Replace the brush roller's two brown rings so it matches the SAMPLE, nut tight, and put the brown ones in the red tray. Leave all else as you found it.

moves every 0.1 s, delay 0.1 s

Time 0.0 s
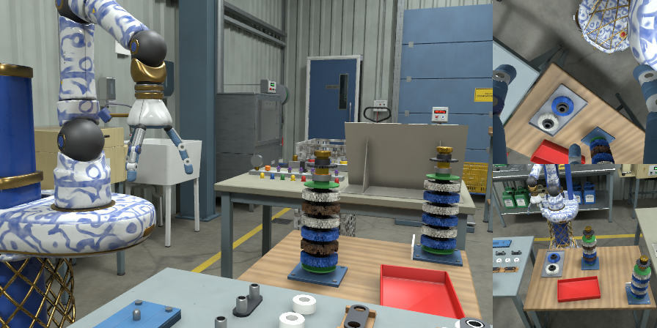C507 R448531481499600500525500597142t500418647i571541647m429541647e395435531

hold
R506496502500501500500t500506500i495497500m505497500
R515491506500503500500t500512500i490494500m510494500
R527485510500504499500t500511500i490494500m510494500
R536481514500506499500t500509499i491495499m509495499
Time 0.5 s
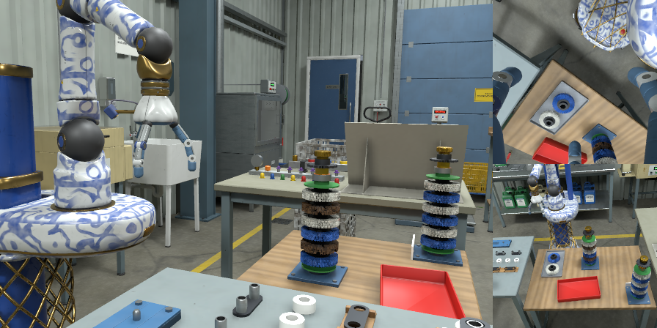C507 R453529482499600500527500596130t500427647i563536647m437536647e395435531

R540480518500507500500t500506500i491495500m509495500
R540480522500507500500t500505500i490495500m510495500
R538480525500506499500t500506500i490494500m510494500
R536479528501506499500t500507500i490494500m510494500
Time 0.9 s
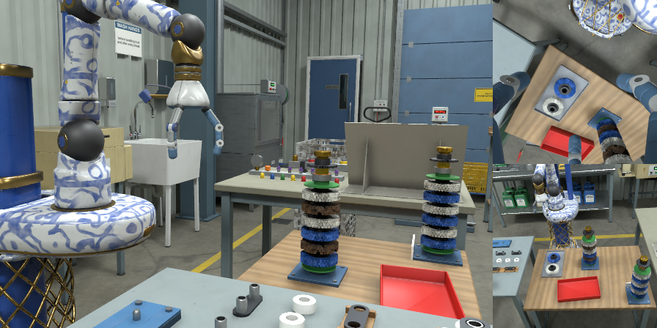C507 R470520490499600500537501593108t500435647i552530647m448530647e400435528

R534480531501507500500t500508500i490494500m510494500
R532481533500507500500t500508500i490494500m510494500
R528482535500507499500t500508500i490494500m510494500
R525482538501507499500t500508500i496498500m504498500
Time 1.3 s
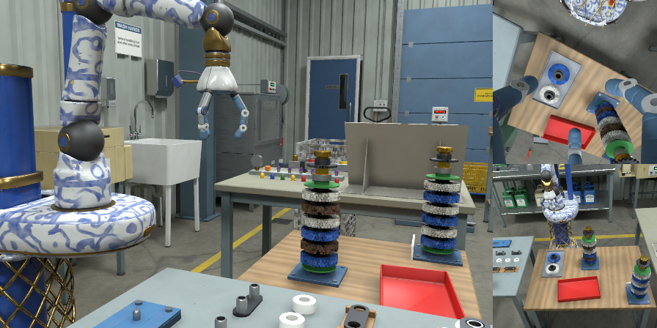C507 R484511503499600499546501589083t500445647i540523647m460523647e407436526

R521486534501506499500t500509500i496497500m504497500
R517490527501504500500t500510500i497498500m503498500
R511494516501502500500t500501500
R504498506t500511498i483491495m517491495
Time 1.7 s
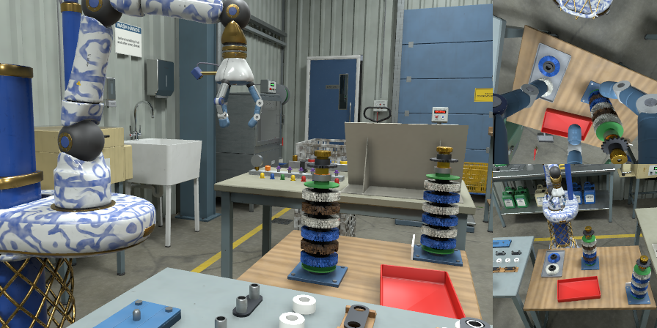C507 R492506515500600500552501585070t500454647i536520647m464520647e412437525

Rt500503500i499500500m501500500
Rt500505500
R500500500i507504502m493504502
B502503499
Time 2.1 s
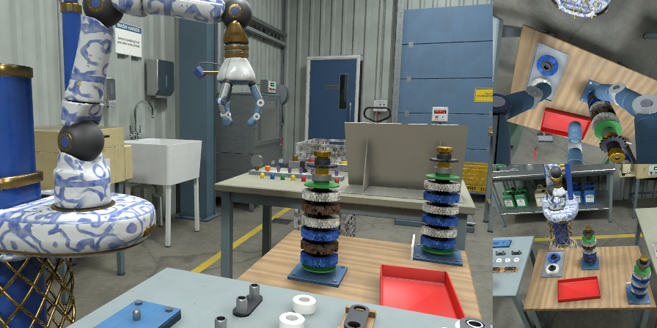C507 R493506516500600500553500585058t500460646i530518646m470518646e413437525

B507509497
B513519493
B520528489
R501500501 B526536486
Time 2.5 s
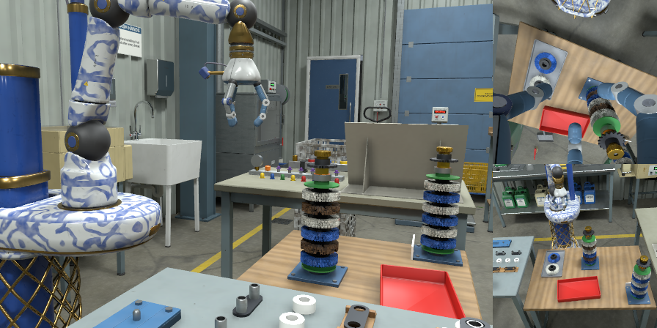C507 R498506519500600500554500584062t500461646i533519647m467519647e416437528

B531543484
B534548482
B537552481
B539554480
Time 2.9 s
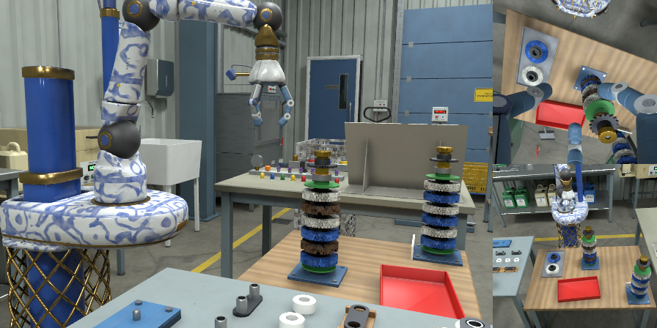C507 R515506528500600500558500581062t500461646i533519647m467519647e433437540

B539554480
B538553480
B536550481
B533545483
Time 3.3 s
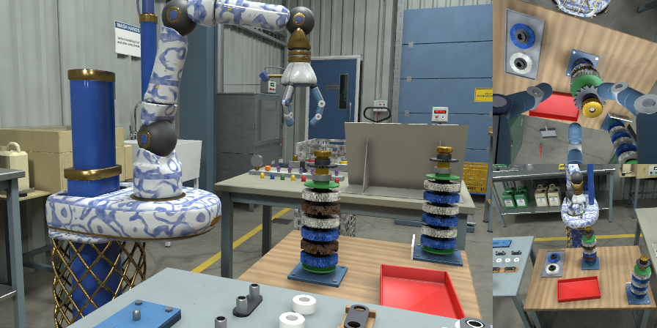C507 R534506537500600500562500578062t500461646i533519647m467519647e455437555

B528539486
B522532488
B516523491
B510514495
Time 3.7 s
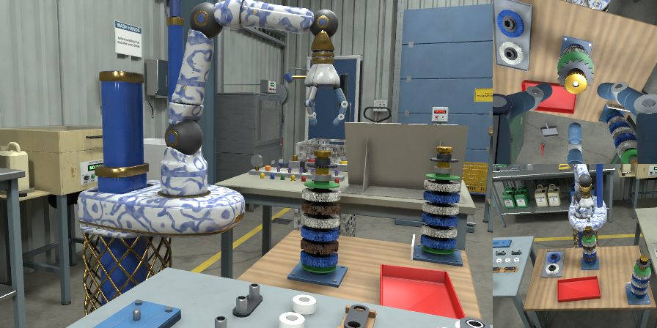C507 R551506544500600500566500575062t500461646i533519647m467519647e472437565

hold
hold
hold
hold
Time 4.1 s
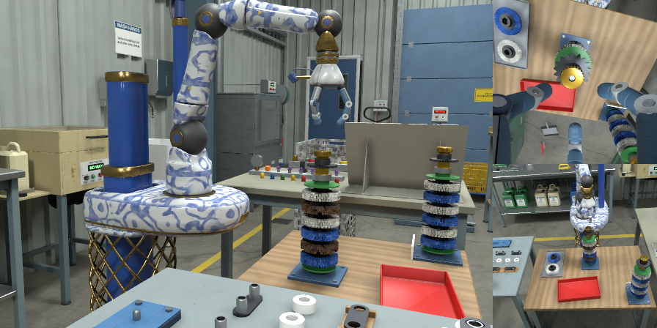C507 R553506545500600500566500575062t500461646i533519647m467519647e475437567

hold
hold
R500504499500505500500
R501508497500510500500
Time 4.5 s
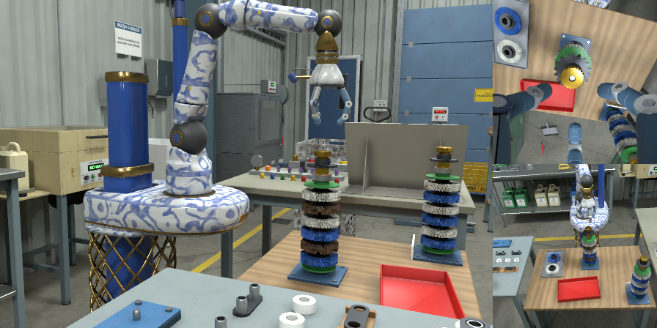C507 R553506545500600500566500575062t500461646i533519647m467519647e475437567

R502512496500515500500
R501515496500518500500
R500516497500519500500
R499516499500519500500
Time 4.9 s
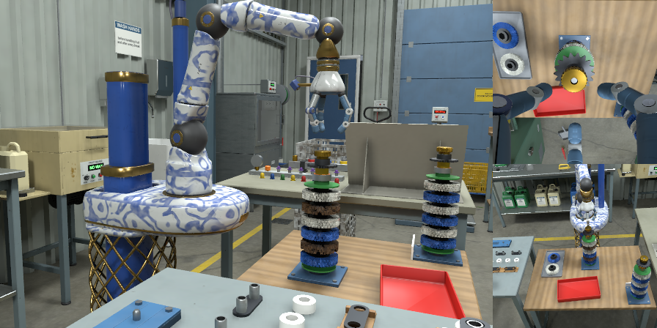C507 R554511543500600500580500560062t500461646i533519647m467519647e476438566

R498516500500519500500
R497516501500519500500
R496515502500518499500
R497516502500515499500
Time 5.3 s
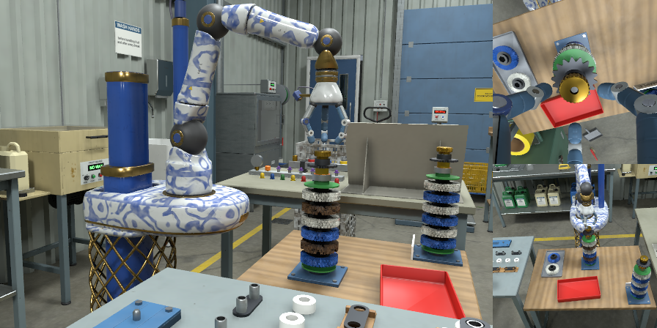C507 R553518543499600500594500535062t500461646i533519647m467519647e477438566

R498520501500508500500
R500522500500506500500
R500515500500520500500
R500505500500538500500
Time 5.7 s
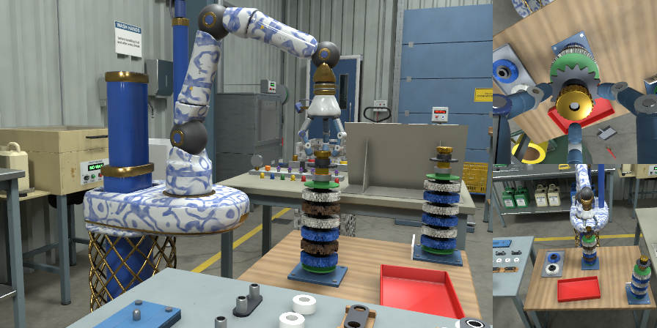C507 R552526544500600500598500520062t500461646i533519647m467519647e478438566

R500500500500547500500
R500499500500549500500
R500499500500549500500
R500499500500549499500
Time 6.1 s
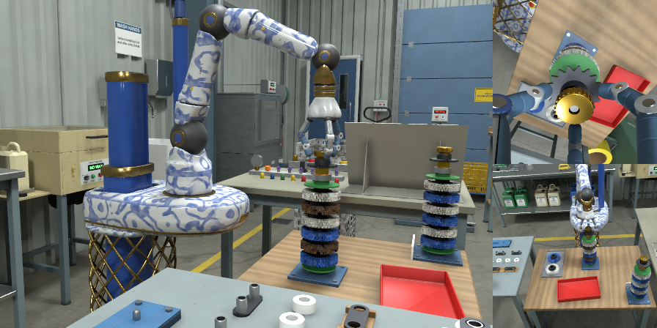C507 R552527544500600500587500450062t500461646i533519647m467519647e479438566

R500500500501549499500
R499500500501549500500
R500500500500548500500
R500500500500549500500t500503500i497498500m503498500
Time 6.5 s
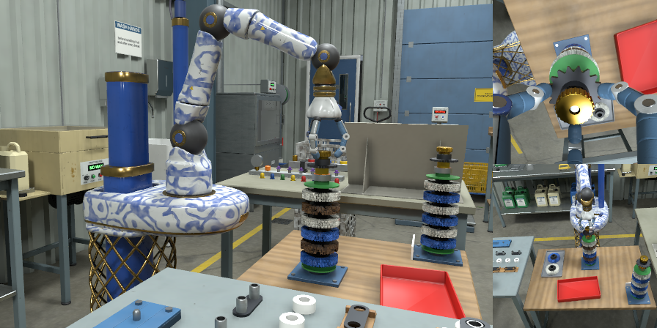C507 R552527544500600500541500409062t500461646i533519647m467519647e479438567

R500500500500549500500t500508500i493496500m507496500
R500500499500546500500t500512500i489494500m511494500
R500499500500529500500t500512500i489494500m511494500
Rt500512500i489494500m511494500
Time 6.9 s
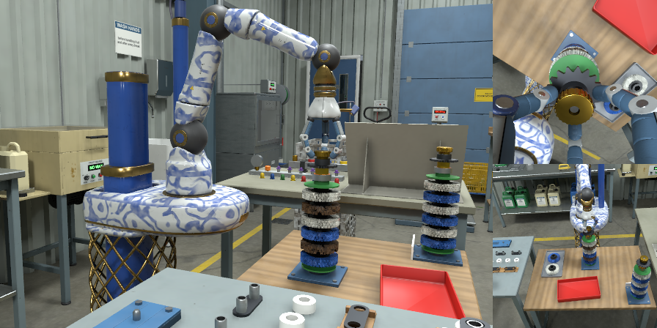C507 R552527543499600500467500406044t500470647i526515647m474515647e479438568

Rt500502499i498499499m502498499
Rt500512495i484491492m515489492
Rt500524488i470483481m529481481
R500500500t500532483i462479473m537477473
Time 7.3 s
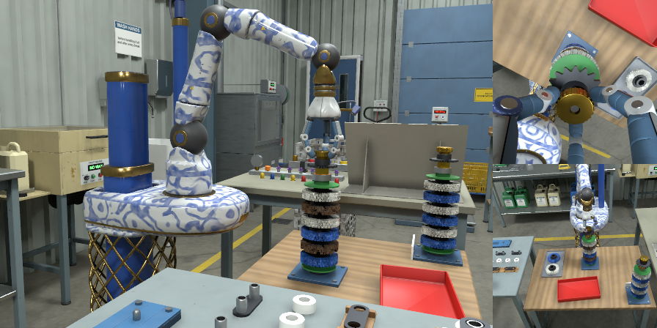C507 R552527544499600500463500407041t500471647i524514647m476515647e479438568

Rt500531483i463480474m536477474
Rm535477474
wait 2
R500499499500493500500
R500499499500485500500
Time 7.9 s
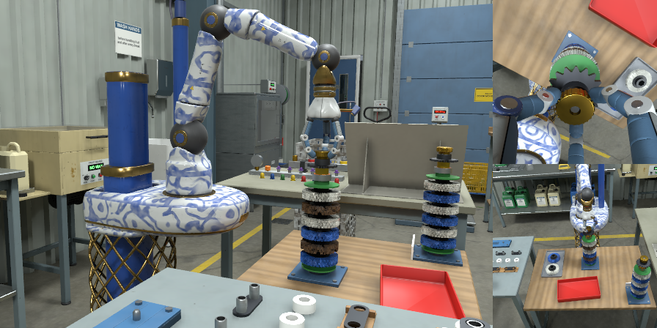C507 R552528544499600500464500407038t500473646i524513646m477515646e479438568

R500499500500480500500
R499499500500477500500
R499499500500474500500i468476476m538482475
R499499499500471500500t500529485i470473476
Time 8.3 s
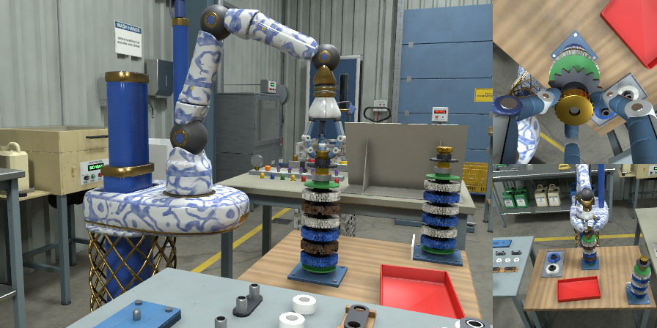C507 R552528544500600500490500400038t500474646i519518646m474510646e479438568

R499499499500466500500i472470476m541487474
R499498499500460500500i474469476m542489474
R499498499500452500500
R500499499499445500500i473469476m542489475
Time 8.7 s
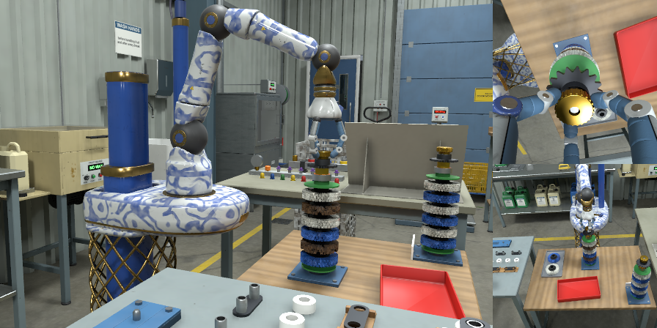C507 R552528544499600500546500411038t500473646i520517646m475510646e479438567

R501499500499443500500i469471475m539487475
R501499501500443500500
R501499501500443500500m536485476
R501499501500443500500
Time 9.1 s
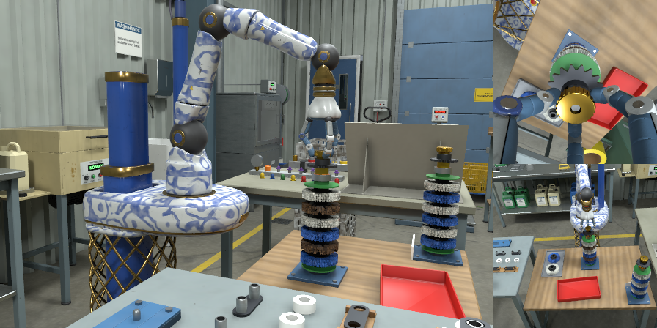C507 R552527543500600500596500473038t500474646i524515646m478513646e478438566

R501499501499443500500
R500499501499443500500
R500499502499443500500
R500499501500443500500
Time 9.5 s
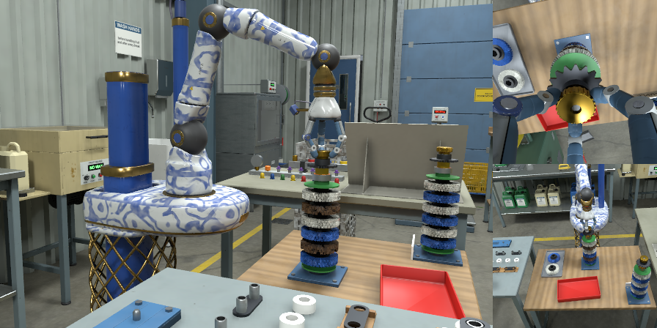C507 R552527543500600500590500544038t500474646i524515646m479513646e478438566

R499499501500443500500
R499499501499443500500
R499499501499442500500
R499499500499443500500
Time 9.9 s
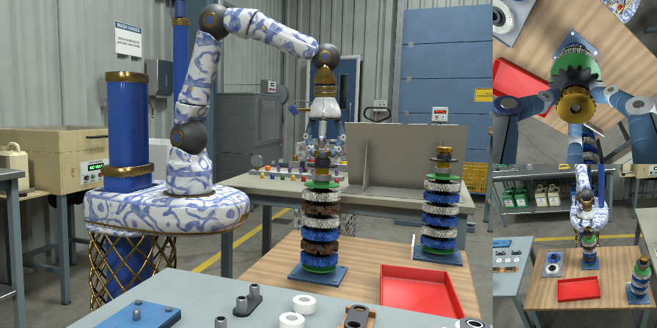C507 R553527543500600500527500596038t500474646i524515646m479513646e478438565

R499499500500443500500
R498499500500443500500t500522489i473478482m528487484
R499499499500443500500t500508497i490492496m510496496
R499499499499450499500t500499500i500500501m500501500
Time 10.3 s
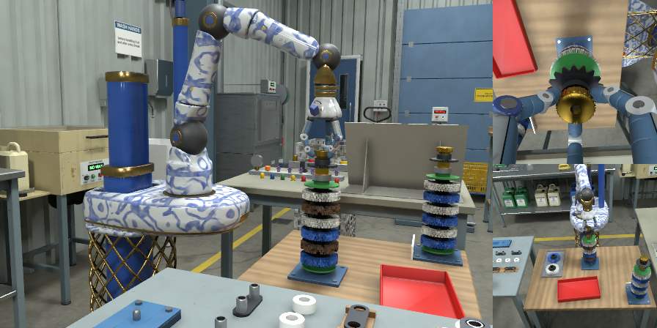C507 R552527544499600500438499579038t500473646i525515646m478513646e478438564

R499499498500489499500t500499500i501500500m499501500
R499499499500531499500t500498500i502500500m500501500
R500500499500553500500t500498500m500501500
R500500500500557500500t500495500i504503500m496501500
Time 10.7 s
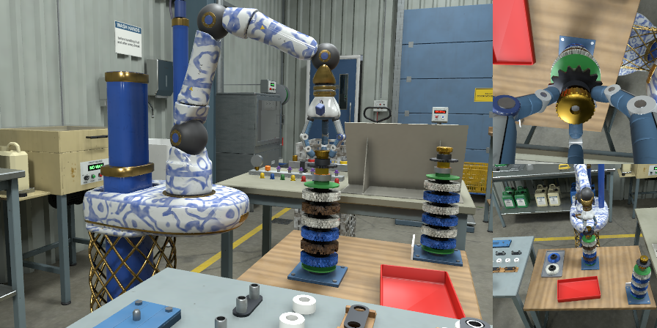C507 R552527544500600500439500580044t500471646i527516647m476516647e478438564

R500500500501557500500t500495500i504502500m494501499
R500500500501557500500i503501500
R500500500500557500500m497501500
R500500500500557500500
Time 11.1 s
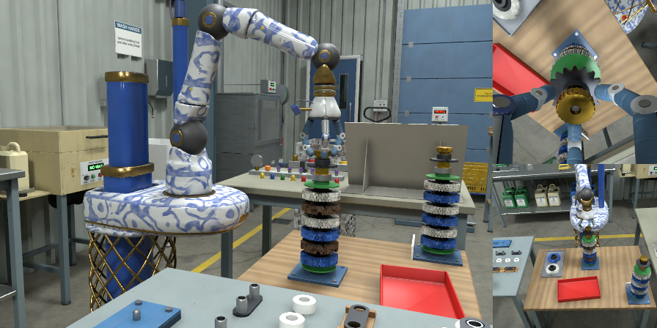C507 R552527543500600500519500598053t500466646i530518647m470517646e478438565

R500499500500557500500
R500499500501556500500
R500500500501556499500
R500500500500557500500
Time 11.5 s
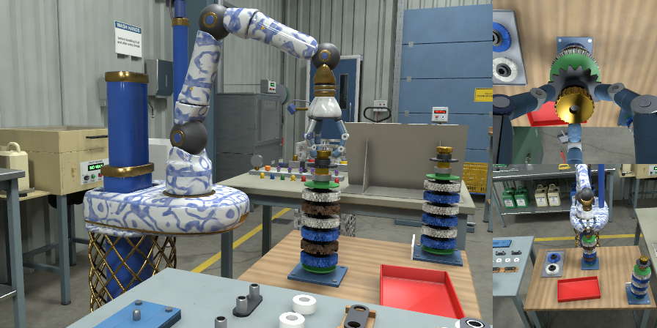C507 R552527544500600500586500552054t500465646i530517647m470517647e478438566

R500500500500557500500
R500500500500557500500
R500500500501556500500
R500499500501556500500
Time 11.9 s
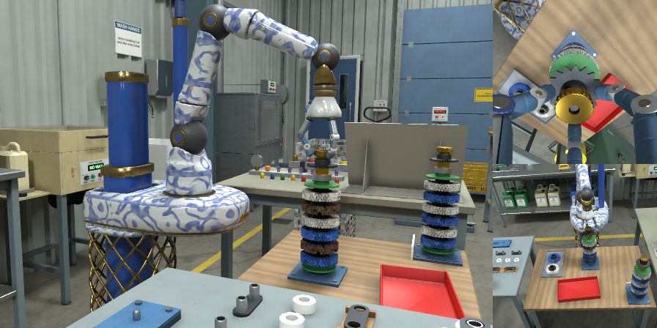C507 R552527544500600500596500471054t500465646i530517647m470517647e479438567

R500500500500557500500
R500500500500557500500
R500500500500557499500
R500499500500557499500
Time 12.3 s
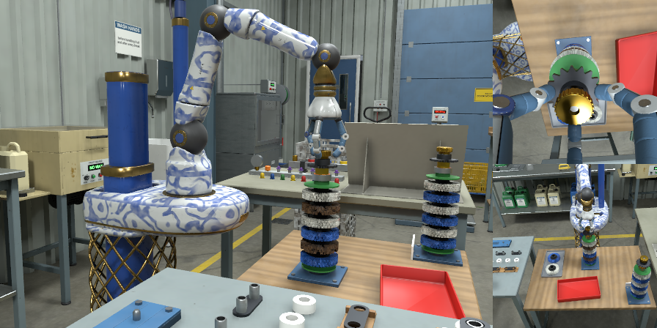C507 R552527544500600500543500410054t500465646i530517647m470517647e479438567

R499499499500557500500
R500500500501556500500
R500500500501556500500
R500500500500557500500t500502500i497498499m502499500
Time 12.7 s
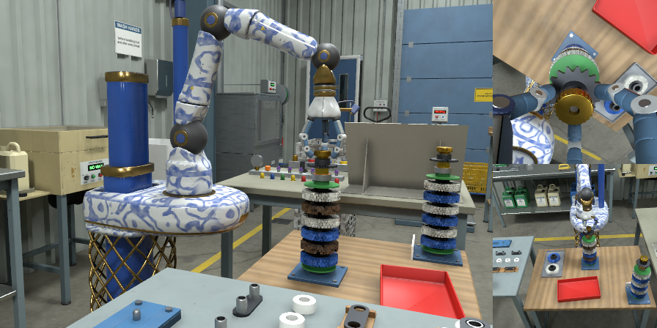C507 R552527544500600500462500408054t500465646i530517647m470517647e479438568

R500500500500557500500t500504500i495497499m504498500
R500500500500556500500i495497500m504498500
R500499500500556500500t500504500i496498500m504498500
R500499500500553500500t500504500i496498500m504498500
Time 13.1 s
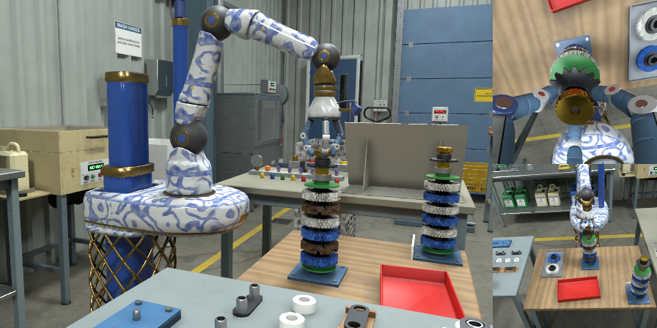C507 R552527543500600500406500466046t500469646i526515646m473515647e480438569

R500500500500534500500t500504500i496498500m504498500
Rt500504500i499500500m500499500
R500500500500502500500t500504498i492496497m507495497
Rt500516493i478488489m522487489
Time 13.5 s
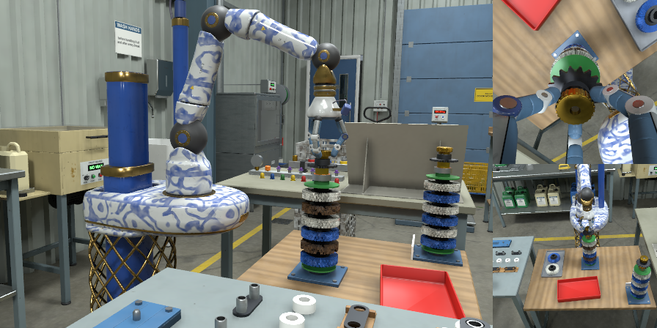C507 R552527543500600500400500506042t500472647i525514647m474515647e480438570

Rt500526487i466481478m534480478
R500499500500496500500t500526487i466481477m534480478
R500499500500477500500t500522489i470483482m530483482
R500499500500456500500t500520491i474485485m527485485
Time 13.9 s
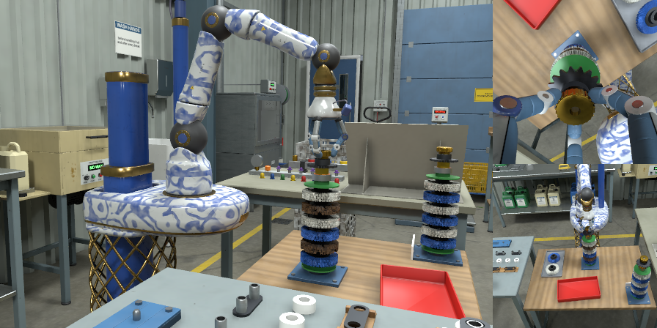C507 R552527543500600500400500500038t500474645i523513646m476514646e480438570

R500499500500445500500t500518493i476486487m525487487
R500499500500443500500t500516493i477487488m523487488
R500499500499443500500t500515494i479488489m522488489
R500499500499443500500t500515494i479488490m521489490
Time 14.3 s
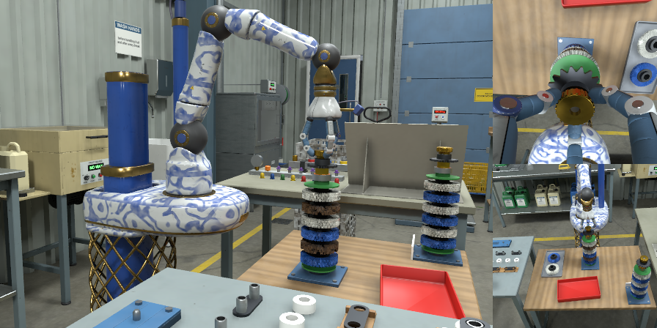C507 R552527544499600500429500429038t500473645i523513646m476514646e480438569

R500499500500443500500t500514494i480489490
R500499499500443500500t500514495m520490491
R500499499500443500500i481489491
R500499499500443500500
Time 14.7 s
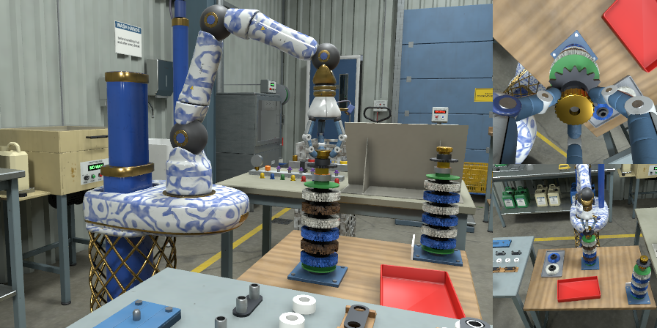C507 R552527544500600500495500400039t500473646i523513646m476513646e479438568

R500499499500443500500m520491491e498500494
R500499500499443500500
R500499499499444500500
R500499499500443500500
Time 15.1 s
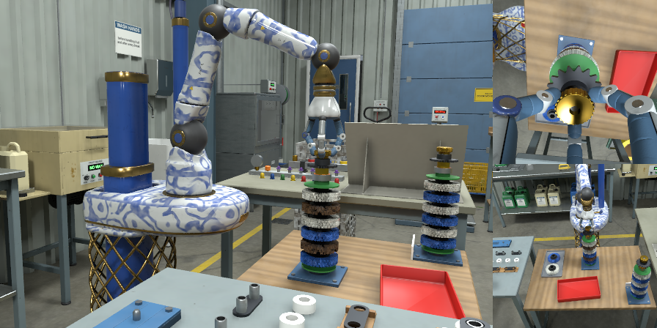C507 R552527544500600500578500437039t500473646i524513646m476514646e478438567

R500499499500443500500
R500499499500443500500i481490491m518491492
R501499500499443500500
R501500500499444500500
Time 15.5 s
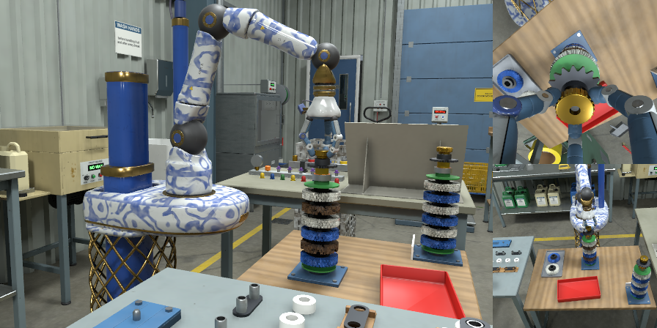C507 R552527544500600500599500516039t500473646i524513646m476514646e478438566

R501500499500444500500
R501499499500443500500
R501499500500443500500
R501500500500443499500
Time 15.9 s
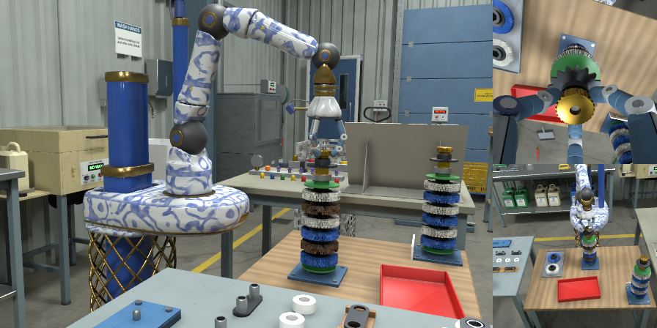C507 R552527544499600500563500577039t500473646i524513646m476514646e478438565

R501500500500443499500
R501499500499443500500t500510496i485493494m514492494
R501499500499443500500t500503499i495497499m505497499
R500500500500451500500t500499500i501500500m499500500
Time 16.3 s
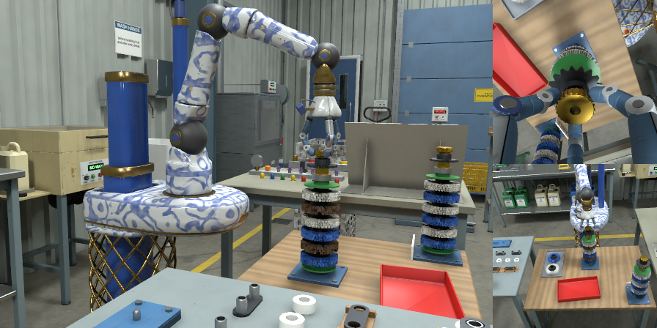C507 R552527543500600500485500599039t500473646i524513646m476514646e478438564

R500500500500490500500t500498500i501500500
R500500500500532500500t500498500i501500500m499501500
R500500500500552500500t500498500i502501500m499501500
R500500500501556500500t500496500i504503500m496502500
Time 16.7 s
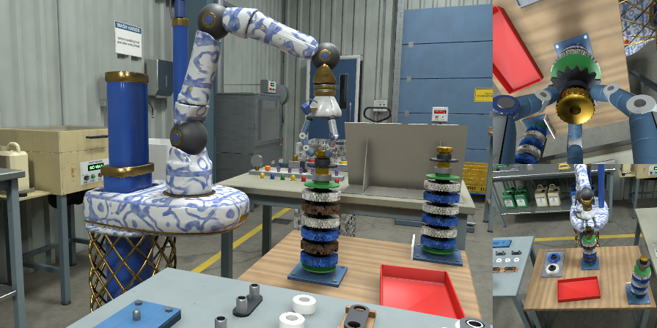C507 R552527543500600500478500597044t500470646i527514647m474516647e478438564

R500500500501557500500t500496500i504504499m496502499
R500500500500557500500i502503500m497501500
R500499500500557500500
R500499500500557500500t500499500
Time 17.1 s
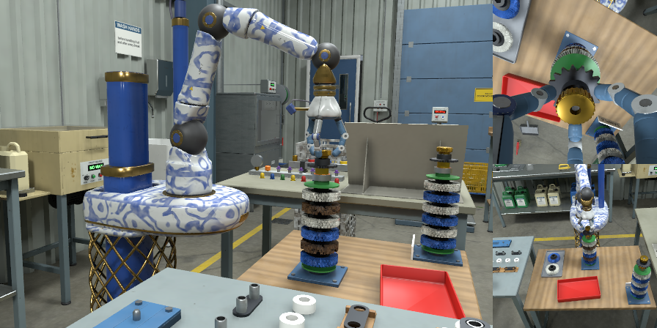C507 R552527543500600500548500588052t500467646i530517646m471517646e478438565

R500500500500556500500
R500500500500556500500
R500500500500557499500
R500500500500557499500
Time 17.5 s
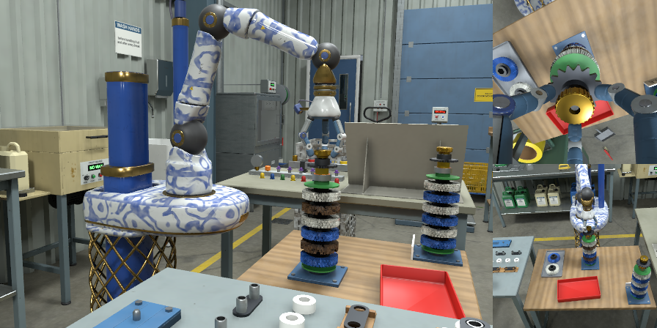C507 R552527544500600500599500513053t500466646i530518647m470517647e478438566

R500500500501557500500
R500500500501556500500
R500499500500556500500
R500499500500557500500
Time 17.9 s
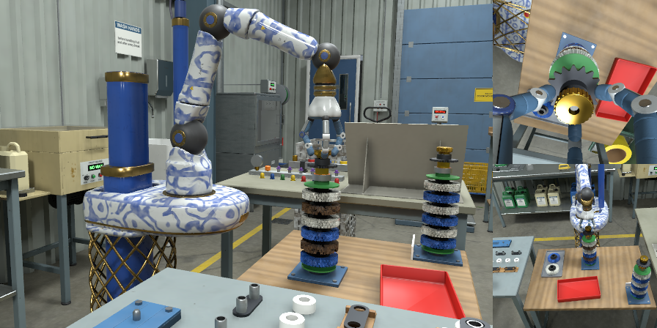C507 R552527543500600500576500435053t500466646i530518647m470517647e479438567

R500500500500557499500
R500500500501557499500
R499499500501556500500
R500500500500556500500
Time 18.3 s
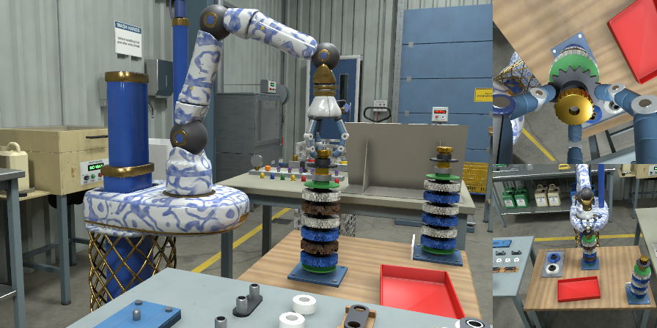C507 R552527544500600500502500400053t500466646i530518647m470517647e479438568

R500500500500557500500
R500500500500557500500
R500500500500557500500
R500500500500556500500t500502500i498498500m502499500
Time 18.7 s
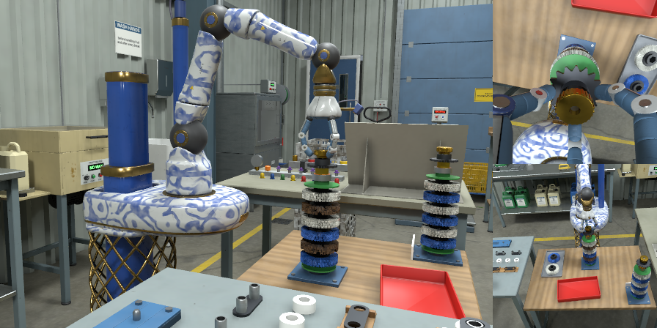C507 R552527544500600500427500431053t500466646i530518647m470517647e479438568

R500499500500556499500t500504500i496497500m504497500
R500499500500554499500i496497500
R500500500500538500500t500504500i495498500m504498500
R500500500500521500500t500504500i495498500m504498500
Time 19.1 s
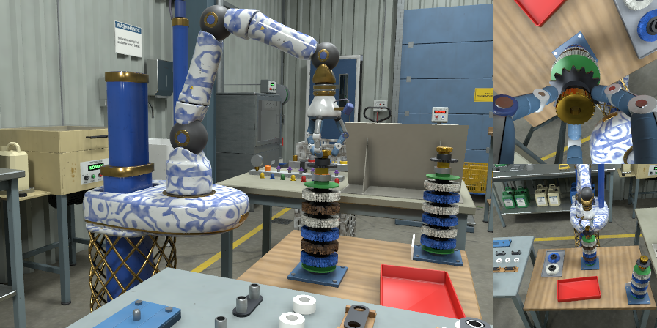C507 R552527544500600500400500503045t500469646i527515647m474515647e479438569

R500500500500512500500t500504501i495498500m504498500
R500501500501510500500t500504501i500500499m500499500
R500501500501510501500t500502499i495497498m505496498e505501511
R500502500500511501500t500508496i487493495m512492495e509502521
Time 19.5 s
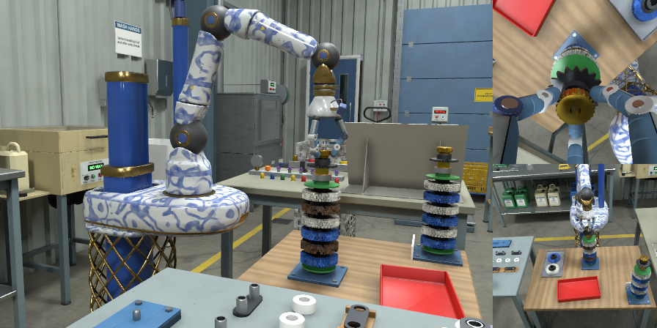C507 R552527543500600500403500522042t500472647i525514647m475515647e479438569

R500500501500510500500t500514494i481490492m520488491e509502526
R500500500500510500500m517489492e509503526
R500500500499511500500t500515494i479491491m518488491e510504525
R500499500499511500500e510505524
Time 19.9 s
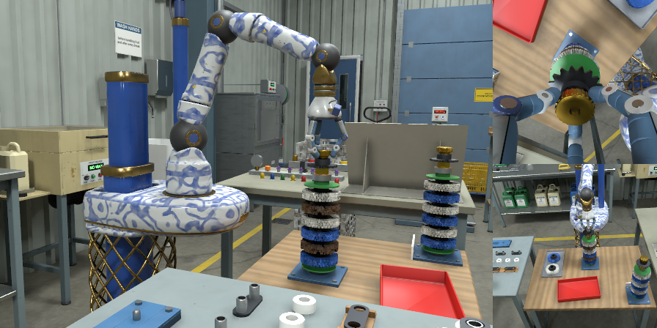C507 R552527544500600501407499537039t500473646i524512646m477514646e484439579

R500499500500509500500e508505519
hold
hold
hold
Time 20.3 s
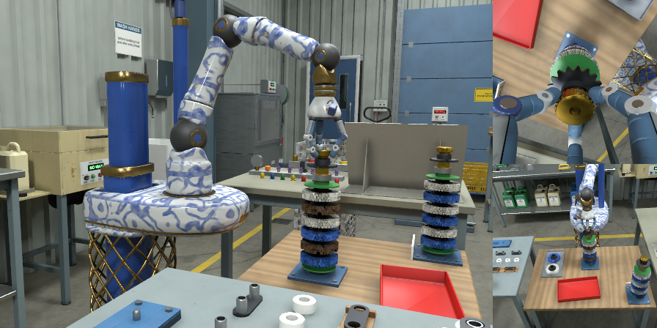C507 R552527544500600500411500546039t500473646i524513646m476514646e487441586

R500499500500477500500
R500499500500454500500
R500499500499444499500
R500499500499443499500
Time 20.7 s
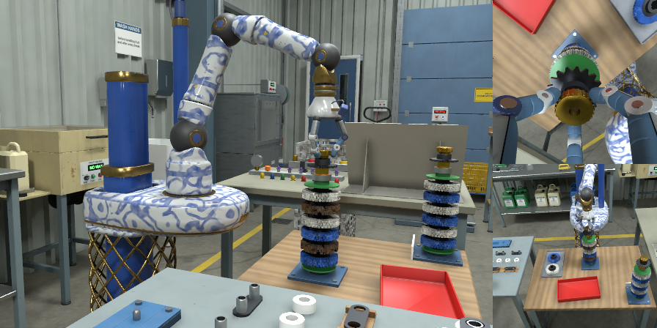C507 R552527543499600500401499516039t500473646i523513646m476513646e486440584

R500499500500443500500
R500499500500443500500i482489492m520491491
R500498500500443500500
R500498500500443500500
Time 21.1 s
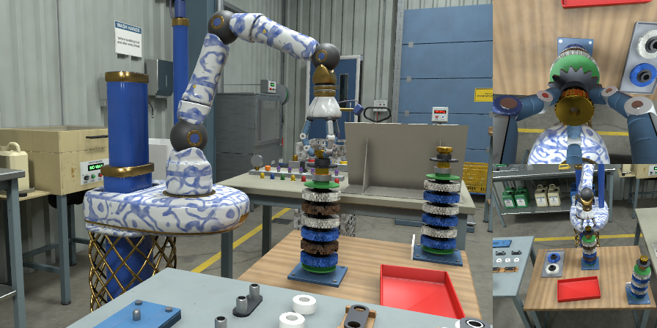C507 R552527543500600500429500429039t500473646i523513646m475513646e484439580

R500499500500443500500
R500499500500443500500
R500499500500443500500
R500499499500444500500
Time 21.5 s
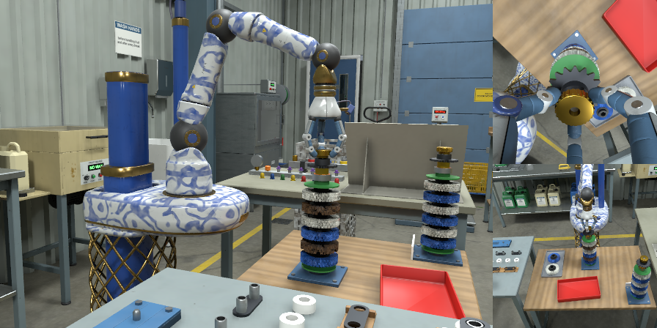C507 R552527544499600500506500400039t500473646i523513646m476514646e483439577

R500499499500444500500
R500499499500443500500
R500499499500443500500
R500499499500443500500
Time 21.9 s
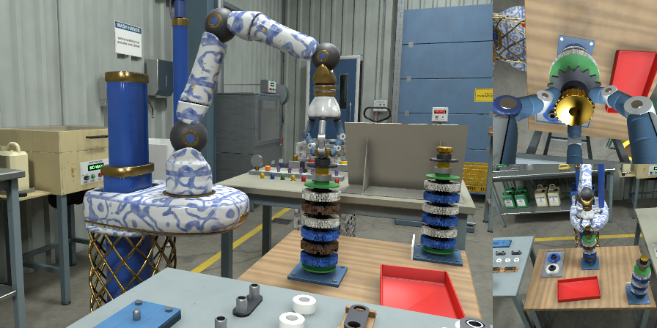C507 R552527544500600500578500437039t500473646i523513646m476513646e482439575

R500499499500444500500e499500500
R500499499500443500500
R500499499499443500500
R501499499499443500500
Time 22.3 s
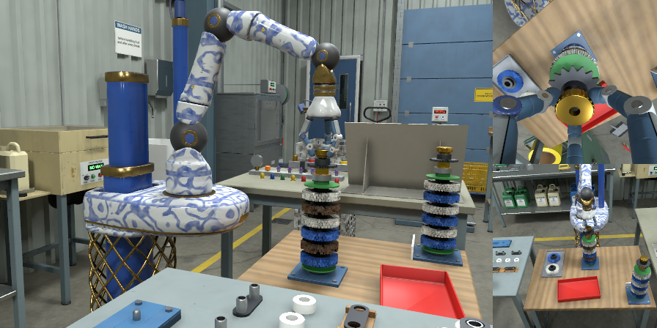C507 R552527544500600500599500516039t500473646i523513646m476514646e481438575

R501499499500444500500
R501499499500444500500
R501499499499443500500
R501499500499443500500
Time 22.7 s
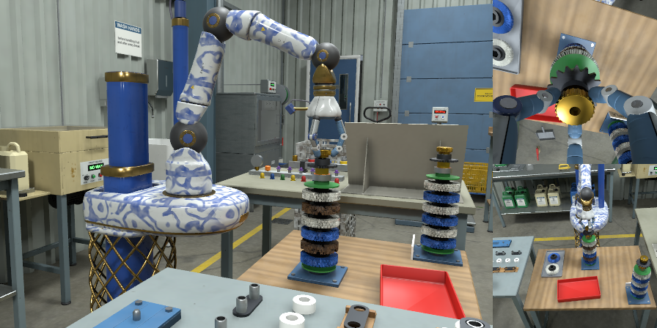C507 R552527544500600500555500583039t500473646i524513647m476514646e481438573

R501499500500443500500
R501499500500443500500t500511496i486492494m515493495
R501499500499443499500t500504499i495497499m505498499
R501499500499451499500t500499500i501500500m499500500
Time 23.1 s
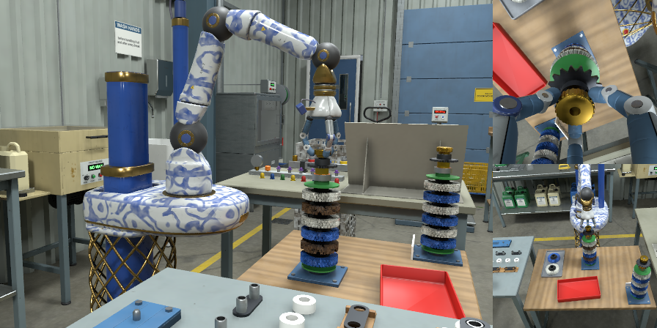C507 R552527544499600500475500597039t500473646i524513647m476514646e481438572

R500499500500490500500t500499500i501500500m499500500
R500499500500531500500t500498500i501500500m499501500
R500500500500552500500t500498500i501501500m498501500
R500500500501557500500t500495499i504504499m496502499e502500505
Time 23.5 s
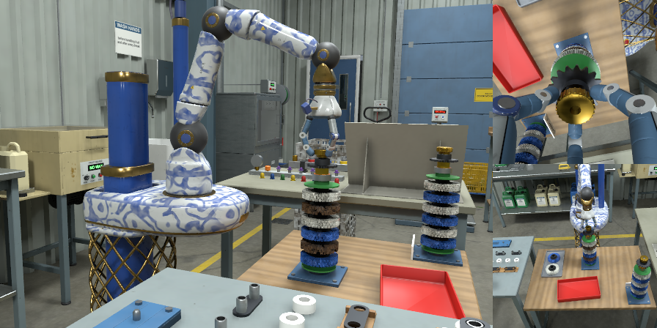C507 R552526544500600500477500597044t500470647i527514647m474515647e480438572

R501500500501557500500t500496500
R500500500500557500500t500497500i503502500m497501500
R499500499500557500500i501501500
R500500500500557500500
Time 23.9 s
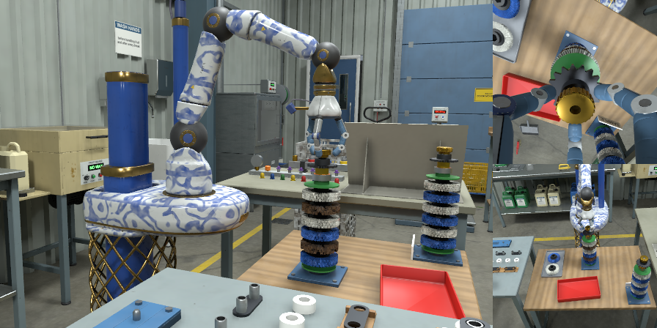C507 R552526544500600500557500582053t500466646i530517647m471517646e481438573

R500500500501557500500
R500500500501556500500
R500500500500557500500
R500500501500557500500
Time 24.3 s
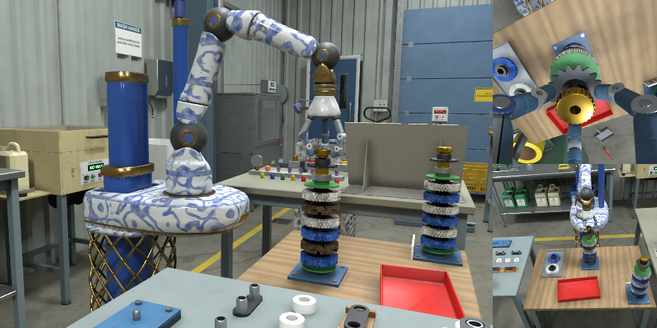C507 R552526543500600500599500513053t500466646i530517647m470517647e481438574

R500500500500557500500
R500499500501556500500e502501506
R500499500501556500500
R500500500500557500500
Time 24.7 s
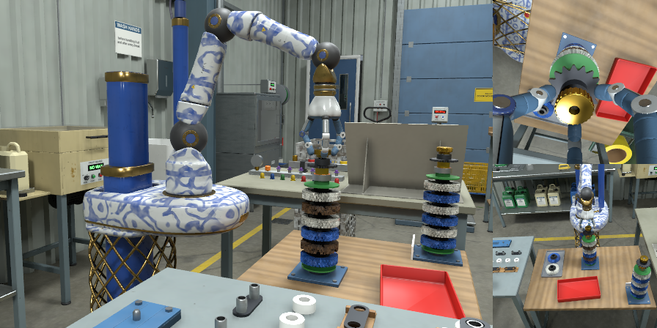C507 R552526543500600500582500443053t500466646i530517647m470517647e482439576

R500500499500557500500
R500500500500557500500
R500500500500557500500
R499500500500556500500
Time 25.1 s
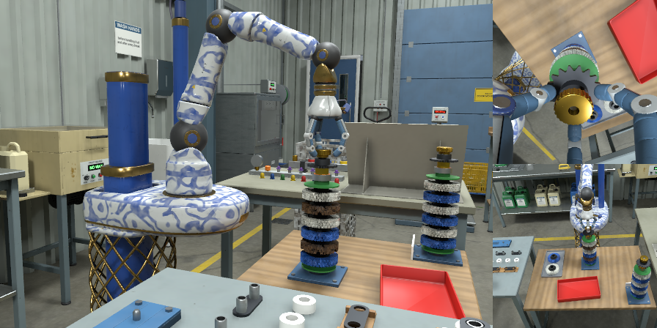C507 R552526544500600500502500400053t500466646i530517647m470517647e483439577

R499500500500556500500
R500500500500557500500e502501508
R500500500500557500500
R500499500500556500500t500502500i498499500m503499500
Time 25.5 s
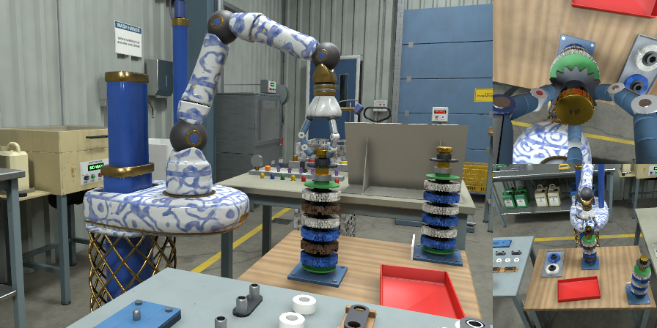C507 R552526543500600500427500431053t500466646i530517647m470517647e483439579

R500500500500556500500t500504500i496498500m505498500
R500500500500557500500t500504500i496498500
R500500500500557500500t500504500i496498500m504497500e505502512
R500500500500553500500t500504500i496498500m504497500
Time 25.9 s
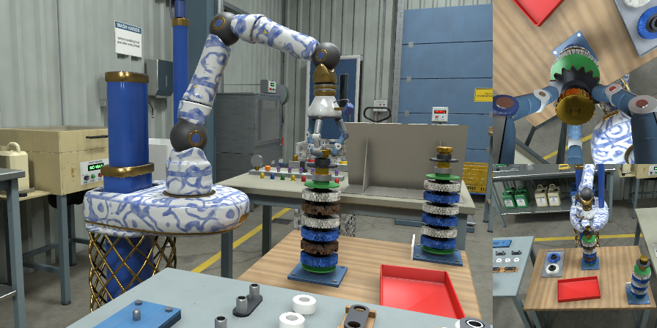C507 R552526543500600500400500508045t500470646i527515647m474516647e485440582

R501500500500533500500t500499500i496498500m500499500
R500500500500512500500t500500501i499499500m501499500
Rt500506498i492496497m508495497
Rt500512496i485492493m516490493
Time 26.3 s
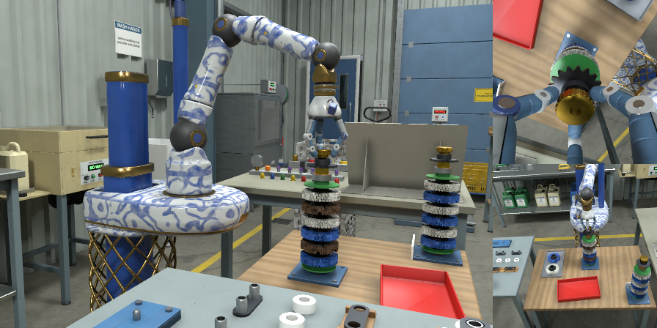C507 R552526544500600500411500546043t500471647i525514647m474515647e487441586

R500500500500496500500t500515494i480489491m520488490
R500499500500477500500
R500499500500456500500
R501499500500445500500m520490491
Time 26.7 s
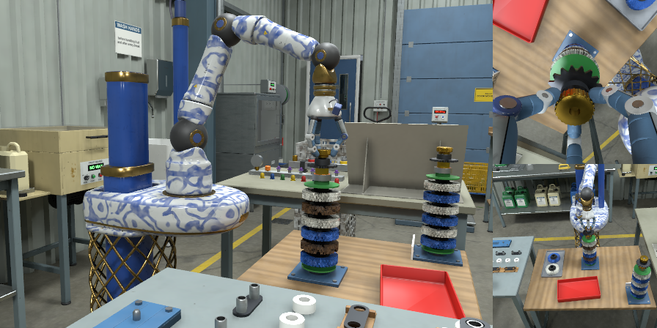C507 R552527544500600500403499525039t500473646i523513646m476513646e486440585

R501499500500443499500i482490492
R500499500500443499500
R500499500500443500500
R500499500499444500500
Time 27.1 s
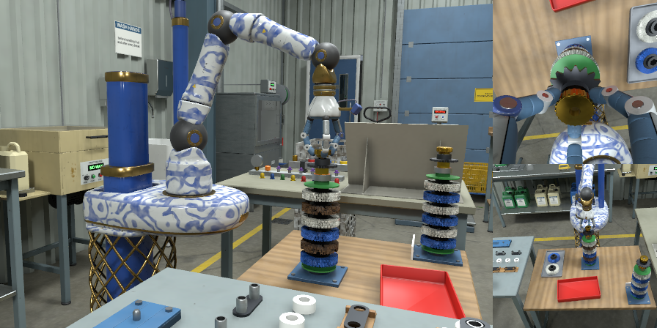C507 R552527544500600500417500445039t500473646i523514646m476513646e484439580

R500499500499444500500
R500499500500443500500
R500499500500443500500
R500499499500443500500i483489491m520491491
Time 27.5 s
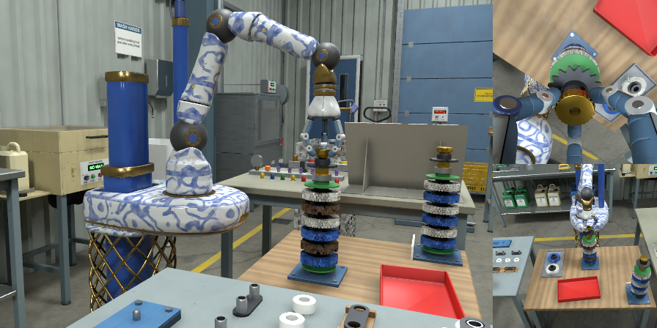C507 R552527544500600500484500401039t500473646i523514646m476513646e483439578

R500499499500443500500
R500499500500443500500
R500499500500443500500
R500499499500444500500e500500500
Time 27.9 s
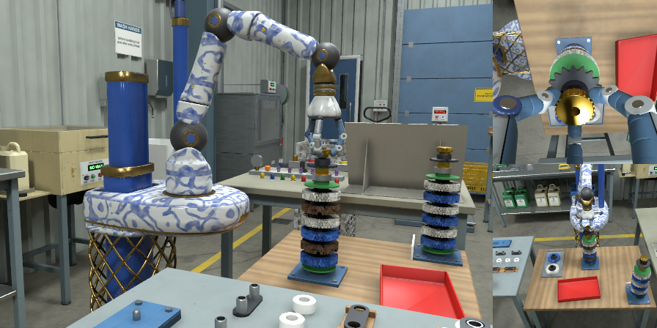C507 R552527544500600500563500423039t500473646i524513646m476514646e482438576

R501499499500444500500
R501498500499443500500
R500498500499443500500
R500499500500443500500
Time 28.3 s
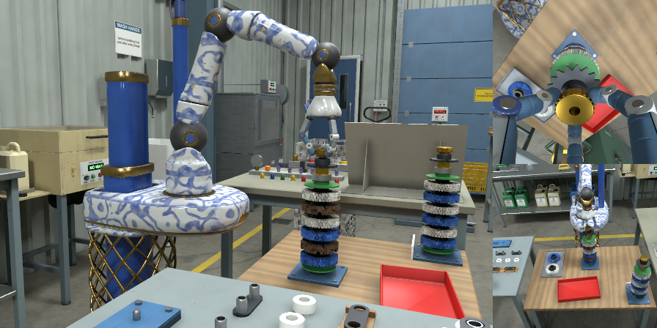C507 R552526544500600500600500494039t500473646i524513646m477514646e481438575

R500499499500443500500
R500499500500443500500
R501499500500443500500
R501499500500443500500
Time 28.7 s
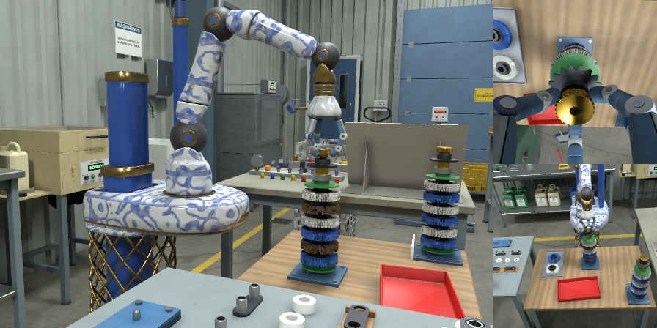C507 R552526544500600500571500570039t500473646i524513646m477514646e481438574

R500498500500443500500
R500499500499443500500
R500499500499444499500t500510496i486492494m514493494
R500498500500444500500t500504499i495497498m505497498
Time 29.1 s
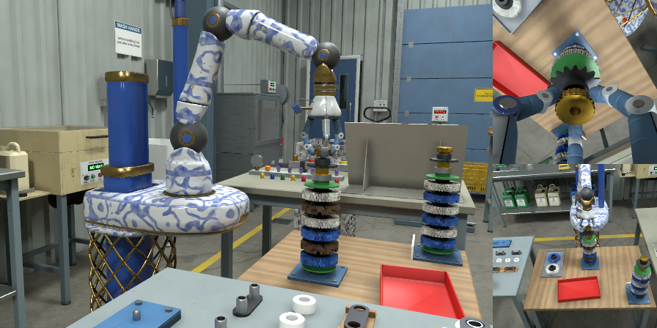C507 R552526544499600500506500600039t500473646i524513646m477514646e480438572

R500499499500451500500t500499500i501500500m499500500
R500499500500489500500t500499500i501500500m499501500
R500499500500531500500t500498500i501500500m499501500
R500499500500552500500t500498500i502501500m499501500
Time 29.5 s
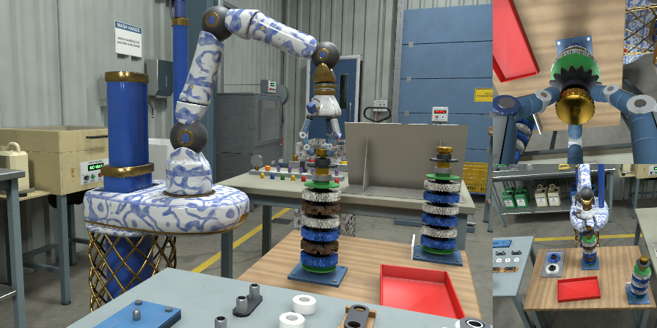C507 R552526544500600500452500588042t500471646i526514646m475515647e480438572

R500500500500557500500t500495500i503503500m496502500e502501505
R500500500501557500500i503503500m496502500
R501500500501557500500
R500500499500557500500m498500500
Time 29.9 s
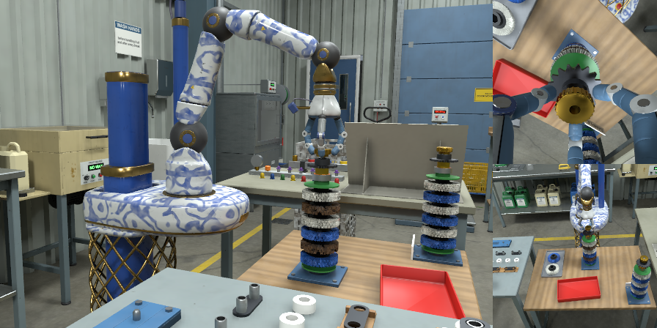C507 R552526544500600500529500596050t500467646i529516646m472517647e480438573

R500500500500557500500i500501500
R499500500500556500500
R500500500501556500500
R500500500501557500500
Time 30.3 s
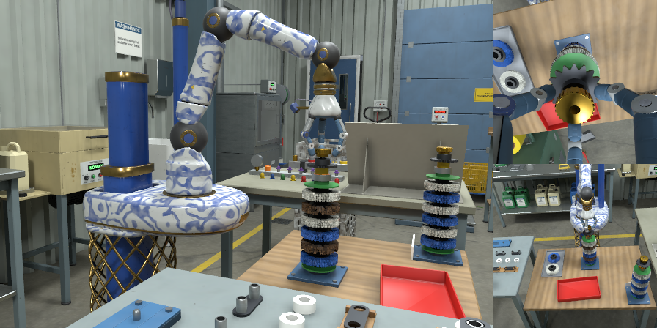C507 R552526543500600500594500533053t500466646i530517646m470517647e481438574

R500500500500557500500
R500500500500557500500
R500500500500556500500e502500506
R500499500500556500500
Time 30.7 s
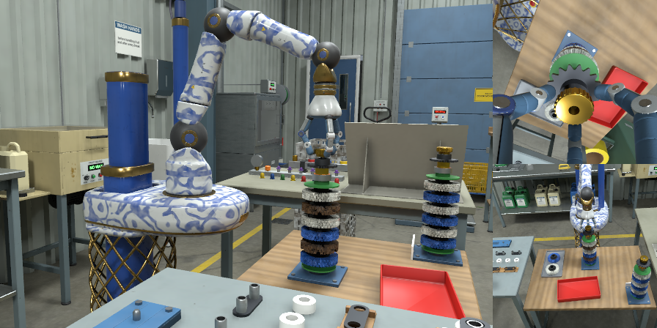C507 R552526543500600500588500452053t500466646i530517646m470517647e481438575

R500499501500557500500
R499500500501557499500
R499500500501556499500
R500500500500556500500
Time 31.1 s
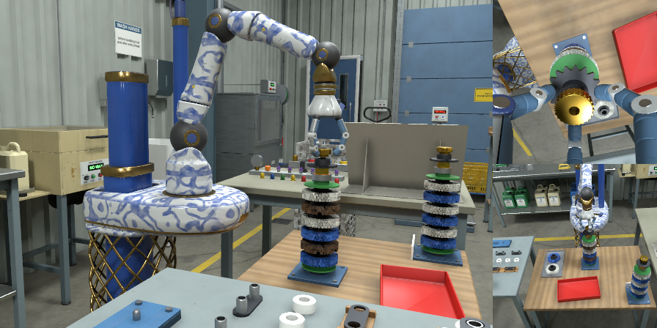C507 R552526544500600500523500403053t500466646i530517646m470517647e482438577

R500500499500557500500
R500500500500557500500e503502508
R500500500500557500500
R501500501500556500500
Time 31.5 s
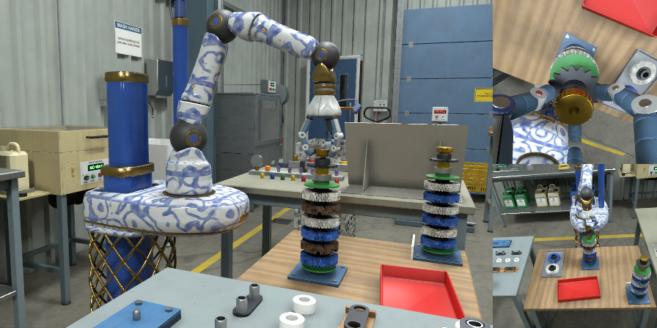C507 R552526543500600500443500418053t500466646i530517646m470517647e483439579

R500499500500557500500t500502500i498499500m503499500
R499499499500557500500t500504500i496498500m504498500
R500500500500557500500t500504500m504497500
R500501500501556500500t500504500i496498500m504497500
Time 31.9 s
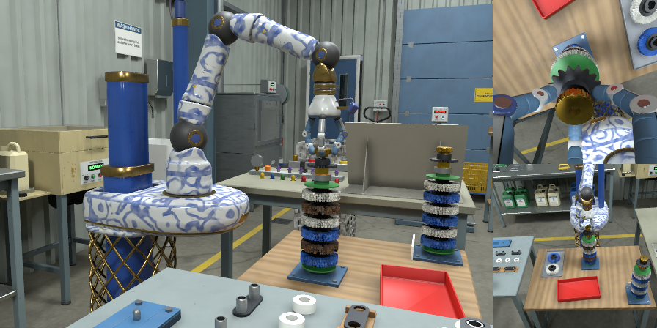C507 R552526543500600500403500477049t500467646i528516646m472516647e484440581

R500500500500552500500t500504500i496498500m504497500e506503514
R500500500500533500500t500504500i496498500m501500500
R500499500500513500500t500504500i496497500m500500499
R500500499t500503499i494497498m505497498
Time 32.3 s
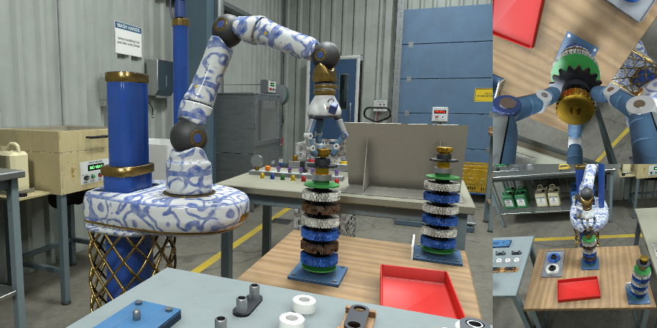C507 R552526544500600500410500544042t500472646i526515647m475515647e486441586

R500500500t500508497i487494495m514492495
R500500501500496500500t500513494i481490491m521487491
R500500500500476500500t500514494i480490490
R500499500500456500500t500511496i483491493m517490493
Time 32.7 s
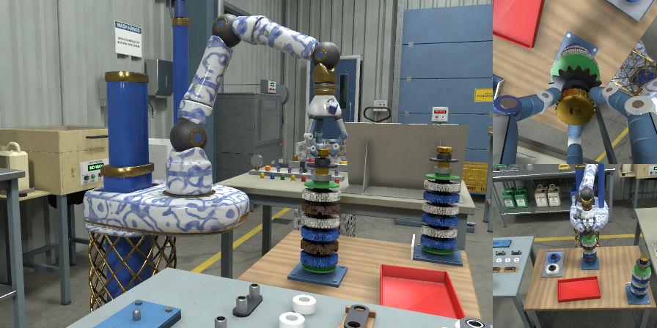C507 R552526544500600500410500545039t500473646i524514647m476514646e486441586

R500499500500446500500t500513495i482490492m519490492
R500499500500443499500i482490491m520490491
R500499500499443499500
R500499500499443500500
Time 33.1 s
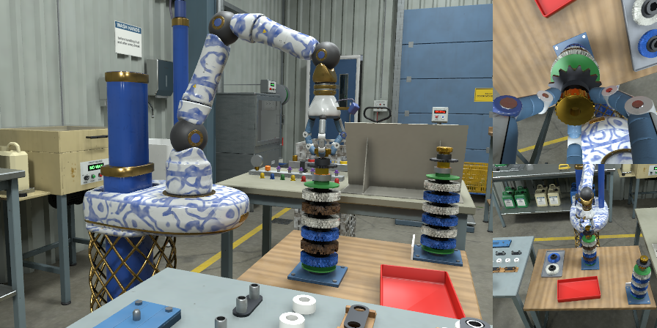C507 R552526544500600500407500464039t500473646i523514646m476513646e484439581

R500499500500443500500
R500499500500443500500
R500499500500443500500
R500499500500443500500
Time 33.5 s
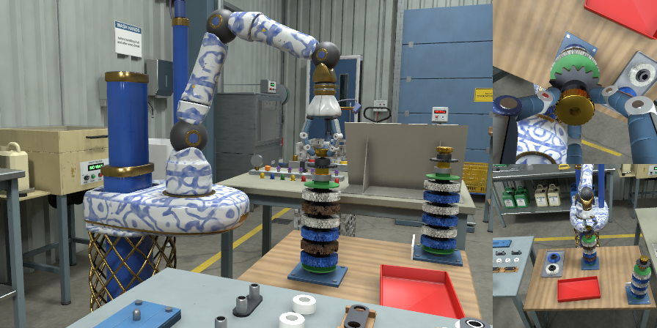C507 R552526544500600500464500407039t500473646i523514646m476513646e483439578

R500499499500443500500
R500499499500444499500
R500499499500444499500
R500499499499443500500
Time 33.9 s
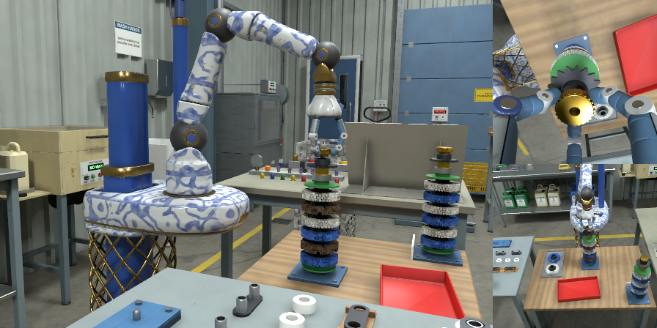C507 R552526544500600500536500407039t500473646i523513646m476513646e482438576

R500499499499443500500
R501499499500443500500
R501499499500444500500e500500500
R501499499500443500500
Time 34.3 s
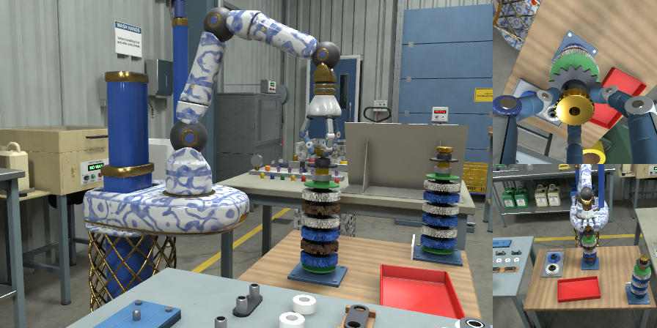C507 R552526544500600500597500474039t500473646i524513646m476513646e481438575

R500499500500443500500
R500499499500444500500
R501499500500443500500
R501499500500443500500
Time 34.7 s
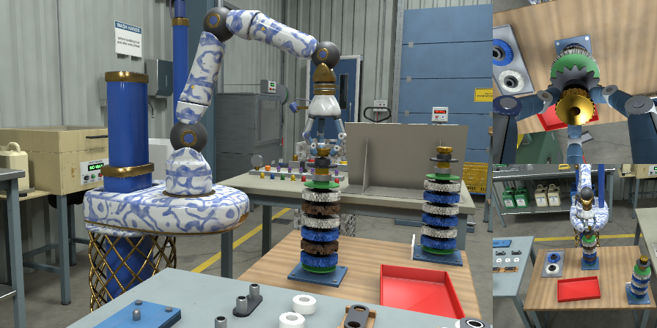C507 R552526544499600500584500554039t500473646i524513646m476513646e481438574

R501499500500443499500
R500499500500443499500
R500499500499443500500
R500499500499444500500
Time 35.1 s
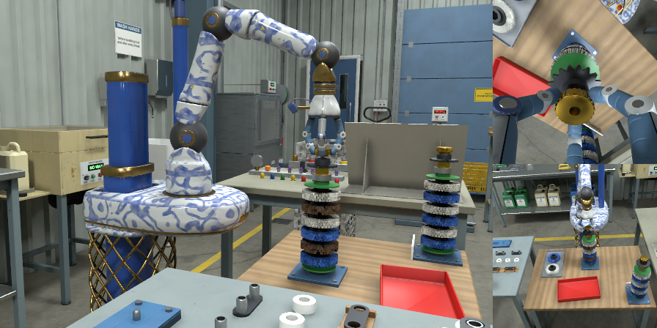C507 R552526544500600500516500599039t500473646i524513646m476514646e480438573

R500499500500444500500
R500499500500447500500
R501497500499466500500
R500496500
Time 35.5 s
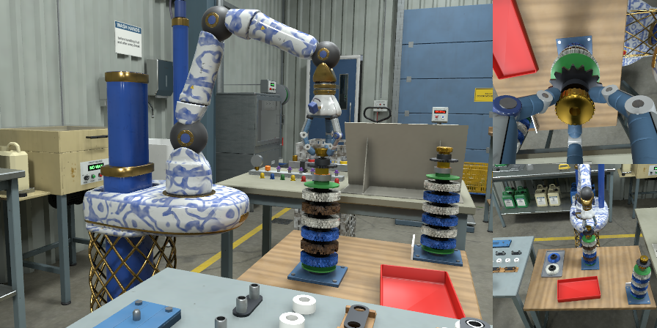C507 R552526544500600500443500582039t500473646i524513646m477514646e480438572

R500497500500498500500
R500498500t500514494i480491491
hold
hold
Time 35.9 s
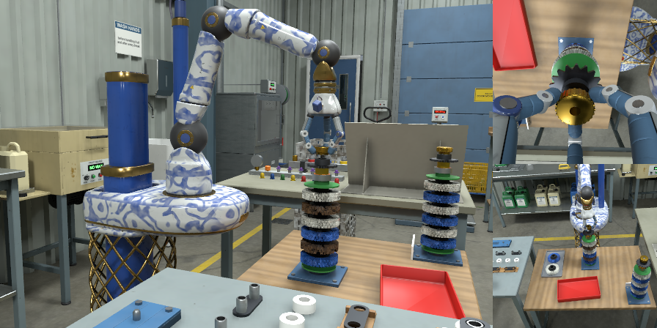C507 R552525544500600500439500579039t500473646i524513646m477514646e480438572

hold
R502488499
R507478497500501500500
R524480491500503499500e520506501
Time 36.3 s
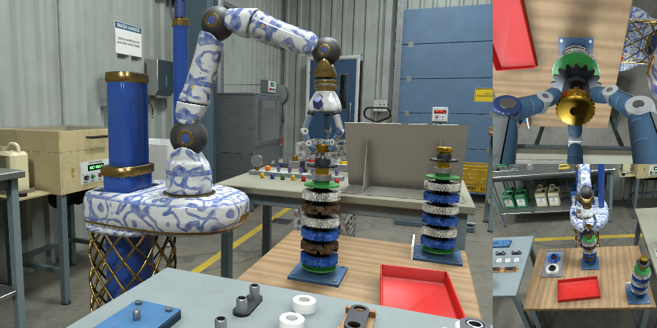C507 R553522543500600500439500579039t500473646i524513646m476514646e479438572

R540491486500505500500
R548508490500506500500
R546522496500506500500
R539533504500506499500
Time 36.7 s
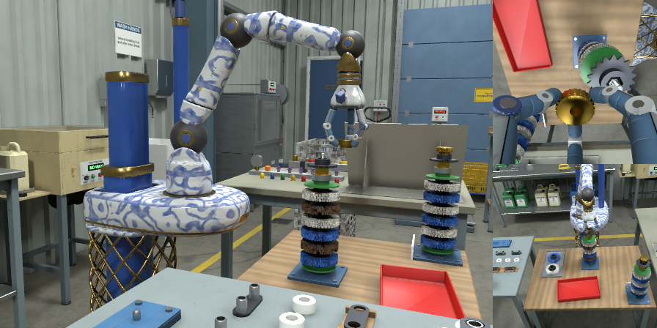C507 R569521539499600500445500583039t500473646i524513646m476514646e493443571

R533541510500506499500
R526545515500506499500
R522546517500506499500
R517548519500505499500e523518509
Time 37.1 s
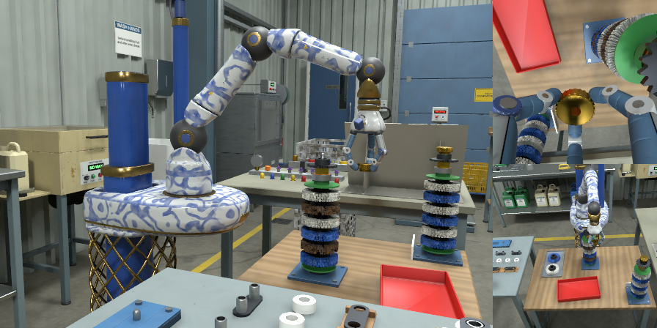C507 R583538543499600500452500588039t500473646i524513646m476514646e508452570

R514549520500505499500
R511549521500506499500
R509549520500506499500
R507550520500506499500
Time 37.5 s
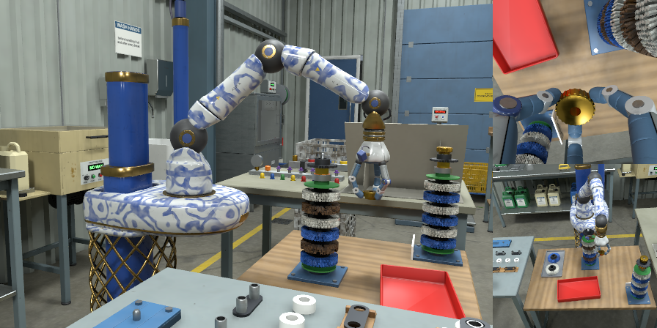C507 R589559551500600500459500591039t500473646i524513646m476514646e518460573

R505550519500506500500i480492491
R504550518500506500500e519525511
R503551517500506499500e518526512
R502552516500505499500e518528509
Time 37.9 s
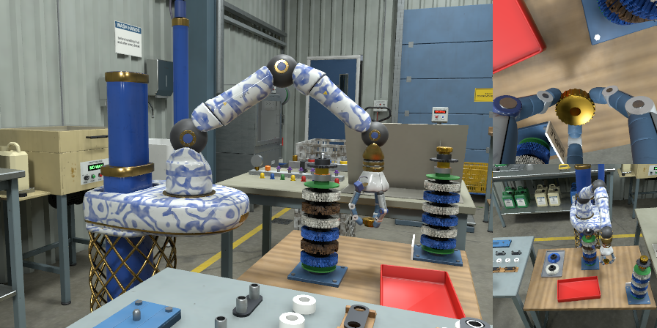C507 R591581559499600500467500595039t500474646i523514646m476514646e527470577

R501551512500505499500e517529506
R501547508500505499500
R500541505500504500500
R499530502
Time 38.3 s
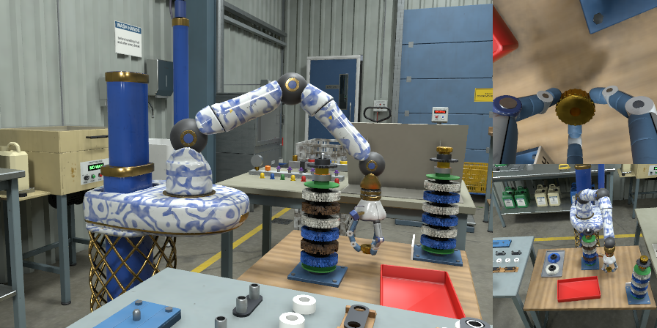C507 R592603563500600500474500597039t500474646i523514646m476514646e534483580

R499519500t500510497i485493494m515492494
R500508499t500503499i495497498m505497498
Rt500499500i501500500m499500500
R500499500t500499500i501501500m499501500
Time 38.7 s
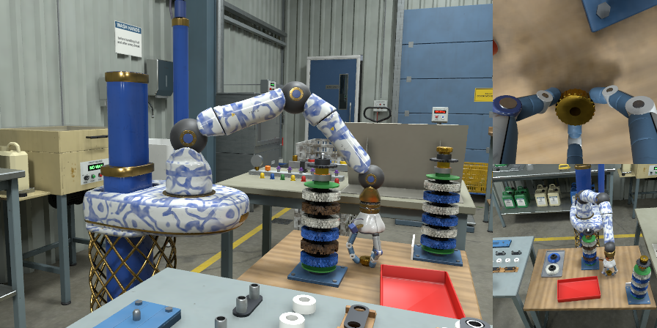C507 R592610563499600500475500597039t500473646i524514646m476514647e537489579

Rt500499500i501501500m499501500
Rt500498500i501501500m498501500
Rt500494500i505503500m495503500
Rt500490500i508504500m492504500
Rt500492500i507504500
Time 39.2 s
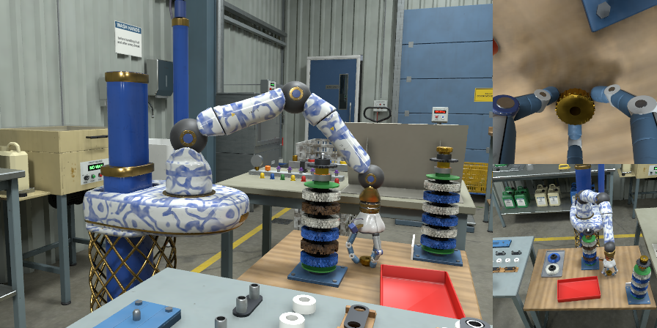C507 R592610563500600500475500597047t500469646i527516646m473516647e537489579

hold
hold
hold
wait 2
R500486500t500501500i498499499m503499499
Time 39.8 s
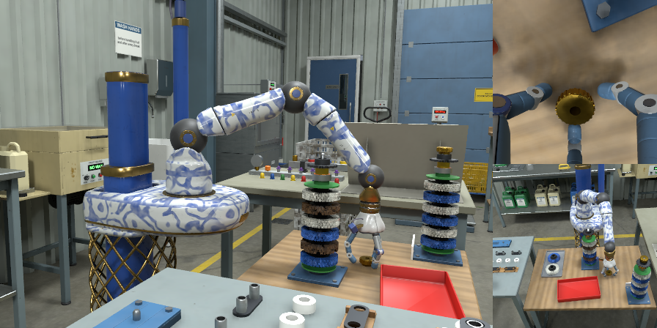C507 R592610563500600500475500597062t500461646i534520647m466519647e537489579

R500472499t500508499i489494498m512494497
R500460492t500501500i497498500m503498499
R502455484500500500500t500509498i489493497m512493497e487474495
R502454475t500497501i504502501m495503501e487476491
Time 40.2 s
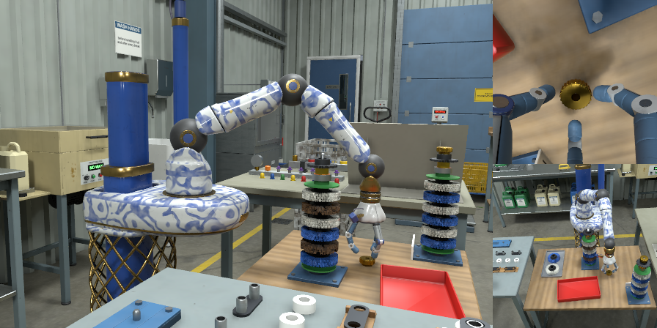C507 R592600562500600500475500597049t500466646i528516645m473516645e534482579

R501455470e488479487
R501456467e489482485
R499457467e489483485
R497457469500502500500e488483487
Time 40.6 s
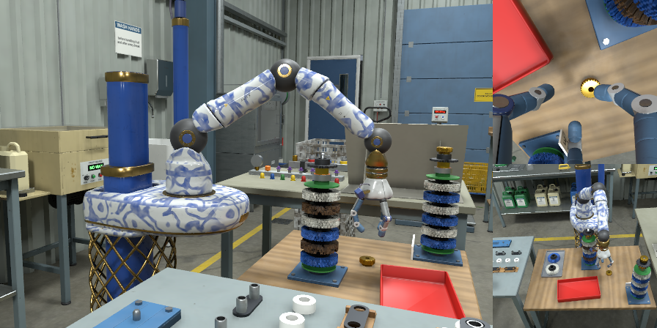C507 R593580550500600500475500597056t500464647i530517646m469518646e528473574

R494457469500505500500
R491455471500509500500
R489454474500513501500
R485454478500515501500
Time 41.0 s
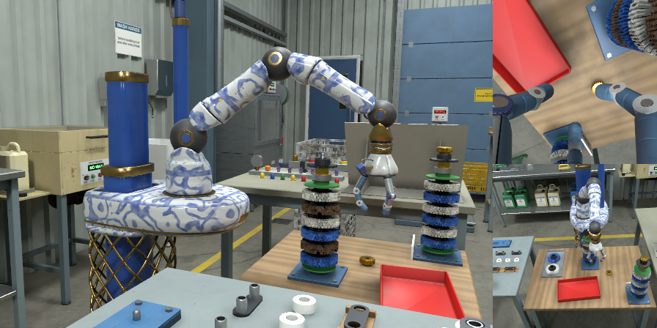C507 R590562537501600500483500598058t500463647i531518646m468519646e522465569

R482454482500516501500
R477453487500516500500
R474454492500515500500e475478506
R470456499500515501500
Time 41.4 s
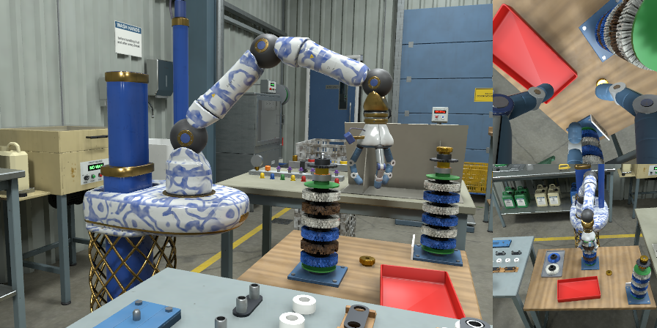C507 R582542530501600500506500600058t500463647i531518646m468519646e513456568

R467459506500516501500
R464463512500516501500
R462469518501515501500
R460479525501515501500
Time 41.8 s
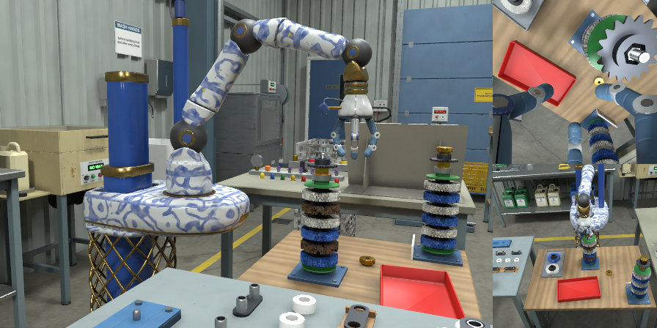C507 R568524532501600499529500596058t500463647i531518646m468519646e498445572

R461491528500515501500
R472512522500512501500
R485530513500508501500
R495534506501504501500
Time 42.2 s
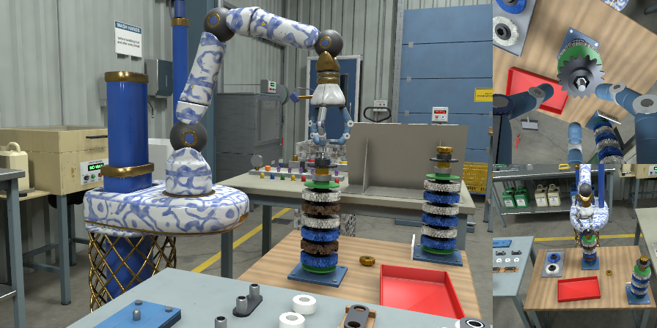C507 R553520542501600500548500588058t500463647i531518646m468519646e481438575

R499527503
R500515500
R500505500500500500500
hold
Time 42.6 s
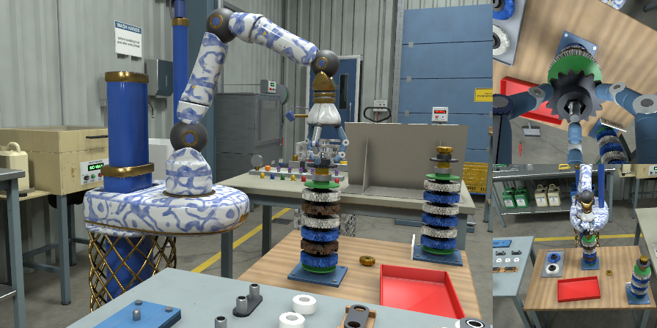C507 R552532544500600500551500586058t500463647i531518646m468519646e483439575

Rt500503500i498499500m501499500
Rt500505500i496498500m503498500
Rt500505500
Rt500505500i496498500m503498500
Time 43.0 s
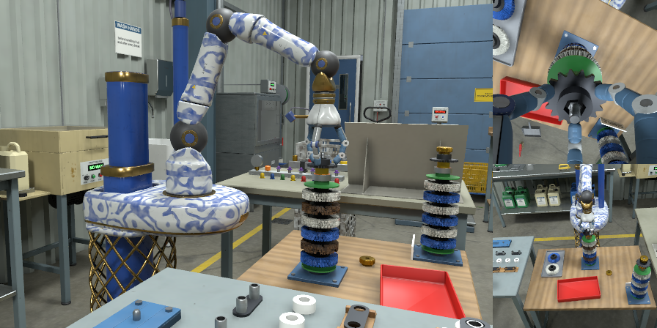C507 R552532544500600500551500586054t500466647i530517646m469518646e483439575

Rt500505500i496498500m503498500
Rt500505500i496498500m503498500
Rt500505500i496498500m503498500
Rt500501500i496498500m503498500
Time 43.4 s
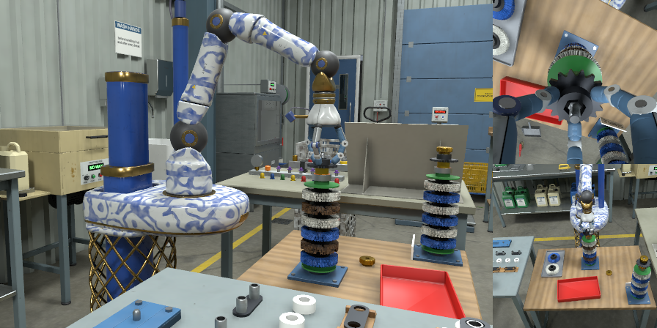C507 R552532544500600500551500586044t500472647i525515646m473516646e483439575

Ri501500500m503498501
Rt500499500i501500500m503498501
Rm504498501
Rm505497500
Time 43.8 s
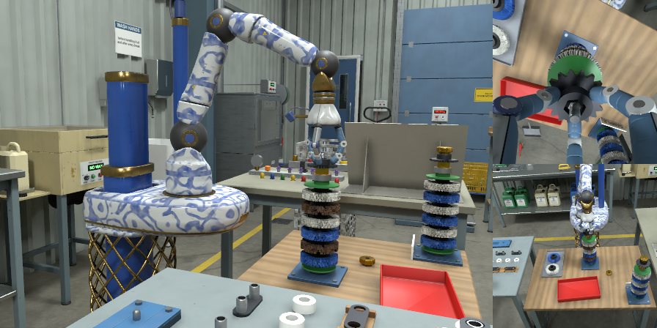C507 R552532544500600500551500586041t500471647i525514647m476513647e483439575

Rt500506498i494497498m506497497
Rt500515494i483490492m517491491
Rt500524489i473484485m527485484
Rt500523489i472484484m527484483
Rt500519492i478487489m522486488
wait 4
R500498500
hold
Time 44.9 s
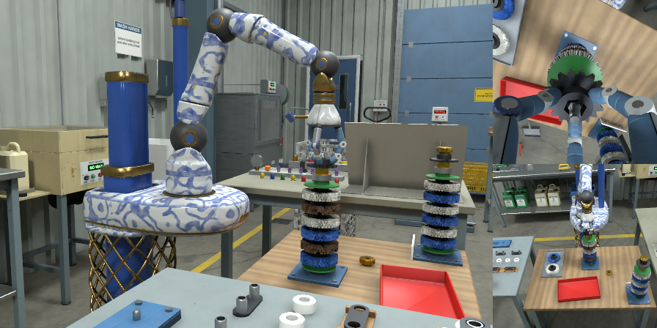C507 R552532544500600500551500586036t500474646i523513646m478513646e483439575

hold
hold
R500486500
R500472501
R499465506
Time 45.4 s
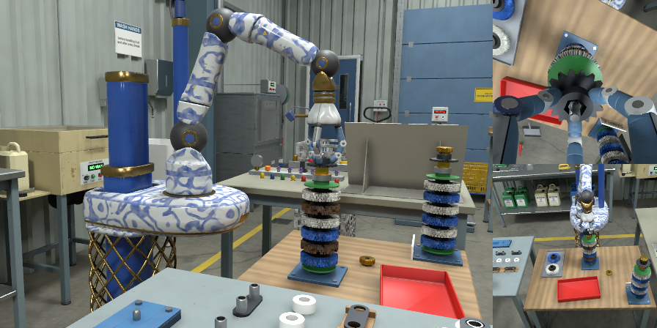C507 R552530544500600500551500586036t500474646i523513646m478513646e482439575

R499467515
R502481532t500521491i475485486m525484485
R503498545t500523489i472483483m528483482
R506512551t500526487i470482480m530481479
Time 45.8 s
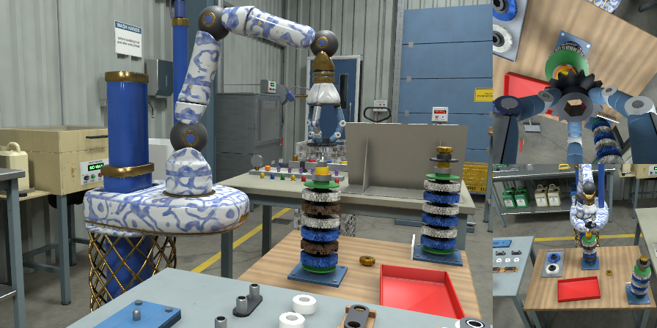C507 R553518551500600500551500586036t500474646i523513646m478512646e477437575

R508520550i470482481
R510526546m530481480
R511529544e517506517
R511532541
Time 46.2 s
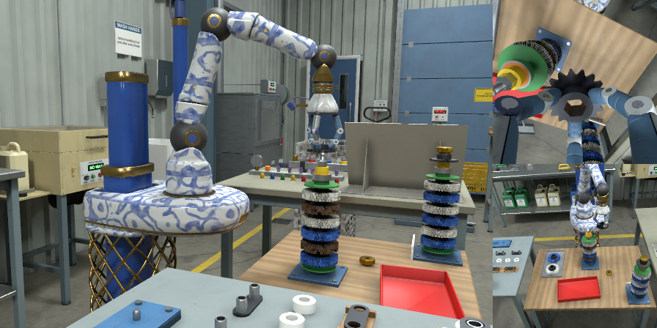C507 R557526571500600500551500586035t500474646i523513645m479512646e479438579

R512534539
R513536536
R514538534
R514540532
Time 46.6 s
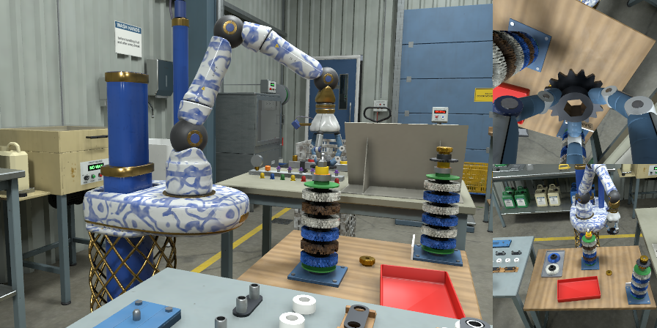C507 R562541588500600500551501586035t500474646i523513645m479512646e489442587

R514542530
R514543528
R514544527
R515544525e528527522
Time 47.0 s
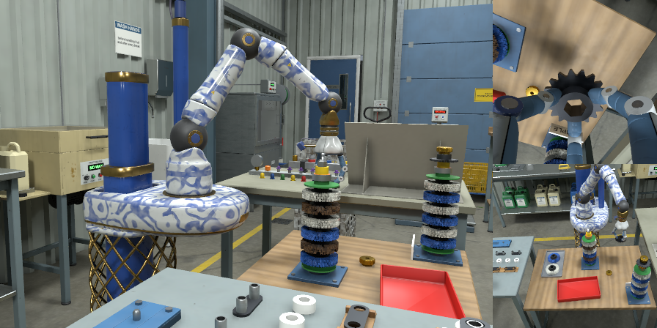C507 R568559601500600499551501586035t500474646i523513645m479512646e501450596

R515545523
R514547521
R514547519
R513548516
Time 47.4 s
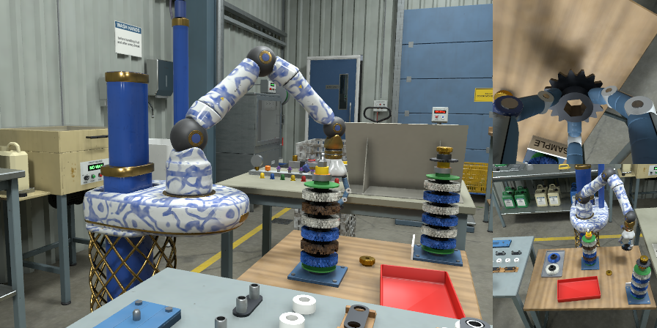C507 R575579611500600499551501586035t500474646i523513645m479512646e514463604

R512549514
R509547508
R505541504
R502529500i471481481
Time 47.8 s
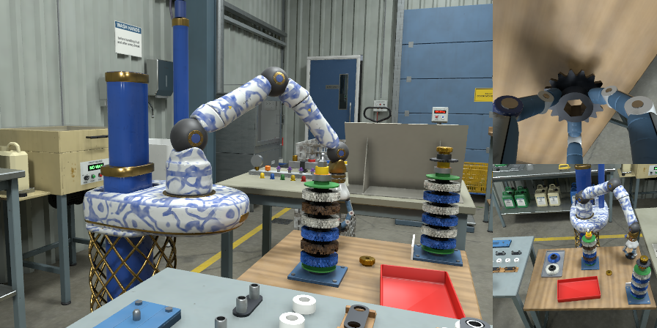C507 R580600617500600499551501586035t500474646i523513645m479512646e524478609

R501518499t500520491i477485487m523485486
R500508499t500507498i492495497m508495497
Rt500499500i500501500m499500500
Rt500499500i501501500m499501500
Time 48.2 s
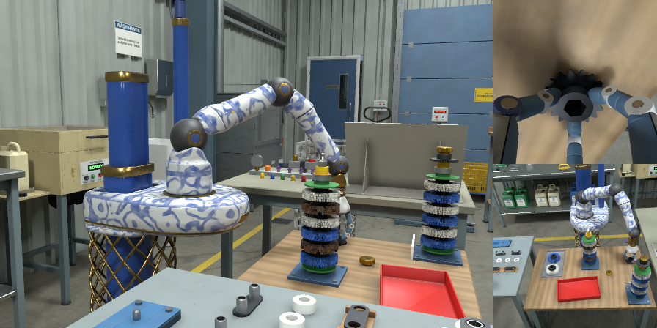C507 R580609618500600500551500586036t500474646i523513646m478512646e527484609

Rt500498500i501501500m499501500
Rt500498500i501501500m499501500
R500500500t500495500i505502500m494503500
Rt500492500i507504500m492505500
Rm493504500
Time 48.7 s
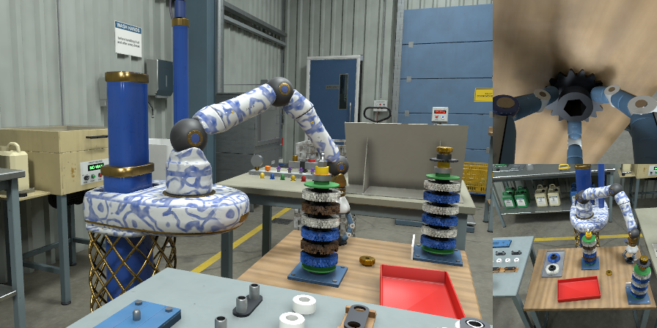C507 R580609618500600500551500586046t500469646i527516646m474515646e527484609

Rt500494500
Rt500498500
hold
Rt500501500i501500501
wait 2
R500486500t500501500i498499500m502499500e495492502
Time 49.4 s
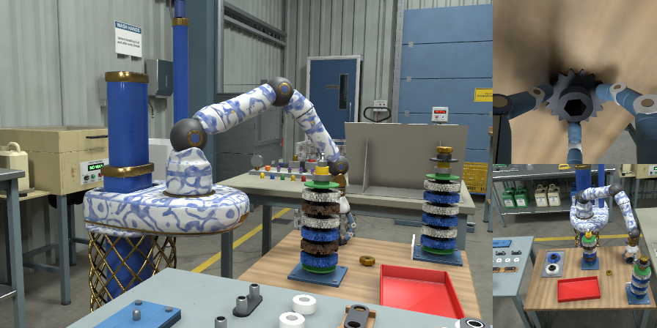C507 R580609617500600500551500586058t500463646i532518646m468518646e527484609

R502471498t500507499i491495498m509495498e490482500
R507460490t500512497i484491495m516491495e491478493
R514457480500500501500t500500501i501501500m499501500
R518456473t500495501
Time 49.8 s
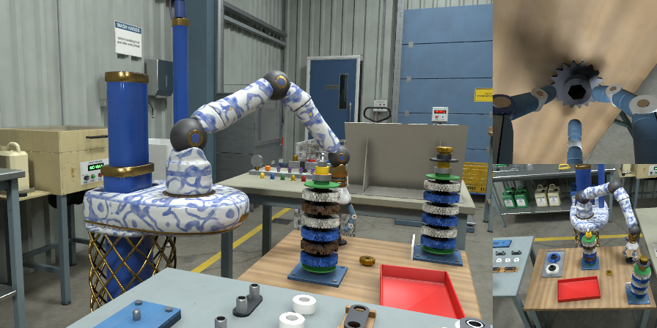C507 R581599616501600500551500586042t500469645i524514645m476514645e524478608

R519457468m491505503
R518458465
R516458464
R513458463
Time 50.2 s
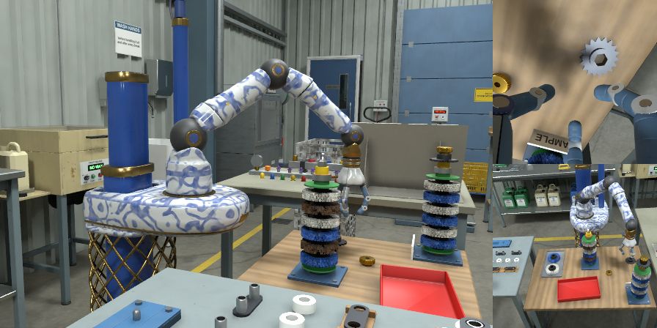C507 R589580603500600500551500586054t500465646i530517646m470517646e522470599

R510458462
R507458462e492486484
R503458462
R499458462
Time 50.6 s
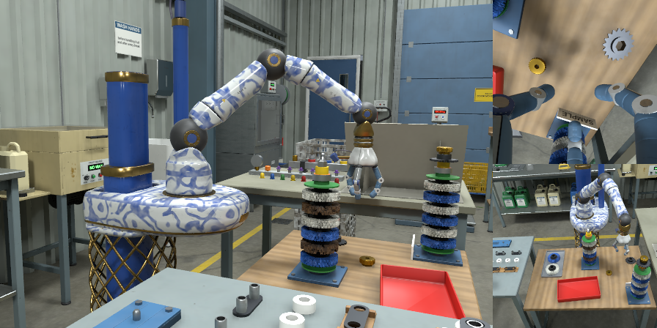C507 R593564589500600500551500586055t500464646i530518646m470517647e520463590

R495458461
R489459462
R484460462499500500500
R479462463
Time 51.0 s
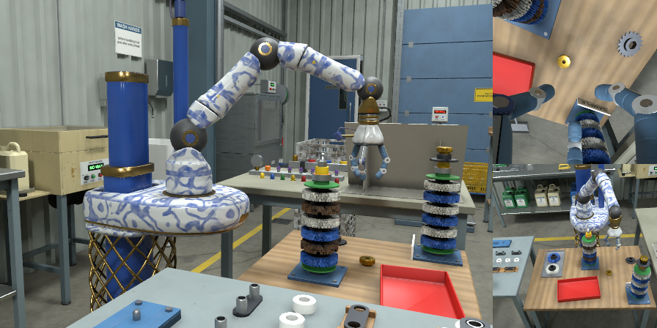C507 R590544570500600501551500586055t500464646i530518646m470517647e514456583

R474464465
R468467467
R462470469
R457474472
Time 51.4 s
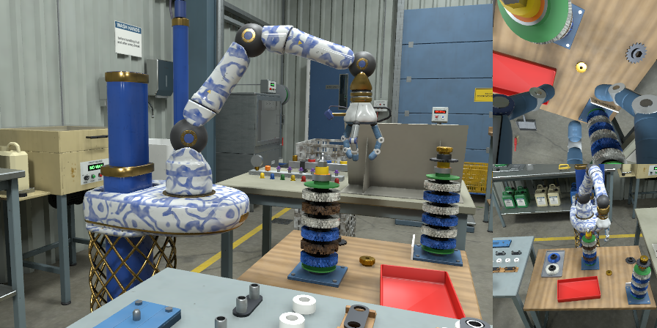C507 R579529556501600500551500586055t500464646i530518646m470517647e502447577

R454480476
R453491480
R456504485
R473524492
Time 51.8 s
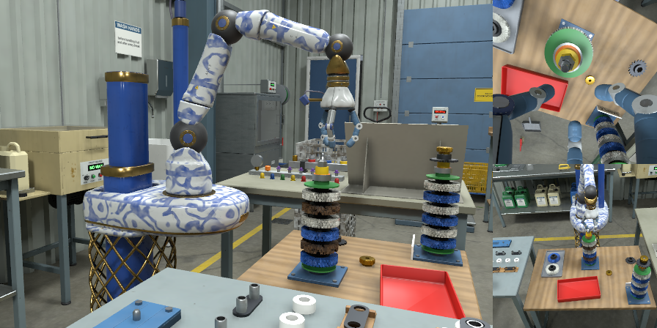C507 R559520546501600500551500586055t500464646i530518646m470517647e485439574

R490539497
R500540499
R500530500
R499515501
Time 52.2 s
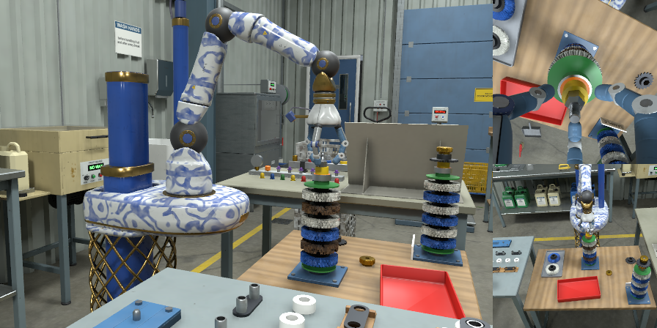C507 R552534544500600500551500586055t500464646i530518646m470517647e483439573

R500505501
hold
Rt500502500i498499500m503499500
Rt500504500i496498500m505497500
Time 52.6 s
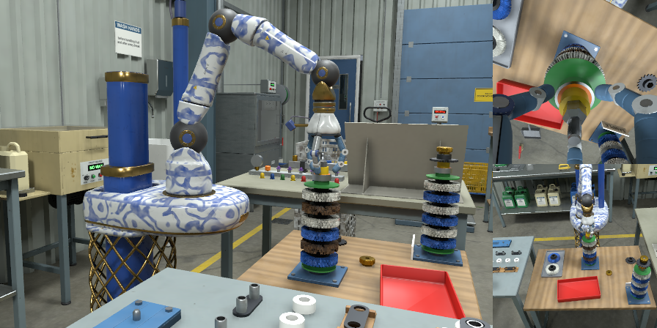C507 R552538544500600500551500586055t500464646i530518646m470517647e485440573

Rt500504500
Rt500504500i496498500m504497500
Rt500504500i497498500m504497500
Rt500504500i497498500m505497500
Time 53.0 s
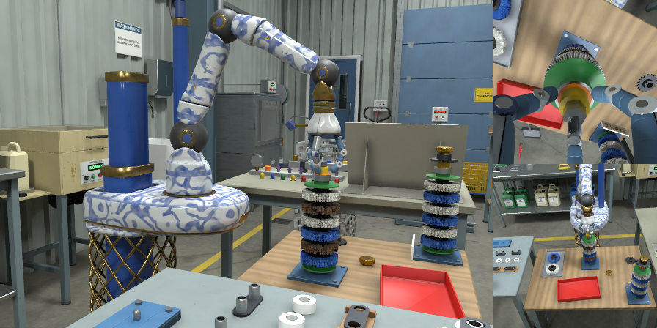C507 R552538544500600500551500586044t500469646i526515646m475514647e485440573

Rt500504500i497498500m505498500
Rt500504500i497498500m505498500
Rt500504500i497498500m505497500
Rt500504501i497498501m502499500
Rt500499500i496498500m500500499
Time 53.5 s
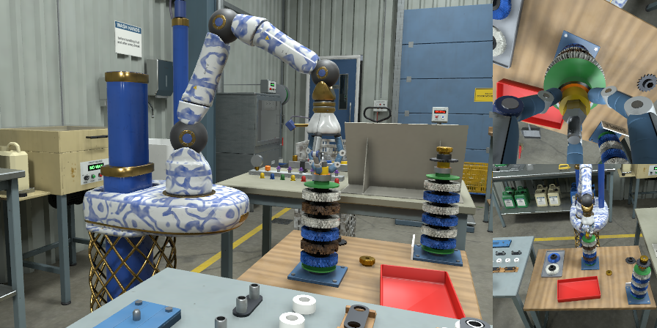C507 R552538544500600500551500586034t500475647i522513647m480512647e485440573

Rt500509496i489493495m513492493
Rt500519491i478487487m525485485
Rt500519491i478487487m525486485
hold
Ri479488488m523487487
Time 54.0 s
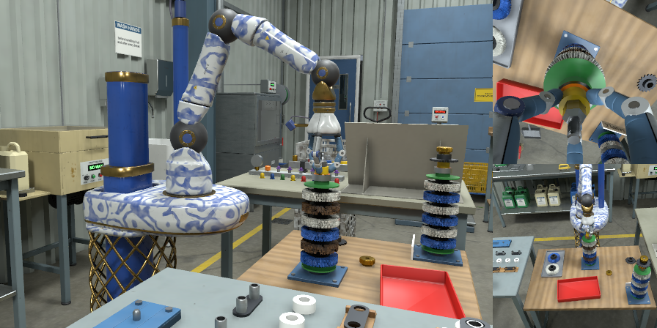C507 R552538544500600500551500586030t500476646i520512646m482511646e485440573

hold
hold
R500486500
R500472499
R499459499
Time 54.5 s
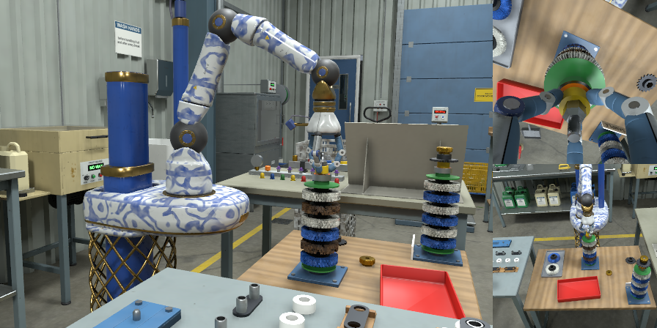C507 R552536544500600500551500586030t500476646i520512646m482511646e484439573

R497457497t500520491i476486486m526484484
R486477486t500519491i477487486m525485485
R476504474t500521490i474485484m527484483
R477527469t500520490i476486485m526484484
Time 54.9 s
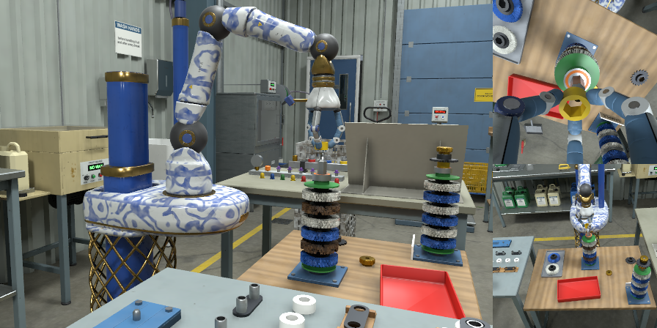C507 R551521543500600500551500586030t500476646i520512646m482511646e477437572

R483539470t500519491i477487486m524485485
R488545474t500521490i474486484m527484483e520505497
R491547475499502500500t500524488i472484481m530482480
R494548478499508500500t500525487i470483480m531481478
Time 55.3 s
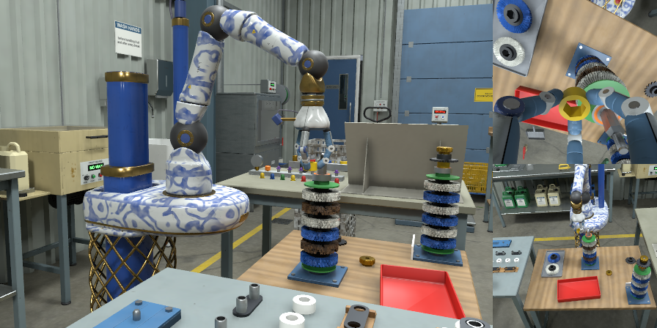C507 R541536529500600501551500586030t500476646i520512646m482510646e480438570

R496550478500514500500
R498550480500517500500i471483480
R500550481499517500500
R501550482499517499500
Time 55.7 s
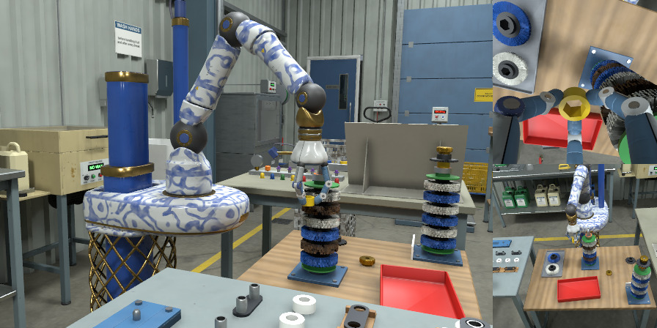C507 R539557520499600501565500576029t500476646i520512646m482510646e495444565

R502551483499517499500
R503551484500517499500e535530482
R504551485500517500500e533533481
R505551486499517500500e529534479
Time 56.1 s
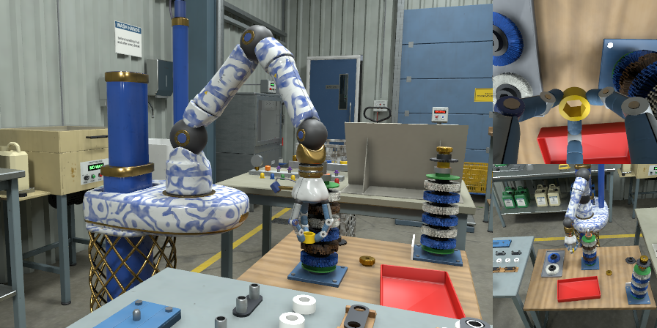C507 R539576514499600500580500560029t500476646i520512646m482510646e510455557

R505551487499517499500e526535478
R504548491500514499500
R503542496500510499500
R502530498499506499500
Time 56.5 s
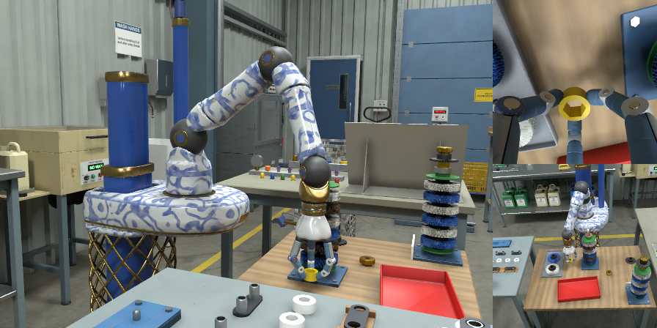C507 R541601507499600500593501537029t500476646i520512646m482510646e521470548

R501518499t500519491i477487486m524486485
R501508501500500499500t500507497i492495496m509495496
Rt500499500i501500500m499500500
R500500500t500499500i501500500m499500500
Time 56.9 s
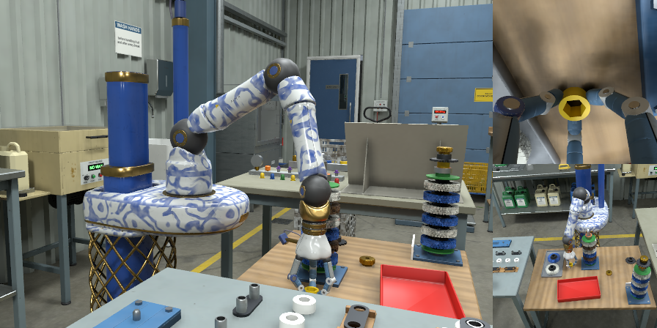C507 R541610507499600500595501533030t500476646i520512646m482510646e524477544

Rt500498500i501501500m499501500
Rt500498500i501501500m499501500
Rt500494500i504503500m494503500
Rt500491500i508505500m489506500
Rt500493500m491505500
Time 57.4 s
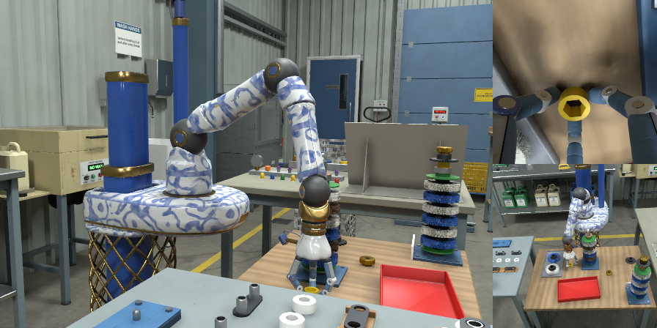C507 R541610507500600500594500533040t500470646i524514646m477513646e523477544

hold
hold
hold
hold
R500486500t500494500i506503500m494503500
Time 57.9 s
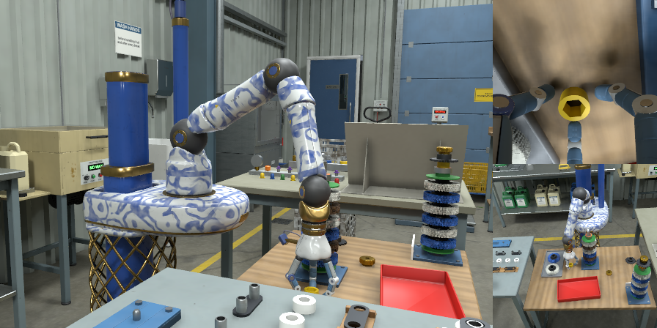C507 R541610507500600500594500533054t500465646i530518646m470517647e523477544

R500472501500499500500t500493500m494504500
R499459503500494500500
R498451505500487500500e482467522
R497447508500484501500e477465524
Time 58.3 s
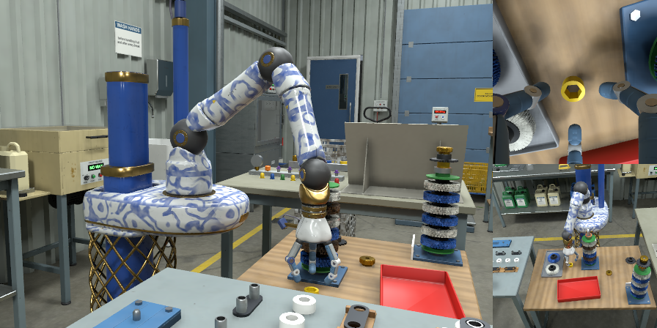C507 R541597508500600500592500539067t500458646i536520646m464521647e520469548

R496447512500483501500e473466523
R496447513500483501500e470468522
R497447515500483501500e468470521
R497448516500483501500e466473520
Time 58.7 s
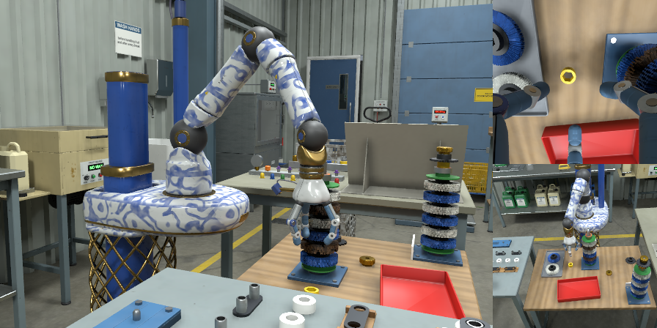C507 R540574512500600499580500560068t500458646i536521646m464521646e509454558

R498449517501483501500e465476517
R499449518501483501500e464479515
R500449519500483500500e464482513
R502450521500485500500
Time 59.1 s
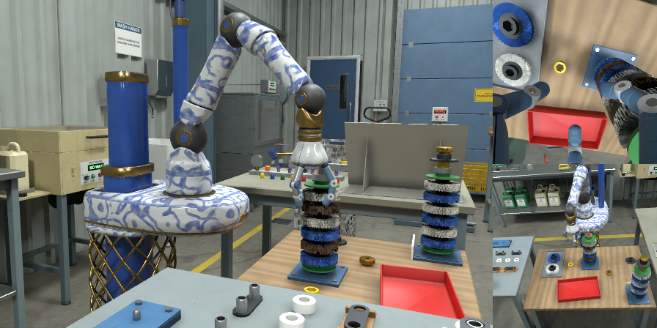C507 R539552520500600500563500578068t500458646i536521646m464521646e493443566

R504450523500489501500
R507452525501494501500
R510454528
R516459531
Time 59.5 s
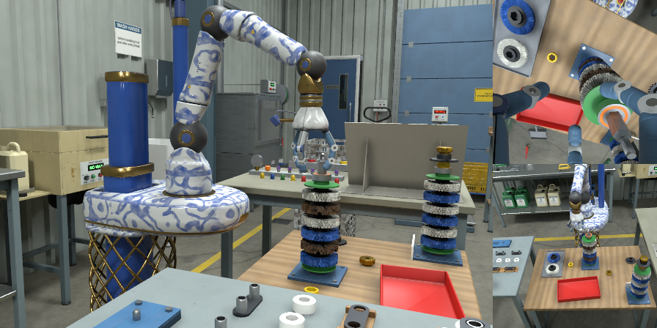C507 R541532530500600500552500586068t500458646i536521646m464521646e479438571

R521468533
R523492529
R521518521
R513537511
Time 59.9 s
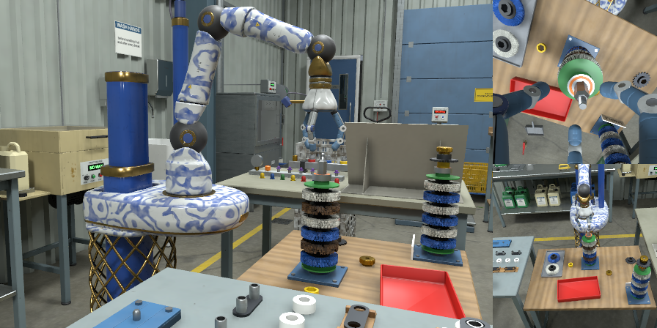C507 R550523542500600500552500586068t500458646i536521646m464521646e477437573

R504544504
R500538500
R499528500
R499515500
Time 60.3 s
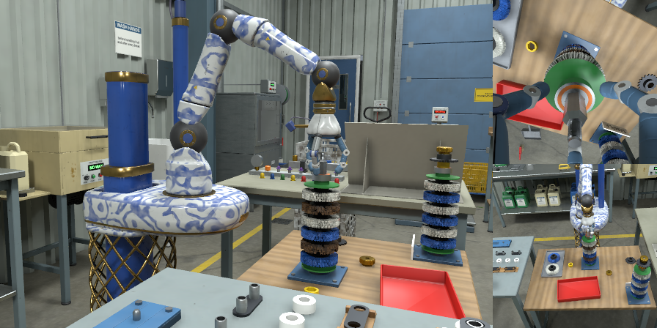C507 R552538544499600500552500586068t500458646i536521646m464521646e486440573

hold
hold
Rt500502500i498499500m502499500
Rt500504500i496498500m504497500
hold
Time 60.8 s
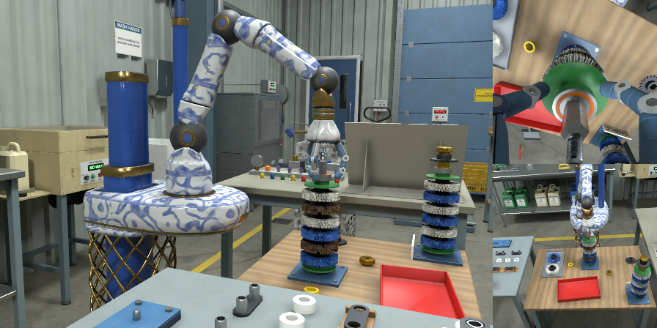C507 R552542544500600500552500586068t500458646i536521646m464521646e487440573

Rt500504500i496498500m504497500
Rt500504500i496498500m504498500
Rt500504500i496498500m504498500
Rt500504500i497498500m504498500
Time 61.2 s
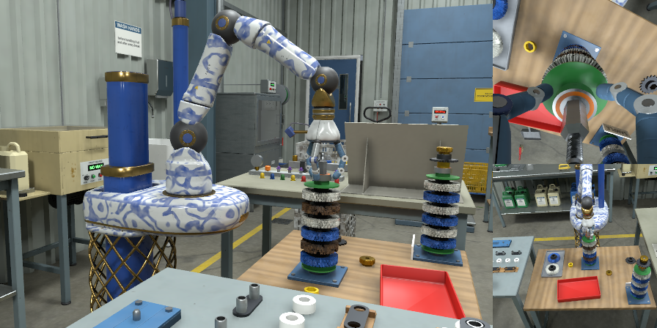C507 R552542544500600500552500586057t500463646i531518646m469518647e487440573

Rt500504500i497498500m504498500
Rt500504500i497498500m504498500
Rt500501501i497498501m501500500
Rt500506498i491495497m510494496
Rt500521492i474485487m527484486
Rt500534482i461477472m541476471
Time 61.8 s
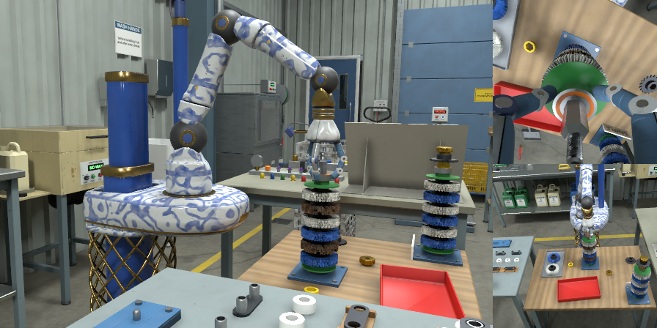C507 R552542544500600500552500586049t500468647i528516647m472516647e487440573

Rt500536480i458476468m543475467
Ri459476469m542476468
Rt500534481
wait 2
R501485500
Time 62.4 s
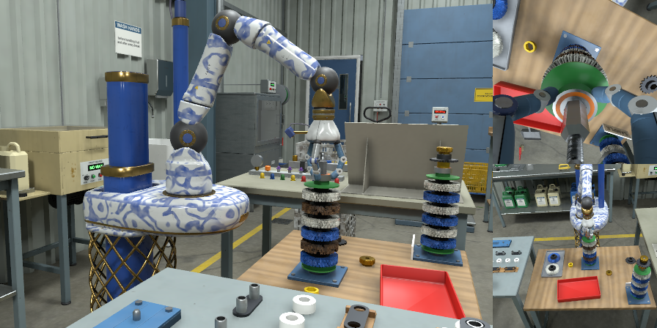C507 R552542544500600500552500586045t500470645i526515645m474515646e487440573

R501470500
R500455500
R499450501
R493454506
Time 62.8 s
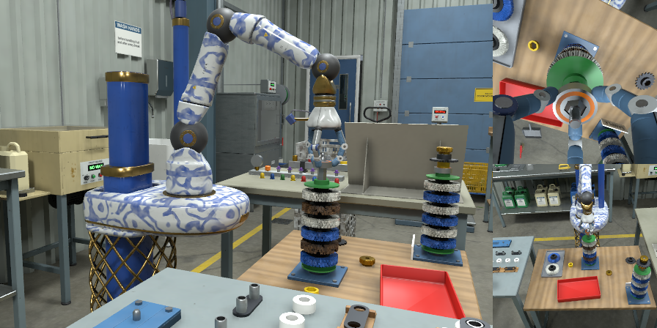C507 R552531544500600500552500586045t500470645i527515646m474516646e483439573

R485468512
R474491522
R467506530
R466517536
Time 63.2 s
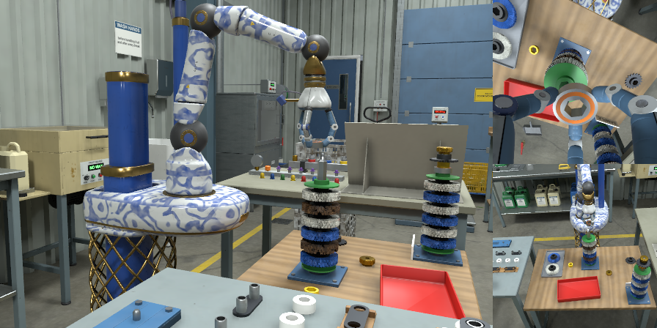C507 R546521549500600500552500586045t500470645i527515646m474516646e471436573

R472526537
R482534536
R492539533
R502543528
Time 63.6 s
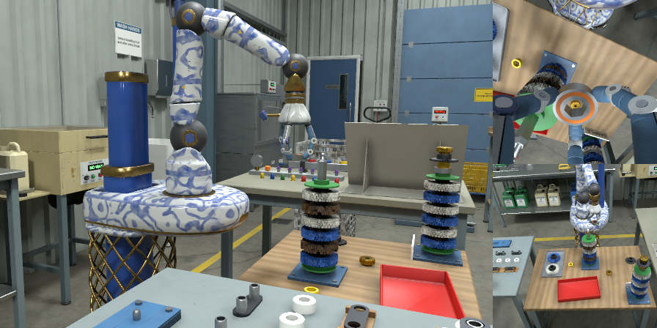C507 R535532565500600499552500586045t500470645i527515646m474516646e461435574

R510545523
R518546519
R523546515e550512518
R526546510
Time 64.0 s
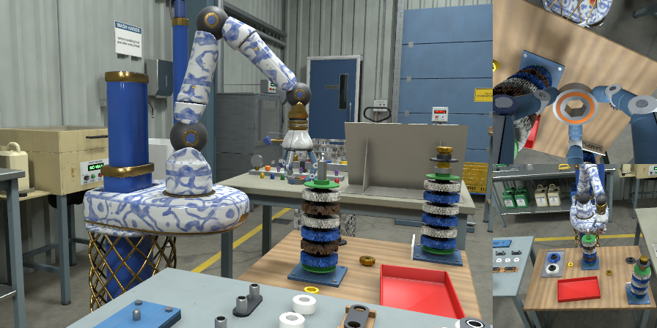C507 R539551575499600500552501586045t500470645i527515646m474516646e476437578

R528545507
R530545504
R531545503
R530546501
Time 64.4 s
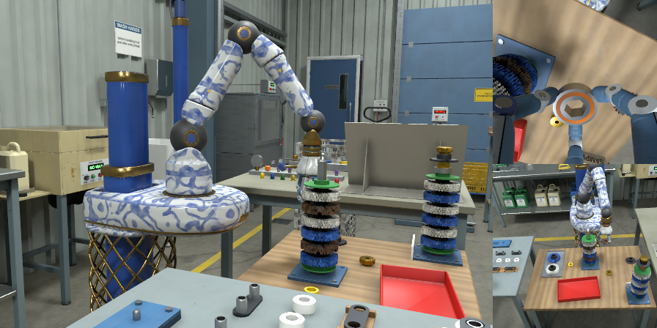C507 R550571578499600500552501586045t500470645i527515646m474516646e498446584

R528547500
R525548499
R522548498
R515546498
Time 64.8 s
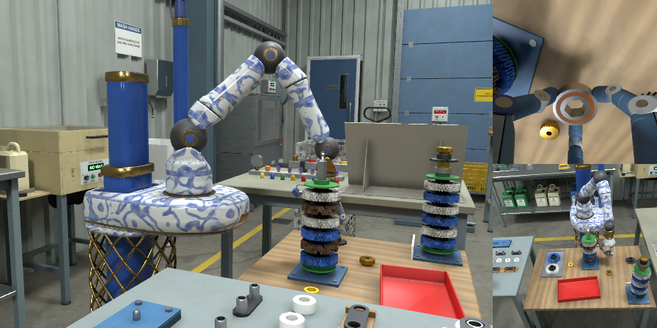C507 R563593579499600500552501586045t500470645i527515646m474516646e517460584

R508541498
R504530499
R502519499t500526488i466481480m534480479
R500509499t500509497i487493496m513492496
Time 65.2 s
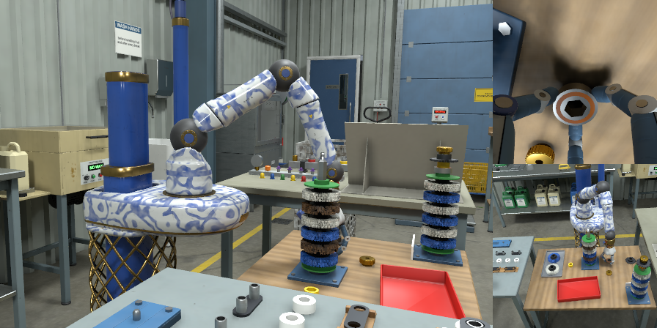C507 R566609578499600500552500586045t500470645i527515646m474516646e528473583

Rt500499500i500500501m500500501
Rt500499500i501500500m499501500
Rt500499500i501501500m499501500
Rt500499499i501501499m499501499
Rt500495500i505503500m495503500
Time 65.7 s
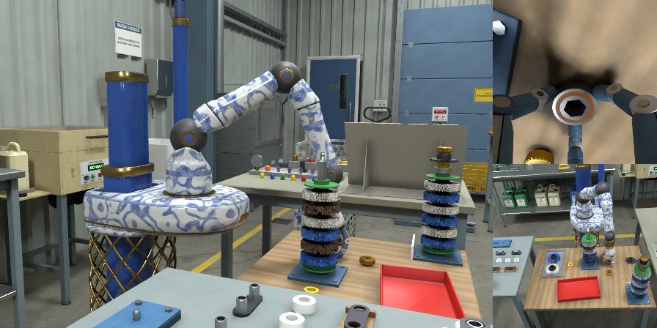C507 R566610578500600500552500586050t500467646i529516646m472517646e529475583

Rt500490501i509505500m491505500
Rt500492501i510506500m490505500
Ri509505501m491504500
hold
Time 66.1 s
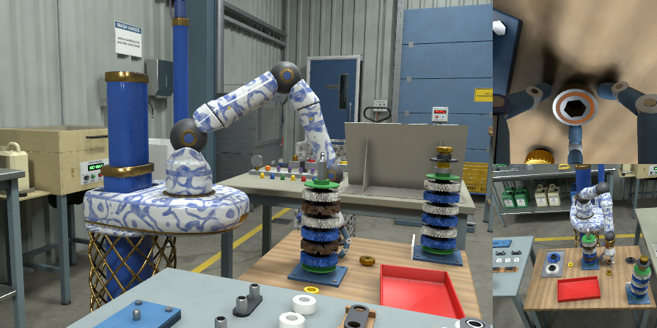C507 R566610578500600500552500586065t500459646i535520646m465521646e529475583

Ri504502501m500500501
Rm502499501
Ri502502500m503498500
hold
R500498500t500502501i499500501m503499500
R500486500t500504500i496498500m504498500
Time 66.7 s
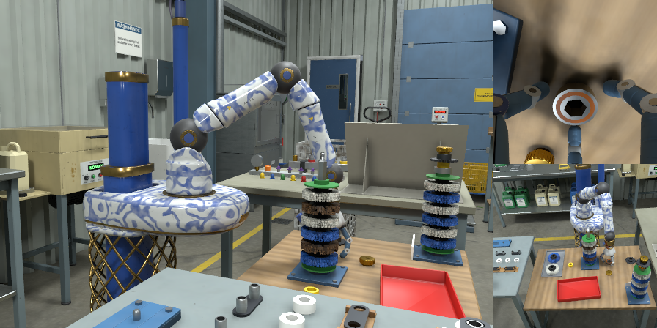C507 R566610578500600500552500586071t500458646i539523646m463521647e529475583

R499471500500499500500t500505500m504498500e485479505
R491458501i496497500m504498500
R483451501i496497500
R475449500i499499500m501499500
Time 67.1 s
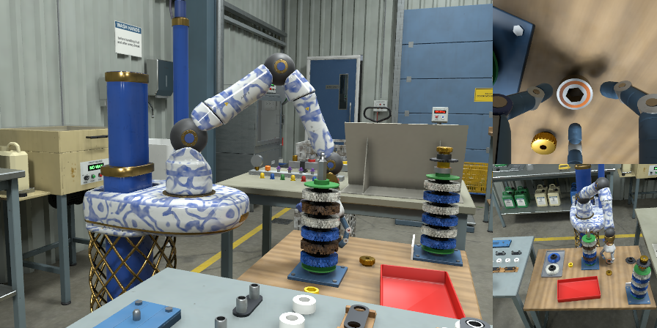C507 R564600578500600500551500586063t500463646i536521647m467519647e523466584

R470450499t500505499i494497498m506496498
R469452498t500500501i498499500m500499500
R468452497t500499500m499500500
R469451494
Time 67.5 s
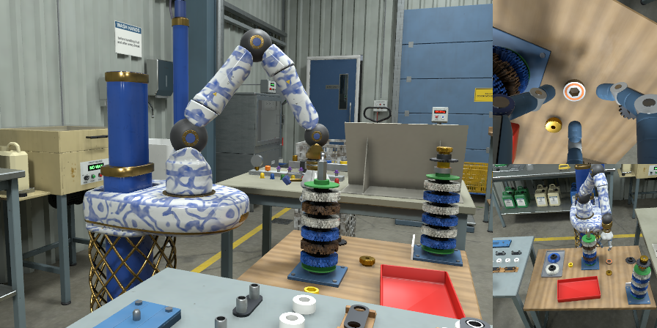C507 R553578578501600500551499586054t500466646i532518646m471517646e505449584

R471451492t500499500
R473450489
R476449487
R482448482
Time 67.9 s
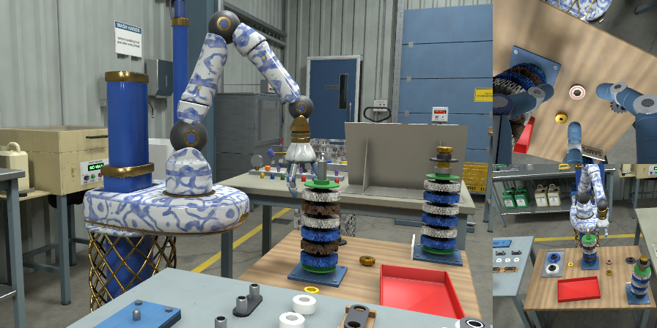C507 R540557576501600500551499586058t500463646i532519647m468518646e481438579

R488449478
R497450473
R505453469
R516458465499500501500
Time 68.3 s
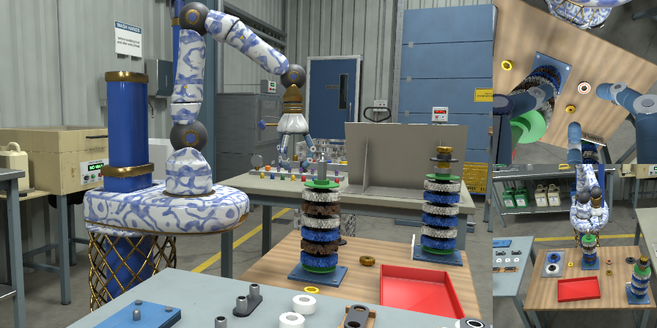C507 R535538569501600501551499586058t500463647i532519647m468518646e462435574

R525465463
R534476462
R538488463
R530511472
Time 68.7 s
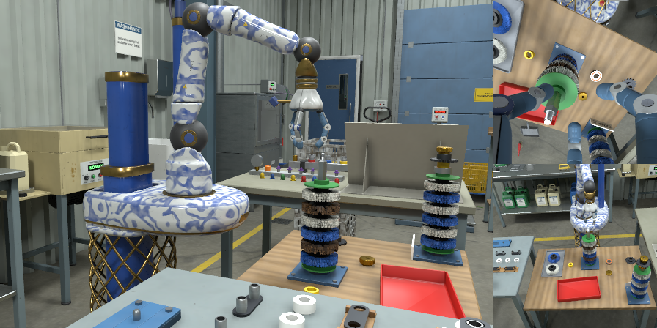C507 R542522554500600500551500586058t500463647i532519647m468518646e468436573

R518532484
R508546493e526508504
R503551497
R501543500
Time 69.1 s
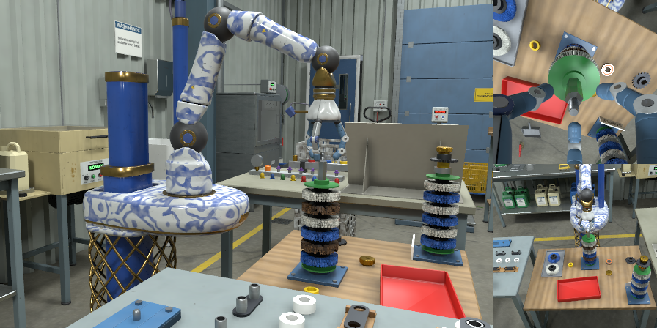C507 R552529544499600500551500586058t500463647i532519647m468518646e483439574

R500530500
R500516500
hold
hold
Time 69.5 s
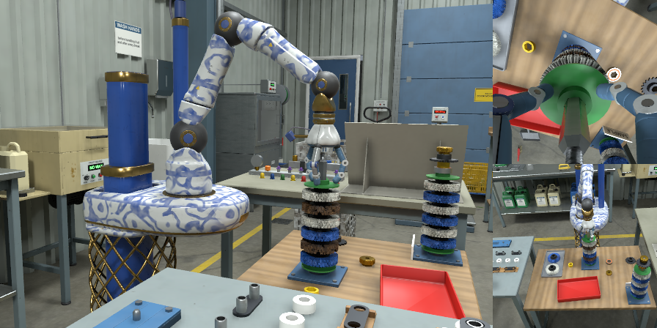C507 R552545544499600500551500586058t500463647i532519646m468518646e489441574

Rt500503500i498499500m502499500
Rt500505500i496498500m504498500
hold
Rt500505500i496498500m504498500
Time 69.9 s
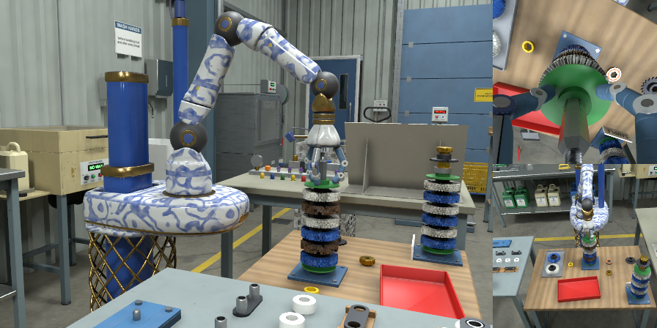C507 R552545544500600500551500586053t500466647i531518646m470517646e489441574

Rt500505500i496498500m504498500
Rt500505500i496498500
Rt500505500i496498500m504498500
Rt500505500i496498500
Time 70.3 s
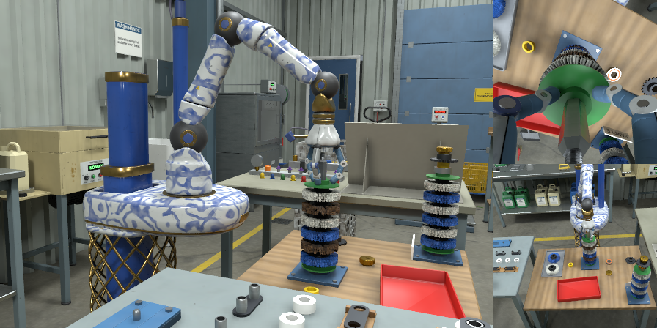C507 R552545544500600500551500586044t500472647i527516646m474515646e489441574

Rt500501500i497498500m503498500
Rt500499500i497498501m499500501
Ri497498500m499500500
R500501500t500505499i496498499m505498499
Rt500515495i485492494m517491493
Rt500523490i476486487m527485486
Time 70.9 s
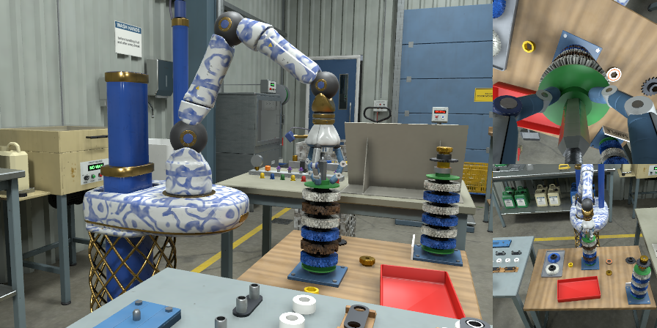C507 R552545544500600500551500586040t500472647i524514646m475514647e489441574

Rt500524488i472484483m529483482
Rm528483483
Ri473484484
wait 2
R501487500
R501472500
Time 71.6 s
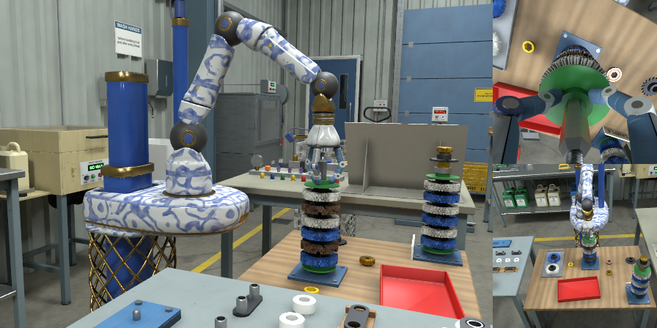C507 R552545544500600500551500586035t500475646i522513646m478513646e489441574

R500457501
R500450500
R498450497500499500500
R494457492500498500500
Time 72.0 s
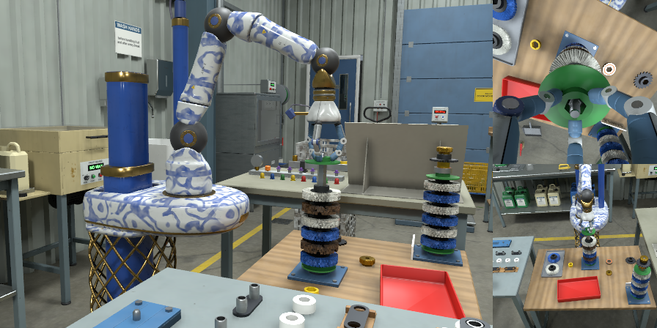C507 R552527544500600500551500586035t500475646i522513646m478513646e482439574

R486473477500495500500
R480491462500492501500
R482509455500491501500
R489523455500490500500
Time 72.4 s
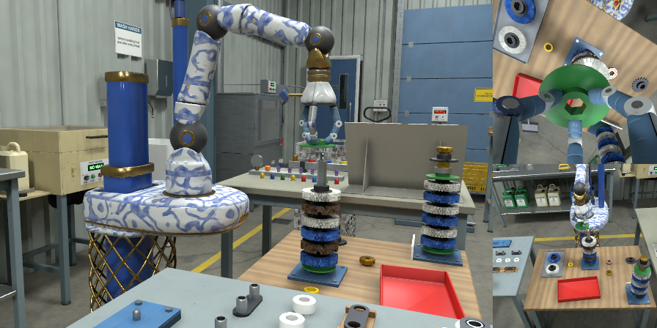C507 R545518532500600500543500590035t500475646i522513646m478513646e476437572

R497534460500490500500
R504540465499491500500
R510544471499491500500e538514490
R513546475499490500500e539518488
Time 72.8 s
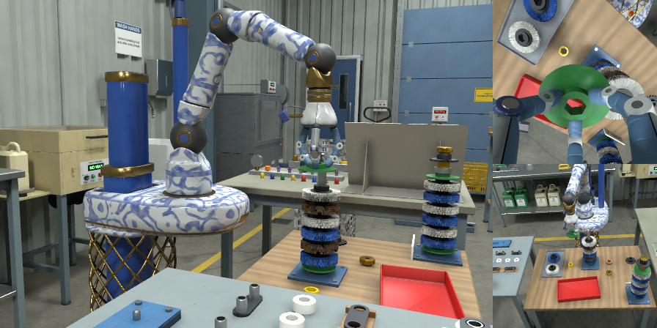C507 R544533516500600501530500595035t500475646i522513646m478513646e486440567

R516548479499490500500
R517549482499491499500
R518549485499491499500
R518549487499490499500
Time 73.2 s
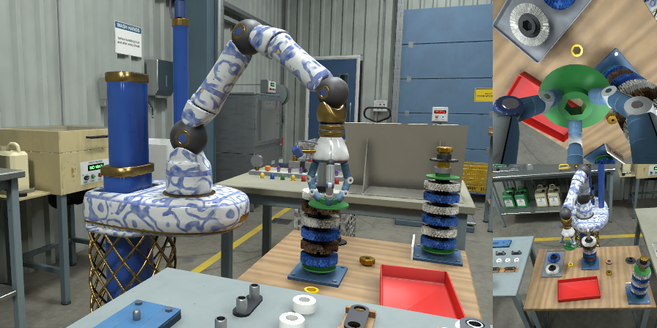C507 R551554507499600500516500599035t500475646i522513646m478513646e502449560

R519550489499490499500
R519550491499491499500
R518551493500491499500e527533484
R517552494500490499500t500522490m527482483
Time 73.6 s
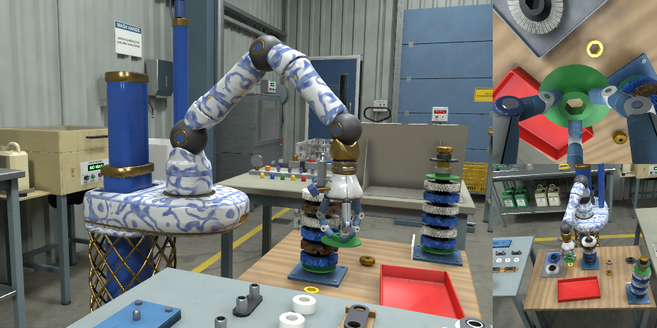C507 R557572503499600500504500600035t500475646i522513646m478513646e514461551

R516552496499490499500
R513552497499491499500
R509548499500493499500
R505543500500494499500
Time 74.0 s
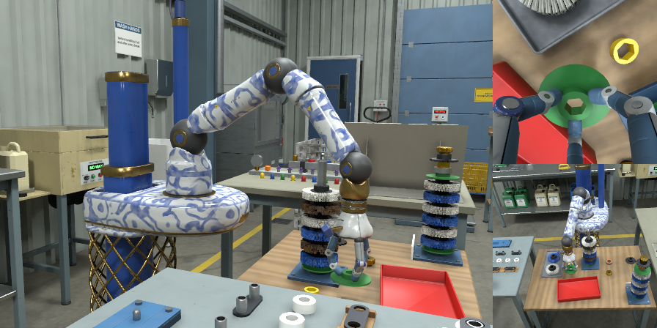C507 R563597500499600500488500599035t500475646i522513646m478513646e523476544

R503531500
R501519501t500517492i479488489m521486488
R501509501t500506498i493496497m508495497
Rt500499500i501500500m499500500
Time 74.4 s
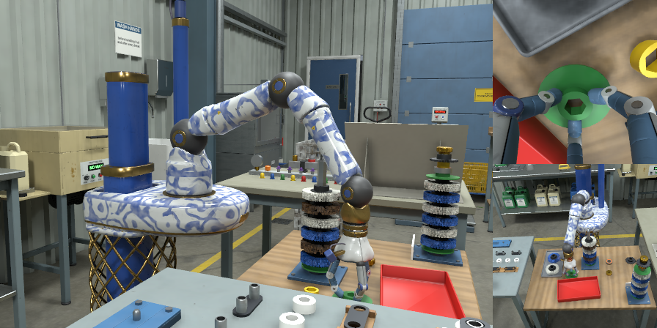C507 R564609500500600500484500599036t500475646i522513646m477513646e527486540

Rt500499500i501501500m499501500
Rt500499500i501501500m499501500
Rt500498500i501501500m499501500
Rt500494500i505503500m496503500
Rt500491500i509505500m492505500
Rm493504500
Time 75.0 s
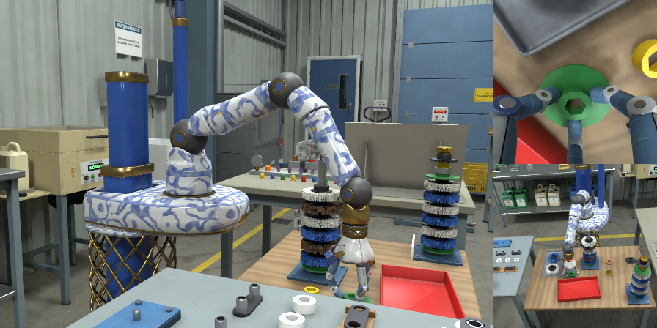C507 R564609500500600500484500599043t500470646i525515646m475515646e527486539

Rm496502500
Ri503501501
hold
hold
hold
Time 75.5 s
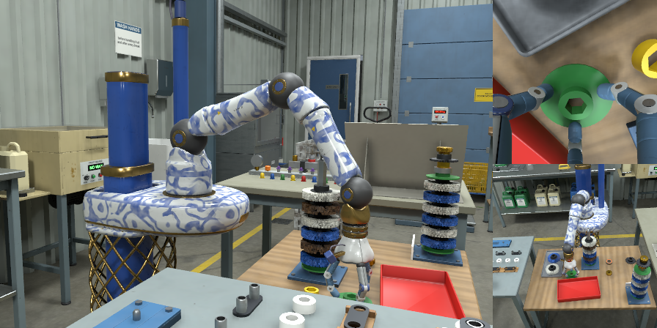C507 R564609500500600500484500599059t500463646i533519647m468519646e527486540

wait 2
R499486500t500494500i507503500m494503500e499491507
R499472501500501500500t500488500i513507500m490506500e495481509
R496465501504507501500t500484500i514508499m486508500e490478504
R490467501508513501500t500483500i514509500m484509500
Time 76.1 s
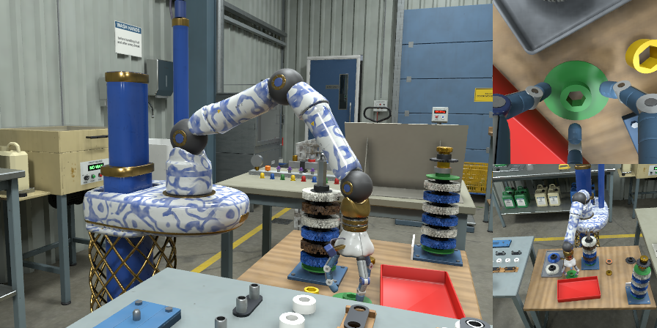C507 R564604500500600500485500599070t500458647i539522647m464521647e526482542

R486469502510516501500t500482500i514509500m483509500
R483470504510516500500t500482500i515509500m483509500
R481471505511517500500t500485500i515509500m484509500
R481472507511517499500t500488500i510506500
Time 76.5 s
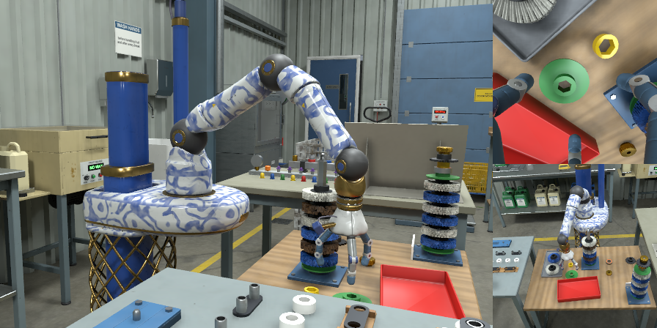C507 R559590501501599512506488599113t500435647i556533647m445532647e519473540

R481472509511516499500
R481472511510516498500t500497500
R482473512510516498500
R483473514510516497500e479480505
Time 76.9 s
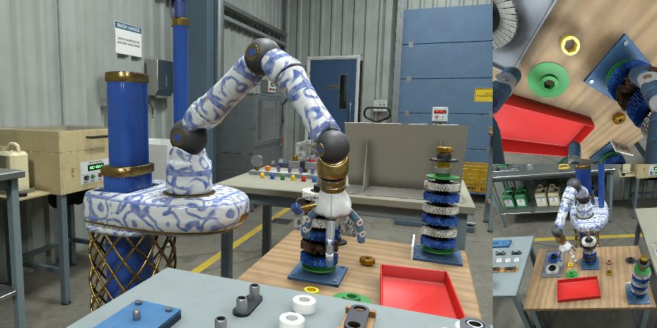C507 R552579505507597524526475593137t500424647i566538647m434538647e510463539

R484471517509514497500
R484469522507511497500
R486465530504506499500
R490465536502502500500t500504500i499499500m502499500
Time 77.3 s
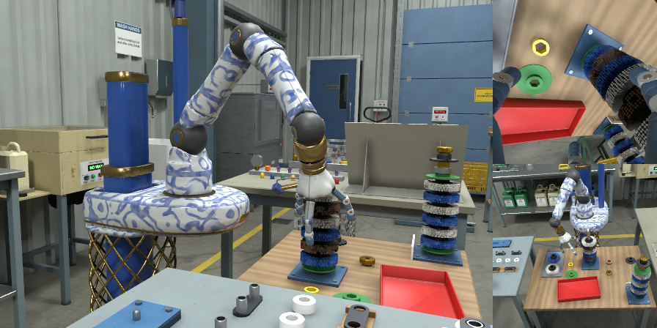C507 R546567512519592533544462581137t500424647i566539647m434538647e499453544

R498476539t500506500i497498500m504498500
R505491536
R511504529i497498500m504498500
R511510522t500501500i497498500m504498500
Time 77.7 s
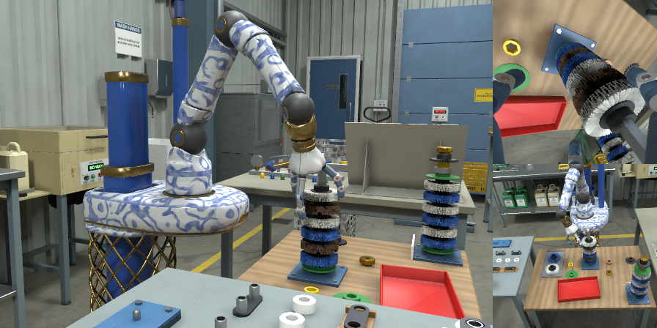C507 R544556529521592534547460578129t500429647i564537647m437536647e490445554

R507508513t500501500i497498500
Rt500502500i497498500m504498500
R501500501t500503500i497498500m504498500
R501499501t500503500i497498500
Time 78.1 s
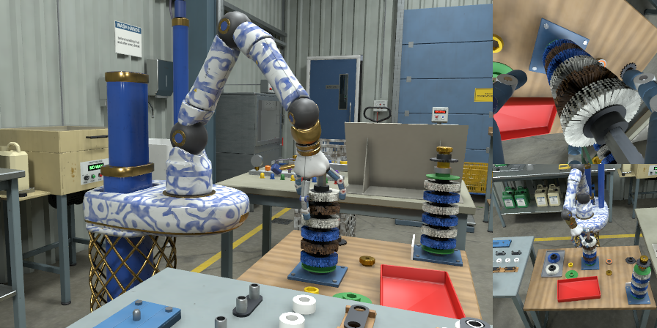C507 R547558535520591535547460579123t500430647i560535647m441534647e492445556

Rt500503500i501501500m499501500
R501499501t500503500m499501500
R501500501t500503500
R501500502t500503500
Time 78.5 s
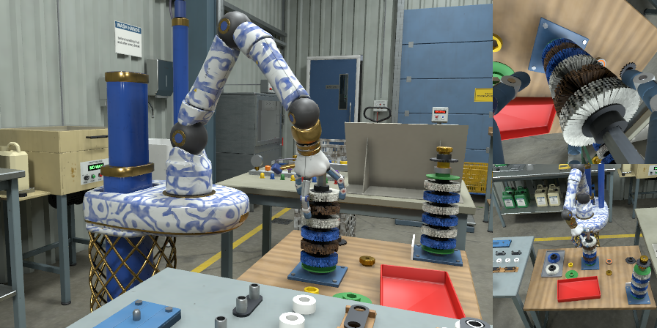C507 R547558536521591535547460579119t500434647i560534647m442533647e492445556

Ri501501500
R500499501t500502500
R500499501
Ri501500500
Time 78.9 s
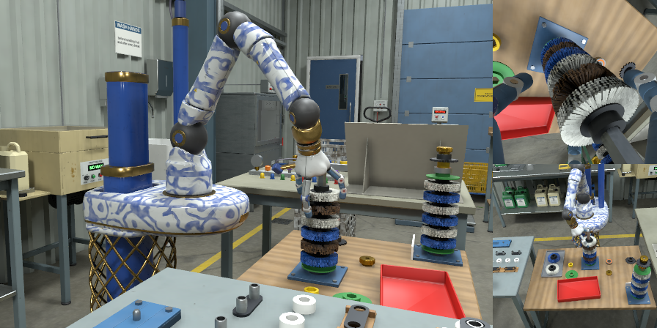C507 R548558536521591535547460579118t500437647i561535647m442534647e492445556

R501500501t500501500
R501500501i501500500
R501499501t500498500i498499500m502499500
R501499501t500502500i492496501m508496501
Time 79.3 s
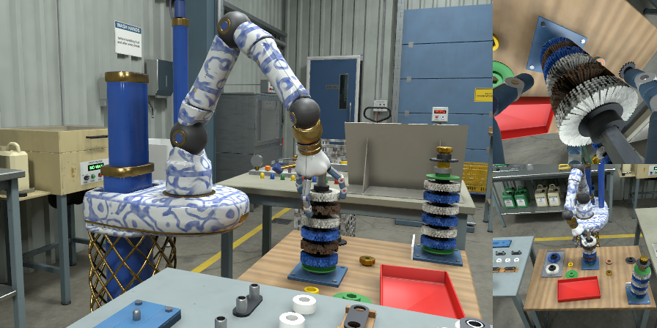C507 R548558537521591535547460579118t500438647i562535647m442534647e492445556

R501499502t500501500i497499500m504498500
Rt500501500i501501500m499501500
hold
hold
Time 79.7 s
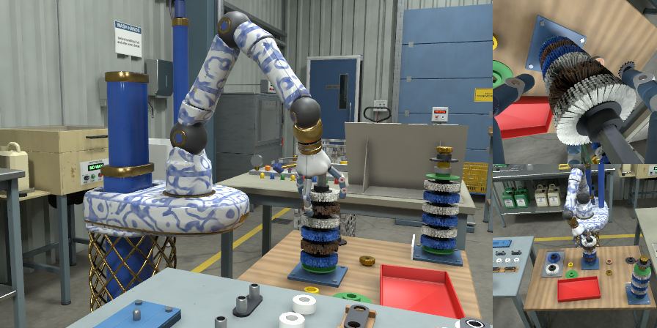C507 R549558537521591535547460579114t500439647i560534647m443532647e492445557

Rt500501500
Ri501501500
Ri495497501m505497501
Rt500505500i488493502m512493501
Rt500510500i482490502m518490501
hold
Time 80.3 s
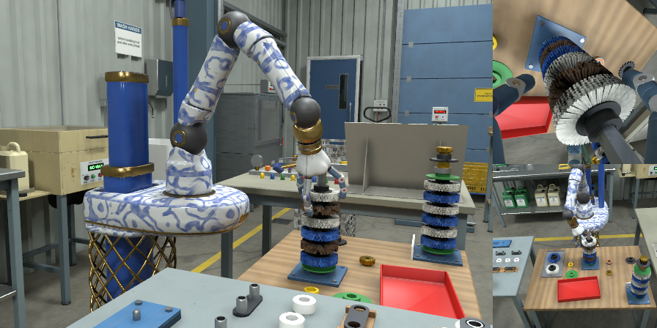C507 R549558538521591535547460579114t500440647i560535647m443532647e492445557

hold
hold
R499501499
hold
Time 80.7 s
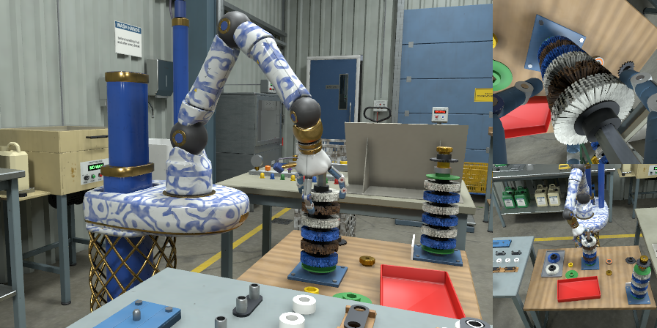C507 R549558538521591535547459578104t500450647i558532648m444529647e492445557

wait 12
R499491499498500501500
R499481499495500503500
R499476500489500506500
R500476500485500508500
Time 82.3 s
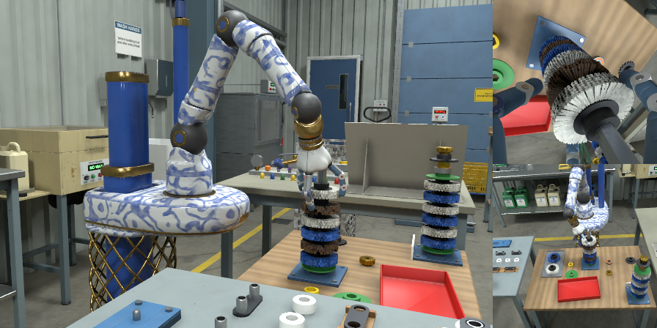C507 R549555538520592533547461579104t500450647i558531648m444529647e490443559

R500476501484500509500i485493501
R500476501483499510500
R501477501483499510500
R501476502484500509500
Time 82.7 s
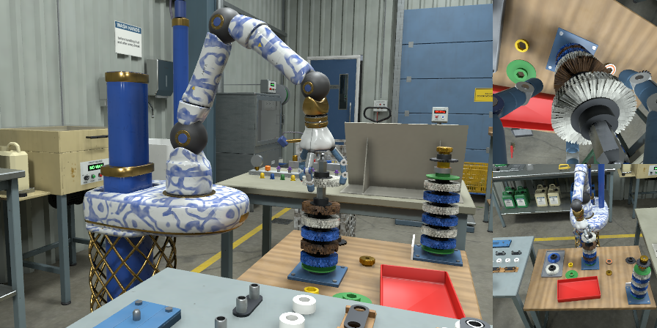C507 R548545538506599510551488585104t500450647i558531648m444528647e485440567

R500467501490500505500
R500458500
R499451501504500498500
R499451506508500496500
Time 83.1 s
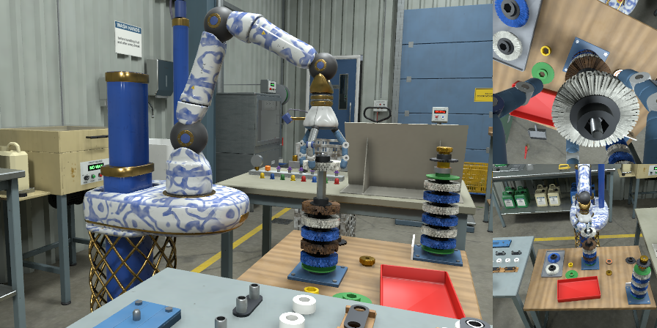C507 R549533538497600495551506586103t500450647i558531648m444528647e481438571

R499465523507500497500
R500484542
R501505550
R500522548
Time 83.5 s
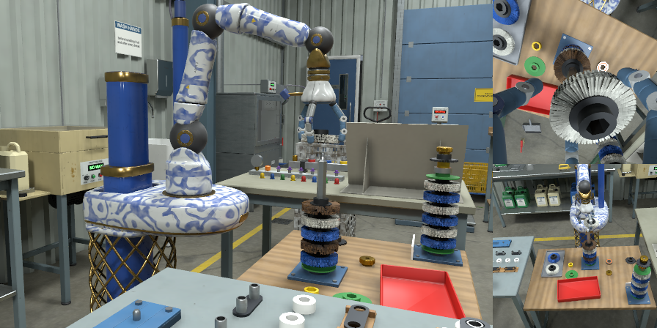C507 R549517544502600502552497586102t500450647i559528648m445526648e473437572

R500534543
R500541539
R500544534
R500546531
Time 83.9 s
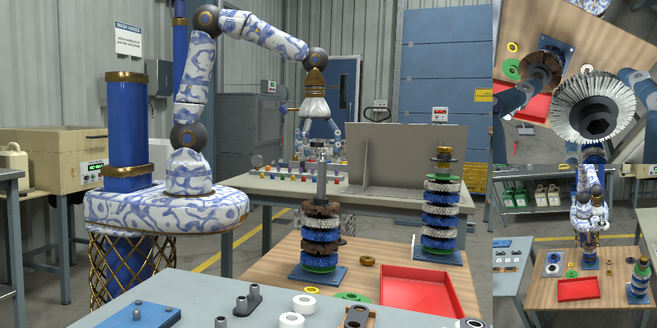C507 R549530566501600502551498586102t500450647i559528648m445526648e474437575

R500548528
R500549526e526507512
R500549525
R500550524
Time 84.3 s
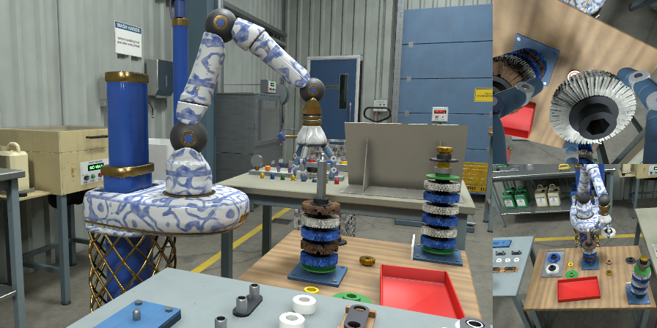C507 R550550578501600502551498586102t500450647i559528648m445526648e484439578

R500551521
R500552520
R500552519
R500552518
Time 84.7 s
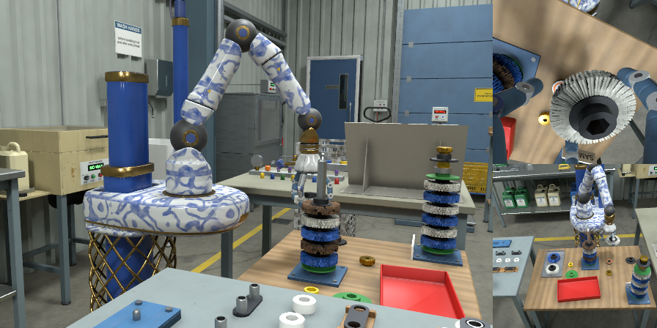C507 R550569587501600502552498586102t500450647i559528648m445526648e499446584

R500552517
R501552516
R501549512
R500544508
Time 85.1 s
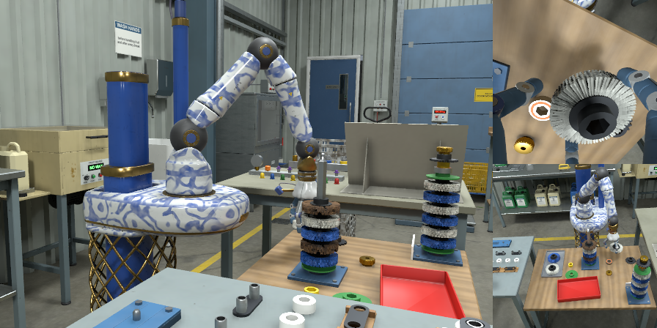C507 R550595595501600502551498586102t500450647i559528648m445526648e515458589

R500532503
R500520500i485495501m515495500
R499509499t500494501i491498501m509499501
Rt500483501i500504501m497506501
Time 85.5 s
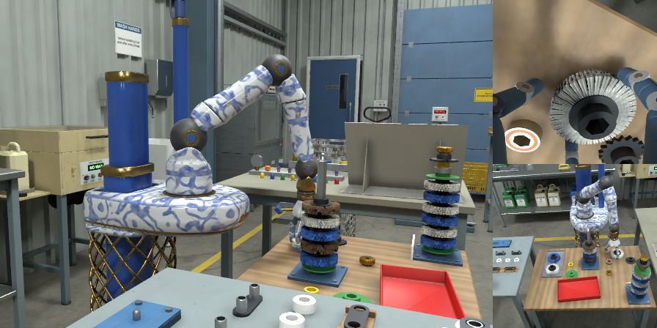C507 R551608597501600502551498586102t500450647i559528648m445526648e524469591

R499500498t500477500i507508499m489510499
R499500497t500481499i508509499m489511499
Ri506508498m492509498
R499499498t500496499i502504499m497504499
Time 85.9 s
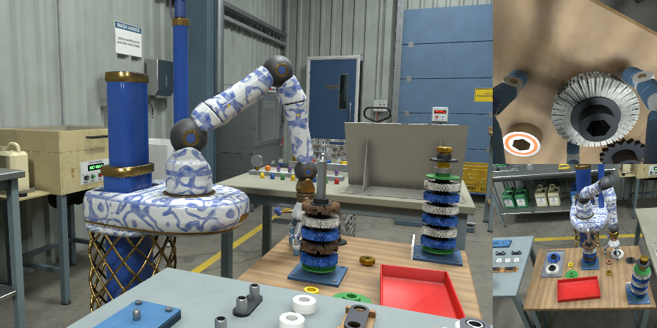C507 R550610597501600503551497586129t500428648i564534647m436534647e524469591

R499499498m500501500
R499499498
hold
hold
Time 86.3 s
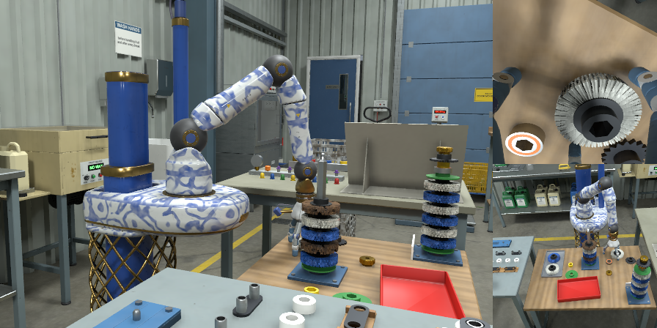C507 R550610596501600502551497586137t500424647i566538647m434538647e524469590

hold
R500485500
R500469499501500499500
R500455496502500499500e471467489
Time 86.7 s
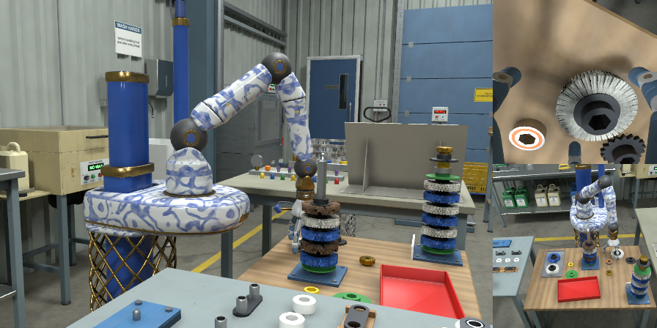C507 R550607596501600502551497586137t500424647i566538647m434538647e523467590

R501448492503500499500e465463483
R502445488504499498500e462464478
R503445484505500498500e460468476
R502446479505500498500
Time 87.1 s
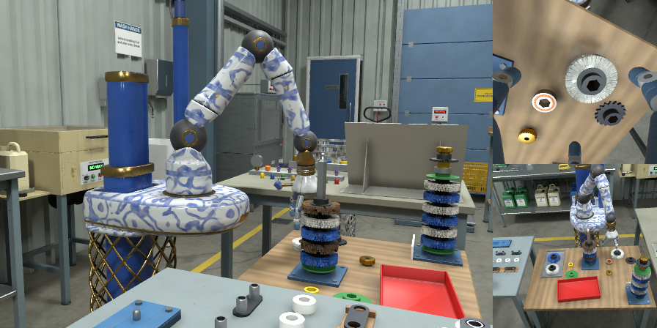C507 R550583592505600508551491586137t500424647i566538647m434538647e509452584

R502448476504500498500
R502449473504500498500
R502451470504500498500
R502453465504499498500
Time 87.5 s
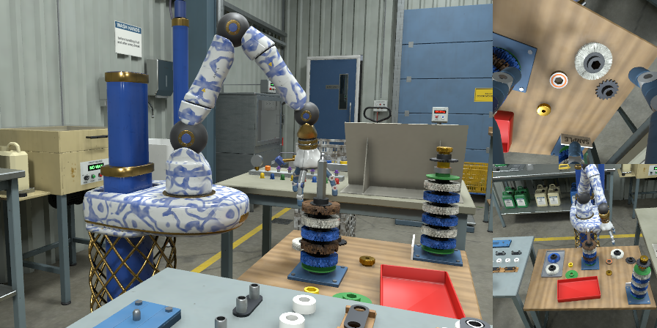C507 R551561582509599514551483585137t500424647i566538647m434538647e491442575

R501456462504500498500
R499461458504500499500
R497465454504500498500
R496472450504500498500
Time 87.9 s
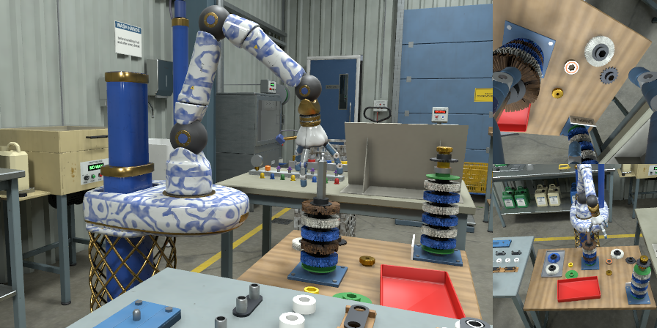C507 R550543566512597520550477584137t500424647i566538647m434538647e478438571

R494481447504500498500
R492495445504500498500
R490507445504500498500
R488520450504500498500
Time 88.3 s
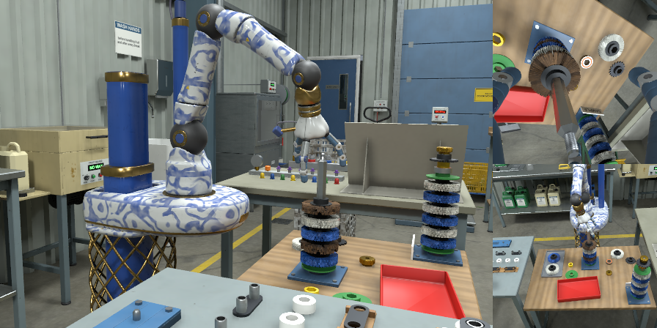C507 R547537544516595526549469582137t500424647i566538647m434538647e476438567

R488532456504500498500
R491543468504500498500
R495549481503500498500t500504500i497498500m502499500
R502544499502500498500t500506500i496497500m504498500
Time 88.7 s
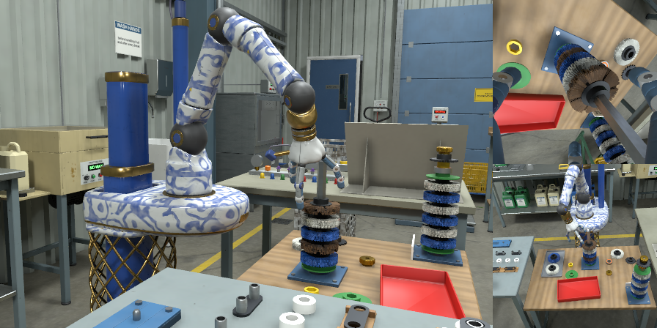C507 R542552528519592533547462580137t500424647i566538647m434538647e485442555

R509535515502501499500i496497500
R512525522t500503500i496498500m503498500
R511517521i496498500m503498500e512504504
R507507513499500499500t500501500i496498500m503498500e507501505
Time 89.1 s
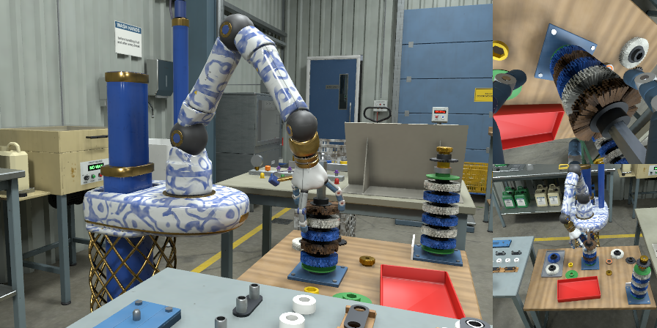C507 R546566533520591535547459578125t500430647i560535647m438535647e494448549

R503502506t500502500i496498500m503498500
Rt500503500i500501500m503498500
R501499501t500503500i500501500m503498500
R501499502t500503500m504498500
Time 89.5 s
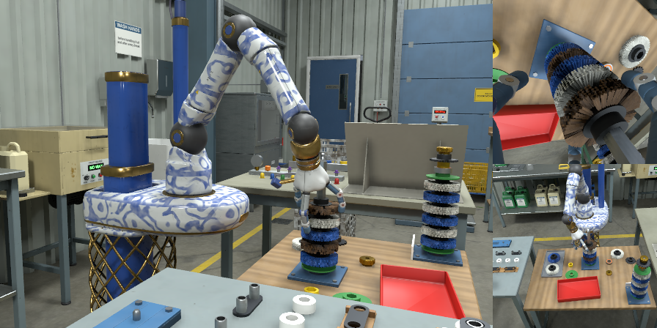C507 R547567536521591535547460579119t500433647i559534646m442533647e495448550

Rt500503500m504498500
R501500502t500503500m500501500
Rt500503500
R501499502
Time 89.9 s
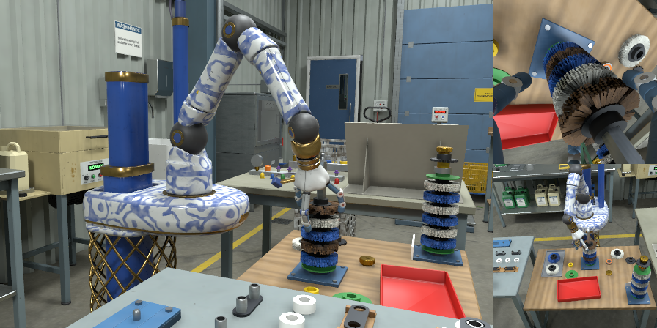C507 R548567536521591535547460579116t500436647i560534646m443532647e495448550

Rt500502500
R501499501m500501500
R501500501t500502500
R500500502
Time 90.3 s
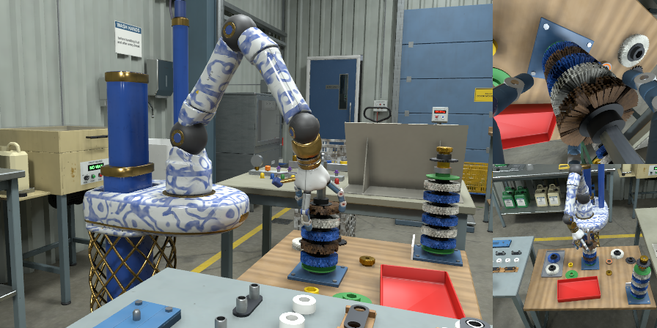C507 R548567537521591535547460579116t500438647i560534646m442532647e495448551

hold
R501499501
R501499501t500496500i498499500m501500500
R501499501t500500501i493496502m506497501
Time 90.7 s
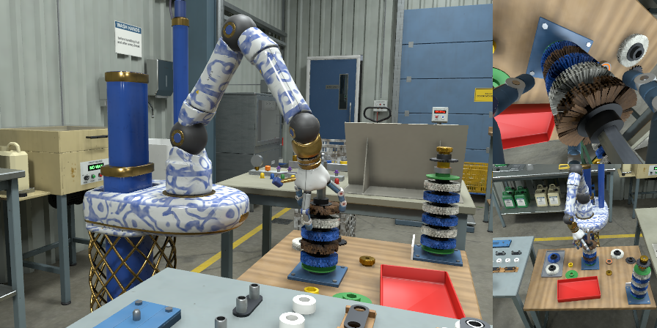C507 R548567537521591535547460579115t500440647i560534646m442533647e495448551

R501500501t500506501i487493502m512494502
Rt500512500i481490501m518490501
R500500500t500510500m518491501
Ri482492501
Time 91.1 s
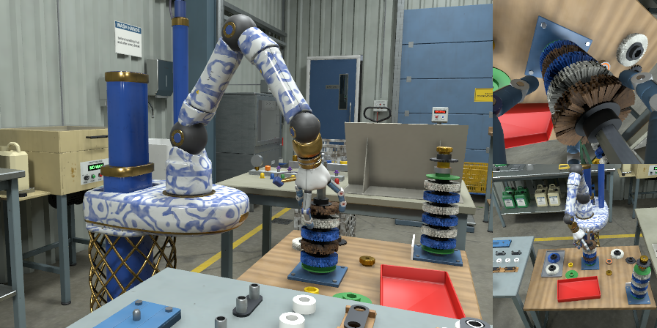C507 R549567538521591535547459579106t500446647i558530647m444530647e495448551

hold
hold
hold
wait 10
R499486499
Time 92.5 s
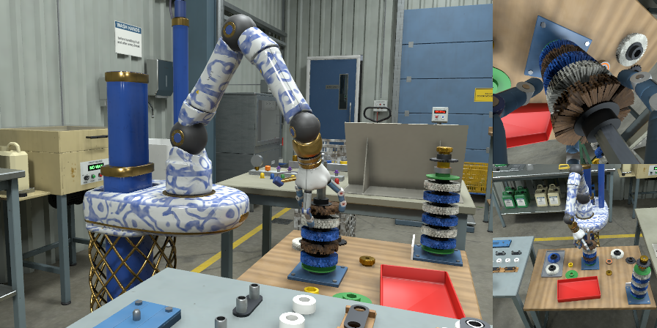C507 R549567538521591535547459579103t500450647i558529647m444529647e495448551

R499472499
R499463499496500502500
R500462499492500505500
R500467500488500507500
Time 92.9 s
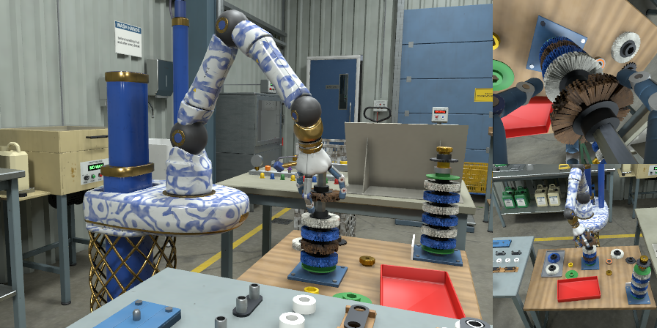C507 R549556538519593531548463580103t500450647i557528647m443528647e490444556

R500473500485500509500
R500477501483500510500
R501477501483500509500
R501476501483500509500
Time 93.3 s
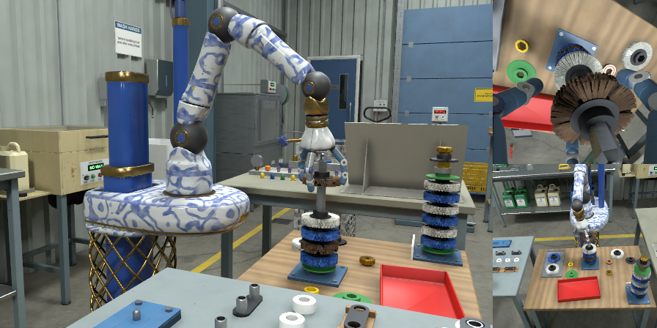C507 R549545538506599510551489585103t500450647i557528647m443528647e485440565

R501474501485500508500
R501463500494500503500
R499451499503501499500
R500446499507505496500
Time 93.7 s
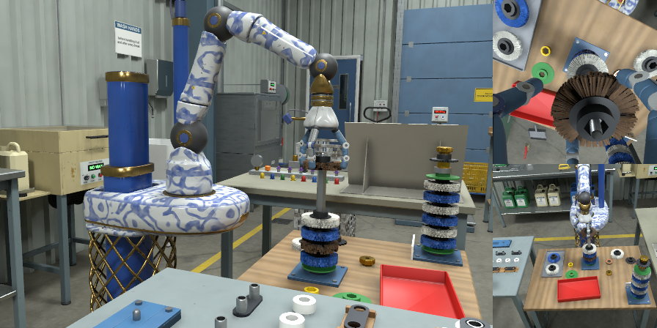C507 R549531538498600496551505586103t500450647i558528647m444528648e481439570

R503448501507509496500
R513456509505514497500
R523465516502517499500
R532477520501519500500
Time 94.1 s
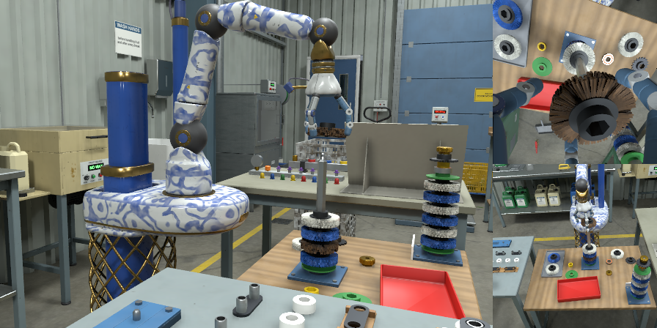C507 R552510540503600502564496576102t500450647i557527647m443526648e476437570

R538489521501520500500
R541502518501520499500
R541513513501519499500
R536524504501519499500
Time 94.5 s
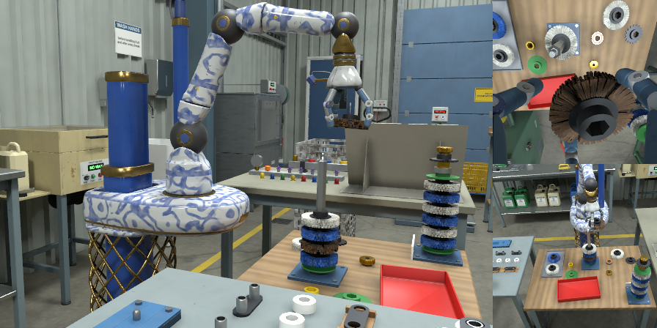C507 R566507547503600502582497558102t500450647i557527647m443526648e487440570

R530532495501519499500
R521536485501519499500e525514500
R514537477500520499500
R507537471500520499500
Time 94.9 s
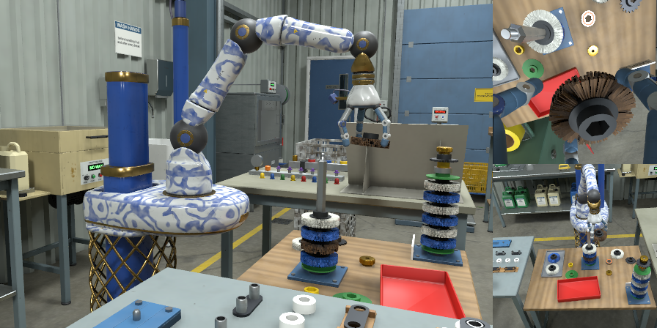C507 R580521544503600502596496529102t500450647i557527647m443526648e500447570

R502536468500519498500
R499536465500515498500
R497537464500510499500
R497538461
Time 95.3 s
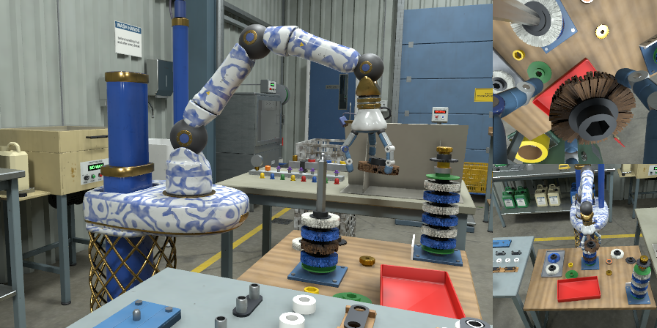C507 R581537530505600501600495505102t500450647i557527647m443526648e507451566

R496539460
R498541462
R501541465
R504535472
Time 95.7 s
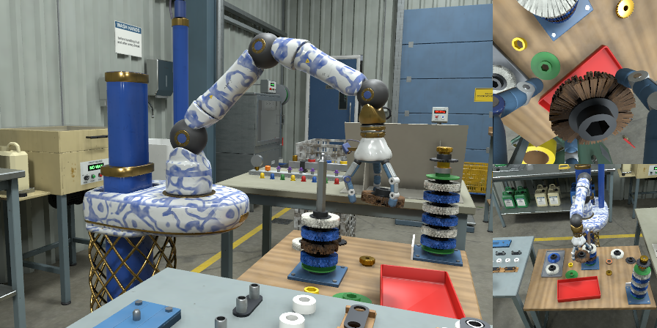C507 R579554514505600501600495502102t500450647i557527647m443526648e513458557

R506527481
R504515491
hold
hold
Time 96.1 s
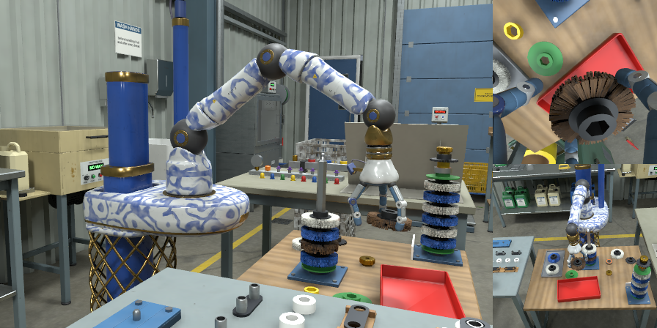C507 R581564507505600501600495503102t500450647i557527647m443526648e519466551

hold
hold
hold
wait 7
R505506501500497500500
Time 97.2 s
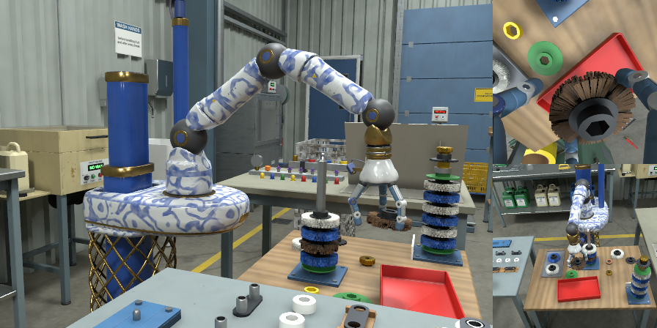C507 R581564507505600500600495503102t500450647i557527647m443526648e519466551

R510514502500492500500
R516521503500487500500
R519525504499484500500
R521527506499483500500
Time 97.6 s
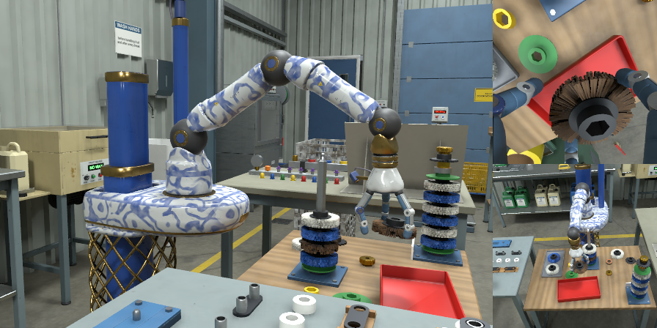C507 R586571508505600501599495516102t500450647i557527647m443526648e522471549

R522528505500482499500
R521528505500482499500
R520529504500483499500
R519529504500483500500
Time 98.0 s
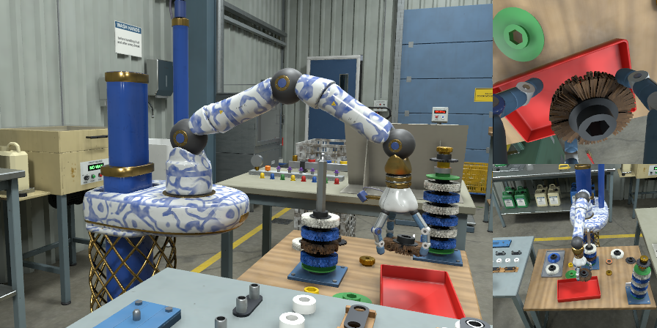C507 R594581509504600502592495539102t500450647i557527647m443526648e528483546

R517530504500483500500
R513531503500484499500
R509531502500487499500
R504531500500492499500
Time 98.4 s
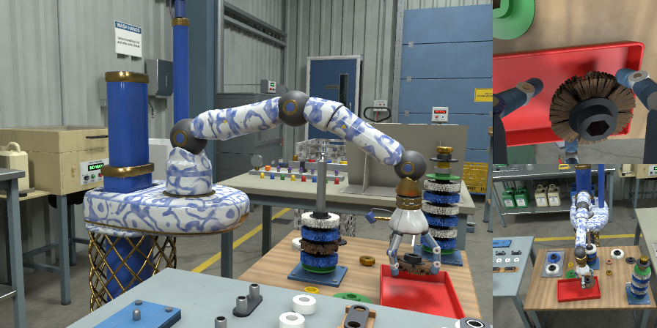C507 R601596511503600503578495562102t500450647i557527647m443526648e533498543

R501530500
R500524500
R500516500i484495501m516495500
R499507499t500495500i489498501m510498501
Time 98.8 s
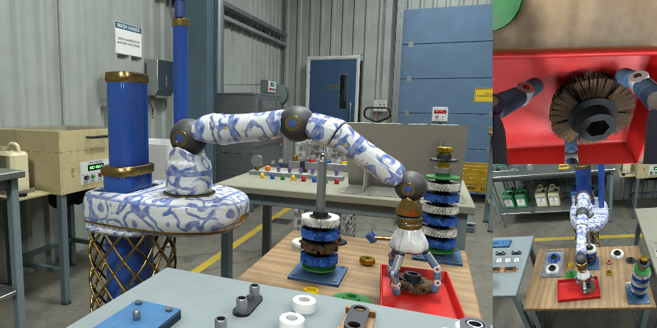C507 R602608511503600504575495566102t500450647i557527647m443526648e535508542

Rt500485500i499503500m500504500
R498499499t500479499i506507499m495510499
R498500499i507508499m494511499
Ri506508499m494508499
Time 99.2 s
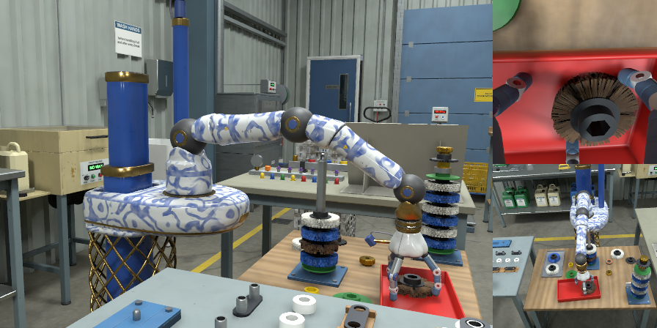C507 R602609511504600504575495566114t500436647i559529647m441530647e535509542

R499499498i501505500m497503500
Rt500499500i499502500
R498499499m501500500
hold
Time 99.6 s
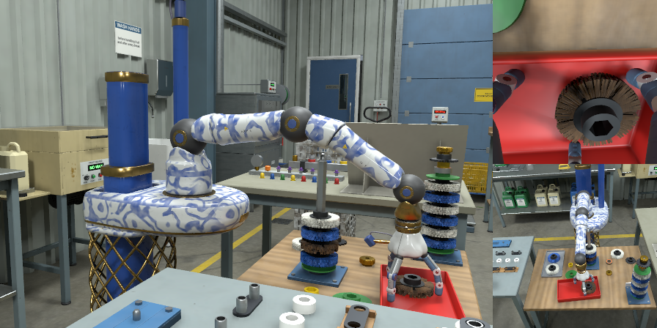C507 R601609510504600504575495566130t500428646i563537646m436537647e534508541

hold
hold
R500486500t500496500i503502500m497501500
R499471499
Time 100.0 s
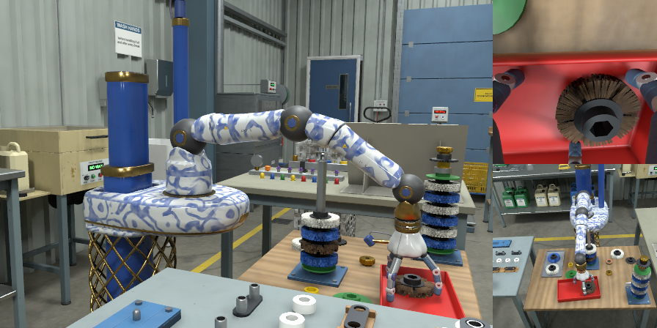C507 R601609510504600504575495566129t500428646i563536646m437537647e534508541

R495458499501498499500m497501500
R490452497503496497500e487457499
R480451495504495496500
R470455494505495496500
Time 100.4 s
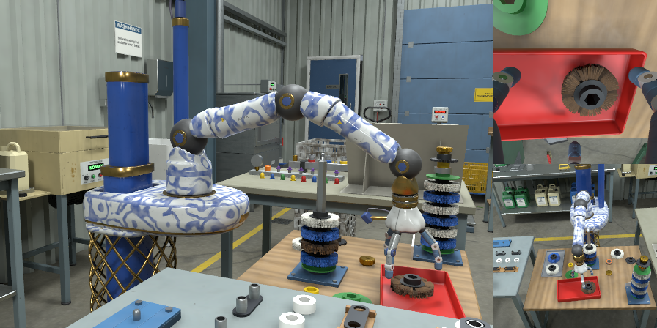C507 R598590509507600506572491568137t500424646i566538646m434538647e531494541

R463461495505494496500
R458465496506494496500
R454470498506494496500
R452475501506494497500
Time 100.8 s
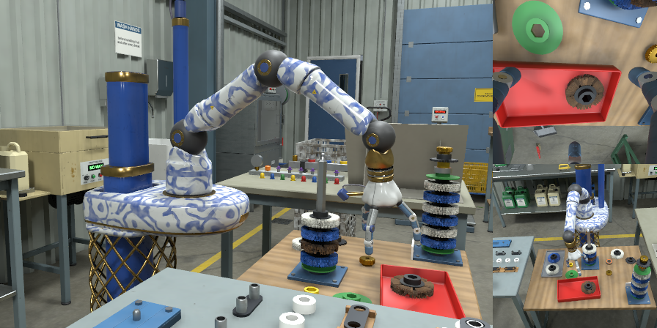C507 R582574508514598514566481573137t500424646i566538646m434538647e517472538

R449481505506493497500
R449486509506494497500
R449492514506494497500
R450498520506494497500
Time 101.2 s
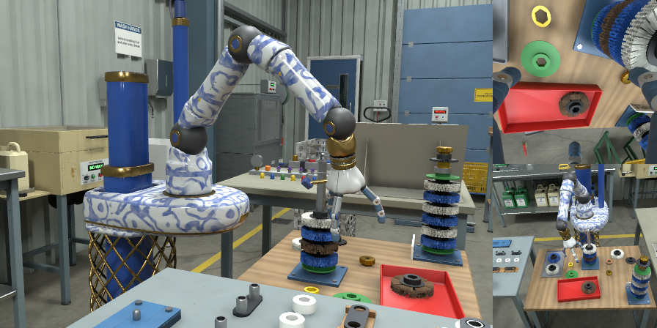C507 R561566512518596522558471576137t500424646i566538646m434538647e500458537

R455506527507493497500
R463512532507494497500t500504500i497498500m503499500
R481517533505495498500t500506500i495497500m504498500
R497519532504496499500m504498500e507504499
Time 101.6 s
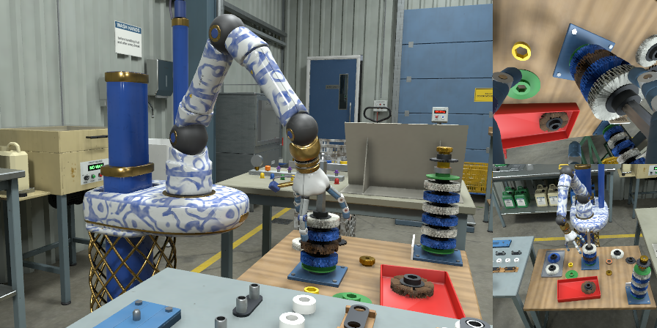C507 R544569525521592532549462578133t500426647i564537647m435537647e488451537

R507518527t500503500i495497500m504498500
R509515521t500502500i495497500m504498500
R506508512i495497500m504498500
R503502505t500502500i495497500m504498500
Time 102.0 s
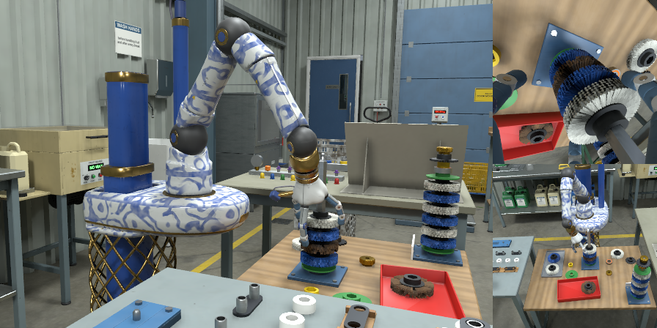C507 R547576535521591535547460579121t500431647i558533646m440535647e491453537

R502500502t500503500i499500500m504497500
Rt500504500m499500500
R501500501t500504500m499501500
R501499502t500503500i499501501
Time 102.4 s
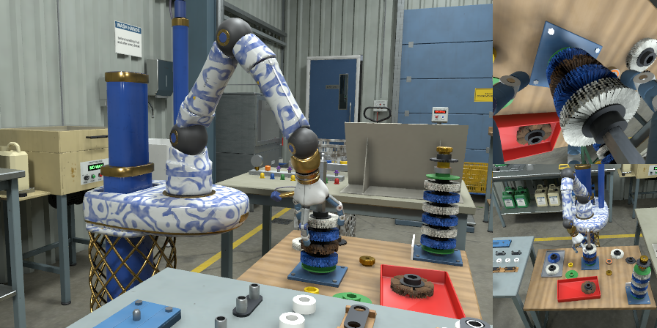C507 R547576536521591535547460579118t500434647i559532646m442533647e492453537

Rt500503500
R501500501t500503500
R501500501
Ri499501500
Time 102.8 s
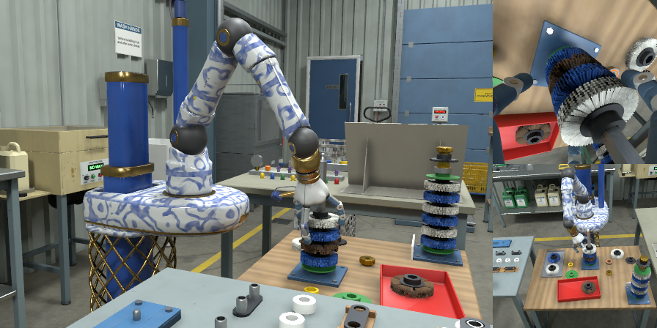C507 R548576536521591535547460579116t500438647i560533647m441533647e492453537

R501499501t500501500
R501499502t500501500
hold
R501500501t500498501i496499501m503499501
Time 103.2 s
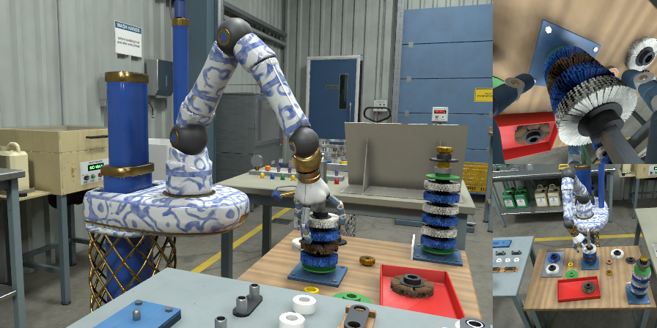C507 R548576537521591535547460579116t500439647i560533646m441533647e492453537

R501500501t500503500i491496501m509495501
Rt500508500i484492501m515492501
R501500501t500511500i481491501m518490501
R501500501
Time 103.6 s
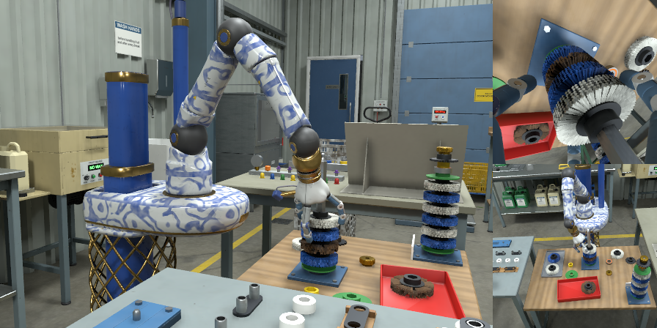C507 R548576538521591535547460579109t500444647i558531647m443531647e493453538

hold
hold
hold
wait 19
R499487499
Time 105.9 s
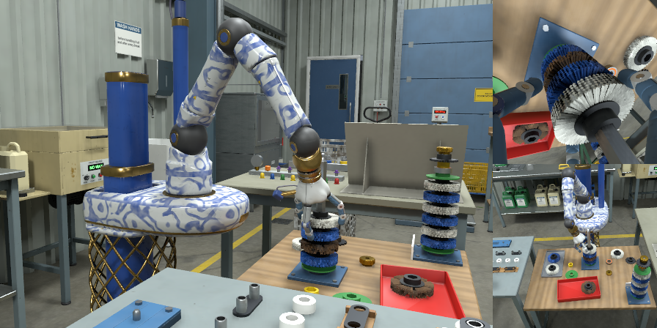C507 R549576538521591535547459579104t500449647i558529647m444529647e493453538

R499471499
R499456500
R500449499499500501500
R500454499495500503500
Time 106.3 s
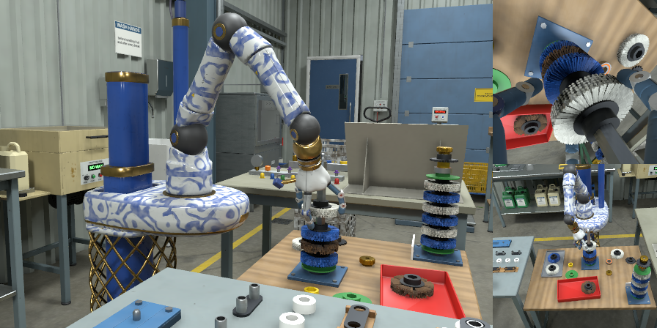C507 R549565538521592534547460579103t500449647i558528647m443528647e488448544

R500464500490500506500i482495501
R500471500486500508500
R501475501484500509500
R501477501484500509500
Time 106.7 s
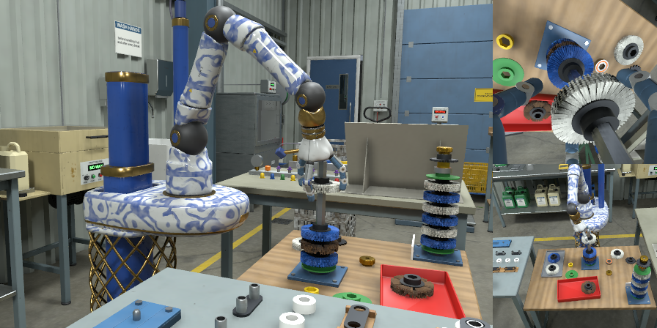C507 R549550538513597522549474583103t500449647i558528647m443528647e482441556

R501477502484500509500
R501476502485500509500
R501472502488500507500
R500461500496500502500
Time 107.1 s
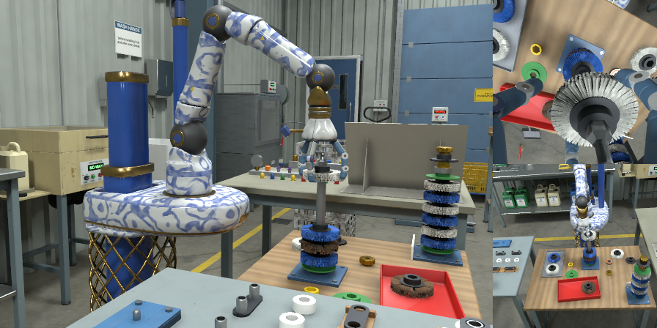C507 R549540538499600499551501586103t500449647i558528647m443528647e481439564

R501451500504501497500
R510454502507503496500
R522466506506505497500
R537486511504507499500
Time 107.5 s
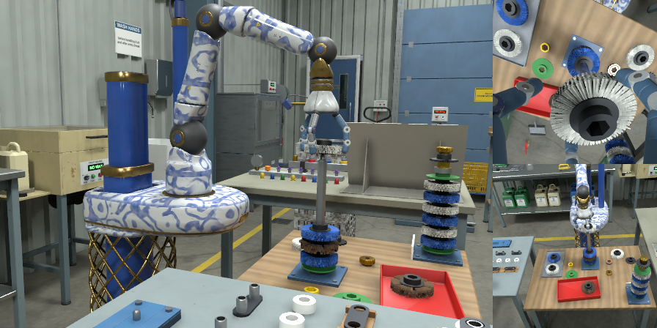C507 R550522538500600499553500585102t500449647i557527647m443527647e477438567

R546503514502508499500
R549518515501509499500
R547526515501509499500
R544533514500509499500
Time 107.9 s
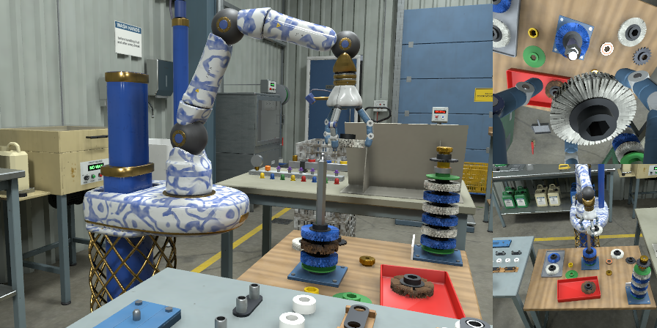C507 R568521543502600502562497578102t500449647i557527647m443526647e490443562

R541537513500509499500
R537540512501509499500
R534542511501509499500
R532545510500509499500
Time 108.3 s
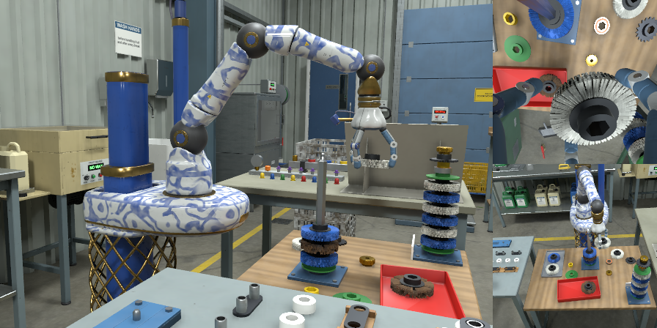C507 R586536548501600502572498569102t500449647i557527647m443526647e507453560

R530547509500509499500
R528549509500509499500
R526550508500510498500
R523551507500510498500
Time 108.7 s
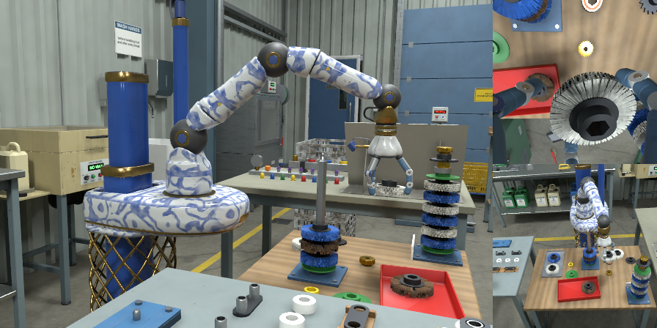C507 R599555552501600502581498559102t500449647i557527647m443526647e521466560

R521551506500509499500
R519553506501509499500
R517554505501509499500
R513554504500509499500
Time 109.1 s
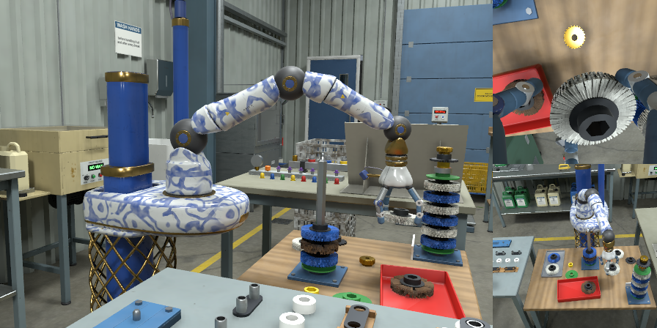C507 R608577554502600501588498547102t500449647i557527647m443526647e532482562

R511554503500509499500
R507551501500508499500
R504546500500506499500
R501533501
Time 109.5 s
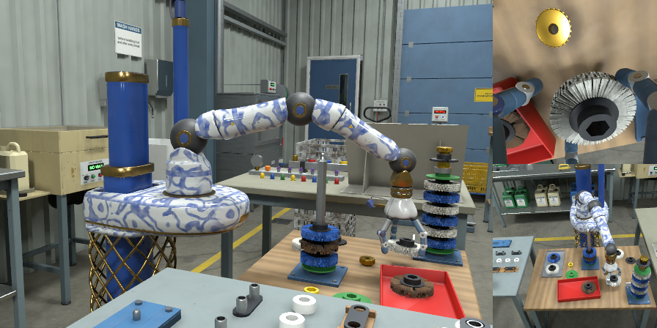C507 R613600555502600501594498535102t500449647i557527647m443526647e539500563

R500520500i484495501m516495501
R499509499t500494501i490498501m510498501
R498503499500500499500t500483501i501505501m499505501
Rt500479500i509509500m492511500
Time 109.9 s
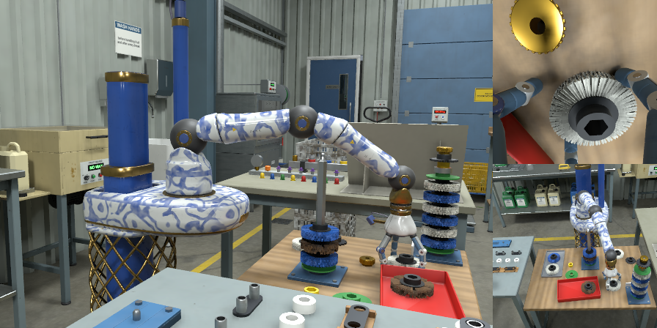C507 R613610555502600501594497533103t500448647i558526647m443526647e541507563

R498499499t500481499i510510499m490510499
R498499499t500489498i507509498m493508498
R498499499i502505499m497504499
R498499500i500502500
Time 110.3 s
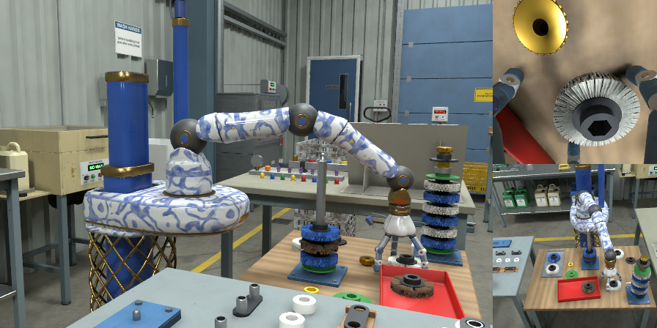C507 R612610555503600501594497533135t500425647i566536647m434536647e540505563

R498500500i499500500
Rm501500500
hold
R500499499
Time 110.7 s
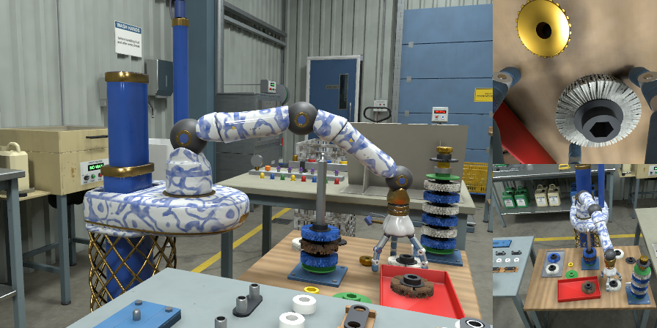C507 R612610555503600501594497533137t500423646i566538647m434539647e540505563

hold
hold
hold
R500486501
R499472500
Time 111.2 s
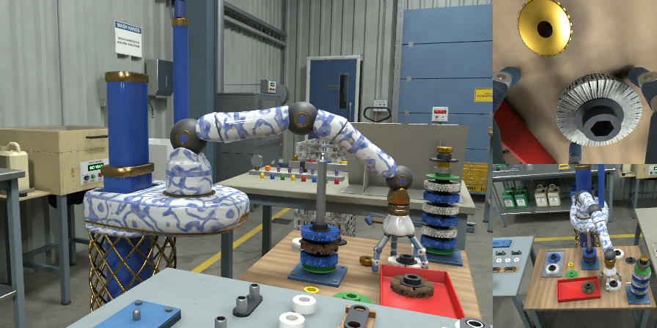C507 R612609555503600501594497533137t500423646i566538647m434538647e540505562

R495461493
R492456484
R489453478
R486452476
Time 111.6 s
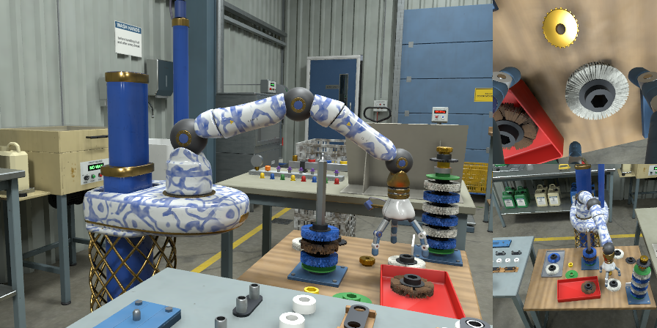C507 R610595552504600501594496533137t500424646i566538647m434538647e537492561

R483452474
R482453473
R481455472
R479456472
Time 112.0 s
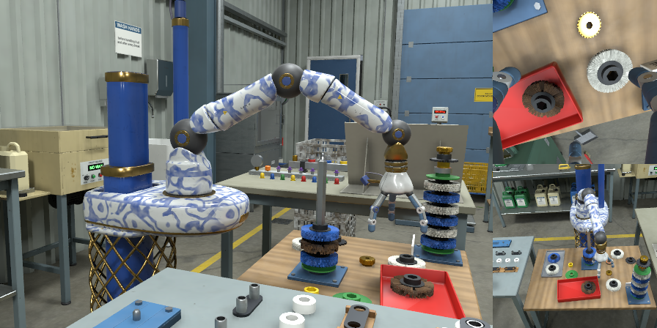C507 R603574541504600501594496533137t500424646i566538647m434538647e528477556

R476458472500497500500
R473459472501494498500
R470462471502492496500
R467465471503490496500
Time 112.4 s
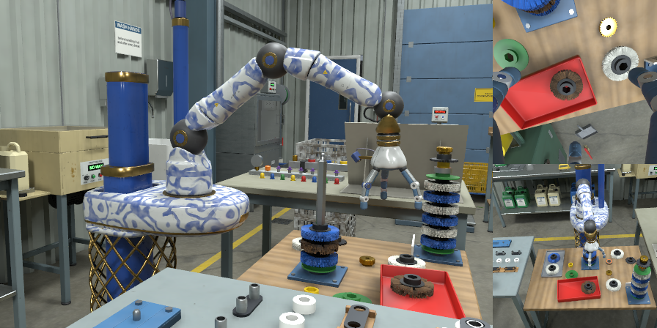C507 R594558531505600501593495535137t500424646i566538647m434538647e517464551

R463470471503488496500
R459476471503488495500
R454485474503489495500
R450496478504489495500
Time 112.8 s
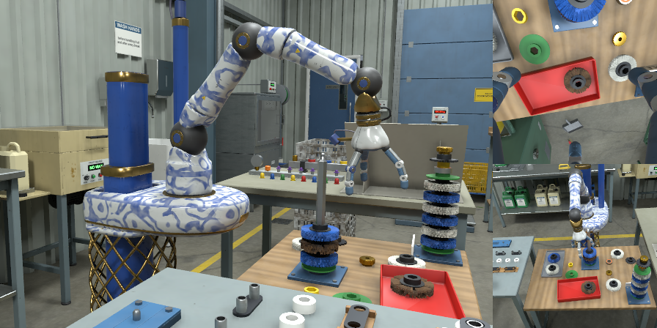C507 R577543518513599507585485551137t500424646i566538647m434538647e500452547

R450511485504488496500
R452523491504488496500
R458533499504488496500
R463540506505488497500
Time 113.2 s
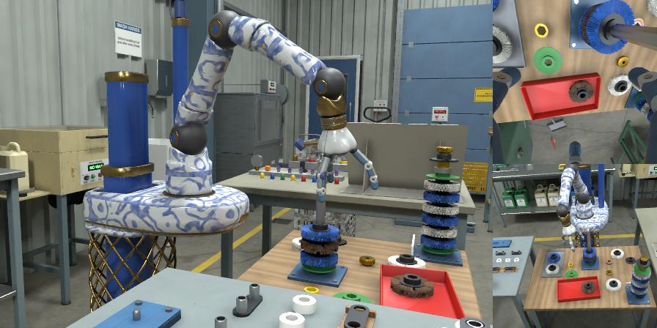C507 R558545512518597514575477562137t500424646i566538647m434538647e486447544

R471545512505488497500e498507483
R477547517505488497500
R486547523505488497500
R494545527505489497500t500503500i497498500m502498500
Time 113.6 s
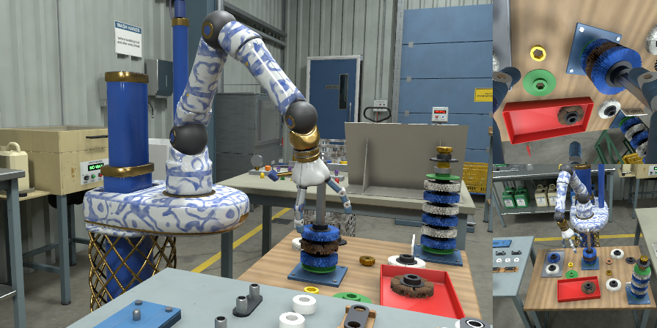C507 R543565518521594526560467573137t500424646i566538647m434538647e483449537

R503537529504491497500t500505500i496497500m504497500
R510528529503494498500t500505500i496497500
R512520526502497499500t500504500i496497500m504498500
R511515521i496498500m504498500
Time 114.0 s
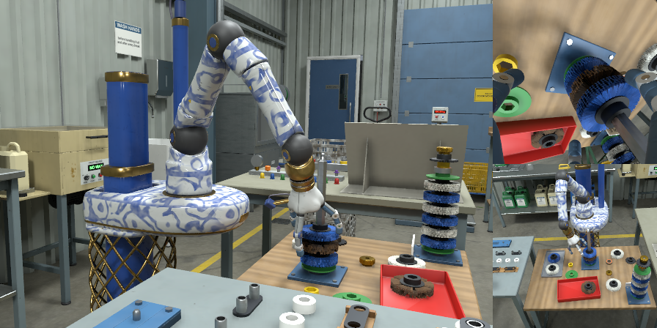C507 R544581530521592534548460578127t500428646i562535647m438536647e488457527

R507507513t500502500i496498500m504498500
R503502506t500503500i495498500m504498500
Rt500503500i499500500m504498500
R501499501t500503500i500501500m500501500
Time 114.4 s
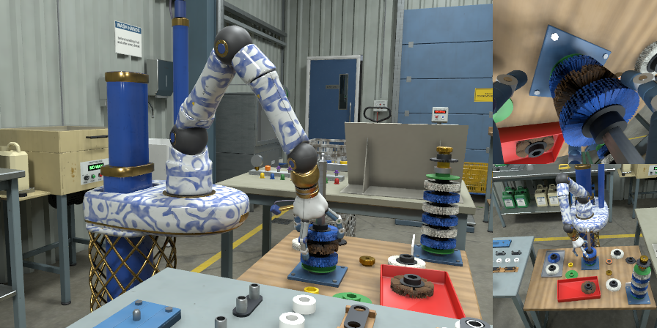C507 R547585536521591535547459578120t500432646i558533646m442534647e492460527

Rt500503500m499501500
R501499501t500503500m499501500
R501500501t500503500
R501500501t500503500
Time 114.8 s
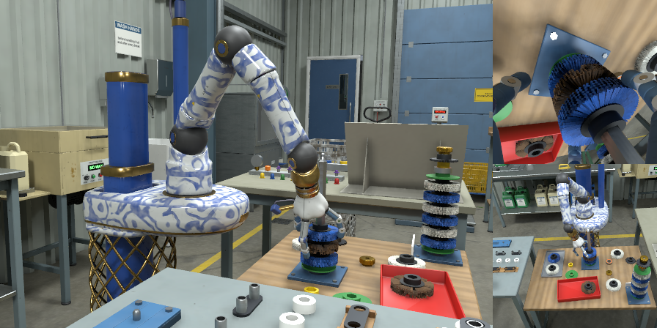C507 R547585536521591535547459578118t500435646i559533646m441534647e492459527

R501499502
Rt500502500
R501500501
R501500501
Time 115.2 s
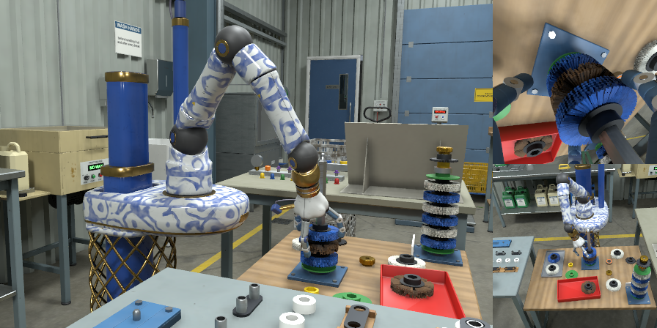C507 R548585537521591535547459578116t500438646i560533646m441534647e492459527

Rt500501500
R501499502t500499501i495498501m504498501
Rt500503501i489495502m510495502
Rt500508501i483492502m516491502
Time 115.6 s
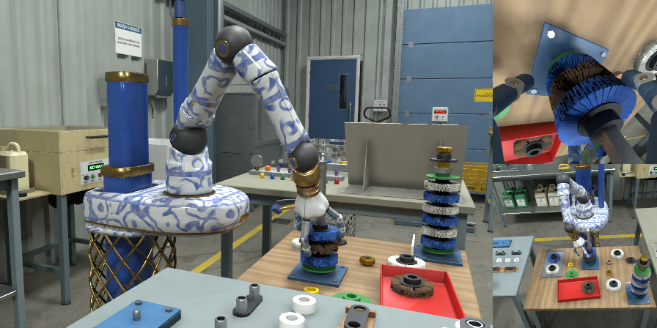C507 R548585537521591535547459578115t500439646i559533646m441533647e492459528

R501500501t500511500i481491501m518490501
R501500501
hold
Rt500501500
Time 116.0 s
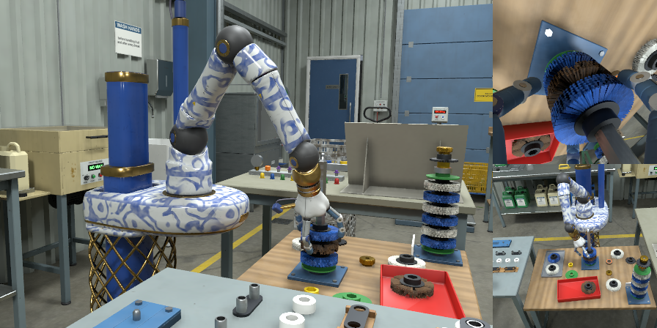C507 R549585538521591535547459578104t500449647i558529647m443529647e492459528

hold
hold
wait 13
R499486499
R499470499
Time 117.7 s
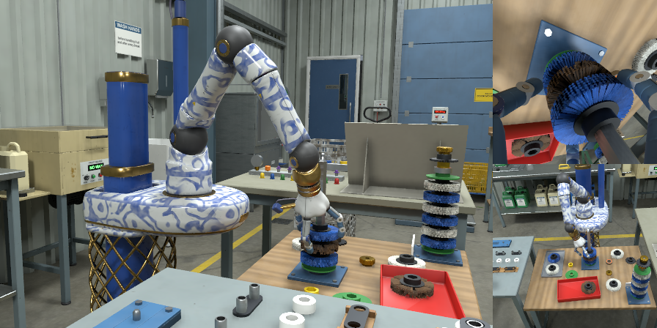C507 R549584538521591535547459578103t500449647i558529647m443529647e492459528

R499455499
R500447499
R500443499499500500500
R499445499498500501500
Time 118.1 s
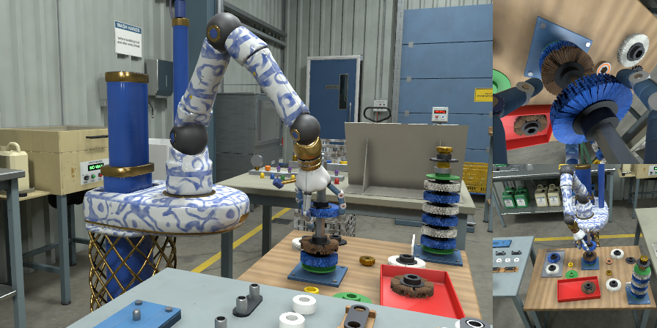C507 R549565538521592534547460579103t500449647i557528647m443528647e486450537

R500457500493500504500
R500469500487500508500
R501474501483500509500
R501476501483500510500
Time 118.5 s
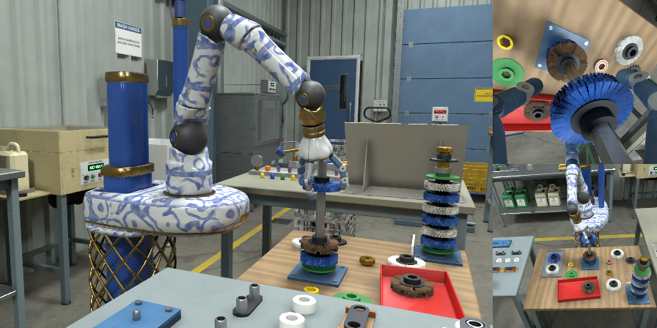C507 R549550538514596524549472582103t500449647i557528647m443528647e480442551

R501477502483500510500
R501476502484500509500
R500469502488500506500
R500460501493500504500
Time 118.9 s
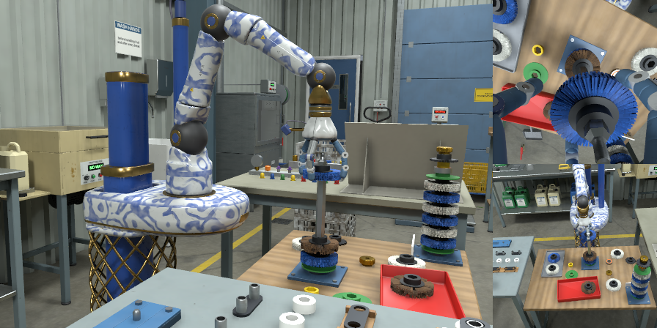C507 R549539538499600498551502586103t500450647i557528647m443527647e480440561

R500453500502500499500
R503452501508500495500
R518465510508500496500
R535484522
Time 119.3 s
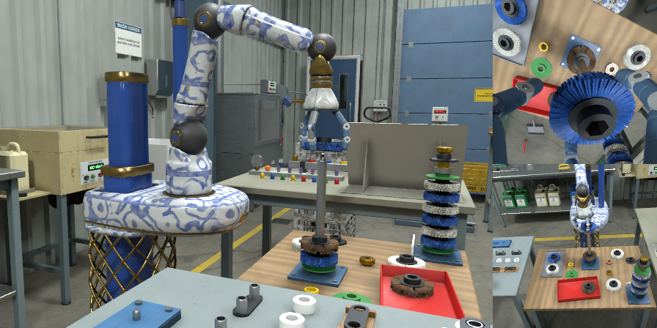C507 R550520539502600501552498586102t500450647i557527647m443526647e475438565

R543506530
R540520533
R535530533
R530537533
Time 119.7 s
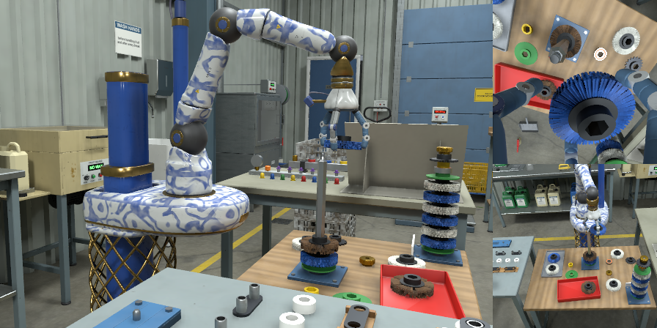C507 R567523551501600503551497586102t500450647i557527647m443526647e486441561

R525541531
R521544530
R519547528
R516549527
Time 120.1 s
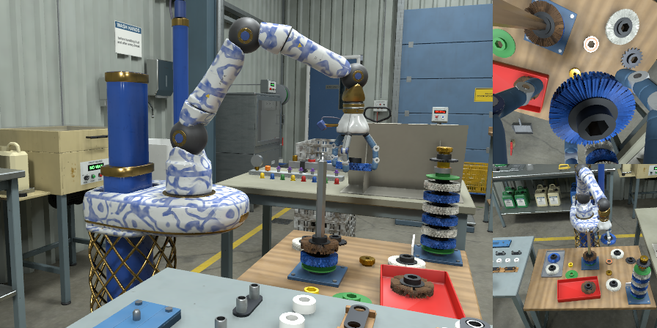C507 R578541563501600502551498586102t500450647i557527647m443526647e500448560

R513550525
R511551524
R510553522
R508554521
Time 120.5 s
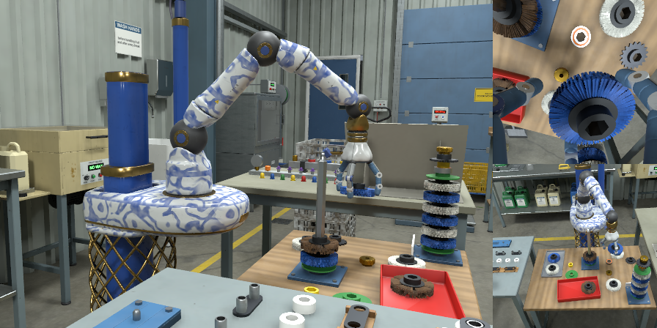C507 R584562574501600502551498586102t500450647i557527647m443526647e512456561

R506554519
R505554517
R503555514
R502556512
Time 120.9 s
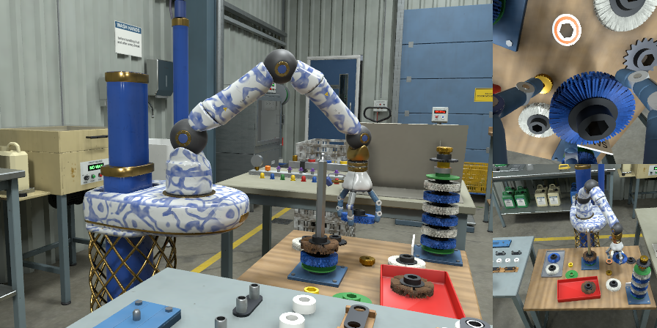C507 R587585581501600502551498586102t500450647i557527647m443526647e524468565

R501553508
R500547504
R500534501
R499521500i484494500m516495500
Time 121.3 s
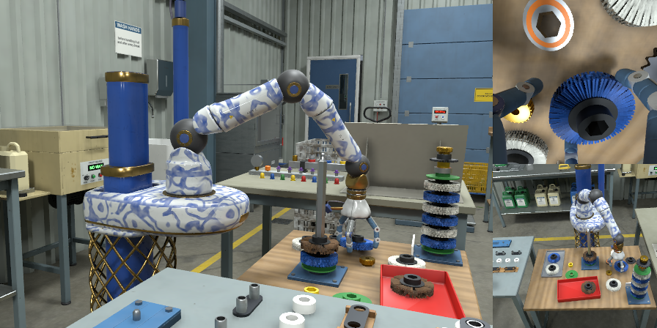C507 R588606584501600502551498586102t500450647i557527647m443526647e533482568

R499509499t500494501i490498501m510498501
R499502498t500483501i501505501m499505501
R499500498t500479500i509509500m491510500
R499500498t500481498i510510499m490510499
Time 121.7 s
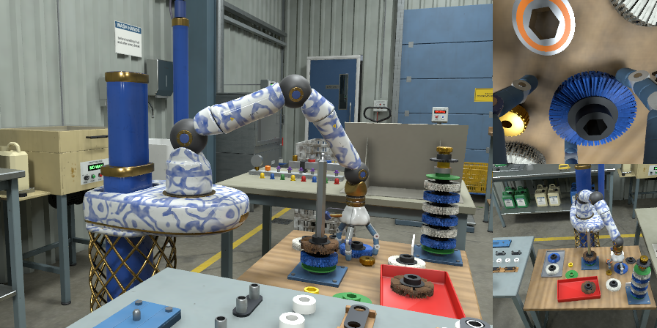C507 R587610584501600502551497586107t500443648i558527647m442526647e535485568

R499500498t500489498i507509498m493509498
R498499498i502505499m498505499
hold
R499499499
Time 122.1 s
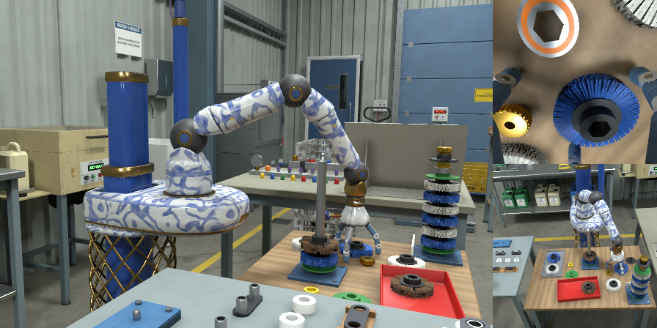C507 R587610583501600502551497586137t500424646i566538646m434538647e535485568

hold
hold
hold
R500485500
R499468499
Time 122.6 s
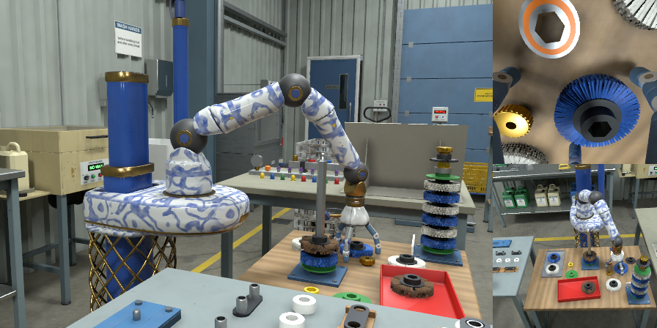C507 R587609583501600502551497586137t500424646i566538646m434539647e535485567

R496454500
R491448501
R484446501
R477447500
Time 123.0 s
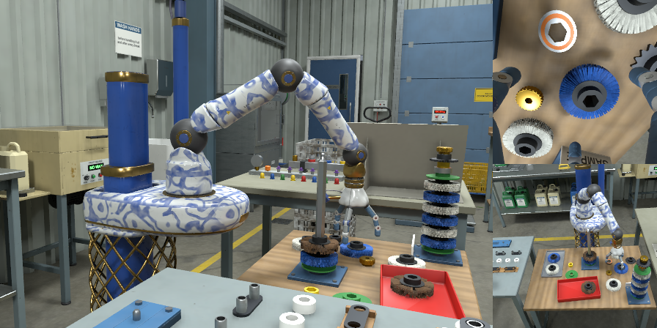C507 R585592583502600502551497586137t500424646i566538646m434539647e527472566

R470450500
R465453499
R461457497
R458460495
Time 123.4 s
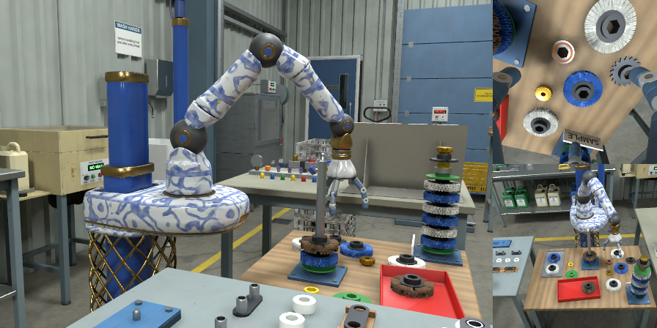C507 R573571583503600502551497586137t500424646i566538646m434539647e512455566

R455464492
R452467489501500501500
R451471485502500500500
R450475481503500499500
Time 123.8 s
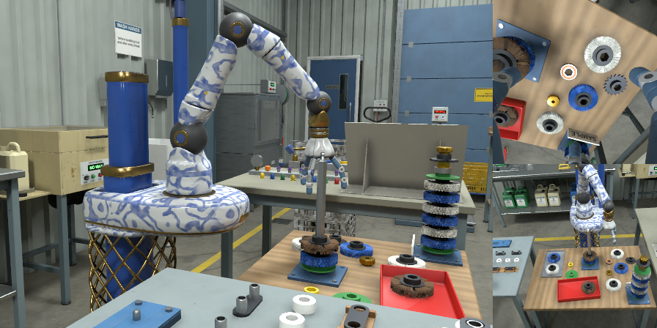C507 R555555581503600503551496586137t500424646i566538646m434539647e490442568

R451480475504500499500
R452484469505500499500
R456490463505500499500
R460496458505500499500
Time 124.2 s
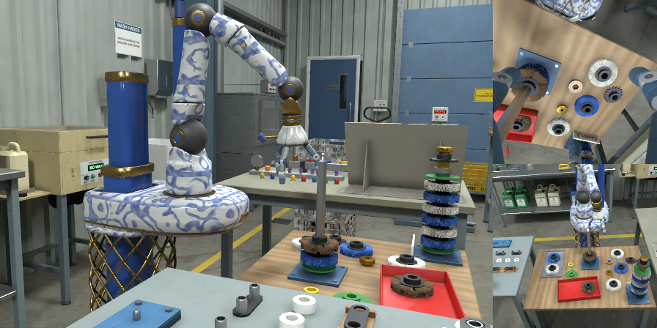C507 R534546572506599509551489585137t500424646i566538646m434539647e465435576

R467503453505500499500
R474510449504500498500
R484517446504500498500
R493522446504500499500
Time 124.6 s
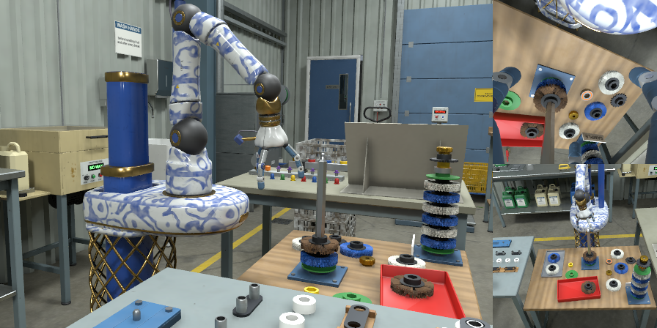C507 R519547553510598516550481584137t500424646i566538646m434539647e458435578

R503528448504500499500
R511533451504500498500
R518537457504500497500
R524540464503500497500
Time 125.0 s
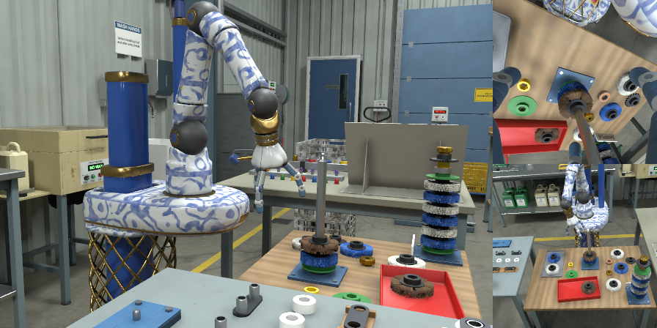C507 R518556535513597523550474583137t500424646i566538646m434539647e473438559

R530543475503500497500
R534544486504501497500
R536544501504501497500
R535542514503500497500t500504500i497498500m502498500
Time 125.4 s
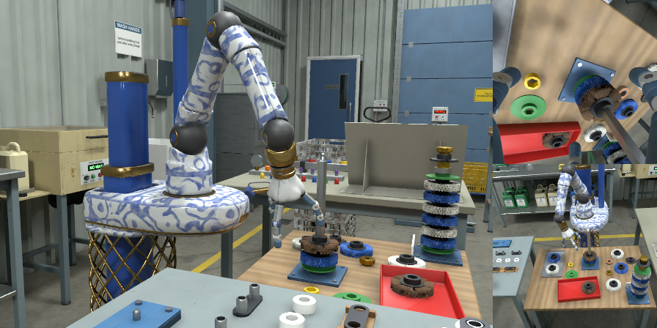C507 R531575521517594530548465581137t500424646i566538646m434539647e488450538

R529535524503500497500t500506500i495497500m504497500
R523528528i495497500m504497500
R518521527501501498500t500503500i495497500m504498500
R513516523t500502500i495497500m504498500
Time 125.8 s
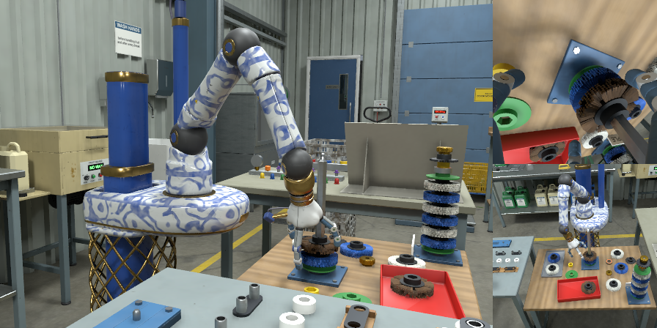C507 R543590530520592535547460579127t500429646i562536646m437536647e498461530

R507509513i495497500m504498500
R503503506t500502500i495497500m504498500
Rt500503500i499500500m504498500
R501500501t500504500m501500500
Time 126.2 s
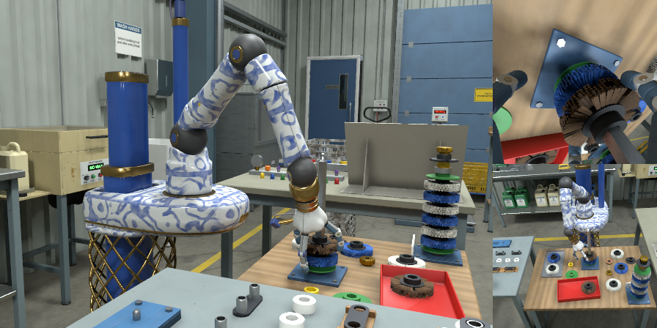C507 R547594536521591535547460578119t500431646i558532646m442534647e501464529

R501500501t500504500m500501500
R501500502t500503500
Rt500503500
R501500501t500503500
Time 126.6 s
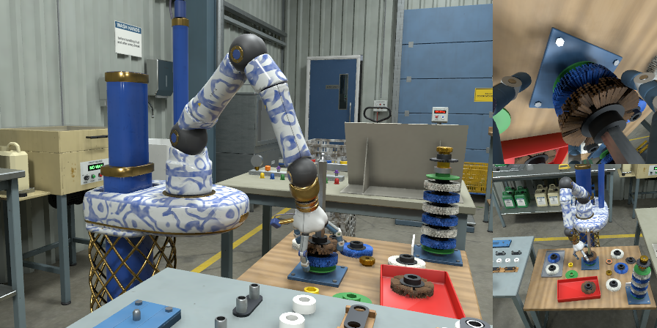C507 R548594536521591535547459578117t500436646i559533646m442533647e501464529

R501499502
Rt500502500
Ri498501501
R501500501
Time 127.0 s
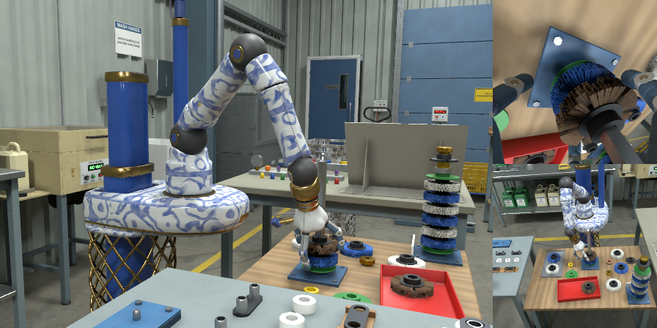C507 R548594537521591535547460579115t500439646i559533646m441534646e501464529

R501500502t500501500
R501500502t500499501i494498501m504498501
Rt500503501i489495501m510495501
R501499501t500508500i483491501m516491501
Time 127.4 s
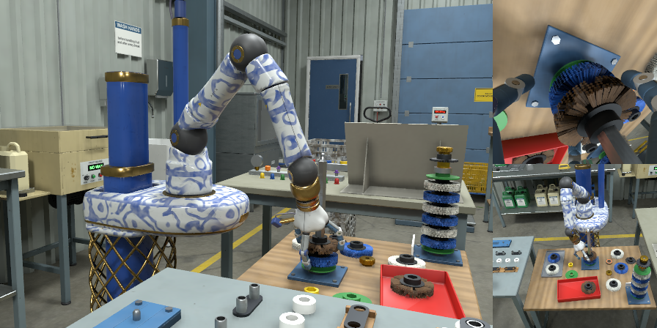C507 R548594537521591535547460578115t500440646i559533646m441534646e501464530

R501499501t500511500i480490501m518490501
R501500501m518491501
R500500500
Rt500501500
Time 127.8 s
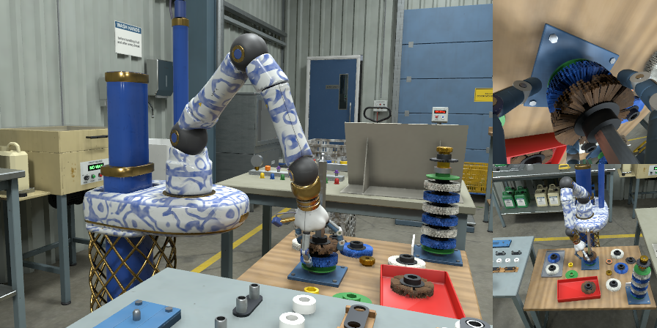C507 R549594538521591535547459579104t500449647i557529647m443529647e502463530

hold
hold
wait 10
R500486499
R500470499
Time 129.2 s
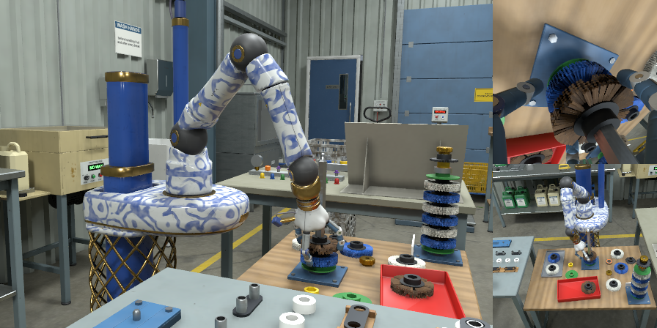C507 R549594538521591535547459578103t500450647i557528647m443529647e501463530

R499455499e484471528
R499446499
R500441499
R500441499
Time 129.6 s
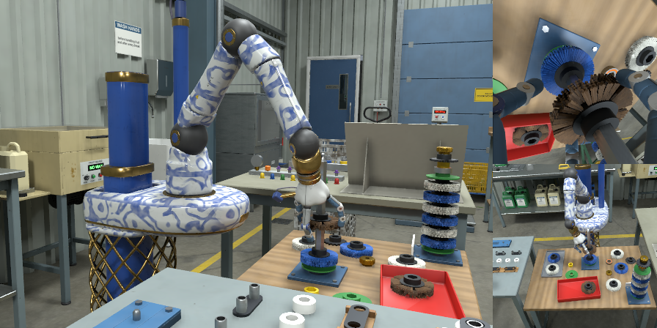C507 R549574538521592534547460579102t500450647i557527647m443528647e495453540

R500446499498500502500
R500452499495500503500
R500462500490500506500
R500471500486500508500
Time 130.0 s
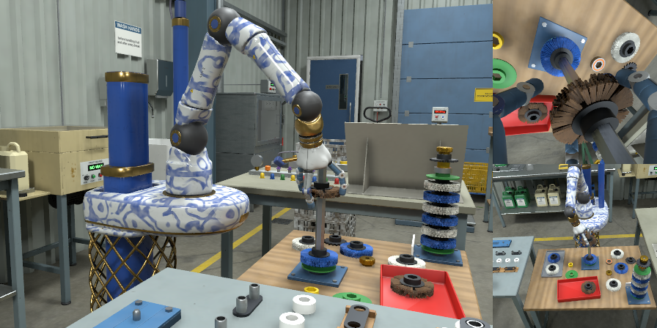C507 R549553538518594529548466581102t500450647i557527647m443528647e485443553

R501476501484500510500
R501477501483500510500
R501477502483500510500
R501475502484500508500
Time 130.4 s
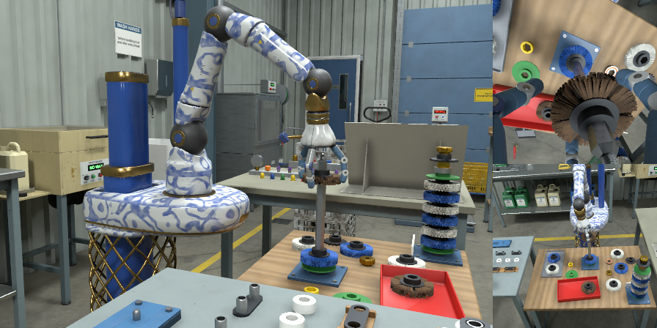C507 R549544538505599509551490585102t500450647i557527647m443528647e482440563

R501465501
R500454500499501501500
R501447500505503498500
R506448501508506496500
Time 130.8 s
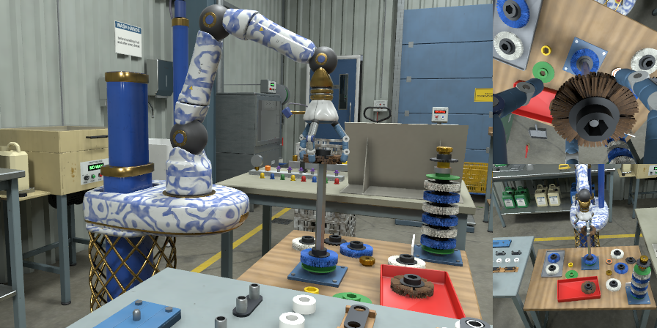C507 R549530538498600495552505585102t500450647i557527647m443528647e479438567

R523465505506512496500
R540487508503517498500
R548511503502520500500
R545528495501520500500
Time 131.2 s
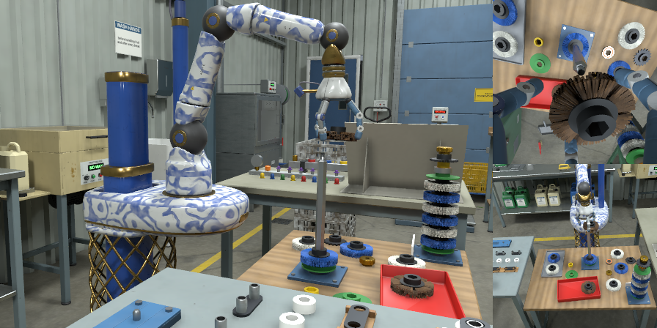C507 R558515540502600502565497576101t500450647i557526647m442526647e481439566

R537538485501520499500
R529542479500519498500
R520543472500519498500
R515543467500520498500
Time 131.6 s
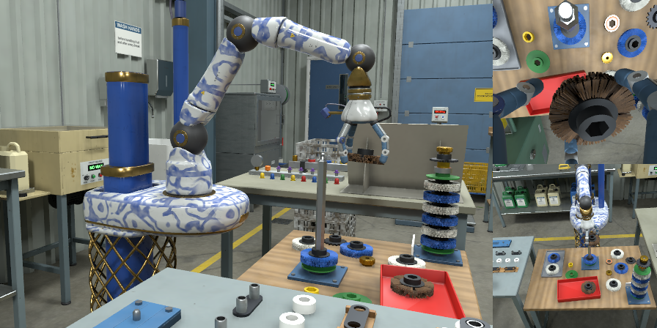C507 R575531533503600502586497551101t500450647i557526647m442526647e498447560

R510544464501520499500
R507543463500520499500
R505543462500520498500
R504542464500519498500
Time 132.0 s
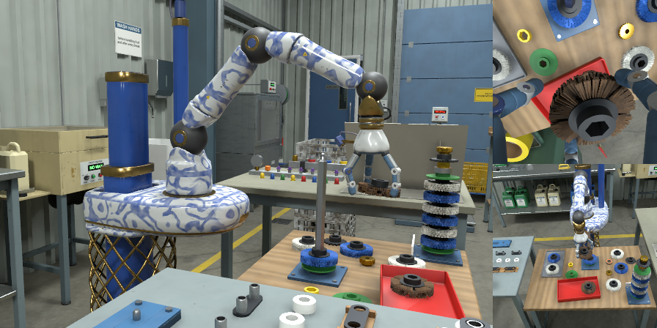C507 R579549518503600501597496524101t500450647i557526647m442526647e508455553

R505536470500516499500
R505528479500512499500
R503516490500507499500
hold
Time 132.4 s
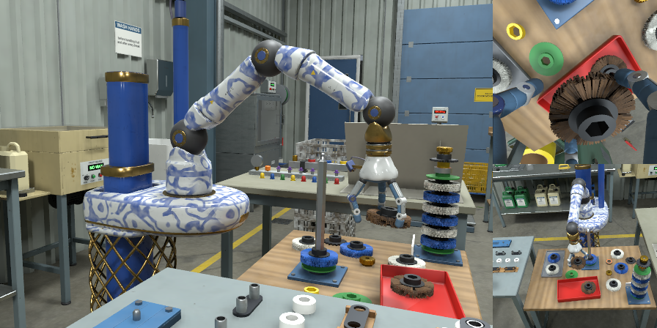C507 R580563507504600501600496503101t500450647i557526647m442526647e515465546

hold
hold
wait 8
R500501499
R503506495500496500500
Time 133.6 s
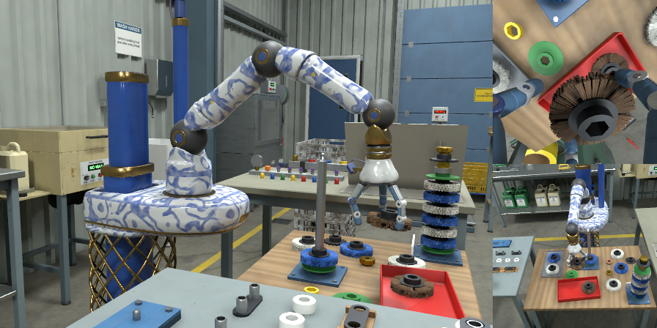C507 R581564507505600500600495502101t500450647i557526647m442526647e516465546

R506513489499491500500
R509521484499487500500
R512525481500484500500
R513527480500483499500
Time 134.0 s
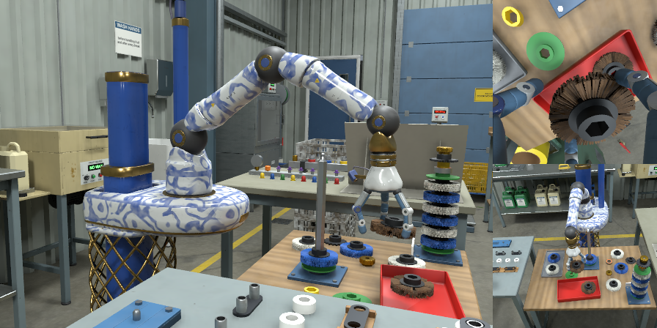C507 R582568503505600500599495511101t500450647i557526647m442526647e518471542

R513527480500482499500
R512527480500482499500
R512529480500483500500
R512530481499483499500
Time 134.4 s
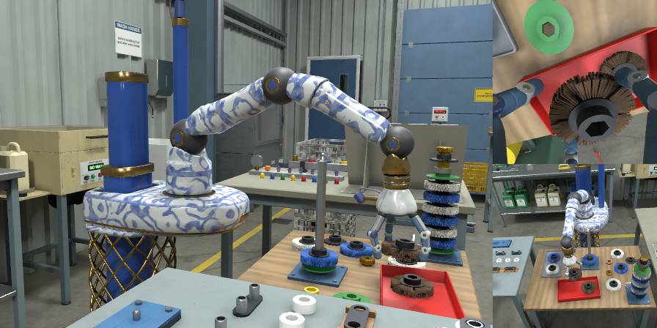C507 R588581494504600502592495539101t500450647i557526647m442526647e523485533

R511531483499483499500
R508531487499484499500
R506532492500487499500
R503532496500492500500
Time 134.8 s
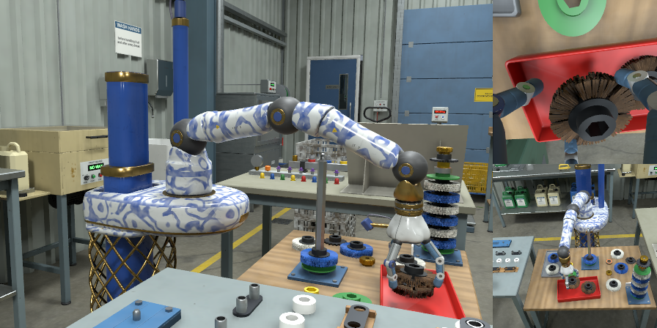C507 R592594487504600503580495560101t500450647i557526647m442526647e526504528

R501530498
R500524500
R500516500i483494500m517494500
R500507499t500494501i489497501m511497501
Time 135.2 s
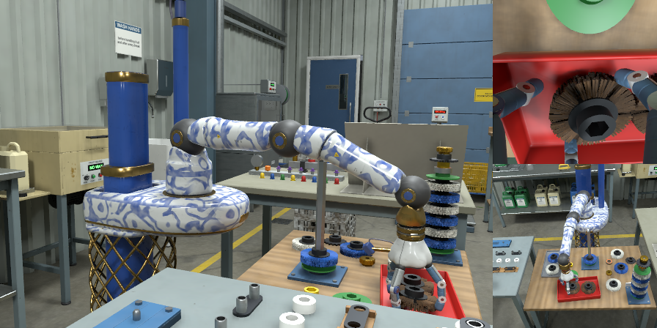C507 R593607486503600504575495566101t500450647i557526647m442526647e527517527

R499502499t500485501i499503501m503506501
R498499499t500479500i506508500m496510500
R498499499t500482498i507509499m495510499
R499499498i506509499m494507499
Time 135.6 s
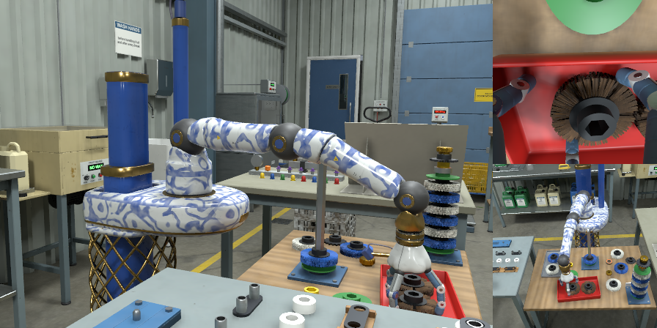C507 R592609485503600503575495566114t500437648i559528647m442531647e527518527

R499499498t500497499i502506499m497503499
Ri499502500m499501500
R499499499
hold
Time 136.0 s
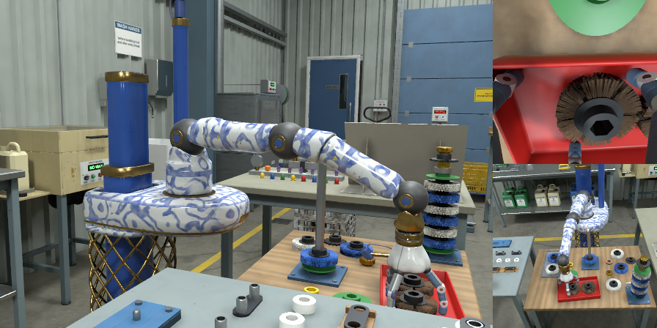C507 R592609485503600503575495566130t500427646i564537646m437537646e527518526

hold
hold
R500488501t500497500i503502500m497501500
R498475500
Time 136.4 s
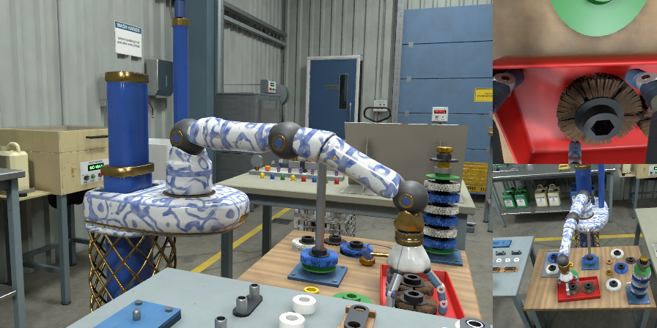C507 R592608485503600504575495566130t500427646i563536647m437537647e527518526

R489468497499503500500m498501500
R478469494498506501500
R465473491498508503500
R456480488498509504500e485456501
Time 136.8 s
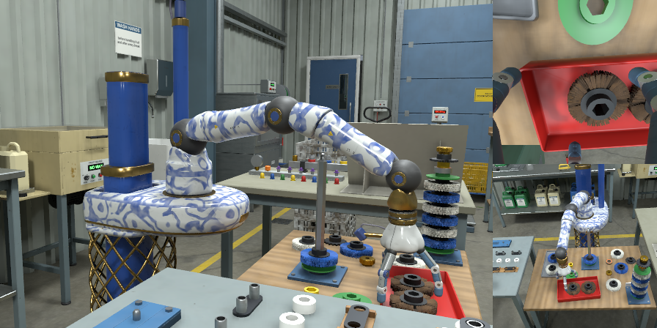C507 R585595483503600501579497562136t500424646i566538647m434538646e524502526

R452485486498510504500e484461502
R451487486498511504500
R451488485498511504500
R451489485498510505500
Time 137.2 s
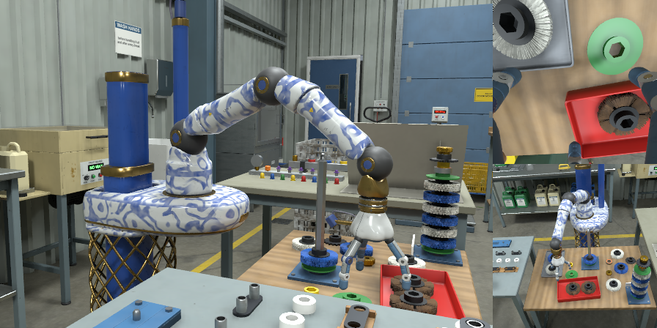C507 R568590479499600498586502551136t500424646i566538647m434538647e517484526

R451490485499510505500
R452492485499510505500
R452493486499510505500
R453495486498510504500
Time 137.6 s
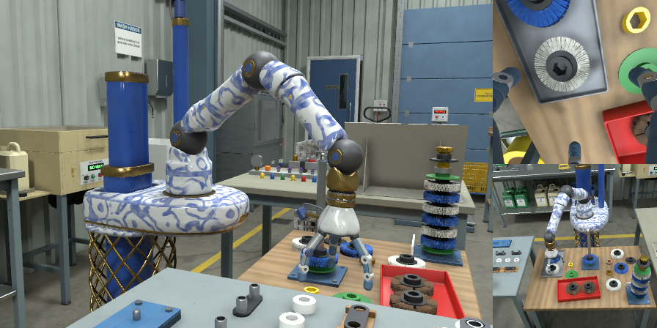C507 R544585472492600496593509535136t500424646i566538647m434538647e509475526

R461500489499508504500
R472504492500506503500
R486503496500503502500
hold
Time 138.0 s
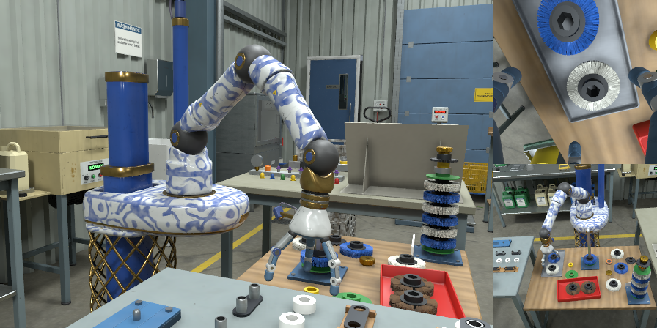C507 R529585468487599497596513525136t500424646i566538647m434538647e504471525

hold
hold
R500514500
R500528501t500505500i498498500m503499500
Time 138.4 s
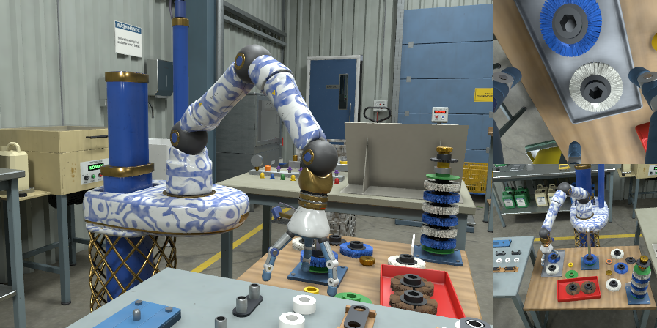C507 R528585468487599496596514525136t500424646i566538647m434538647e504471524

R500538501t500507500i496497500m505497500
R500540501i496497500
R500536501i496498500m504497500
R500528501i496498500m504498500
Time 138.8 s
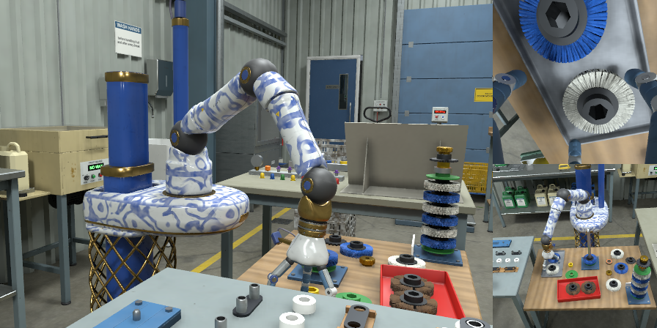C507 R528600469486599497596514525126t500430646i562536647m439535647e508480520

R500515500t500501500i496498500m504498500
Rt500502500i496498500m504498500
Rt500503500i499500500m505497500
Rt500503500i500501500m500501500
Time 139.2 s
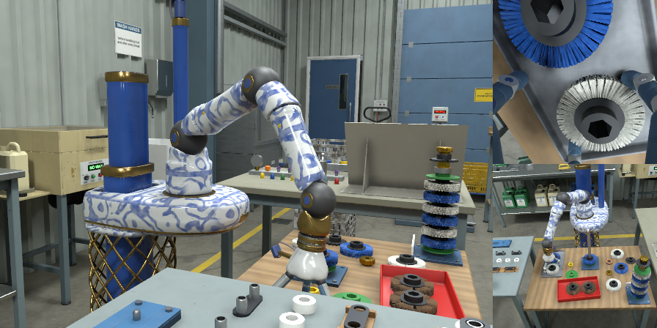C507 R528607469486599497596514525119t500433646i559533646m442533646e509485518

Rt500503500m500501500
Rt500503500
R500499500500501500500t500503500
Rt500503500
hold
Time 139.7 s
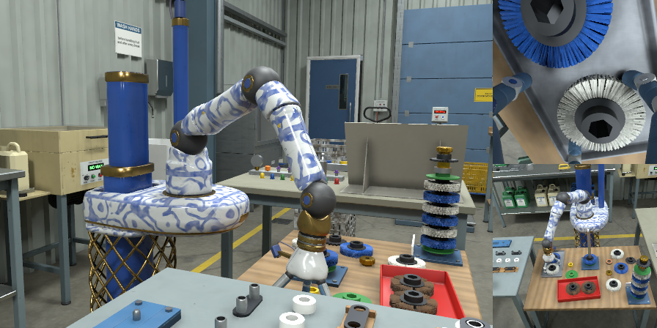C507 R528607469486599497596514524117t500437646i560534646m442533646e509484518

hold
Rt500501500
hold
Rt500501500
Rt500499501i495497501m505497501
Rt500503501i490494502m510494502
Rt500509501i483491502m517491502
Rt500511500i482490501m518491501
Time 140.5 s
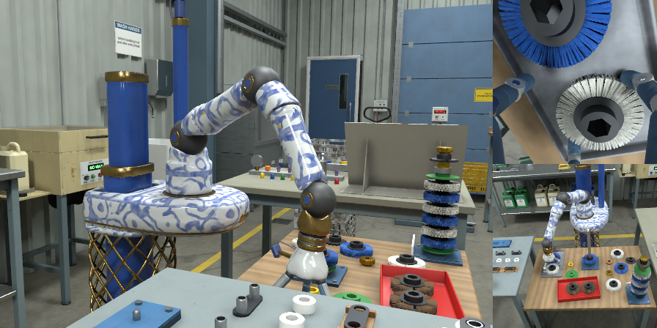C507 R528607469486599497596514524113t500439647i558533647m443532647e509484518

Ri482492501m518493500
hold
hold
hold
hold
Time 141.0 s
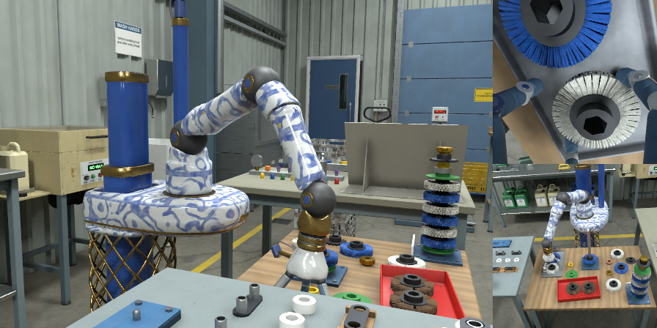C507 R528607469486599497596514524101t500450647i558527647m444526647e509484518

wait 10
R500487501500499500500
R501472503500498500500
R505459508500496500500
R508453513500494500500
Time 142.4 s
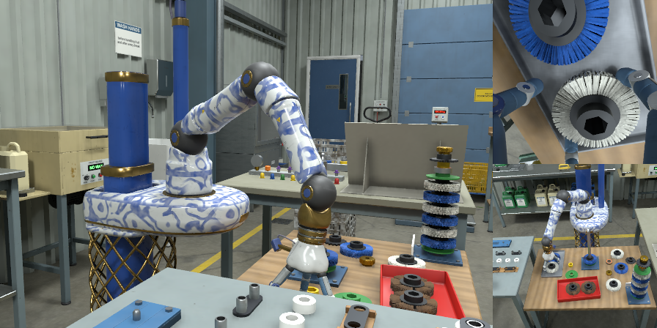C507 R529601469487599496596514525101t500450647i558527647m444526647e508480520

R510450517500493499500
R511450519501493499500e491468525
R512451521501493500500
R512452523501493500500
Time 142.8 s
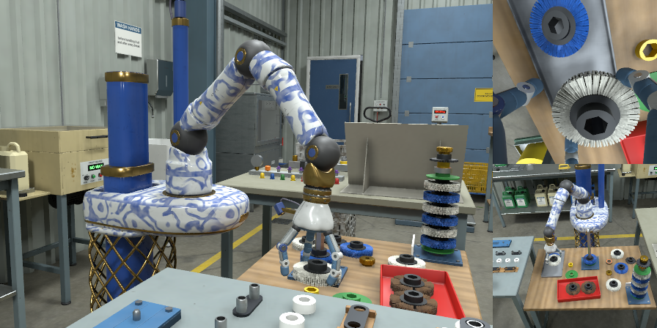C507 R533581476488599495593513534101t500450647i558527647m444526647e504466530

R511453524501494500500
R511453525501494499500
R511454526501493499500
R510454528501493500500
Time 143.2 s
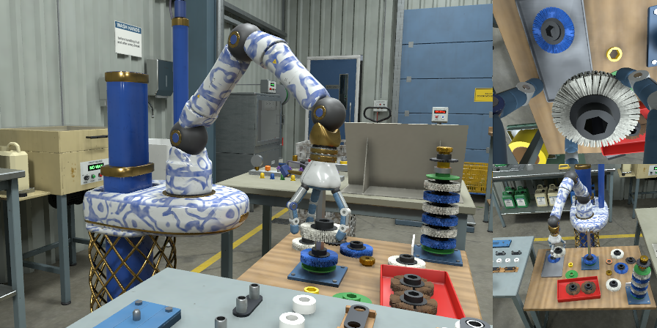C507 R538561485490599494590511543101t500450647i558527647m444526647e499454541

R510455530501493500500
R510457531501493500500
R508458532501493500500
R508459534501493499500
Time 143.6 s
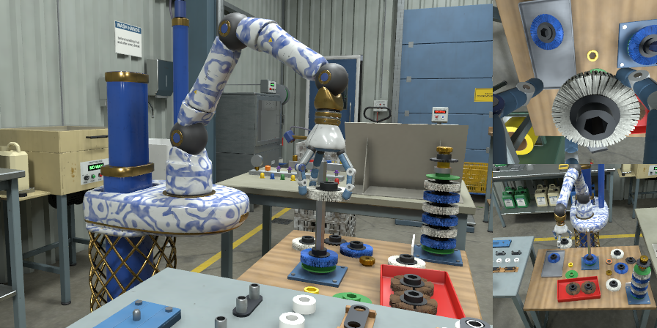C507 R542544496491599494585511551101t500450647i558527647m444526647e492446551

R508461536501493499500
R507463538501494500500
R505466541501494500500
R503470544502493499500
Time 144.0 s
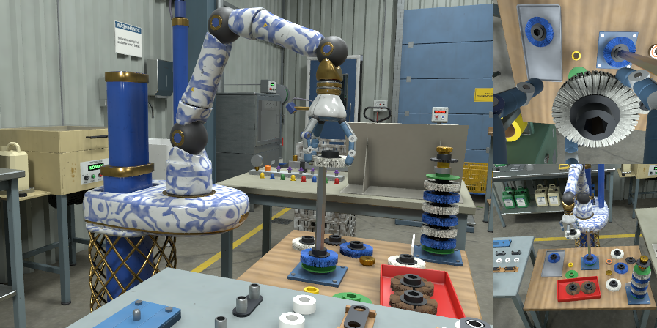C507 R547525513493600493579510561101t500450647i558527647m444526647e485441560

R501478548502493499500
R500487548501494500500
R498500538501495500500
R498511524501496500500
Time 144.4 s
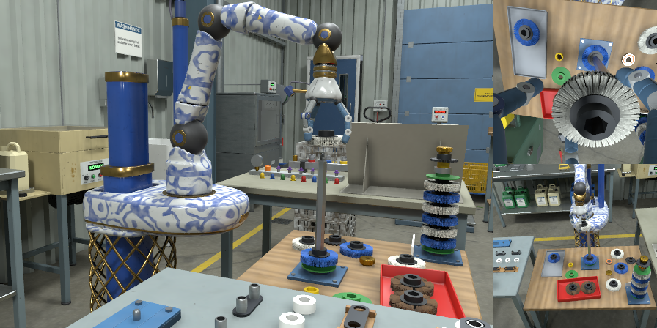C507 R548515533495600494573508568101t500450647i558527647m444526647e477438567

R499511510
R500504503501499500500
hold
hold
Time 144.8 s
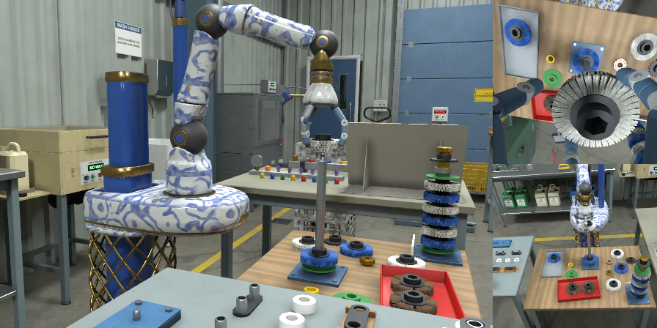C507 R548519539495600494570508571101t500450647i558527647m444526647e476437569

hold
hold
hold
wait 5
R500509500
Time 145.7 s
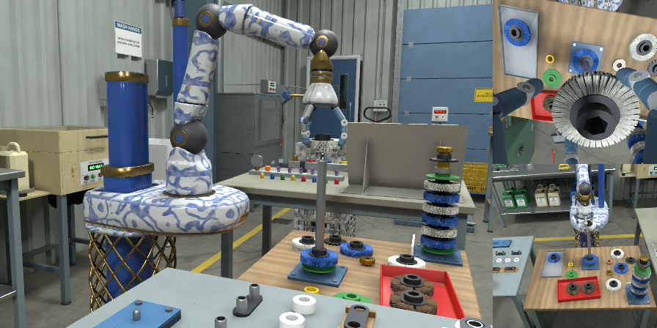C507 R547519539495600495570507571101t500450647i558527647m444526647e476437569

R501518499499501501500
R501522499
R500520500
R499517500
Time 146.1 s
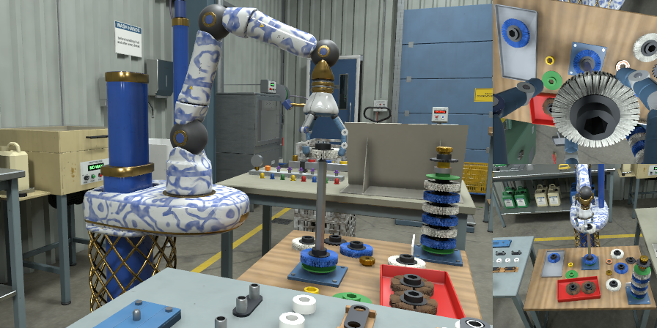C507 R548526539494600494570509570101t500450647i558527647m444526647e478438568

R500515500501500499500
R500516500
R499518500503500497500
R499520499507500493500
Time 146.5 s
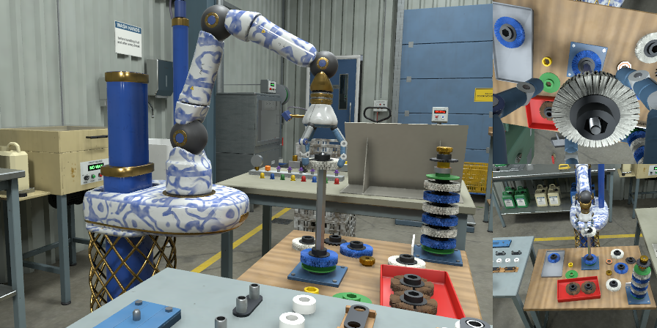C507 R548533539495600495571507571101t500450647i558527647m444526647e480438567

R498521499511500489500
R498521499513500487500
R498521499514500487500
R498522499514500487500
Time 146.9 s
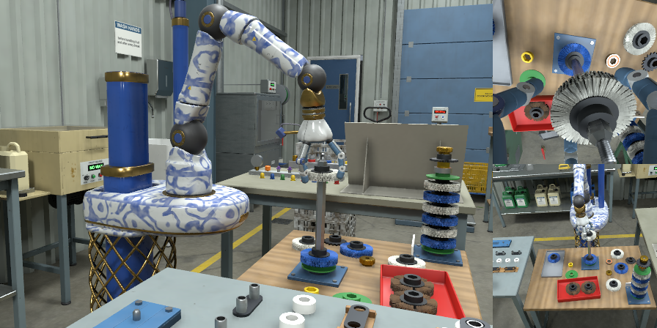C507 R547542539511599511570485570100t500450647i558526647m444525647e478438565

R499525499513500487500
R499531499510500490500
R499539500507500494500
R500547500504500497500
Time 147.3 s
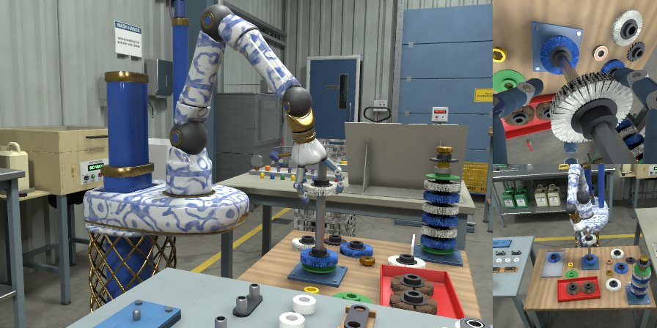C507 R547552539526593525566464566100t500450647i557525647m444525647e481440558

R500553500
R500555500
R499554500
R499548500
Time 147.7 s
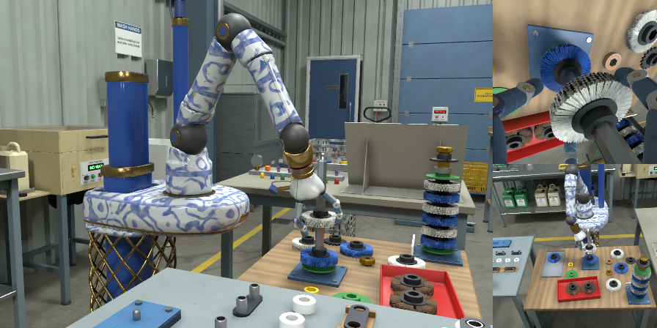C507 R548577539528591529565460564100t500450647i558525647m444525647e491449544

R500540500
R500528500e511520480
R500517500e506513488
R500508500e502506494
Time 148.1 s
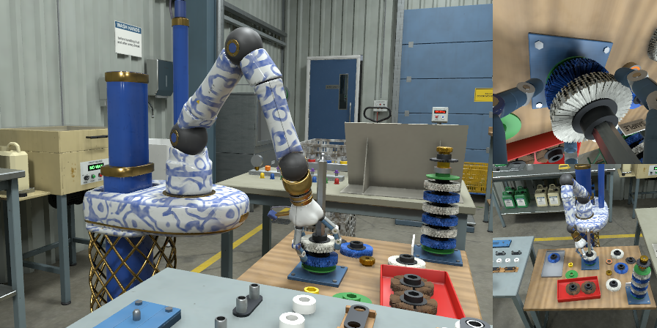C507 R547592539528592529565460565101t500450647i557525647m444525647e498459532

Re500502498
hold
hold
R500501500
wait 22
R500501499i484494501m517494501
Rt500496500i487496501m513496501
R499501499t500486501i498502501m502503502
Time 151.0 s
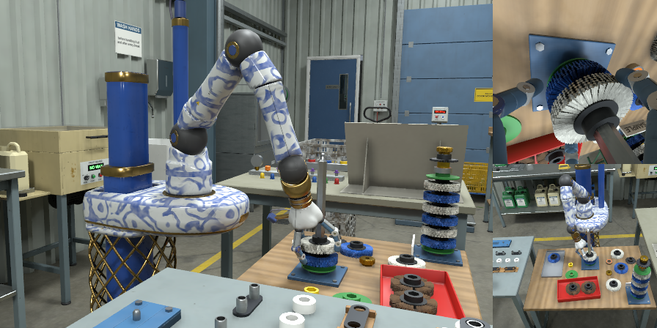C507 R547593539529591529565459564101t500450647i558526647m444526647e498461530

R499501498t500479500i507508500m492509500
R499502498t500481499i509509499m490510499
R499501499t500486499i509510499m491510499
R499500499i503506499m496505499
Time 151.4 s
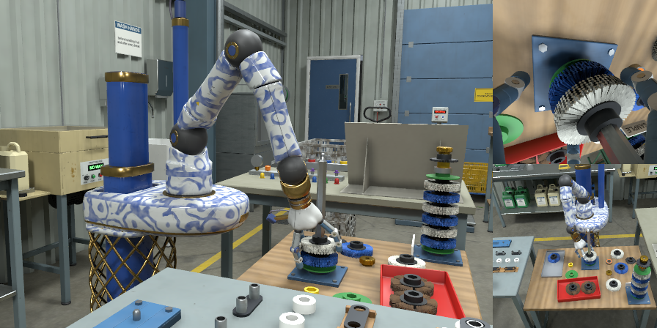C507 R547594538529591529565459564125t500431647i563533647m438534647e498461530

R497499497i500503500
R491493490
R484485482
R484477471498499501500
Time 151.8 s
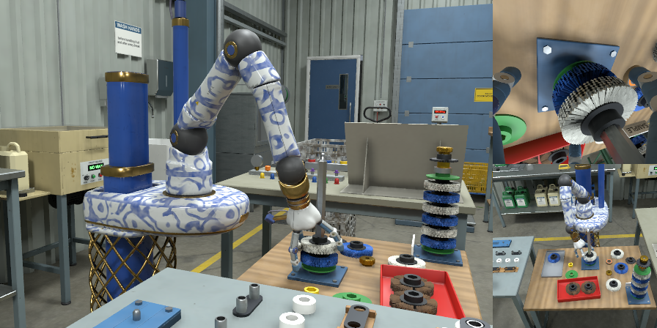C507 R545593537529592529565460564137t500423647i566538647m434538647e497460530

R492473463497498503500
R512475461497497504500
R531480465496496504500
R545485474496496504500
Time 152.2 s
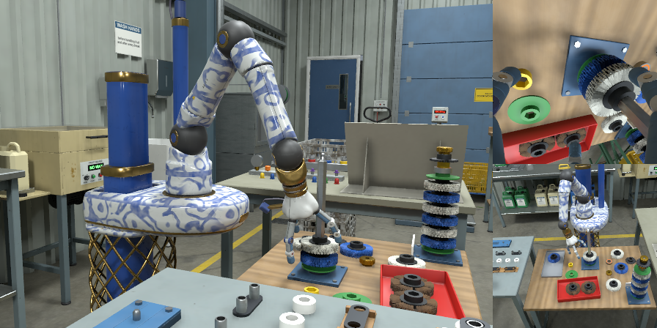C507 R542582522525593526564464567137t500423647i566538647m434538646e494455535

R552489483495497503500
R556492493495497503500e534517513
R556494503495497503500e535519516
R554497516496497503500e532519519
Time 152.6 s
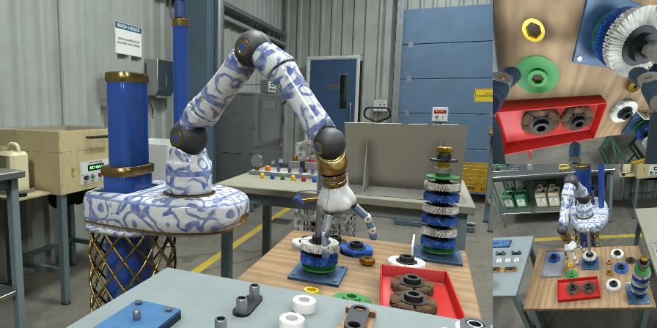C507 R559578514519596522563471572137t500423647i566538647m434538646e506461539

R549499526496497502500
R541501538495497502500
R532502546495497502500
R523504552495497502500
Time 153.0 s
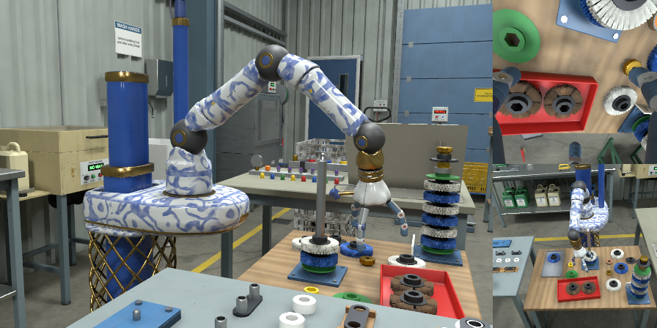C507 R581577520513598518561478577137t500423647i566538647m434538646e519468547

R514505555496497502500
R506505557496497503500
R500506556495497503500
R496507556495497503500e502497540
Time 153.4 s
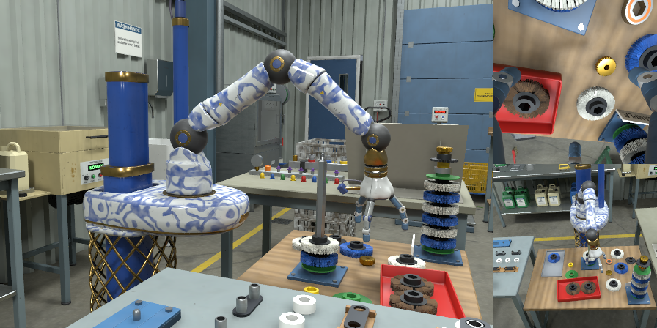C507 R591579545507599511557487581137t500423647i566538647m434538646e524469562

R493508556496497503500e500498540
R490510555496496503500
R488512552496496502500
R491513542497497502500
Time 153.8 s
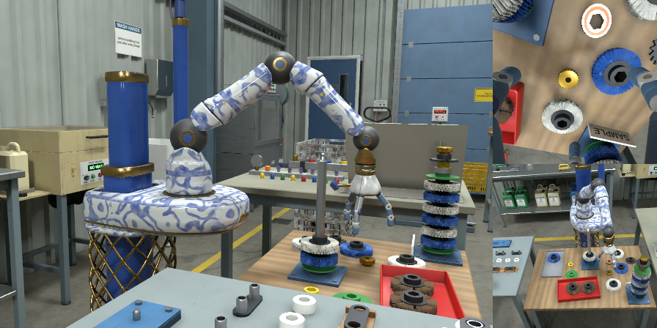C507 R589583569502600504554496584137t500423647i566538647m434538646e525468578

R495513530497498502500
R498509516
hold
hold
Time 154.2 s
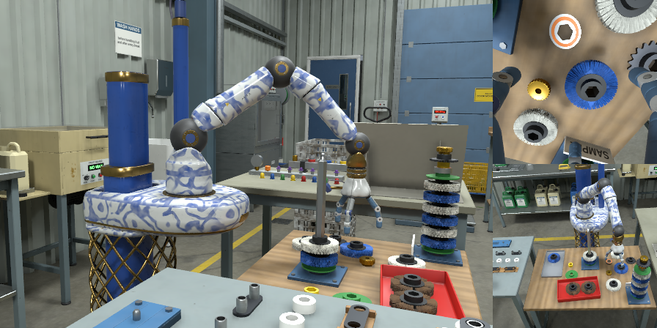C507 R586588582500600499551501586137t500423647i566538647m434538646e526470588

hold
R500513500
R500527499t500503500i498499500m503498500
R501537499t500505500i496498500m505497500
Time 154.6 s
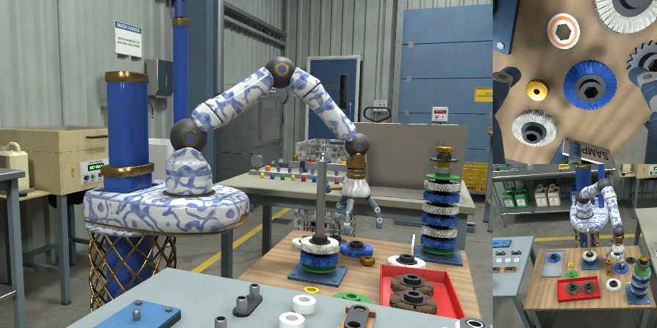C507 R586590582500600500551500586137t500423647i566538647m434538646e527472588

R500540499i496498500
R500536500t500503500i497498500m504497500
R500527500t500502500i497498500m504497500
R499515500t500502500i497498500m504497500
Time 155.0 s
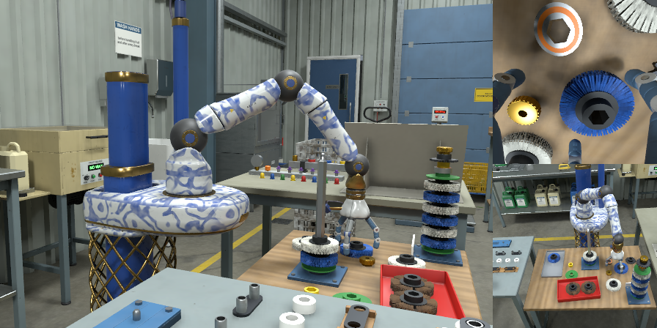C507 R586606582499600500551501586126t500429647i562536647m439535647e533482587

Rt500502500i497498500m505497500
R500500500t500503499i497498499m501500500
Rt500503500i501500500
Rt500503500
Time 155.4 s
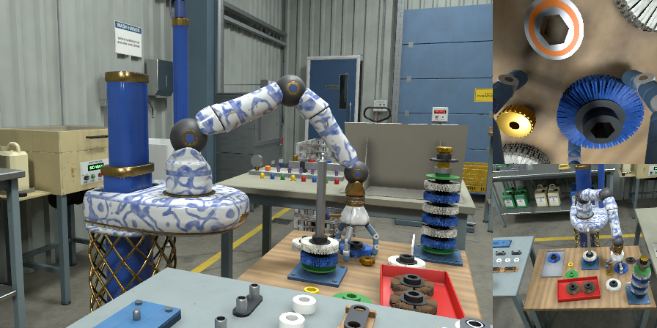C507 R586610582500600500551500586120t500432647i560534647m442532646e534484587

Rt500503500
Rt500503500
Rt500503500
hold
Rt500502500i500501500
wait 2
Rt500501500
Rt500499500
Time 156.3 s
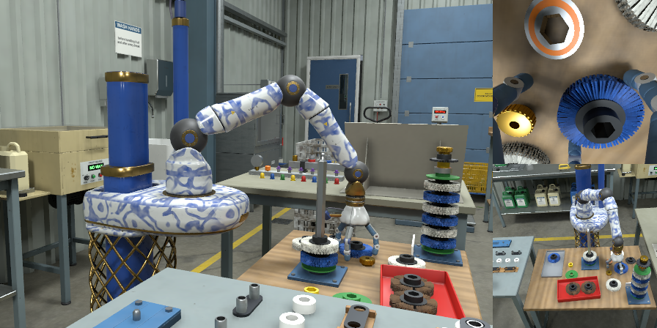C507 R586609582500600500551500586117t500438647i561535647m442533646e534484587

Rt500500501i495497501m506497501
Rt500505501i489493502m512493502
Rt500511500i482490502m518490501
Rt500510500i482491502m518491501
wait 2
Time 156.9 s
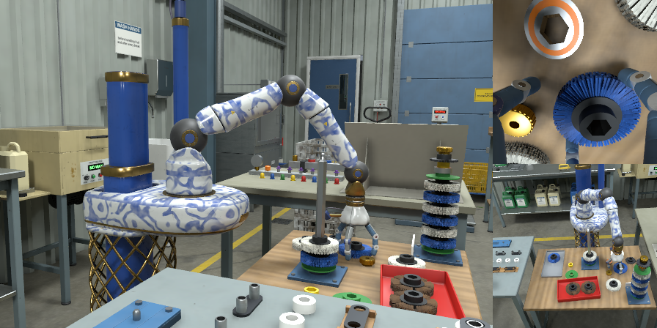C507 R586609582500600500551500586104t500448647i559529648m445527647e534484587

hold
Rm517496500
Ri483496501
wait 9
R500486500e495490502
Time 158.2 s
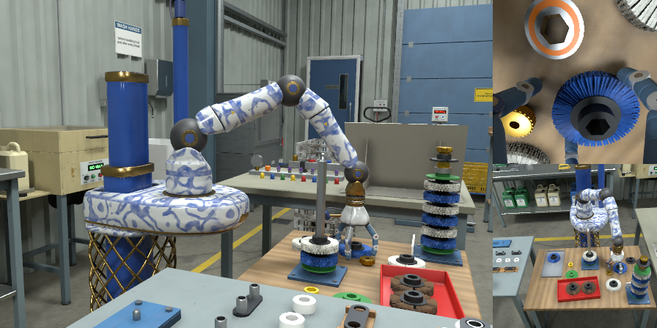C507 R586609582500600500551500586103t500449647i559528648m445526647e534484587

R500470499501500500500e489480501
R499456496501499500500
R498449493501498499500
R497444489501498499500
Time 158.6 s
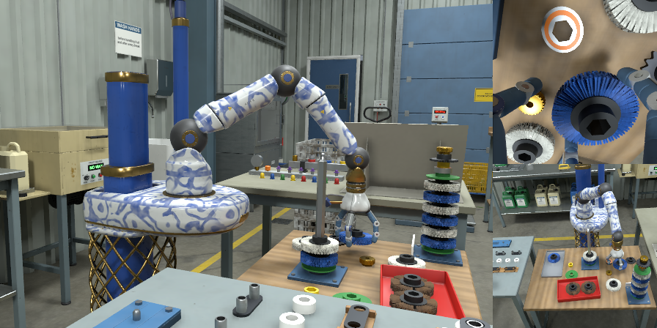C507 R586596581500600501550499586103t500449647i559528648m445526647e530477587

R496444487501498500500
R496446484501498500500
R495447482502498500500
R493448480502498500500
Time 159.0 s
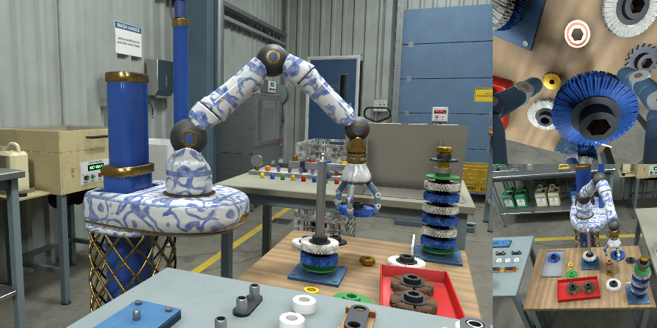C507 R584572576502600503547497588103t500449647i559528648m445526647e520462582

R491449479501498500500e475477491
R490449478501498500500
R488450477501498500500
R486452474501498500500
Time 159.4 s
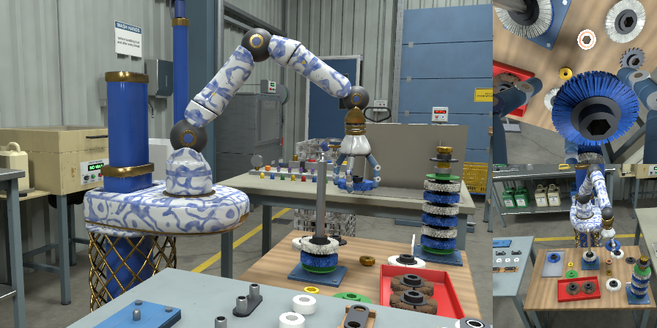C507 R580550567503600505545495589103t500449647i559528648m445525647e508452578

R484453473501498500500
R481455472
R478457471
R474461470
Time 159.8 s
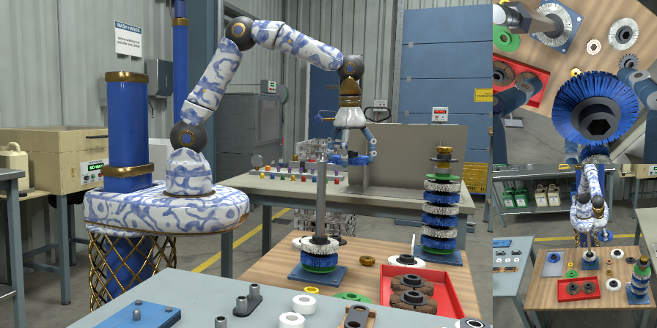C507 R572531555503600506543493590103t500449647i559528648m445525647e497445573

R470466469
R464474468
R461484469
R466497476
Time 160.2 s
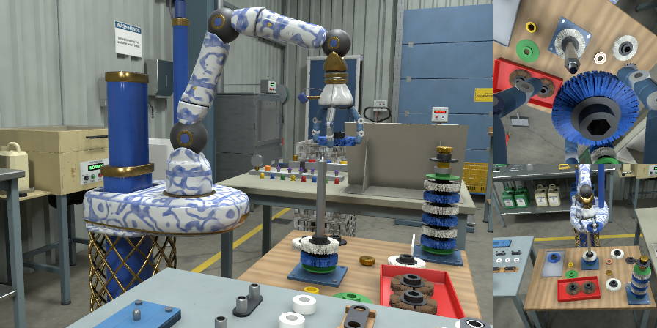C507 R558518543503600506543493590103t500449647i559528648m445525647e484440570

R475507485
R487508493
hold
hold
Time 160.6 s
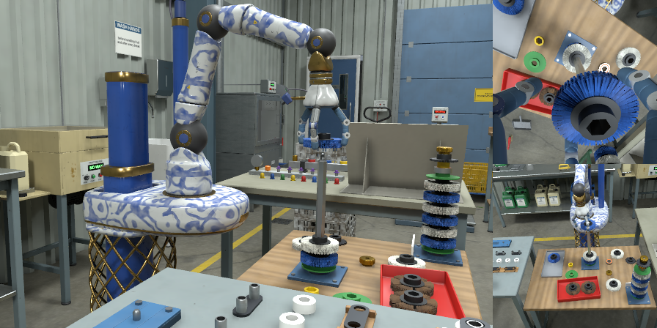C507 R549519537503600506543493590103t500449647i559528648m445525647e477438570

R500500500
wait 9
R500501500
R501509500
R501518500499500500500
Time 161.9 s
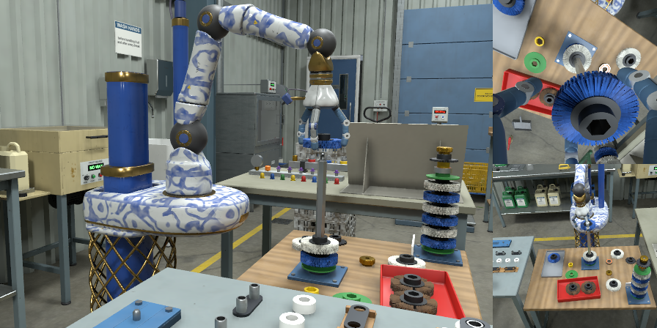C507 R549520537503600506543493590103t500449647i559528648m445525647e477438570

R501522500
R500521500
R500517499
R500515500
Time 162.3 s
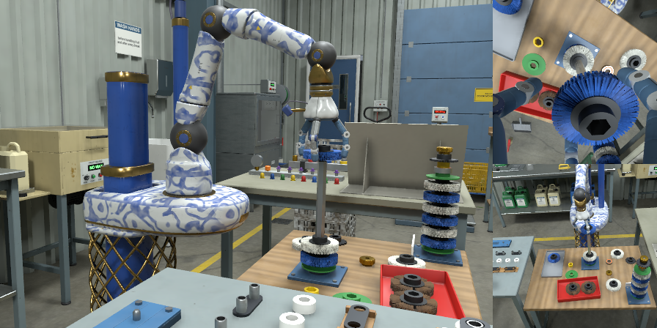C507 R549528537502600505543494590103t500449647i559528648m445525647e480438569

R500517500501500499500
R500521500504500498500
R499524499510500496500
R499527499515500494500
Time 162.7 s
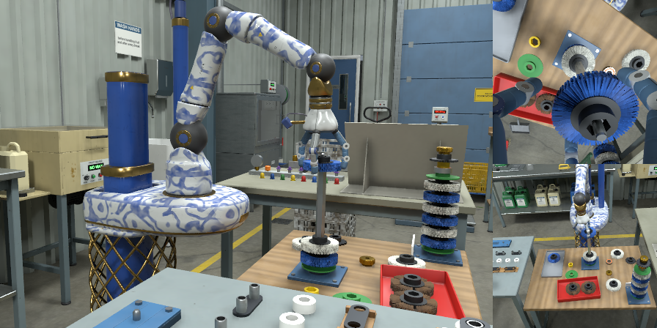C507 R550536537504600508543492590103t500449647i559528648m445525647e482439568

R499530498518500492500
R499532499517500492500e520510481
R499538499513500494500e524513481
R500546500508500496500
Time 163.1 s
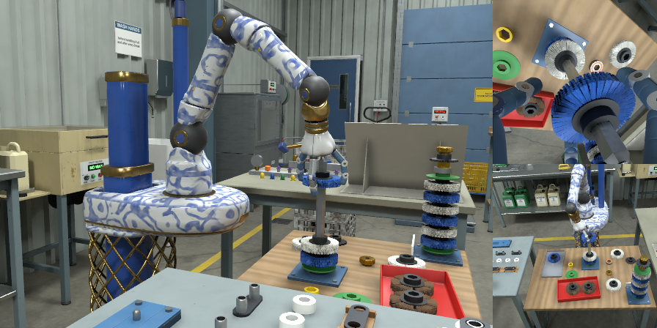C507 R549549538514594530541466585102t500449647i559527648m445525647e489442561

R500552500
R499555501
R500551501
R500543500
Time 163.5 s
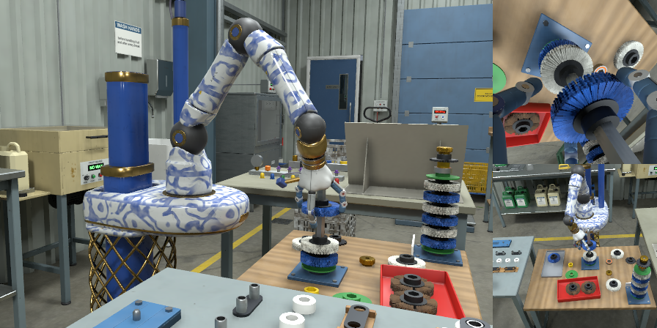C507 R550570538517591537539459582102t500449647i559527648m445525647e501451552

R499530500
R499518500
R500508500
hold
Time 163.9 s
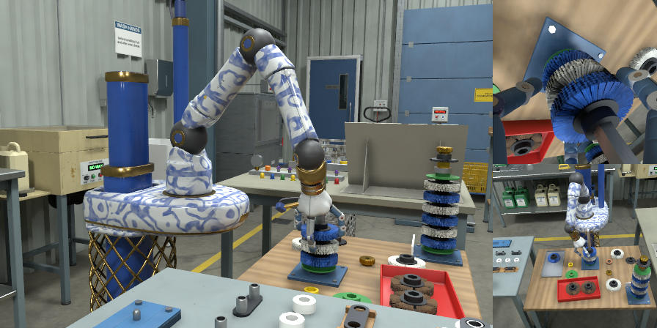C507 R549584538517591537539459582102t500449647i559527648m445525647e507458546

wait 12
R500501500i484495501m515495500
R499501499t500495500i489498501m510498501
R499501498t500485500i499503501m498505501
R499501498t500477499i507508499m490510500
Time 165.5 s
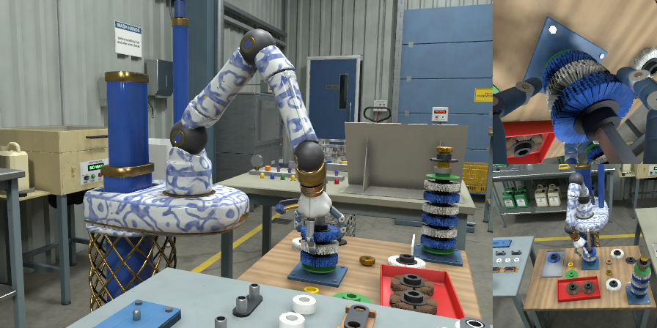C507 R549584538518591537539459582103t500448647i559527647m445525647e508458545

R499501498t500481499i508509499m489511499
Rt500489499i507509499m491510499
R499500498i502505499m497505499
R499499496i500502500
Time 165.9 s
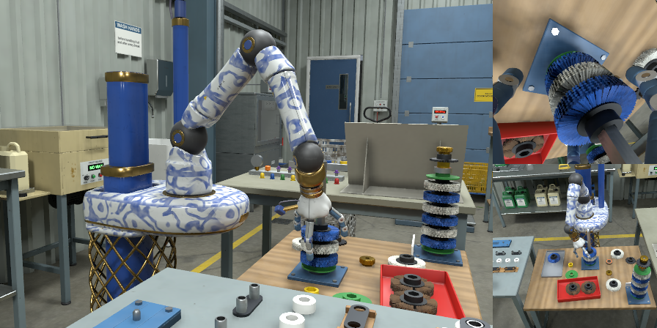C507 R549585537518591537539459582135t500425647i566536647m434537647e508458545

R495493488e498498501
R491484480
R490472478
R491462482
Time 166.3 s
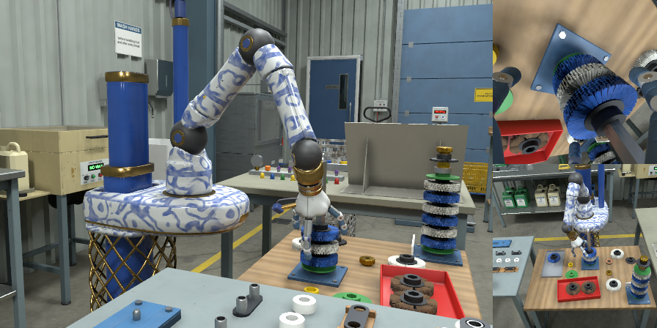C507 R547582532518591537539459582137t500424647i566538647m434538646e506457545

R497454494
R504449506
R510449516
R514451520
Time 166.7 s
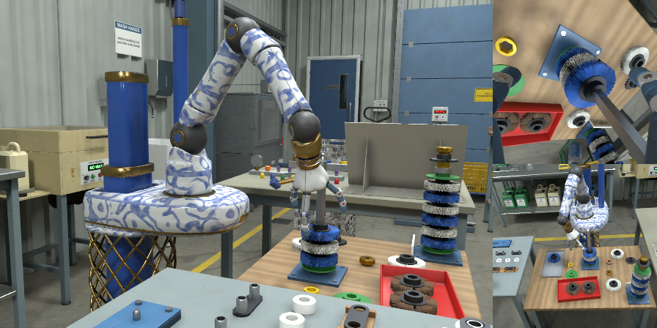C507 R545563529518591537539459583137t500424647i566538647m434538646e497449551

R519454524
R524458527500501501500
R530465529499505501500
R536473530497509502500
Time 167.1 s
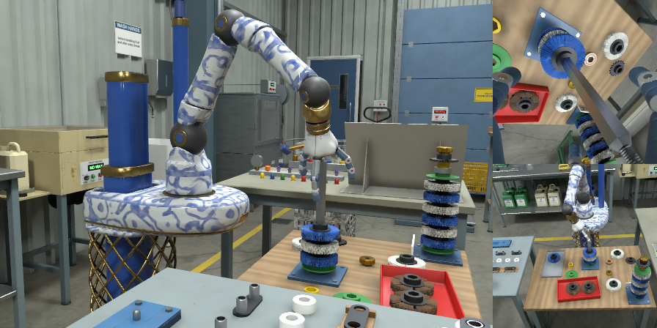C507 R553543538517592536540460583137t500424647i566538647m434538646e489443560

R541486530495512503500
R545499528494514503500
R546514523494515504500e531513515
R545524518494515504500e538519516
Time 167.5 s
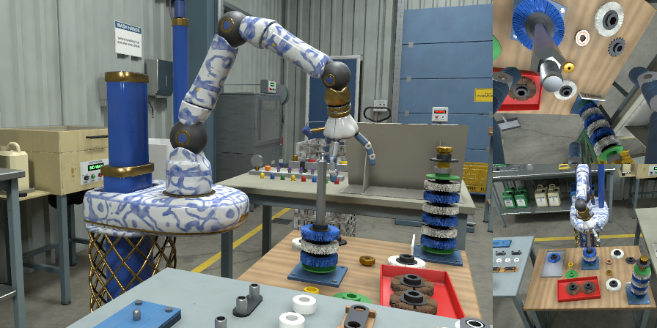C507 R571537550518595526555468577137t500424647i566538647m434538646e493443566

R542533513494515504500
R539539509495515504500
R536543505495515504500
R534545503495514505500
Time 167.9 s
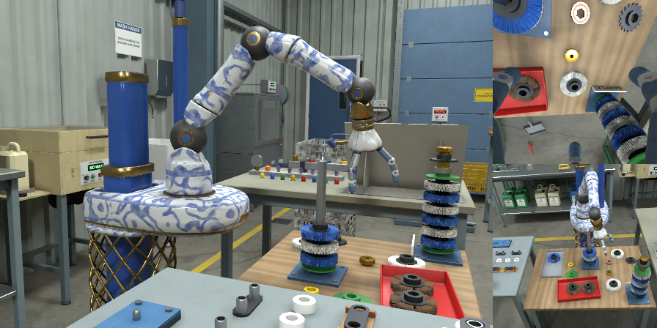C507 R589549555515598515573479566137t500424647i566538647m434538646e510453572

R531547502495514506500
R529548500495515506500
R527549498496515505500
R525548497497514505500
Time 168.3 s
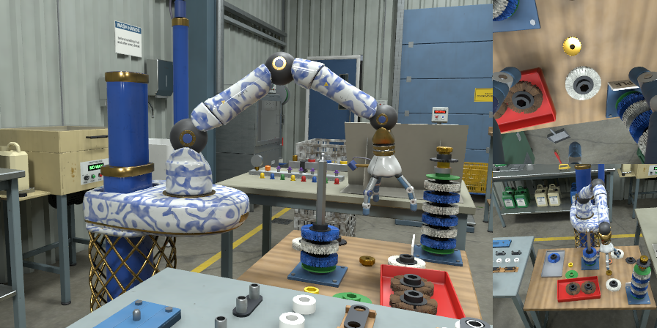C507 R602569556507600505586491550137t500424647i566538647m434538646e528471576

R521541497497512505500
R515532499498509503500
R507518499499505501500
hold
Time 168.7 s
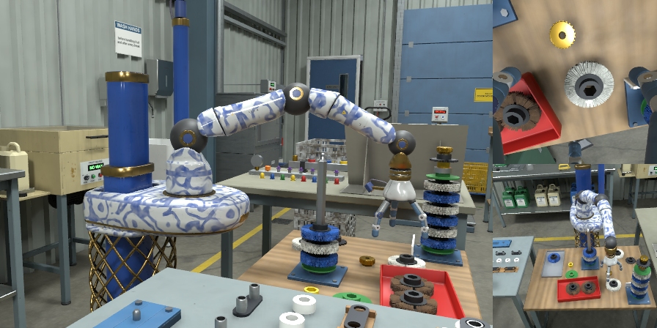C507 R611586555500600501594500534137t500424647i566538647m434538646e538492576

hold
hold
R500513499
R500528499t500504500i498499500m503498500
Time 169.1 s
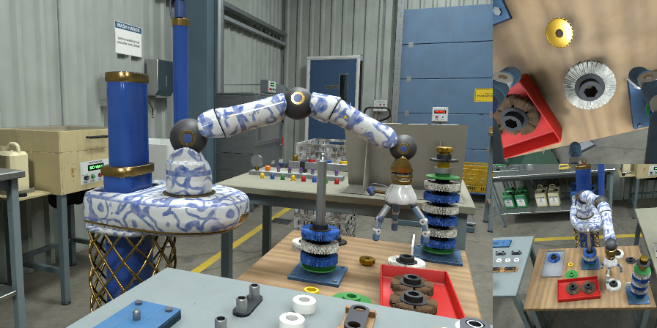C507 R611587555500600500594500533137t500424647i566538647m434538646e539494575

R500538499t500506500i496498500m505497500e506524502
R500540500i496498500
R500536500i496498500m504497500
R499528500t500501500i496498500m504497500
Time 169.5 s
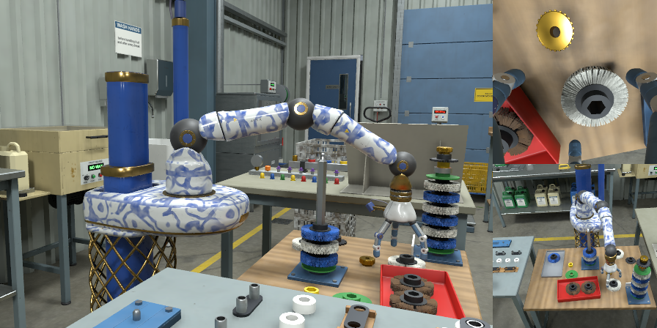C507 R611602555500600500594500533128t500429647i563537647m438536647e541503575

R499515500t500501500i497498500m504497500
R500505500t500502500i497498500m505497500
Rt500503500i500499500m501500500
Rt500504500i501500500
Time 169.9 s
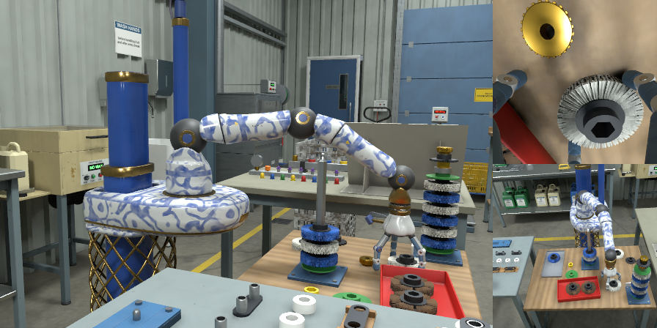C507 R611609555500600500594500533121t500430647i560535647m442533646e542508575

hold
Rt500503500
Rt500503500
hold
Rt500502500
hold
Rt500501500
Rt500501500
Rt500499500i496499501m504498501
Rt500503501i491495502m510494502
Rt500508501i484492502m516491501
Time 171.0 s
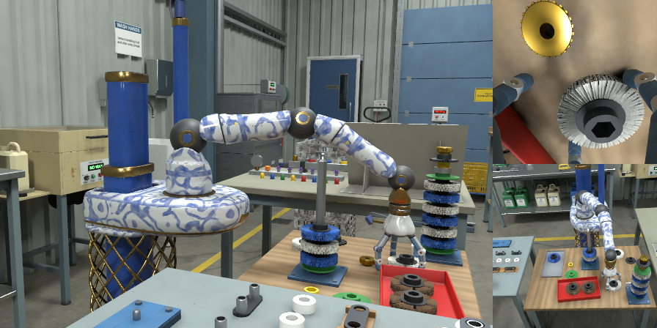C507 R611609555500600500594500533117t500438647i561534647m442533646e542508575

Rt500511500i482490501m518490500
Rt500508500
hold
hold
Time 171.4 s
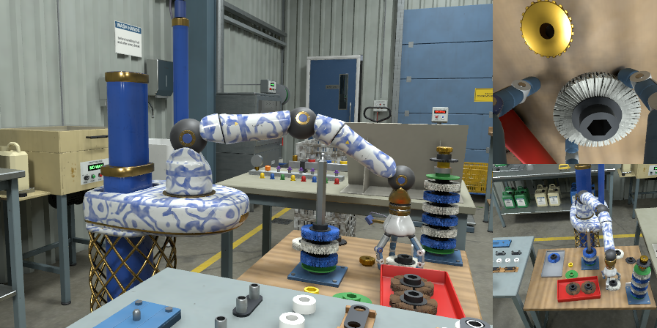C507 R611609555500600500594500533105t500446647i559529647m444527647e542508575

hold
hold
Rm517497501
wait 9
R500487500500499500500
R499472499500497500500
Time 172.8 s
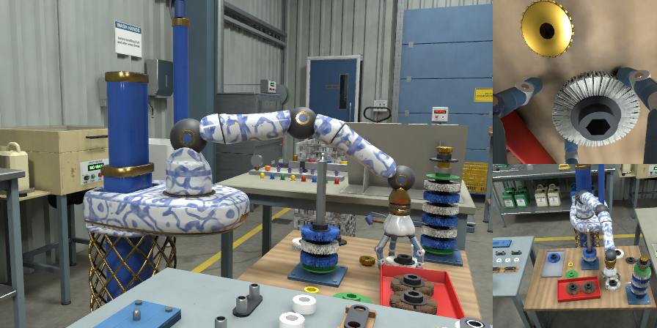C507 R611609555500600500594500533103t500449647i559527647m445526647e542508575

R496458496500492499500
R492451493500487499500
R489448491500485499500
R486449490501485500500
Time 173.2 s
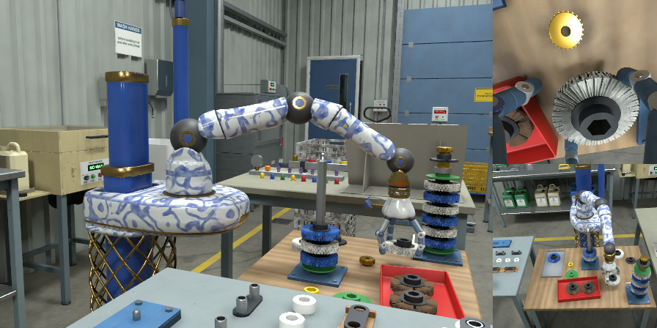C507 R610594553502600500590498543102t500449647i559527647m445525647e539495575

R484449489501485500500
R482450488501485500500
R481451488500485499500e479464496
R480451488501485500500e477466496
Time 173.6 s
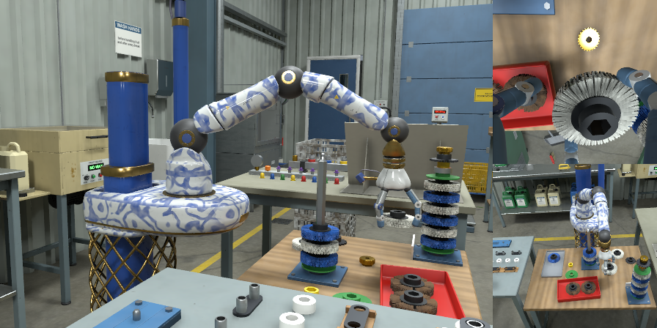C507 R603572549503600502578497562102t500449647i559527647m445525647e531477572

R478452488501485500500e476468494
R477453487501485500500
R475454488501485500500
R473454489501485500500
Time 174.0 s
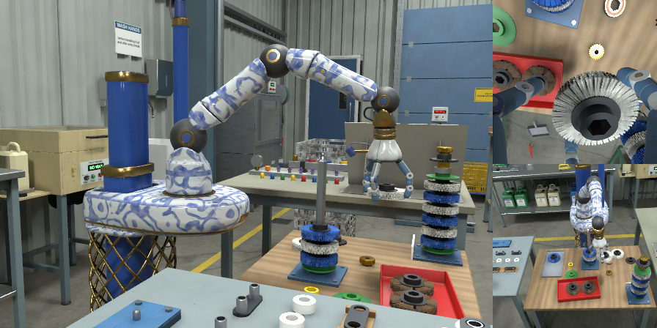C507 R594552544504600504563495578102t500449647i559527647m445525647e520462570

R471455489501486500500
R470457489501488500500
R468459490
R464461491500498501500
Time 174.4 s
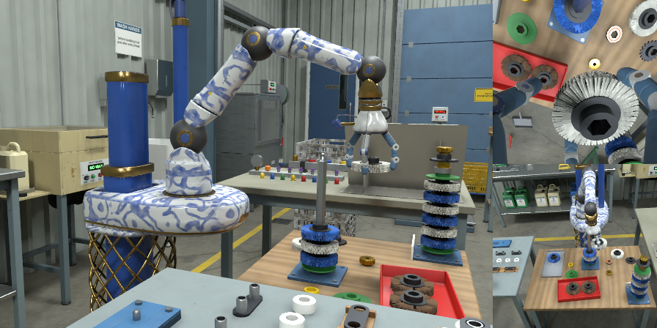C507 R583536540504600506547493588102t500449647i559527647m445525647e507451568

R460464492
R457468493
R454477496
R453488498
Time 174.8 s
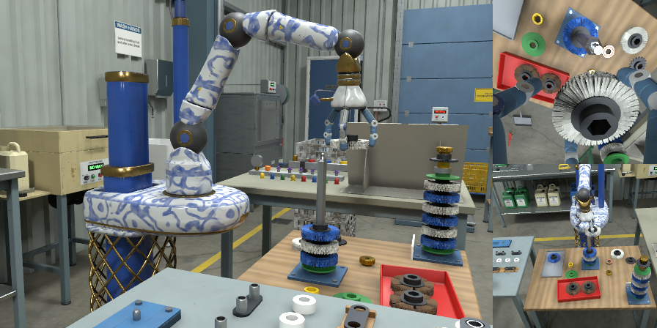C507 R565518537504600506544493590102t500449647i559527647m445525647e491442569

R463503500
R477513501
R490511502
hold
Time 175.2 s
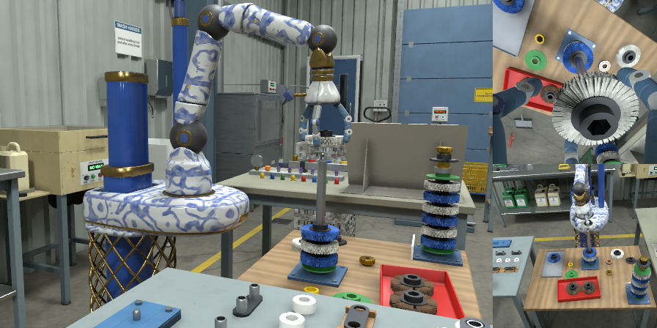C507 R550517537504600506544493590102t500449647i559527647m445525647e477437570

R500500500
hold
hold
hold
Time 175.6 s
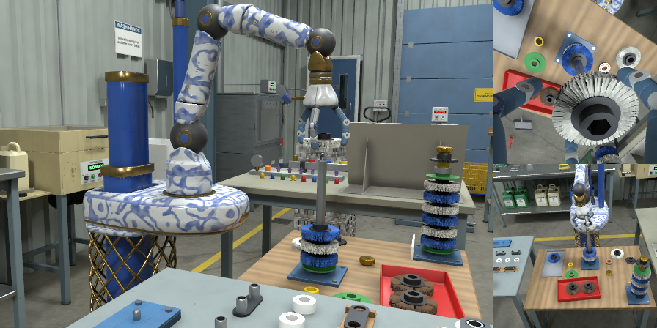C507 R549519538503600506544493590102t500449647i559527647m445525647e477437570

hold
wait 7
R500508499
R501517498500499500500
R501521499
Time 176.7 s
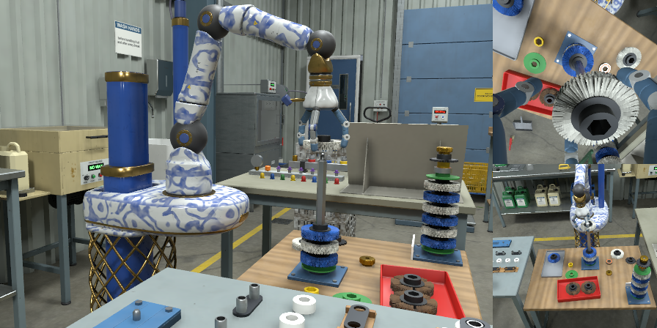C507 R549522537503600506544493590102t500449647i559527647m445525647e477437570

R500521500
R499517500
R500514499
R500515499
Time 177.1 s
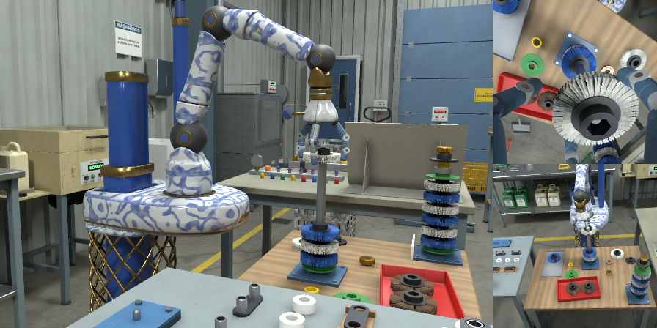C507 R549530537503600506543493590102t500449647i559527647m445525647e480438570

R500518500502500499500
R499520500506500497500
R499523499511500495500
R499526499515500494500
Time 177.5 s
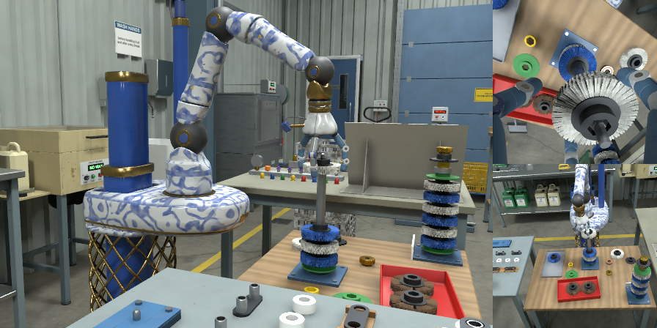C507 R549538537506599512543487589102t500449647i559527647m444525647e483439568

R499528499516500493500e518509486
R499531499514500493500
R500535500512500494500
R500542500
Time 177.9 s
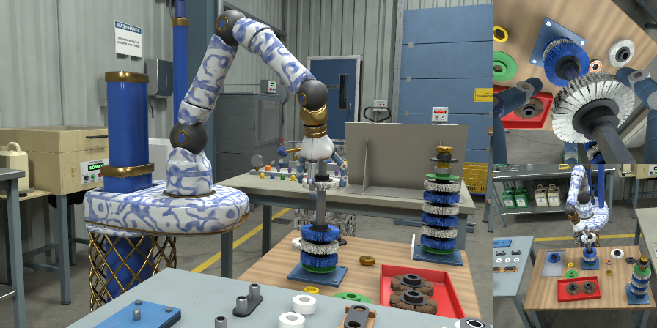C507 R549551538515593533541464584102t500449647i558527647m444525647e490443562

R500548500503500499500
R499544500
R499536500
R499524500
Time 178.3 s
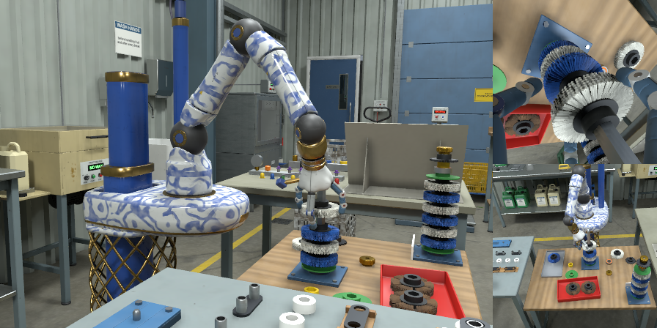C507 R549569538517591537540459582102t500449647i559526647m444525647e500450554

R500515500
R500507500
hold
hold
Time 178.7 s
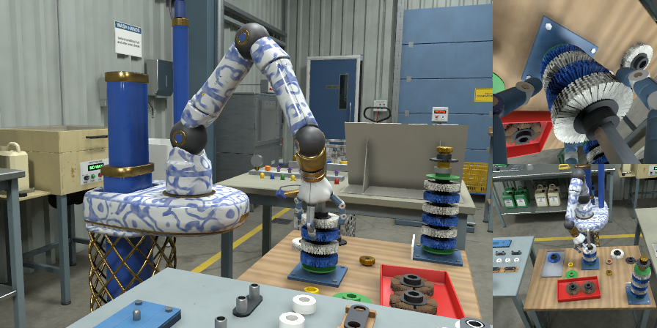C507 R549575538517591537540459582102t500449647i558526647m444525647e504453551

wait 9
Ri485495501m516495500
R499501499t500497501i488497502m512497501
R499501498t500487501i498503502m501503502
R499501497t500479499i506508500m491509500
Rt500480498i508509499m489510499
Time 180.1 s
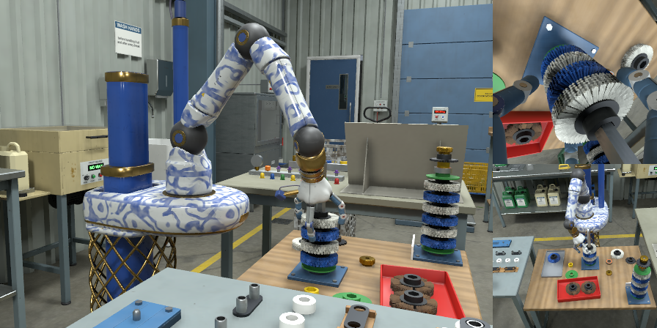C507 R549575537517591537540459582110t500441649i560528648m443527648e504453550

R499500498t500487498i508509498m491511498
R499500498i503506499m496506499
R498499496
R495493488i499501500
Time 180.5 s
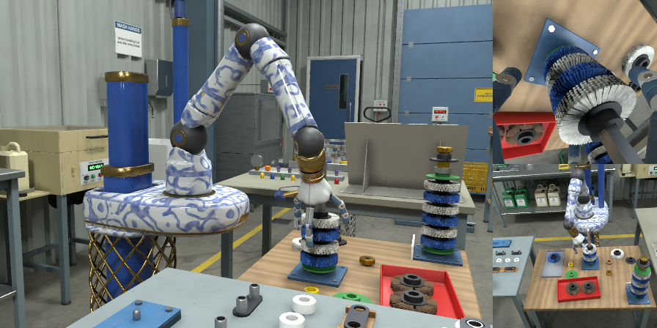C507 R549576536517591537540459582137t500424646i567538647m434538647e504454550

R490486479499500500500m501500500
R482481469494501502500e489490505
R475481463488501505500
R469487462485501507500
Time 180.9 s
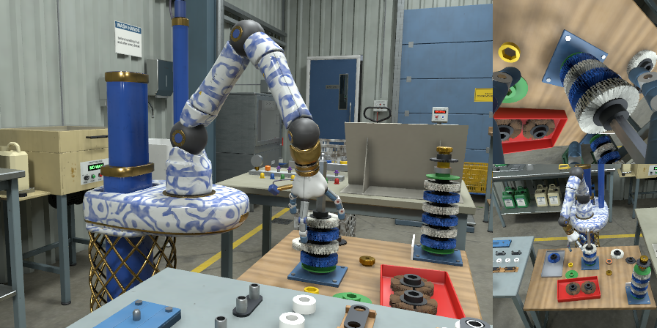C507 R542570526516594531541465584137t500424646i566538647m434538647e501451550

R464494463484501508500
R462502464483501508500
R462507464483501508500
R464511463483501509500
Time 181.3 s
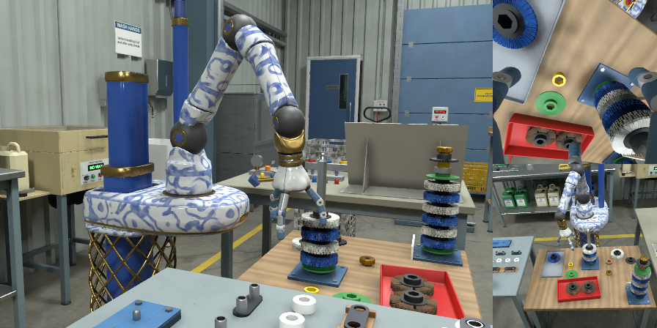C507 R527568510505599509545489589137t500424646i566538647m434538647e496447554

R466514461483501509500e513507502
R470517459487501506500e515512492
R473519457492501504500
R476521455
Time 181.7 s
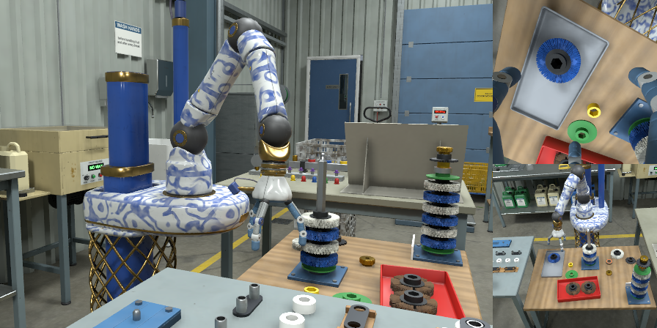C507 R512574493495599490546511588137t500424646i566538647m434538647e499450552

R481522456498500501500
R487521464
R492518474
R496510487
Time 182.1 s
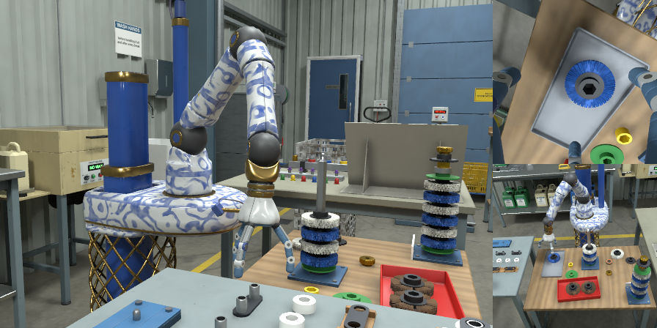C507 R504583477493599489546513588137t500424646i566538647m434538647e501458538

hold
R500500500
hold
hold
hold
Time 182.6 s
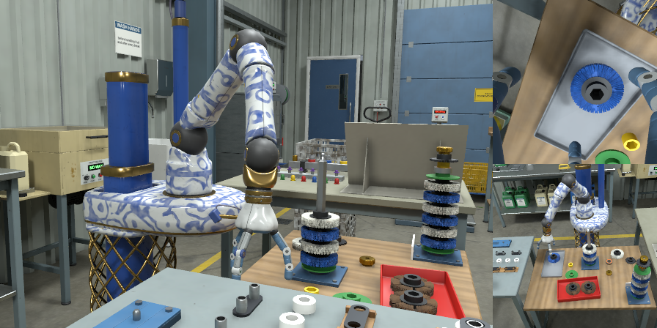C507 R503585475493599488546514588137t500424646i566538647m434538647e501460534

R501513501
R501528501t500503500i498498500m502499500
R500538501t500505500i496497500m504497500
R500540502t500505500i496497500
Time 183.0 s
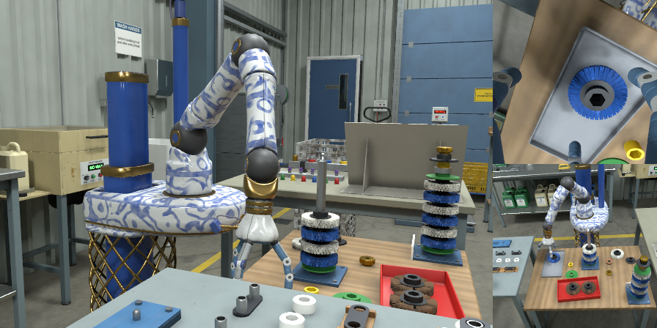C507 R504593475493599488546514588133t500425646i565537647m436537647e502463531

R500535501t500504500i496498500m504498500
R500527500i496498500m504498500
R499514500t500502500i496498500m504498500
R500505501t500502500i496498500m504498500
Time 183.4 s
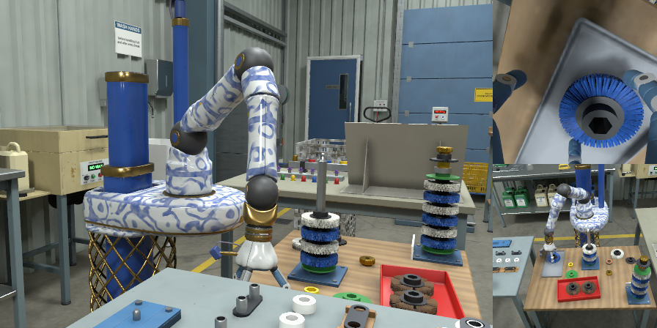C507 R504607475493599488546514588122t500430646i559534647m441534647e505473523

R500500500t500503500i499500500m501500500
Rt500504500i500501500m500501500
hold
Rt500503500
Rt500503500
hold
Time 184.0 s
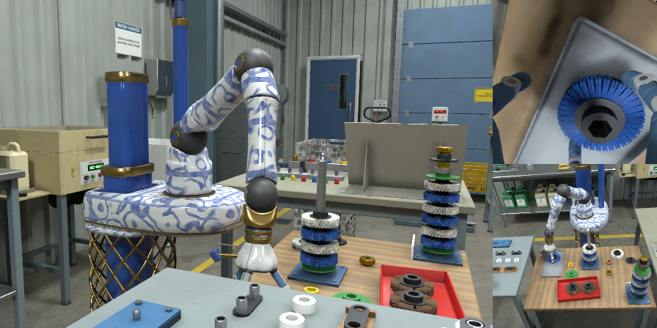C507 R504607475493599488546514588118t500436646i559534646m441534647e504473522

Rt500502500
hold
Rt500501500
Rt500501500
Rt500499501i497498501m503498501
Rt500503501i491495501m509495501
Rt500508501i485491502m515491502
Rt500511500i482490501m518490501
Ri482492501
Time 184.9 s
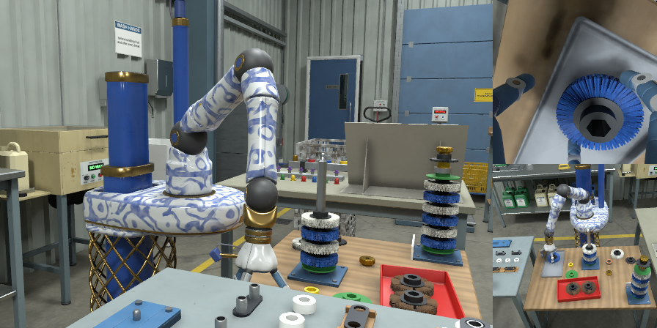C507 R504607475493599488546514588111t500441647i558531647m443531647e504473522

hold
hold
hold
hold
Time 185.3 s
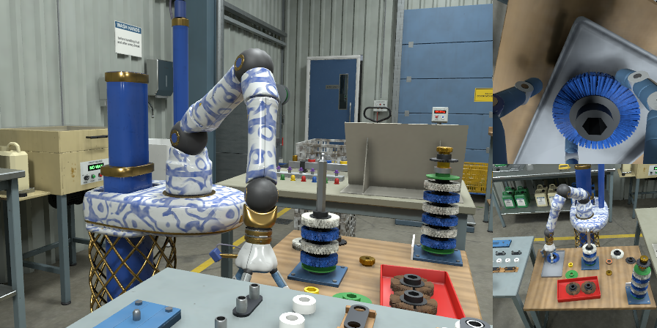C507 R504607475493599488546514588102t500449647i557527647m443527647e504473522

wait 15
R500486501e502491510
R500471502
R500458506
R498451509501500500500
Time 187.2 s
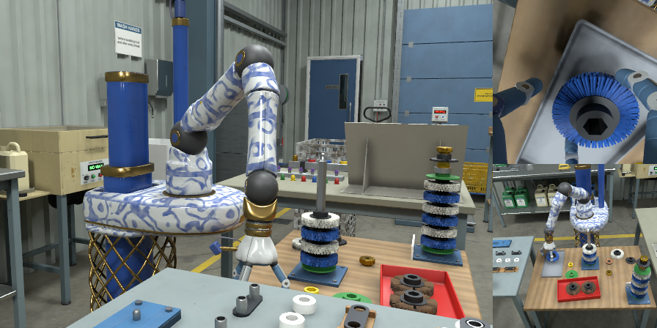C507 R504603475494599488546514588102t500449647i557527647m443527647e505469526

R498448514
R499448519502500500500
R500449522
R500450523502500500500e479471539
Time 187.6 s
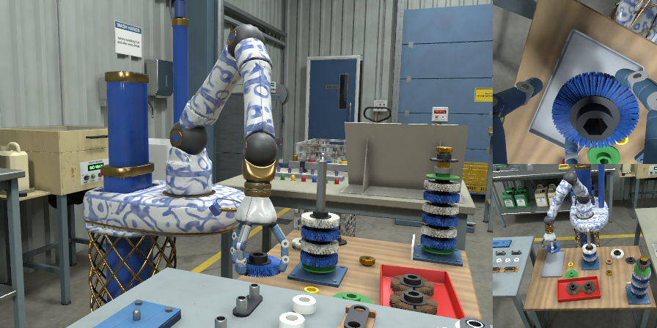C507 R504580481494599489546513588102t500449647i557527647m443527647e499455540

R501451525e476474539
R503452528502500500500e470476536
R505453529e465479533
R506454529502500500500
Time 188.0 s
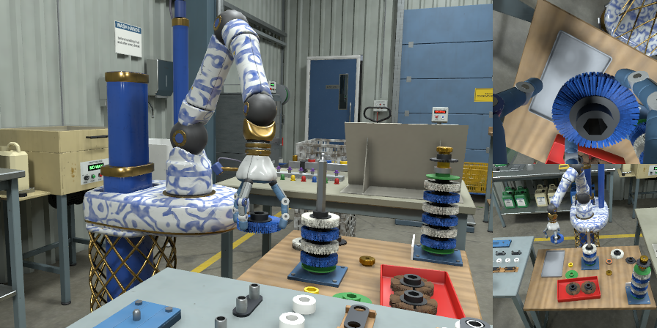C507 R505559492495599490546511588102t500449647i557527647m443527647e488443557

R508455530
R510456531502501500500
R513457532
R517459533502500500500
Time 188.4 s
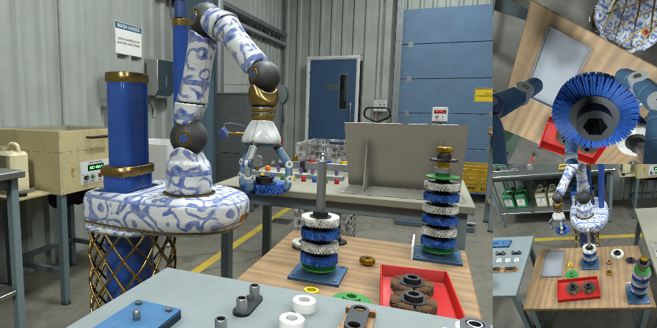C507 R508540505496600492547509588102t500449647i557527647m443527647e470436567

R520461533
R524463534
R528467534501500500500
R533471534
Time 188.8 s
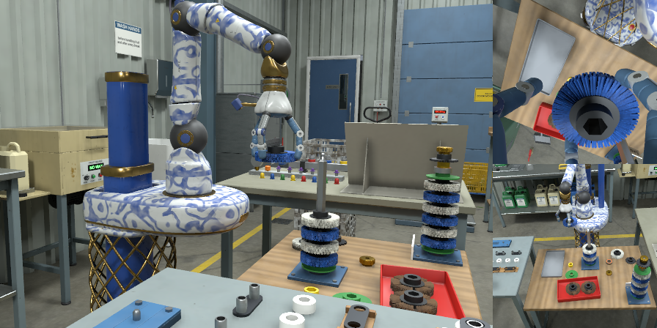C507 R517523518496600492547508588102t500449647i557527647m443527647e458435571

R538476532
R543483530
R546494527
R546504522501500499500
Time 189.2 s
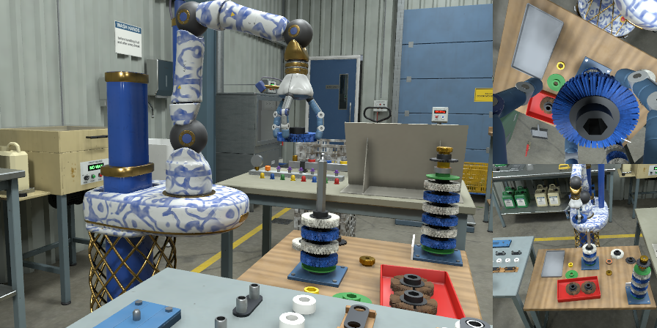C507 R533513531496600493547508588102t500449647i557527647m443527647e463435572

R536513515
R524517508
R511512502
hold
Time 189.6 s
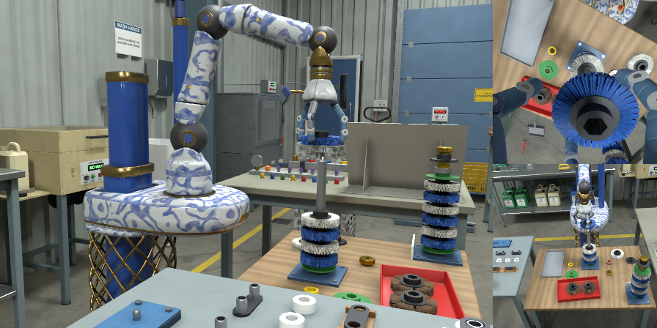C507 R548517538496600493547508588102t500449647i557527647m443527647e477437573

hold
hold
R500500500
hold
hold
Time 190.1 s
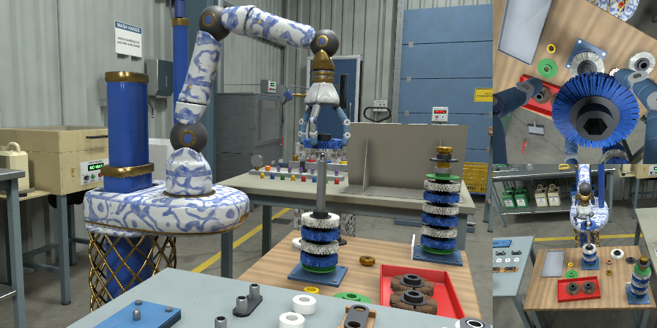C507 R549519538497600493547507588102t500449647i557527647m443527647e478438573

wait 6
R500508500499500501500
R500517500
R500522500499499501500
R500520500
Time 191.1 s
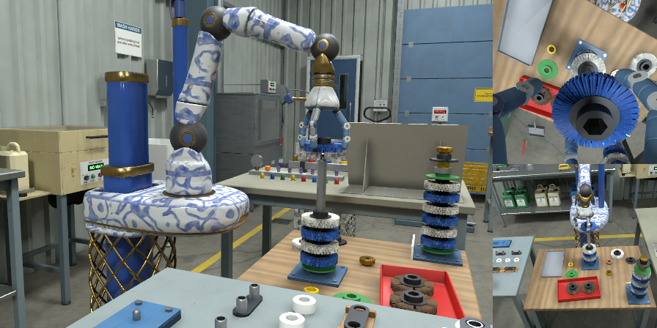C507 R549521538496600493547509588102t500449647i557527647m443527647e479438573

R500517500
R500515500
R499516500501500499500
R500517500503500498500
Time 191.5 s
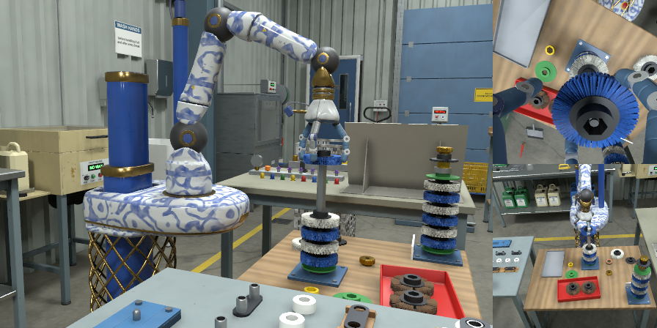C507 R549530538495600492546509588102t500449647i557527647m443527647e482439573

R499518499508500496500
R499519498513500494500
R498521498516500493500
R499522498517500492500
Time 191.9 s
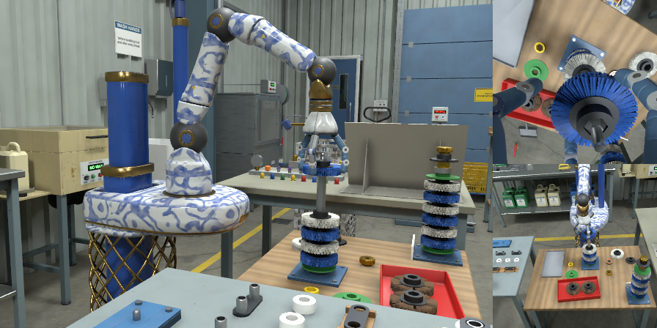C507 R549537538500600500546500589102t500449647i557526647m443526647e484439571

R499522499517500491500
R499522499516500491500
R499526499514500493500e519510485
R500532499511500495500
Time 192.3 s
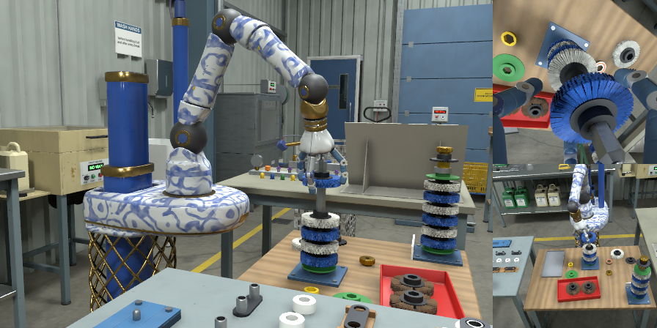C507 R549548538514596526544470585101t500449647i557525647m443525647e488442564

R500535500506500497500
R500534500
R499526501
R499517500
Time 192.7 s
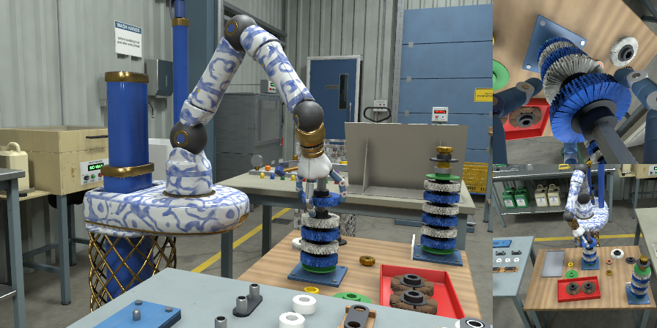C507 R549562538518591536542460581101t500449647i557525647m443525647e498447558

R500508500
hold
hold
hold
hold
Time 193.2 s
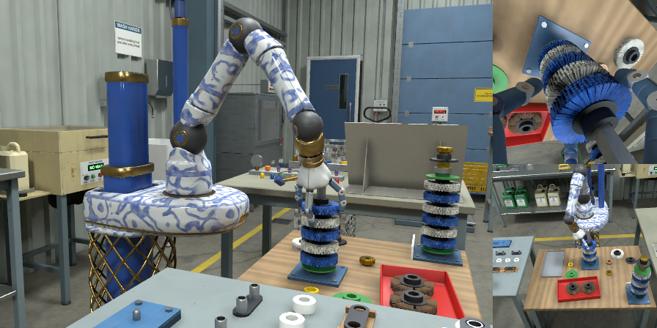C507 R549566538519591536542459581102t500449647i557526647m443526647e500449557

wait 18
R500501500t500499500i486496501m515495501
R499501499t500491501i494500502m506500502
R499501498t500480501i505507501m495507501
R499501498t500480499i510510499m491509499
R499501498t500484498i510510498m491510498
Ri506507498m495508498
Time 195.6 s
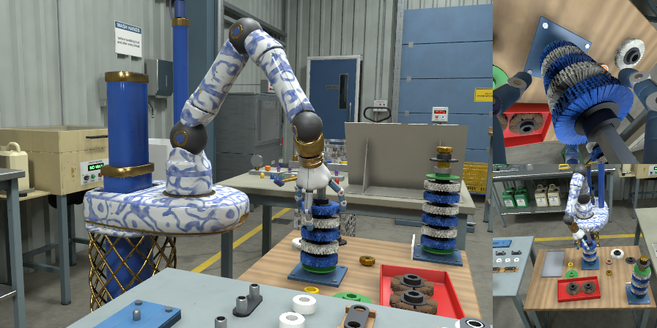C507 R549566538519591536542459581121t500432648i561532648m439531648e500449556

R499500498i501503500m499504500
R499499496
R494493488i499500500
R490485482
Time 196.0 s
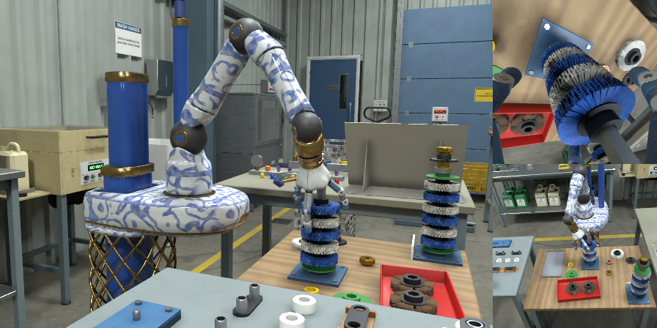C507 R548566537518592536542460581137t500424646i566538647m434538647e500449556

R491474486499500500500
R493466496497501501500
R497458512496501503500
R499454524495501503500
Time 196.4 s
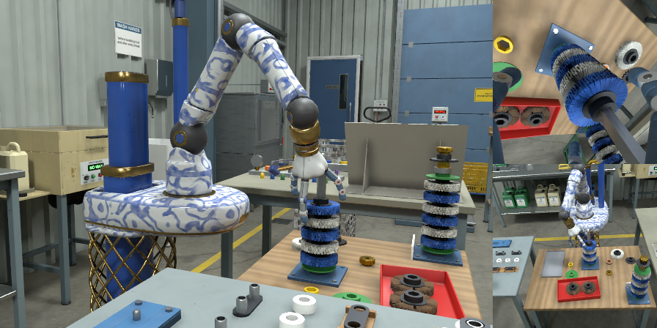C507 R544556532518592534543461582136t500424646i566538647m434538647e493445558

R501455533495500503500
R502461540495500503500
R504474548495501503500
R504487553495501503500
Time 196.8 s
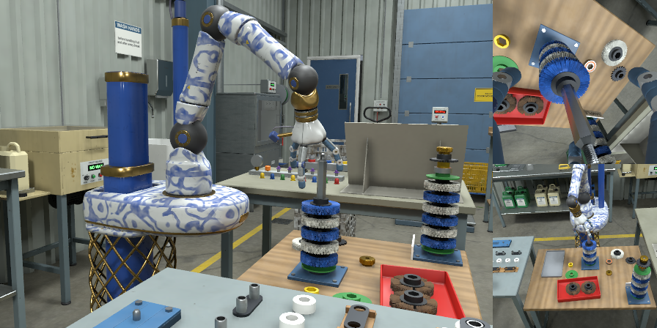C507 R545538544515595526545470584136t500424646i566538646m434538647e478438568

R503505553495501503500
R504520551496501503500
R504532545496501503500
R503539540495500503500
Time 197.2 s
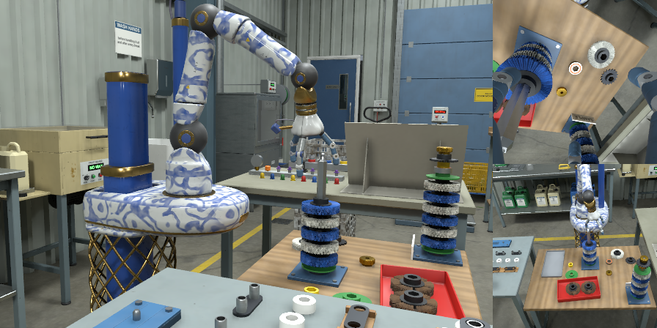C507 R547539566510598518548479585136t500424646i566538646m434538647e473437573

R502544536495500503500
R501546533495501502500
R501548529495501502500e536513521
R501550527495501503500
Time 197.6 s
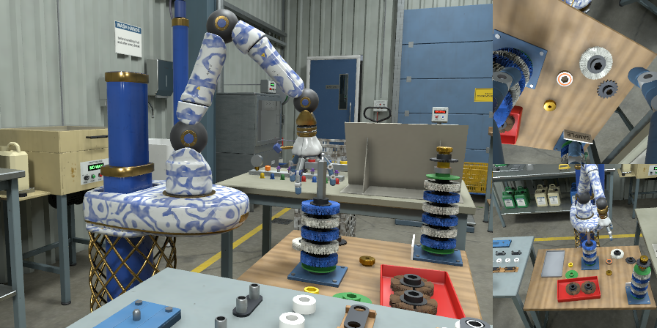C507 R548555580506599511549487586136t500424646i566538646m434538647e485440578

R501551525495501503500
R501549523496501502500
R500541519496501501500
R500531514497500501500
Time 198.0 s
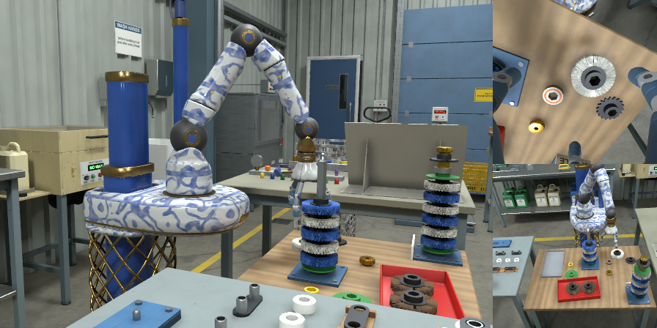C507 R549579592501600503551497586136t500424646i566538646m434538647e502449588

R500517507
R499505502500500500500
hold
R500499500
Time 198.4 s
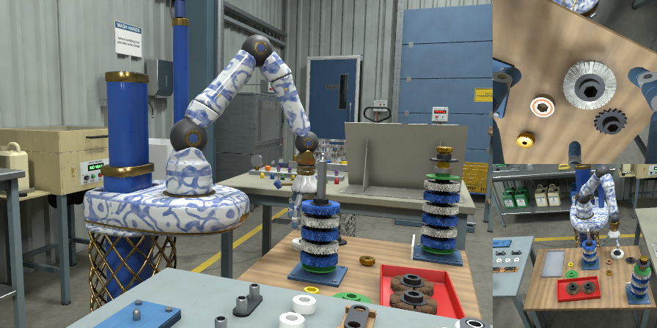C507 R549587596500600500551500586136t500424646i566538646m434538647e508454593

R501502499
R500513499
R500527500t500503500i497498500m502499499
R500537500t500505500i495497500m504498499
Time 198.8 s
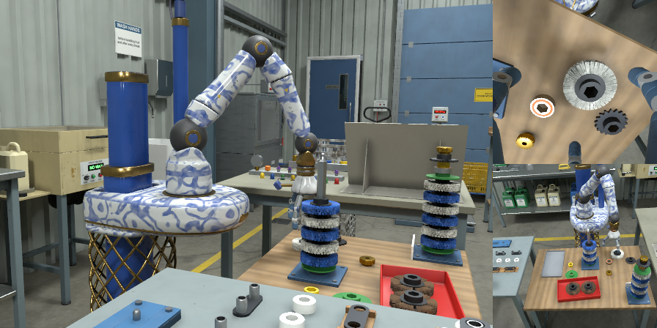C507 R549589596500600500551500586136t500424646i566538646m434538647e510455593

R500540499t500505500m504498500
R500535500t500504500i496498500m505497500
R500527500i496498500m505497500
R500515500t500502500i496498500
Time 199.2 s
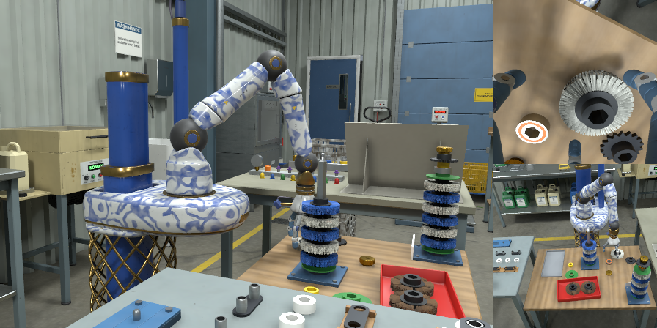C507 R549605596499600500551501586125t500430646i560535647m439535647e521466594

Rt500502500i495497500m505497500
Rt500503500i499500500m500500501
Rt500504500m500501500
Rt500504500i500501500
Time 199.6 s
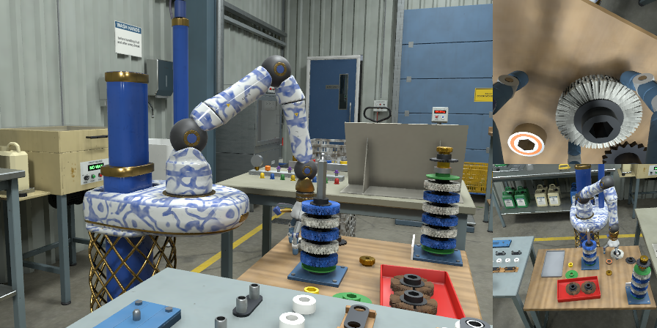C507 R549609596500600500551500586119t500432646i558533646m442533646e523469594

Rt500503500
Rt500503500
hold
Rt500502500
hold
Rt500501500
Rt500501500
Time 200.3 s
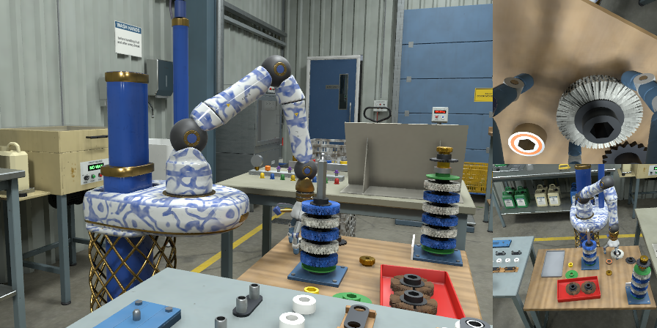C507 R549609596500600500551500586116t500439646i559534646m441534646e523469594

Rt500497500i498499500m502499500
Rt500500501i493496501m507496501
Rt500506501i487493502m513493502
Rt500512501i481490502m519490502
Ri481491501m519491501
Rt500506500
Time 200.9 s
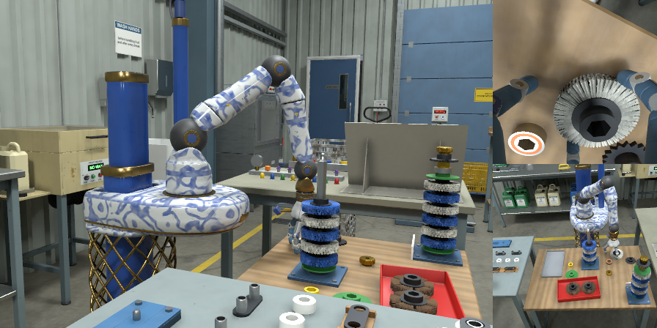C507 R549609596500600500551500586105t500446647i557528647m443529647e523469594

hold
hold
hold
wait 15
R500486500
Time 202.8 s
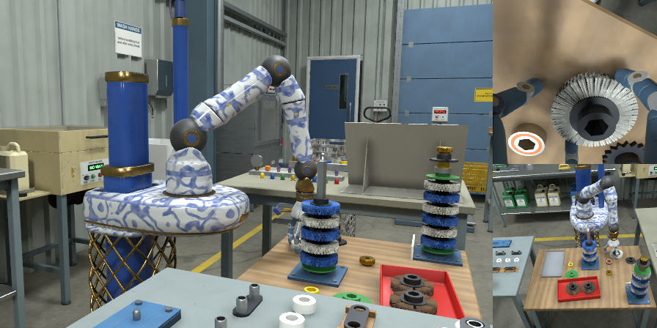C507 R549609596500600500551500586102t500449647i557526647m443527647e523469594

R502471499500501500500
R509459495e476473497
R517453492501500500500e475473493
R522450489501500499500
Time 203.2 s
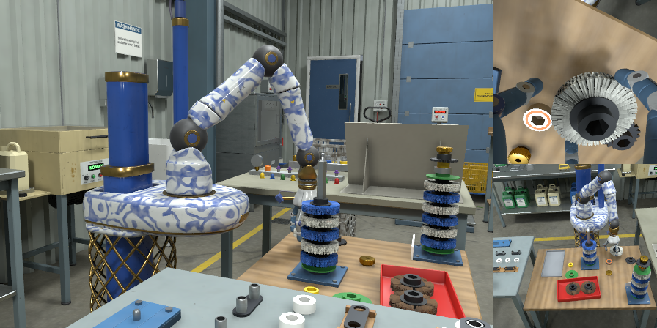C507 R552596594500600500552500586102t500449647i557526647m443527647e517462593

R524451486501501499500
R525453484
R525453482501500500500
R523453480501500500500
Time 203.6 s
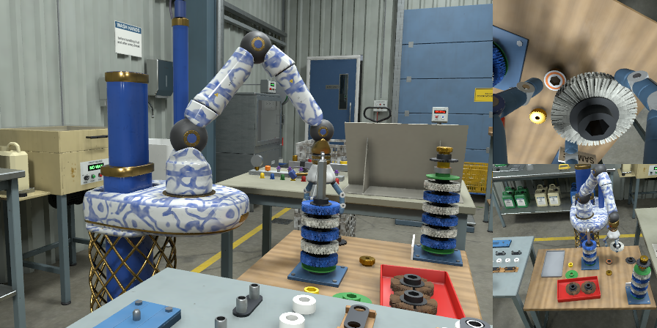C507 R562575588501600502552498585102t500449647i557526647m443527647e507452588

R522454479501501499500
R521454478501501499500
R519453476501500499500
R515454473501500499500
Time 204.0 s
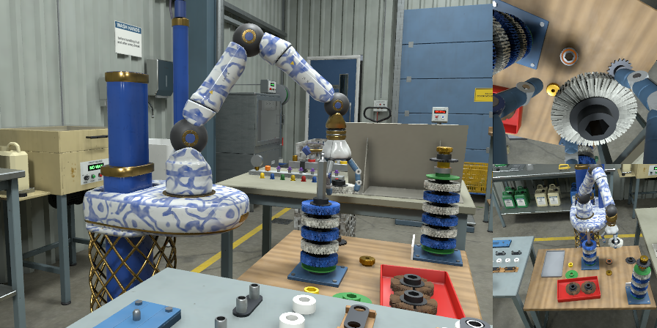C507 R571555579502600504553496585102t500450647i557526647m443527647e502448582

R512454471
R507455469501501500500
R502456467
R494459465501500499500
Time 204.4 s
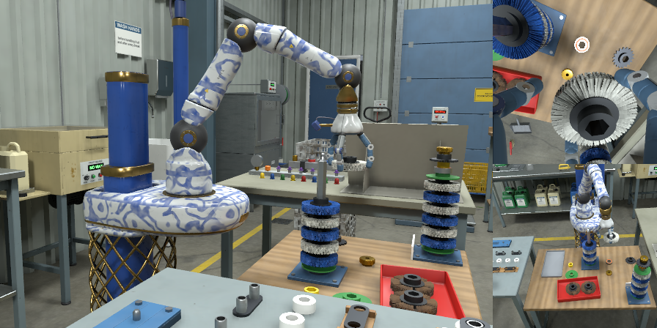C507 R575536566503600505554494584102t500450647i557526647m443527647e498445577

R486462463
R477468462500500500500
R470475463
R462484465
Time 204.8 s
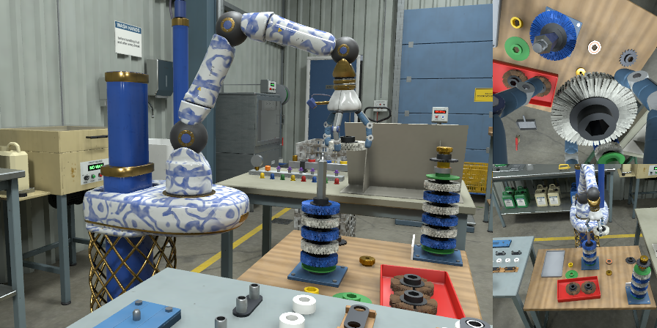C507 R567521551504600506553493584102t500450647i557526647m443527647e490441572

R458492468
R464500476
R474506484
R486506492
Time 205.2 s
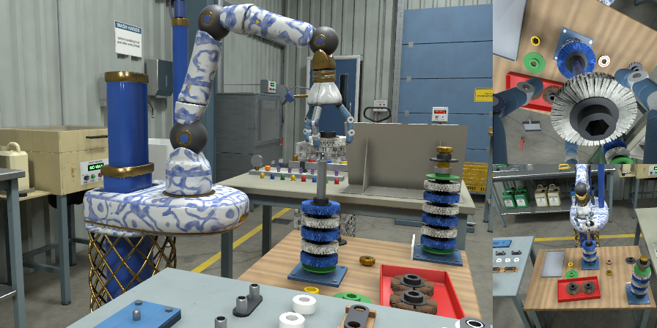C507 R551518539504600506553492584102t500450647i557526647m443527647e478438570

hold
hold
hold
R500499500
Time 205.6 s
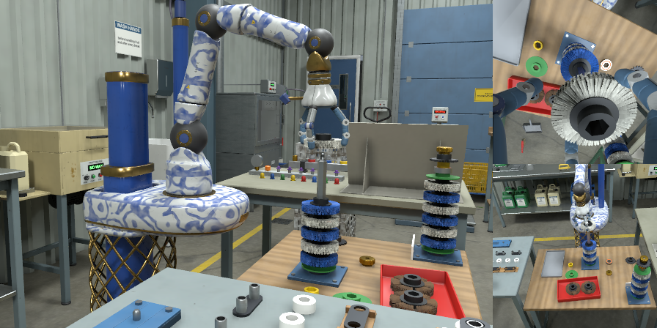C507 R549519538504600506553493584102t500450647i557526647m443527647e476437570

hold
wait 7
R499509500499500500500
R499519500499500501500
R500522500
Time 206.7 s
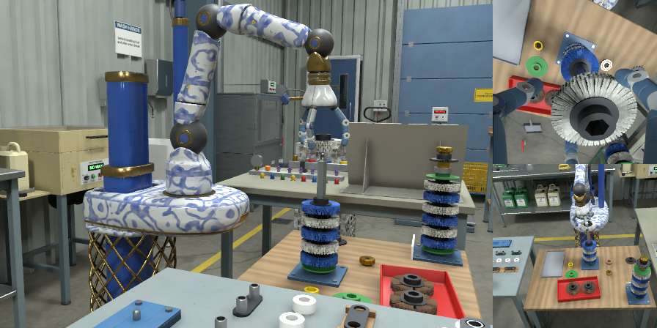C507 R548521538504600505553494584102t500450647i557526647m443527647e476437570

R500520500
R499517500
R500515500
R500517500501500499500
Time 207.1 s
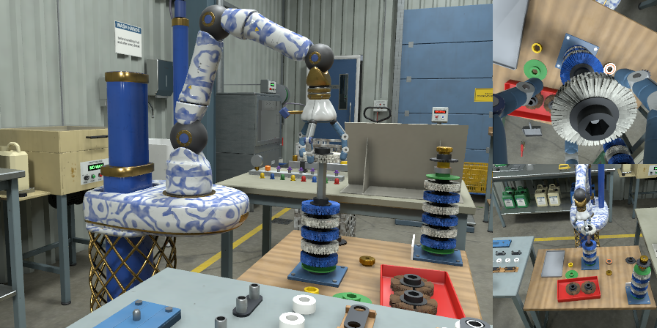C507 R548529538503600505553494584102t500450647i557526647m443527647e479438570

R500519500503500498500
R499523500508500495500e509503497
R499526499513500492500
R499528499516500491500
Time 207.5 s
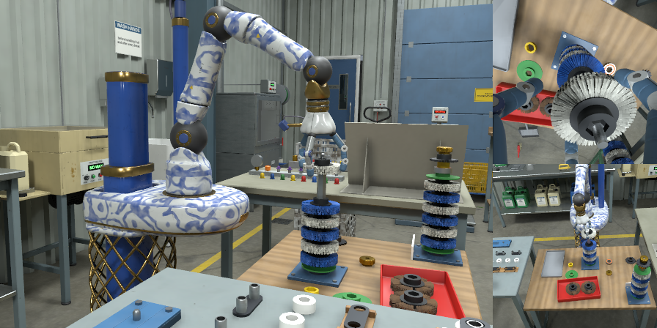C507 R548537538505600508553490584102t500450647i557526647m443527647e482439569

R499529499516500491500
R499529499512500492500
R499527499508500494500
R499522500504500497500
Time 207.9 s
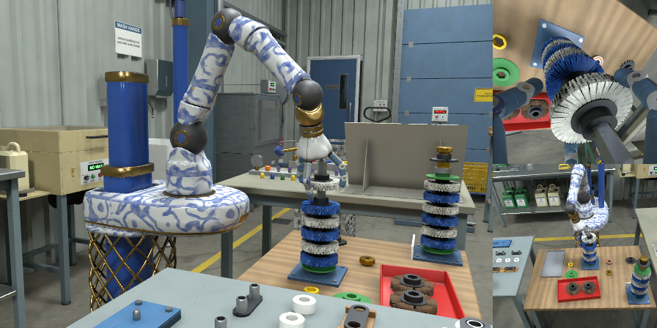C507 R548550538519593531550464579101t500450647i556525647m443526647e488442562

R499516500
R499508500
hold
hold
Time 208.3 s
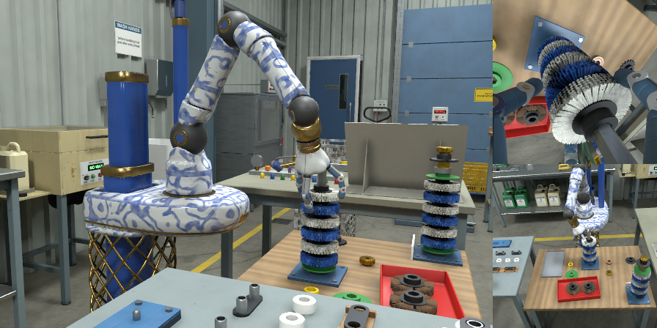C507 R548557538522592534549460577101t500450647i556526647m442526647e492444559

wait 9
Rt500498500i486496501m515495501
R499501499t500489501i496501502m505501502
R499501498t500479500i507508501m496510501
R499501498t500478499i510510499m492511500
R499501499500500500500t500485498i510510498m491510499
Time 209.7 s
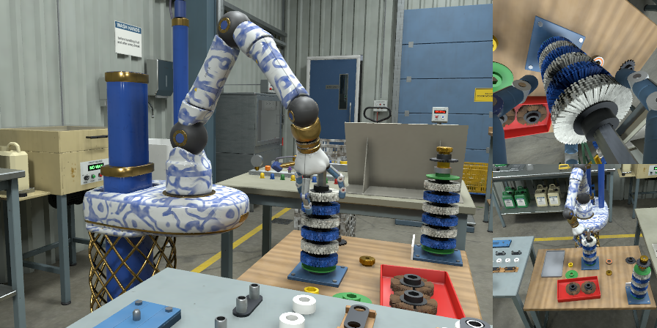C507 R548557538522591534549460577112t500439648i558528648m441529648e492444559

R499500499t500492499i505506499m495505499
R499500498t500497499m499502499
R498499496
R494494490t500501500i499500500
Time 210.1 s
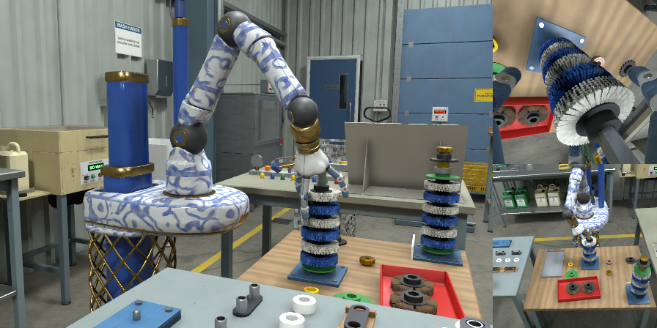C507 R548558538522591534549459577138t500424647i567538647m433538647e492444558

R489488481500499500500t500506500i498499500m502498500
R484485470498495502500t500512500i493496499m507496500
R481486462495490503500t500512500i490495500m511494500
R483496457493487503500t500508500i490495500m510494500
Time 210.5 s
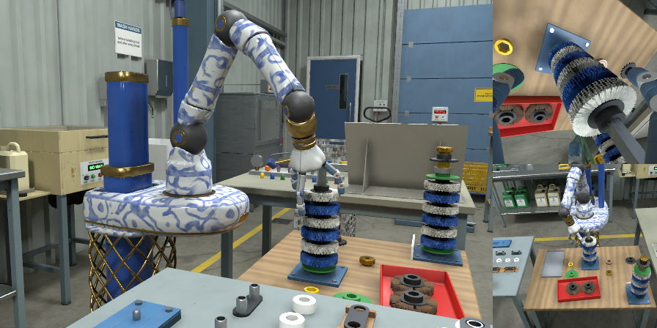C507 R543553530520592534547461579129t500429647i564537647m437537647e490444557

R488509456492485504500t500505500i490494500m510494500
R498521458491485504500t500504500i490494500m510494500e525517484
R508529463490485503500t500505500i490494500m510494500
R519533472490485502500t500506500i490494500m510494500
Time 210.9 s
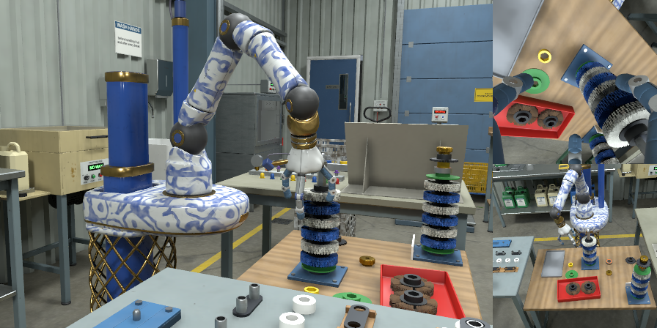C507 R537556511509596527531472591103t500439646i551530647m450529647e495448550

R528535480490484501500t500508500i490494500m510494500
R535536489490484501500t500508500i490494500m510494500
R538535495490485500500t500508500i490494500m510494500
R539534499490485499500t500508500i496498500m504497500
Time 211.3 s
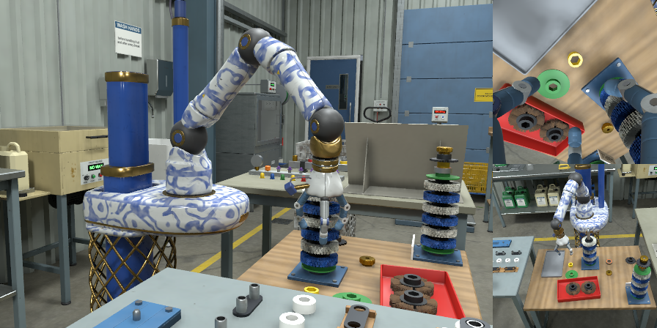C507 R547571501500599515509485598080t500447646i539523647m461522647e508459544

R537532501491486499500t500511500i495497500m504498500
R530528502492488498500t500504500i499499500m501499500e522522507
R520523502494491498500t500503500i493496499m507496499
R510513501496495499500t500502500i499499500m501499500
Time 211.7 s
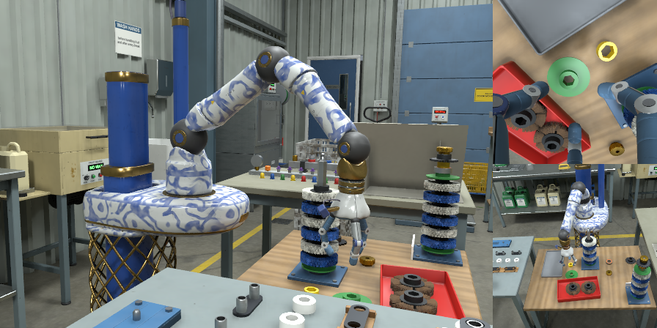C507 R561584500499600503489497599063t500458647i533519647m467519647e519470545

Rt500505500
R500501501500500499500t500505500
R500500501i496498499m504498499
Ri500501500m499501500
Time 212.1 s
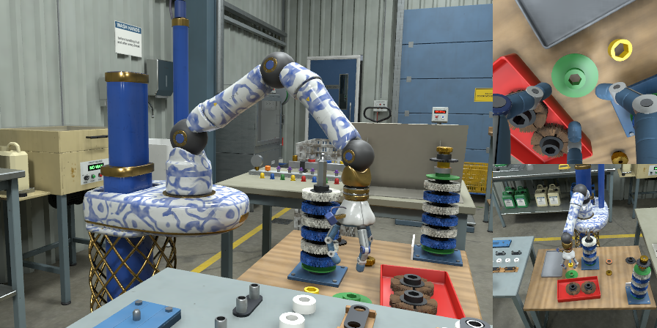C507 R564587500499600500484500599058t500461647i532518647m469518647e521472546

Rm499501500
hold
R500507500
R500520500i501500500
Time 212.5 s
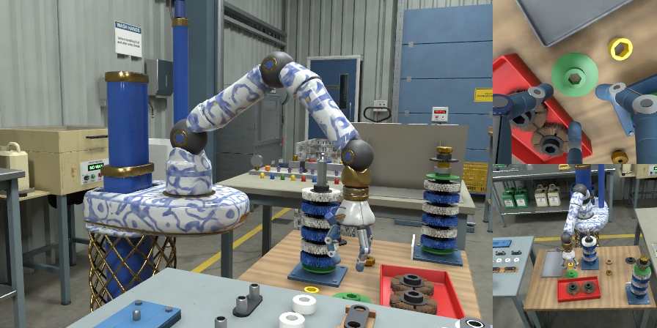C507 R564587500500600500484500599057t500463647i531518647m469518646e521472545

R501533500
R501540500
R500539500
R500532500
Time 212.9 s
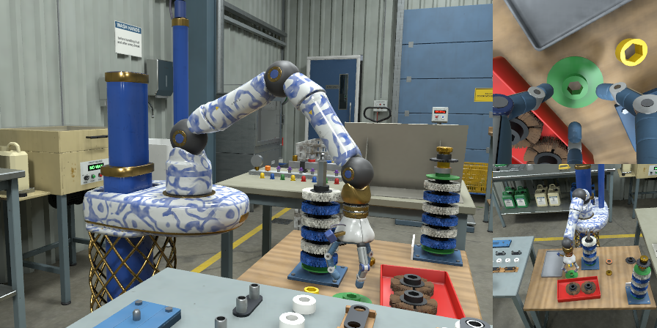C507 R564600500499600500484500599058t500463647i532518647m468518646e525480542

R499521500
R500509501
R500502500
R500500500t500503500i498499500m502499500
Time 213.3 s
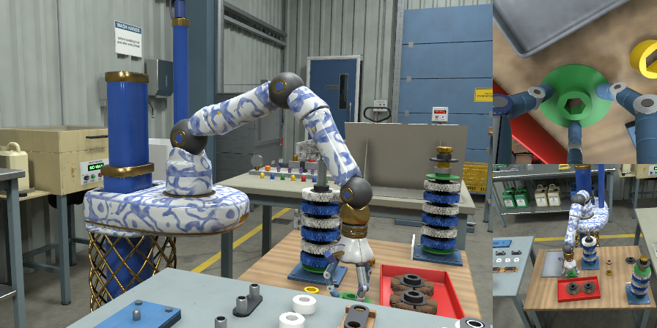C507 R564609500500600500484500599058t500463647i532518646m468518646e527486540

Rt500505500i496498500m504498500
Rt500505500
Rt500505500i496498500m504498500
Rt500505500i496498500m504498500
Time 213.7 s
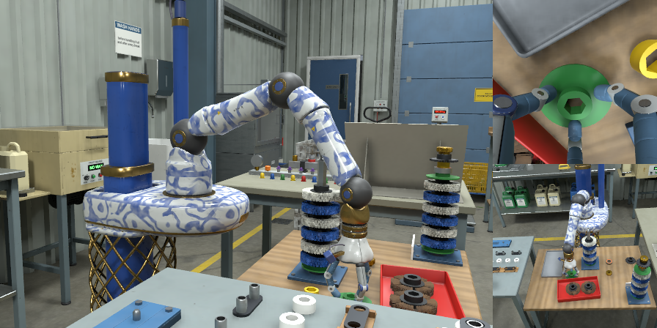C507 R564609500500600500484500599050t500468647i529517646m472517646e527486540

Rt500505500i496498500m504498500
Rt500505500i496498500m504498500
Rt500505500i496498500m504498500
Rt500501500i496498500m504497500
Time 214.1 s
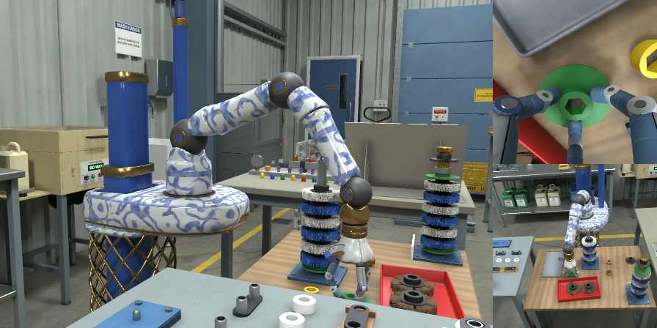C507 R564609500500600500484500599040t500474647i525515646m476515647e527486540

Rt500504499i496497499m504497499
Rt500513495i485491493m515490493
Rt500522490i475485486m525485486
Rt500524488i472484483m529484483
Ri473484484m528484483
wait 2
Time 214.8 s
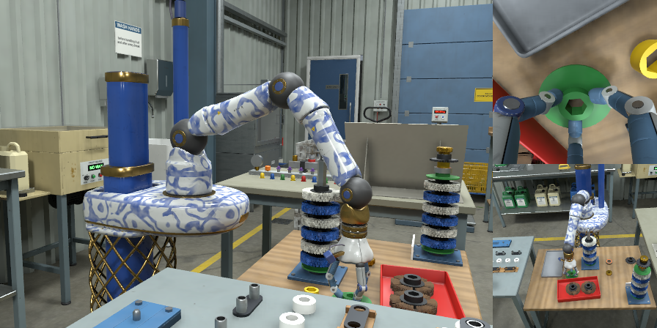C507 R564609500500600500484500599036t500476646i523514646m478514646e527486540

R499488500e499492506
R496475500
R486464501
R476458501
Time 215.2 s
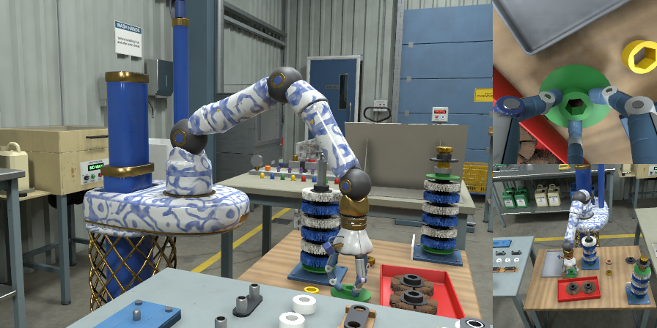C507 R563603500500600500484500599035t500476646i523514646m478514646e526482542

R472455503
R471454505
R471454506500499501500
R472453507500500501500e471465518
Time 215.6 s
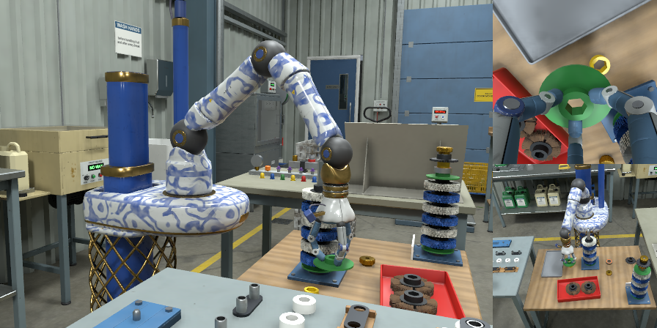C507 R551584502501600500484500599035t500476646i523514646m478514646e515465545

R474453508500502501500e471468521
R475452510501505501500e468470521
R477452511501508501500e466473521
R479451513501511501500e465475522
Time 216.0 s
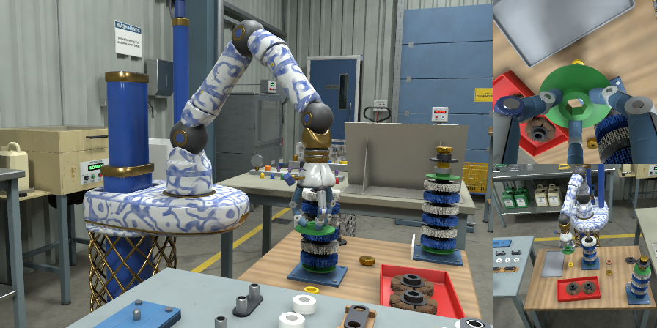C507 R542566505501600499488501599035t500476646i523514646m478514646e502451554

R482451516500513501500
R485451519500514501500
R490451521501514501500
R494452524501514501500
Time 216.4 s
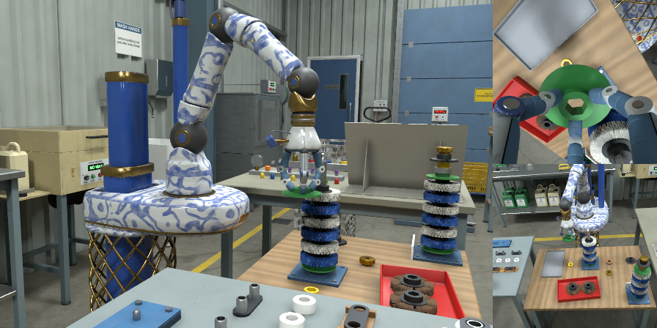C507 R533543513500600499508501600035t500476646i523514646m478514646e486441564

R501454527501514501500
R507456531501514500500
R515462535500514500500
R522469537500513501500
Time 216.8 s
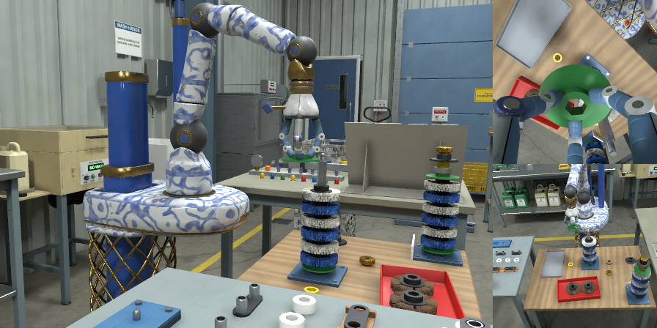C507 R534526524501600500526500597035t500476646i523514646m478514646e472436570

R531479538501513501500
R535490536501513500500
R529503527501511500500
R520511518501508500500
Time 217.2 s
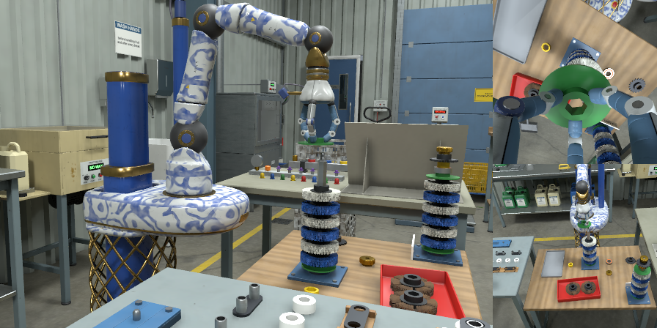C507 R548517540500600499546501589035t500476646i523514646m478514646e474437572

R510509508
R503503502500501499500
R500500500
hold
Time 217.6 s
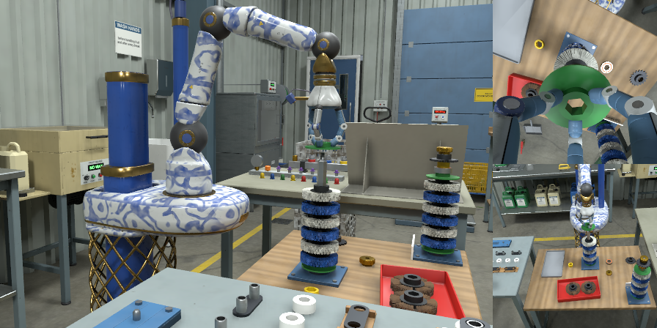C507 R552520543500600499551501586035t500476646i523514646m478514646e478438573

R500501500
R500508500501501500500
R500516500
R500520499500501500500
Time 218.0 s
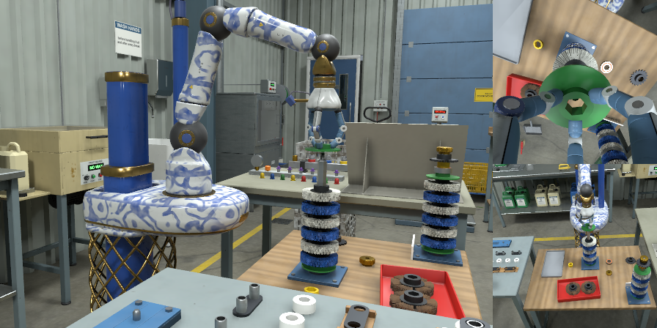C507 R552522543500600500551500586035t500476646i523514646m478514646e479438573

R500518500
R500515500
R500514500
R500518500
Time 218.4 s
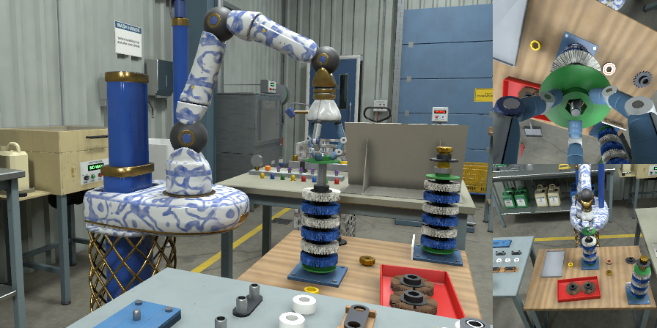C507 R552530543500600500552500586035t500476646i523514646m478514646e481438572

R500522500
R500527500
R500529500
R499524500
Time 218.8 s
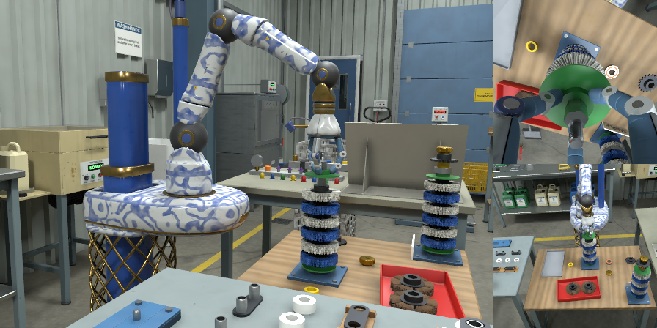C507 R552540543500600500552500586035t500476646i523514646m478514646e485440572

R499515500
R500507500
hold
hold
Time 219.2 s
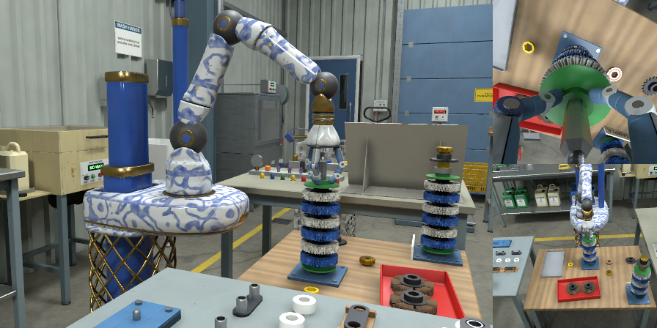C507 R552546543500600500552500586035t500476646i523514646m478514646e488441572

R500500500
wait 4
Rt500522490i472485484m527482483
hold
hold
Rt500516493i480488490m520487489
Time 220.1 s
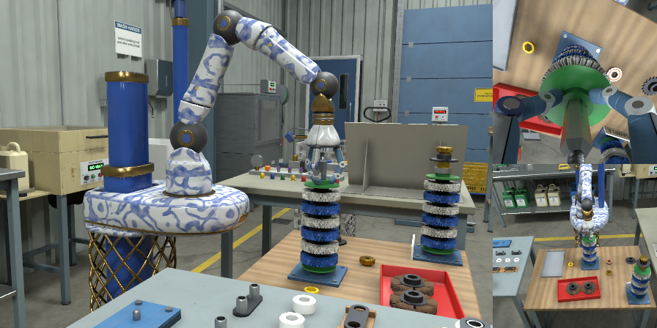C507 R552546543500600500552500586035t500476646i523514646m478513646e488441572

Rt500505498i494496498m506496498
Rt500499500i501500500m500501500
Rt500499500i501501500m499501500
Rt500499500i501501500m499501500
Rt500498500i502501500m498501500
Rt500493500i506503500m495503500
Rt500488500i509505500m491505500
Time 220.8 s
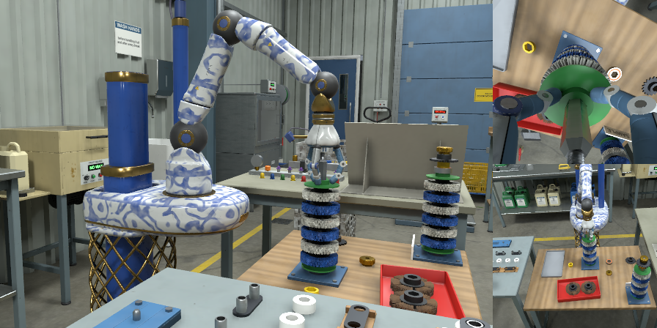C507 R552545543500600500552500586042t500473646i525515646m475515646e488441572

Rt500488500i510505500m490505500
Rt500490500i509504501m492504500
R500497500t500497500i506503501m494502500
R500486500t500503500i497498500m503498500
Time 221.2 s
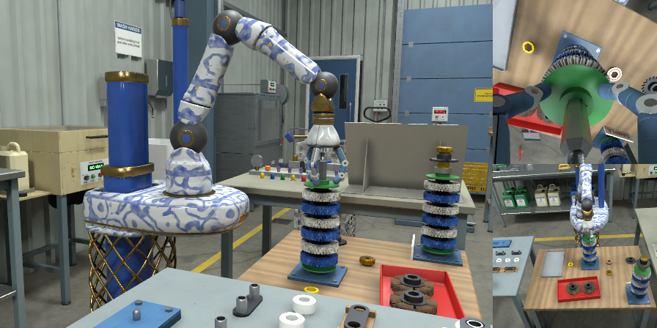C507 R552545543500600500552500586064t500459646i535520646m466520646e488441572

R500473500t500514497i484491496m516491496
R500459500t500521494i473484490m527485490
R499451500t500494501i505503501m494504501
R496452502
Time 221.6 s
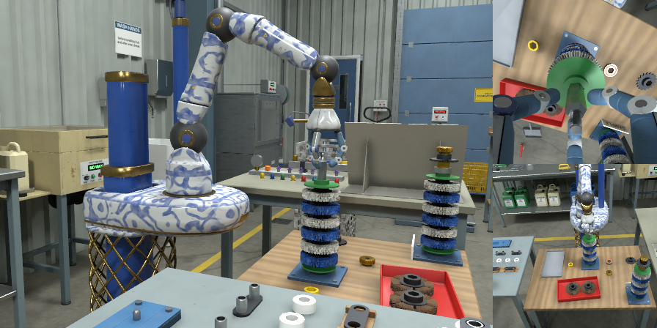C507 R552532543500600500552500586028t500475643i518510641m483510641e483439572

R491457507
R482460515
R473462522i503502500
R469467528
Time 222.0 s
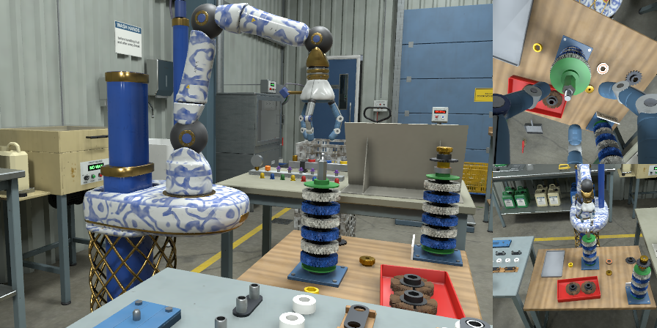C507 R548516547500600500552500586066t500459647i535520647m464521647e472436573

R469475534
R474490540
R481508542
R494529536
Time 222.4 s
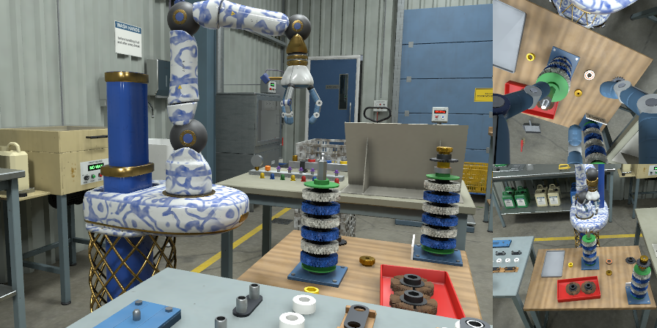C507 R535506563501600499552500585068t500458647i536521647m464521647e456435574

R505543527
R513549519
R517550515
R519551511
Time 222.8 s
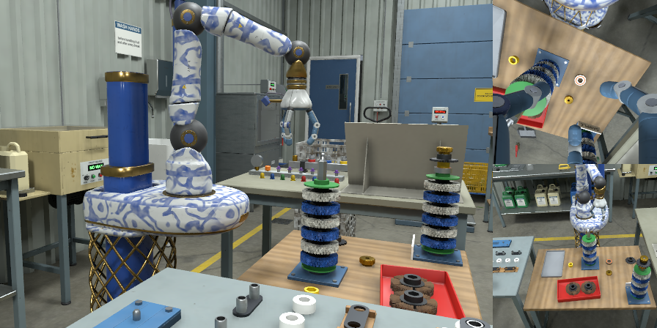C507 R538524574499600499552501586068t500458647i536521647m464521647e459435575

R520551508
R521550506
R522550505
R522551503
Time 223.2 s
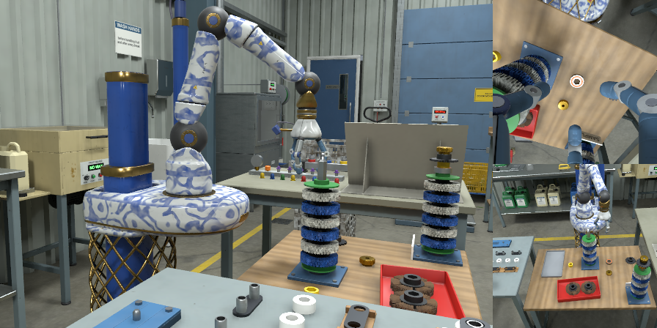C507 R546545577499600500552501586068t500458647i536521647m463521647e477437577

R523550502
R523550502e546521509
R524550501e546525509
R524550501
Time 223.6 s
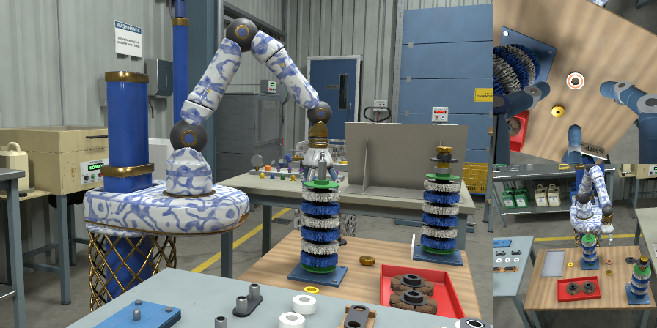C507 R556567578499600500552501586068t500458647i536521647m463521647e497445580

R522548500
R518540500
R513529500
R507515499
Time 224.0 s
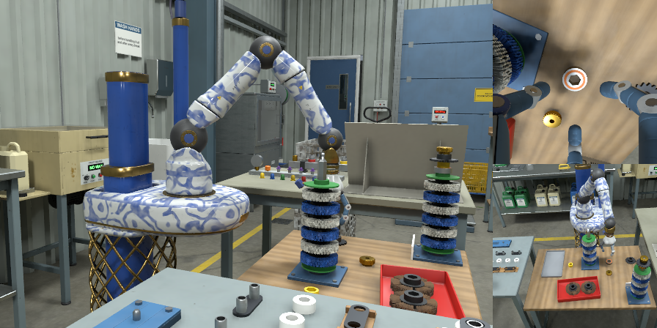C507 R564585578499600500552501586068t500458647i536521647m463521647e514457581

hold
hold
R499502500
R500514500
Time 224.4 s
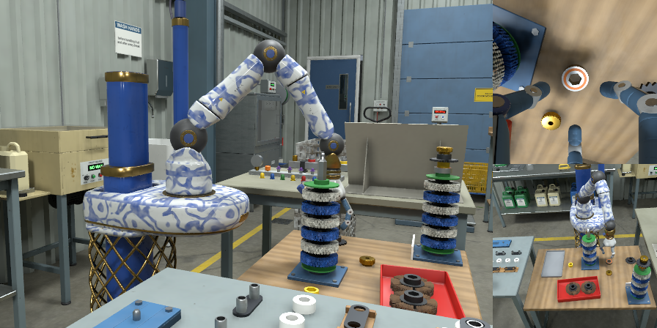C507 R566588578500600500552500586068t500458647i536521647m463521647e517459581

R501527500500499500500
R501537499
R501541499
R501536500
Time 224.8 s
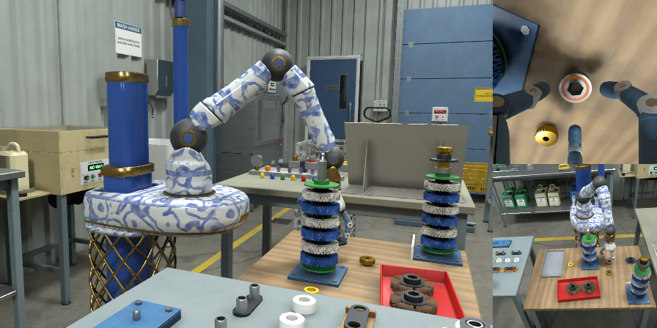C507 R566600578499600500551501586068t500458647i536521647m463521647e523466580

R500528500
R500515500
hold
hold
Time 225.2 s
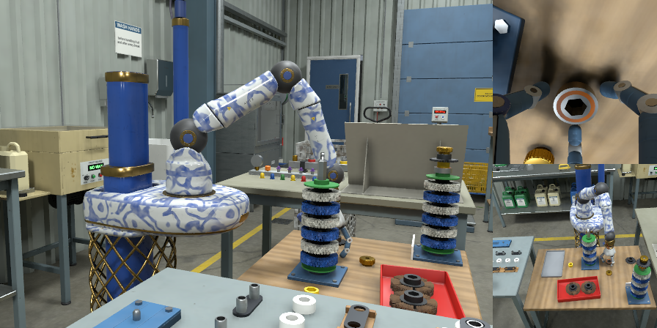C507 R566610578500600500551500586068t500458647i536521647m463521647e529474580

Rt500503500i498499500m502499500
Rt500505500i496498500m504497500
Rt500505500
Rt500505500i496497500m504497500
Rt500505500i496497500m504498500
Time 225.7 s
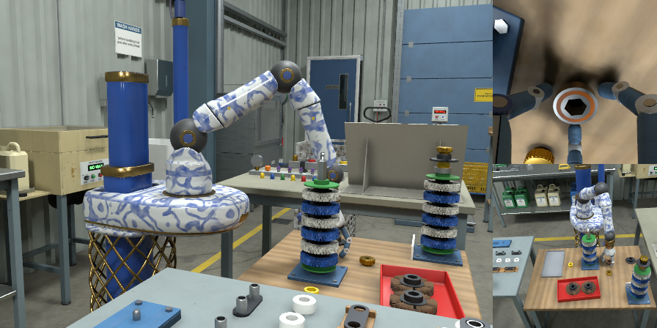C507 R566610578500600500551500586061t500462647i534519647m466519647e529474580

Rt500505500i496497500m505498500
Rt500505500i496498500m505498500
Rt500505500i496498500m504498500
Rt500500499i499500500m504497500
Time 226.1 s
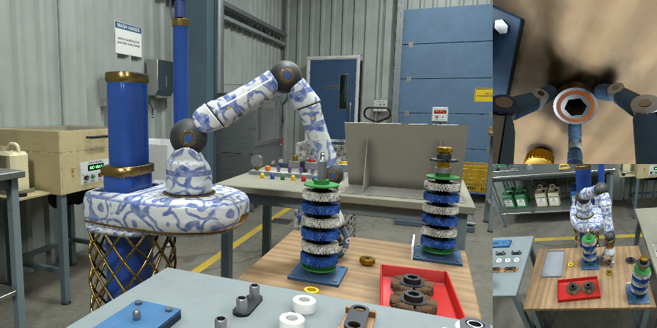C507 R566610578500600500551500586051t500468647i530517647m471517647e529474580

Rt500506498i493496498m507496498
Rt500519493i477486490m522487490
Rt500530486i465479479m534481479
Rt500532484i462478475m537479475
hold
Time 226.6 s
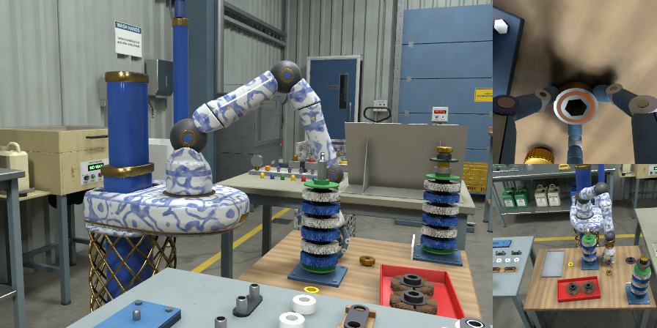C507 R566610578500600500551500586046t500470646i528516646m474515646e529474580

Rm536478476
hold
Ri463477475
R499497500
R499485500
R498471500
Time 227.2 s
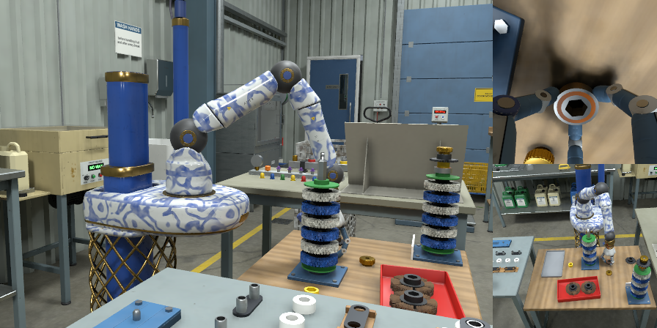C507 R566610578500600500551500586045t500471646i527516646m474516646e529474580

R493457500
R486450500500501500500e468462502
R479448500e462461503
R475450500e458463501
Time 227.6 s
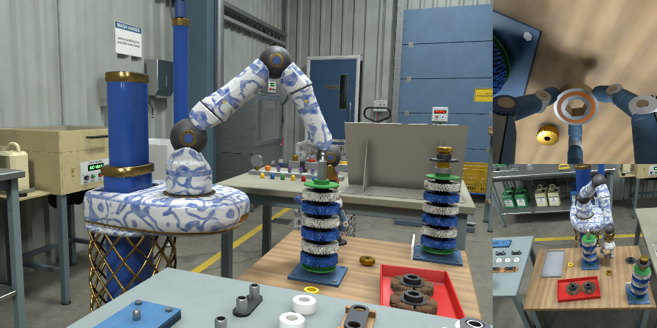C507 R564596578500600500551500586045t500471646i527516646m474516646e519462580

R472451499e455466498
R471452498e452468496
R470452496e449472494
R470452494500501501500
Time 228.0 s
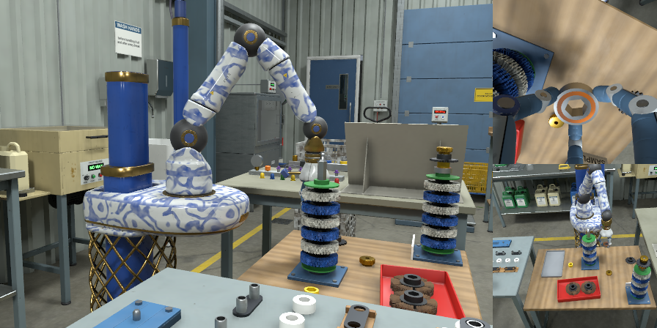C507 R551573578501600500552500586045t500471646i527516646m474516646e500446580

R472452491
R474452489
R478451484
R482450480
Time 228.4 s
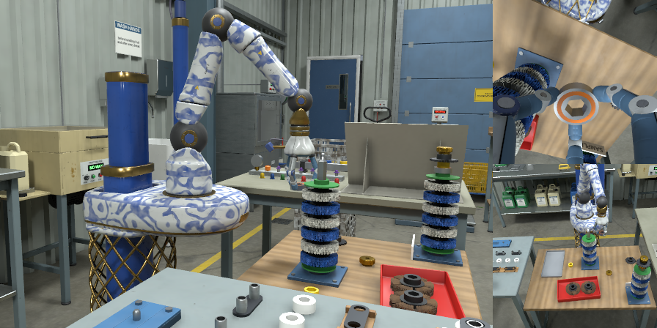C507 R540553575501600500552500585045t500471646i527516646m474516646e477437577

R490452475500501501500
R499454470
R511459465
R521465463
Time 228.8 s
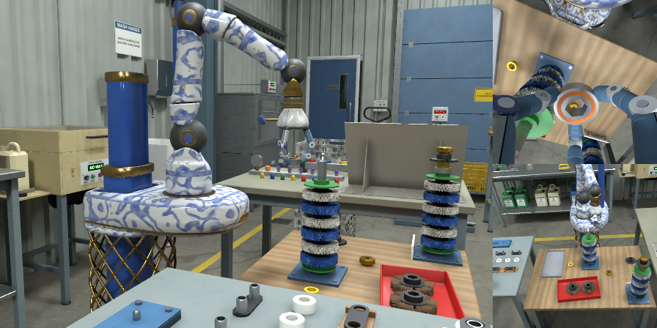C507 R534535567501600500553499585045t500471646i527516646m474516646e461435574

R530474462
R535482463
R532492470499501500500
R524500479
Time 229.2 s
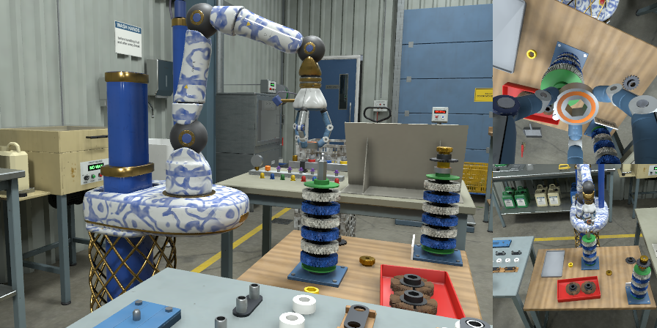C507 R546521549500600501553500585045t500471646i527516646m474516646e471436573

R513502490
hold
R500499500
hold
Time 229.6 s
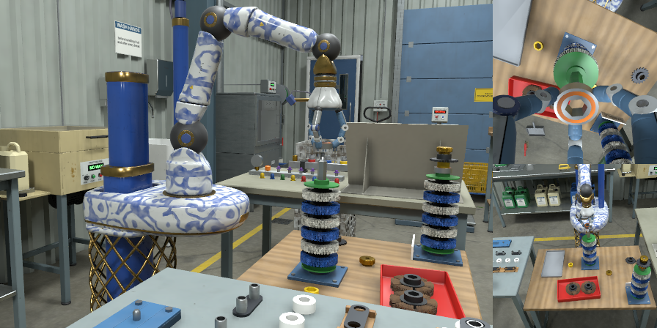C507 R552521543499600500554500584045t500471646i527516646m474516646e479438572

R500501500t500533482i460475471m539477472
R500509500500499499500t500535481i458474469m541476470
R500517500500498499500i458474468m541476469
R500519500t500535480
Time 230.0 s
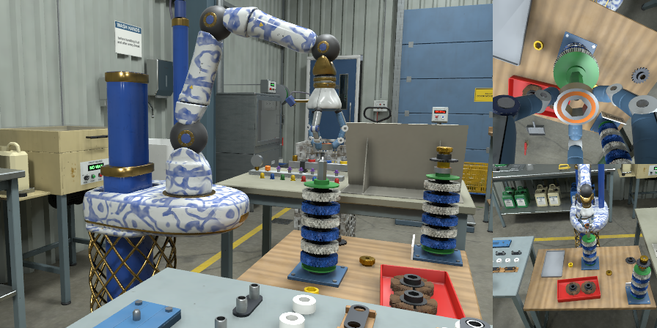C507 R552522543500600500553500584045t500471646i527516646m474516646e479438572

R500518500
R500515500
R500515500
R500519500
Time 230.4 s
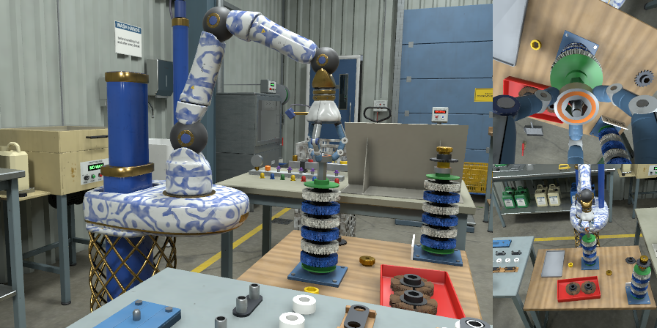C507 R552530543501600500552500585045t500471646i528516646m475516646e481439572

R500527501
R500528500t500535480i457475469
R500525500
R499518500500500501500
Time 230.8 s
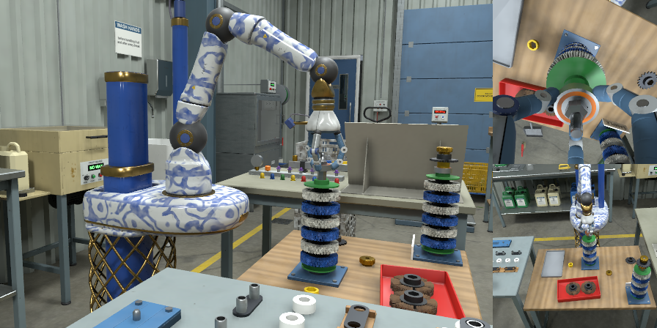C507 R552538543501600500552500585044t500471645i528516646m475516645e484439571

R500518500
R500515500
hold
hold
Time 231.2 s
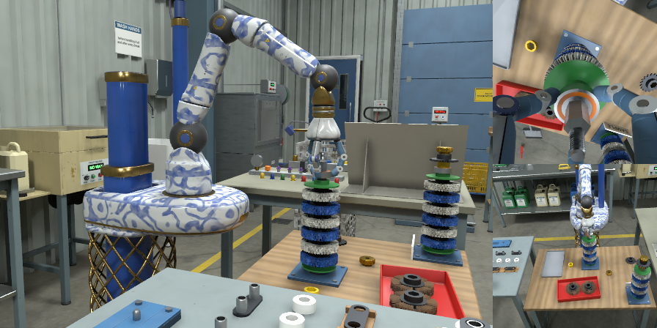C507 R552541543501600500552500585044t500472645i528516646m475516645e486440571

hold
R500511500
R500513500
R500515500
R500515500
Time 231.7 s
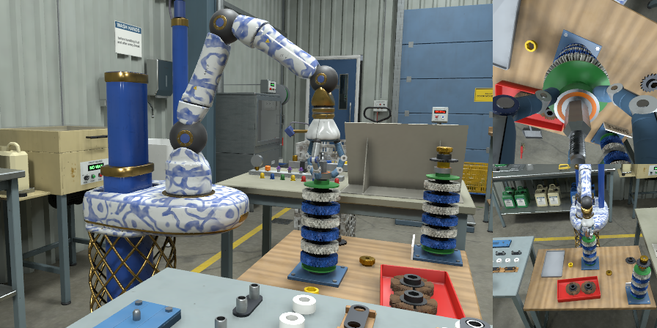C507 R552542543501600500552500585044t500472645i528516646m475516645e486440571

hold
hold
R500507501
R500503501t500527487i465480480m533480480
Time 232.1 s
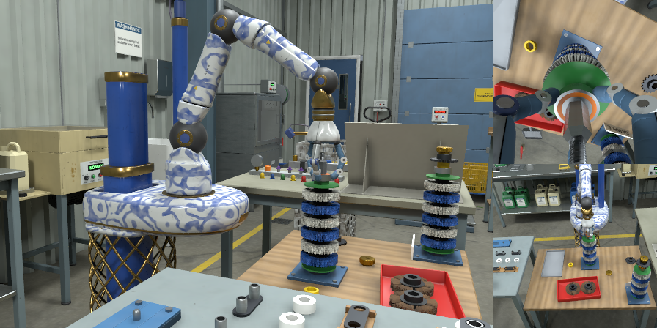C507 R552543543501600500552500585044t500472645i528516645m475516645e487440571

R500503500t500510497i487492496m513492496
Rt500499500i500500501m500500501
Ri500501500m500501500
Rt500499500i501501500m499501500
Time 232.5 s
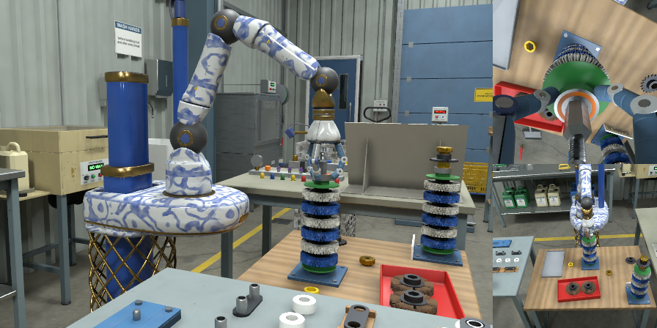C507 R552543543500600500552500585048t500470645i529517646m473517646e486440571

Rt500499500
Rt500494500i504502500m495502500
Rt500489500i508504500m491504500
Rt500490501i507503500m491503500
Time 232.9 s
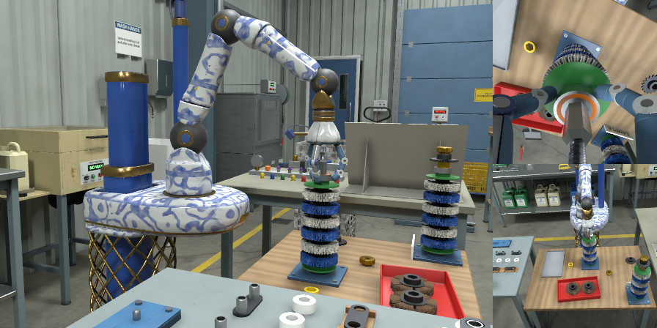C507 R552544543500600500552500585055t500466645i532519646m471519646e487440571

Ri504502500m495502500
R500497500t500498501m498500501
R500486500
R500473500t500503500i498499500m502499500
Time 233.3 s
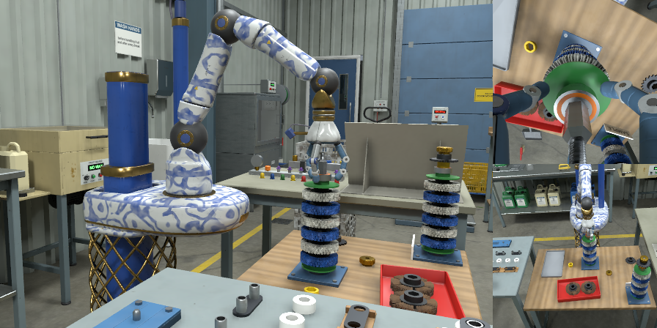C507 R552543543500600500552500585069t500458646i537521646m464521646e487440571

R499460500t500505500i496498500m504497500
R498452500t500505500m504497500
R489456498t500505500i496498500m504497500
R479468494m504498499
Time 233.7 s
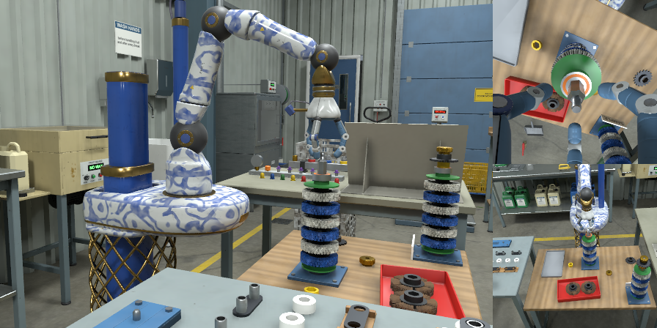C507 R551525543501600500552500585060t500462647i534519646m467519647e480438572

R467486486t500512497i486492496m515492496
R460504480t500502500i498499500m502499500
R466522474t500498501m498502501
R477535472i505503502m493504502
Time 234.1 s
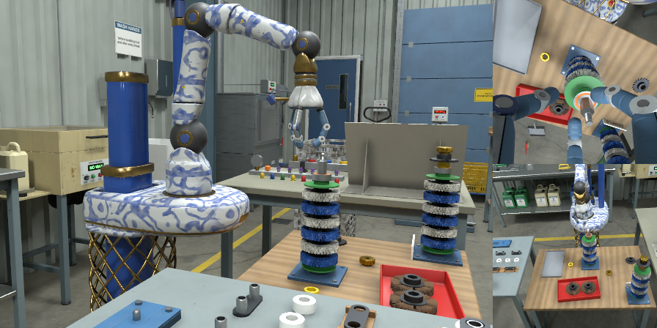C507 R537522537501600500552499585044t500469646i527515645m475514645e467436572

R489543472500505501500
R496546474500511501500t500499500
R502548476499515500500
R506549476499517500500e543512491
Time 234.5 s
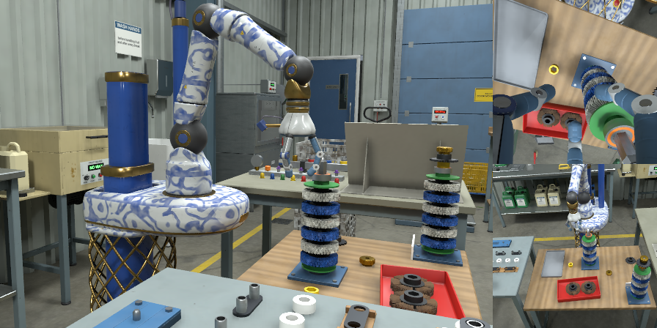C507 R532540526500600501561499579054t500465647i530518646m470518647e474437569

R509549478499518500500
R511548479499518499500
R512549479500518499500
R512549480500518499500
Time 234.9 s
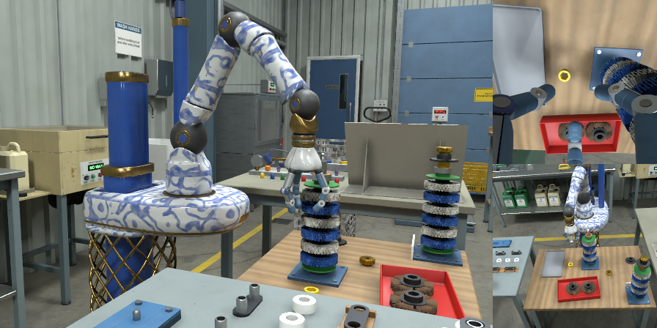C507 R535561516500600500579500561055t500465647i530518646m469518647e492443563

R513550482499517499500
R511548484499517499500
R508540487500514500500
R505530491500511499500
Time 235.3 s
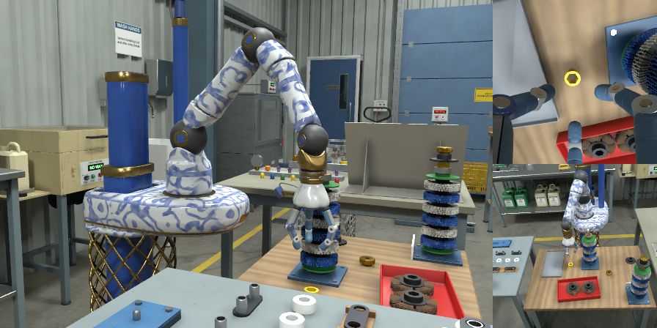C507 R539579509500600500591500542055t500465647i530518646m469518647e509456554

R503517496499506499500
hold
hold
hold
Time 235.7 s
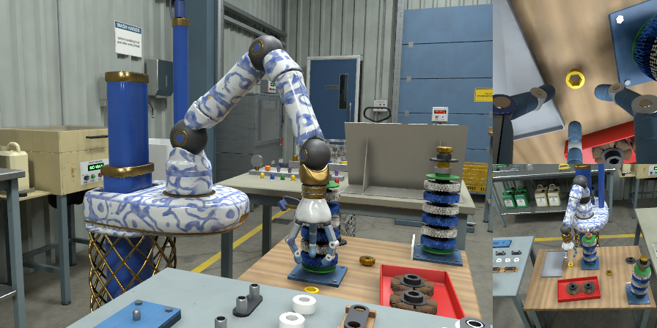C507 R540588507500600500594500533055t500465647i530518646m469518647e513461550

R500513500e507508497
R501528500e513517491
R501538499e516524485
R501540500e515526483
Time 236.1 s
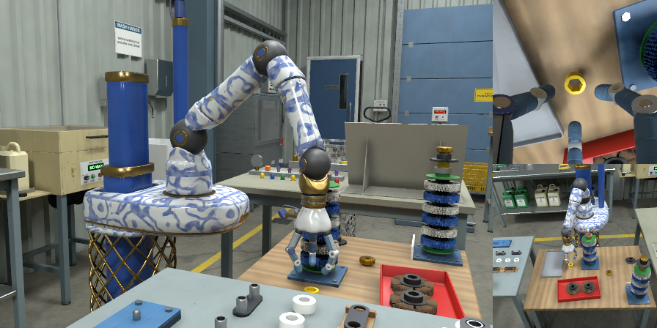C507 R541593507500600500594500533055t500465647i530518646m469518647e516465548

R501536500e511524484
R500528500e508519488
R500515500
hold
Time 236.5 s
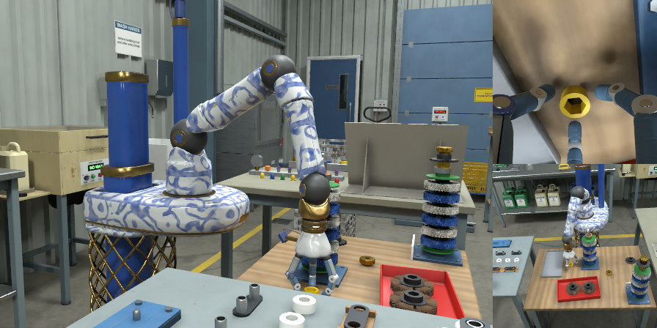C507 R541608507500600500594500533055t500465647i530518646m469518647e521475542

hold
Rt500503500i498499500m502499500
Rt500506500i496498500m504498500
hold
Rt500506500i496498500m504497500
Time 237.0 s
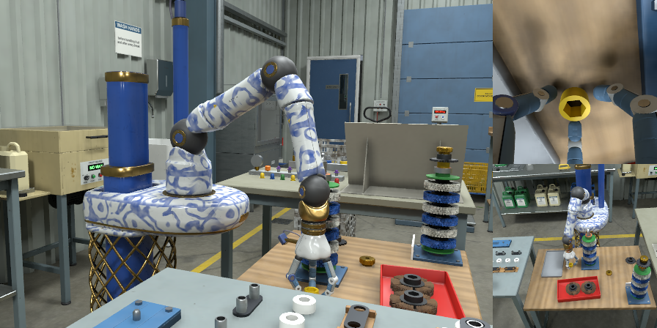C507 R541610507500600500594500533049t500469647i528516646m472517647e522476541

Rt500506500i496497500m504497500
Rt500506500i496497500m504497500
Rt500506500i496497500m504498500
Rt500506500i496498500m504498500
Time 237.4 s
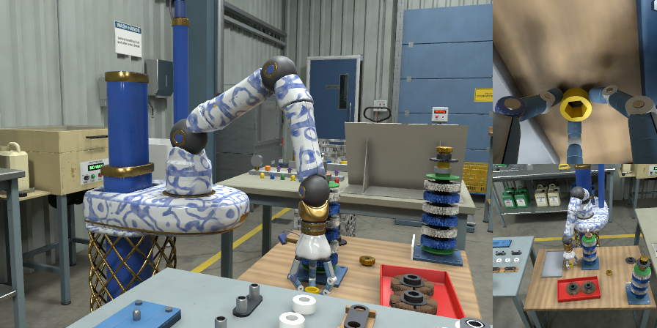C507 R541610507500600500594500533037t500476647i524513646m476513647e522476541

Rt500506500i496498500m504498500
Rt500502499i499499499m501500499
Rt500510495i487492494m513492494
Rt500520489i475485485m525485485
Rt500526485i467481478m532481479
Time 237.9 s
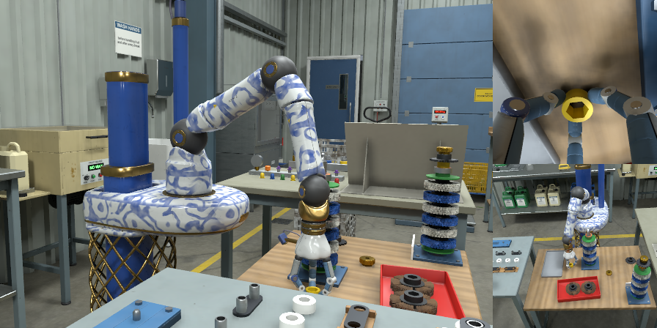C507 R541610507500600500594500533033t500479647i522513647m478513647e522475541

hold
Rt500519490i474485485m525486486
Rt500517491i477486487m522488488
Rt500517492
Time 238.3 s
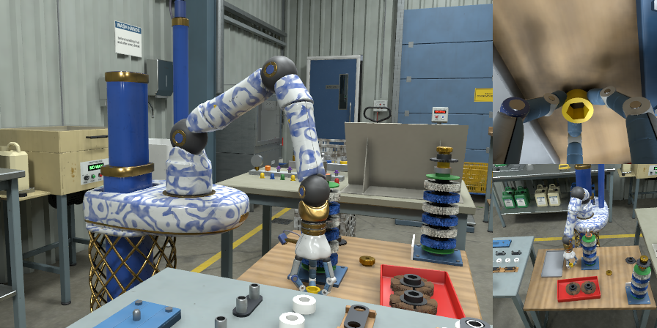C507 R541610507500600500594500533030t500481646i521513646m479512646e522476541

R500498500
R500486500500499500500
R499472501500497500500
R498459504500491500500
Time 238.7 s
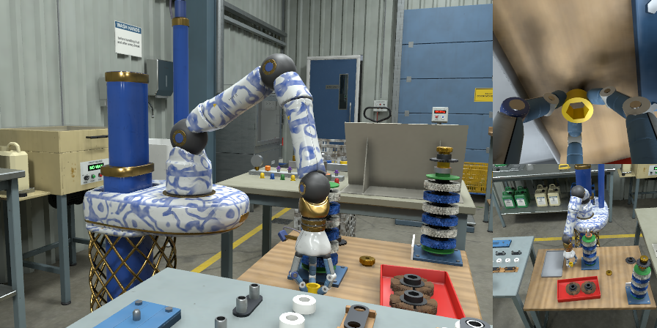C507 R541606507500600500594500534030t500480646i521512646m479512646e521474542

R497451507500486500500t500519491i475485486m524487487
R496447509500484500500t500521489i472484483m527485484
R496446511500484501500t500524487i470482480m530484481
R497447514501484501500t500525486i468482479m531483480e472470525
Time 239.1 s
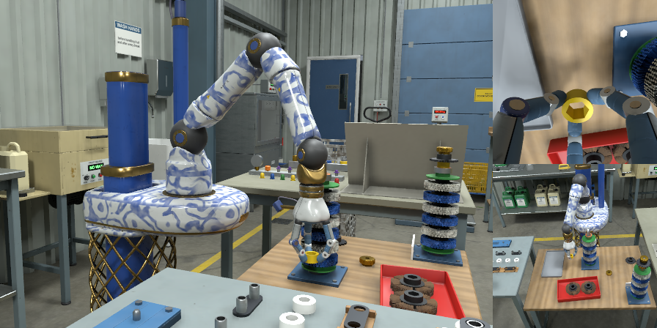C507 R540585510501600500586500552030t500481646i521512646m479512646e512460550

R497448515501484501500
R497448516500484500500
R498448517500484500500
R500448518500483501500
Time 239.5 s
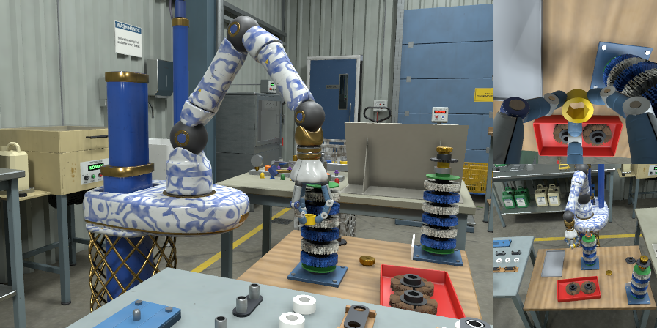C507 R539563516501600500571499570029t500481646i521512646m480512646e498447560

R501448519500484501500
R502449520500487501500
R504450522501491501500
R507452524501495501500
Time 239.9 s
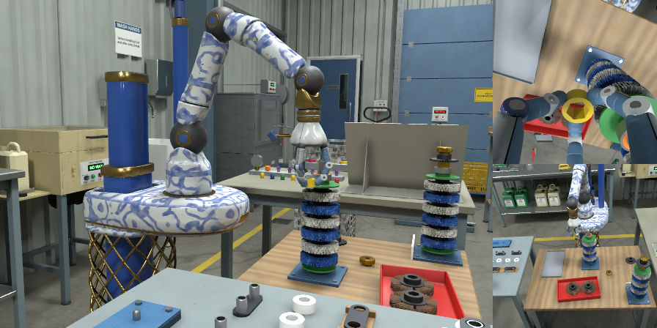C507 R539543524501600499556500583029t500481646i521512646m480512646e483439567

R511453527
R516458530
R521466531
R522483526
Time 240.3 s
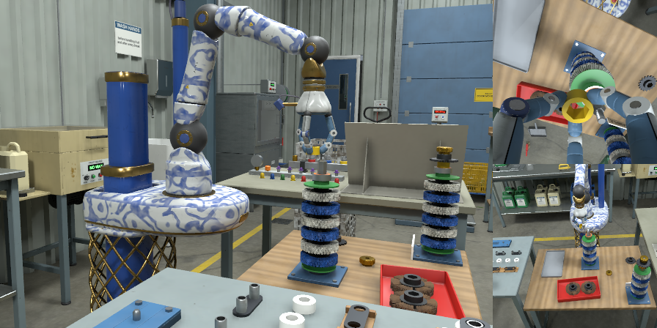C507 R544524535500600500553500585029t500481646i521512646m480512646e475437571

R519498520
R512504511
Rt500522488i471483481m528485482
Rt500517492i476486487m522488488
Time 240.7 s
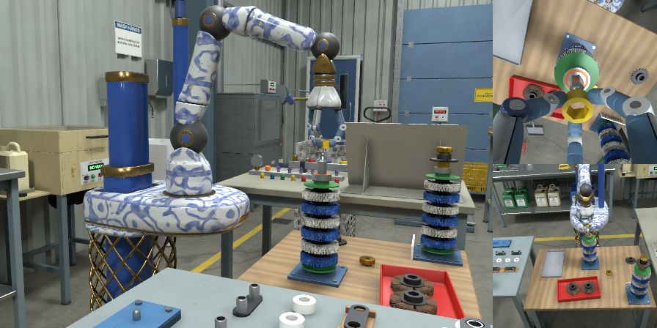C507 R552520543500600500553500585029t500481646i521512646m480512646e478438572

hold
hold
Ri476487487
R500504499500501500500
R501512500
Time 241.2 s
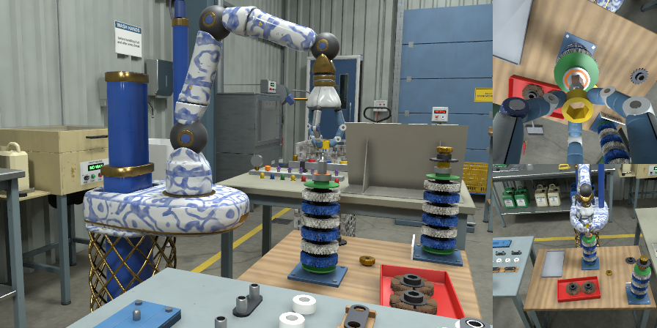C507 R552520543500600500553500585030t500480646i522512646m480512646e478438572

R501518500500501500500
R500519500
R499517500
R500514500
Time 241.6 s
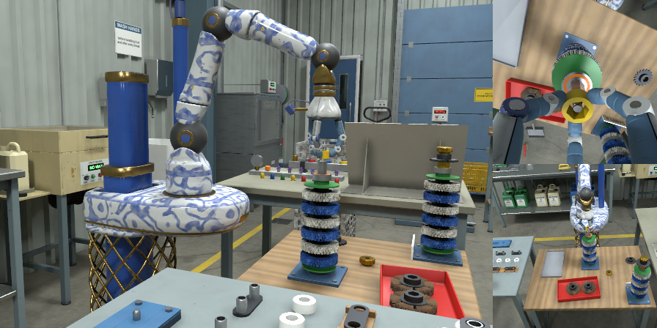C507 R552528543500600500554500584030t500480646i521512646m480512646e480438571

R500514500
R500516500
R500517500
R500515500
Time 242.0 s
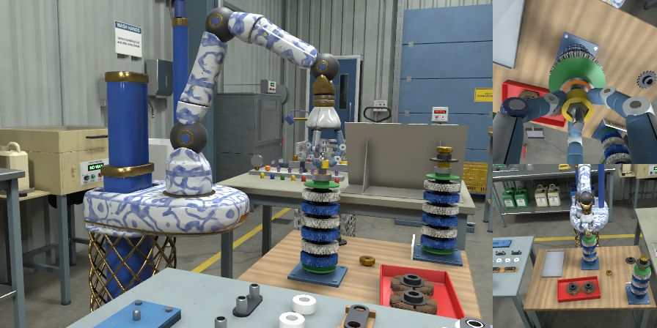C507 R552535543500600500554500584030t500480646i521512646m480512646e482439571

R500510500
R500505500
hold
Rt500520490i473485484m526487485
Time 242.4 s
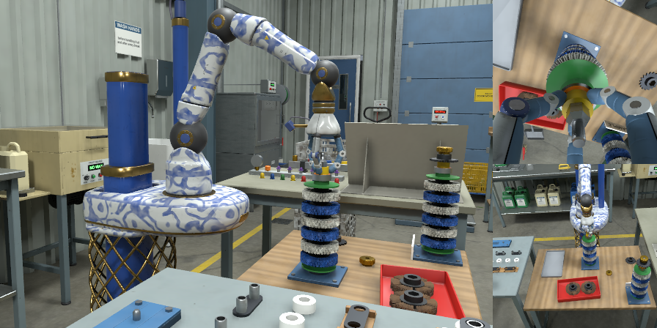C507 R552538543500600500554500584029t500481646i521512646m480512646e484439571

Rt500522488i470483481m528485483
R500500500t500523487i469483480m530484481
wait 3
Rt500514494i480489490m519490491
Rt500502499i496498499m504498499
Rt500499500i501500500m499500500
Rt500499500i501501500m499501500
Rt500499500i501501500m499501500
Rt500498500i501501500m499501500
Rt500490500i506504500m494504500
Rt500487500i509505500m490505500
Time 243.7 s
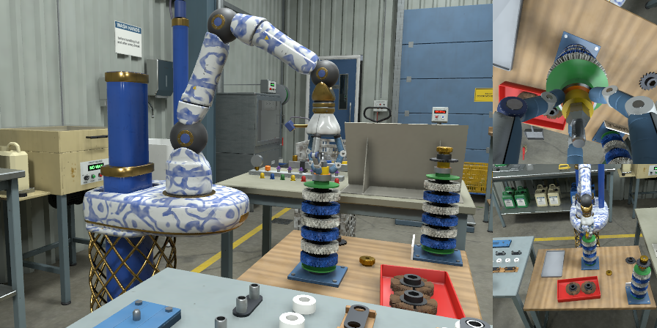C507 R552538543500600500554500584036t500477646i524514646m477514646e484440571

Ri507504500m492504500
Ri503501500m497501500
hold
hold
R500495500i499500500
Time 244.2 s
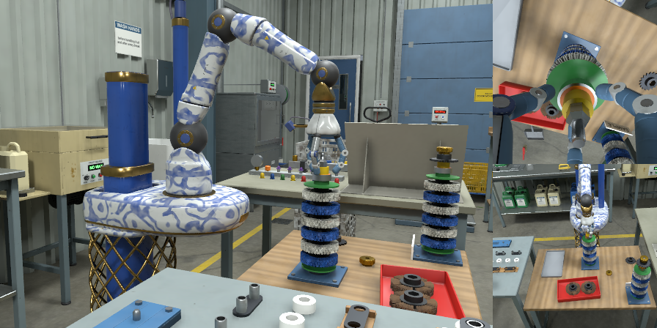C507 R552538543500600500554500584055t500465646i531518647m469518646e484440571

R500482500
R500469500t500498500i501501500m498501500
R499459501
R499460509
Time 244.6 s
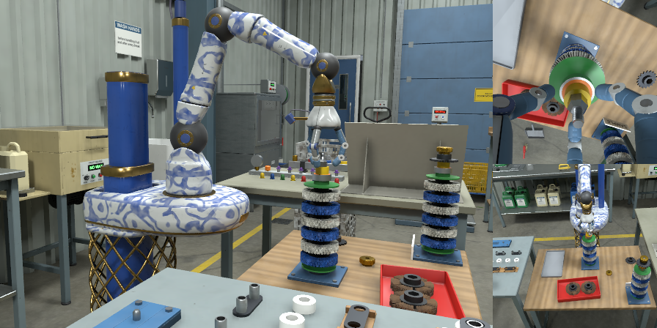C507 R552531543500600500554500584055t500465646i531518646m470518646e481439571

R500473528500500500500
R502490545
R505504552
R507514552
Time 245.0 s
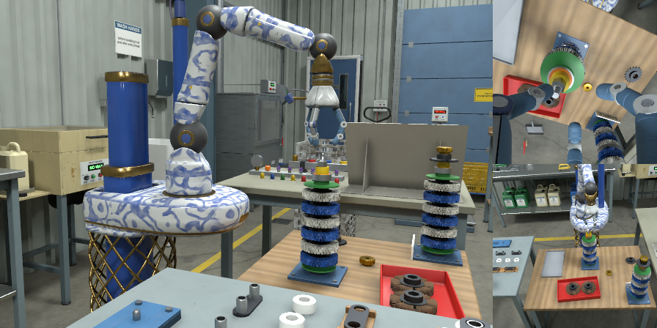C507 R552520553500600500554500584058t500463646i532519647m468518646e475437573

R510521550501499500500
R511525547
R512529544
R513533541
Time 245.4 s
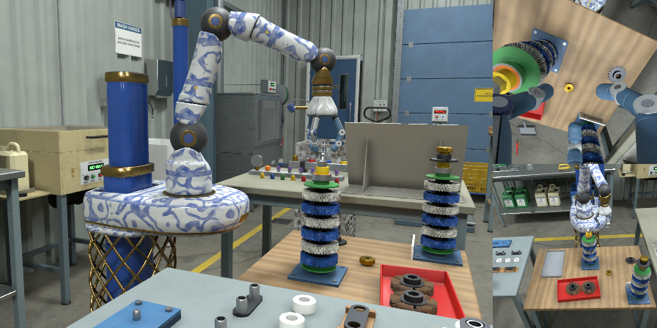C507 R556526572500600500554500584058t500463646i532519647m468518646e480438577

R515535539
R515537537501499500500
R515539535
R516541533
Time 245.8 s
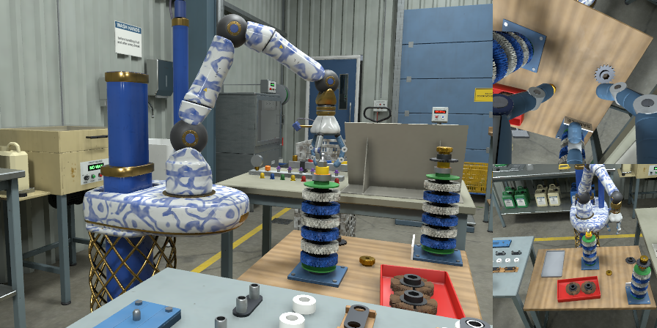C507 R563542591499600500553501585058t500463646i532519647m468518646e492442582

R517542532e531520521
R517543529500499499500
R517544527
R517545526
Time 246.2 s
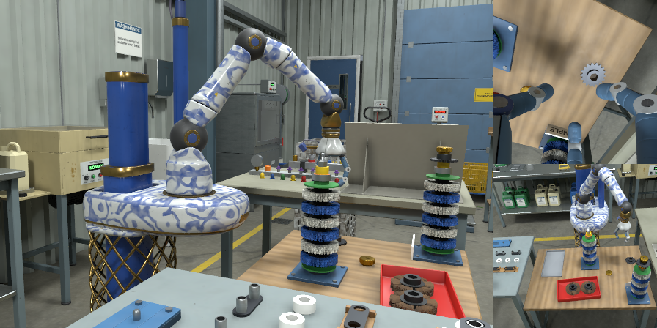C507 R570560605499600500552501585058t500463646i532519647m468518646e506451590

R517546524
R515543521
R512536515
R508525509
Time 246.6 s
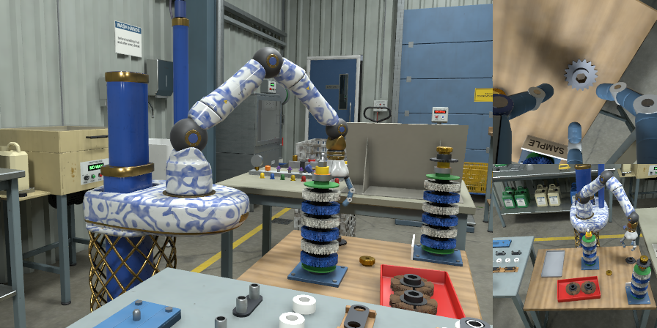C507 R577577614499600499552501586058t500463646i532519647m468518646e518464597

R504512504501499499500
R501503501
hold
hold
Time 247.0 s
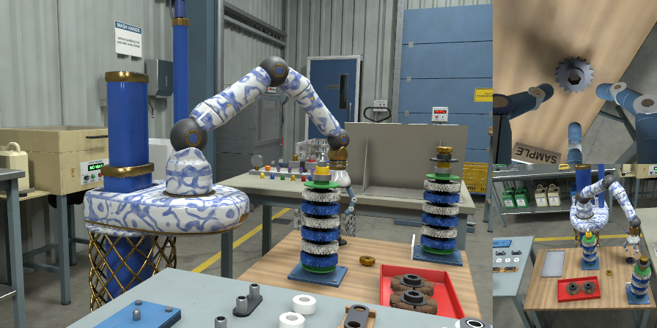C507 R580586618500600500551500586058t500463646i532519647m468518646e522469599

R500513499
R501528499
R501539499
R500541499
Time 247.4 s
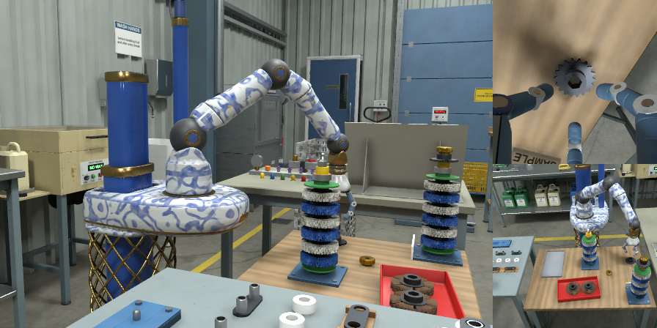C507 R580592618500600500551500586058t500463646i532519647m468518646e524472600

R500536499
R500527500
R500515500
hold
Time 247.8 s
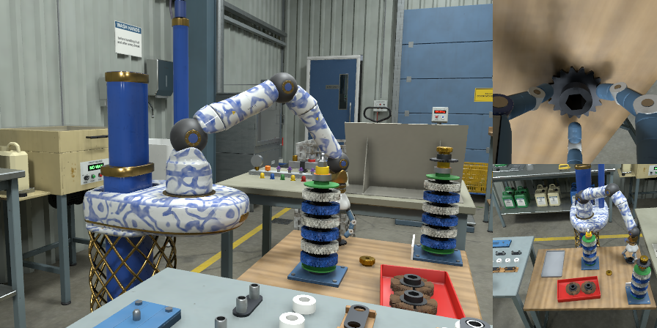C507 R580607617500600500551500586058t500463646i532519647m468518646e530482601

hold
Rt500502500i498499500m502499500
Rt500505500i496497500m504498500
hold
Rt500505500i496498500m504498500
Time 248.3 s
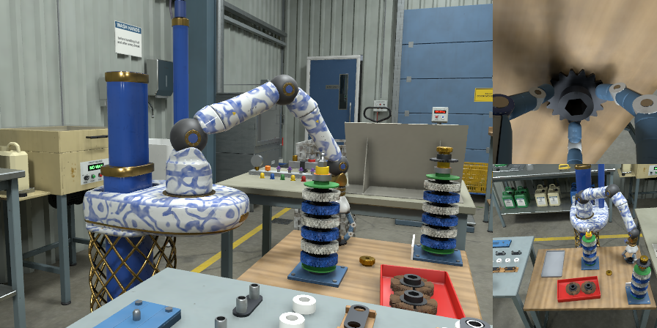C507 R580608617500600500551500586055t500465646i531518647m469518646e530483601

Rt500505500i496498500m504498500
Ri496498500m504498500
Rt500504500i496498500m504498500
Rt500504500i496498500m504498500
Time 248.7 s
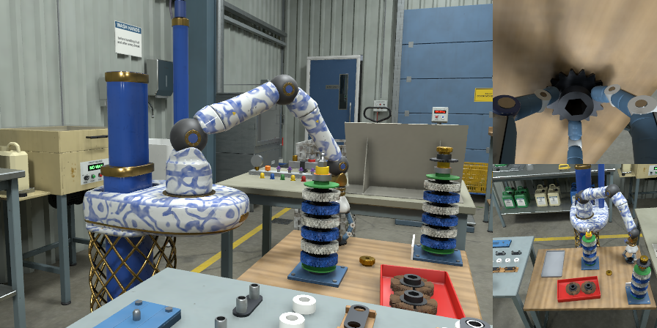C507 R580608617500600500551500586044t500471646i526515646m474515646e530483601

Rt500504500i500499500m504498500
R500500500t500499500i501500500m501499500
Rt500509496i487492494m511493495
Rt500518492i476487488m521488489
Rt500519492i475486487m523487488
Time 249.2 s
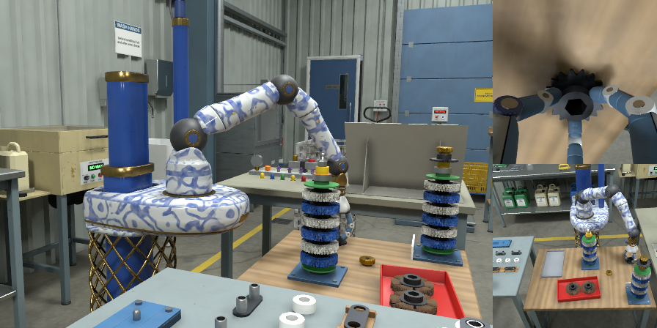C507 R580608617500600500551500586037t500474646i524514646m477513646e530483601

hold
hold
R499486499
R498471496i477486488
R496458489t500519491i476486487m524487487
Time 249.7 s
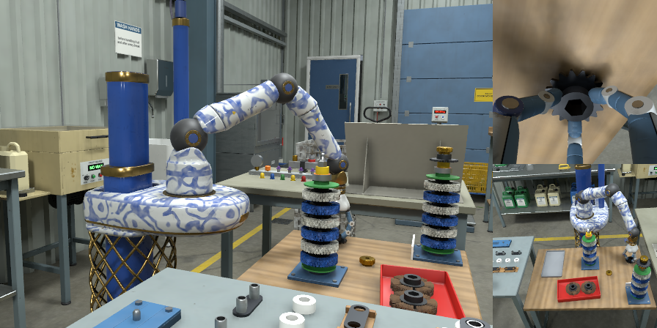C507 R580605617500600500551500586036t500475646i523514646m478513646e529482601

R494451482t500521490i473484485m526485485e480465488
R493448478t500524488i470482482m529483482
R492449476t500525487i468482480m530482480
R491450474i469482480
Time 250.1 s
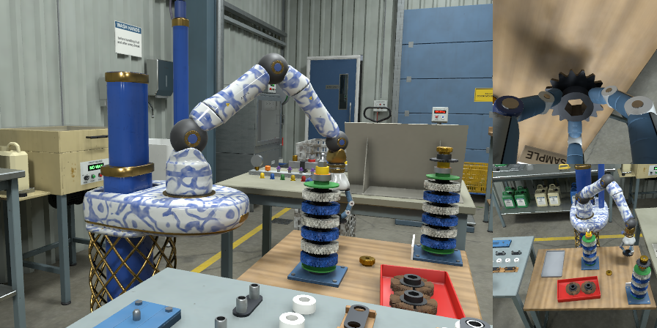C507 R577585610501600501551499586035t500475646i523513646m478513646e521467596

R491451473499501501500m530483481
R491452472
R491453471
R490453470
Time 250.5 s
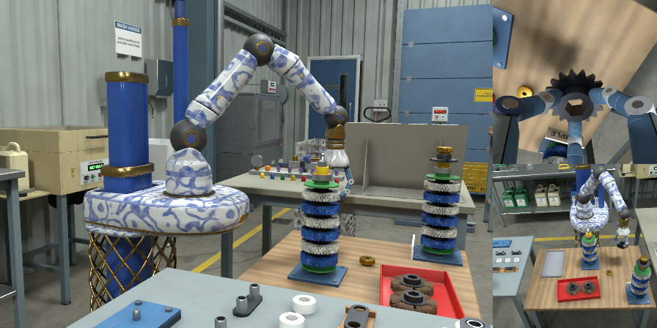C507 R573567600501600500552500585035t500475645i523514646m478513646e510454588

R489454469
R489455468
R489456467
R489456466
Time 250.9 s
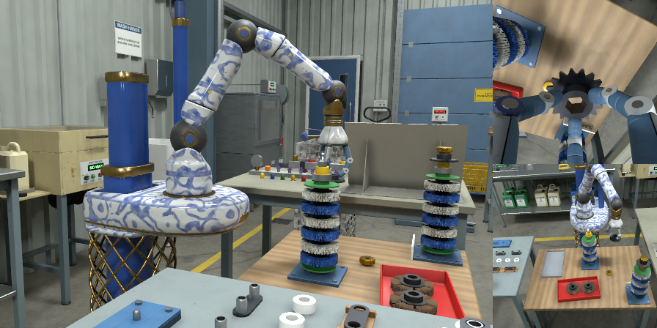C507 R568546586500600500552500585035t500476645i523513646m478513646e497445581

R488457465
R488459463
R487462461
R486465459
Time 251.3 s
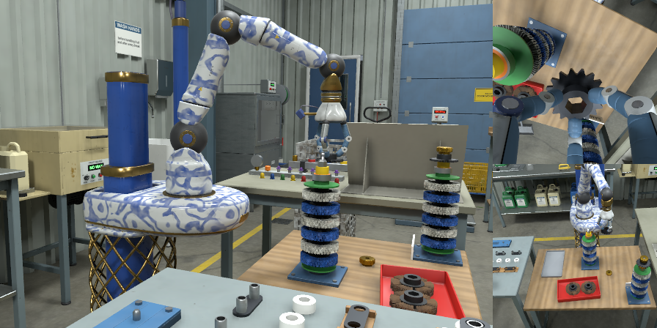C507 R562528571500600500552500585035t500476645i523513646m478513646e486440576

R486468457
R485474454
R484483454
R487497463
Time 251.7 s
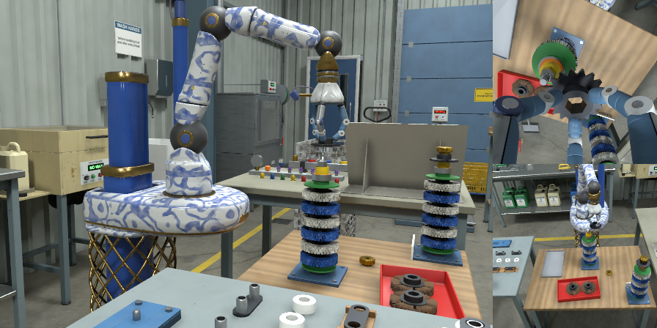C507 R555516552500600501552499585035t500476645i523513646m478513646e478438573

R492508476
R497508489
R499503497
hold
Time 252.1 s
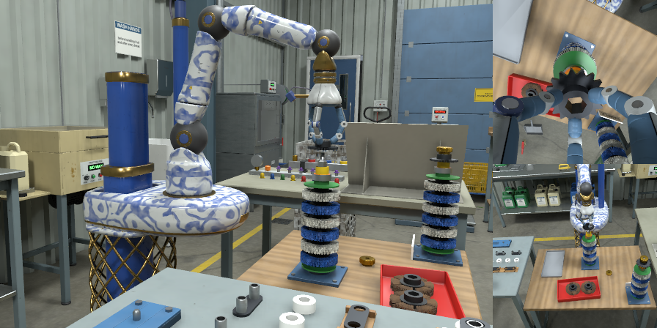C507 R552519543500600501552500585035t500476645i523513646m478513646e477438571

R500499500
R500500500
R500507500
R500514500t500524488m531483480
R499517500
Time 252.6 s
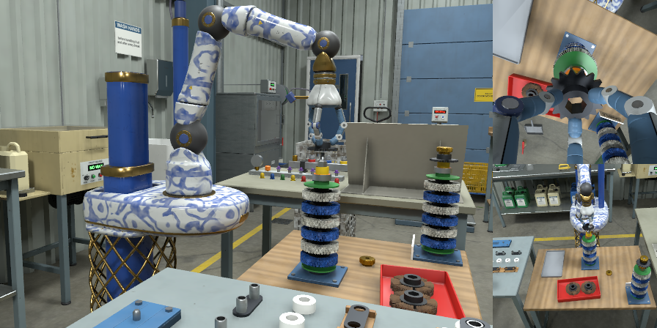C507 R552520543500600500552500585035t500476645i523513646m478513646e478438571

R499515500
R500512500
R500511500
R500510500
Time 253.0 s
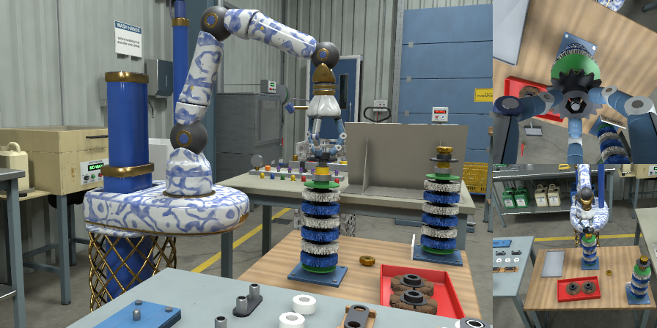C507 R552526543500600500552500585035t500476645i523513646m478513646e480438570

R499508500
R500504500
hold
hold
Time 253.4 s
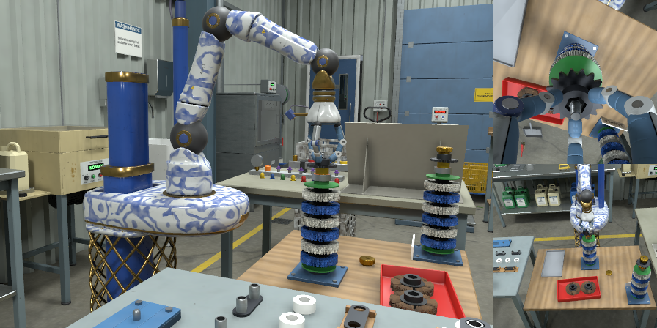C507 R552531543500600500552500585035t500476645i523513646m478513646e481439570

R500500500t500513495i483490492m517490492
Rt500501500i499500500m501500500
Rt500499500i501500500m499500500
Rt500499500i501501500m499501500
Rt500498500i501501500m499501500
Rt500498500i502501500m498501500
Rt500491500i507504500m493504500
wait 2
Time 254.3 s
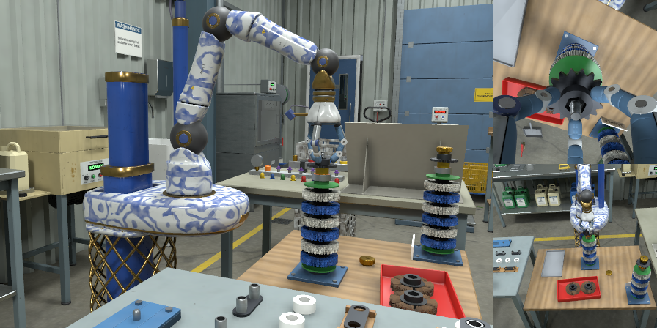C507 R552531543500600500552500585045t500470646i527516646m474516646e481439570

Ri502501500m497501500
R500493500t500497500i502501500m497501500
R500479500i502501500
R506472497499497500500
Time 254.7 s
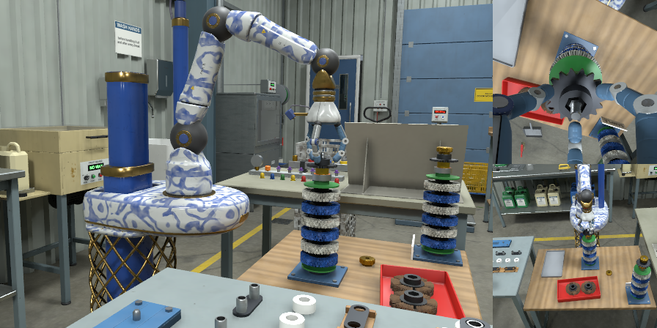C507 R552530543500600500552500585058t500464646i532518646m468518646e480439570

R518474491499491500500m499501500
R532487487500486500500
R543503487500483500500e542514494
R545519493500481500500e545518495
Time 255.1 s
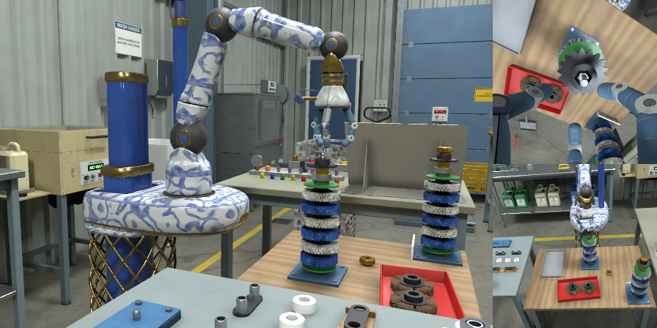C507 R559520540500600500542500591061t500462646i534519646m467519646e485440569

R541530501500480500500
R535538507500480499500
R529542512500481499500
R524545516500481499500
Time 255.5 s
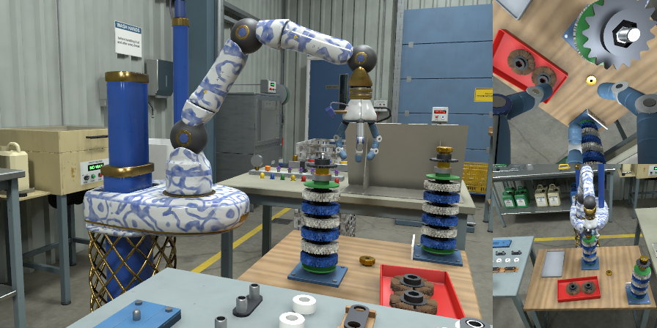C507 R576531539499600500514500599062t500462646i534519646m467520646e502448566

R521546519500480499500
R517547520500481499500
R514548522499483499500
R511548523499488499500
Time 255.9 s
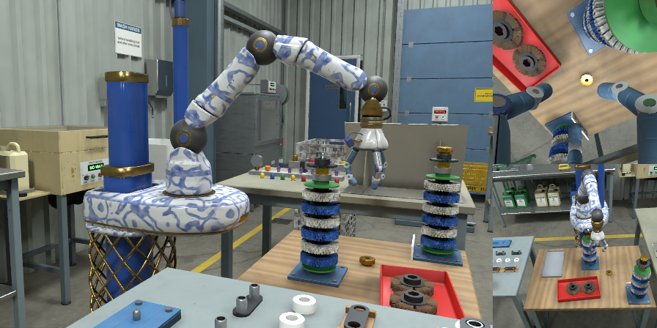C507 R586550546499600500486500599062t500462646i534519646m467520646e513456565

R510549524
R508550524
R507550525
R505545521e518523511
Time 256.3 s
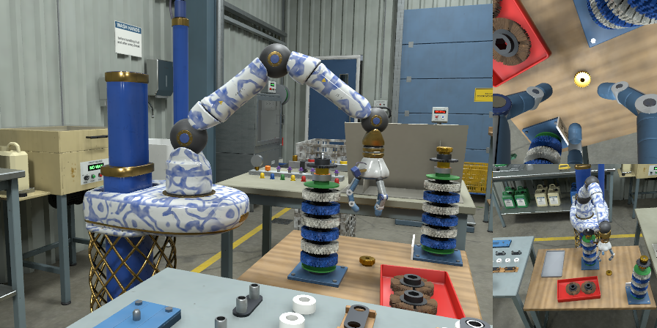C507 R590569555499600499476501597062t500462646i534519646m467520646e522465568

R504536515e515520509
R503523509e509513505
R501510504e504506502
Re501501500
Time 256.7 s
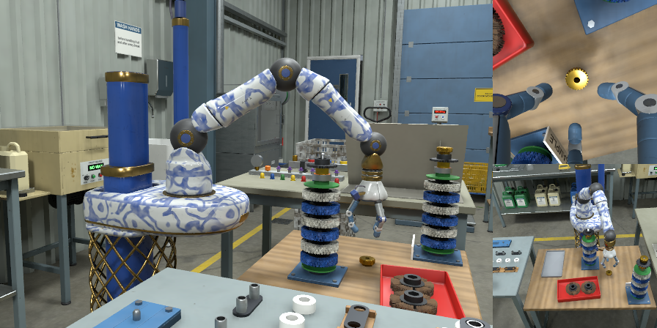C507 R593587563500600499476501597062t500462646i534519646m467520646e529474571

hold
hold
R499514500501500500500
R499528500
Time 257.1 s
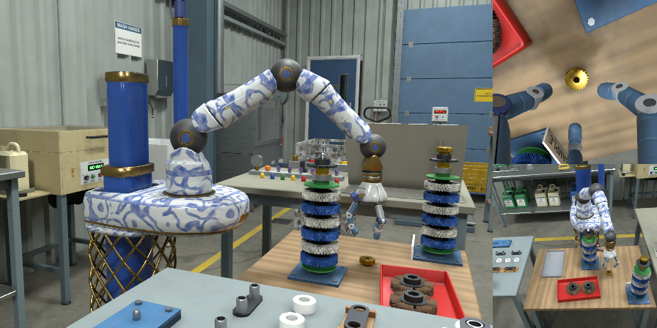C507 R593588563500600499476501597062t500462646i534519646m467520646e529474571

R500538500
R499540501
R499536501
R500527500
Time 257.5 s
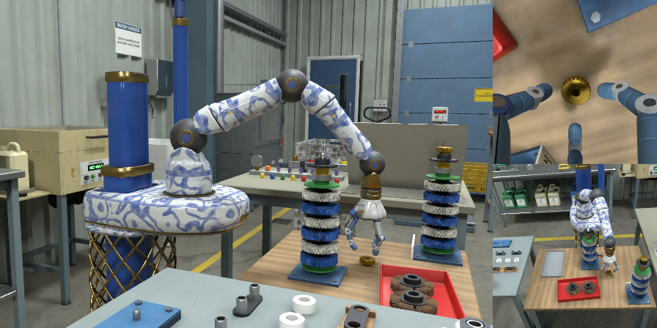C507 R592602563499600500476500597062t500462646i534519646m467520646e534483570

R500515500
hold
hold
Rt500502500i498499500m502499500
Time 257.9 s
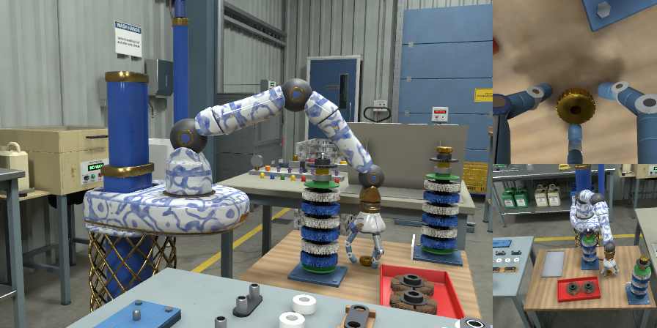C507 R592610563500600500476500597062t500462646i534519646m467520646e536488569

Rt500504500i496498500m504498500
hold
Rt500504500i496498500m504498500
Rt500504500i496498500m503498500
Rt500504500i496498500m503498500
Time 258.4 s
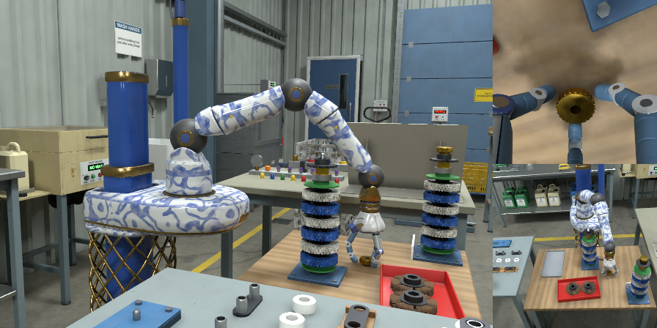C507 R592610563500600500476500597053t500466646i530517646m470518646e536488569

Rt500504500i496498500m503498500
Rt500504500i496498500m503498500
Rt500504500i496498500m503498500
Rt500504500i501500500m503498500
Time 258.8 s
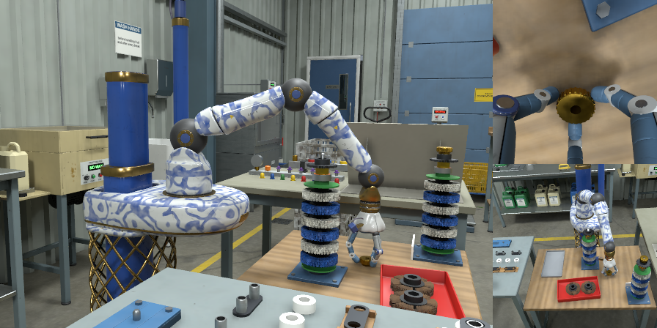C507 R592610563500600500476500597043t500471646i526515646m474515646e536488569

Rt500499500m501499500
Rt500510496i486491494m513492494
Rt500521490i471483485m527484485
Rt500530485i463479476m535479476
Rt500529485
Ri466480477m534481477
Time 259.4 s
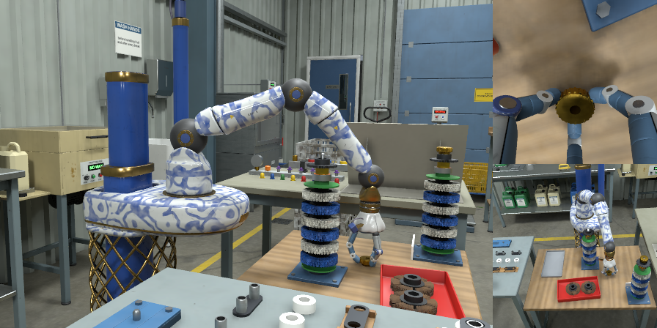C507 R592610563500600500476500597038t500474645i523513646m476513645e536488569

hold
hold
R499485500500499500500
R499470499500498500500e491479503
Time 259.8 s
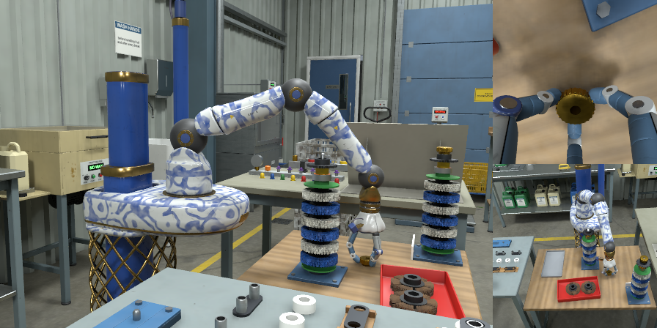C507 R592610563500600500476500597037t500474645i523514646m477513645e536488569

R499456496500497500500
R500449492500495500500
R499446487500495500500
R498446485500495500500
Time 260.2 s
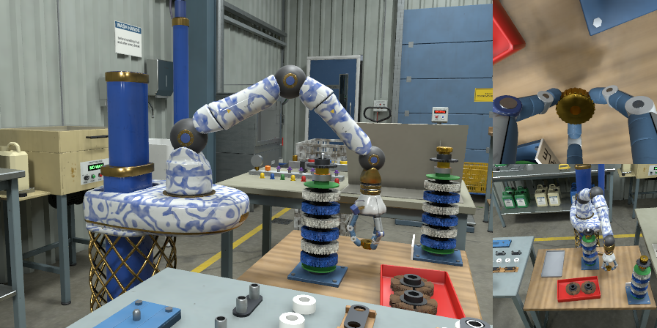C507 R592593562500600500471500596037t500474645i523514646m477513645e531477569

R496448483500494501500
R495448481500494501500
R494449481500494500500
R493449481500494500500e480479496
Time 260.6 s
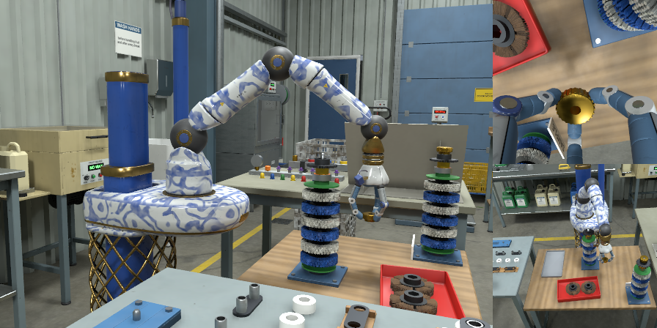C507 R590571555500600500464500593037t500474645i523514646m477513645e522465565

R491450480500494501500
R489450480500495501500
R486450480500495500500
R483451481500494500500
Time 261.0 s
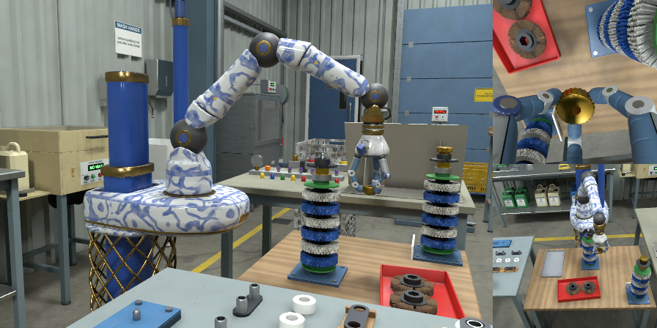C507 R586550547500600500456500590037t500474645i523514646m477513645e513456563

R479452483500494500500
R475454485500494501500
R468458489500495501500
R462464493499495501500
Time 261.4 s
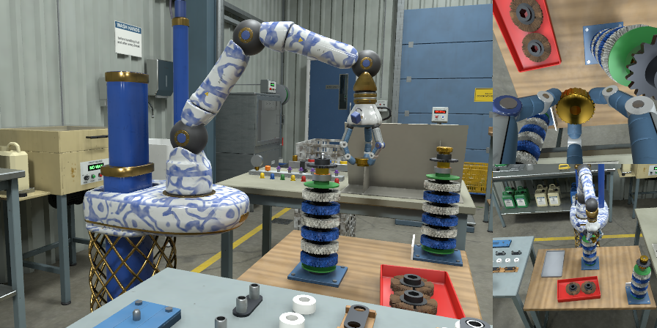C507 R577529540501600500448500585037t500474645i523514646m477513645e501448562

R455475501499494500500
R453487508500494501500
R461500511500496501500
R473508511500497501500
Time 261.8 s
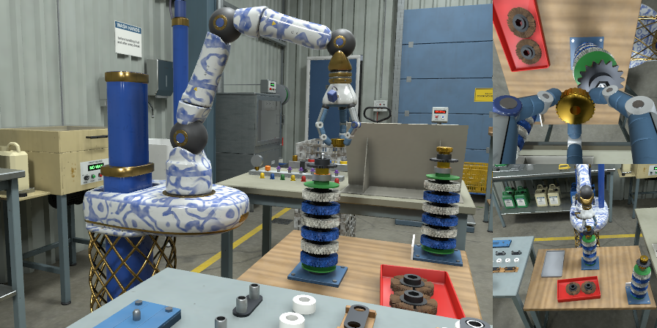C507 R559518540501600500441501581037t500474645i523514646m477513645e483440566

R487507507
hold
R500501500
hold
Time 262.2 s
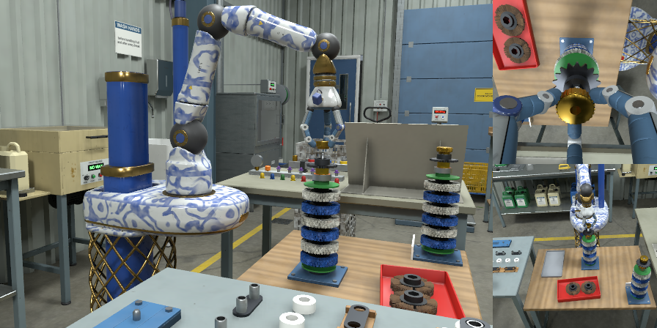C507 R552521543500600500439500579037t500474645i523514646m477513645e477438569

hold
R500501500
R500503500
R500505500
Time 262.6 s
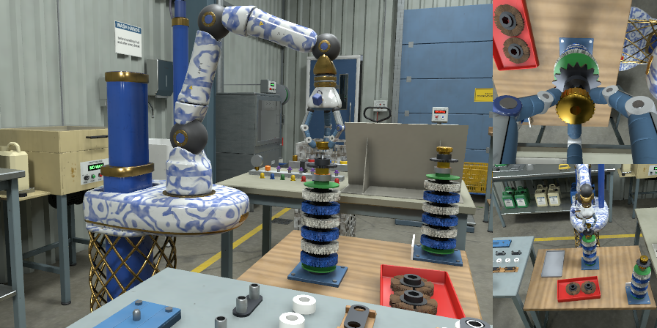C507 R552521543500600500439500579037t500474645i523514646m477513645e478438569

R500505500
R500504500
R500504500
R500499500
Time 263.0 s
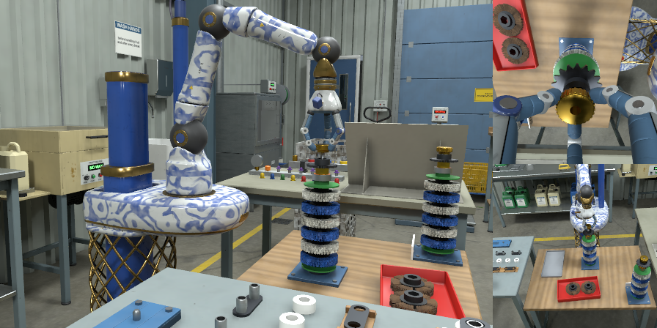C507 R552523543500600500439500579037t500474645i523514646m477513645e478438568

hold
Ri466479477m534481478
hold
hold
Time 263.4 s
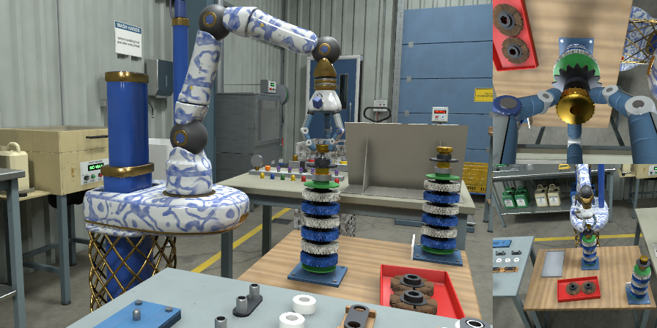C507 R552523543500600500439500579037t500474645i523513646m477513645e478438568

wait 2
R500501500
R500502500
hold
R500503500
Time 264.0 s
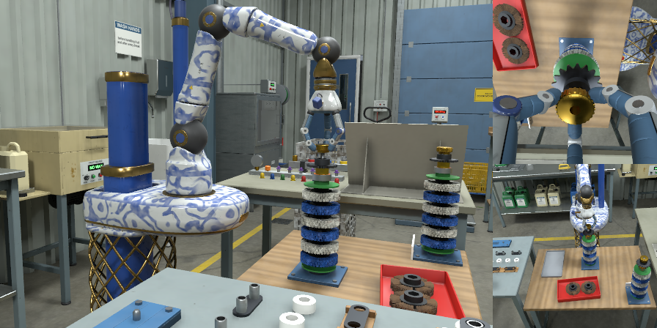C507 R552523543500600500439500579037t500474645i524513645m477513645e478438568

R500502500
R500501501
R500500500
hold
R501500500
R500499499m533480478
R499500499
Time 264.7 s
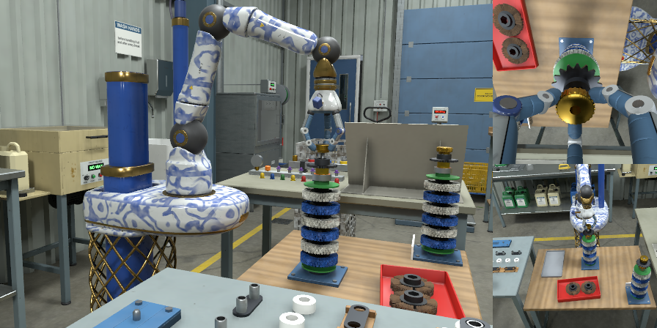C507 R552523543500600500439500579037t500474645i524513646m477513645e478438568

R499501499
R500502500
hold
hold
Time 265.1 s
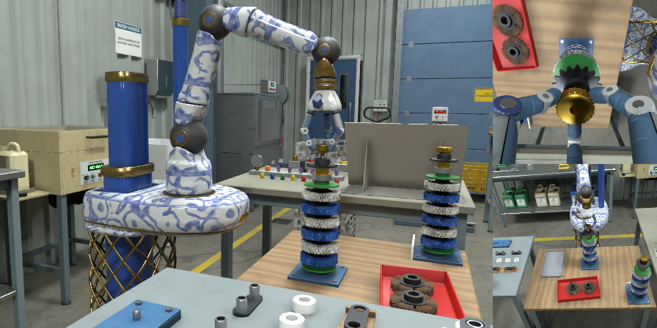C507 R552523543500600500439500579037t500474645i524513645m477513645e478438568

R499501500
R499500501
R499500502
R500499502
R501499502
R501500501
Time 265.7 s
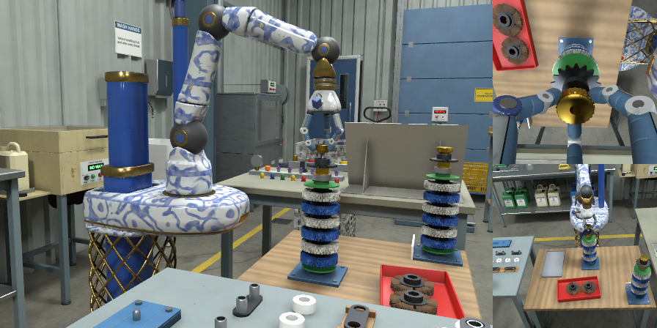C507 R552523543500600500439500579037t500474645i524513646m477513645e478438569

R500501500
R500502500
R500502500
R500502500
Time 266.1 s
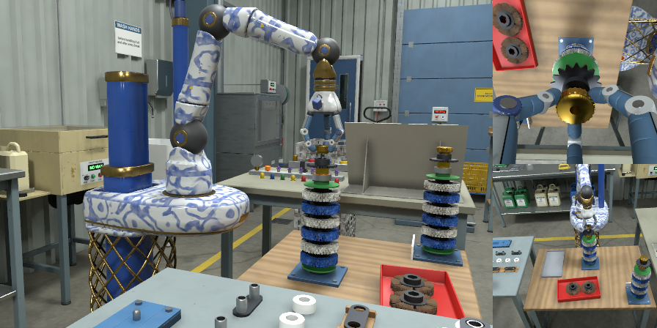C507 R552524544500600500439500579037t500474645i524513646m477513645e478438568

R500502500
R500502500
R500502500
R500502500
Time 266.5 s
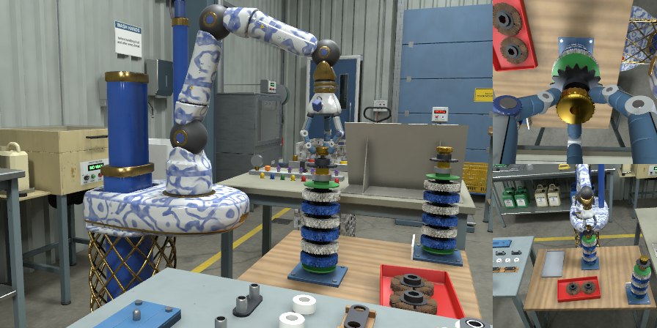C507 R552525544500600500439500579037t500474645i524513646m477513645e478438568

R500503500
R500503500
R500503500
hold
R500503500500500501500
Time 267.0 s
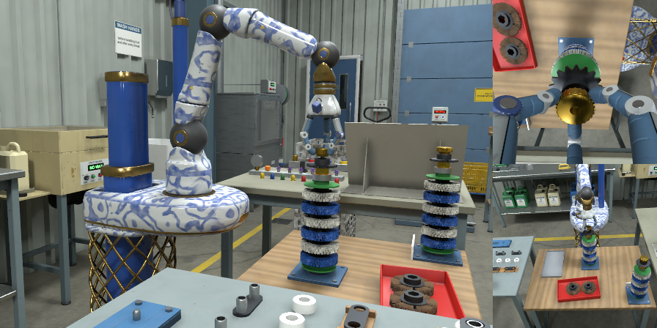C507 R552526544500600500439500579037t500474645i524513645m477513645e479438568

hold
Rm532479479
R500502500
R500502500499500501500
R500500500500500500500
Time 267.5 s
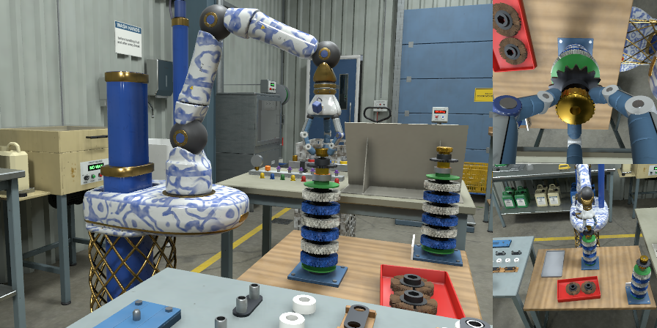C507 R552526544499600499439500579037t500474645i524513646m477513645e479438568

hold
hold
hold
hold
R500500500500523500500t499526486i468480479m530481481
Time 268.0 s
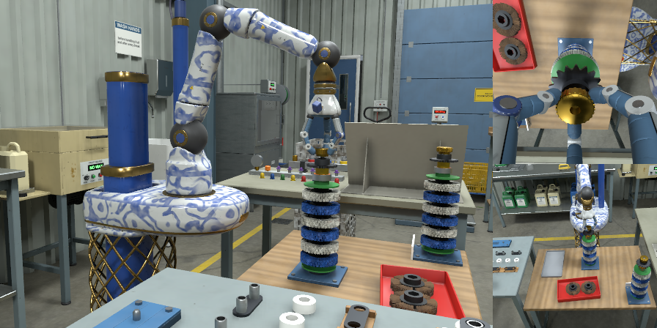C507 R552526544499600499439500579037t500474645i524513646m477513645e479438568

R500500500500547500500t499523489i472483483m526483485
R500500500500556500500t499520491i475484486m523485488
R500500499500557499500t499519492i477486488m521486490
R500500500500557499500t499517492i479486489m520487490
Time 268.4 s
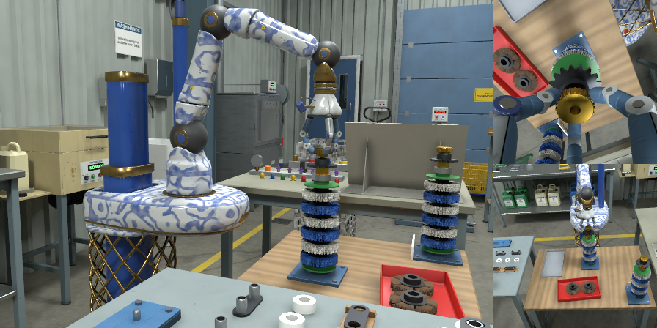C507 R552526544499600499498501600038t500474645i524513646m476513645e479438569

R500500500500557500500t499516493i480487490m519487491
R500500500500557500500t499516494i481488491m518488492
R500500499500557500500t499516494i482488491m517488492
R500500499500556499500t499515494i482489491
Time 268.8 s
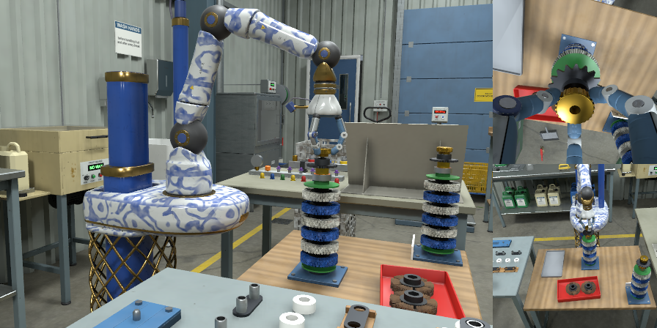C507 R552526544499600499573501568038t500473646i524513646m476513646e479438569

R500501500500557499500t499515494i482489492m516489493
R500500500500557500500t499515494
R500500500500557500500t499515494
R500501500500557499500t499515494
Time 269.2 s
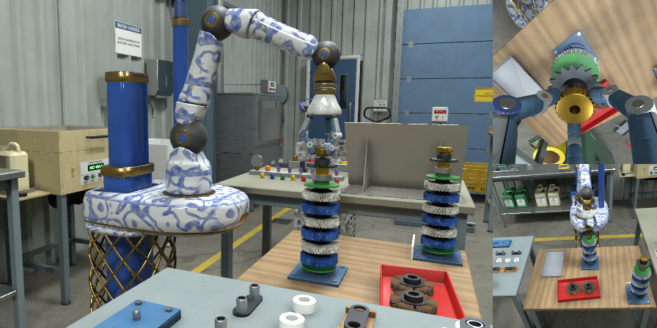C507 R552526544499600499600501491039t500473646i524513646m476513646e479438570

R500501500500557499500
R500500500500556500500
R500500500500557500500
R500501500500557499500
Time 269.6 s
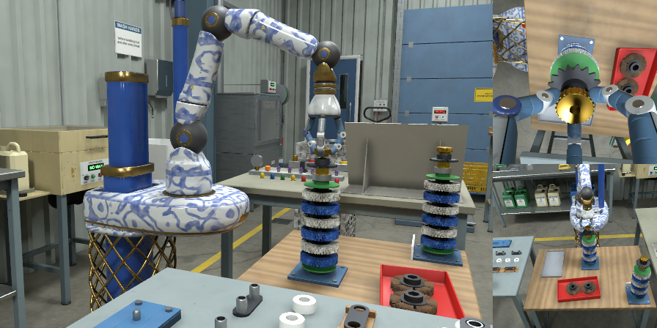C507 R552526544499600499561500421039t500473646i524513646m476513646e480438571

R500501500500557499500
R500500500500557500500
R500500500500557500500t499515494i483489492
R500501500500556499500
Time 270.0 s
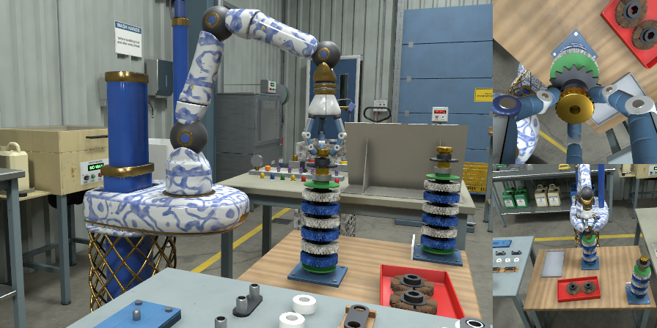C507 R552526544499600500491500400039t500473646i524513646m476513646e480438571

R500501500500556499500
R501500500500557500500
R501501500500557500500t499511496i487492495m512492495
R501501500499557500500t500504499i496497499m504497499
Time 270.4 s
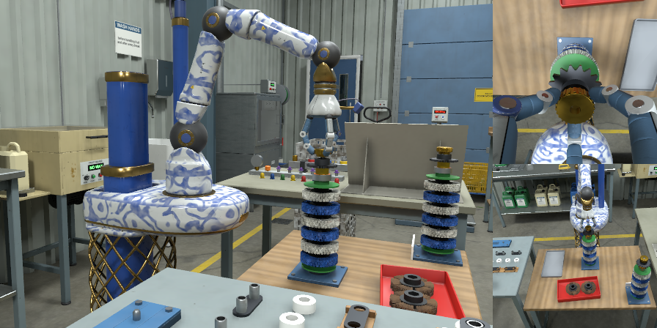C507 R552526544499600500415499448039t500473646i524513646m476513646e480438572

R501501500499549500500t500499500i501500500m499500500
R501501500500511500500t500499500i501500500m499500500
R500501500500469500500t500498500i501501500m499500500
R500501500500447500500t500497500i501501500m499501500
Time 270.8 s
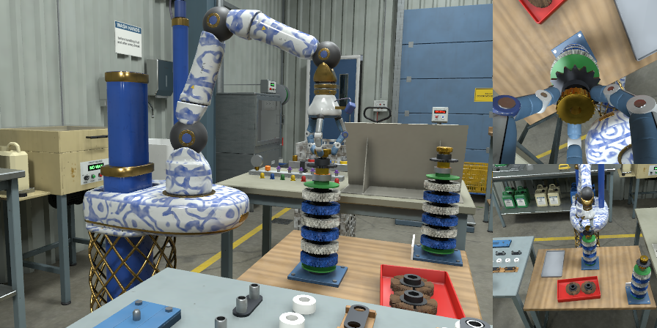C507 R552526544499600500401499484043t500471646i526514647m474514646e481438573

R500500500500443500500t500496500i503501500m497502500
R500500499500443500500
R500500499500443500500i502501500m497502500
R499499500500443500500t500499500i501501500
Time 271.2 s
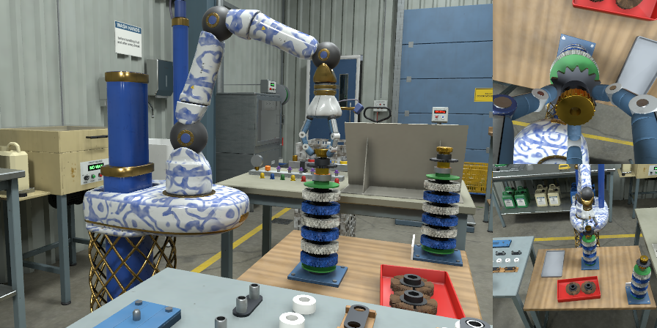C507 R552526544499600499446499416049t500467646i529515647m472515646e480438572

R500499500500444501500t500499500i501501500
R500500500500443501500t500498501i501501500
R500500500500443500500m500501500
R500500500500443500500i500501500
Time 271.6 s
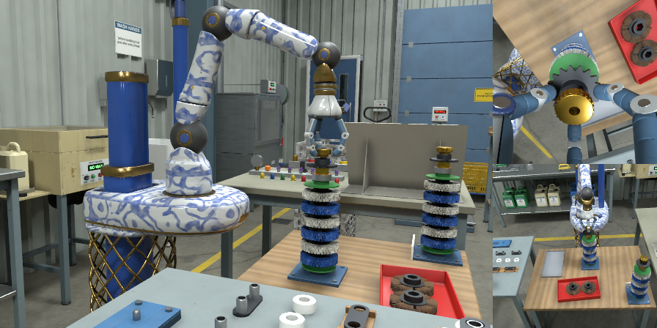C507 R552526544499600499515499401052t500466646i530516647m470517646e480438571

R500499500500444501500
R500500500500444501500
R500500500500443500500
R500500500500443500500
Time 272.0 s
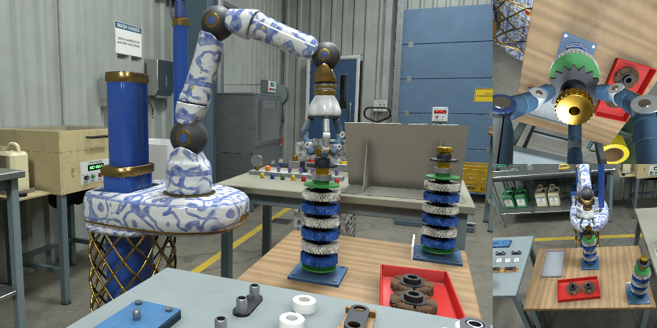C507 R552526544499600499589500454053t500465647i530517647m470517646e480438570

R500500500500443501500
R500500500500444501500
R500499500500444501500
R500499500500443500500
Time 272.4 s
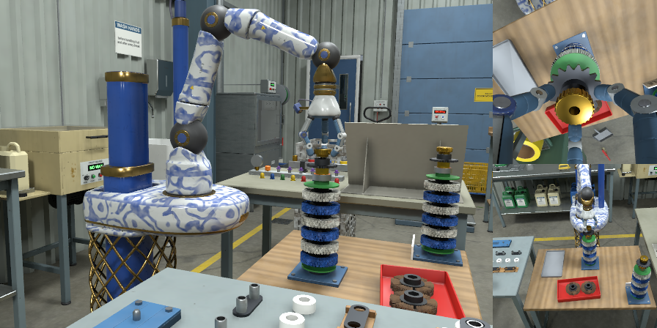C507 R552526544499600499594501535053t500465647i530517647m470517646e479438569

R500500500500443500500
R500500500500443501500
R500500500500443501500
R500500499500443500500
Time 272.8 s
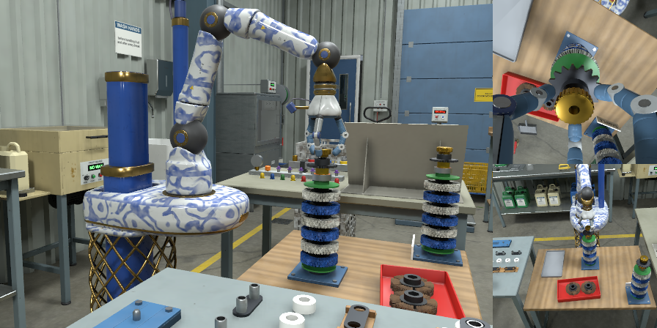C507 R552526544499600499536501593053t500465647i530517647m470517646e479438568

R499500500500444500500t500504500i497498500m502499500
R499500500500444500500t500506500i496497500m504497500
R500500500500443500500t500506500i495497500
R500499500500443500500t500506500i495497500m504498500
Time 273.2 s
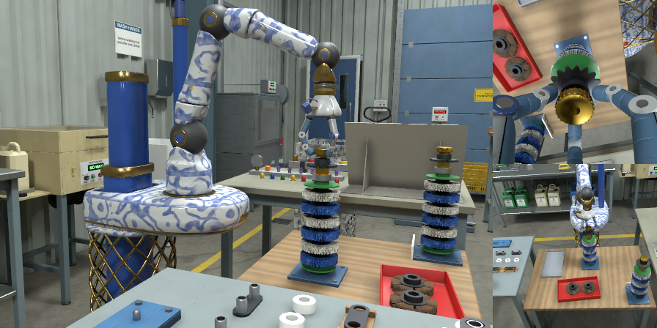C507 R552526544499600500456500590046t500469647i527515647m473516646e479438568

R500499500500447500500t500506500i495498500m504498500
R500500500500467500500t500502500i499499500m501500500
R500500500500488500500t500507497i492495497m508496497
Rt500513495i485490493m515492494
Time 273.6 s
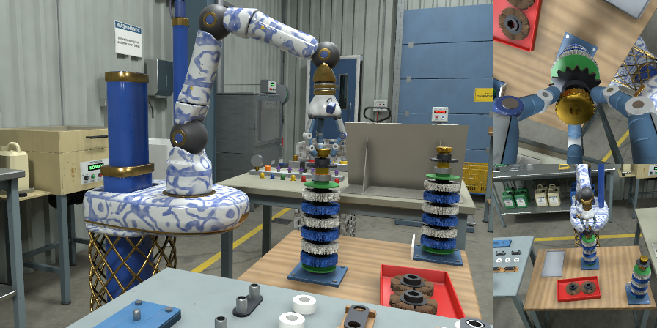C507 R552526543500600500412500548043t500472648i525515647m474515647e478438567

Rt500517493i480487490m520489491
R500500501500504500500
R500500501500523500500
R500499500500544500500t500513494i484490492m515491493
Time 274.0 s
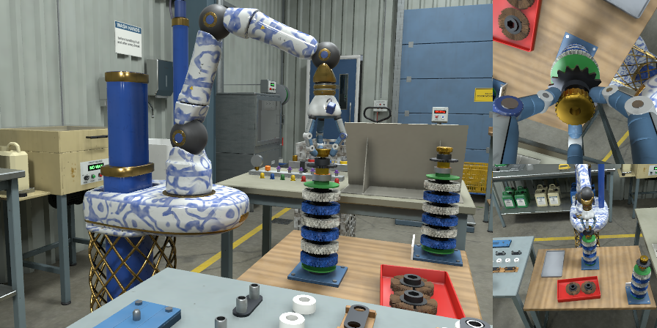C507 R552526544499600500415500553039t500473647i524513647m477515646e478438567

R500499500500555500500t500512495i485493493m512491494
R500500500500556500500t500514495i482492493m514490494
R500499500500557500500t500515494i480491491m515489492
R500499500500557500500t500516494i479490491m516488492
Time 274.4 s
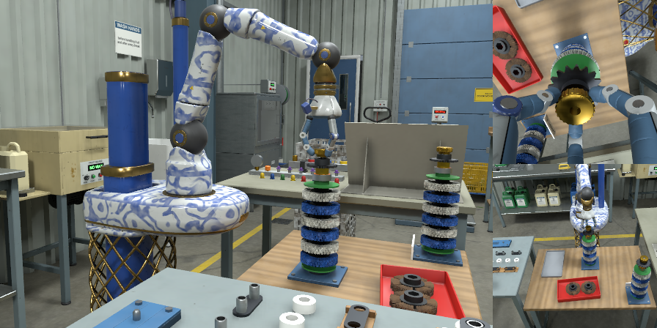C507 R552526544499600500477500597039t500473647i525513646m477515646e479438568

R500499500500557499500
R500499500500557499500
R500499500500557500500
R500499500500557500500e502500505
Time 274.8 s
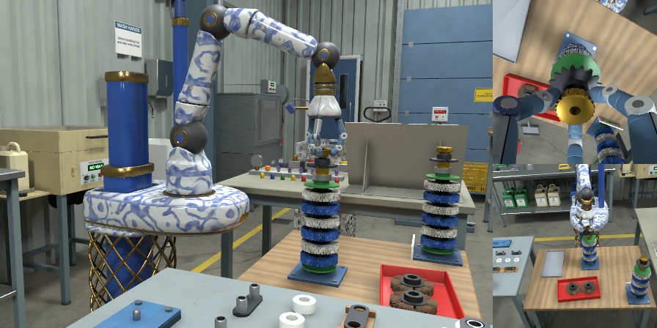C507 R552526544500600500549500587039t500473647i524513646m476514646e479438568

R500499500500557500500
R500499500500557499500
R500499500500556499500
R500499500500556500500
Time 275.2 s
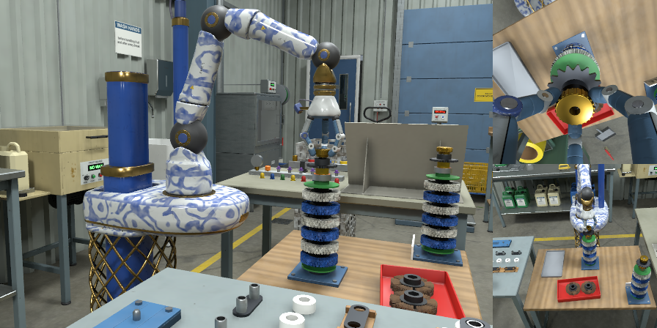C507 R552526544499600500597501522039t500473647i524513646m476514646e479438570

R500499500500557500500
R500499500500557500500
R500499500500557499500
R500499500500557499500
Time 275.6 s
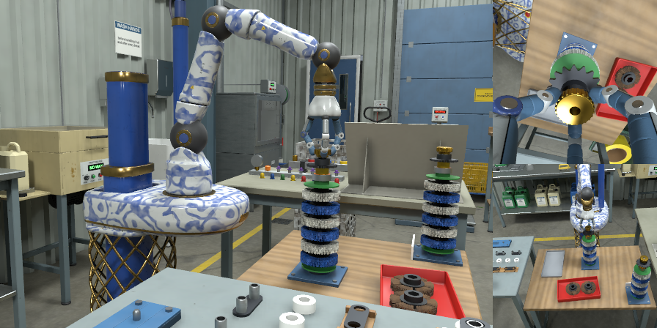C507 R552526544499600500576501435039t500473647i524513646m476514646e480438570

R500499500500557499500
R500499500500557500500
R500499500500557500500
R500499500500557500500
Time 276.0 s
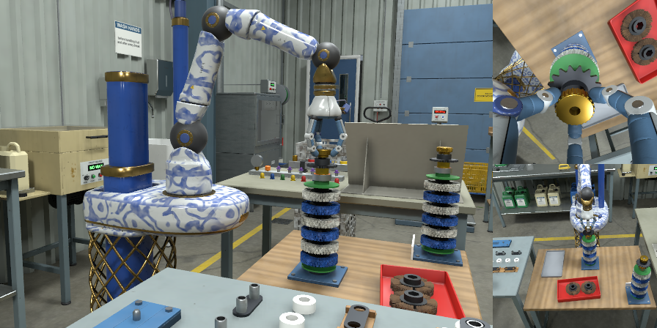C507 R552526544499600500502500400039t500473647i524514646m476514646e480438571

R500499500500557500500
R500499500500557500500
R500499500499556499500
R500499500499556499500t500512496i485492494m513490494
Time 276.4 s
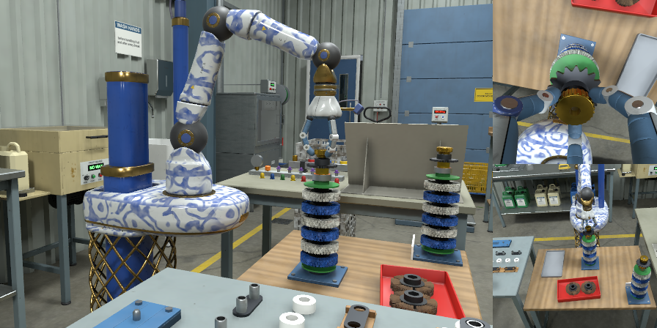C507 R552527544499600500427499431039t500473647i524514646m476514646e481438572

R500499500500557500500t500504499i495497499m504497499
R500500500500549500500t500499500i501500500m499500500
R500500500500511500500t500499500i501501500m499501500
R500500500500469500500t500498500m499500500
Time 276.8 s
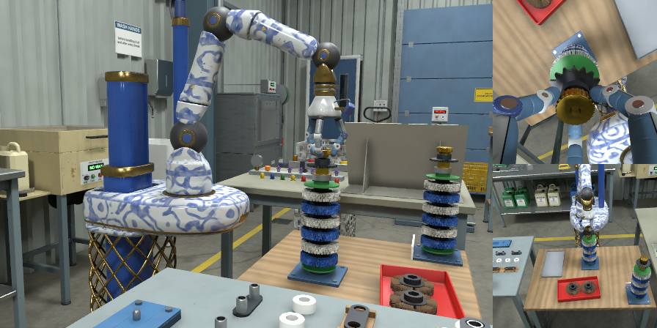C507 R552527544499600499400499495042t500471647i525514647m475515647e481438573

R500500500500448500500t500498500i501501500m498501500
R500500500500443500500t500495500i504502500m496503500
R499499500500443501500
R499499500500443501500m498501500
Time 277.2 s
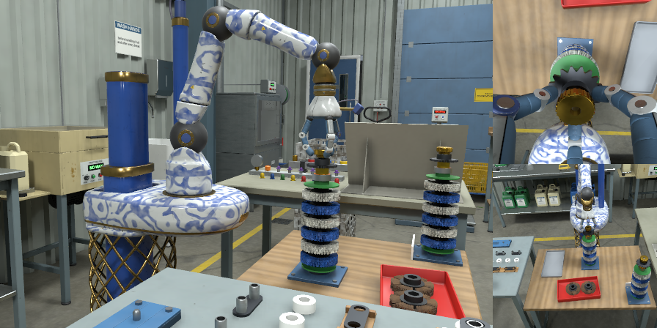C507 R552527544499600500429499429049t500468647i528516647m472517647e480438572

R500500500500443500500m499500500
R500500500500443500500
R500500500500444500500
R500500500500444501500
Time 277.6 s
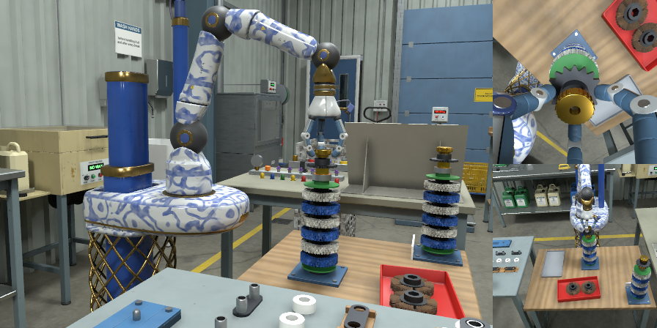C507 R552526544499600499505499400053t500466647i530517647m470517647e480438571

R500500500500443501500
R500499500500443500500
R500499500500443500500
R500500500500443501500
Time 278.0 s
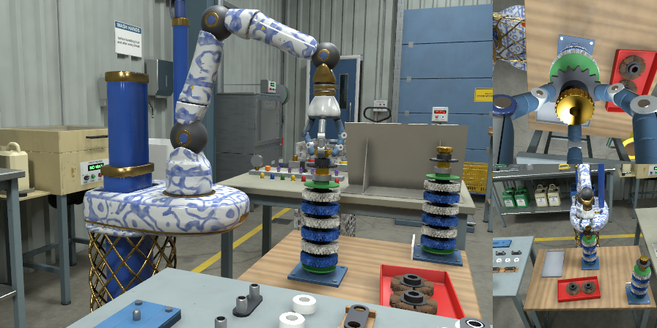C507 R552527544499600499570500429053t500466647i530517647m470517647e480438570

R500500500500444501500
R500500500500444500500
R500500500500443500500
R500500500500443501500
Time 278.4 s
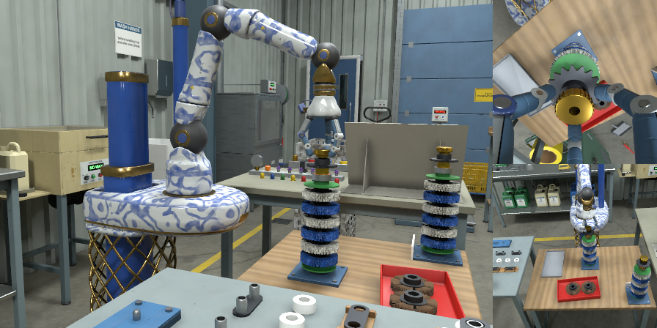C507 R552527544500600499599500515053t500466647i530517647m470517647e479438570

R500500500500443501500
R500499499500444500500
R500499500500444500500
R500500500500443501500
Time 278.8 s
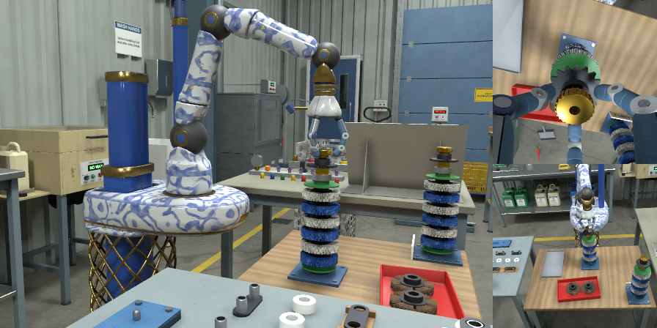C507 R552526544499600500564501577053t500466647i530517647m470517647e479438569

R500500500500443501500
R500500500500443500500t500504500i497498500m503499500
R500500500500443500500t500506500i495497500m504498500
R500500500500443500500t500506500m504498500
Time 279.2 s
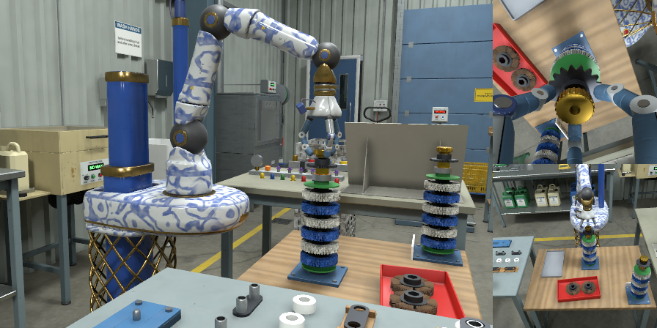C507 R552527544499600500475500597050t500468647i529517647m471517647e479438568

R500500500500444500500t500506500i495497500m504497500
R499499500500448500500t500501500i497498500m504497500
R500499500500466500500t500501499i499499499m502499500
Rt500508497i492495496m507497497
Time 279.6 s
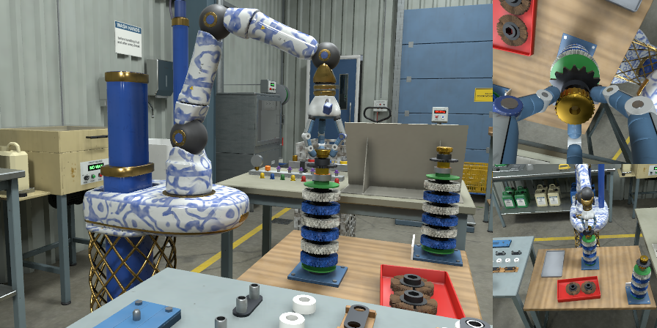C507 R552526544499600500415500552042t500471648i525515648m475514647e479438567

R500500500500498500500t500514495i485490493m514493494
Rt500518493i480487490m520490491
R500499500500504500500
R500499500500523500500
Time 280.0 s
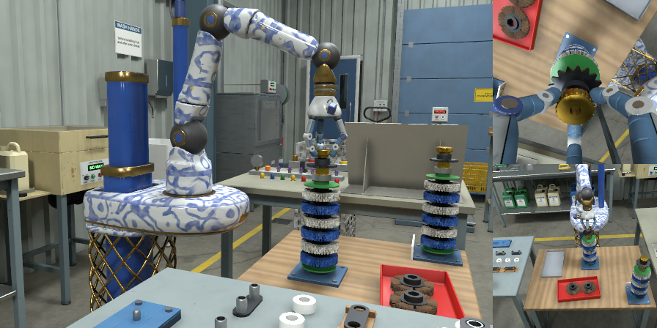C507 R552527544499600500412500548039t500473646i524514646m476513646e479438567

R500499500500544500500t500516494
R499499500500555500500m517490492
R499499500500557499500
R499499500500557499500
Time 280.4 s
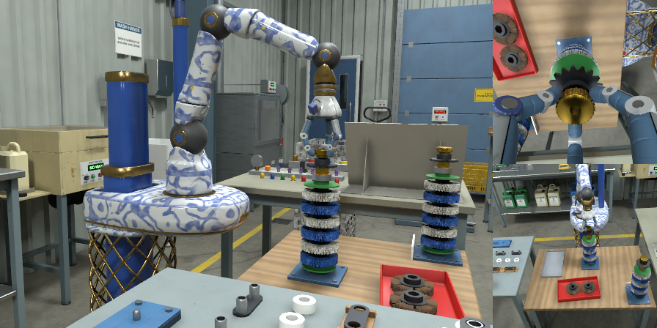C507 R552527544499600500458500591039t500473646i524514646m477514646e479438567

R500499501500557500500
R500499500500557500500
R500499501500557500500
R500499501500557500500
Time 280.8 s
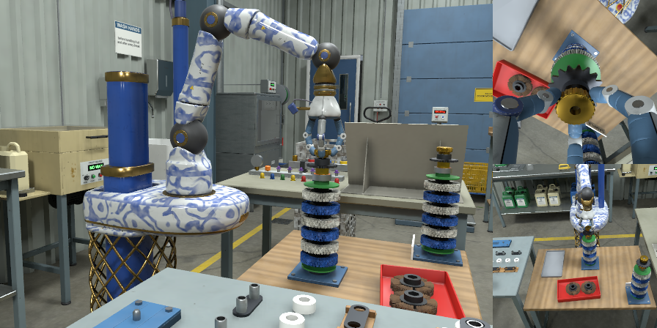C507 R552527543499600499539501592039t500473647i524514646m477514646e479438568

R500499501500557500500
R500499500500556499500
R500499500500556499500e501500506
R500499500500557499500
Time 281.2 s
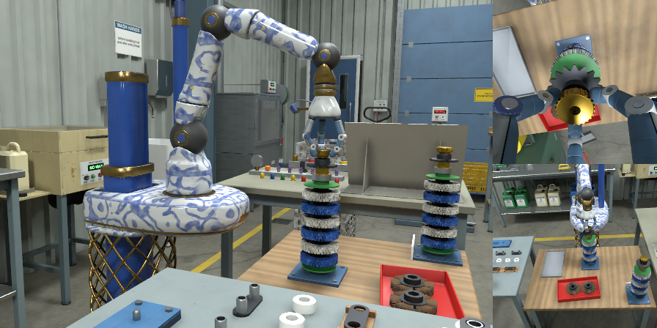C507 R552527543499600499594501533039t500473647i524514646m477514646e479438569

R500499501500557499500i480489491m517489492
R500499501500557499500
R501499500500557500500
R501499500500557500500
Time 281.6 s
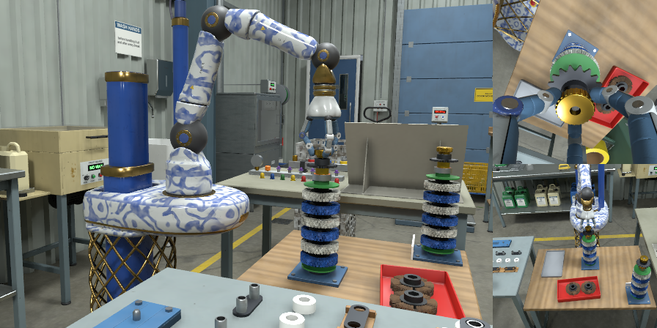C507 R552527544499600499588500452039t500473647i524514646m476514646e480438571

R500500500500557499500
R500500500500557499500
R500499500500556500500
R500499500500556500500
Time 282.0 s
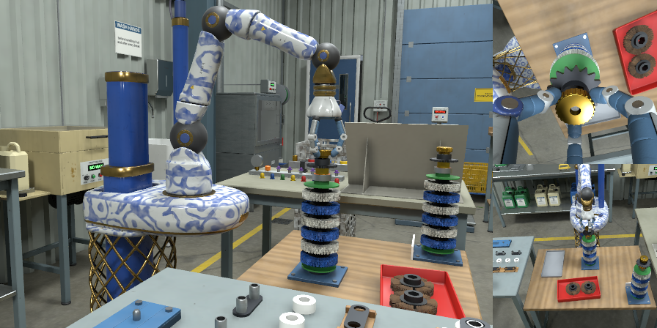C507 R552527544499600500523500403039t500473647i524514646m476514646e480438571

R500499500499557499500
R500499500499557499500
R500500500500557500500
R500500500500557500500
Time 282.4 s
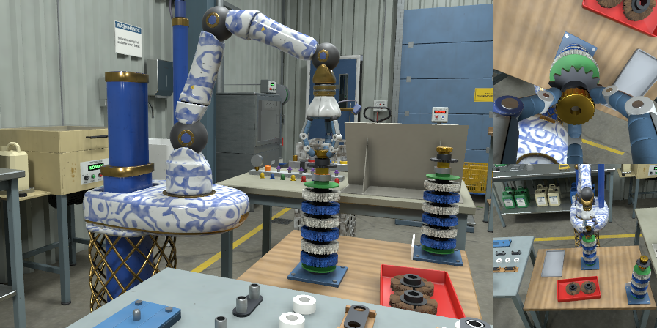C507 R552527544500600499443499418039t500474647i524514647m476514646e480438572

R500499500500557500500t500512496i485491494m514492494
R500499500500557500500t500504498i495497498m505497498
R500500500500549500500t500499500i500501500m499500500
R500500500500510500500t500499500i501501500m499500500
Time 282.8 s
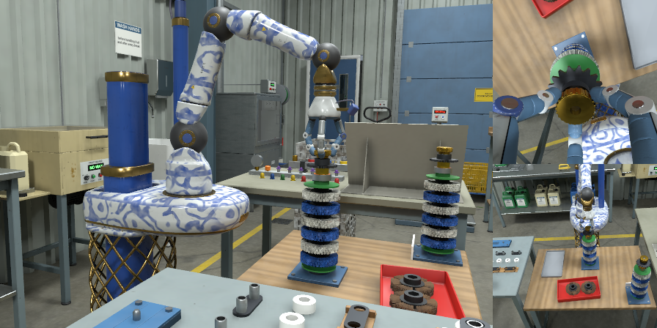C507 R552527544499600500401499486040t500473647i525514647m476514646e481438573

R500500500500469500500t500498500i501501500m498501500
R499500500500448500500t500498500i502501500m498501500
R499499500500443500500t500494500i504502500m496503500
R500499500500443500500t500495500
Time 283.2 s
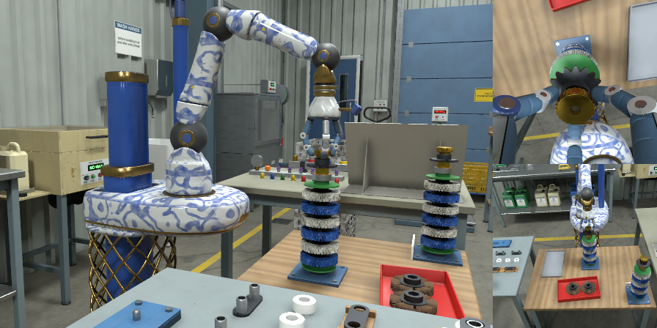C507 R552527544499600500416499446045t500470647i527516647m473515647e481438573

R500500500500443500500i503501500
R500500499500443500500
R500500500500443500500
R500500500500443501500
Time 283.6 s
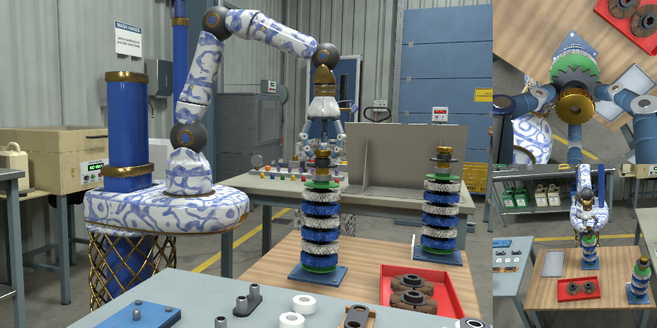C507 R552527544500600500474500403053t500465647i530518647m470517647e480438572

R500500500500444501500
R500499500500444500500
R500499500500444500500
R500500500500443500500
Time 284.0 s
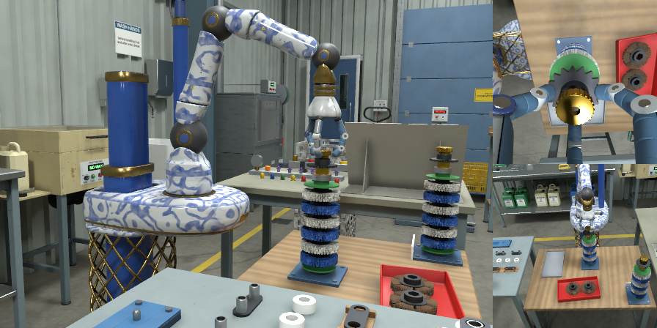C507 R552527544499600499562500422054t500465647i530517647m470517647e480438571

R500500500500443501500
R500500499500443501500
R500500500500443500500
R500500500500443500500
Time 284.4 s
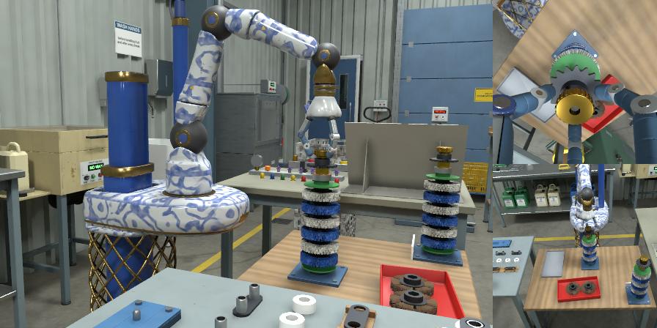C507 R552527544499600500600501494054t500465647i530517647m470517647e480438570

R500499500500443500500
R500499500500444501500
R500500500500444501500
R500500500500443500500
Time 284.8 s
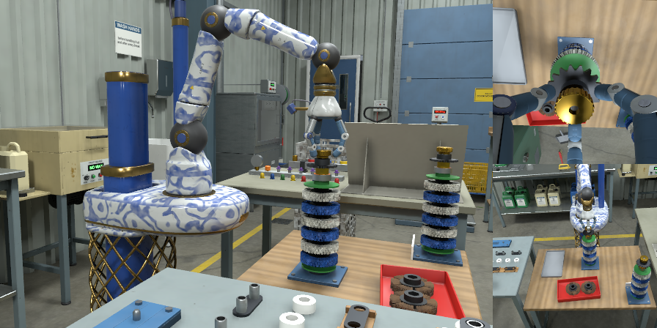C507 R552527544499600500571501570054t500465647i530517647m470517647e479438569

R500500500500443500500
R500500500500443500500
R500500500500444500500t500503500i497498500m502499500
R500499500500443500500t500505500i495497500m504498500
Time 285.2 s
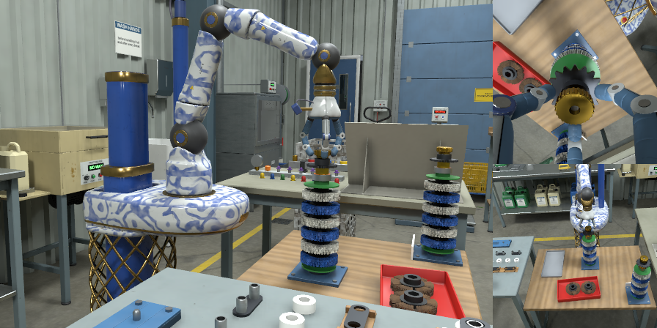C507 R552527544499600500496500600054t500465647i530517647m470517647e479438568

R499499500499443500500t500505500i495497500
R500500500499443500500t500505500i495497500m504497500
R500500500500447501500t500505500i495497500m504497500
R500500500500467501500t500501499i499499499m504497500
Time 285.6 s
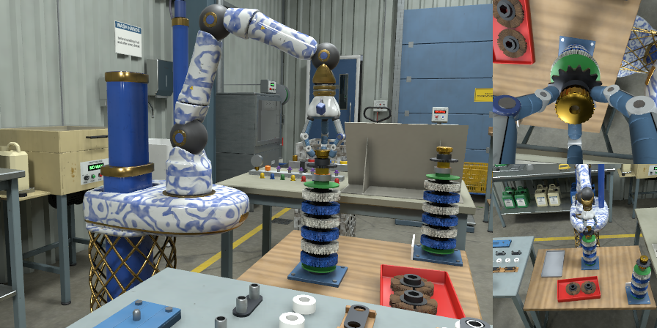C507 R552527544500600499423500564043t500471647i526515647m474515647e479438568

R500500500500488500500t500502499i497498498m502500499
Rt500508497i490494496m509496497
Rt500514495i483489492m515493493
R500499500500504500500t500517494i479487490m520490491
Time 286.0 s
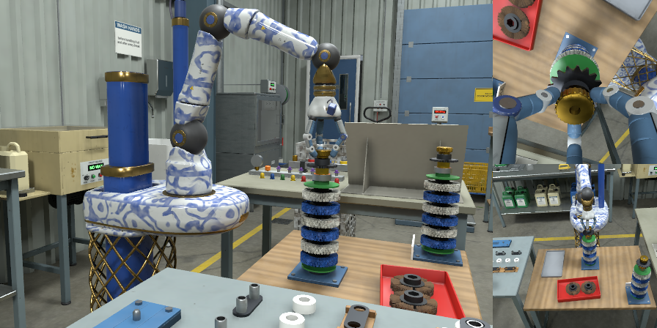C507 R552527544499600499412500548040t500472646i524515647m476513646e479438567

R500499500500523500500
R500499500500544500500
R500499500500555499500m518489491
R499499500500557499500
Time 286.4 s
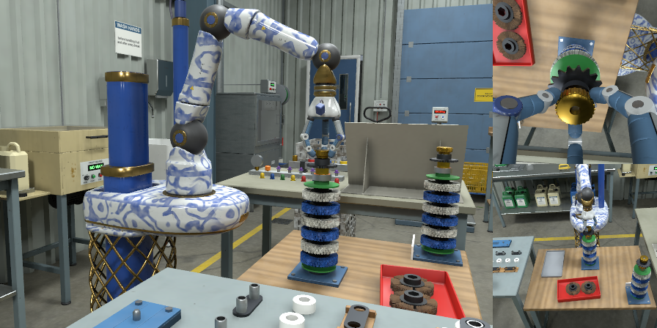C507 R552527544499600499440500580039t500473646i524514646m477514646e479438567

R499499500500557500500
R500499500500557500500
R500499500500556499500
R500499500500557499500
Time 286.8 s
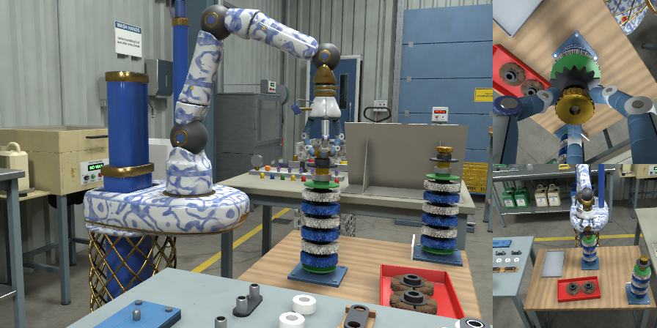C507 R552527544499600499519501598039t500473646i524514646m477513646e479438568

R500499500500557500500
R500499500500557500500
R500499500500557499500
R500499500500557499500
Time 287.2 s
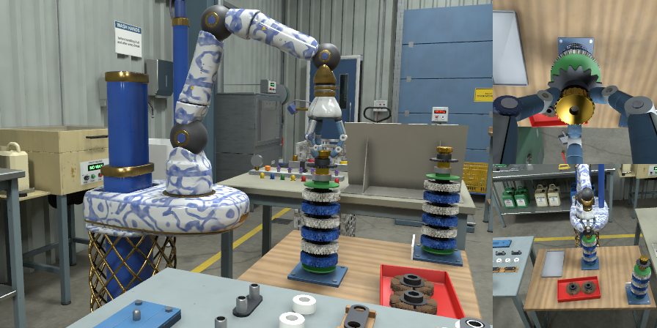C507 R552527544499600499586501551039t500473646i523514646m477513646e480438569

R500499501500557499500
R500499500500557499500
R500499500500556499500
R500499500500556500500
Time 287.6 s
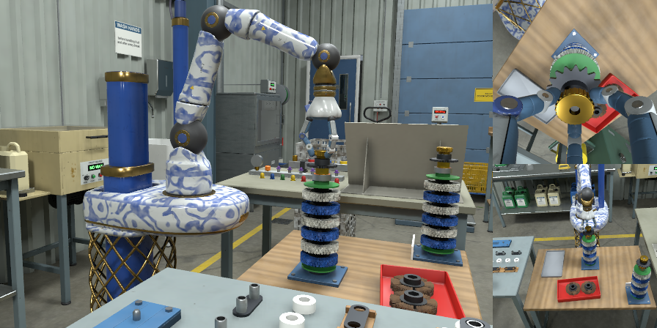C507 R552527544499600499598501481039t500473646i523514646m476513646e480438569

R500499500500557500500
R500499500500557499500
R500499500500557499500e500500506
R500499501500557500500
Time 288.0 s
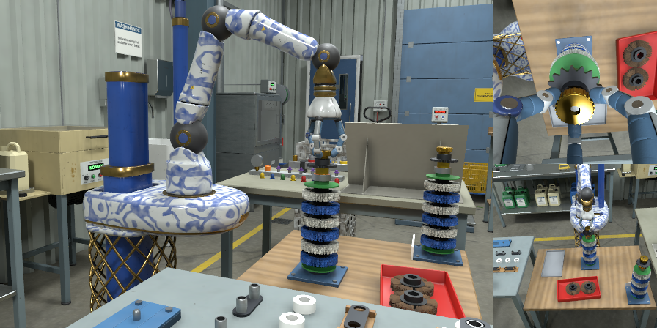C507 R552527544499600500543500410039t500473646i523514646m477513646e480438570

R500499501499557500500
R500499500499557500500
R500499500500557499500
R500499500500556499500
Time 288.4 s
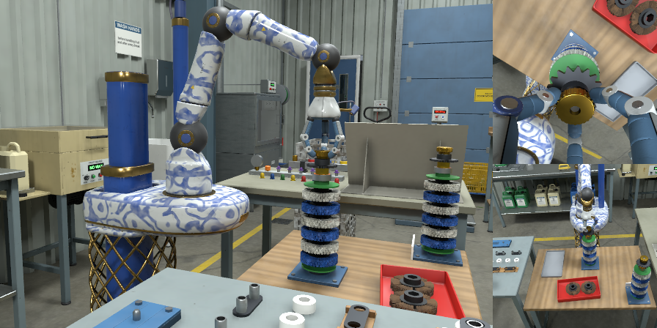C507 R552527544499600500461499408039t500473646i523514646m476514646e481438572

R500499500500557500500
R500499500500557500500t500512496i485490494m514492494
R500499500500557500500t500504498i495497498m505497498
R500499500500549500500t500499500i501500500m499500500
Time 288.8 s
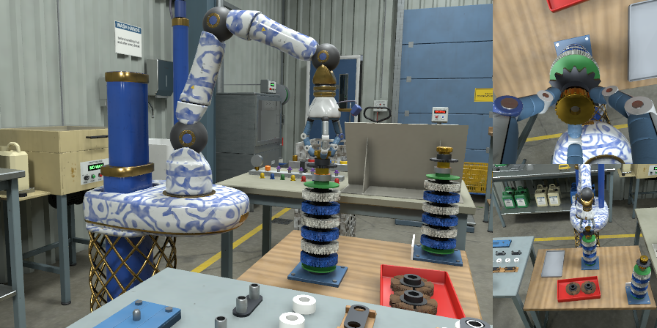C507 R552527544500600500406500467039t500473647i524514647m476514646e481438573

R500500500500510500500t500499500i501501500m499500500
R500500500500468500500t500498500i501501500m498500500
R500499500500448501500t500498500i501501500m498501500
R500499500500444501500t500495500i504502500m496503500
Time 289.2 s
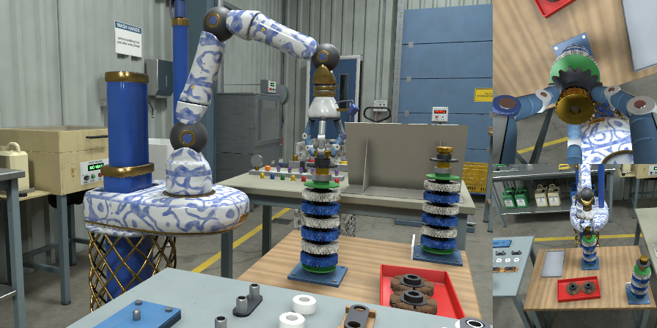C507 R552527544500600500403500474043t500471647i526516647m474514646e481438573

R500500500500443500500t500495500m496503500
R499500500500443500500m497502500
R500500500500443500500
R500500500500443500500
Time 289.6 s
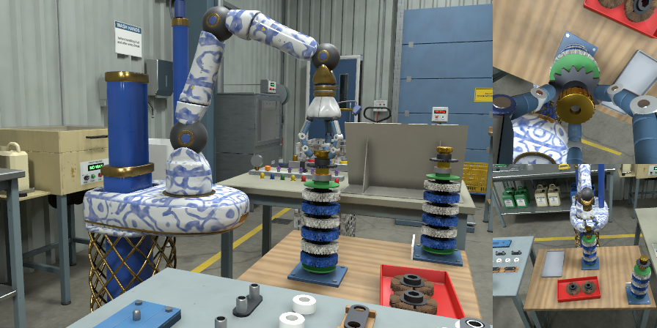C507 R552527544499600500464499407053t500465647i529518647m470517647e480438572

R500500499500443500500
R500499500500444501500
R500499500500444501500
R500500500500443500500
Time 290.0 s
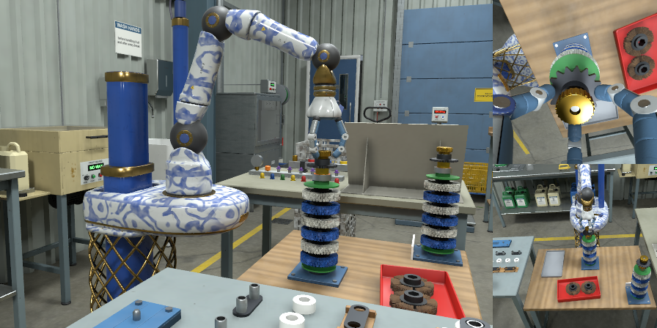C507 R552527544499600499535500406054t500465647i530518647m470517647e480438571

R500500500500443500500
R500500500500443500500
R500500500500443501500
R499500500500443501500
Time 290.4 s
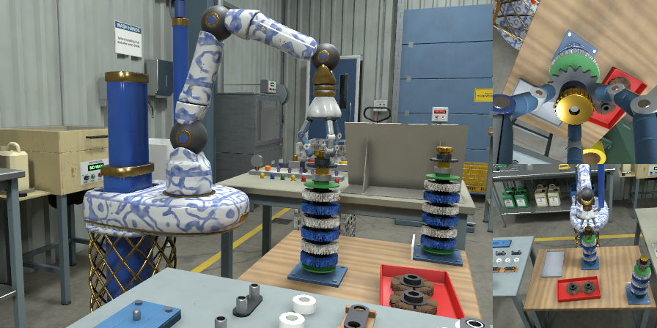C507 R552527544500600500597500474054t500465647i530518647m470517647e480438570

R500500500500444501500
R500499500500444500500t500503500i497497500m502499500
R500499500500444500500t500505500i495496500m504498500
R500500500500443500500t500505500m504498500
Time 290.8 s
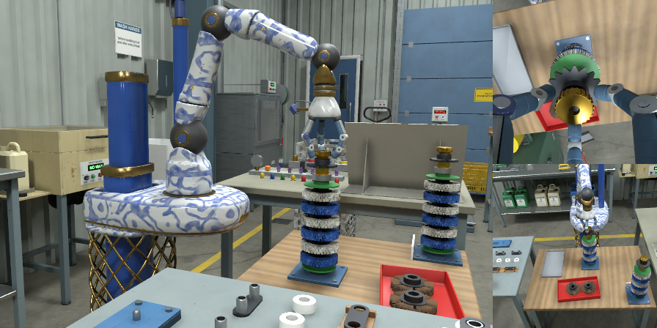C507 R552527544499600499584501554051t500467647i528517647m471517646e479438569

R500500500500443501500t500505500i495497499m504498500
R500500500500447501500t500505500i494497499m504498500
R500500500500466500500t500501500m504498500
Rt500503499i497497499m503498499
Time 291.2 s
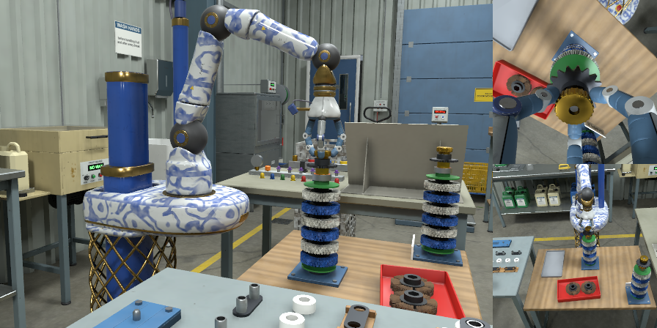C507 R552527544499600500523501597042t500471647i524514647m474515647e479438568

Rt500509497i490493496m510494496
Rt500516494i483489492m517491492
Rt500517493i480488490m519490491
Ri481488490
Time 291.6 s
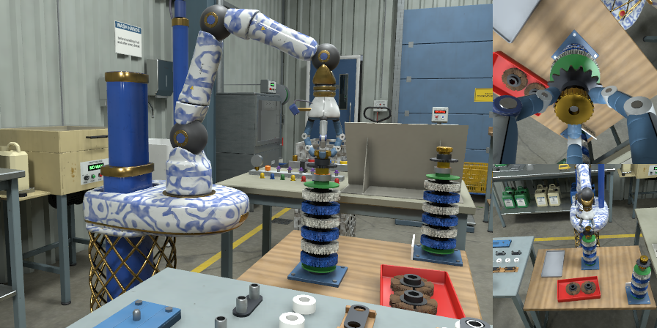C507 R552527544499600500518501598039t500472647i523514647m476514646e479438568

R500499500500512500500t500524489i472483483m527485485
R500499500500534500500t500530484i465479475m534480477
R500499500500551500500i464479474m534479476
R500499500500556499500
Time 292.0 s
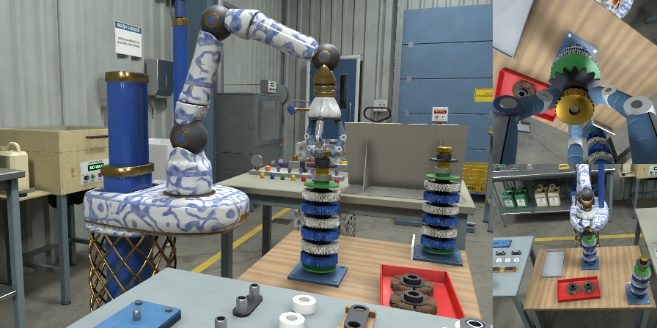C507 R552527544499600500549501587038t500473646i523513646m477514646e479438569

R500499500500557499500
R500499500500557500500
R500499500500557500500
R500499500500557499500
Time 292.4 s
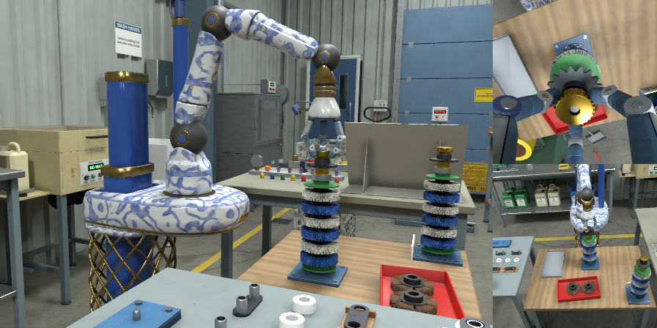C507 R552528544499600500597501522038t500473646i523513646m477514646e480438569

R500499500500553499500
R500499500500547500500
R500499500500538500500
R500499500500530500500
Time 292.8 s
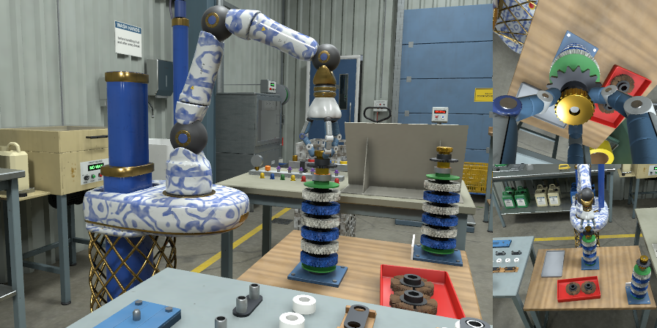C507 R552528544499600500590501457038t500473646i523513646m477514646e480438570

R500499500500526500500
R500499500500524500500
R500499500499523500500
R500499500499523500500
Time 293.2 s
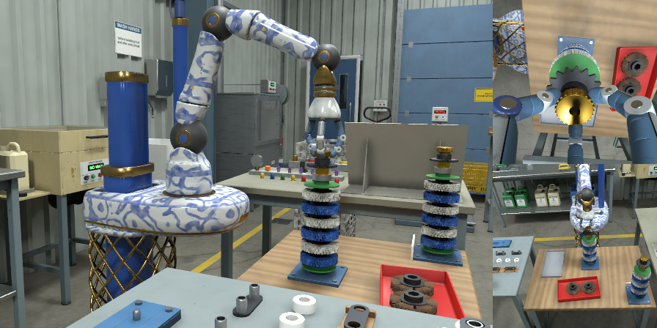C507 R552528544499600500563501422038t500473646i523513646m477514646e480438570

R500499500500523500500
R500499500500524499500
R500499500500524499500
R500499500500523500500i463480474m533478477
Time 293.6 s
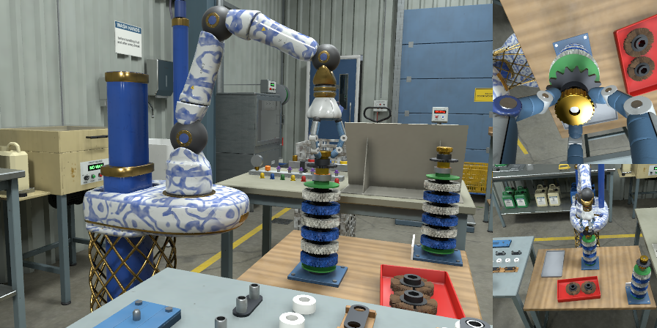C507 R552528544500600500532500405038t500473646i523513646m477514646e480438571

R500499500500523500500
R500498500500524500500
R500498500500524500500
R500499500500523500500
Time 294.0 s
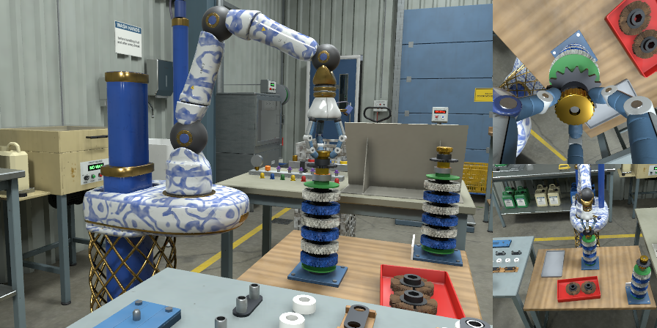C507 R552528544499600500502500400038t500473646i523513646m477514646e480438571

R500499500500523500500
R500498500500524500500
R500498500500521500500i462482474m531475477
R500499500499515500500
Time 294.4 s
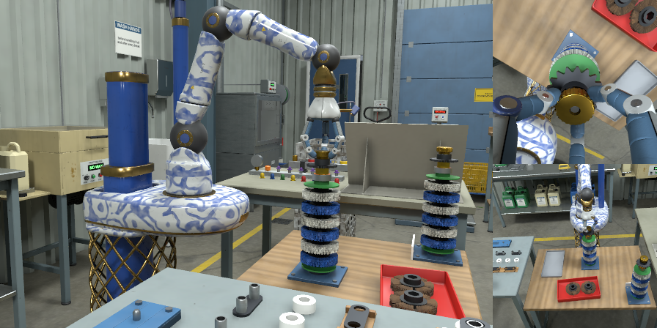C507 R552528544499600500469500405038t500473646i524511646m479516645e480438571

R500499500499510500500i460485474m529473477
R500498500500509500500
R500498500500509500500
R500499500500509500500m528472477
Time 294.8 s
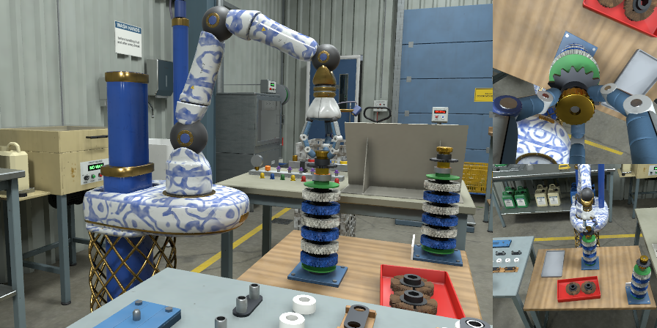C507 R552528544499600500453499412038t500474646i525510646m479517645e480438571

R500500500500500500500i459486474m528470477
hold
Ri459488473m527469476
hold
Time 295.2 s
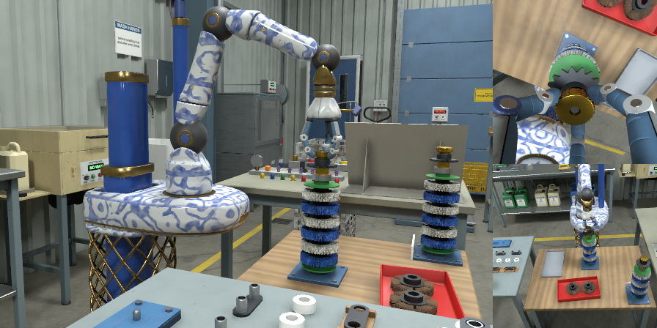C507 R552528544499600500452499412037t500474646i524510646m479517645e480438571

hold
R499499500500500500500t501527487i460486475m528471477
R499499500500496500500t500514495i480492491m516487492
R499499500500492500500t500500499i499500500m501500500
R499500501500493500500t500499500i501500500m500501500
R499500501t500499500i501500500m499501500
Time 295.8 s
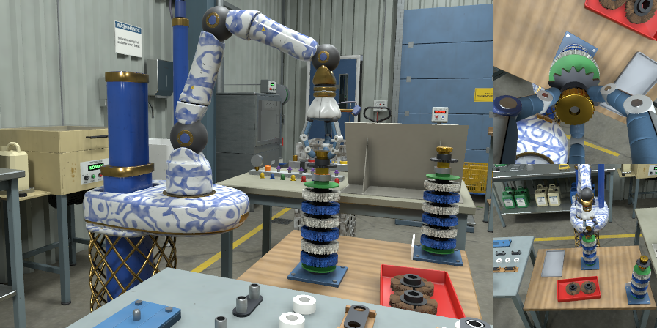C507 R552528544500600500458500409039t500472646i525511646m478517646e480438571

Rt500499500i501500500m499501500
Rt500497500i502501500m498502500
Rt500490500i508506499m491503500
Rt500487500i513510499m488504500
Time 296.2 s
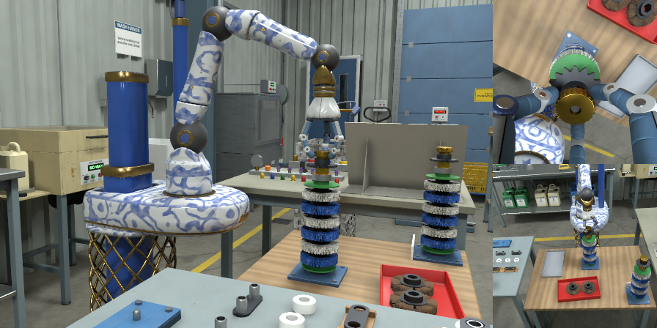C507 R552528544499600500460500408046t500469646i528513647m476519646e480438571

Ri509508500
Rt500495500i504504500m493501500
hold
R500498500t500497500i502502500m496501500
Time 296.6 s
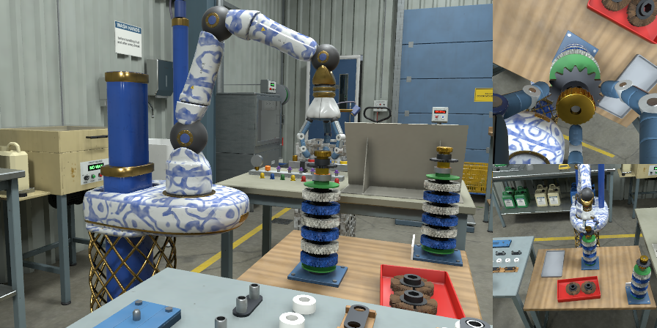C507 R552528544499600500460500408069t500458646i538521646m465522646e480438571

R500488500t500492500i507504500m492504500
R501476500t500486500i511507500m488507500
R507466501t500483500i515509500m485509500
R514460502t500482500i516509500m484509500
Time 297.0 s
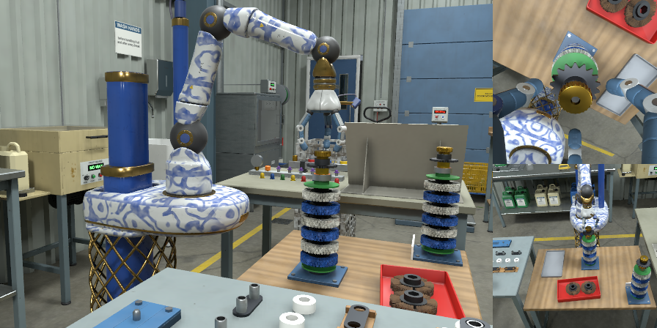C507 R552523544500600500460500408083t500450646i543525646m457525646e479438571

R521459503t500483500i516509500m484509500
R525462504t500485501i516509500m484509500
R522469503t500485500i513508500m486508500
R516477502t500490500
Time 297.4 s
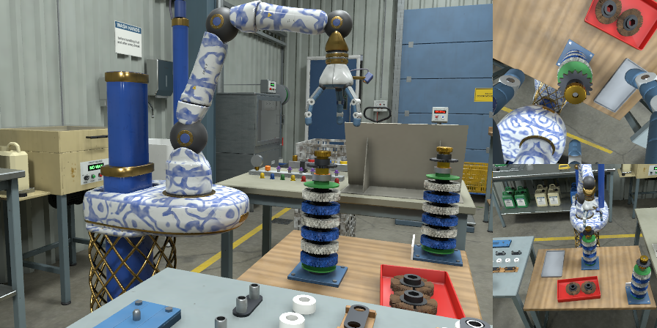C507 R561504545500600500460500408134t500425647i565538647m435538647e483439571

R508488501
R503496500
hold
hold
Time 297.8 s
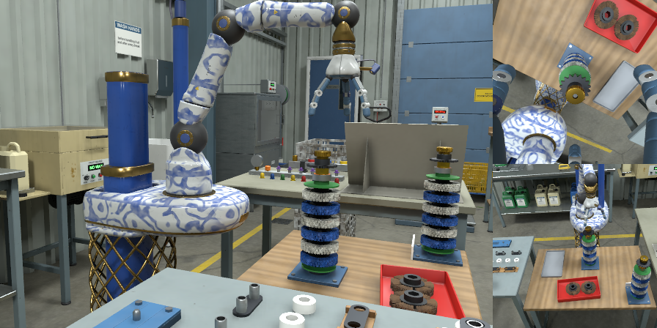C507 R564500545499600500460499408142t500418647i571541647m429541647e487440571

hold
R500500500
hold
hold
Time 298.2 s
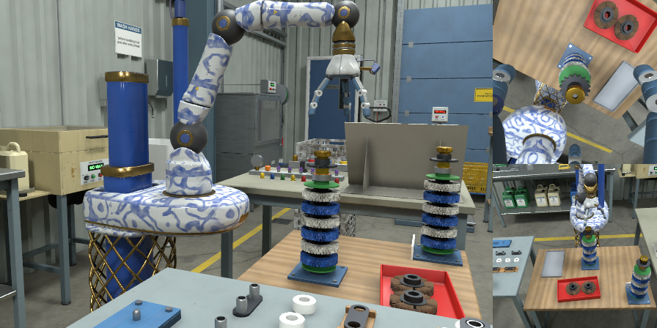C507 R564500545499600500460500408142t500418647i571541647m429541647e487440571

hold
hold
hold
hold
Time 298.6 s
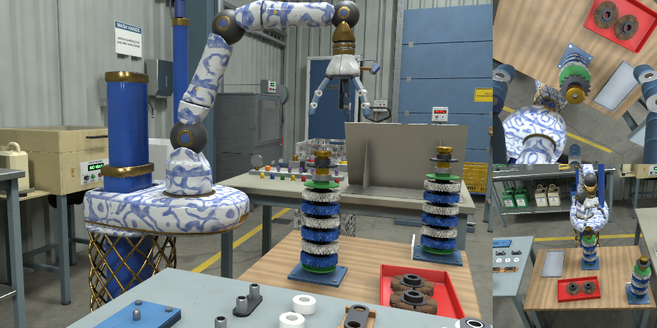C507 R564500545499600500460500408142t500418647i571541647m429541647e487440571

done
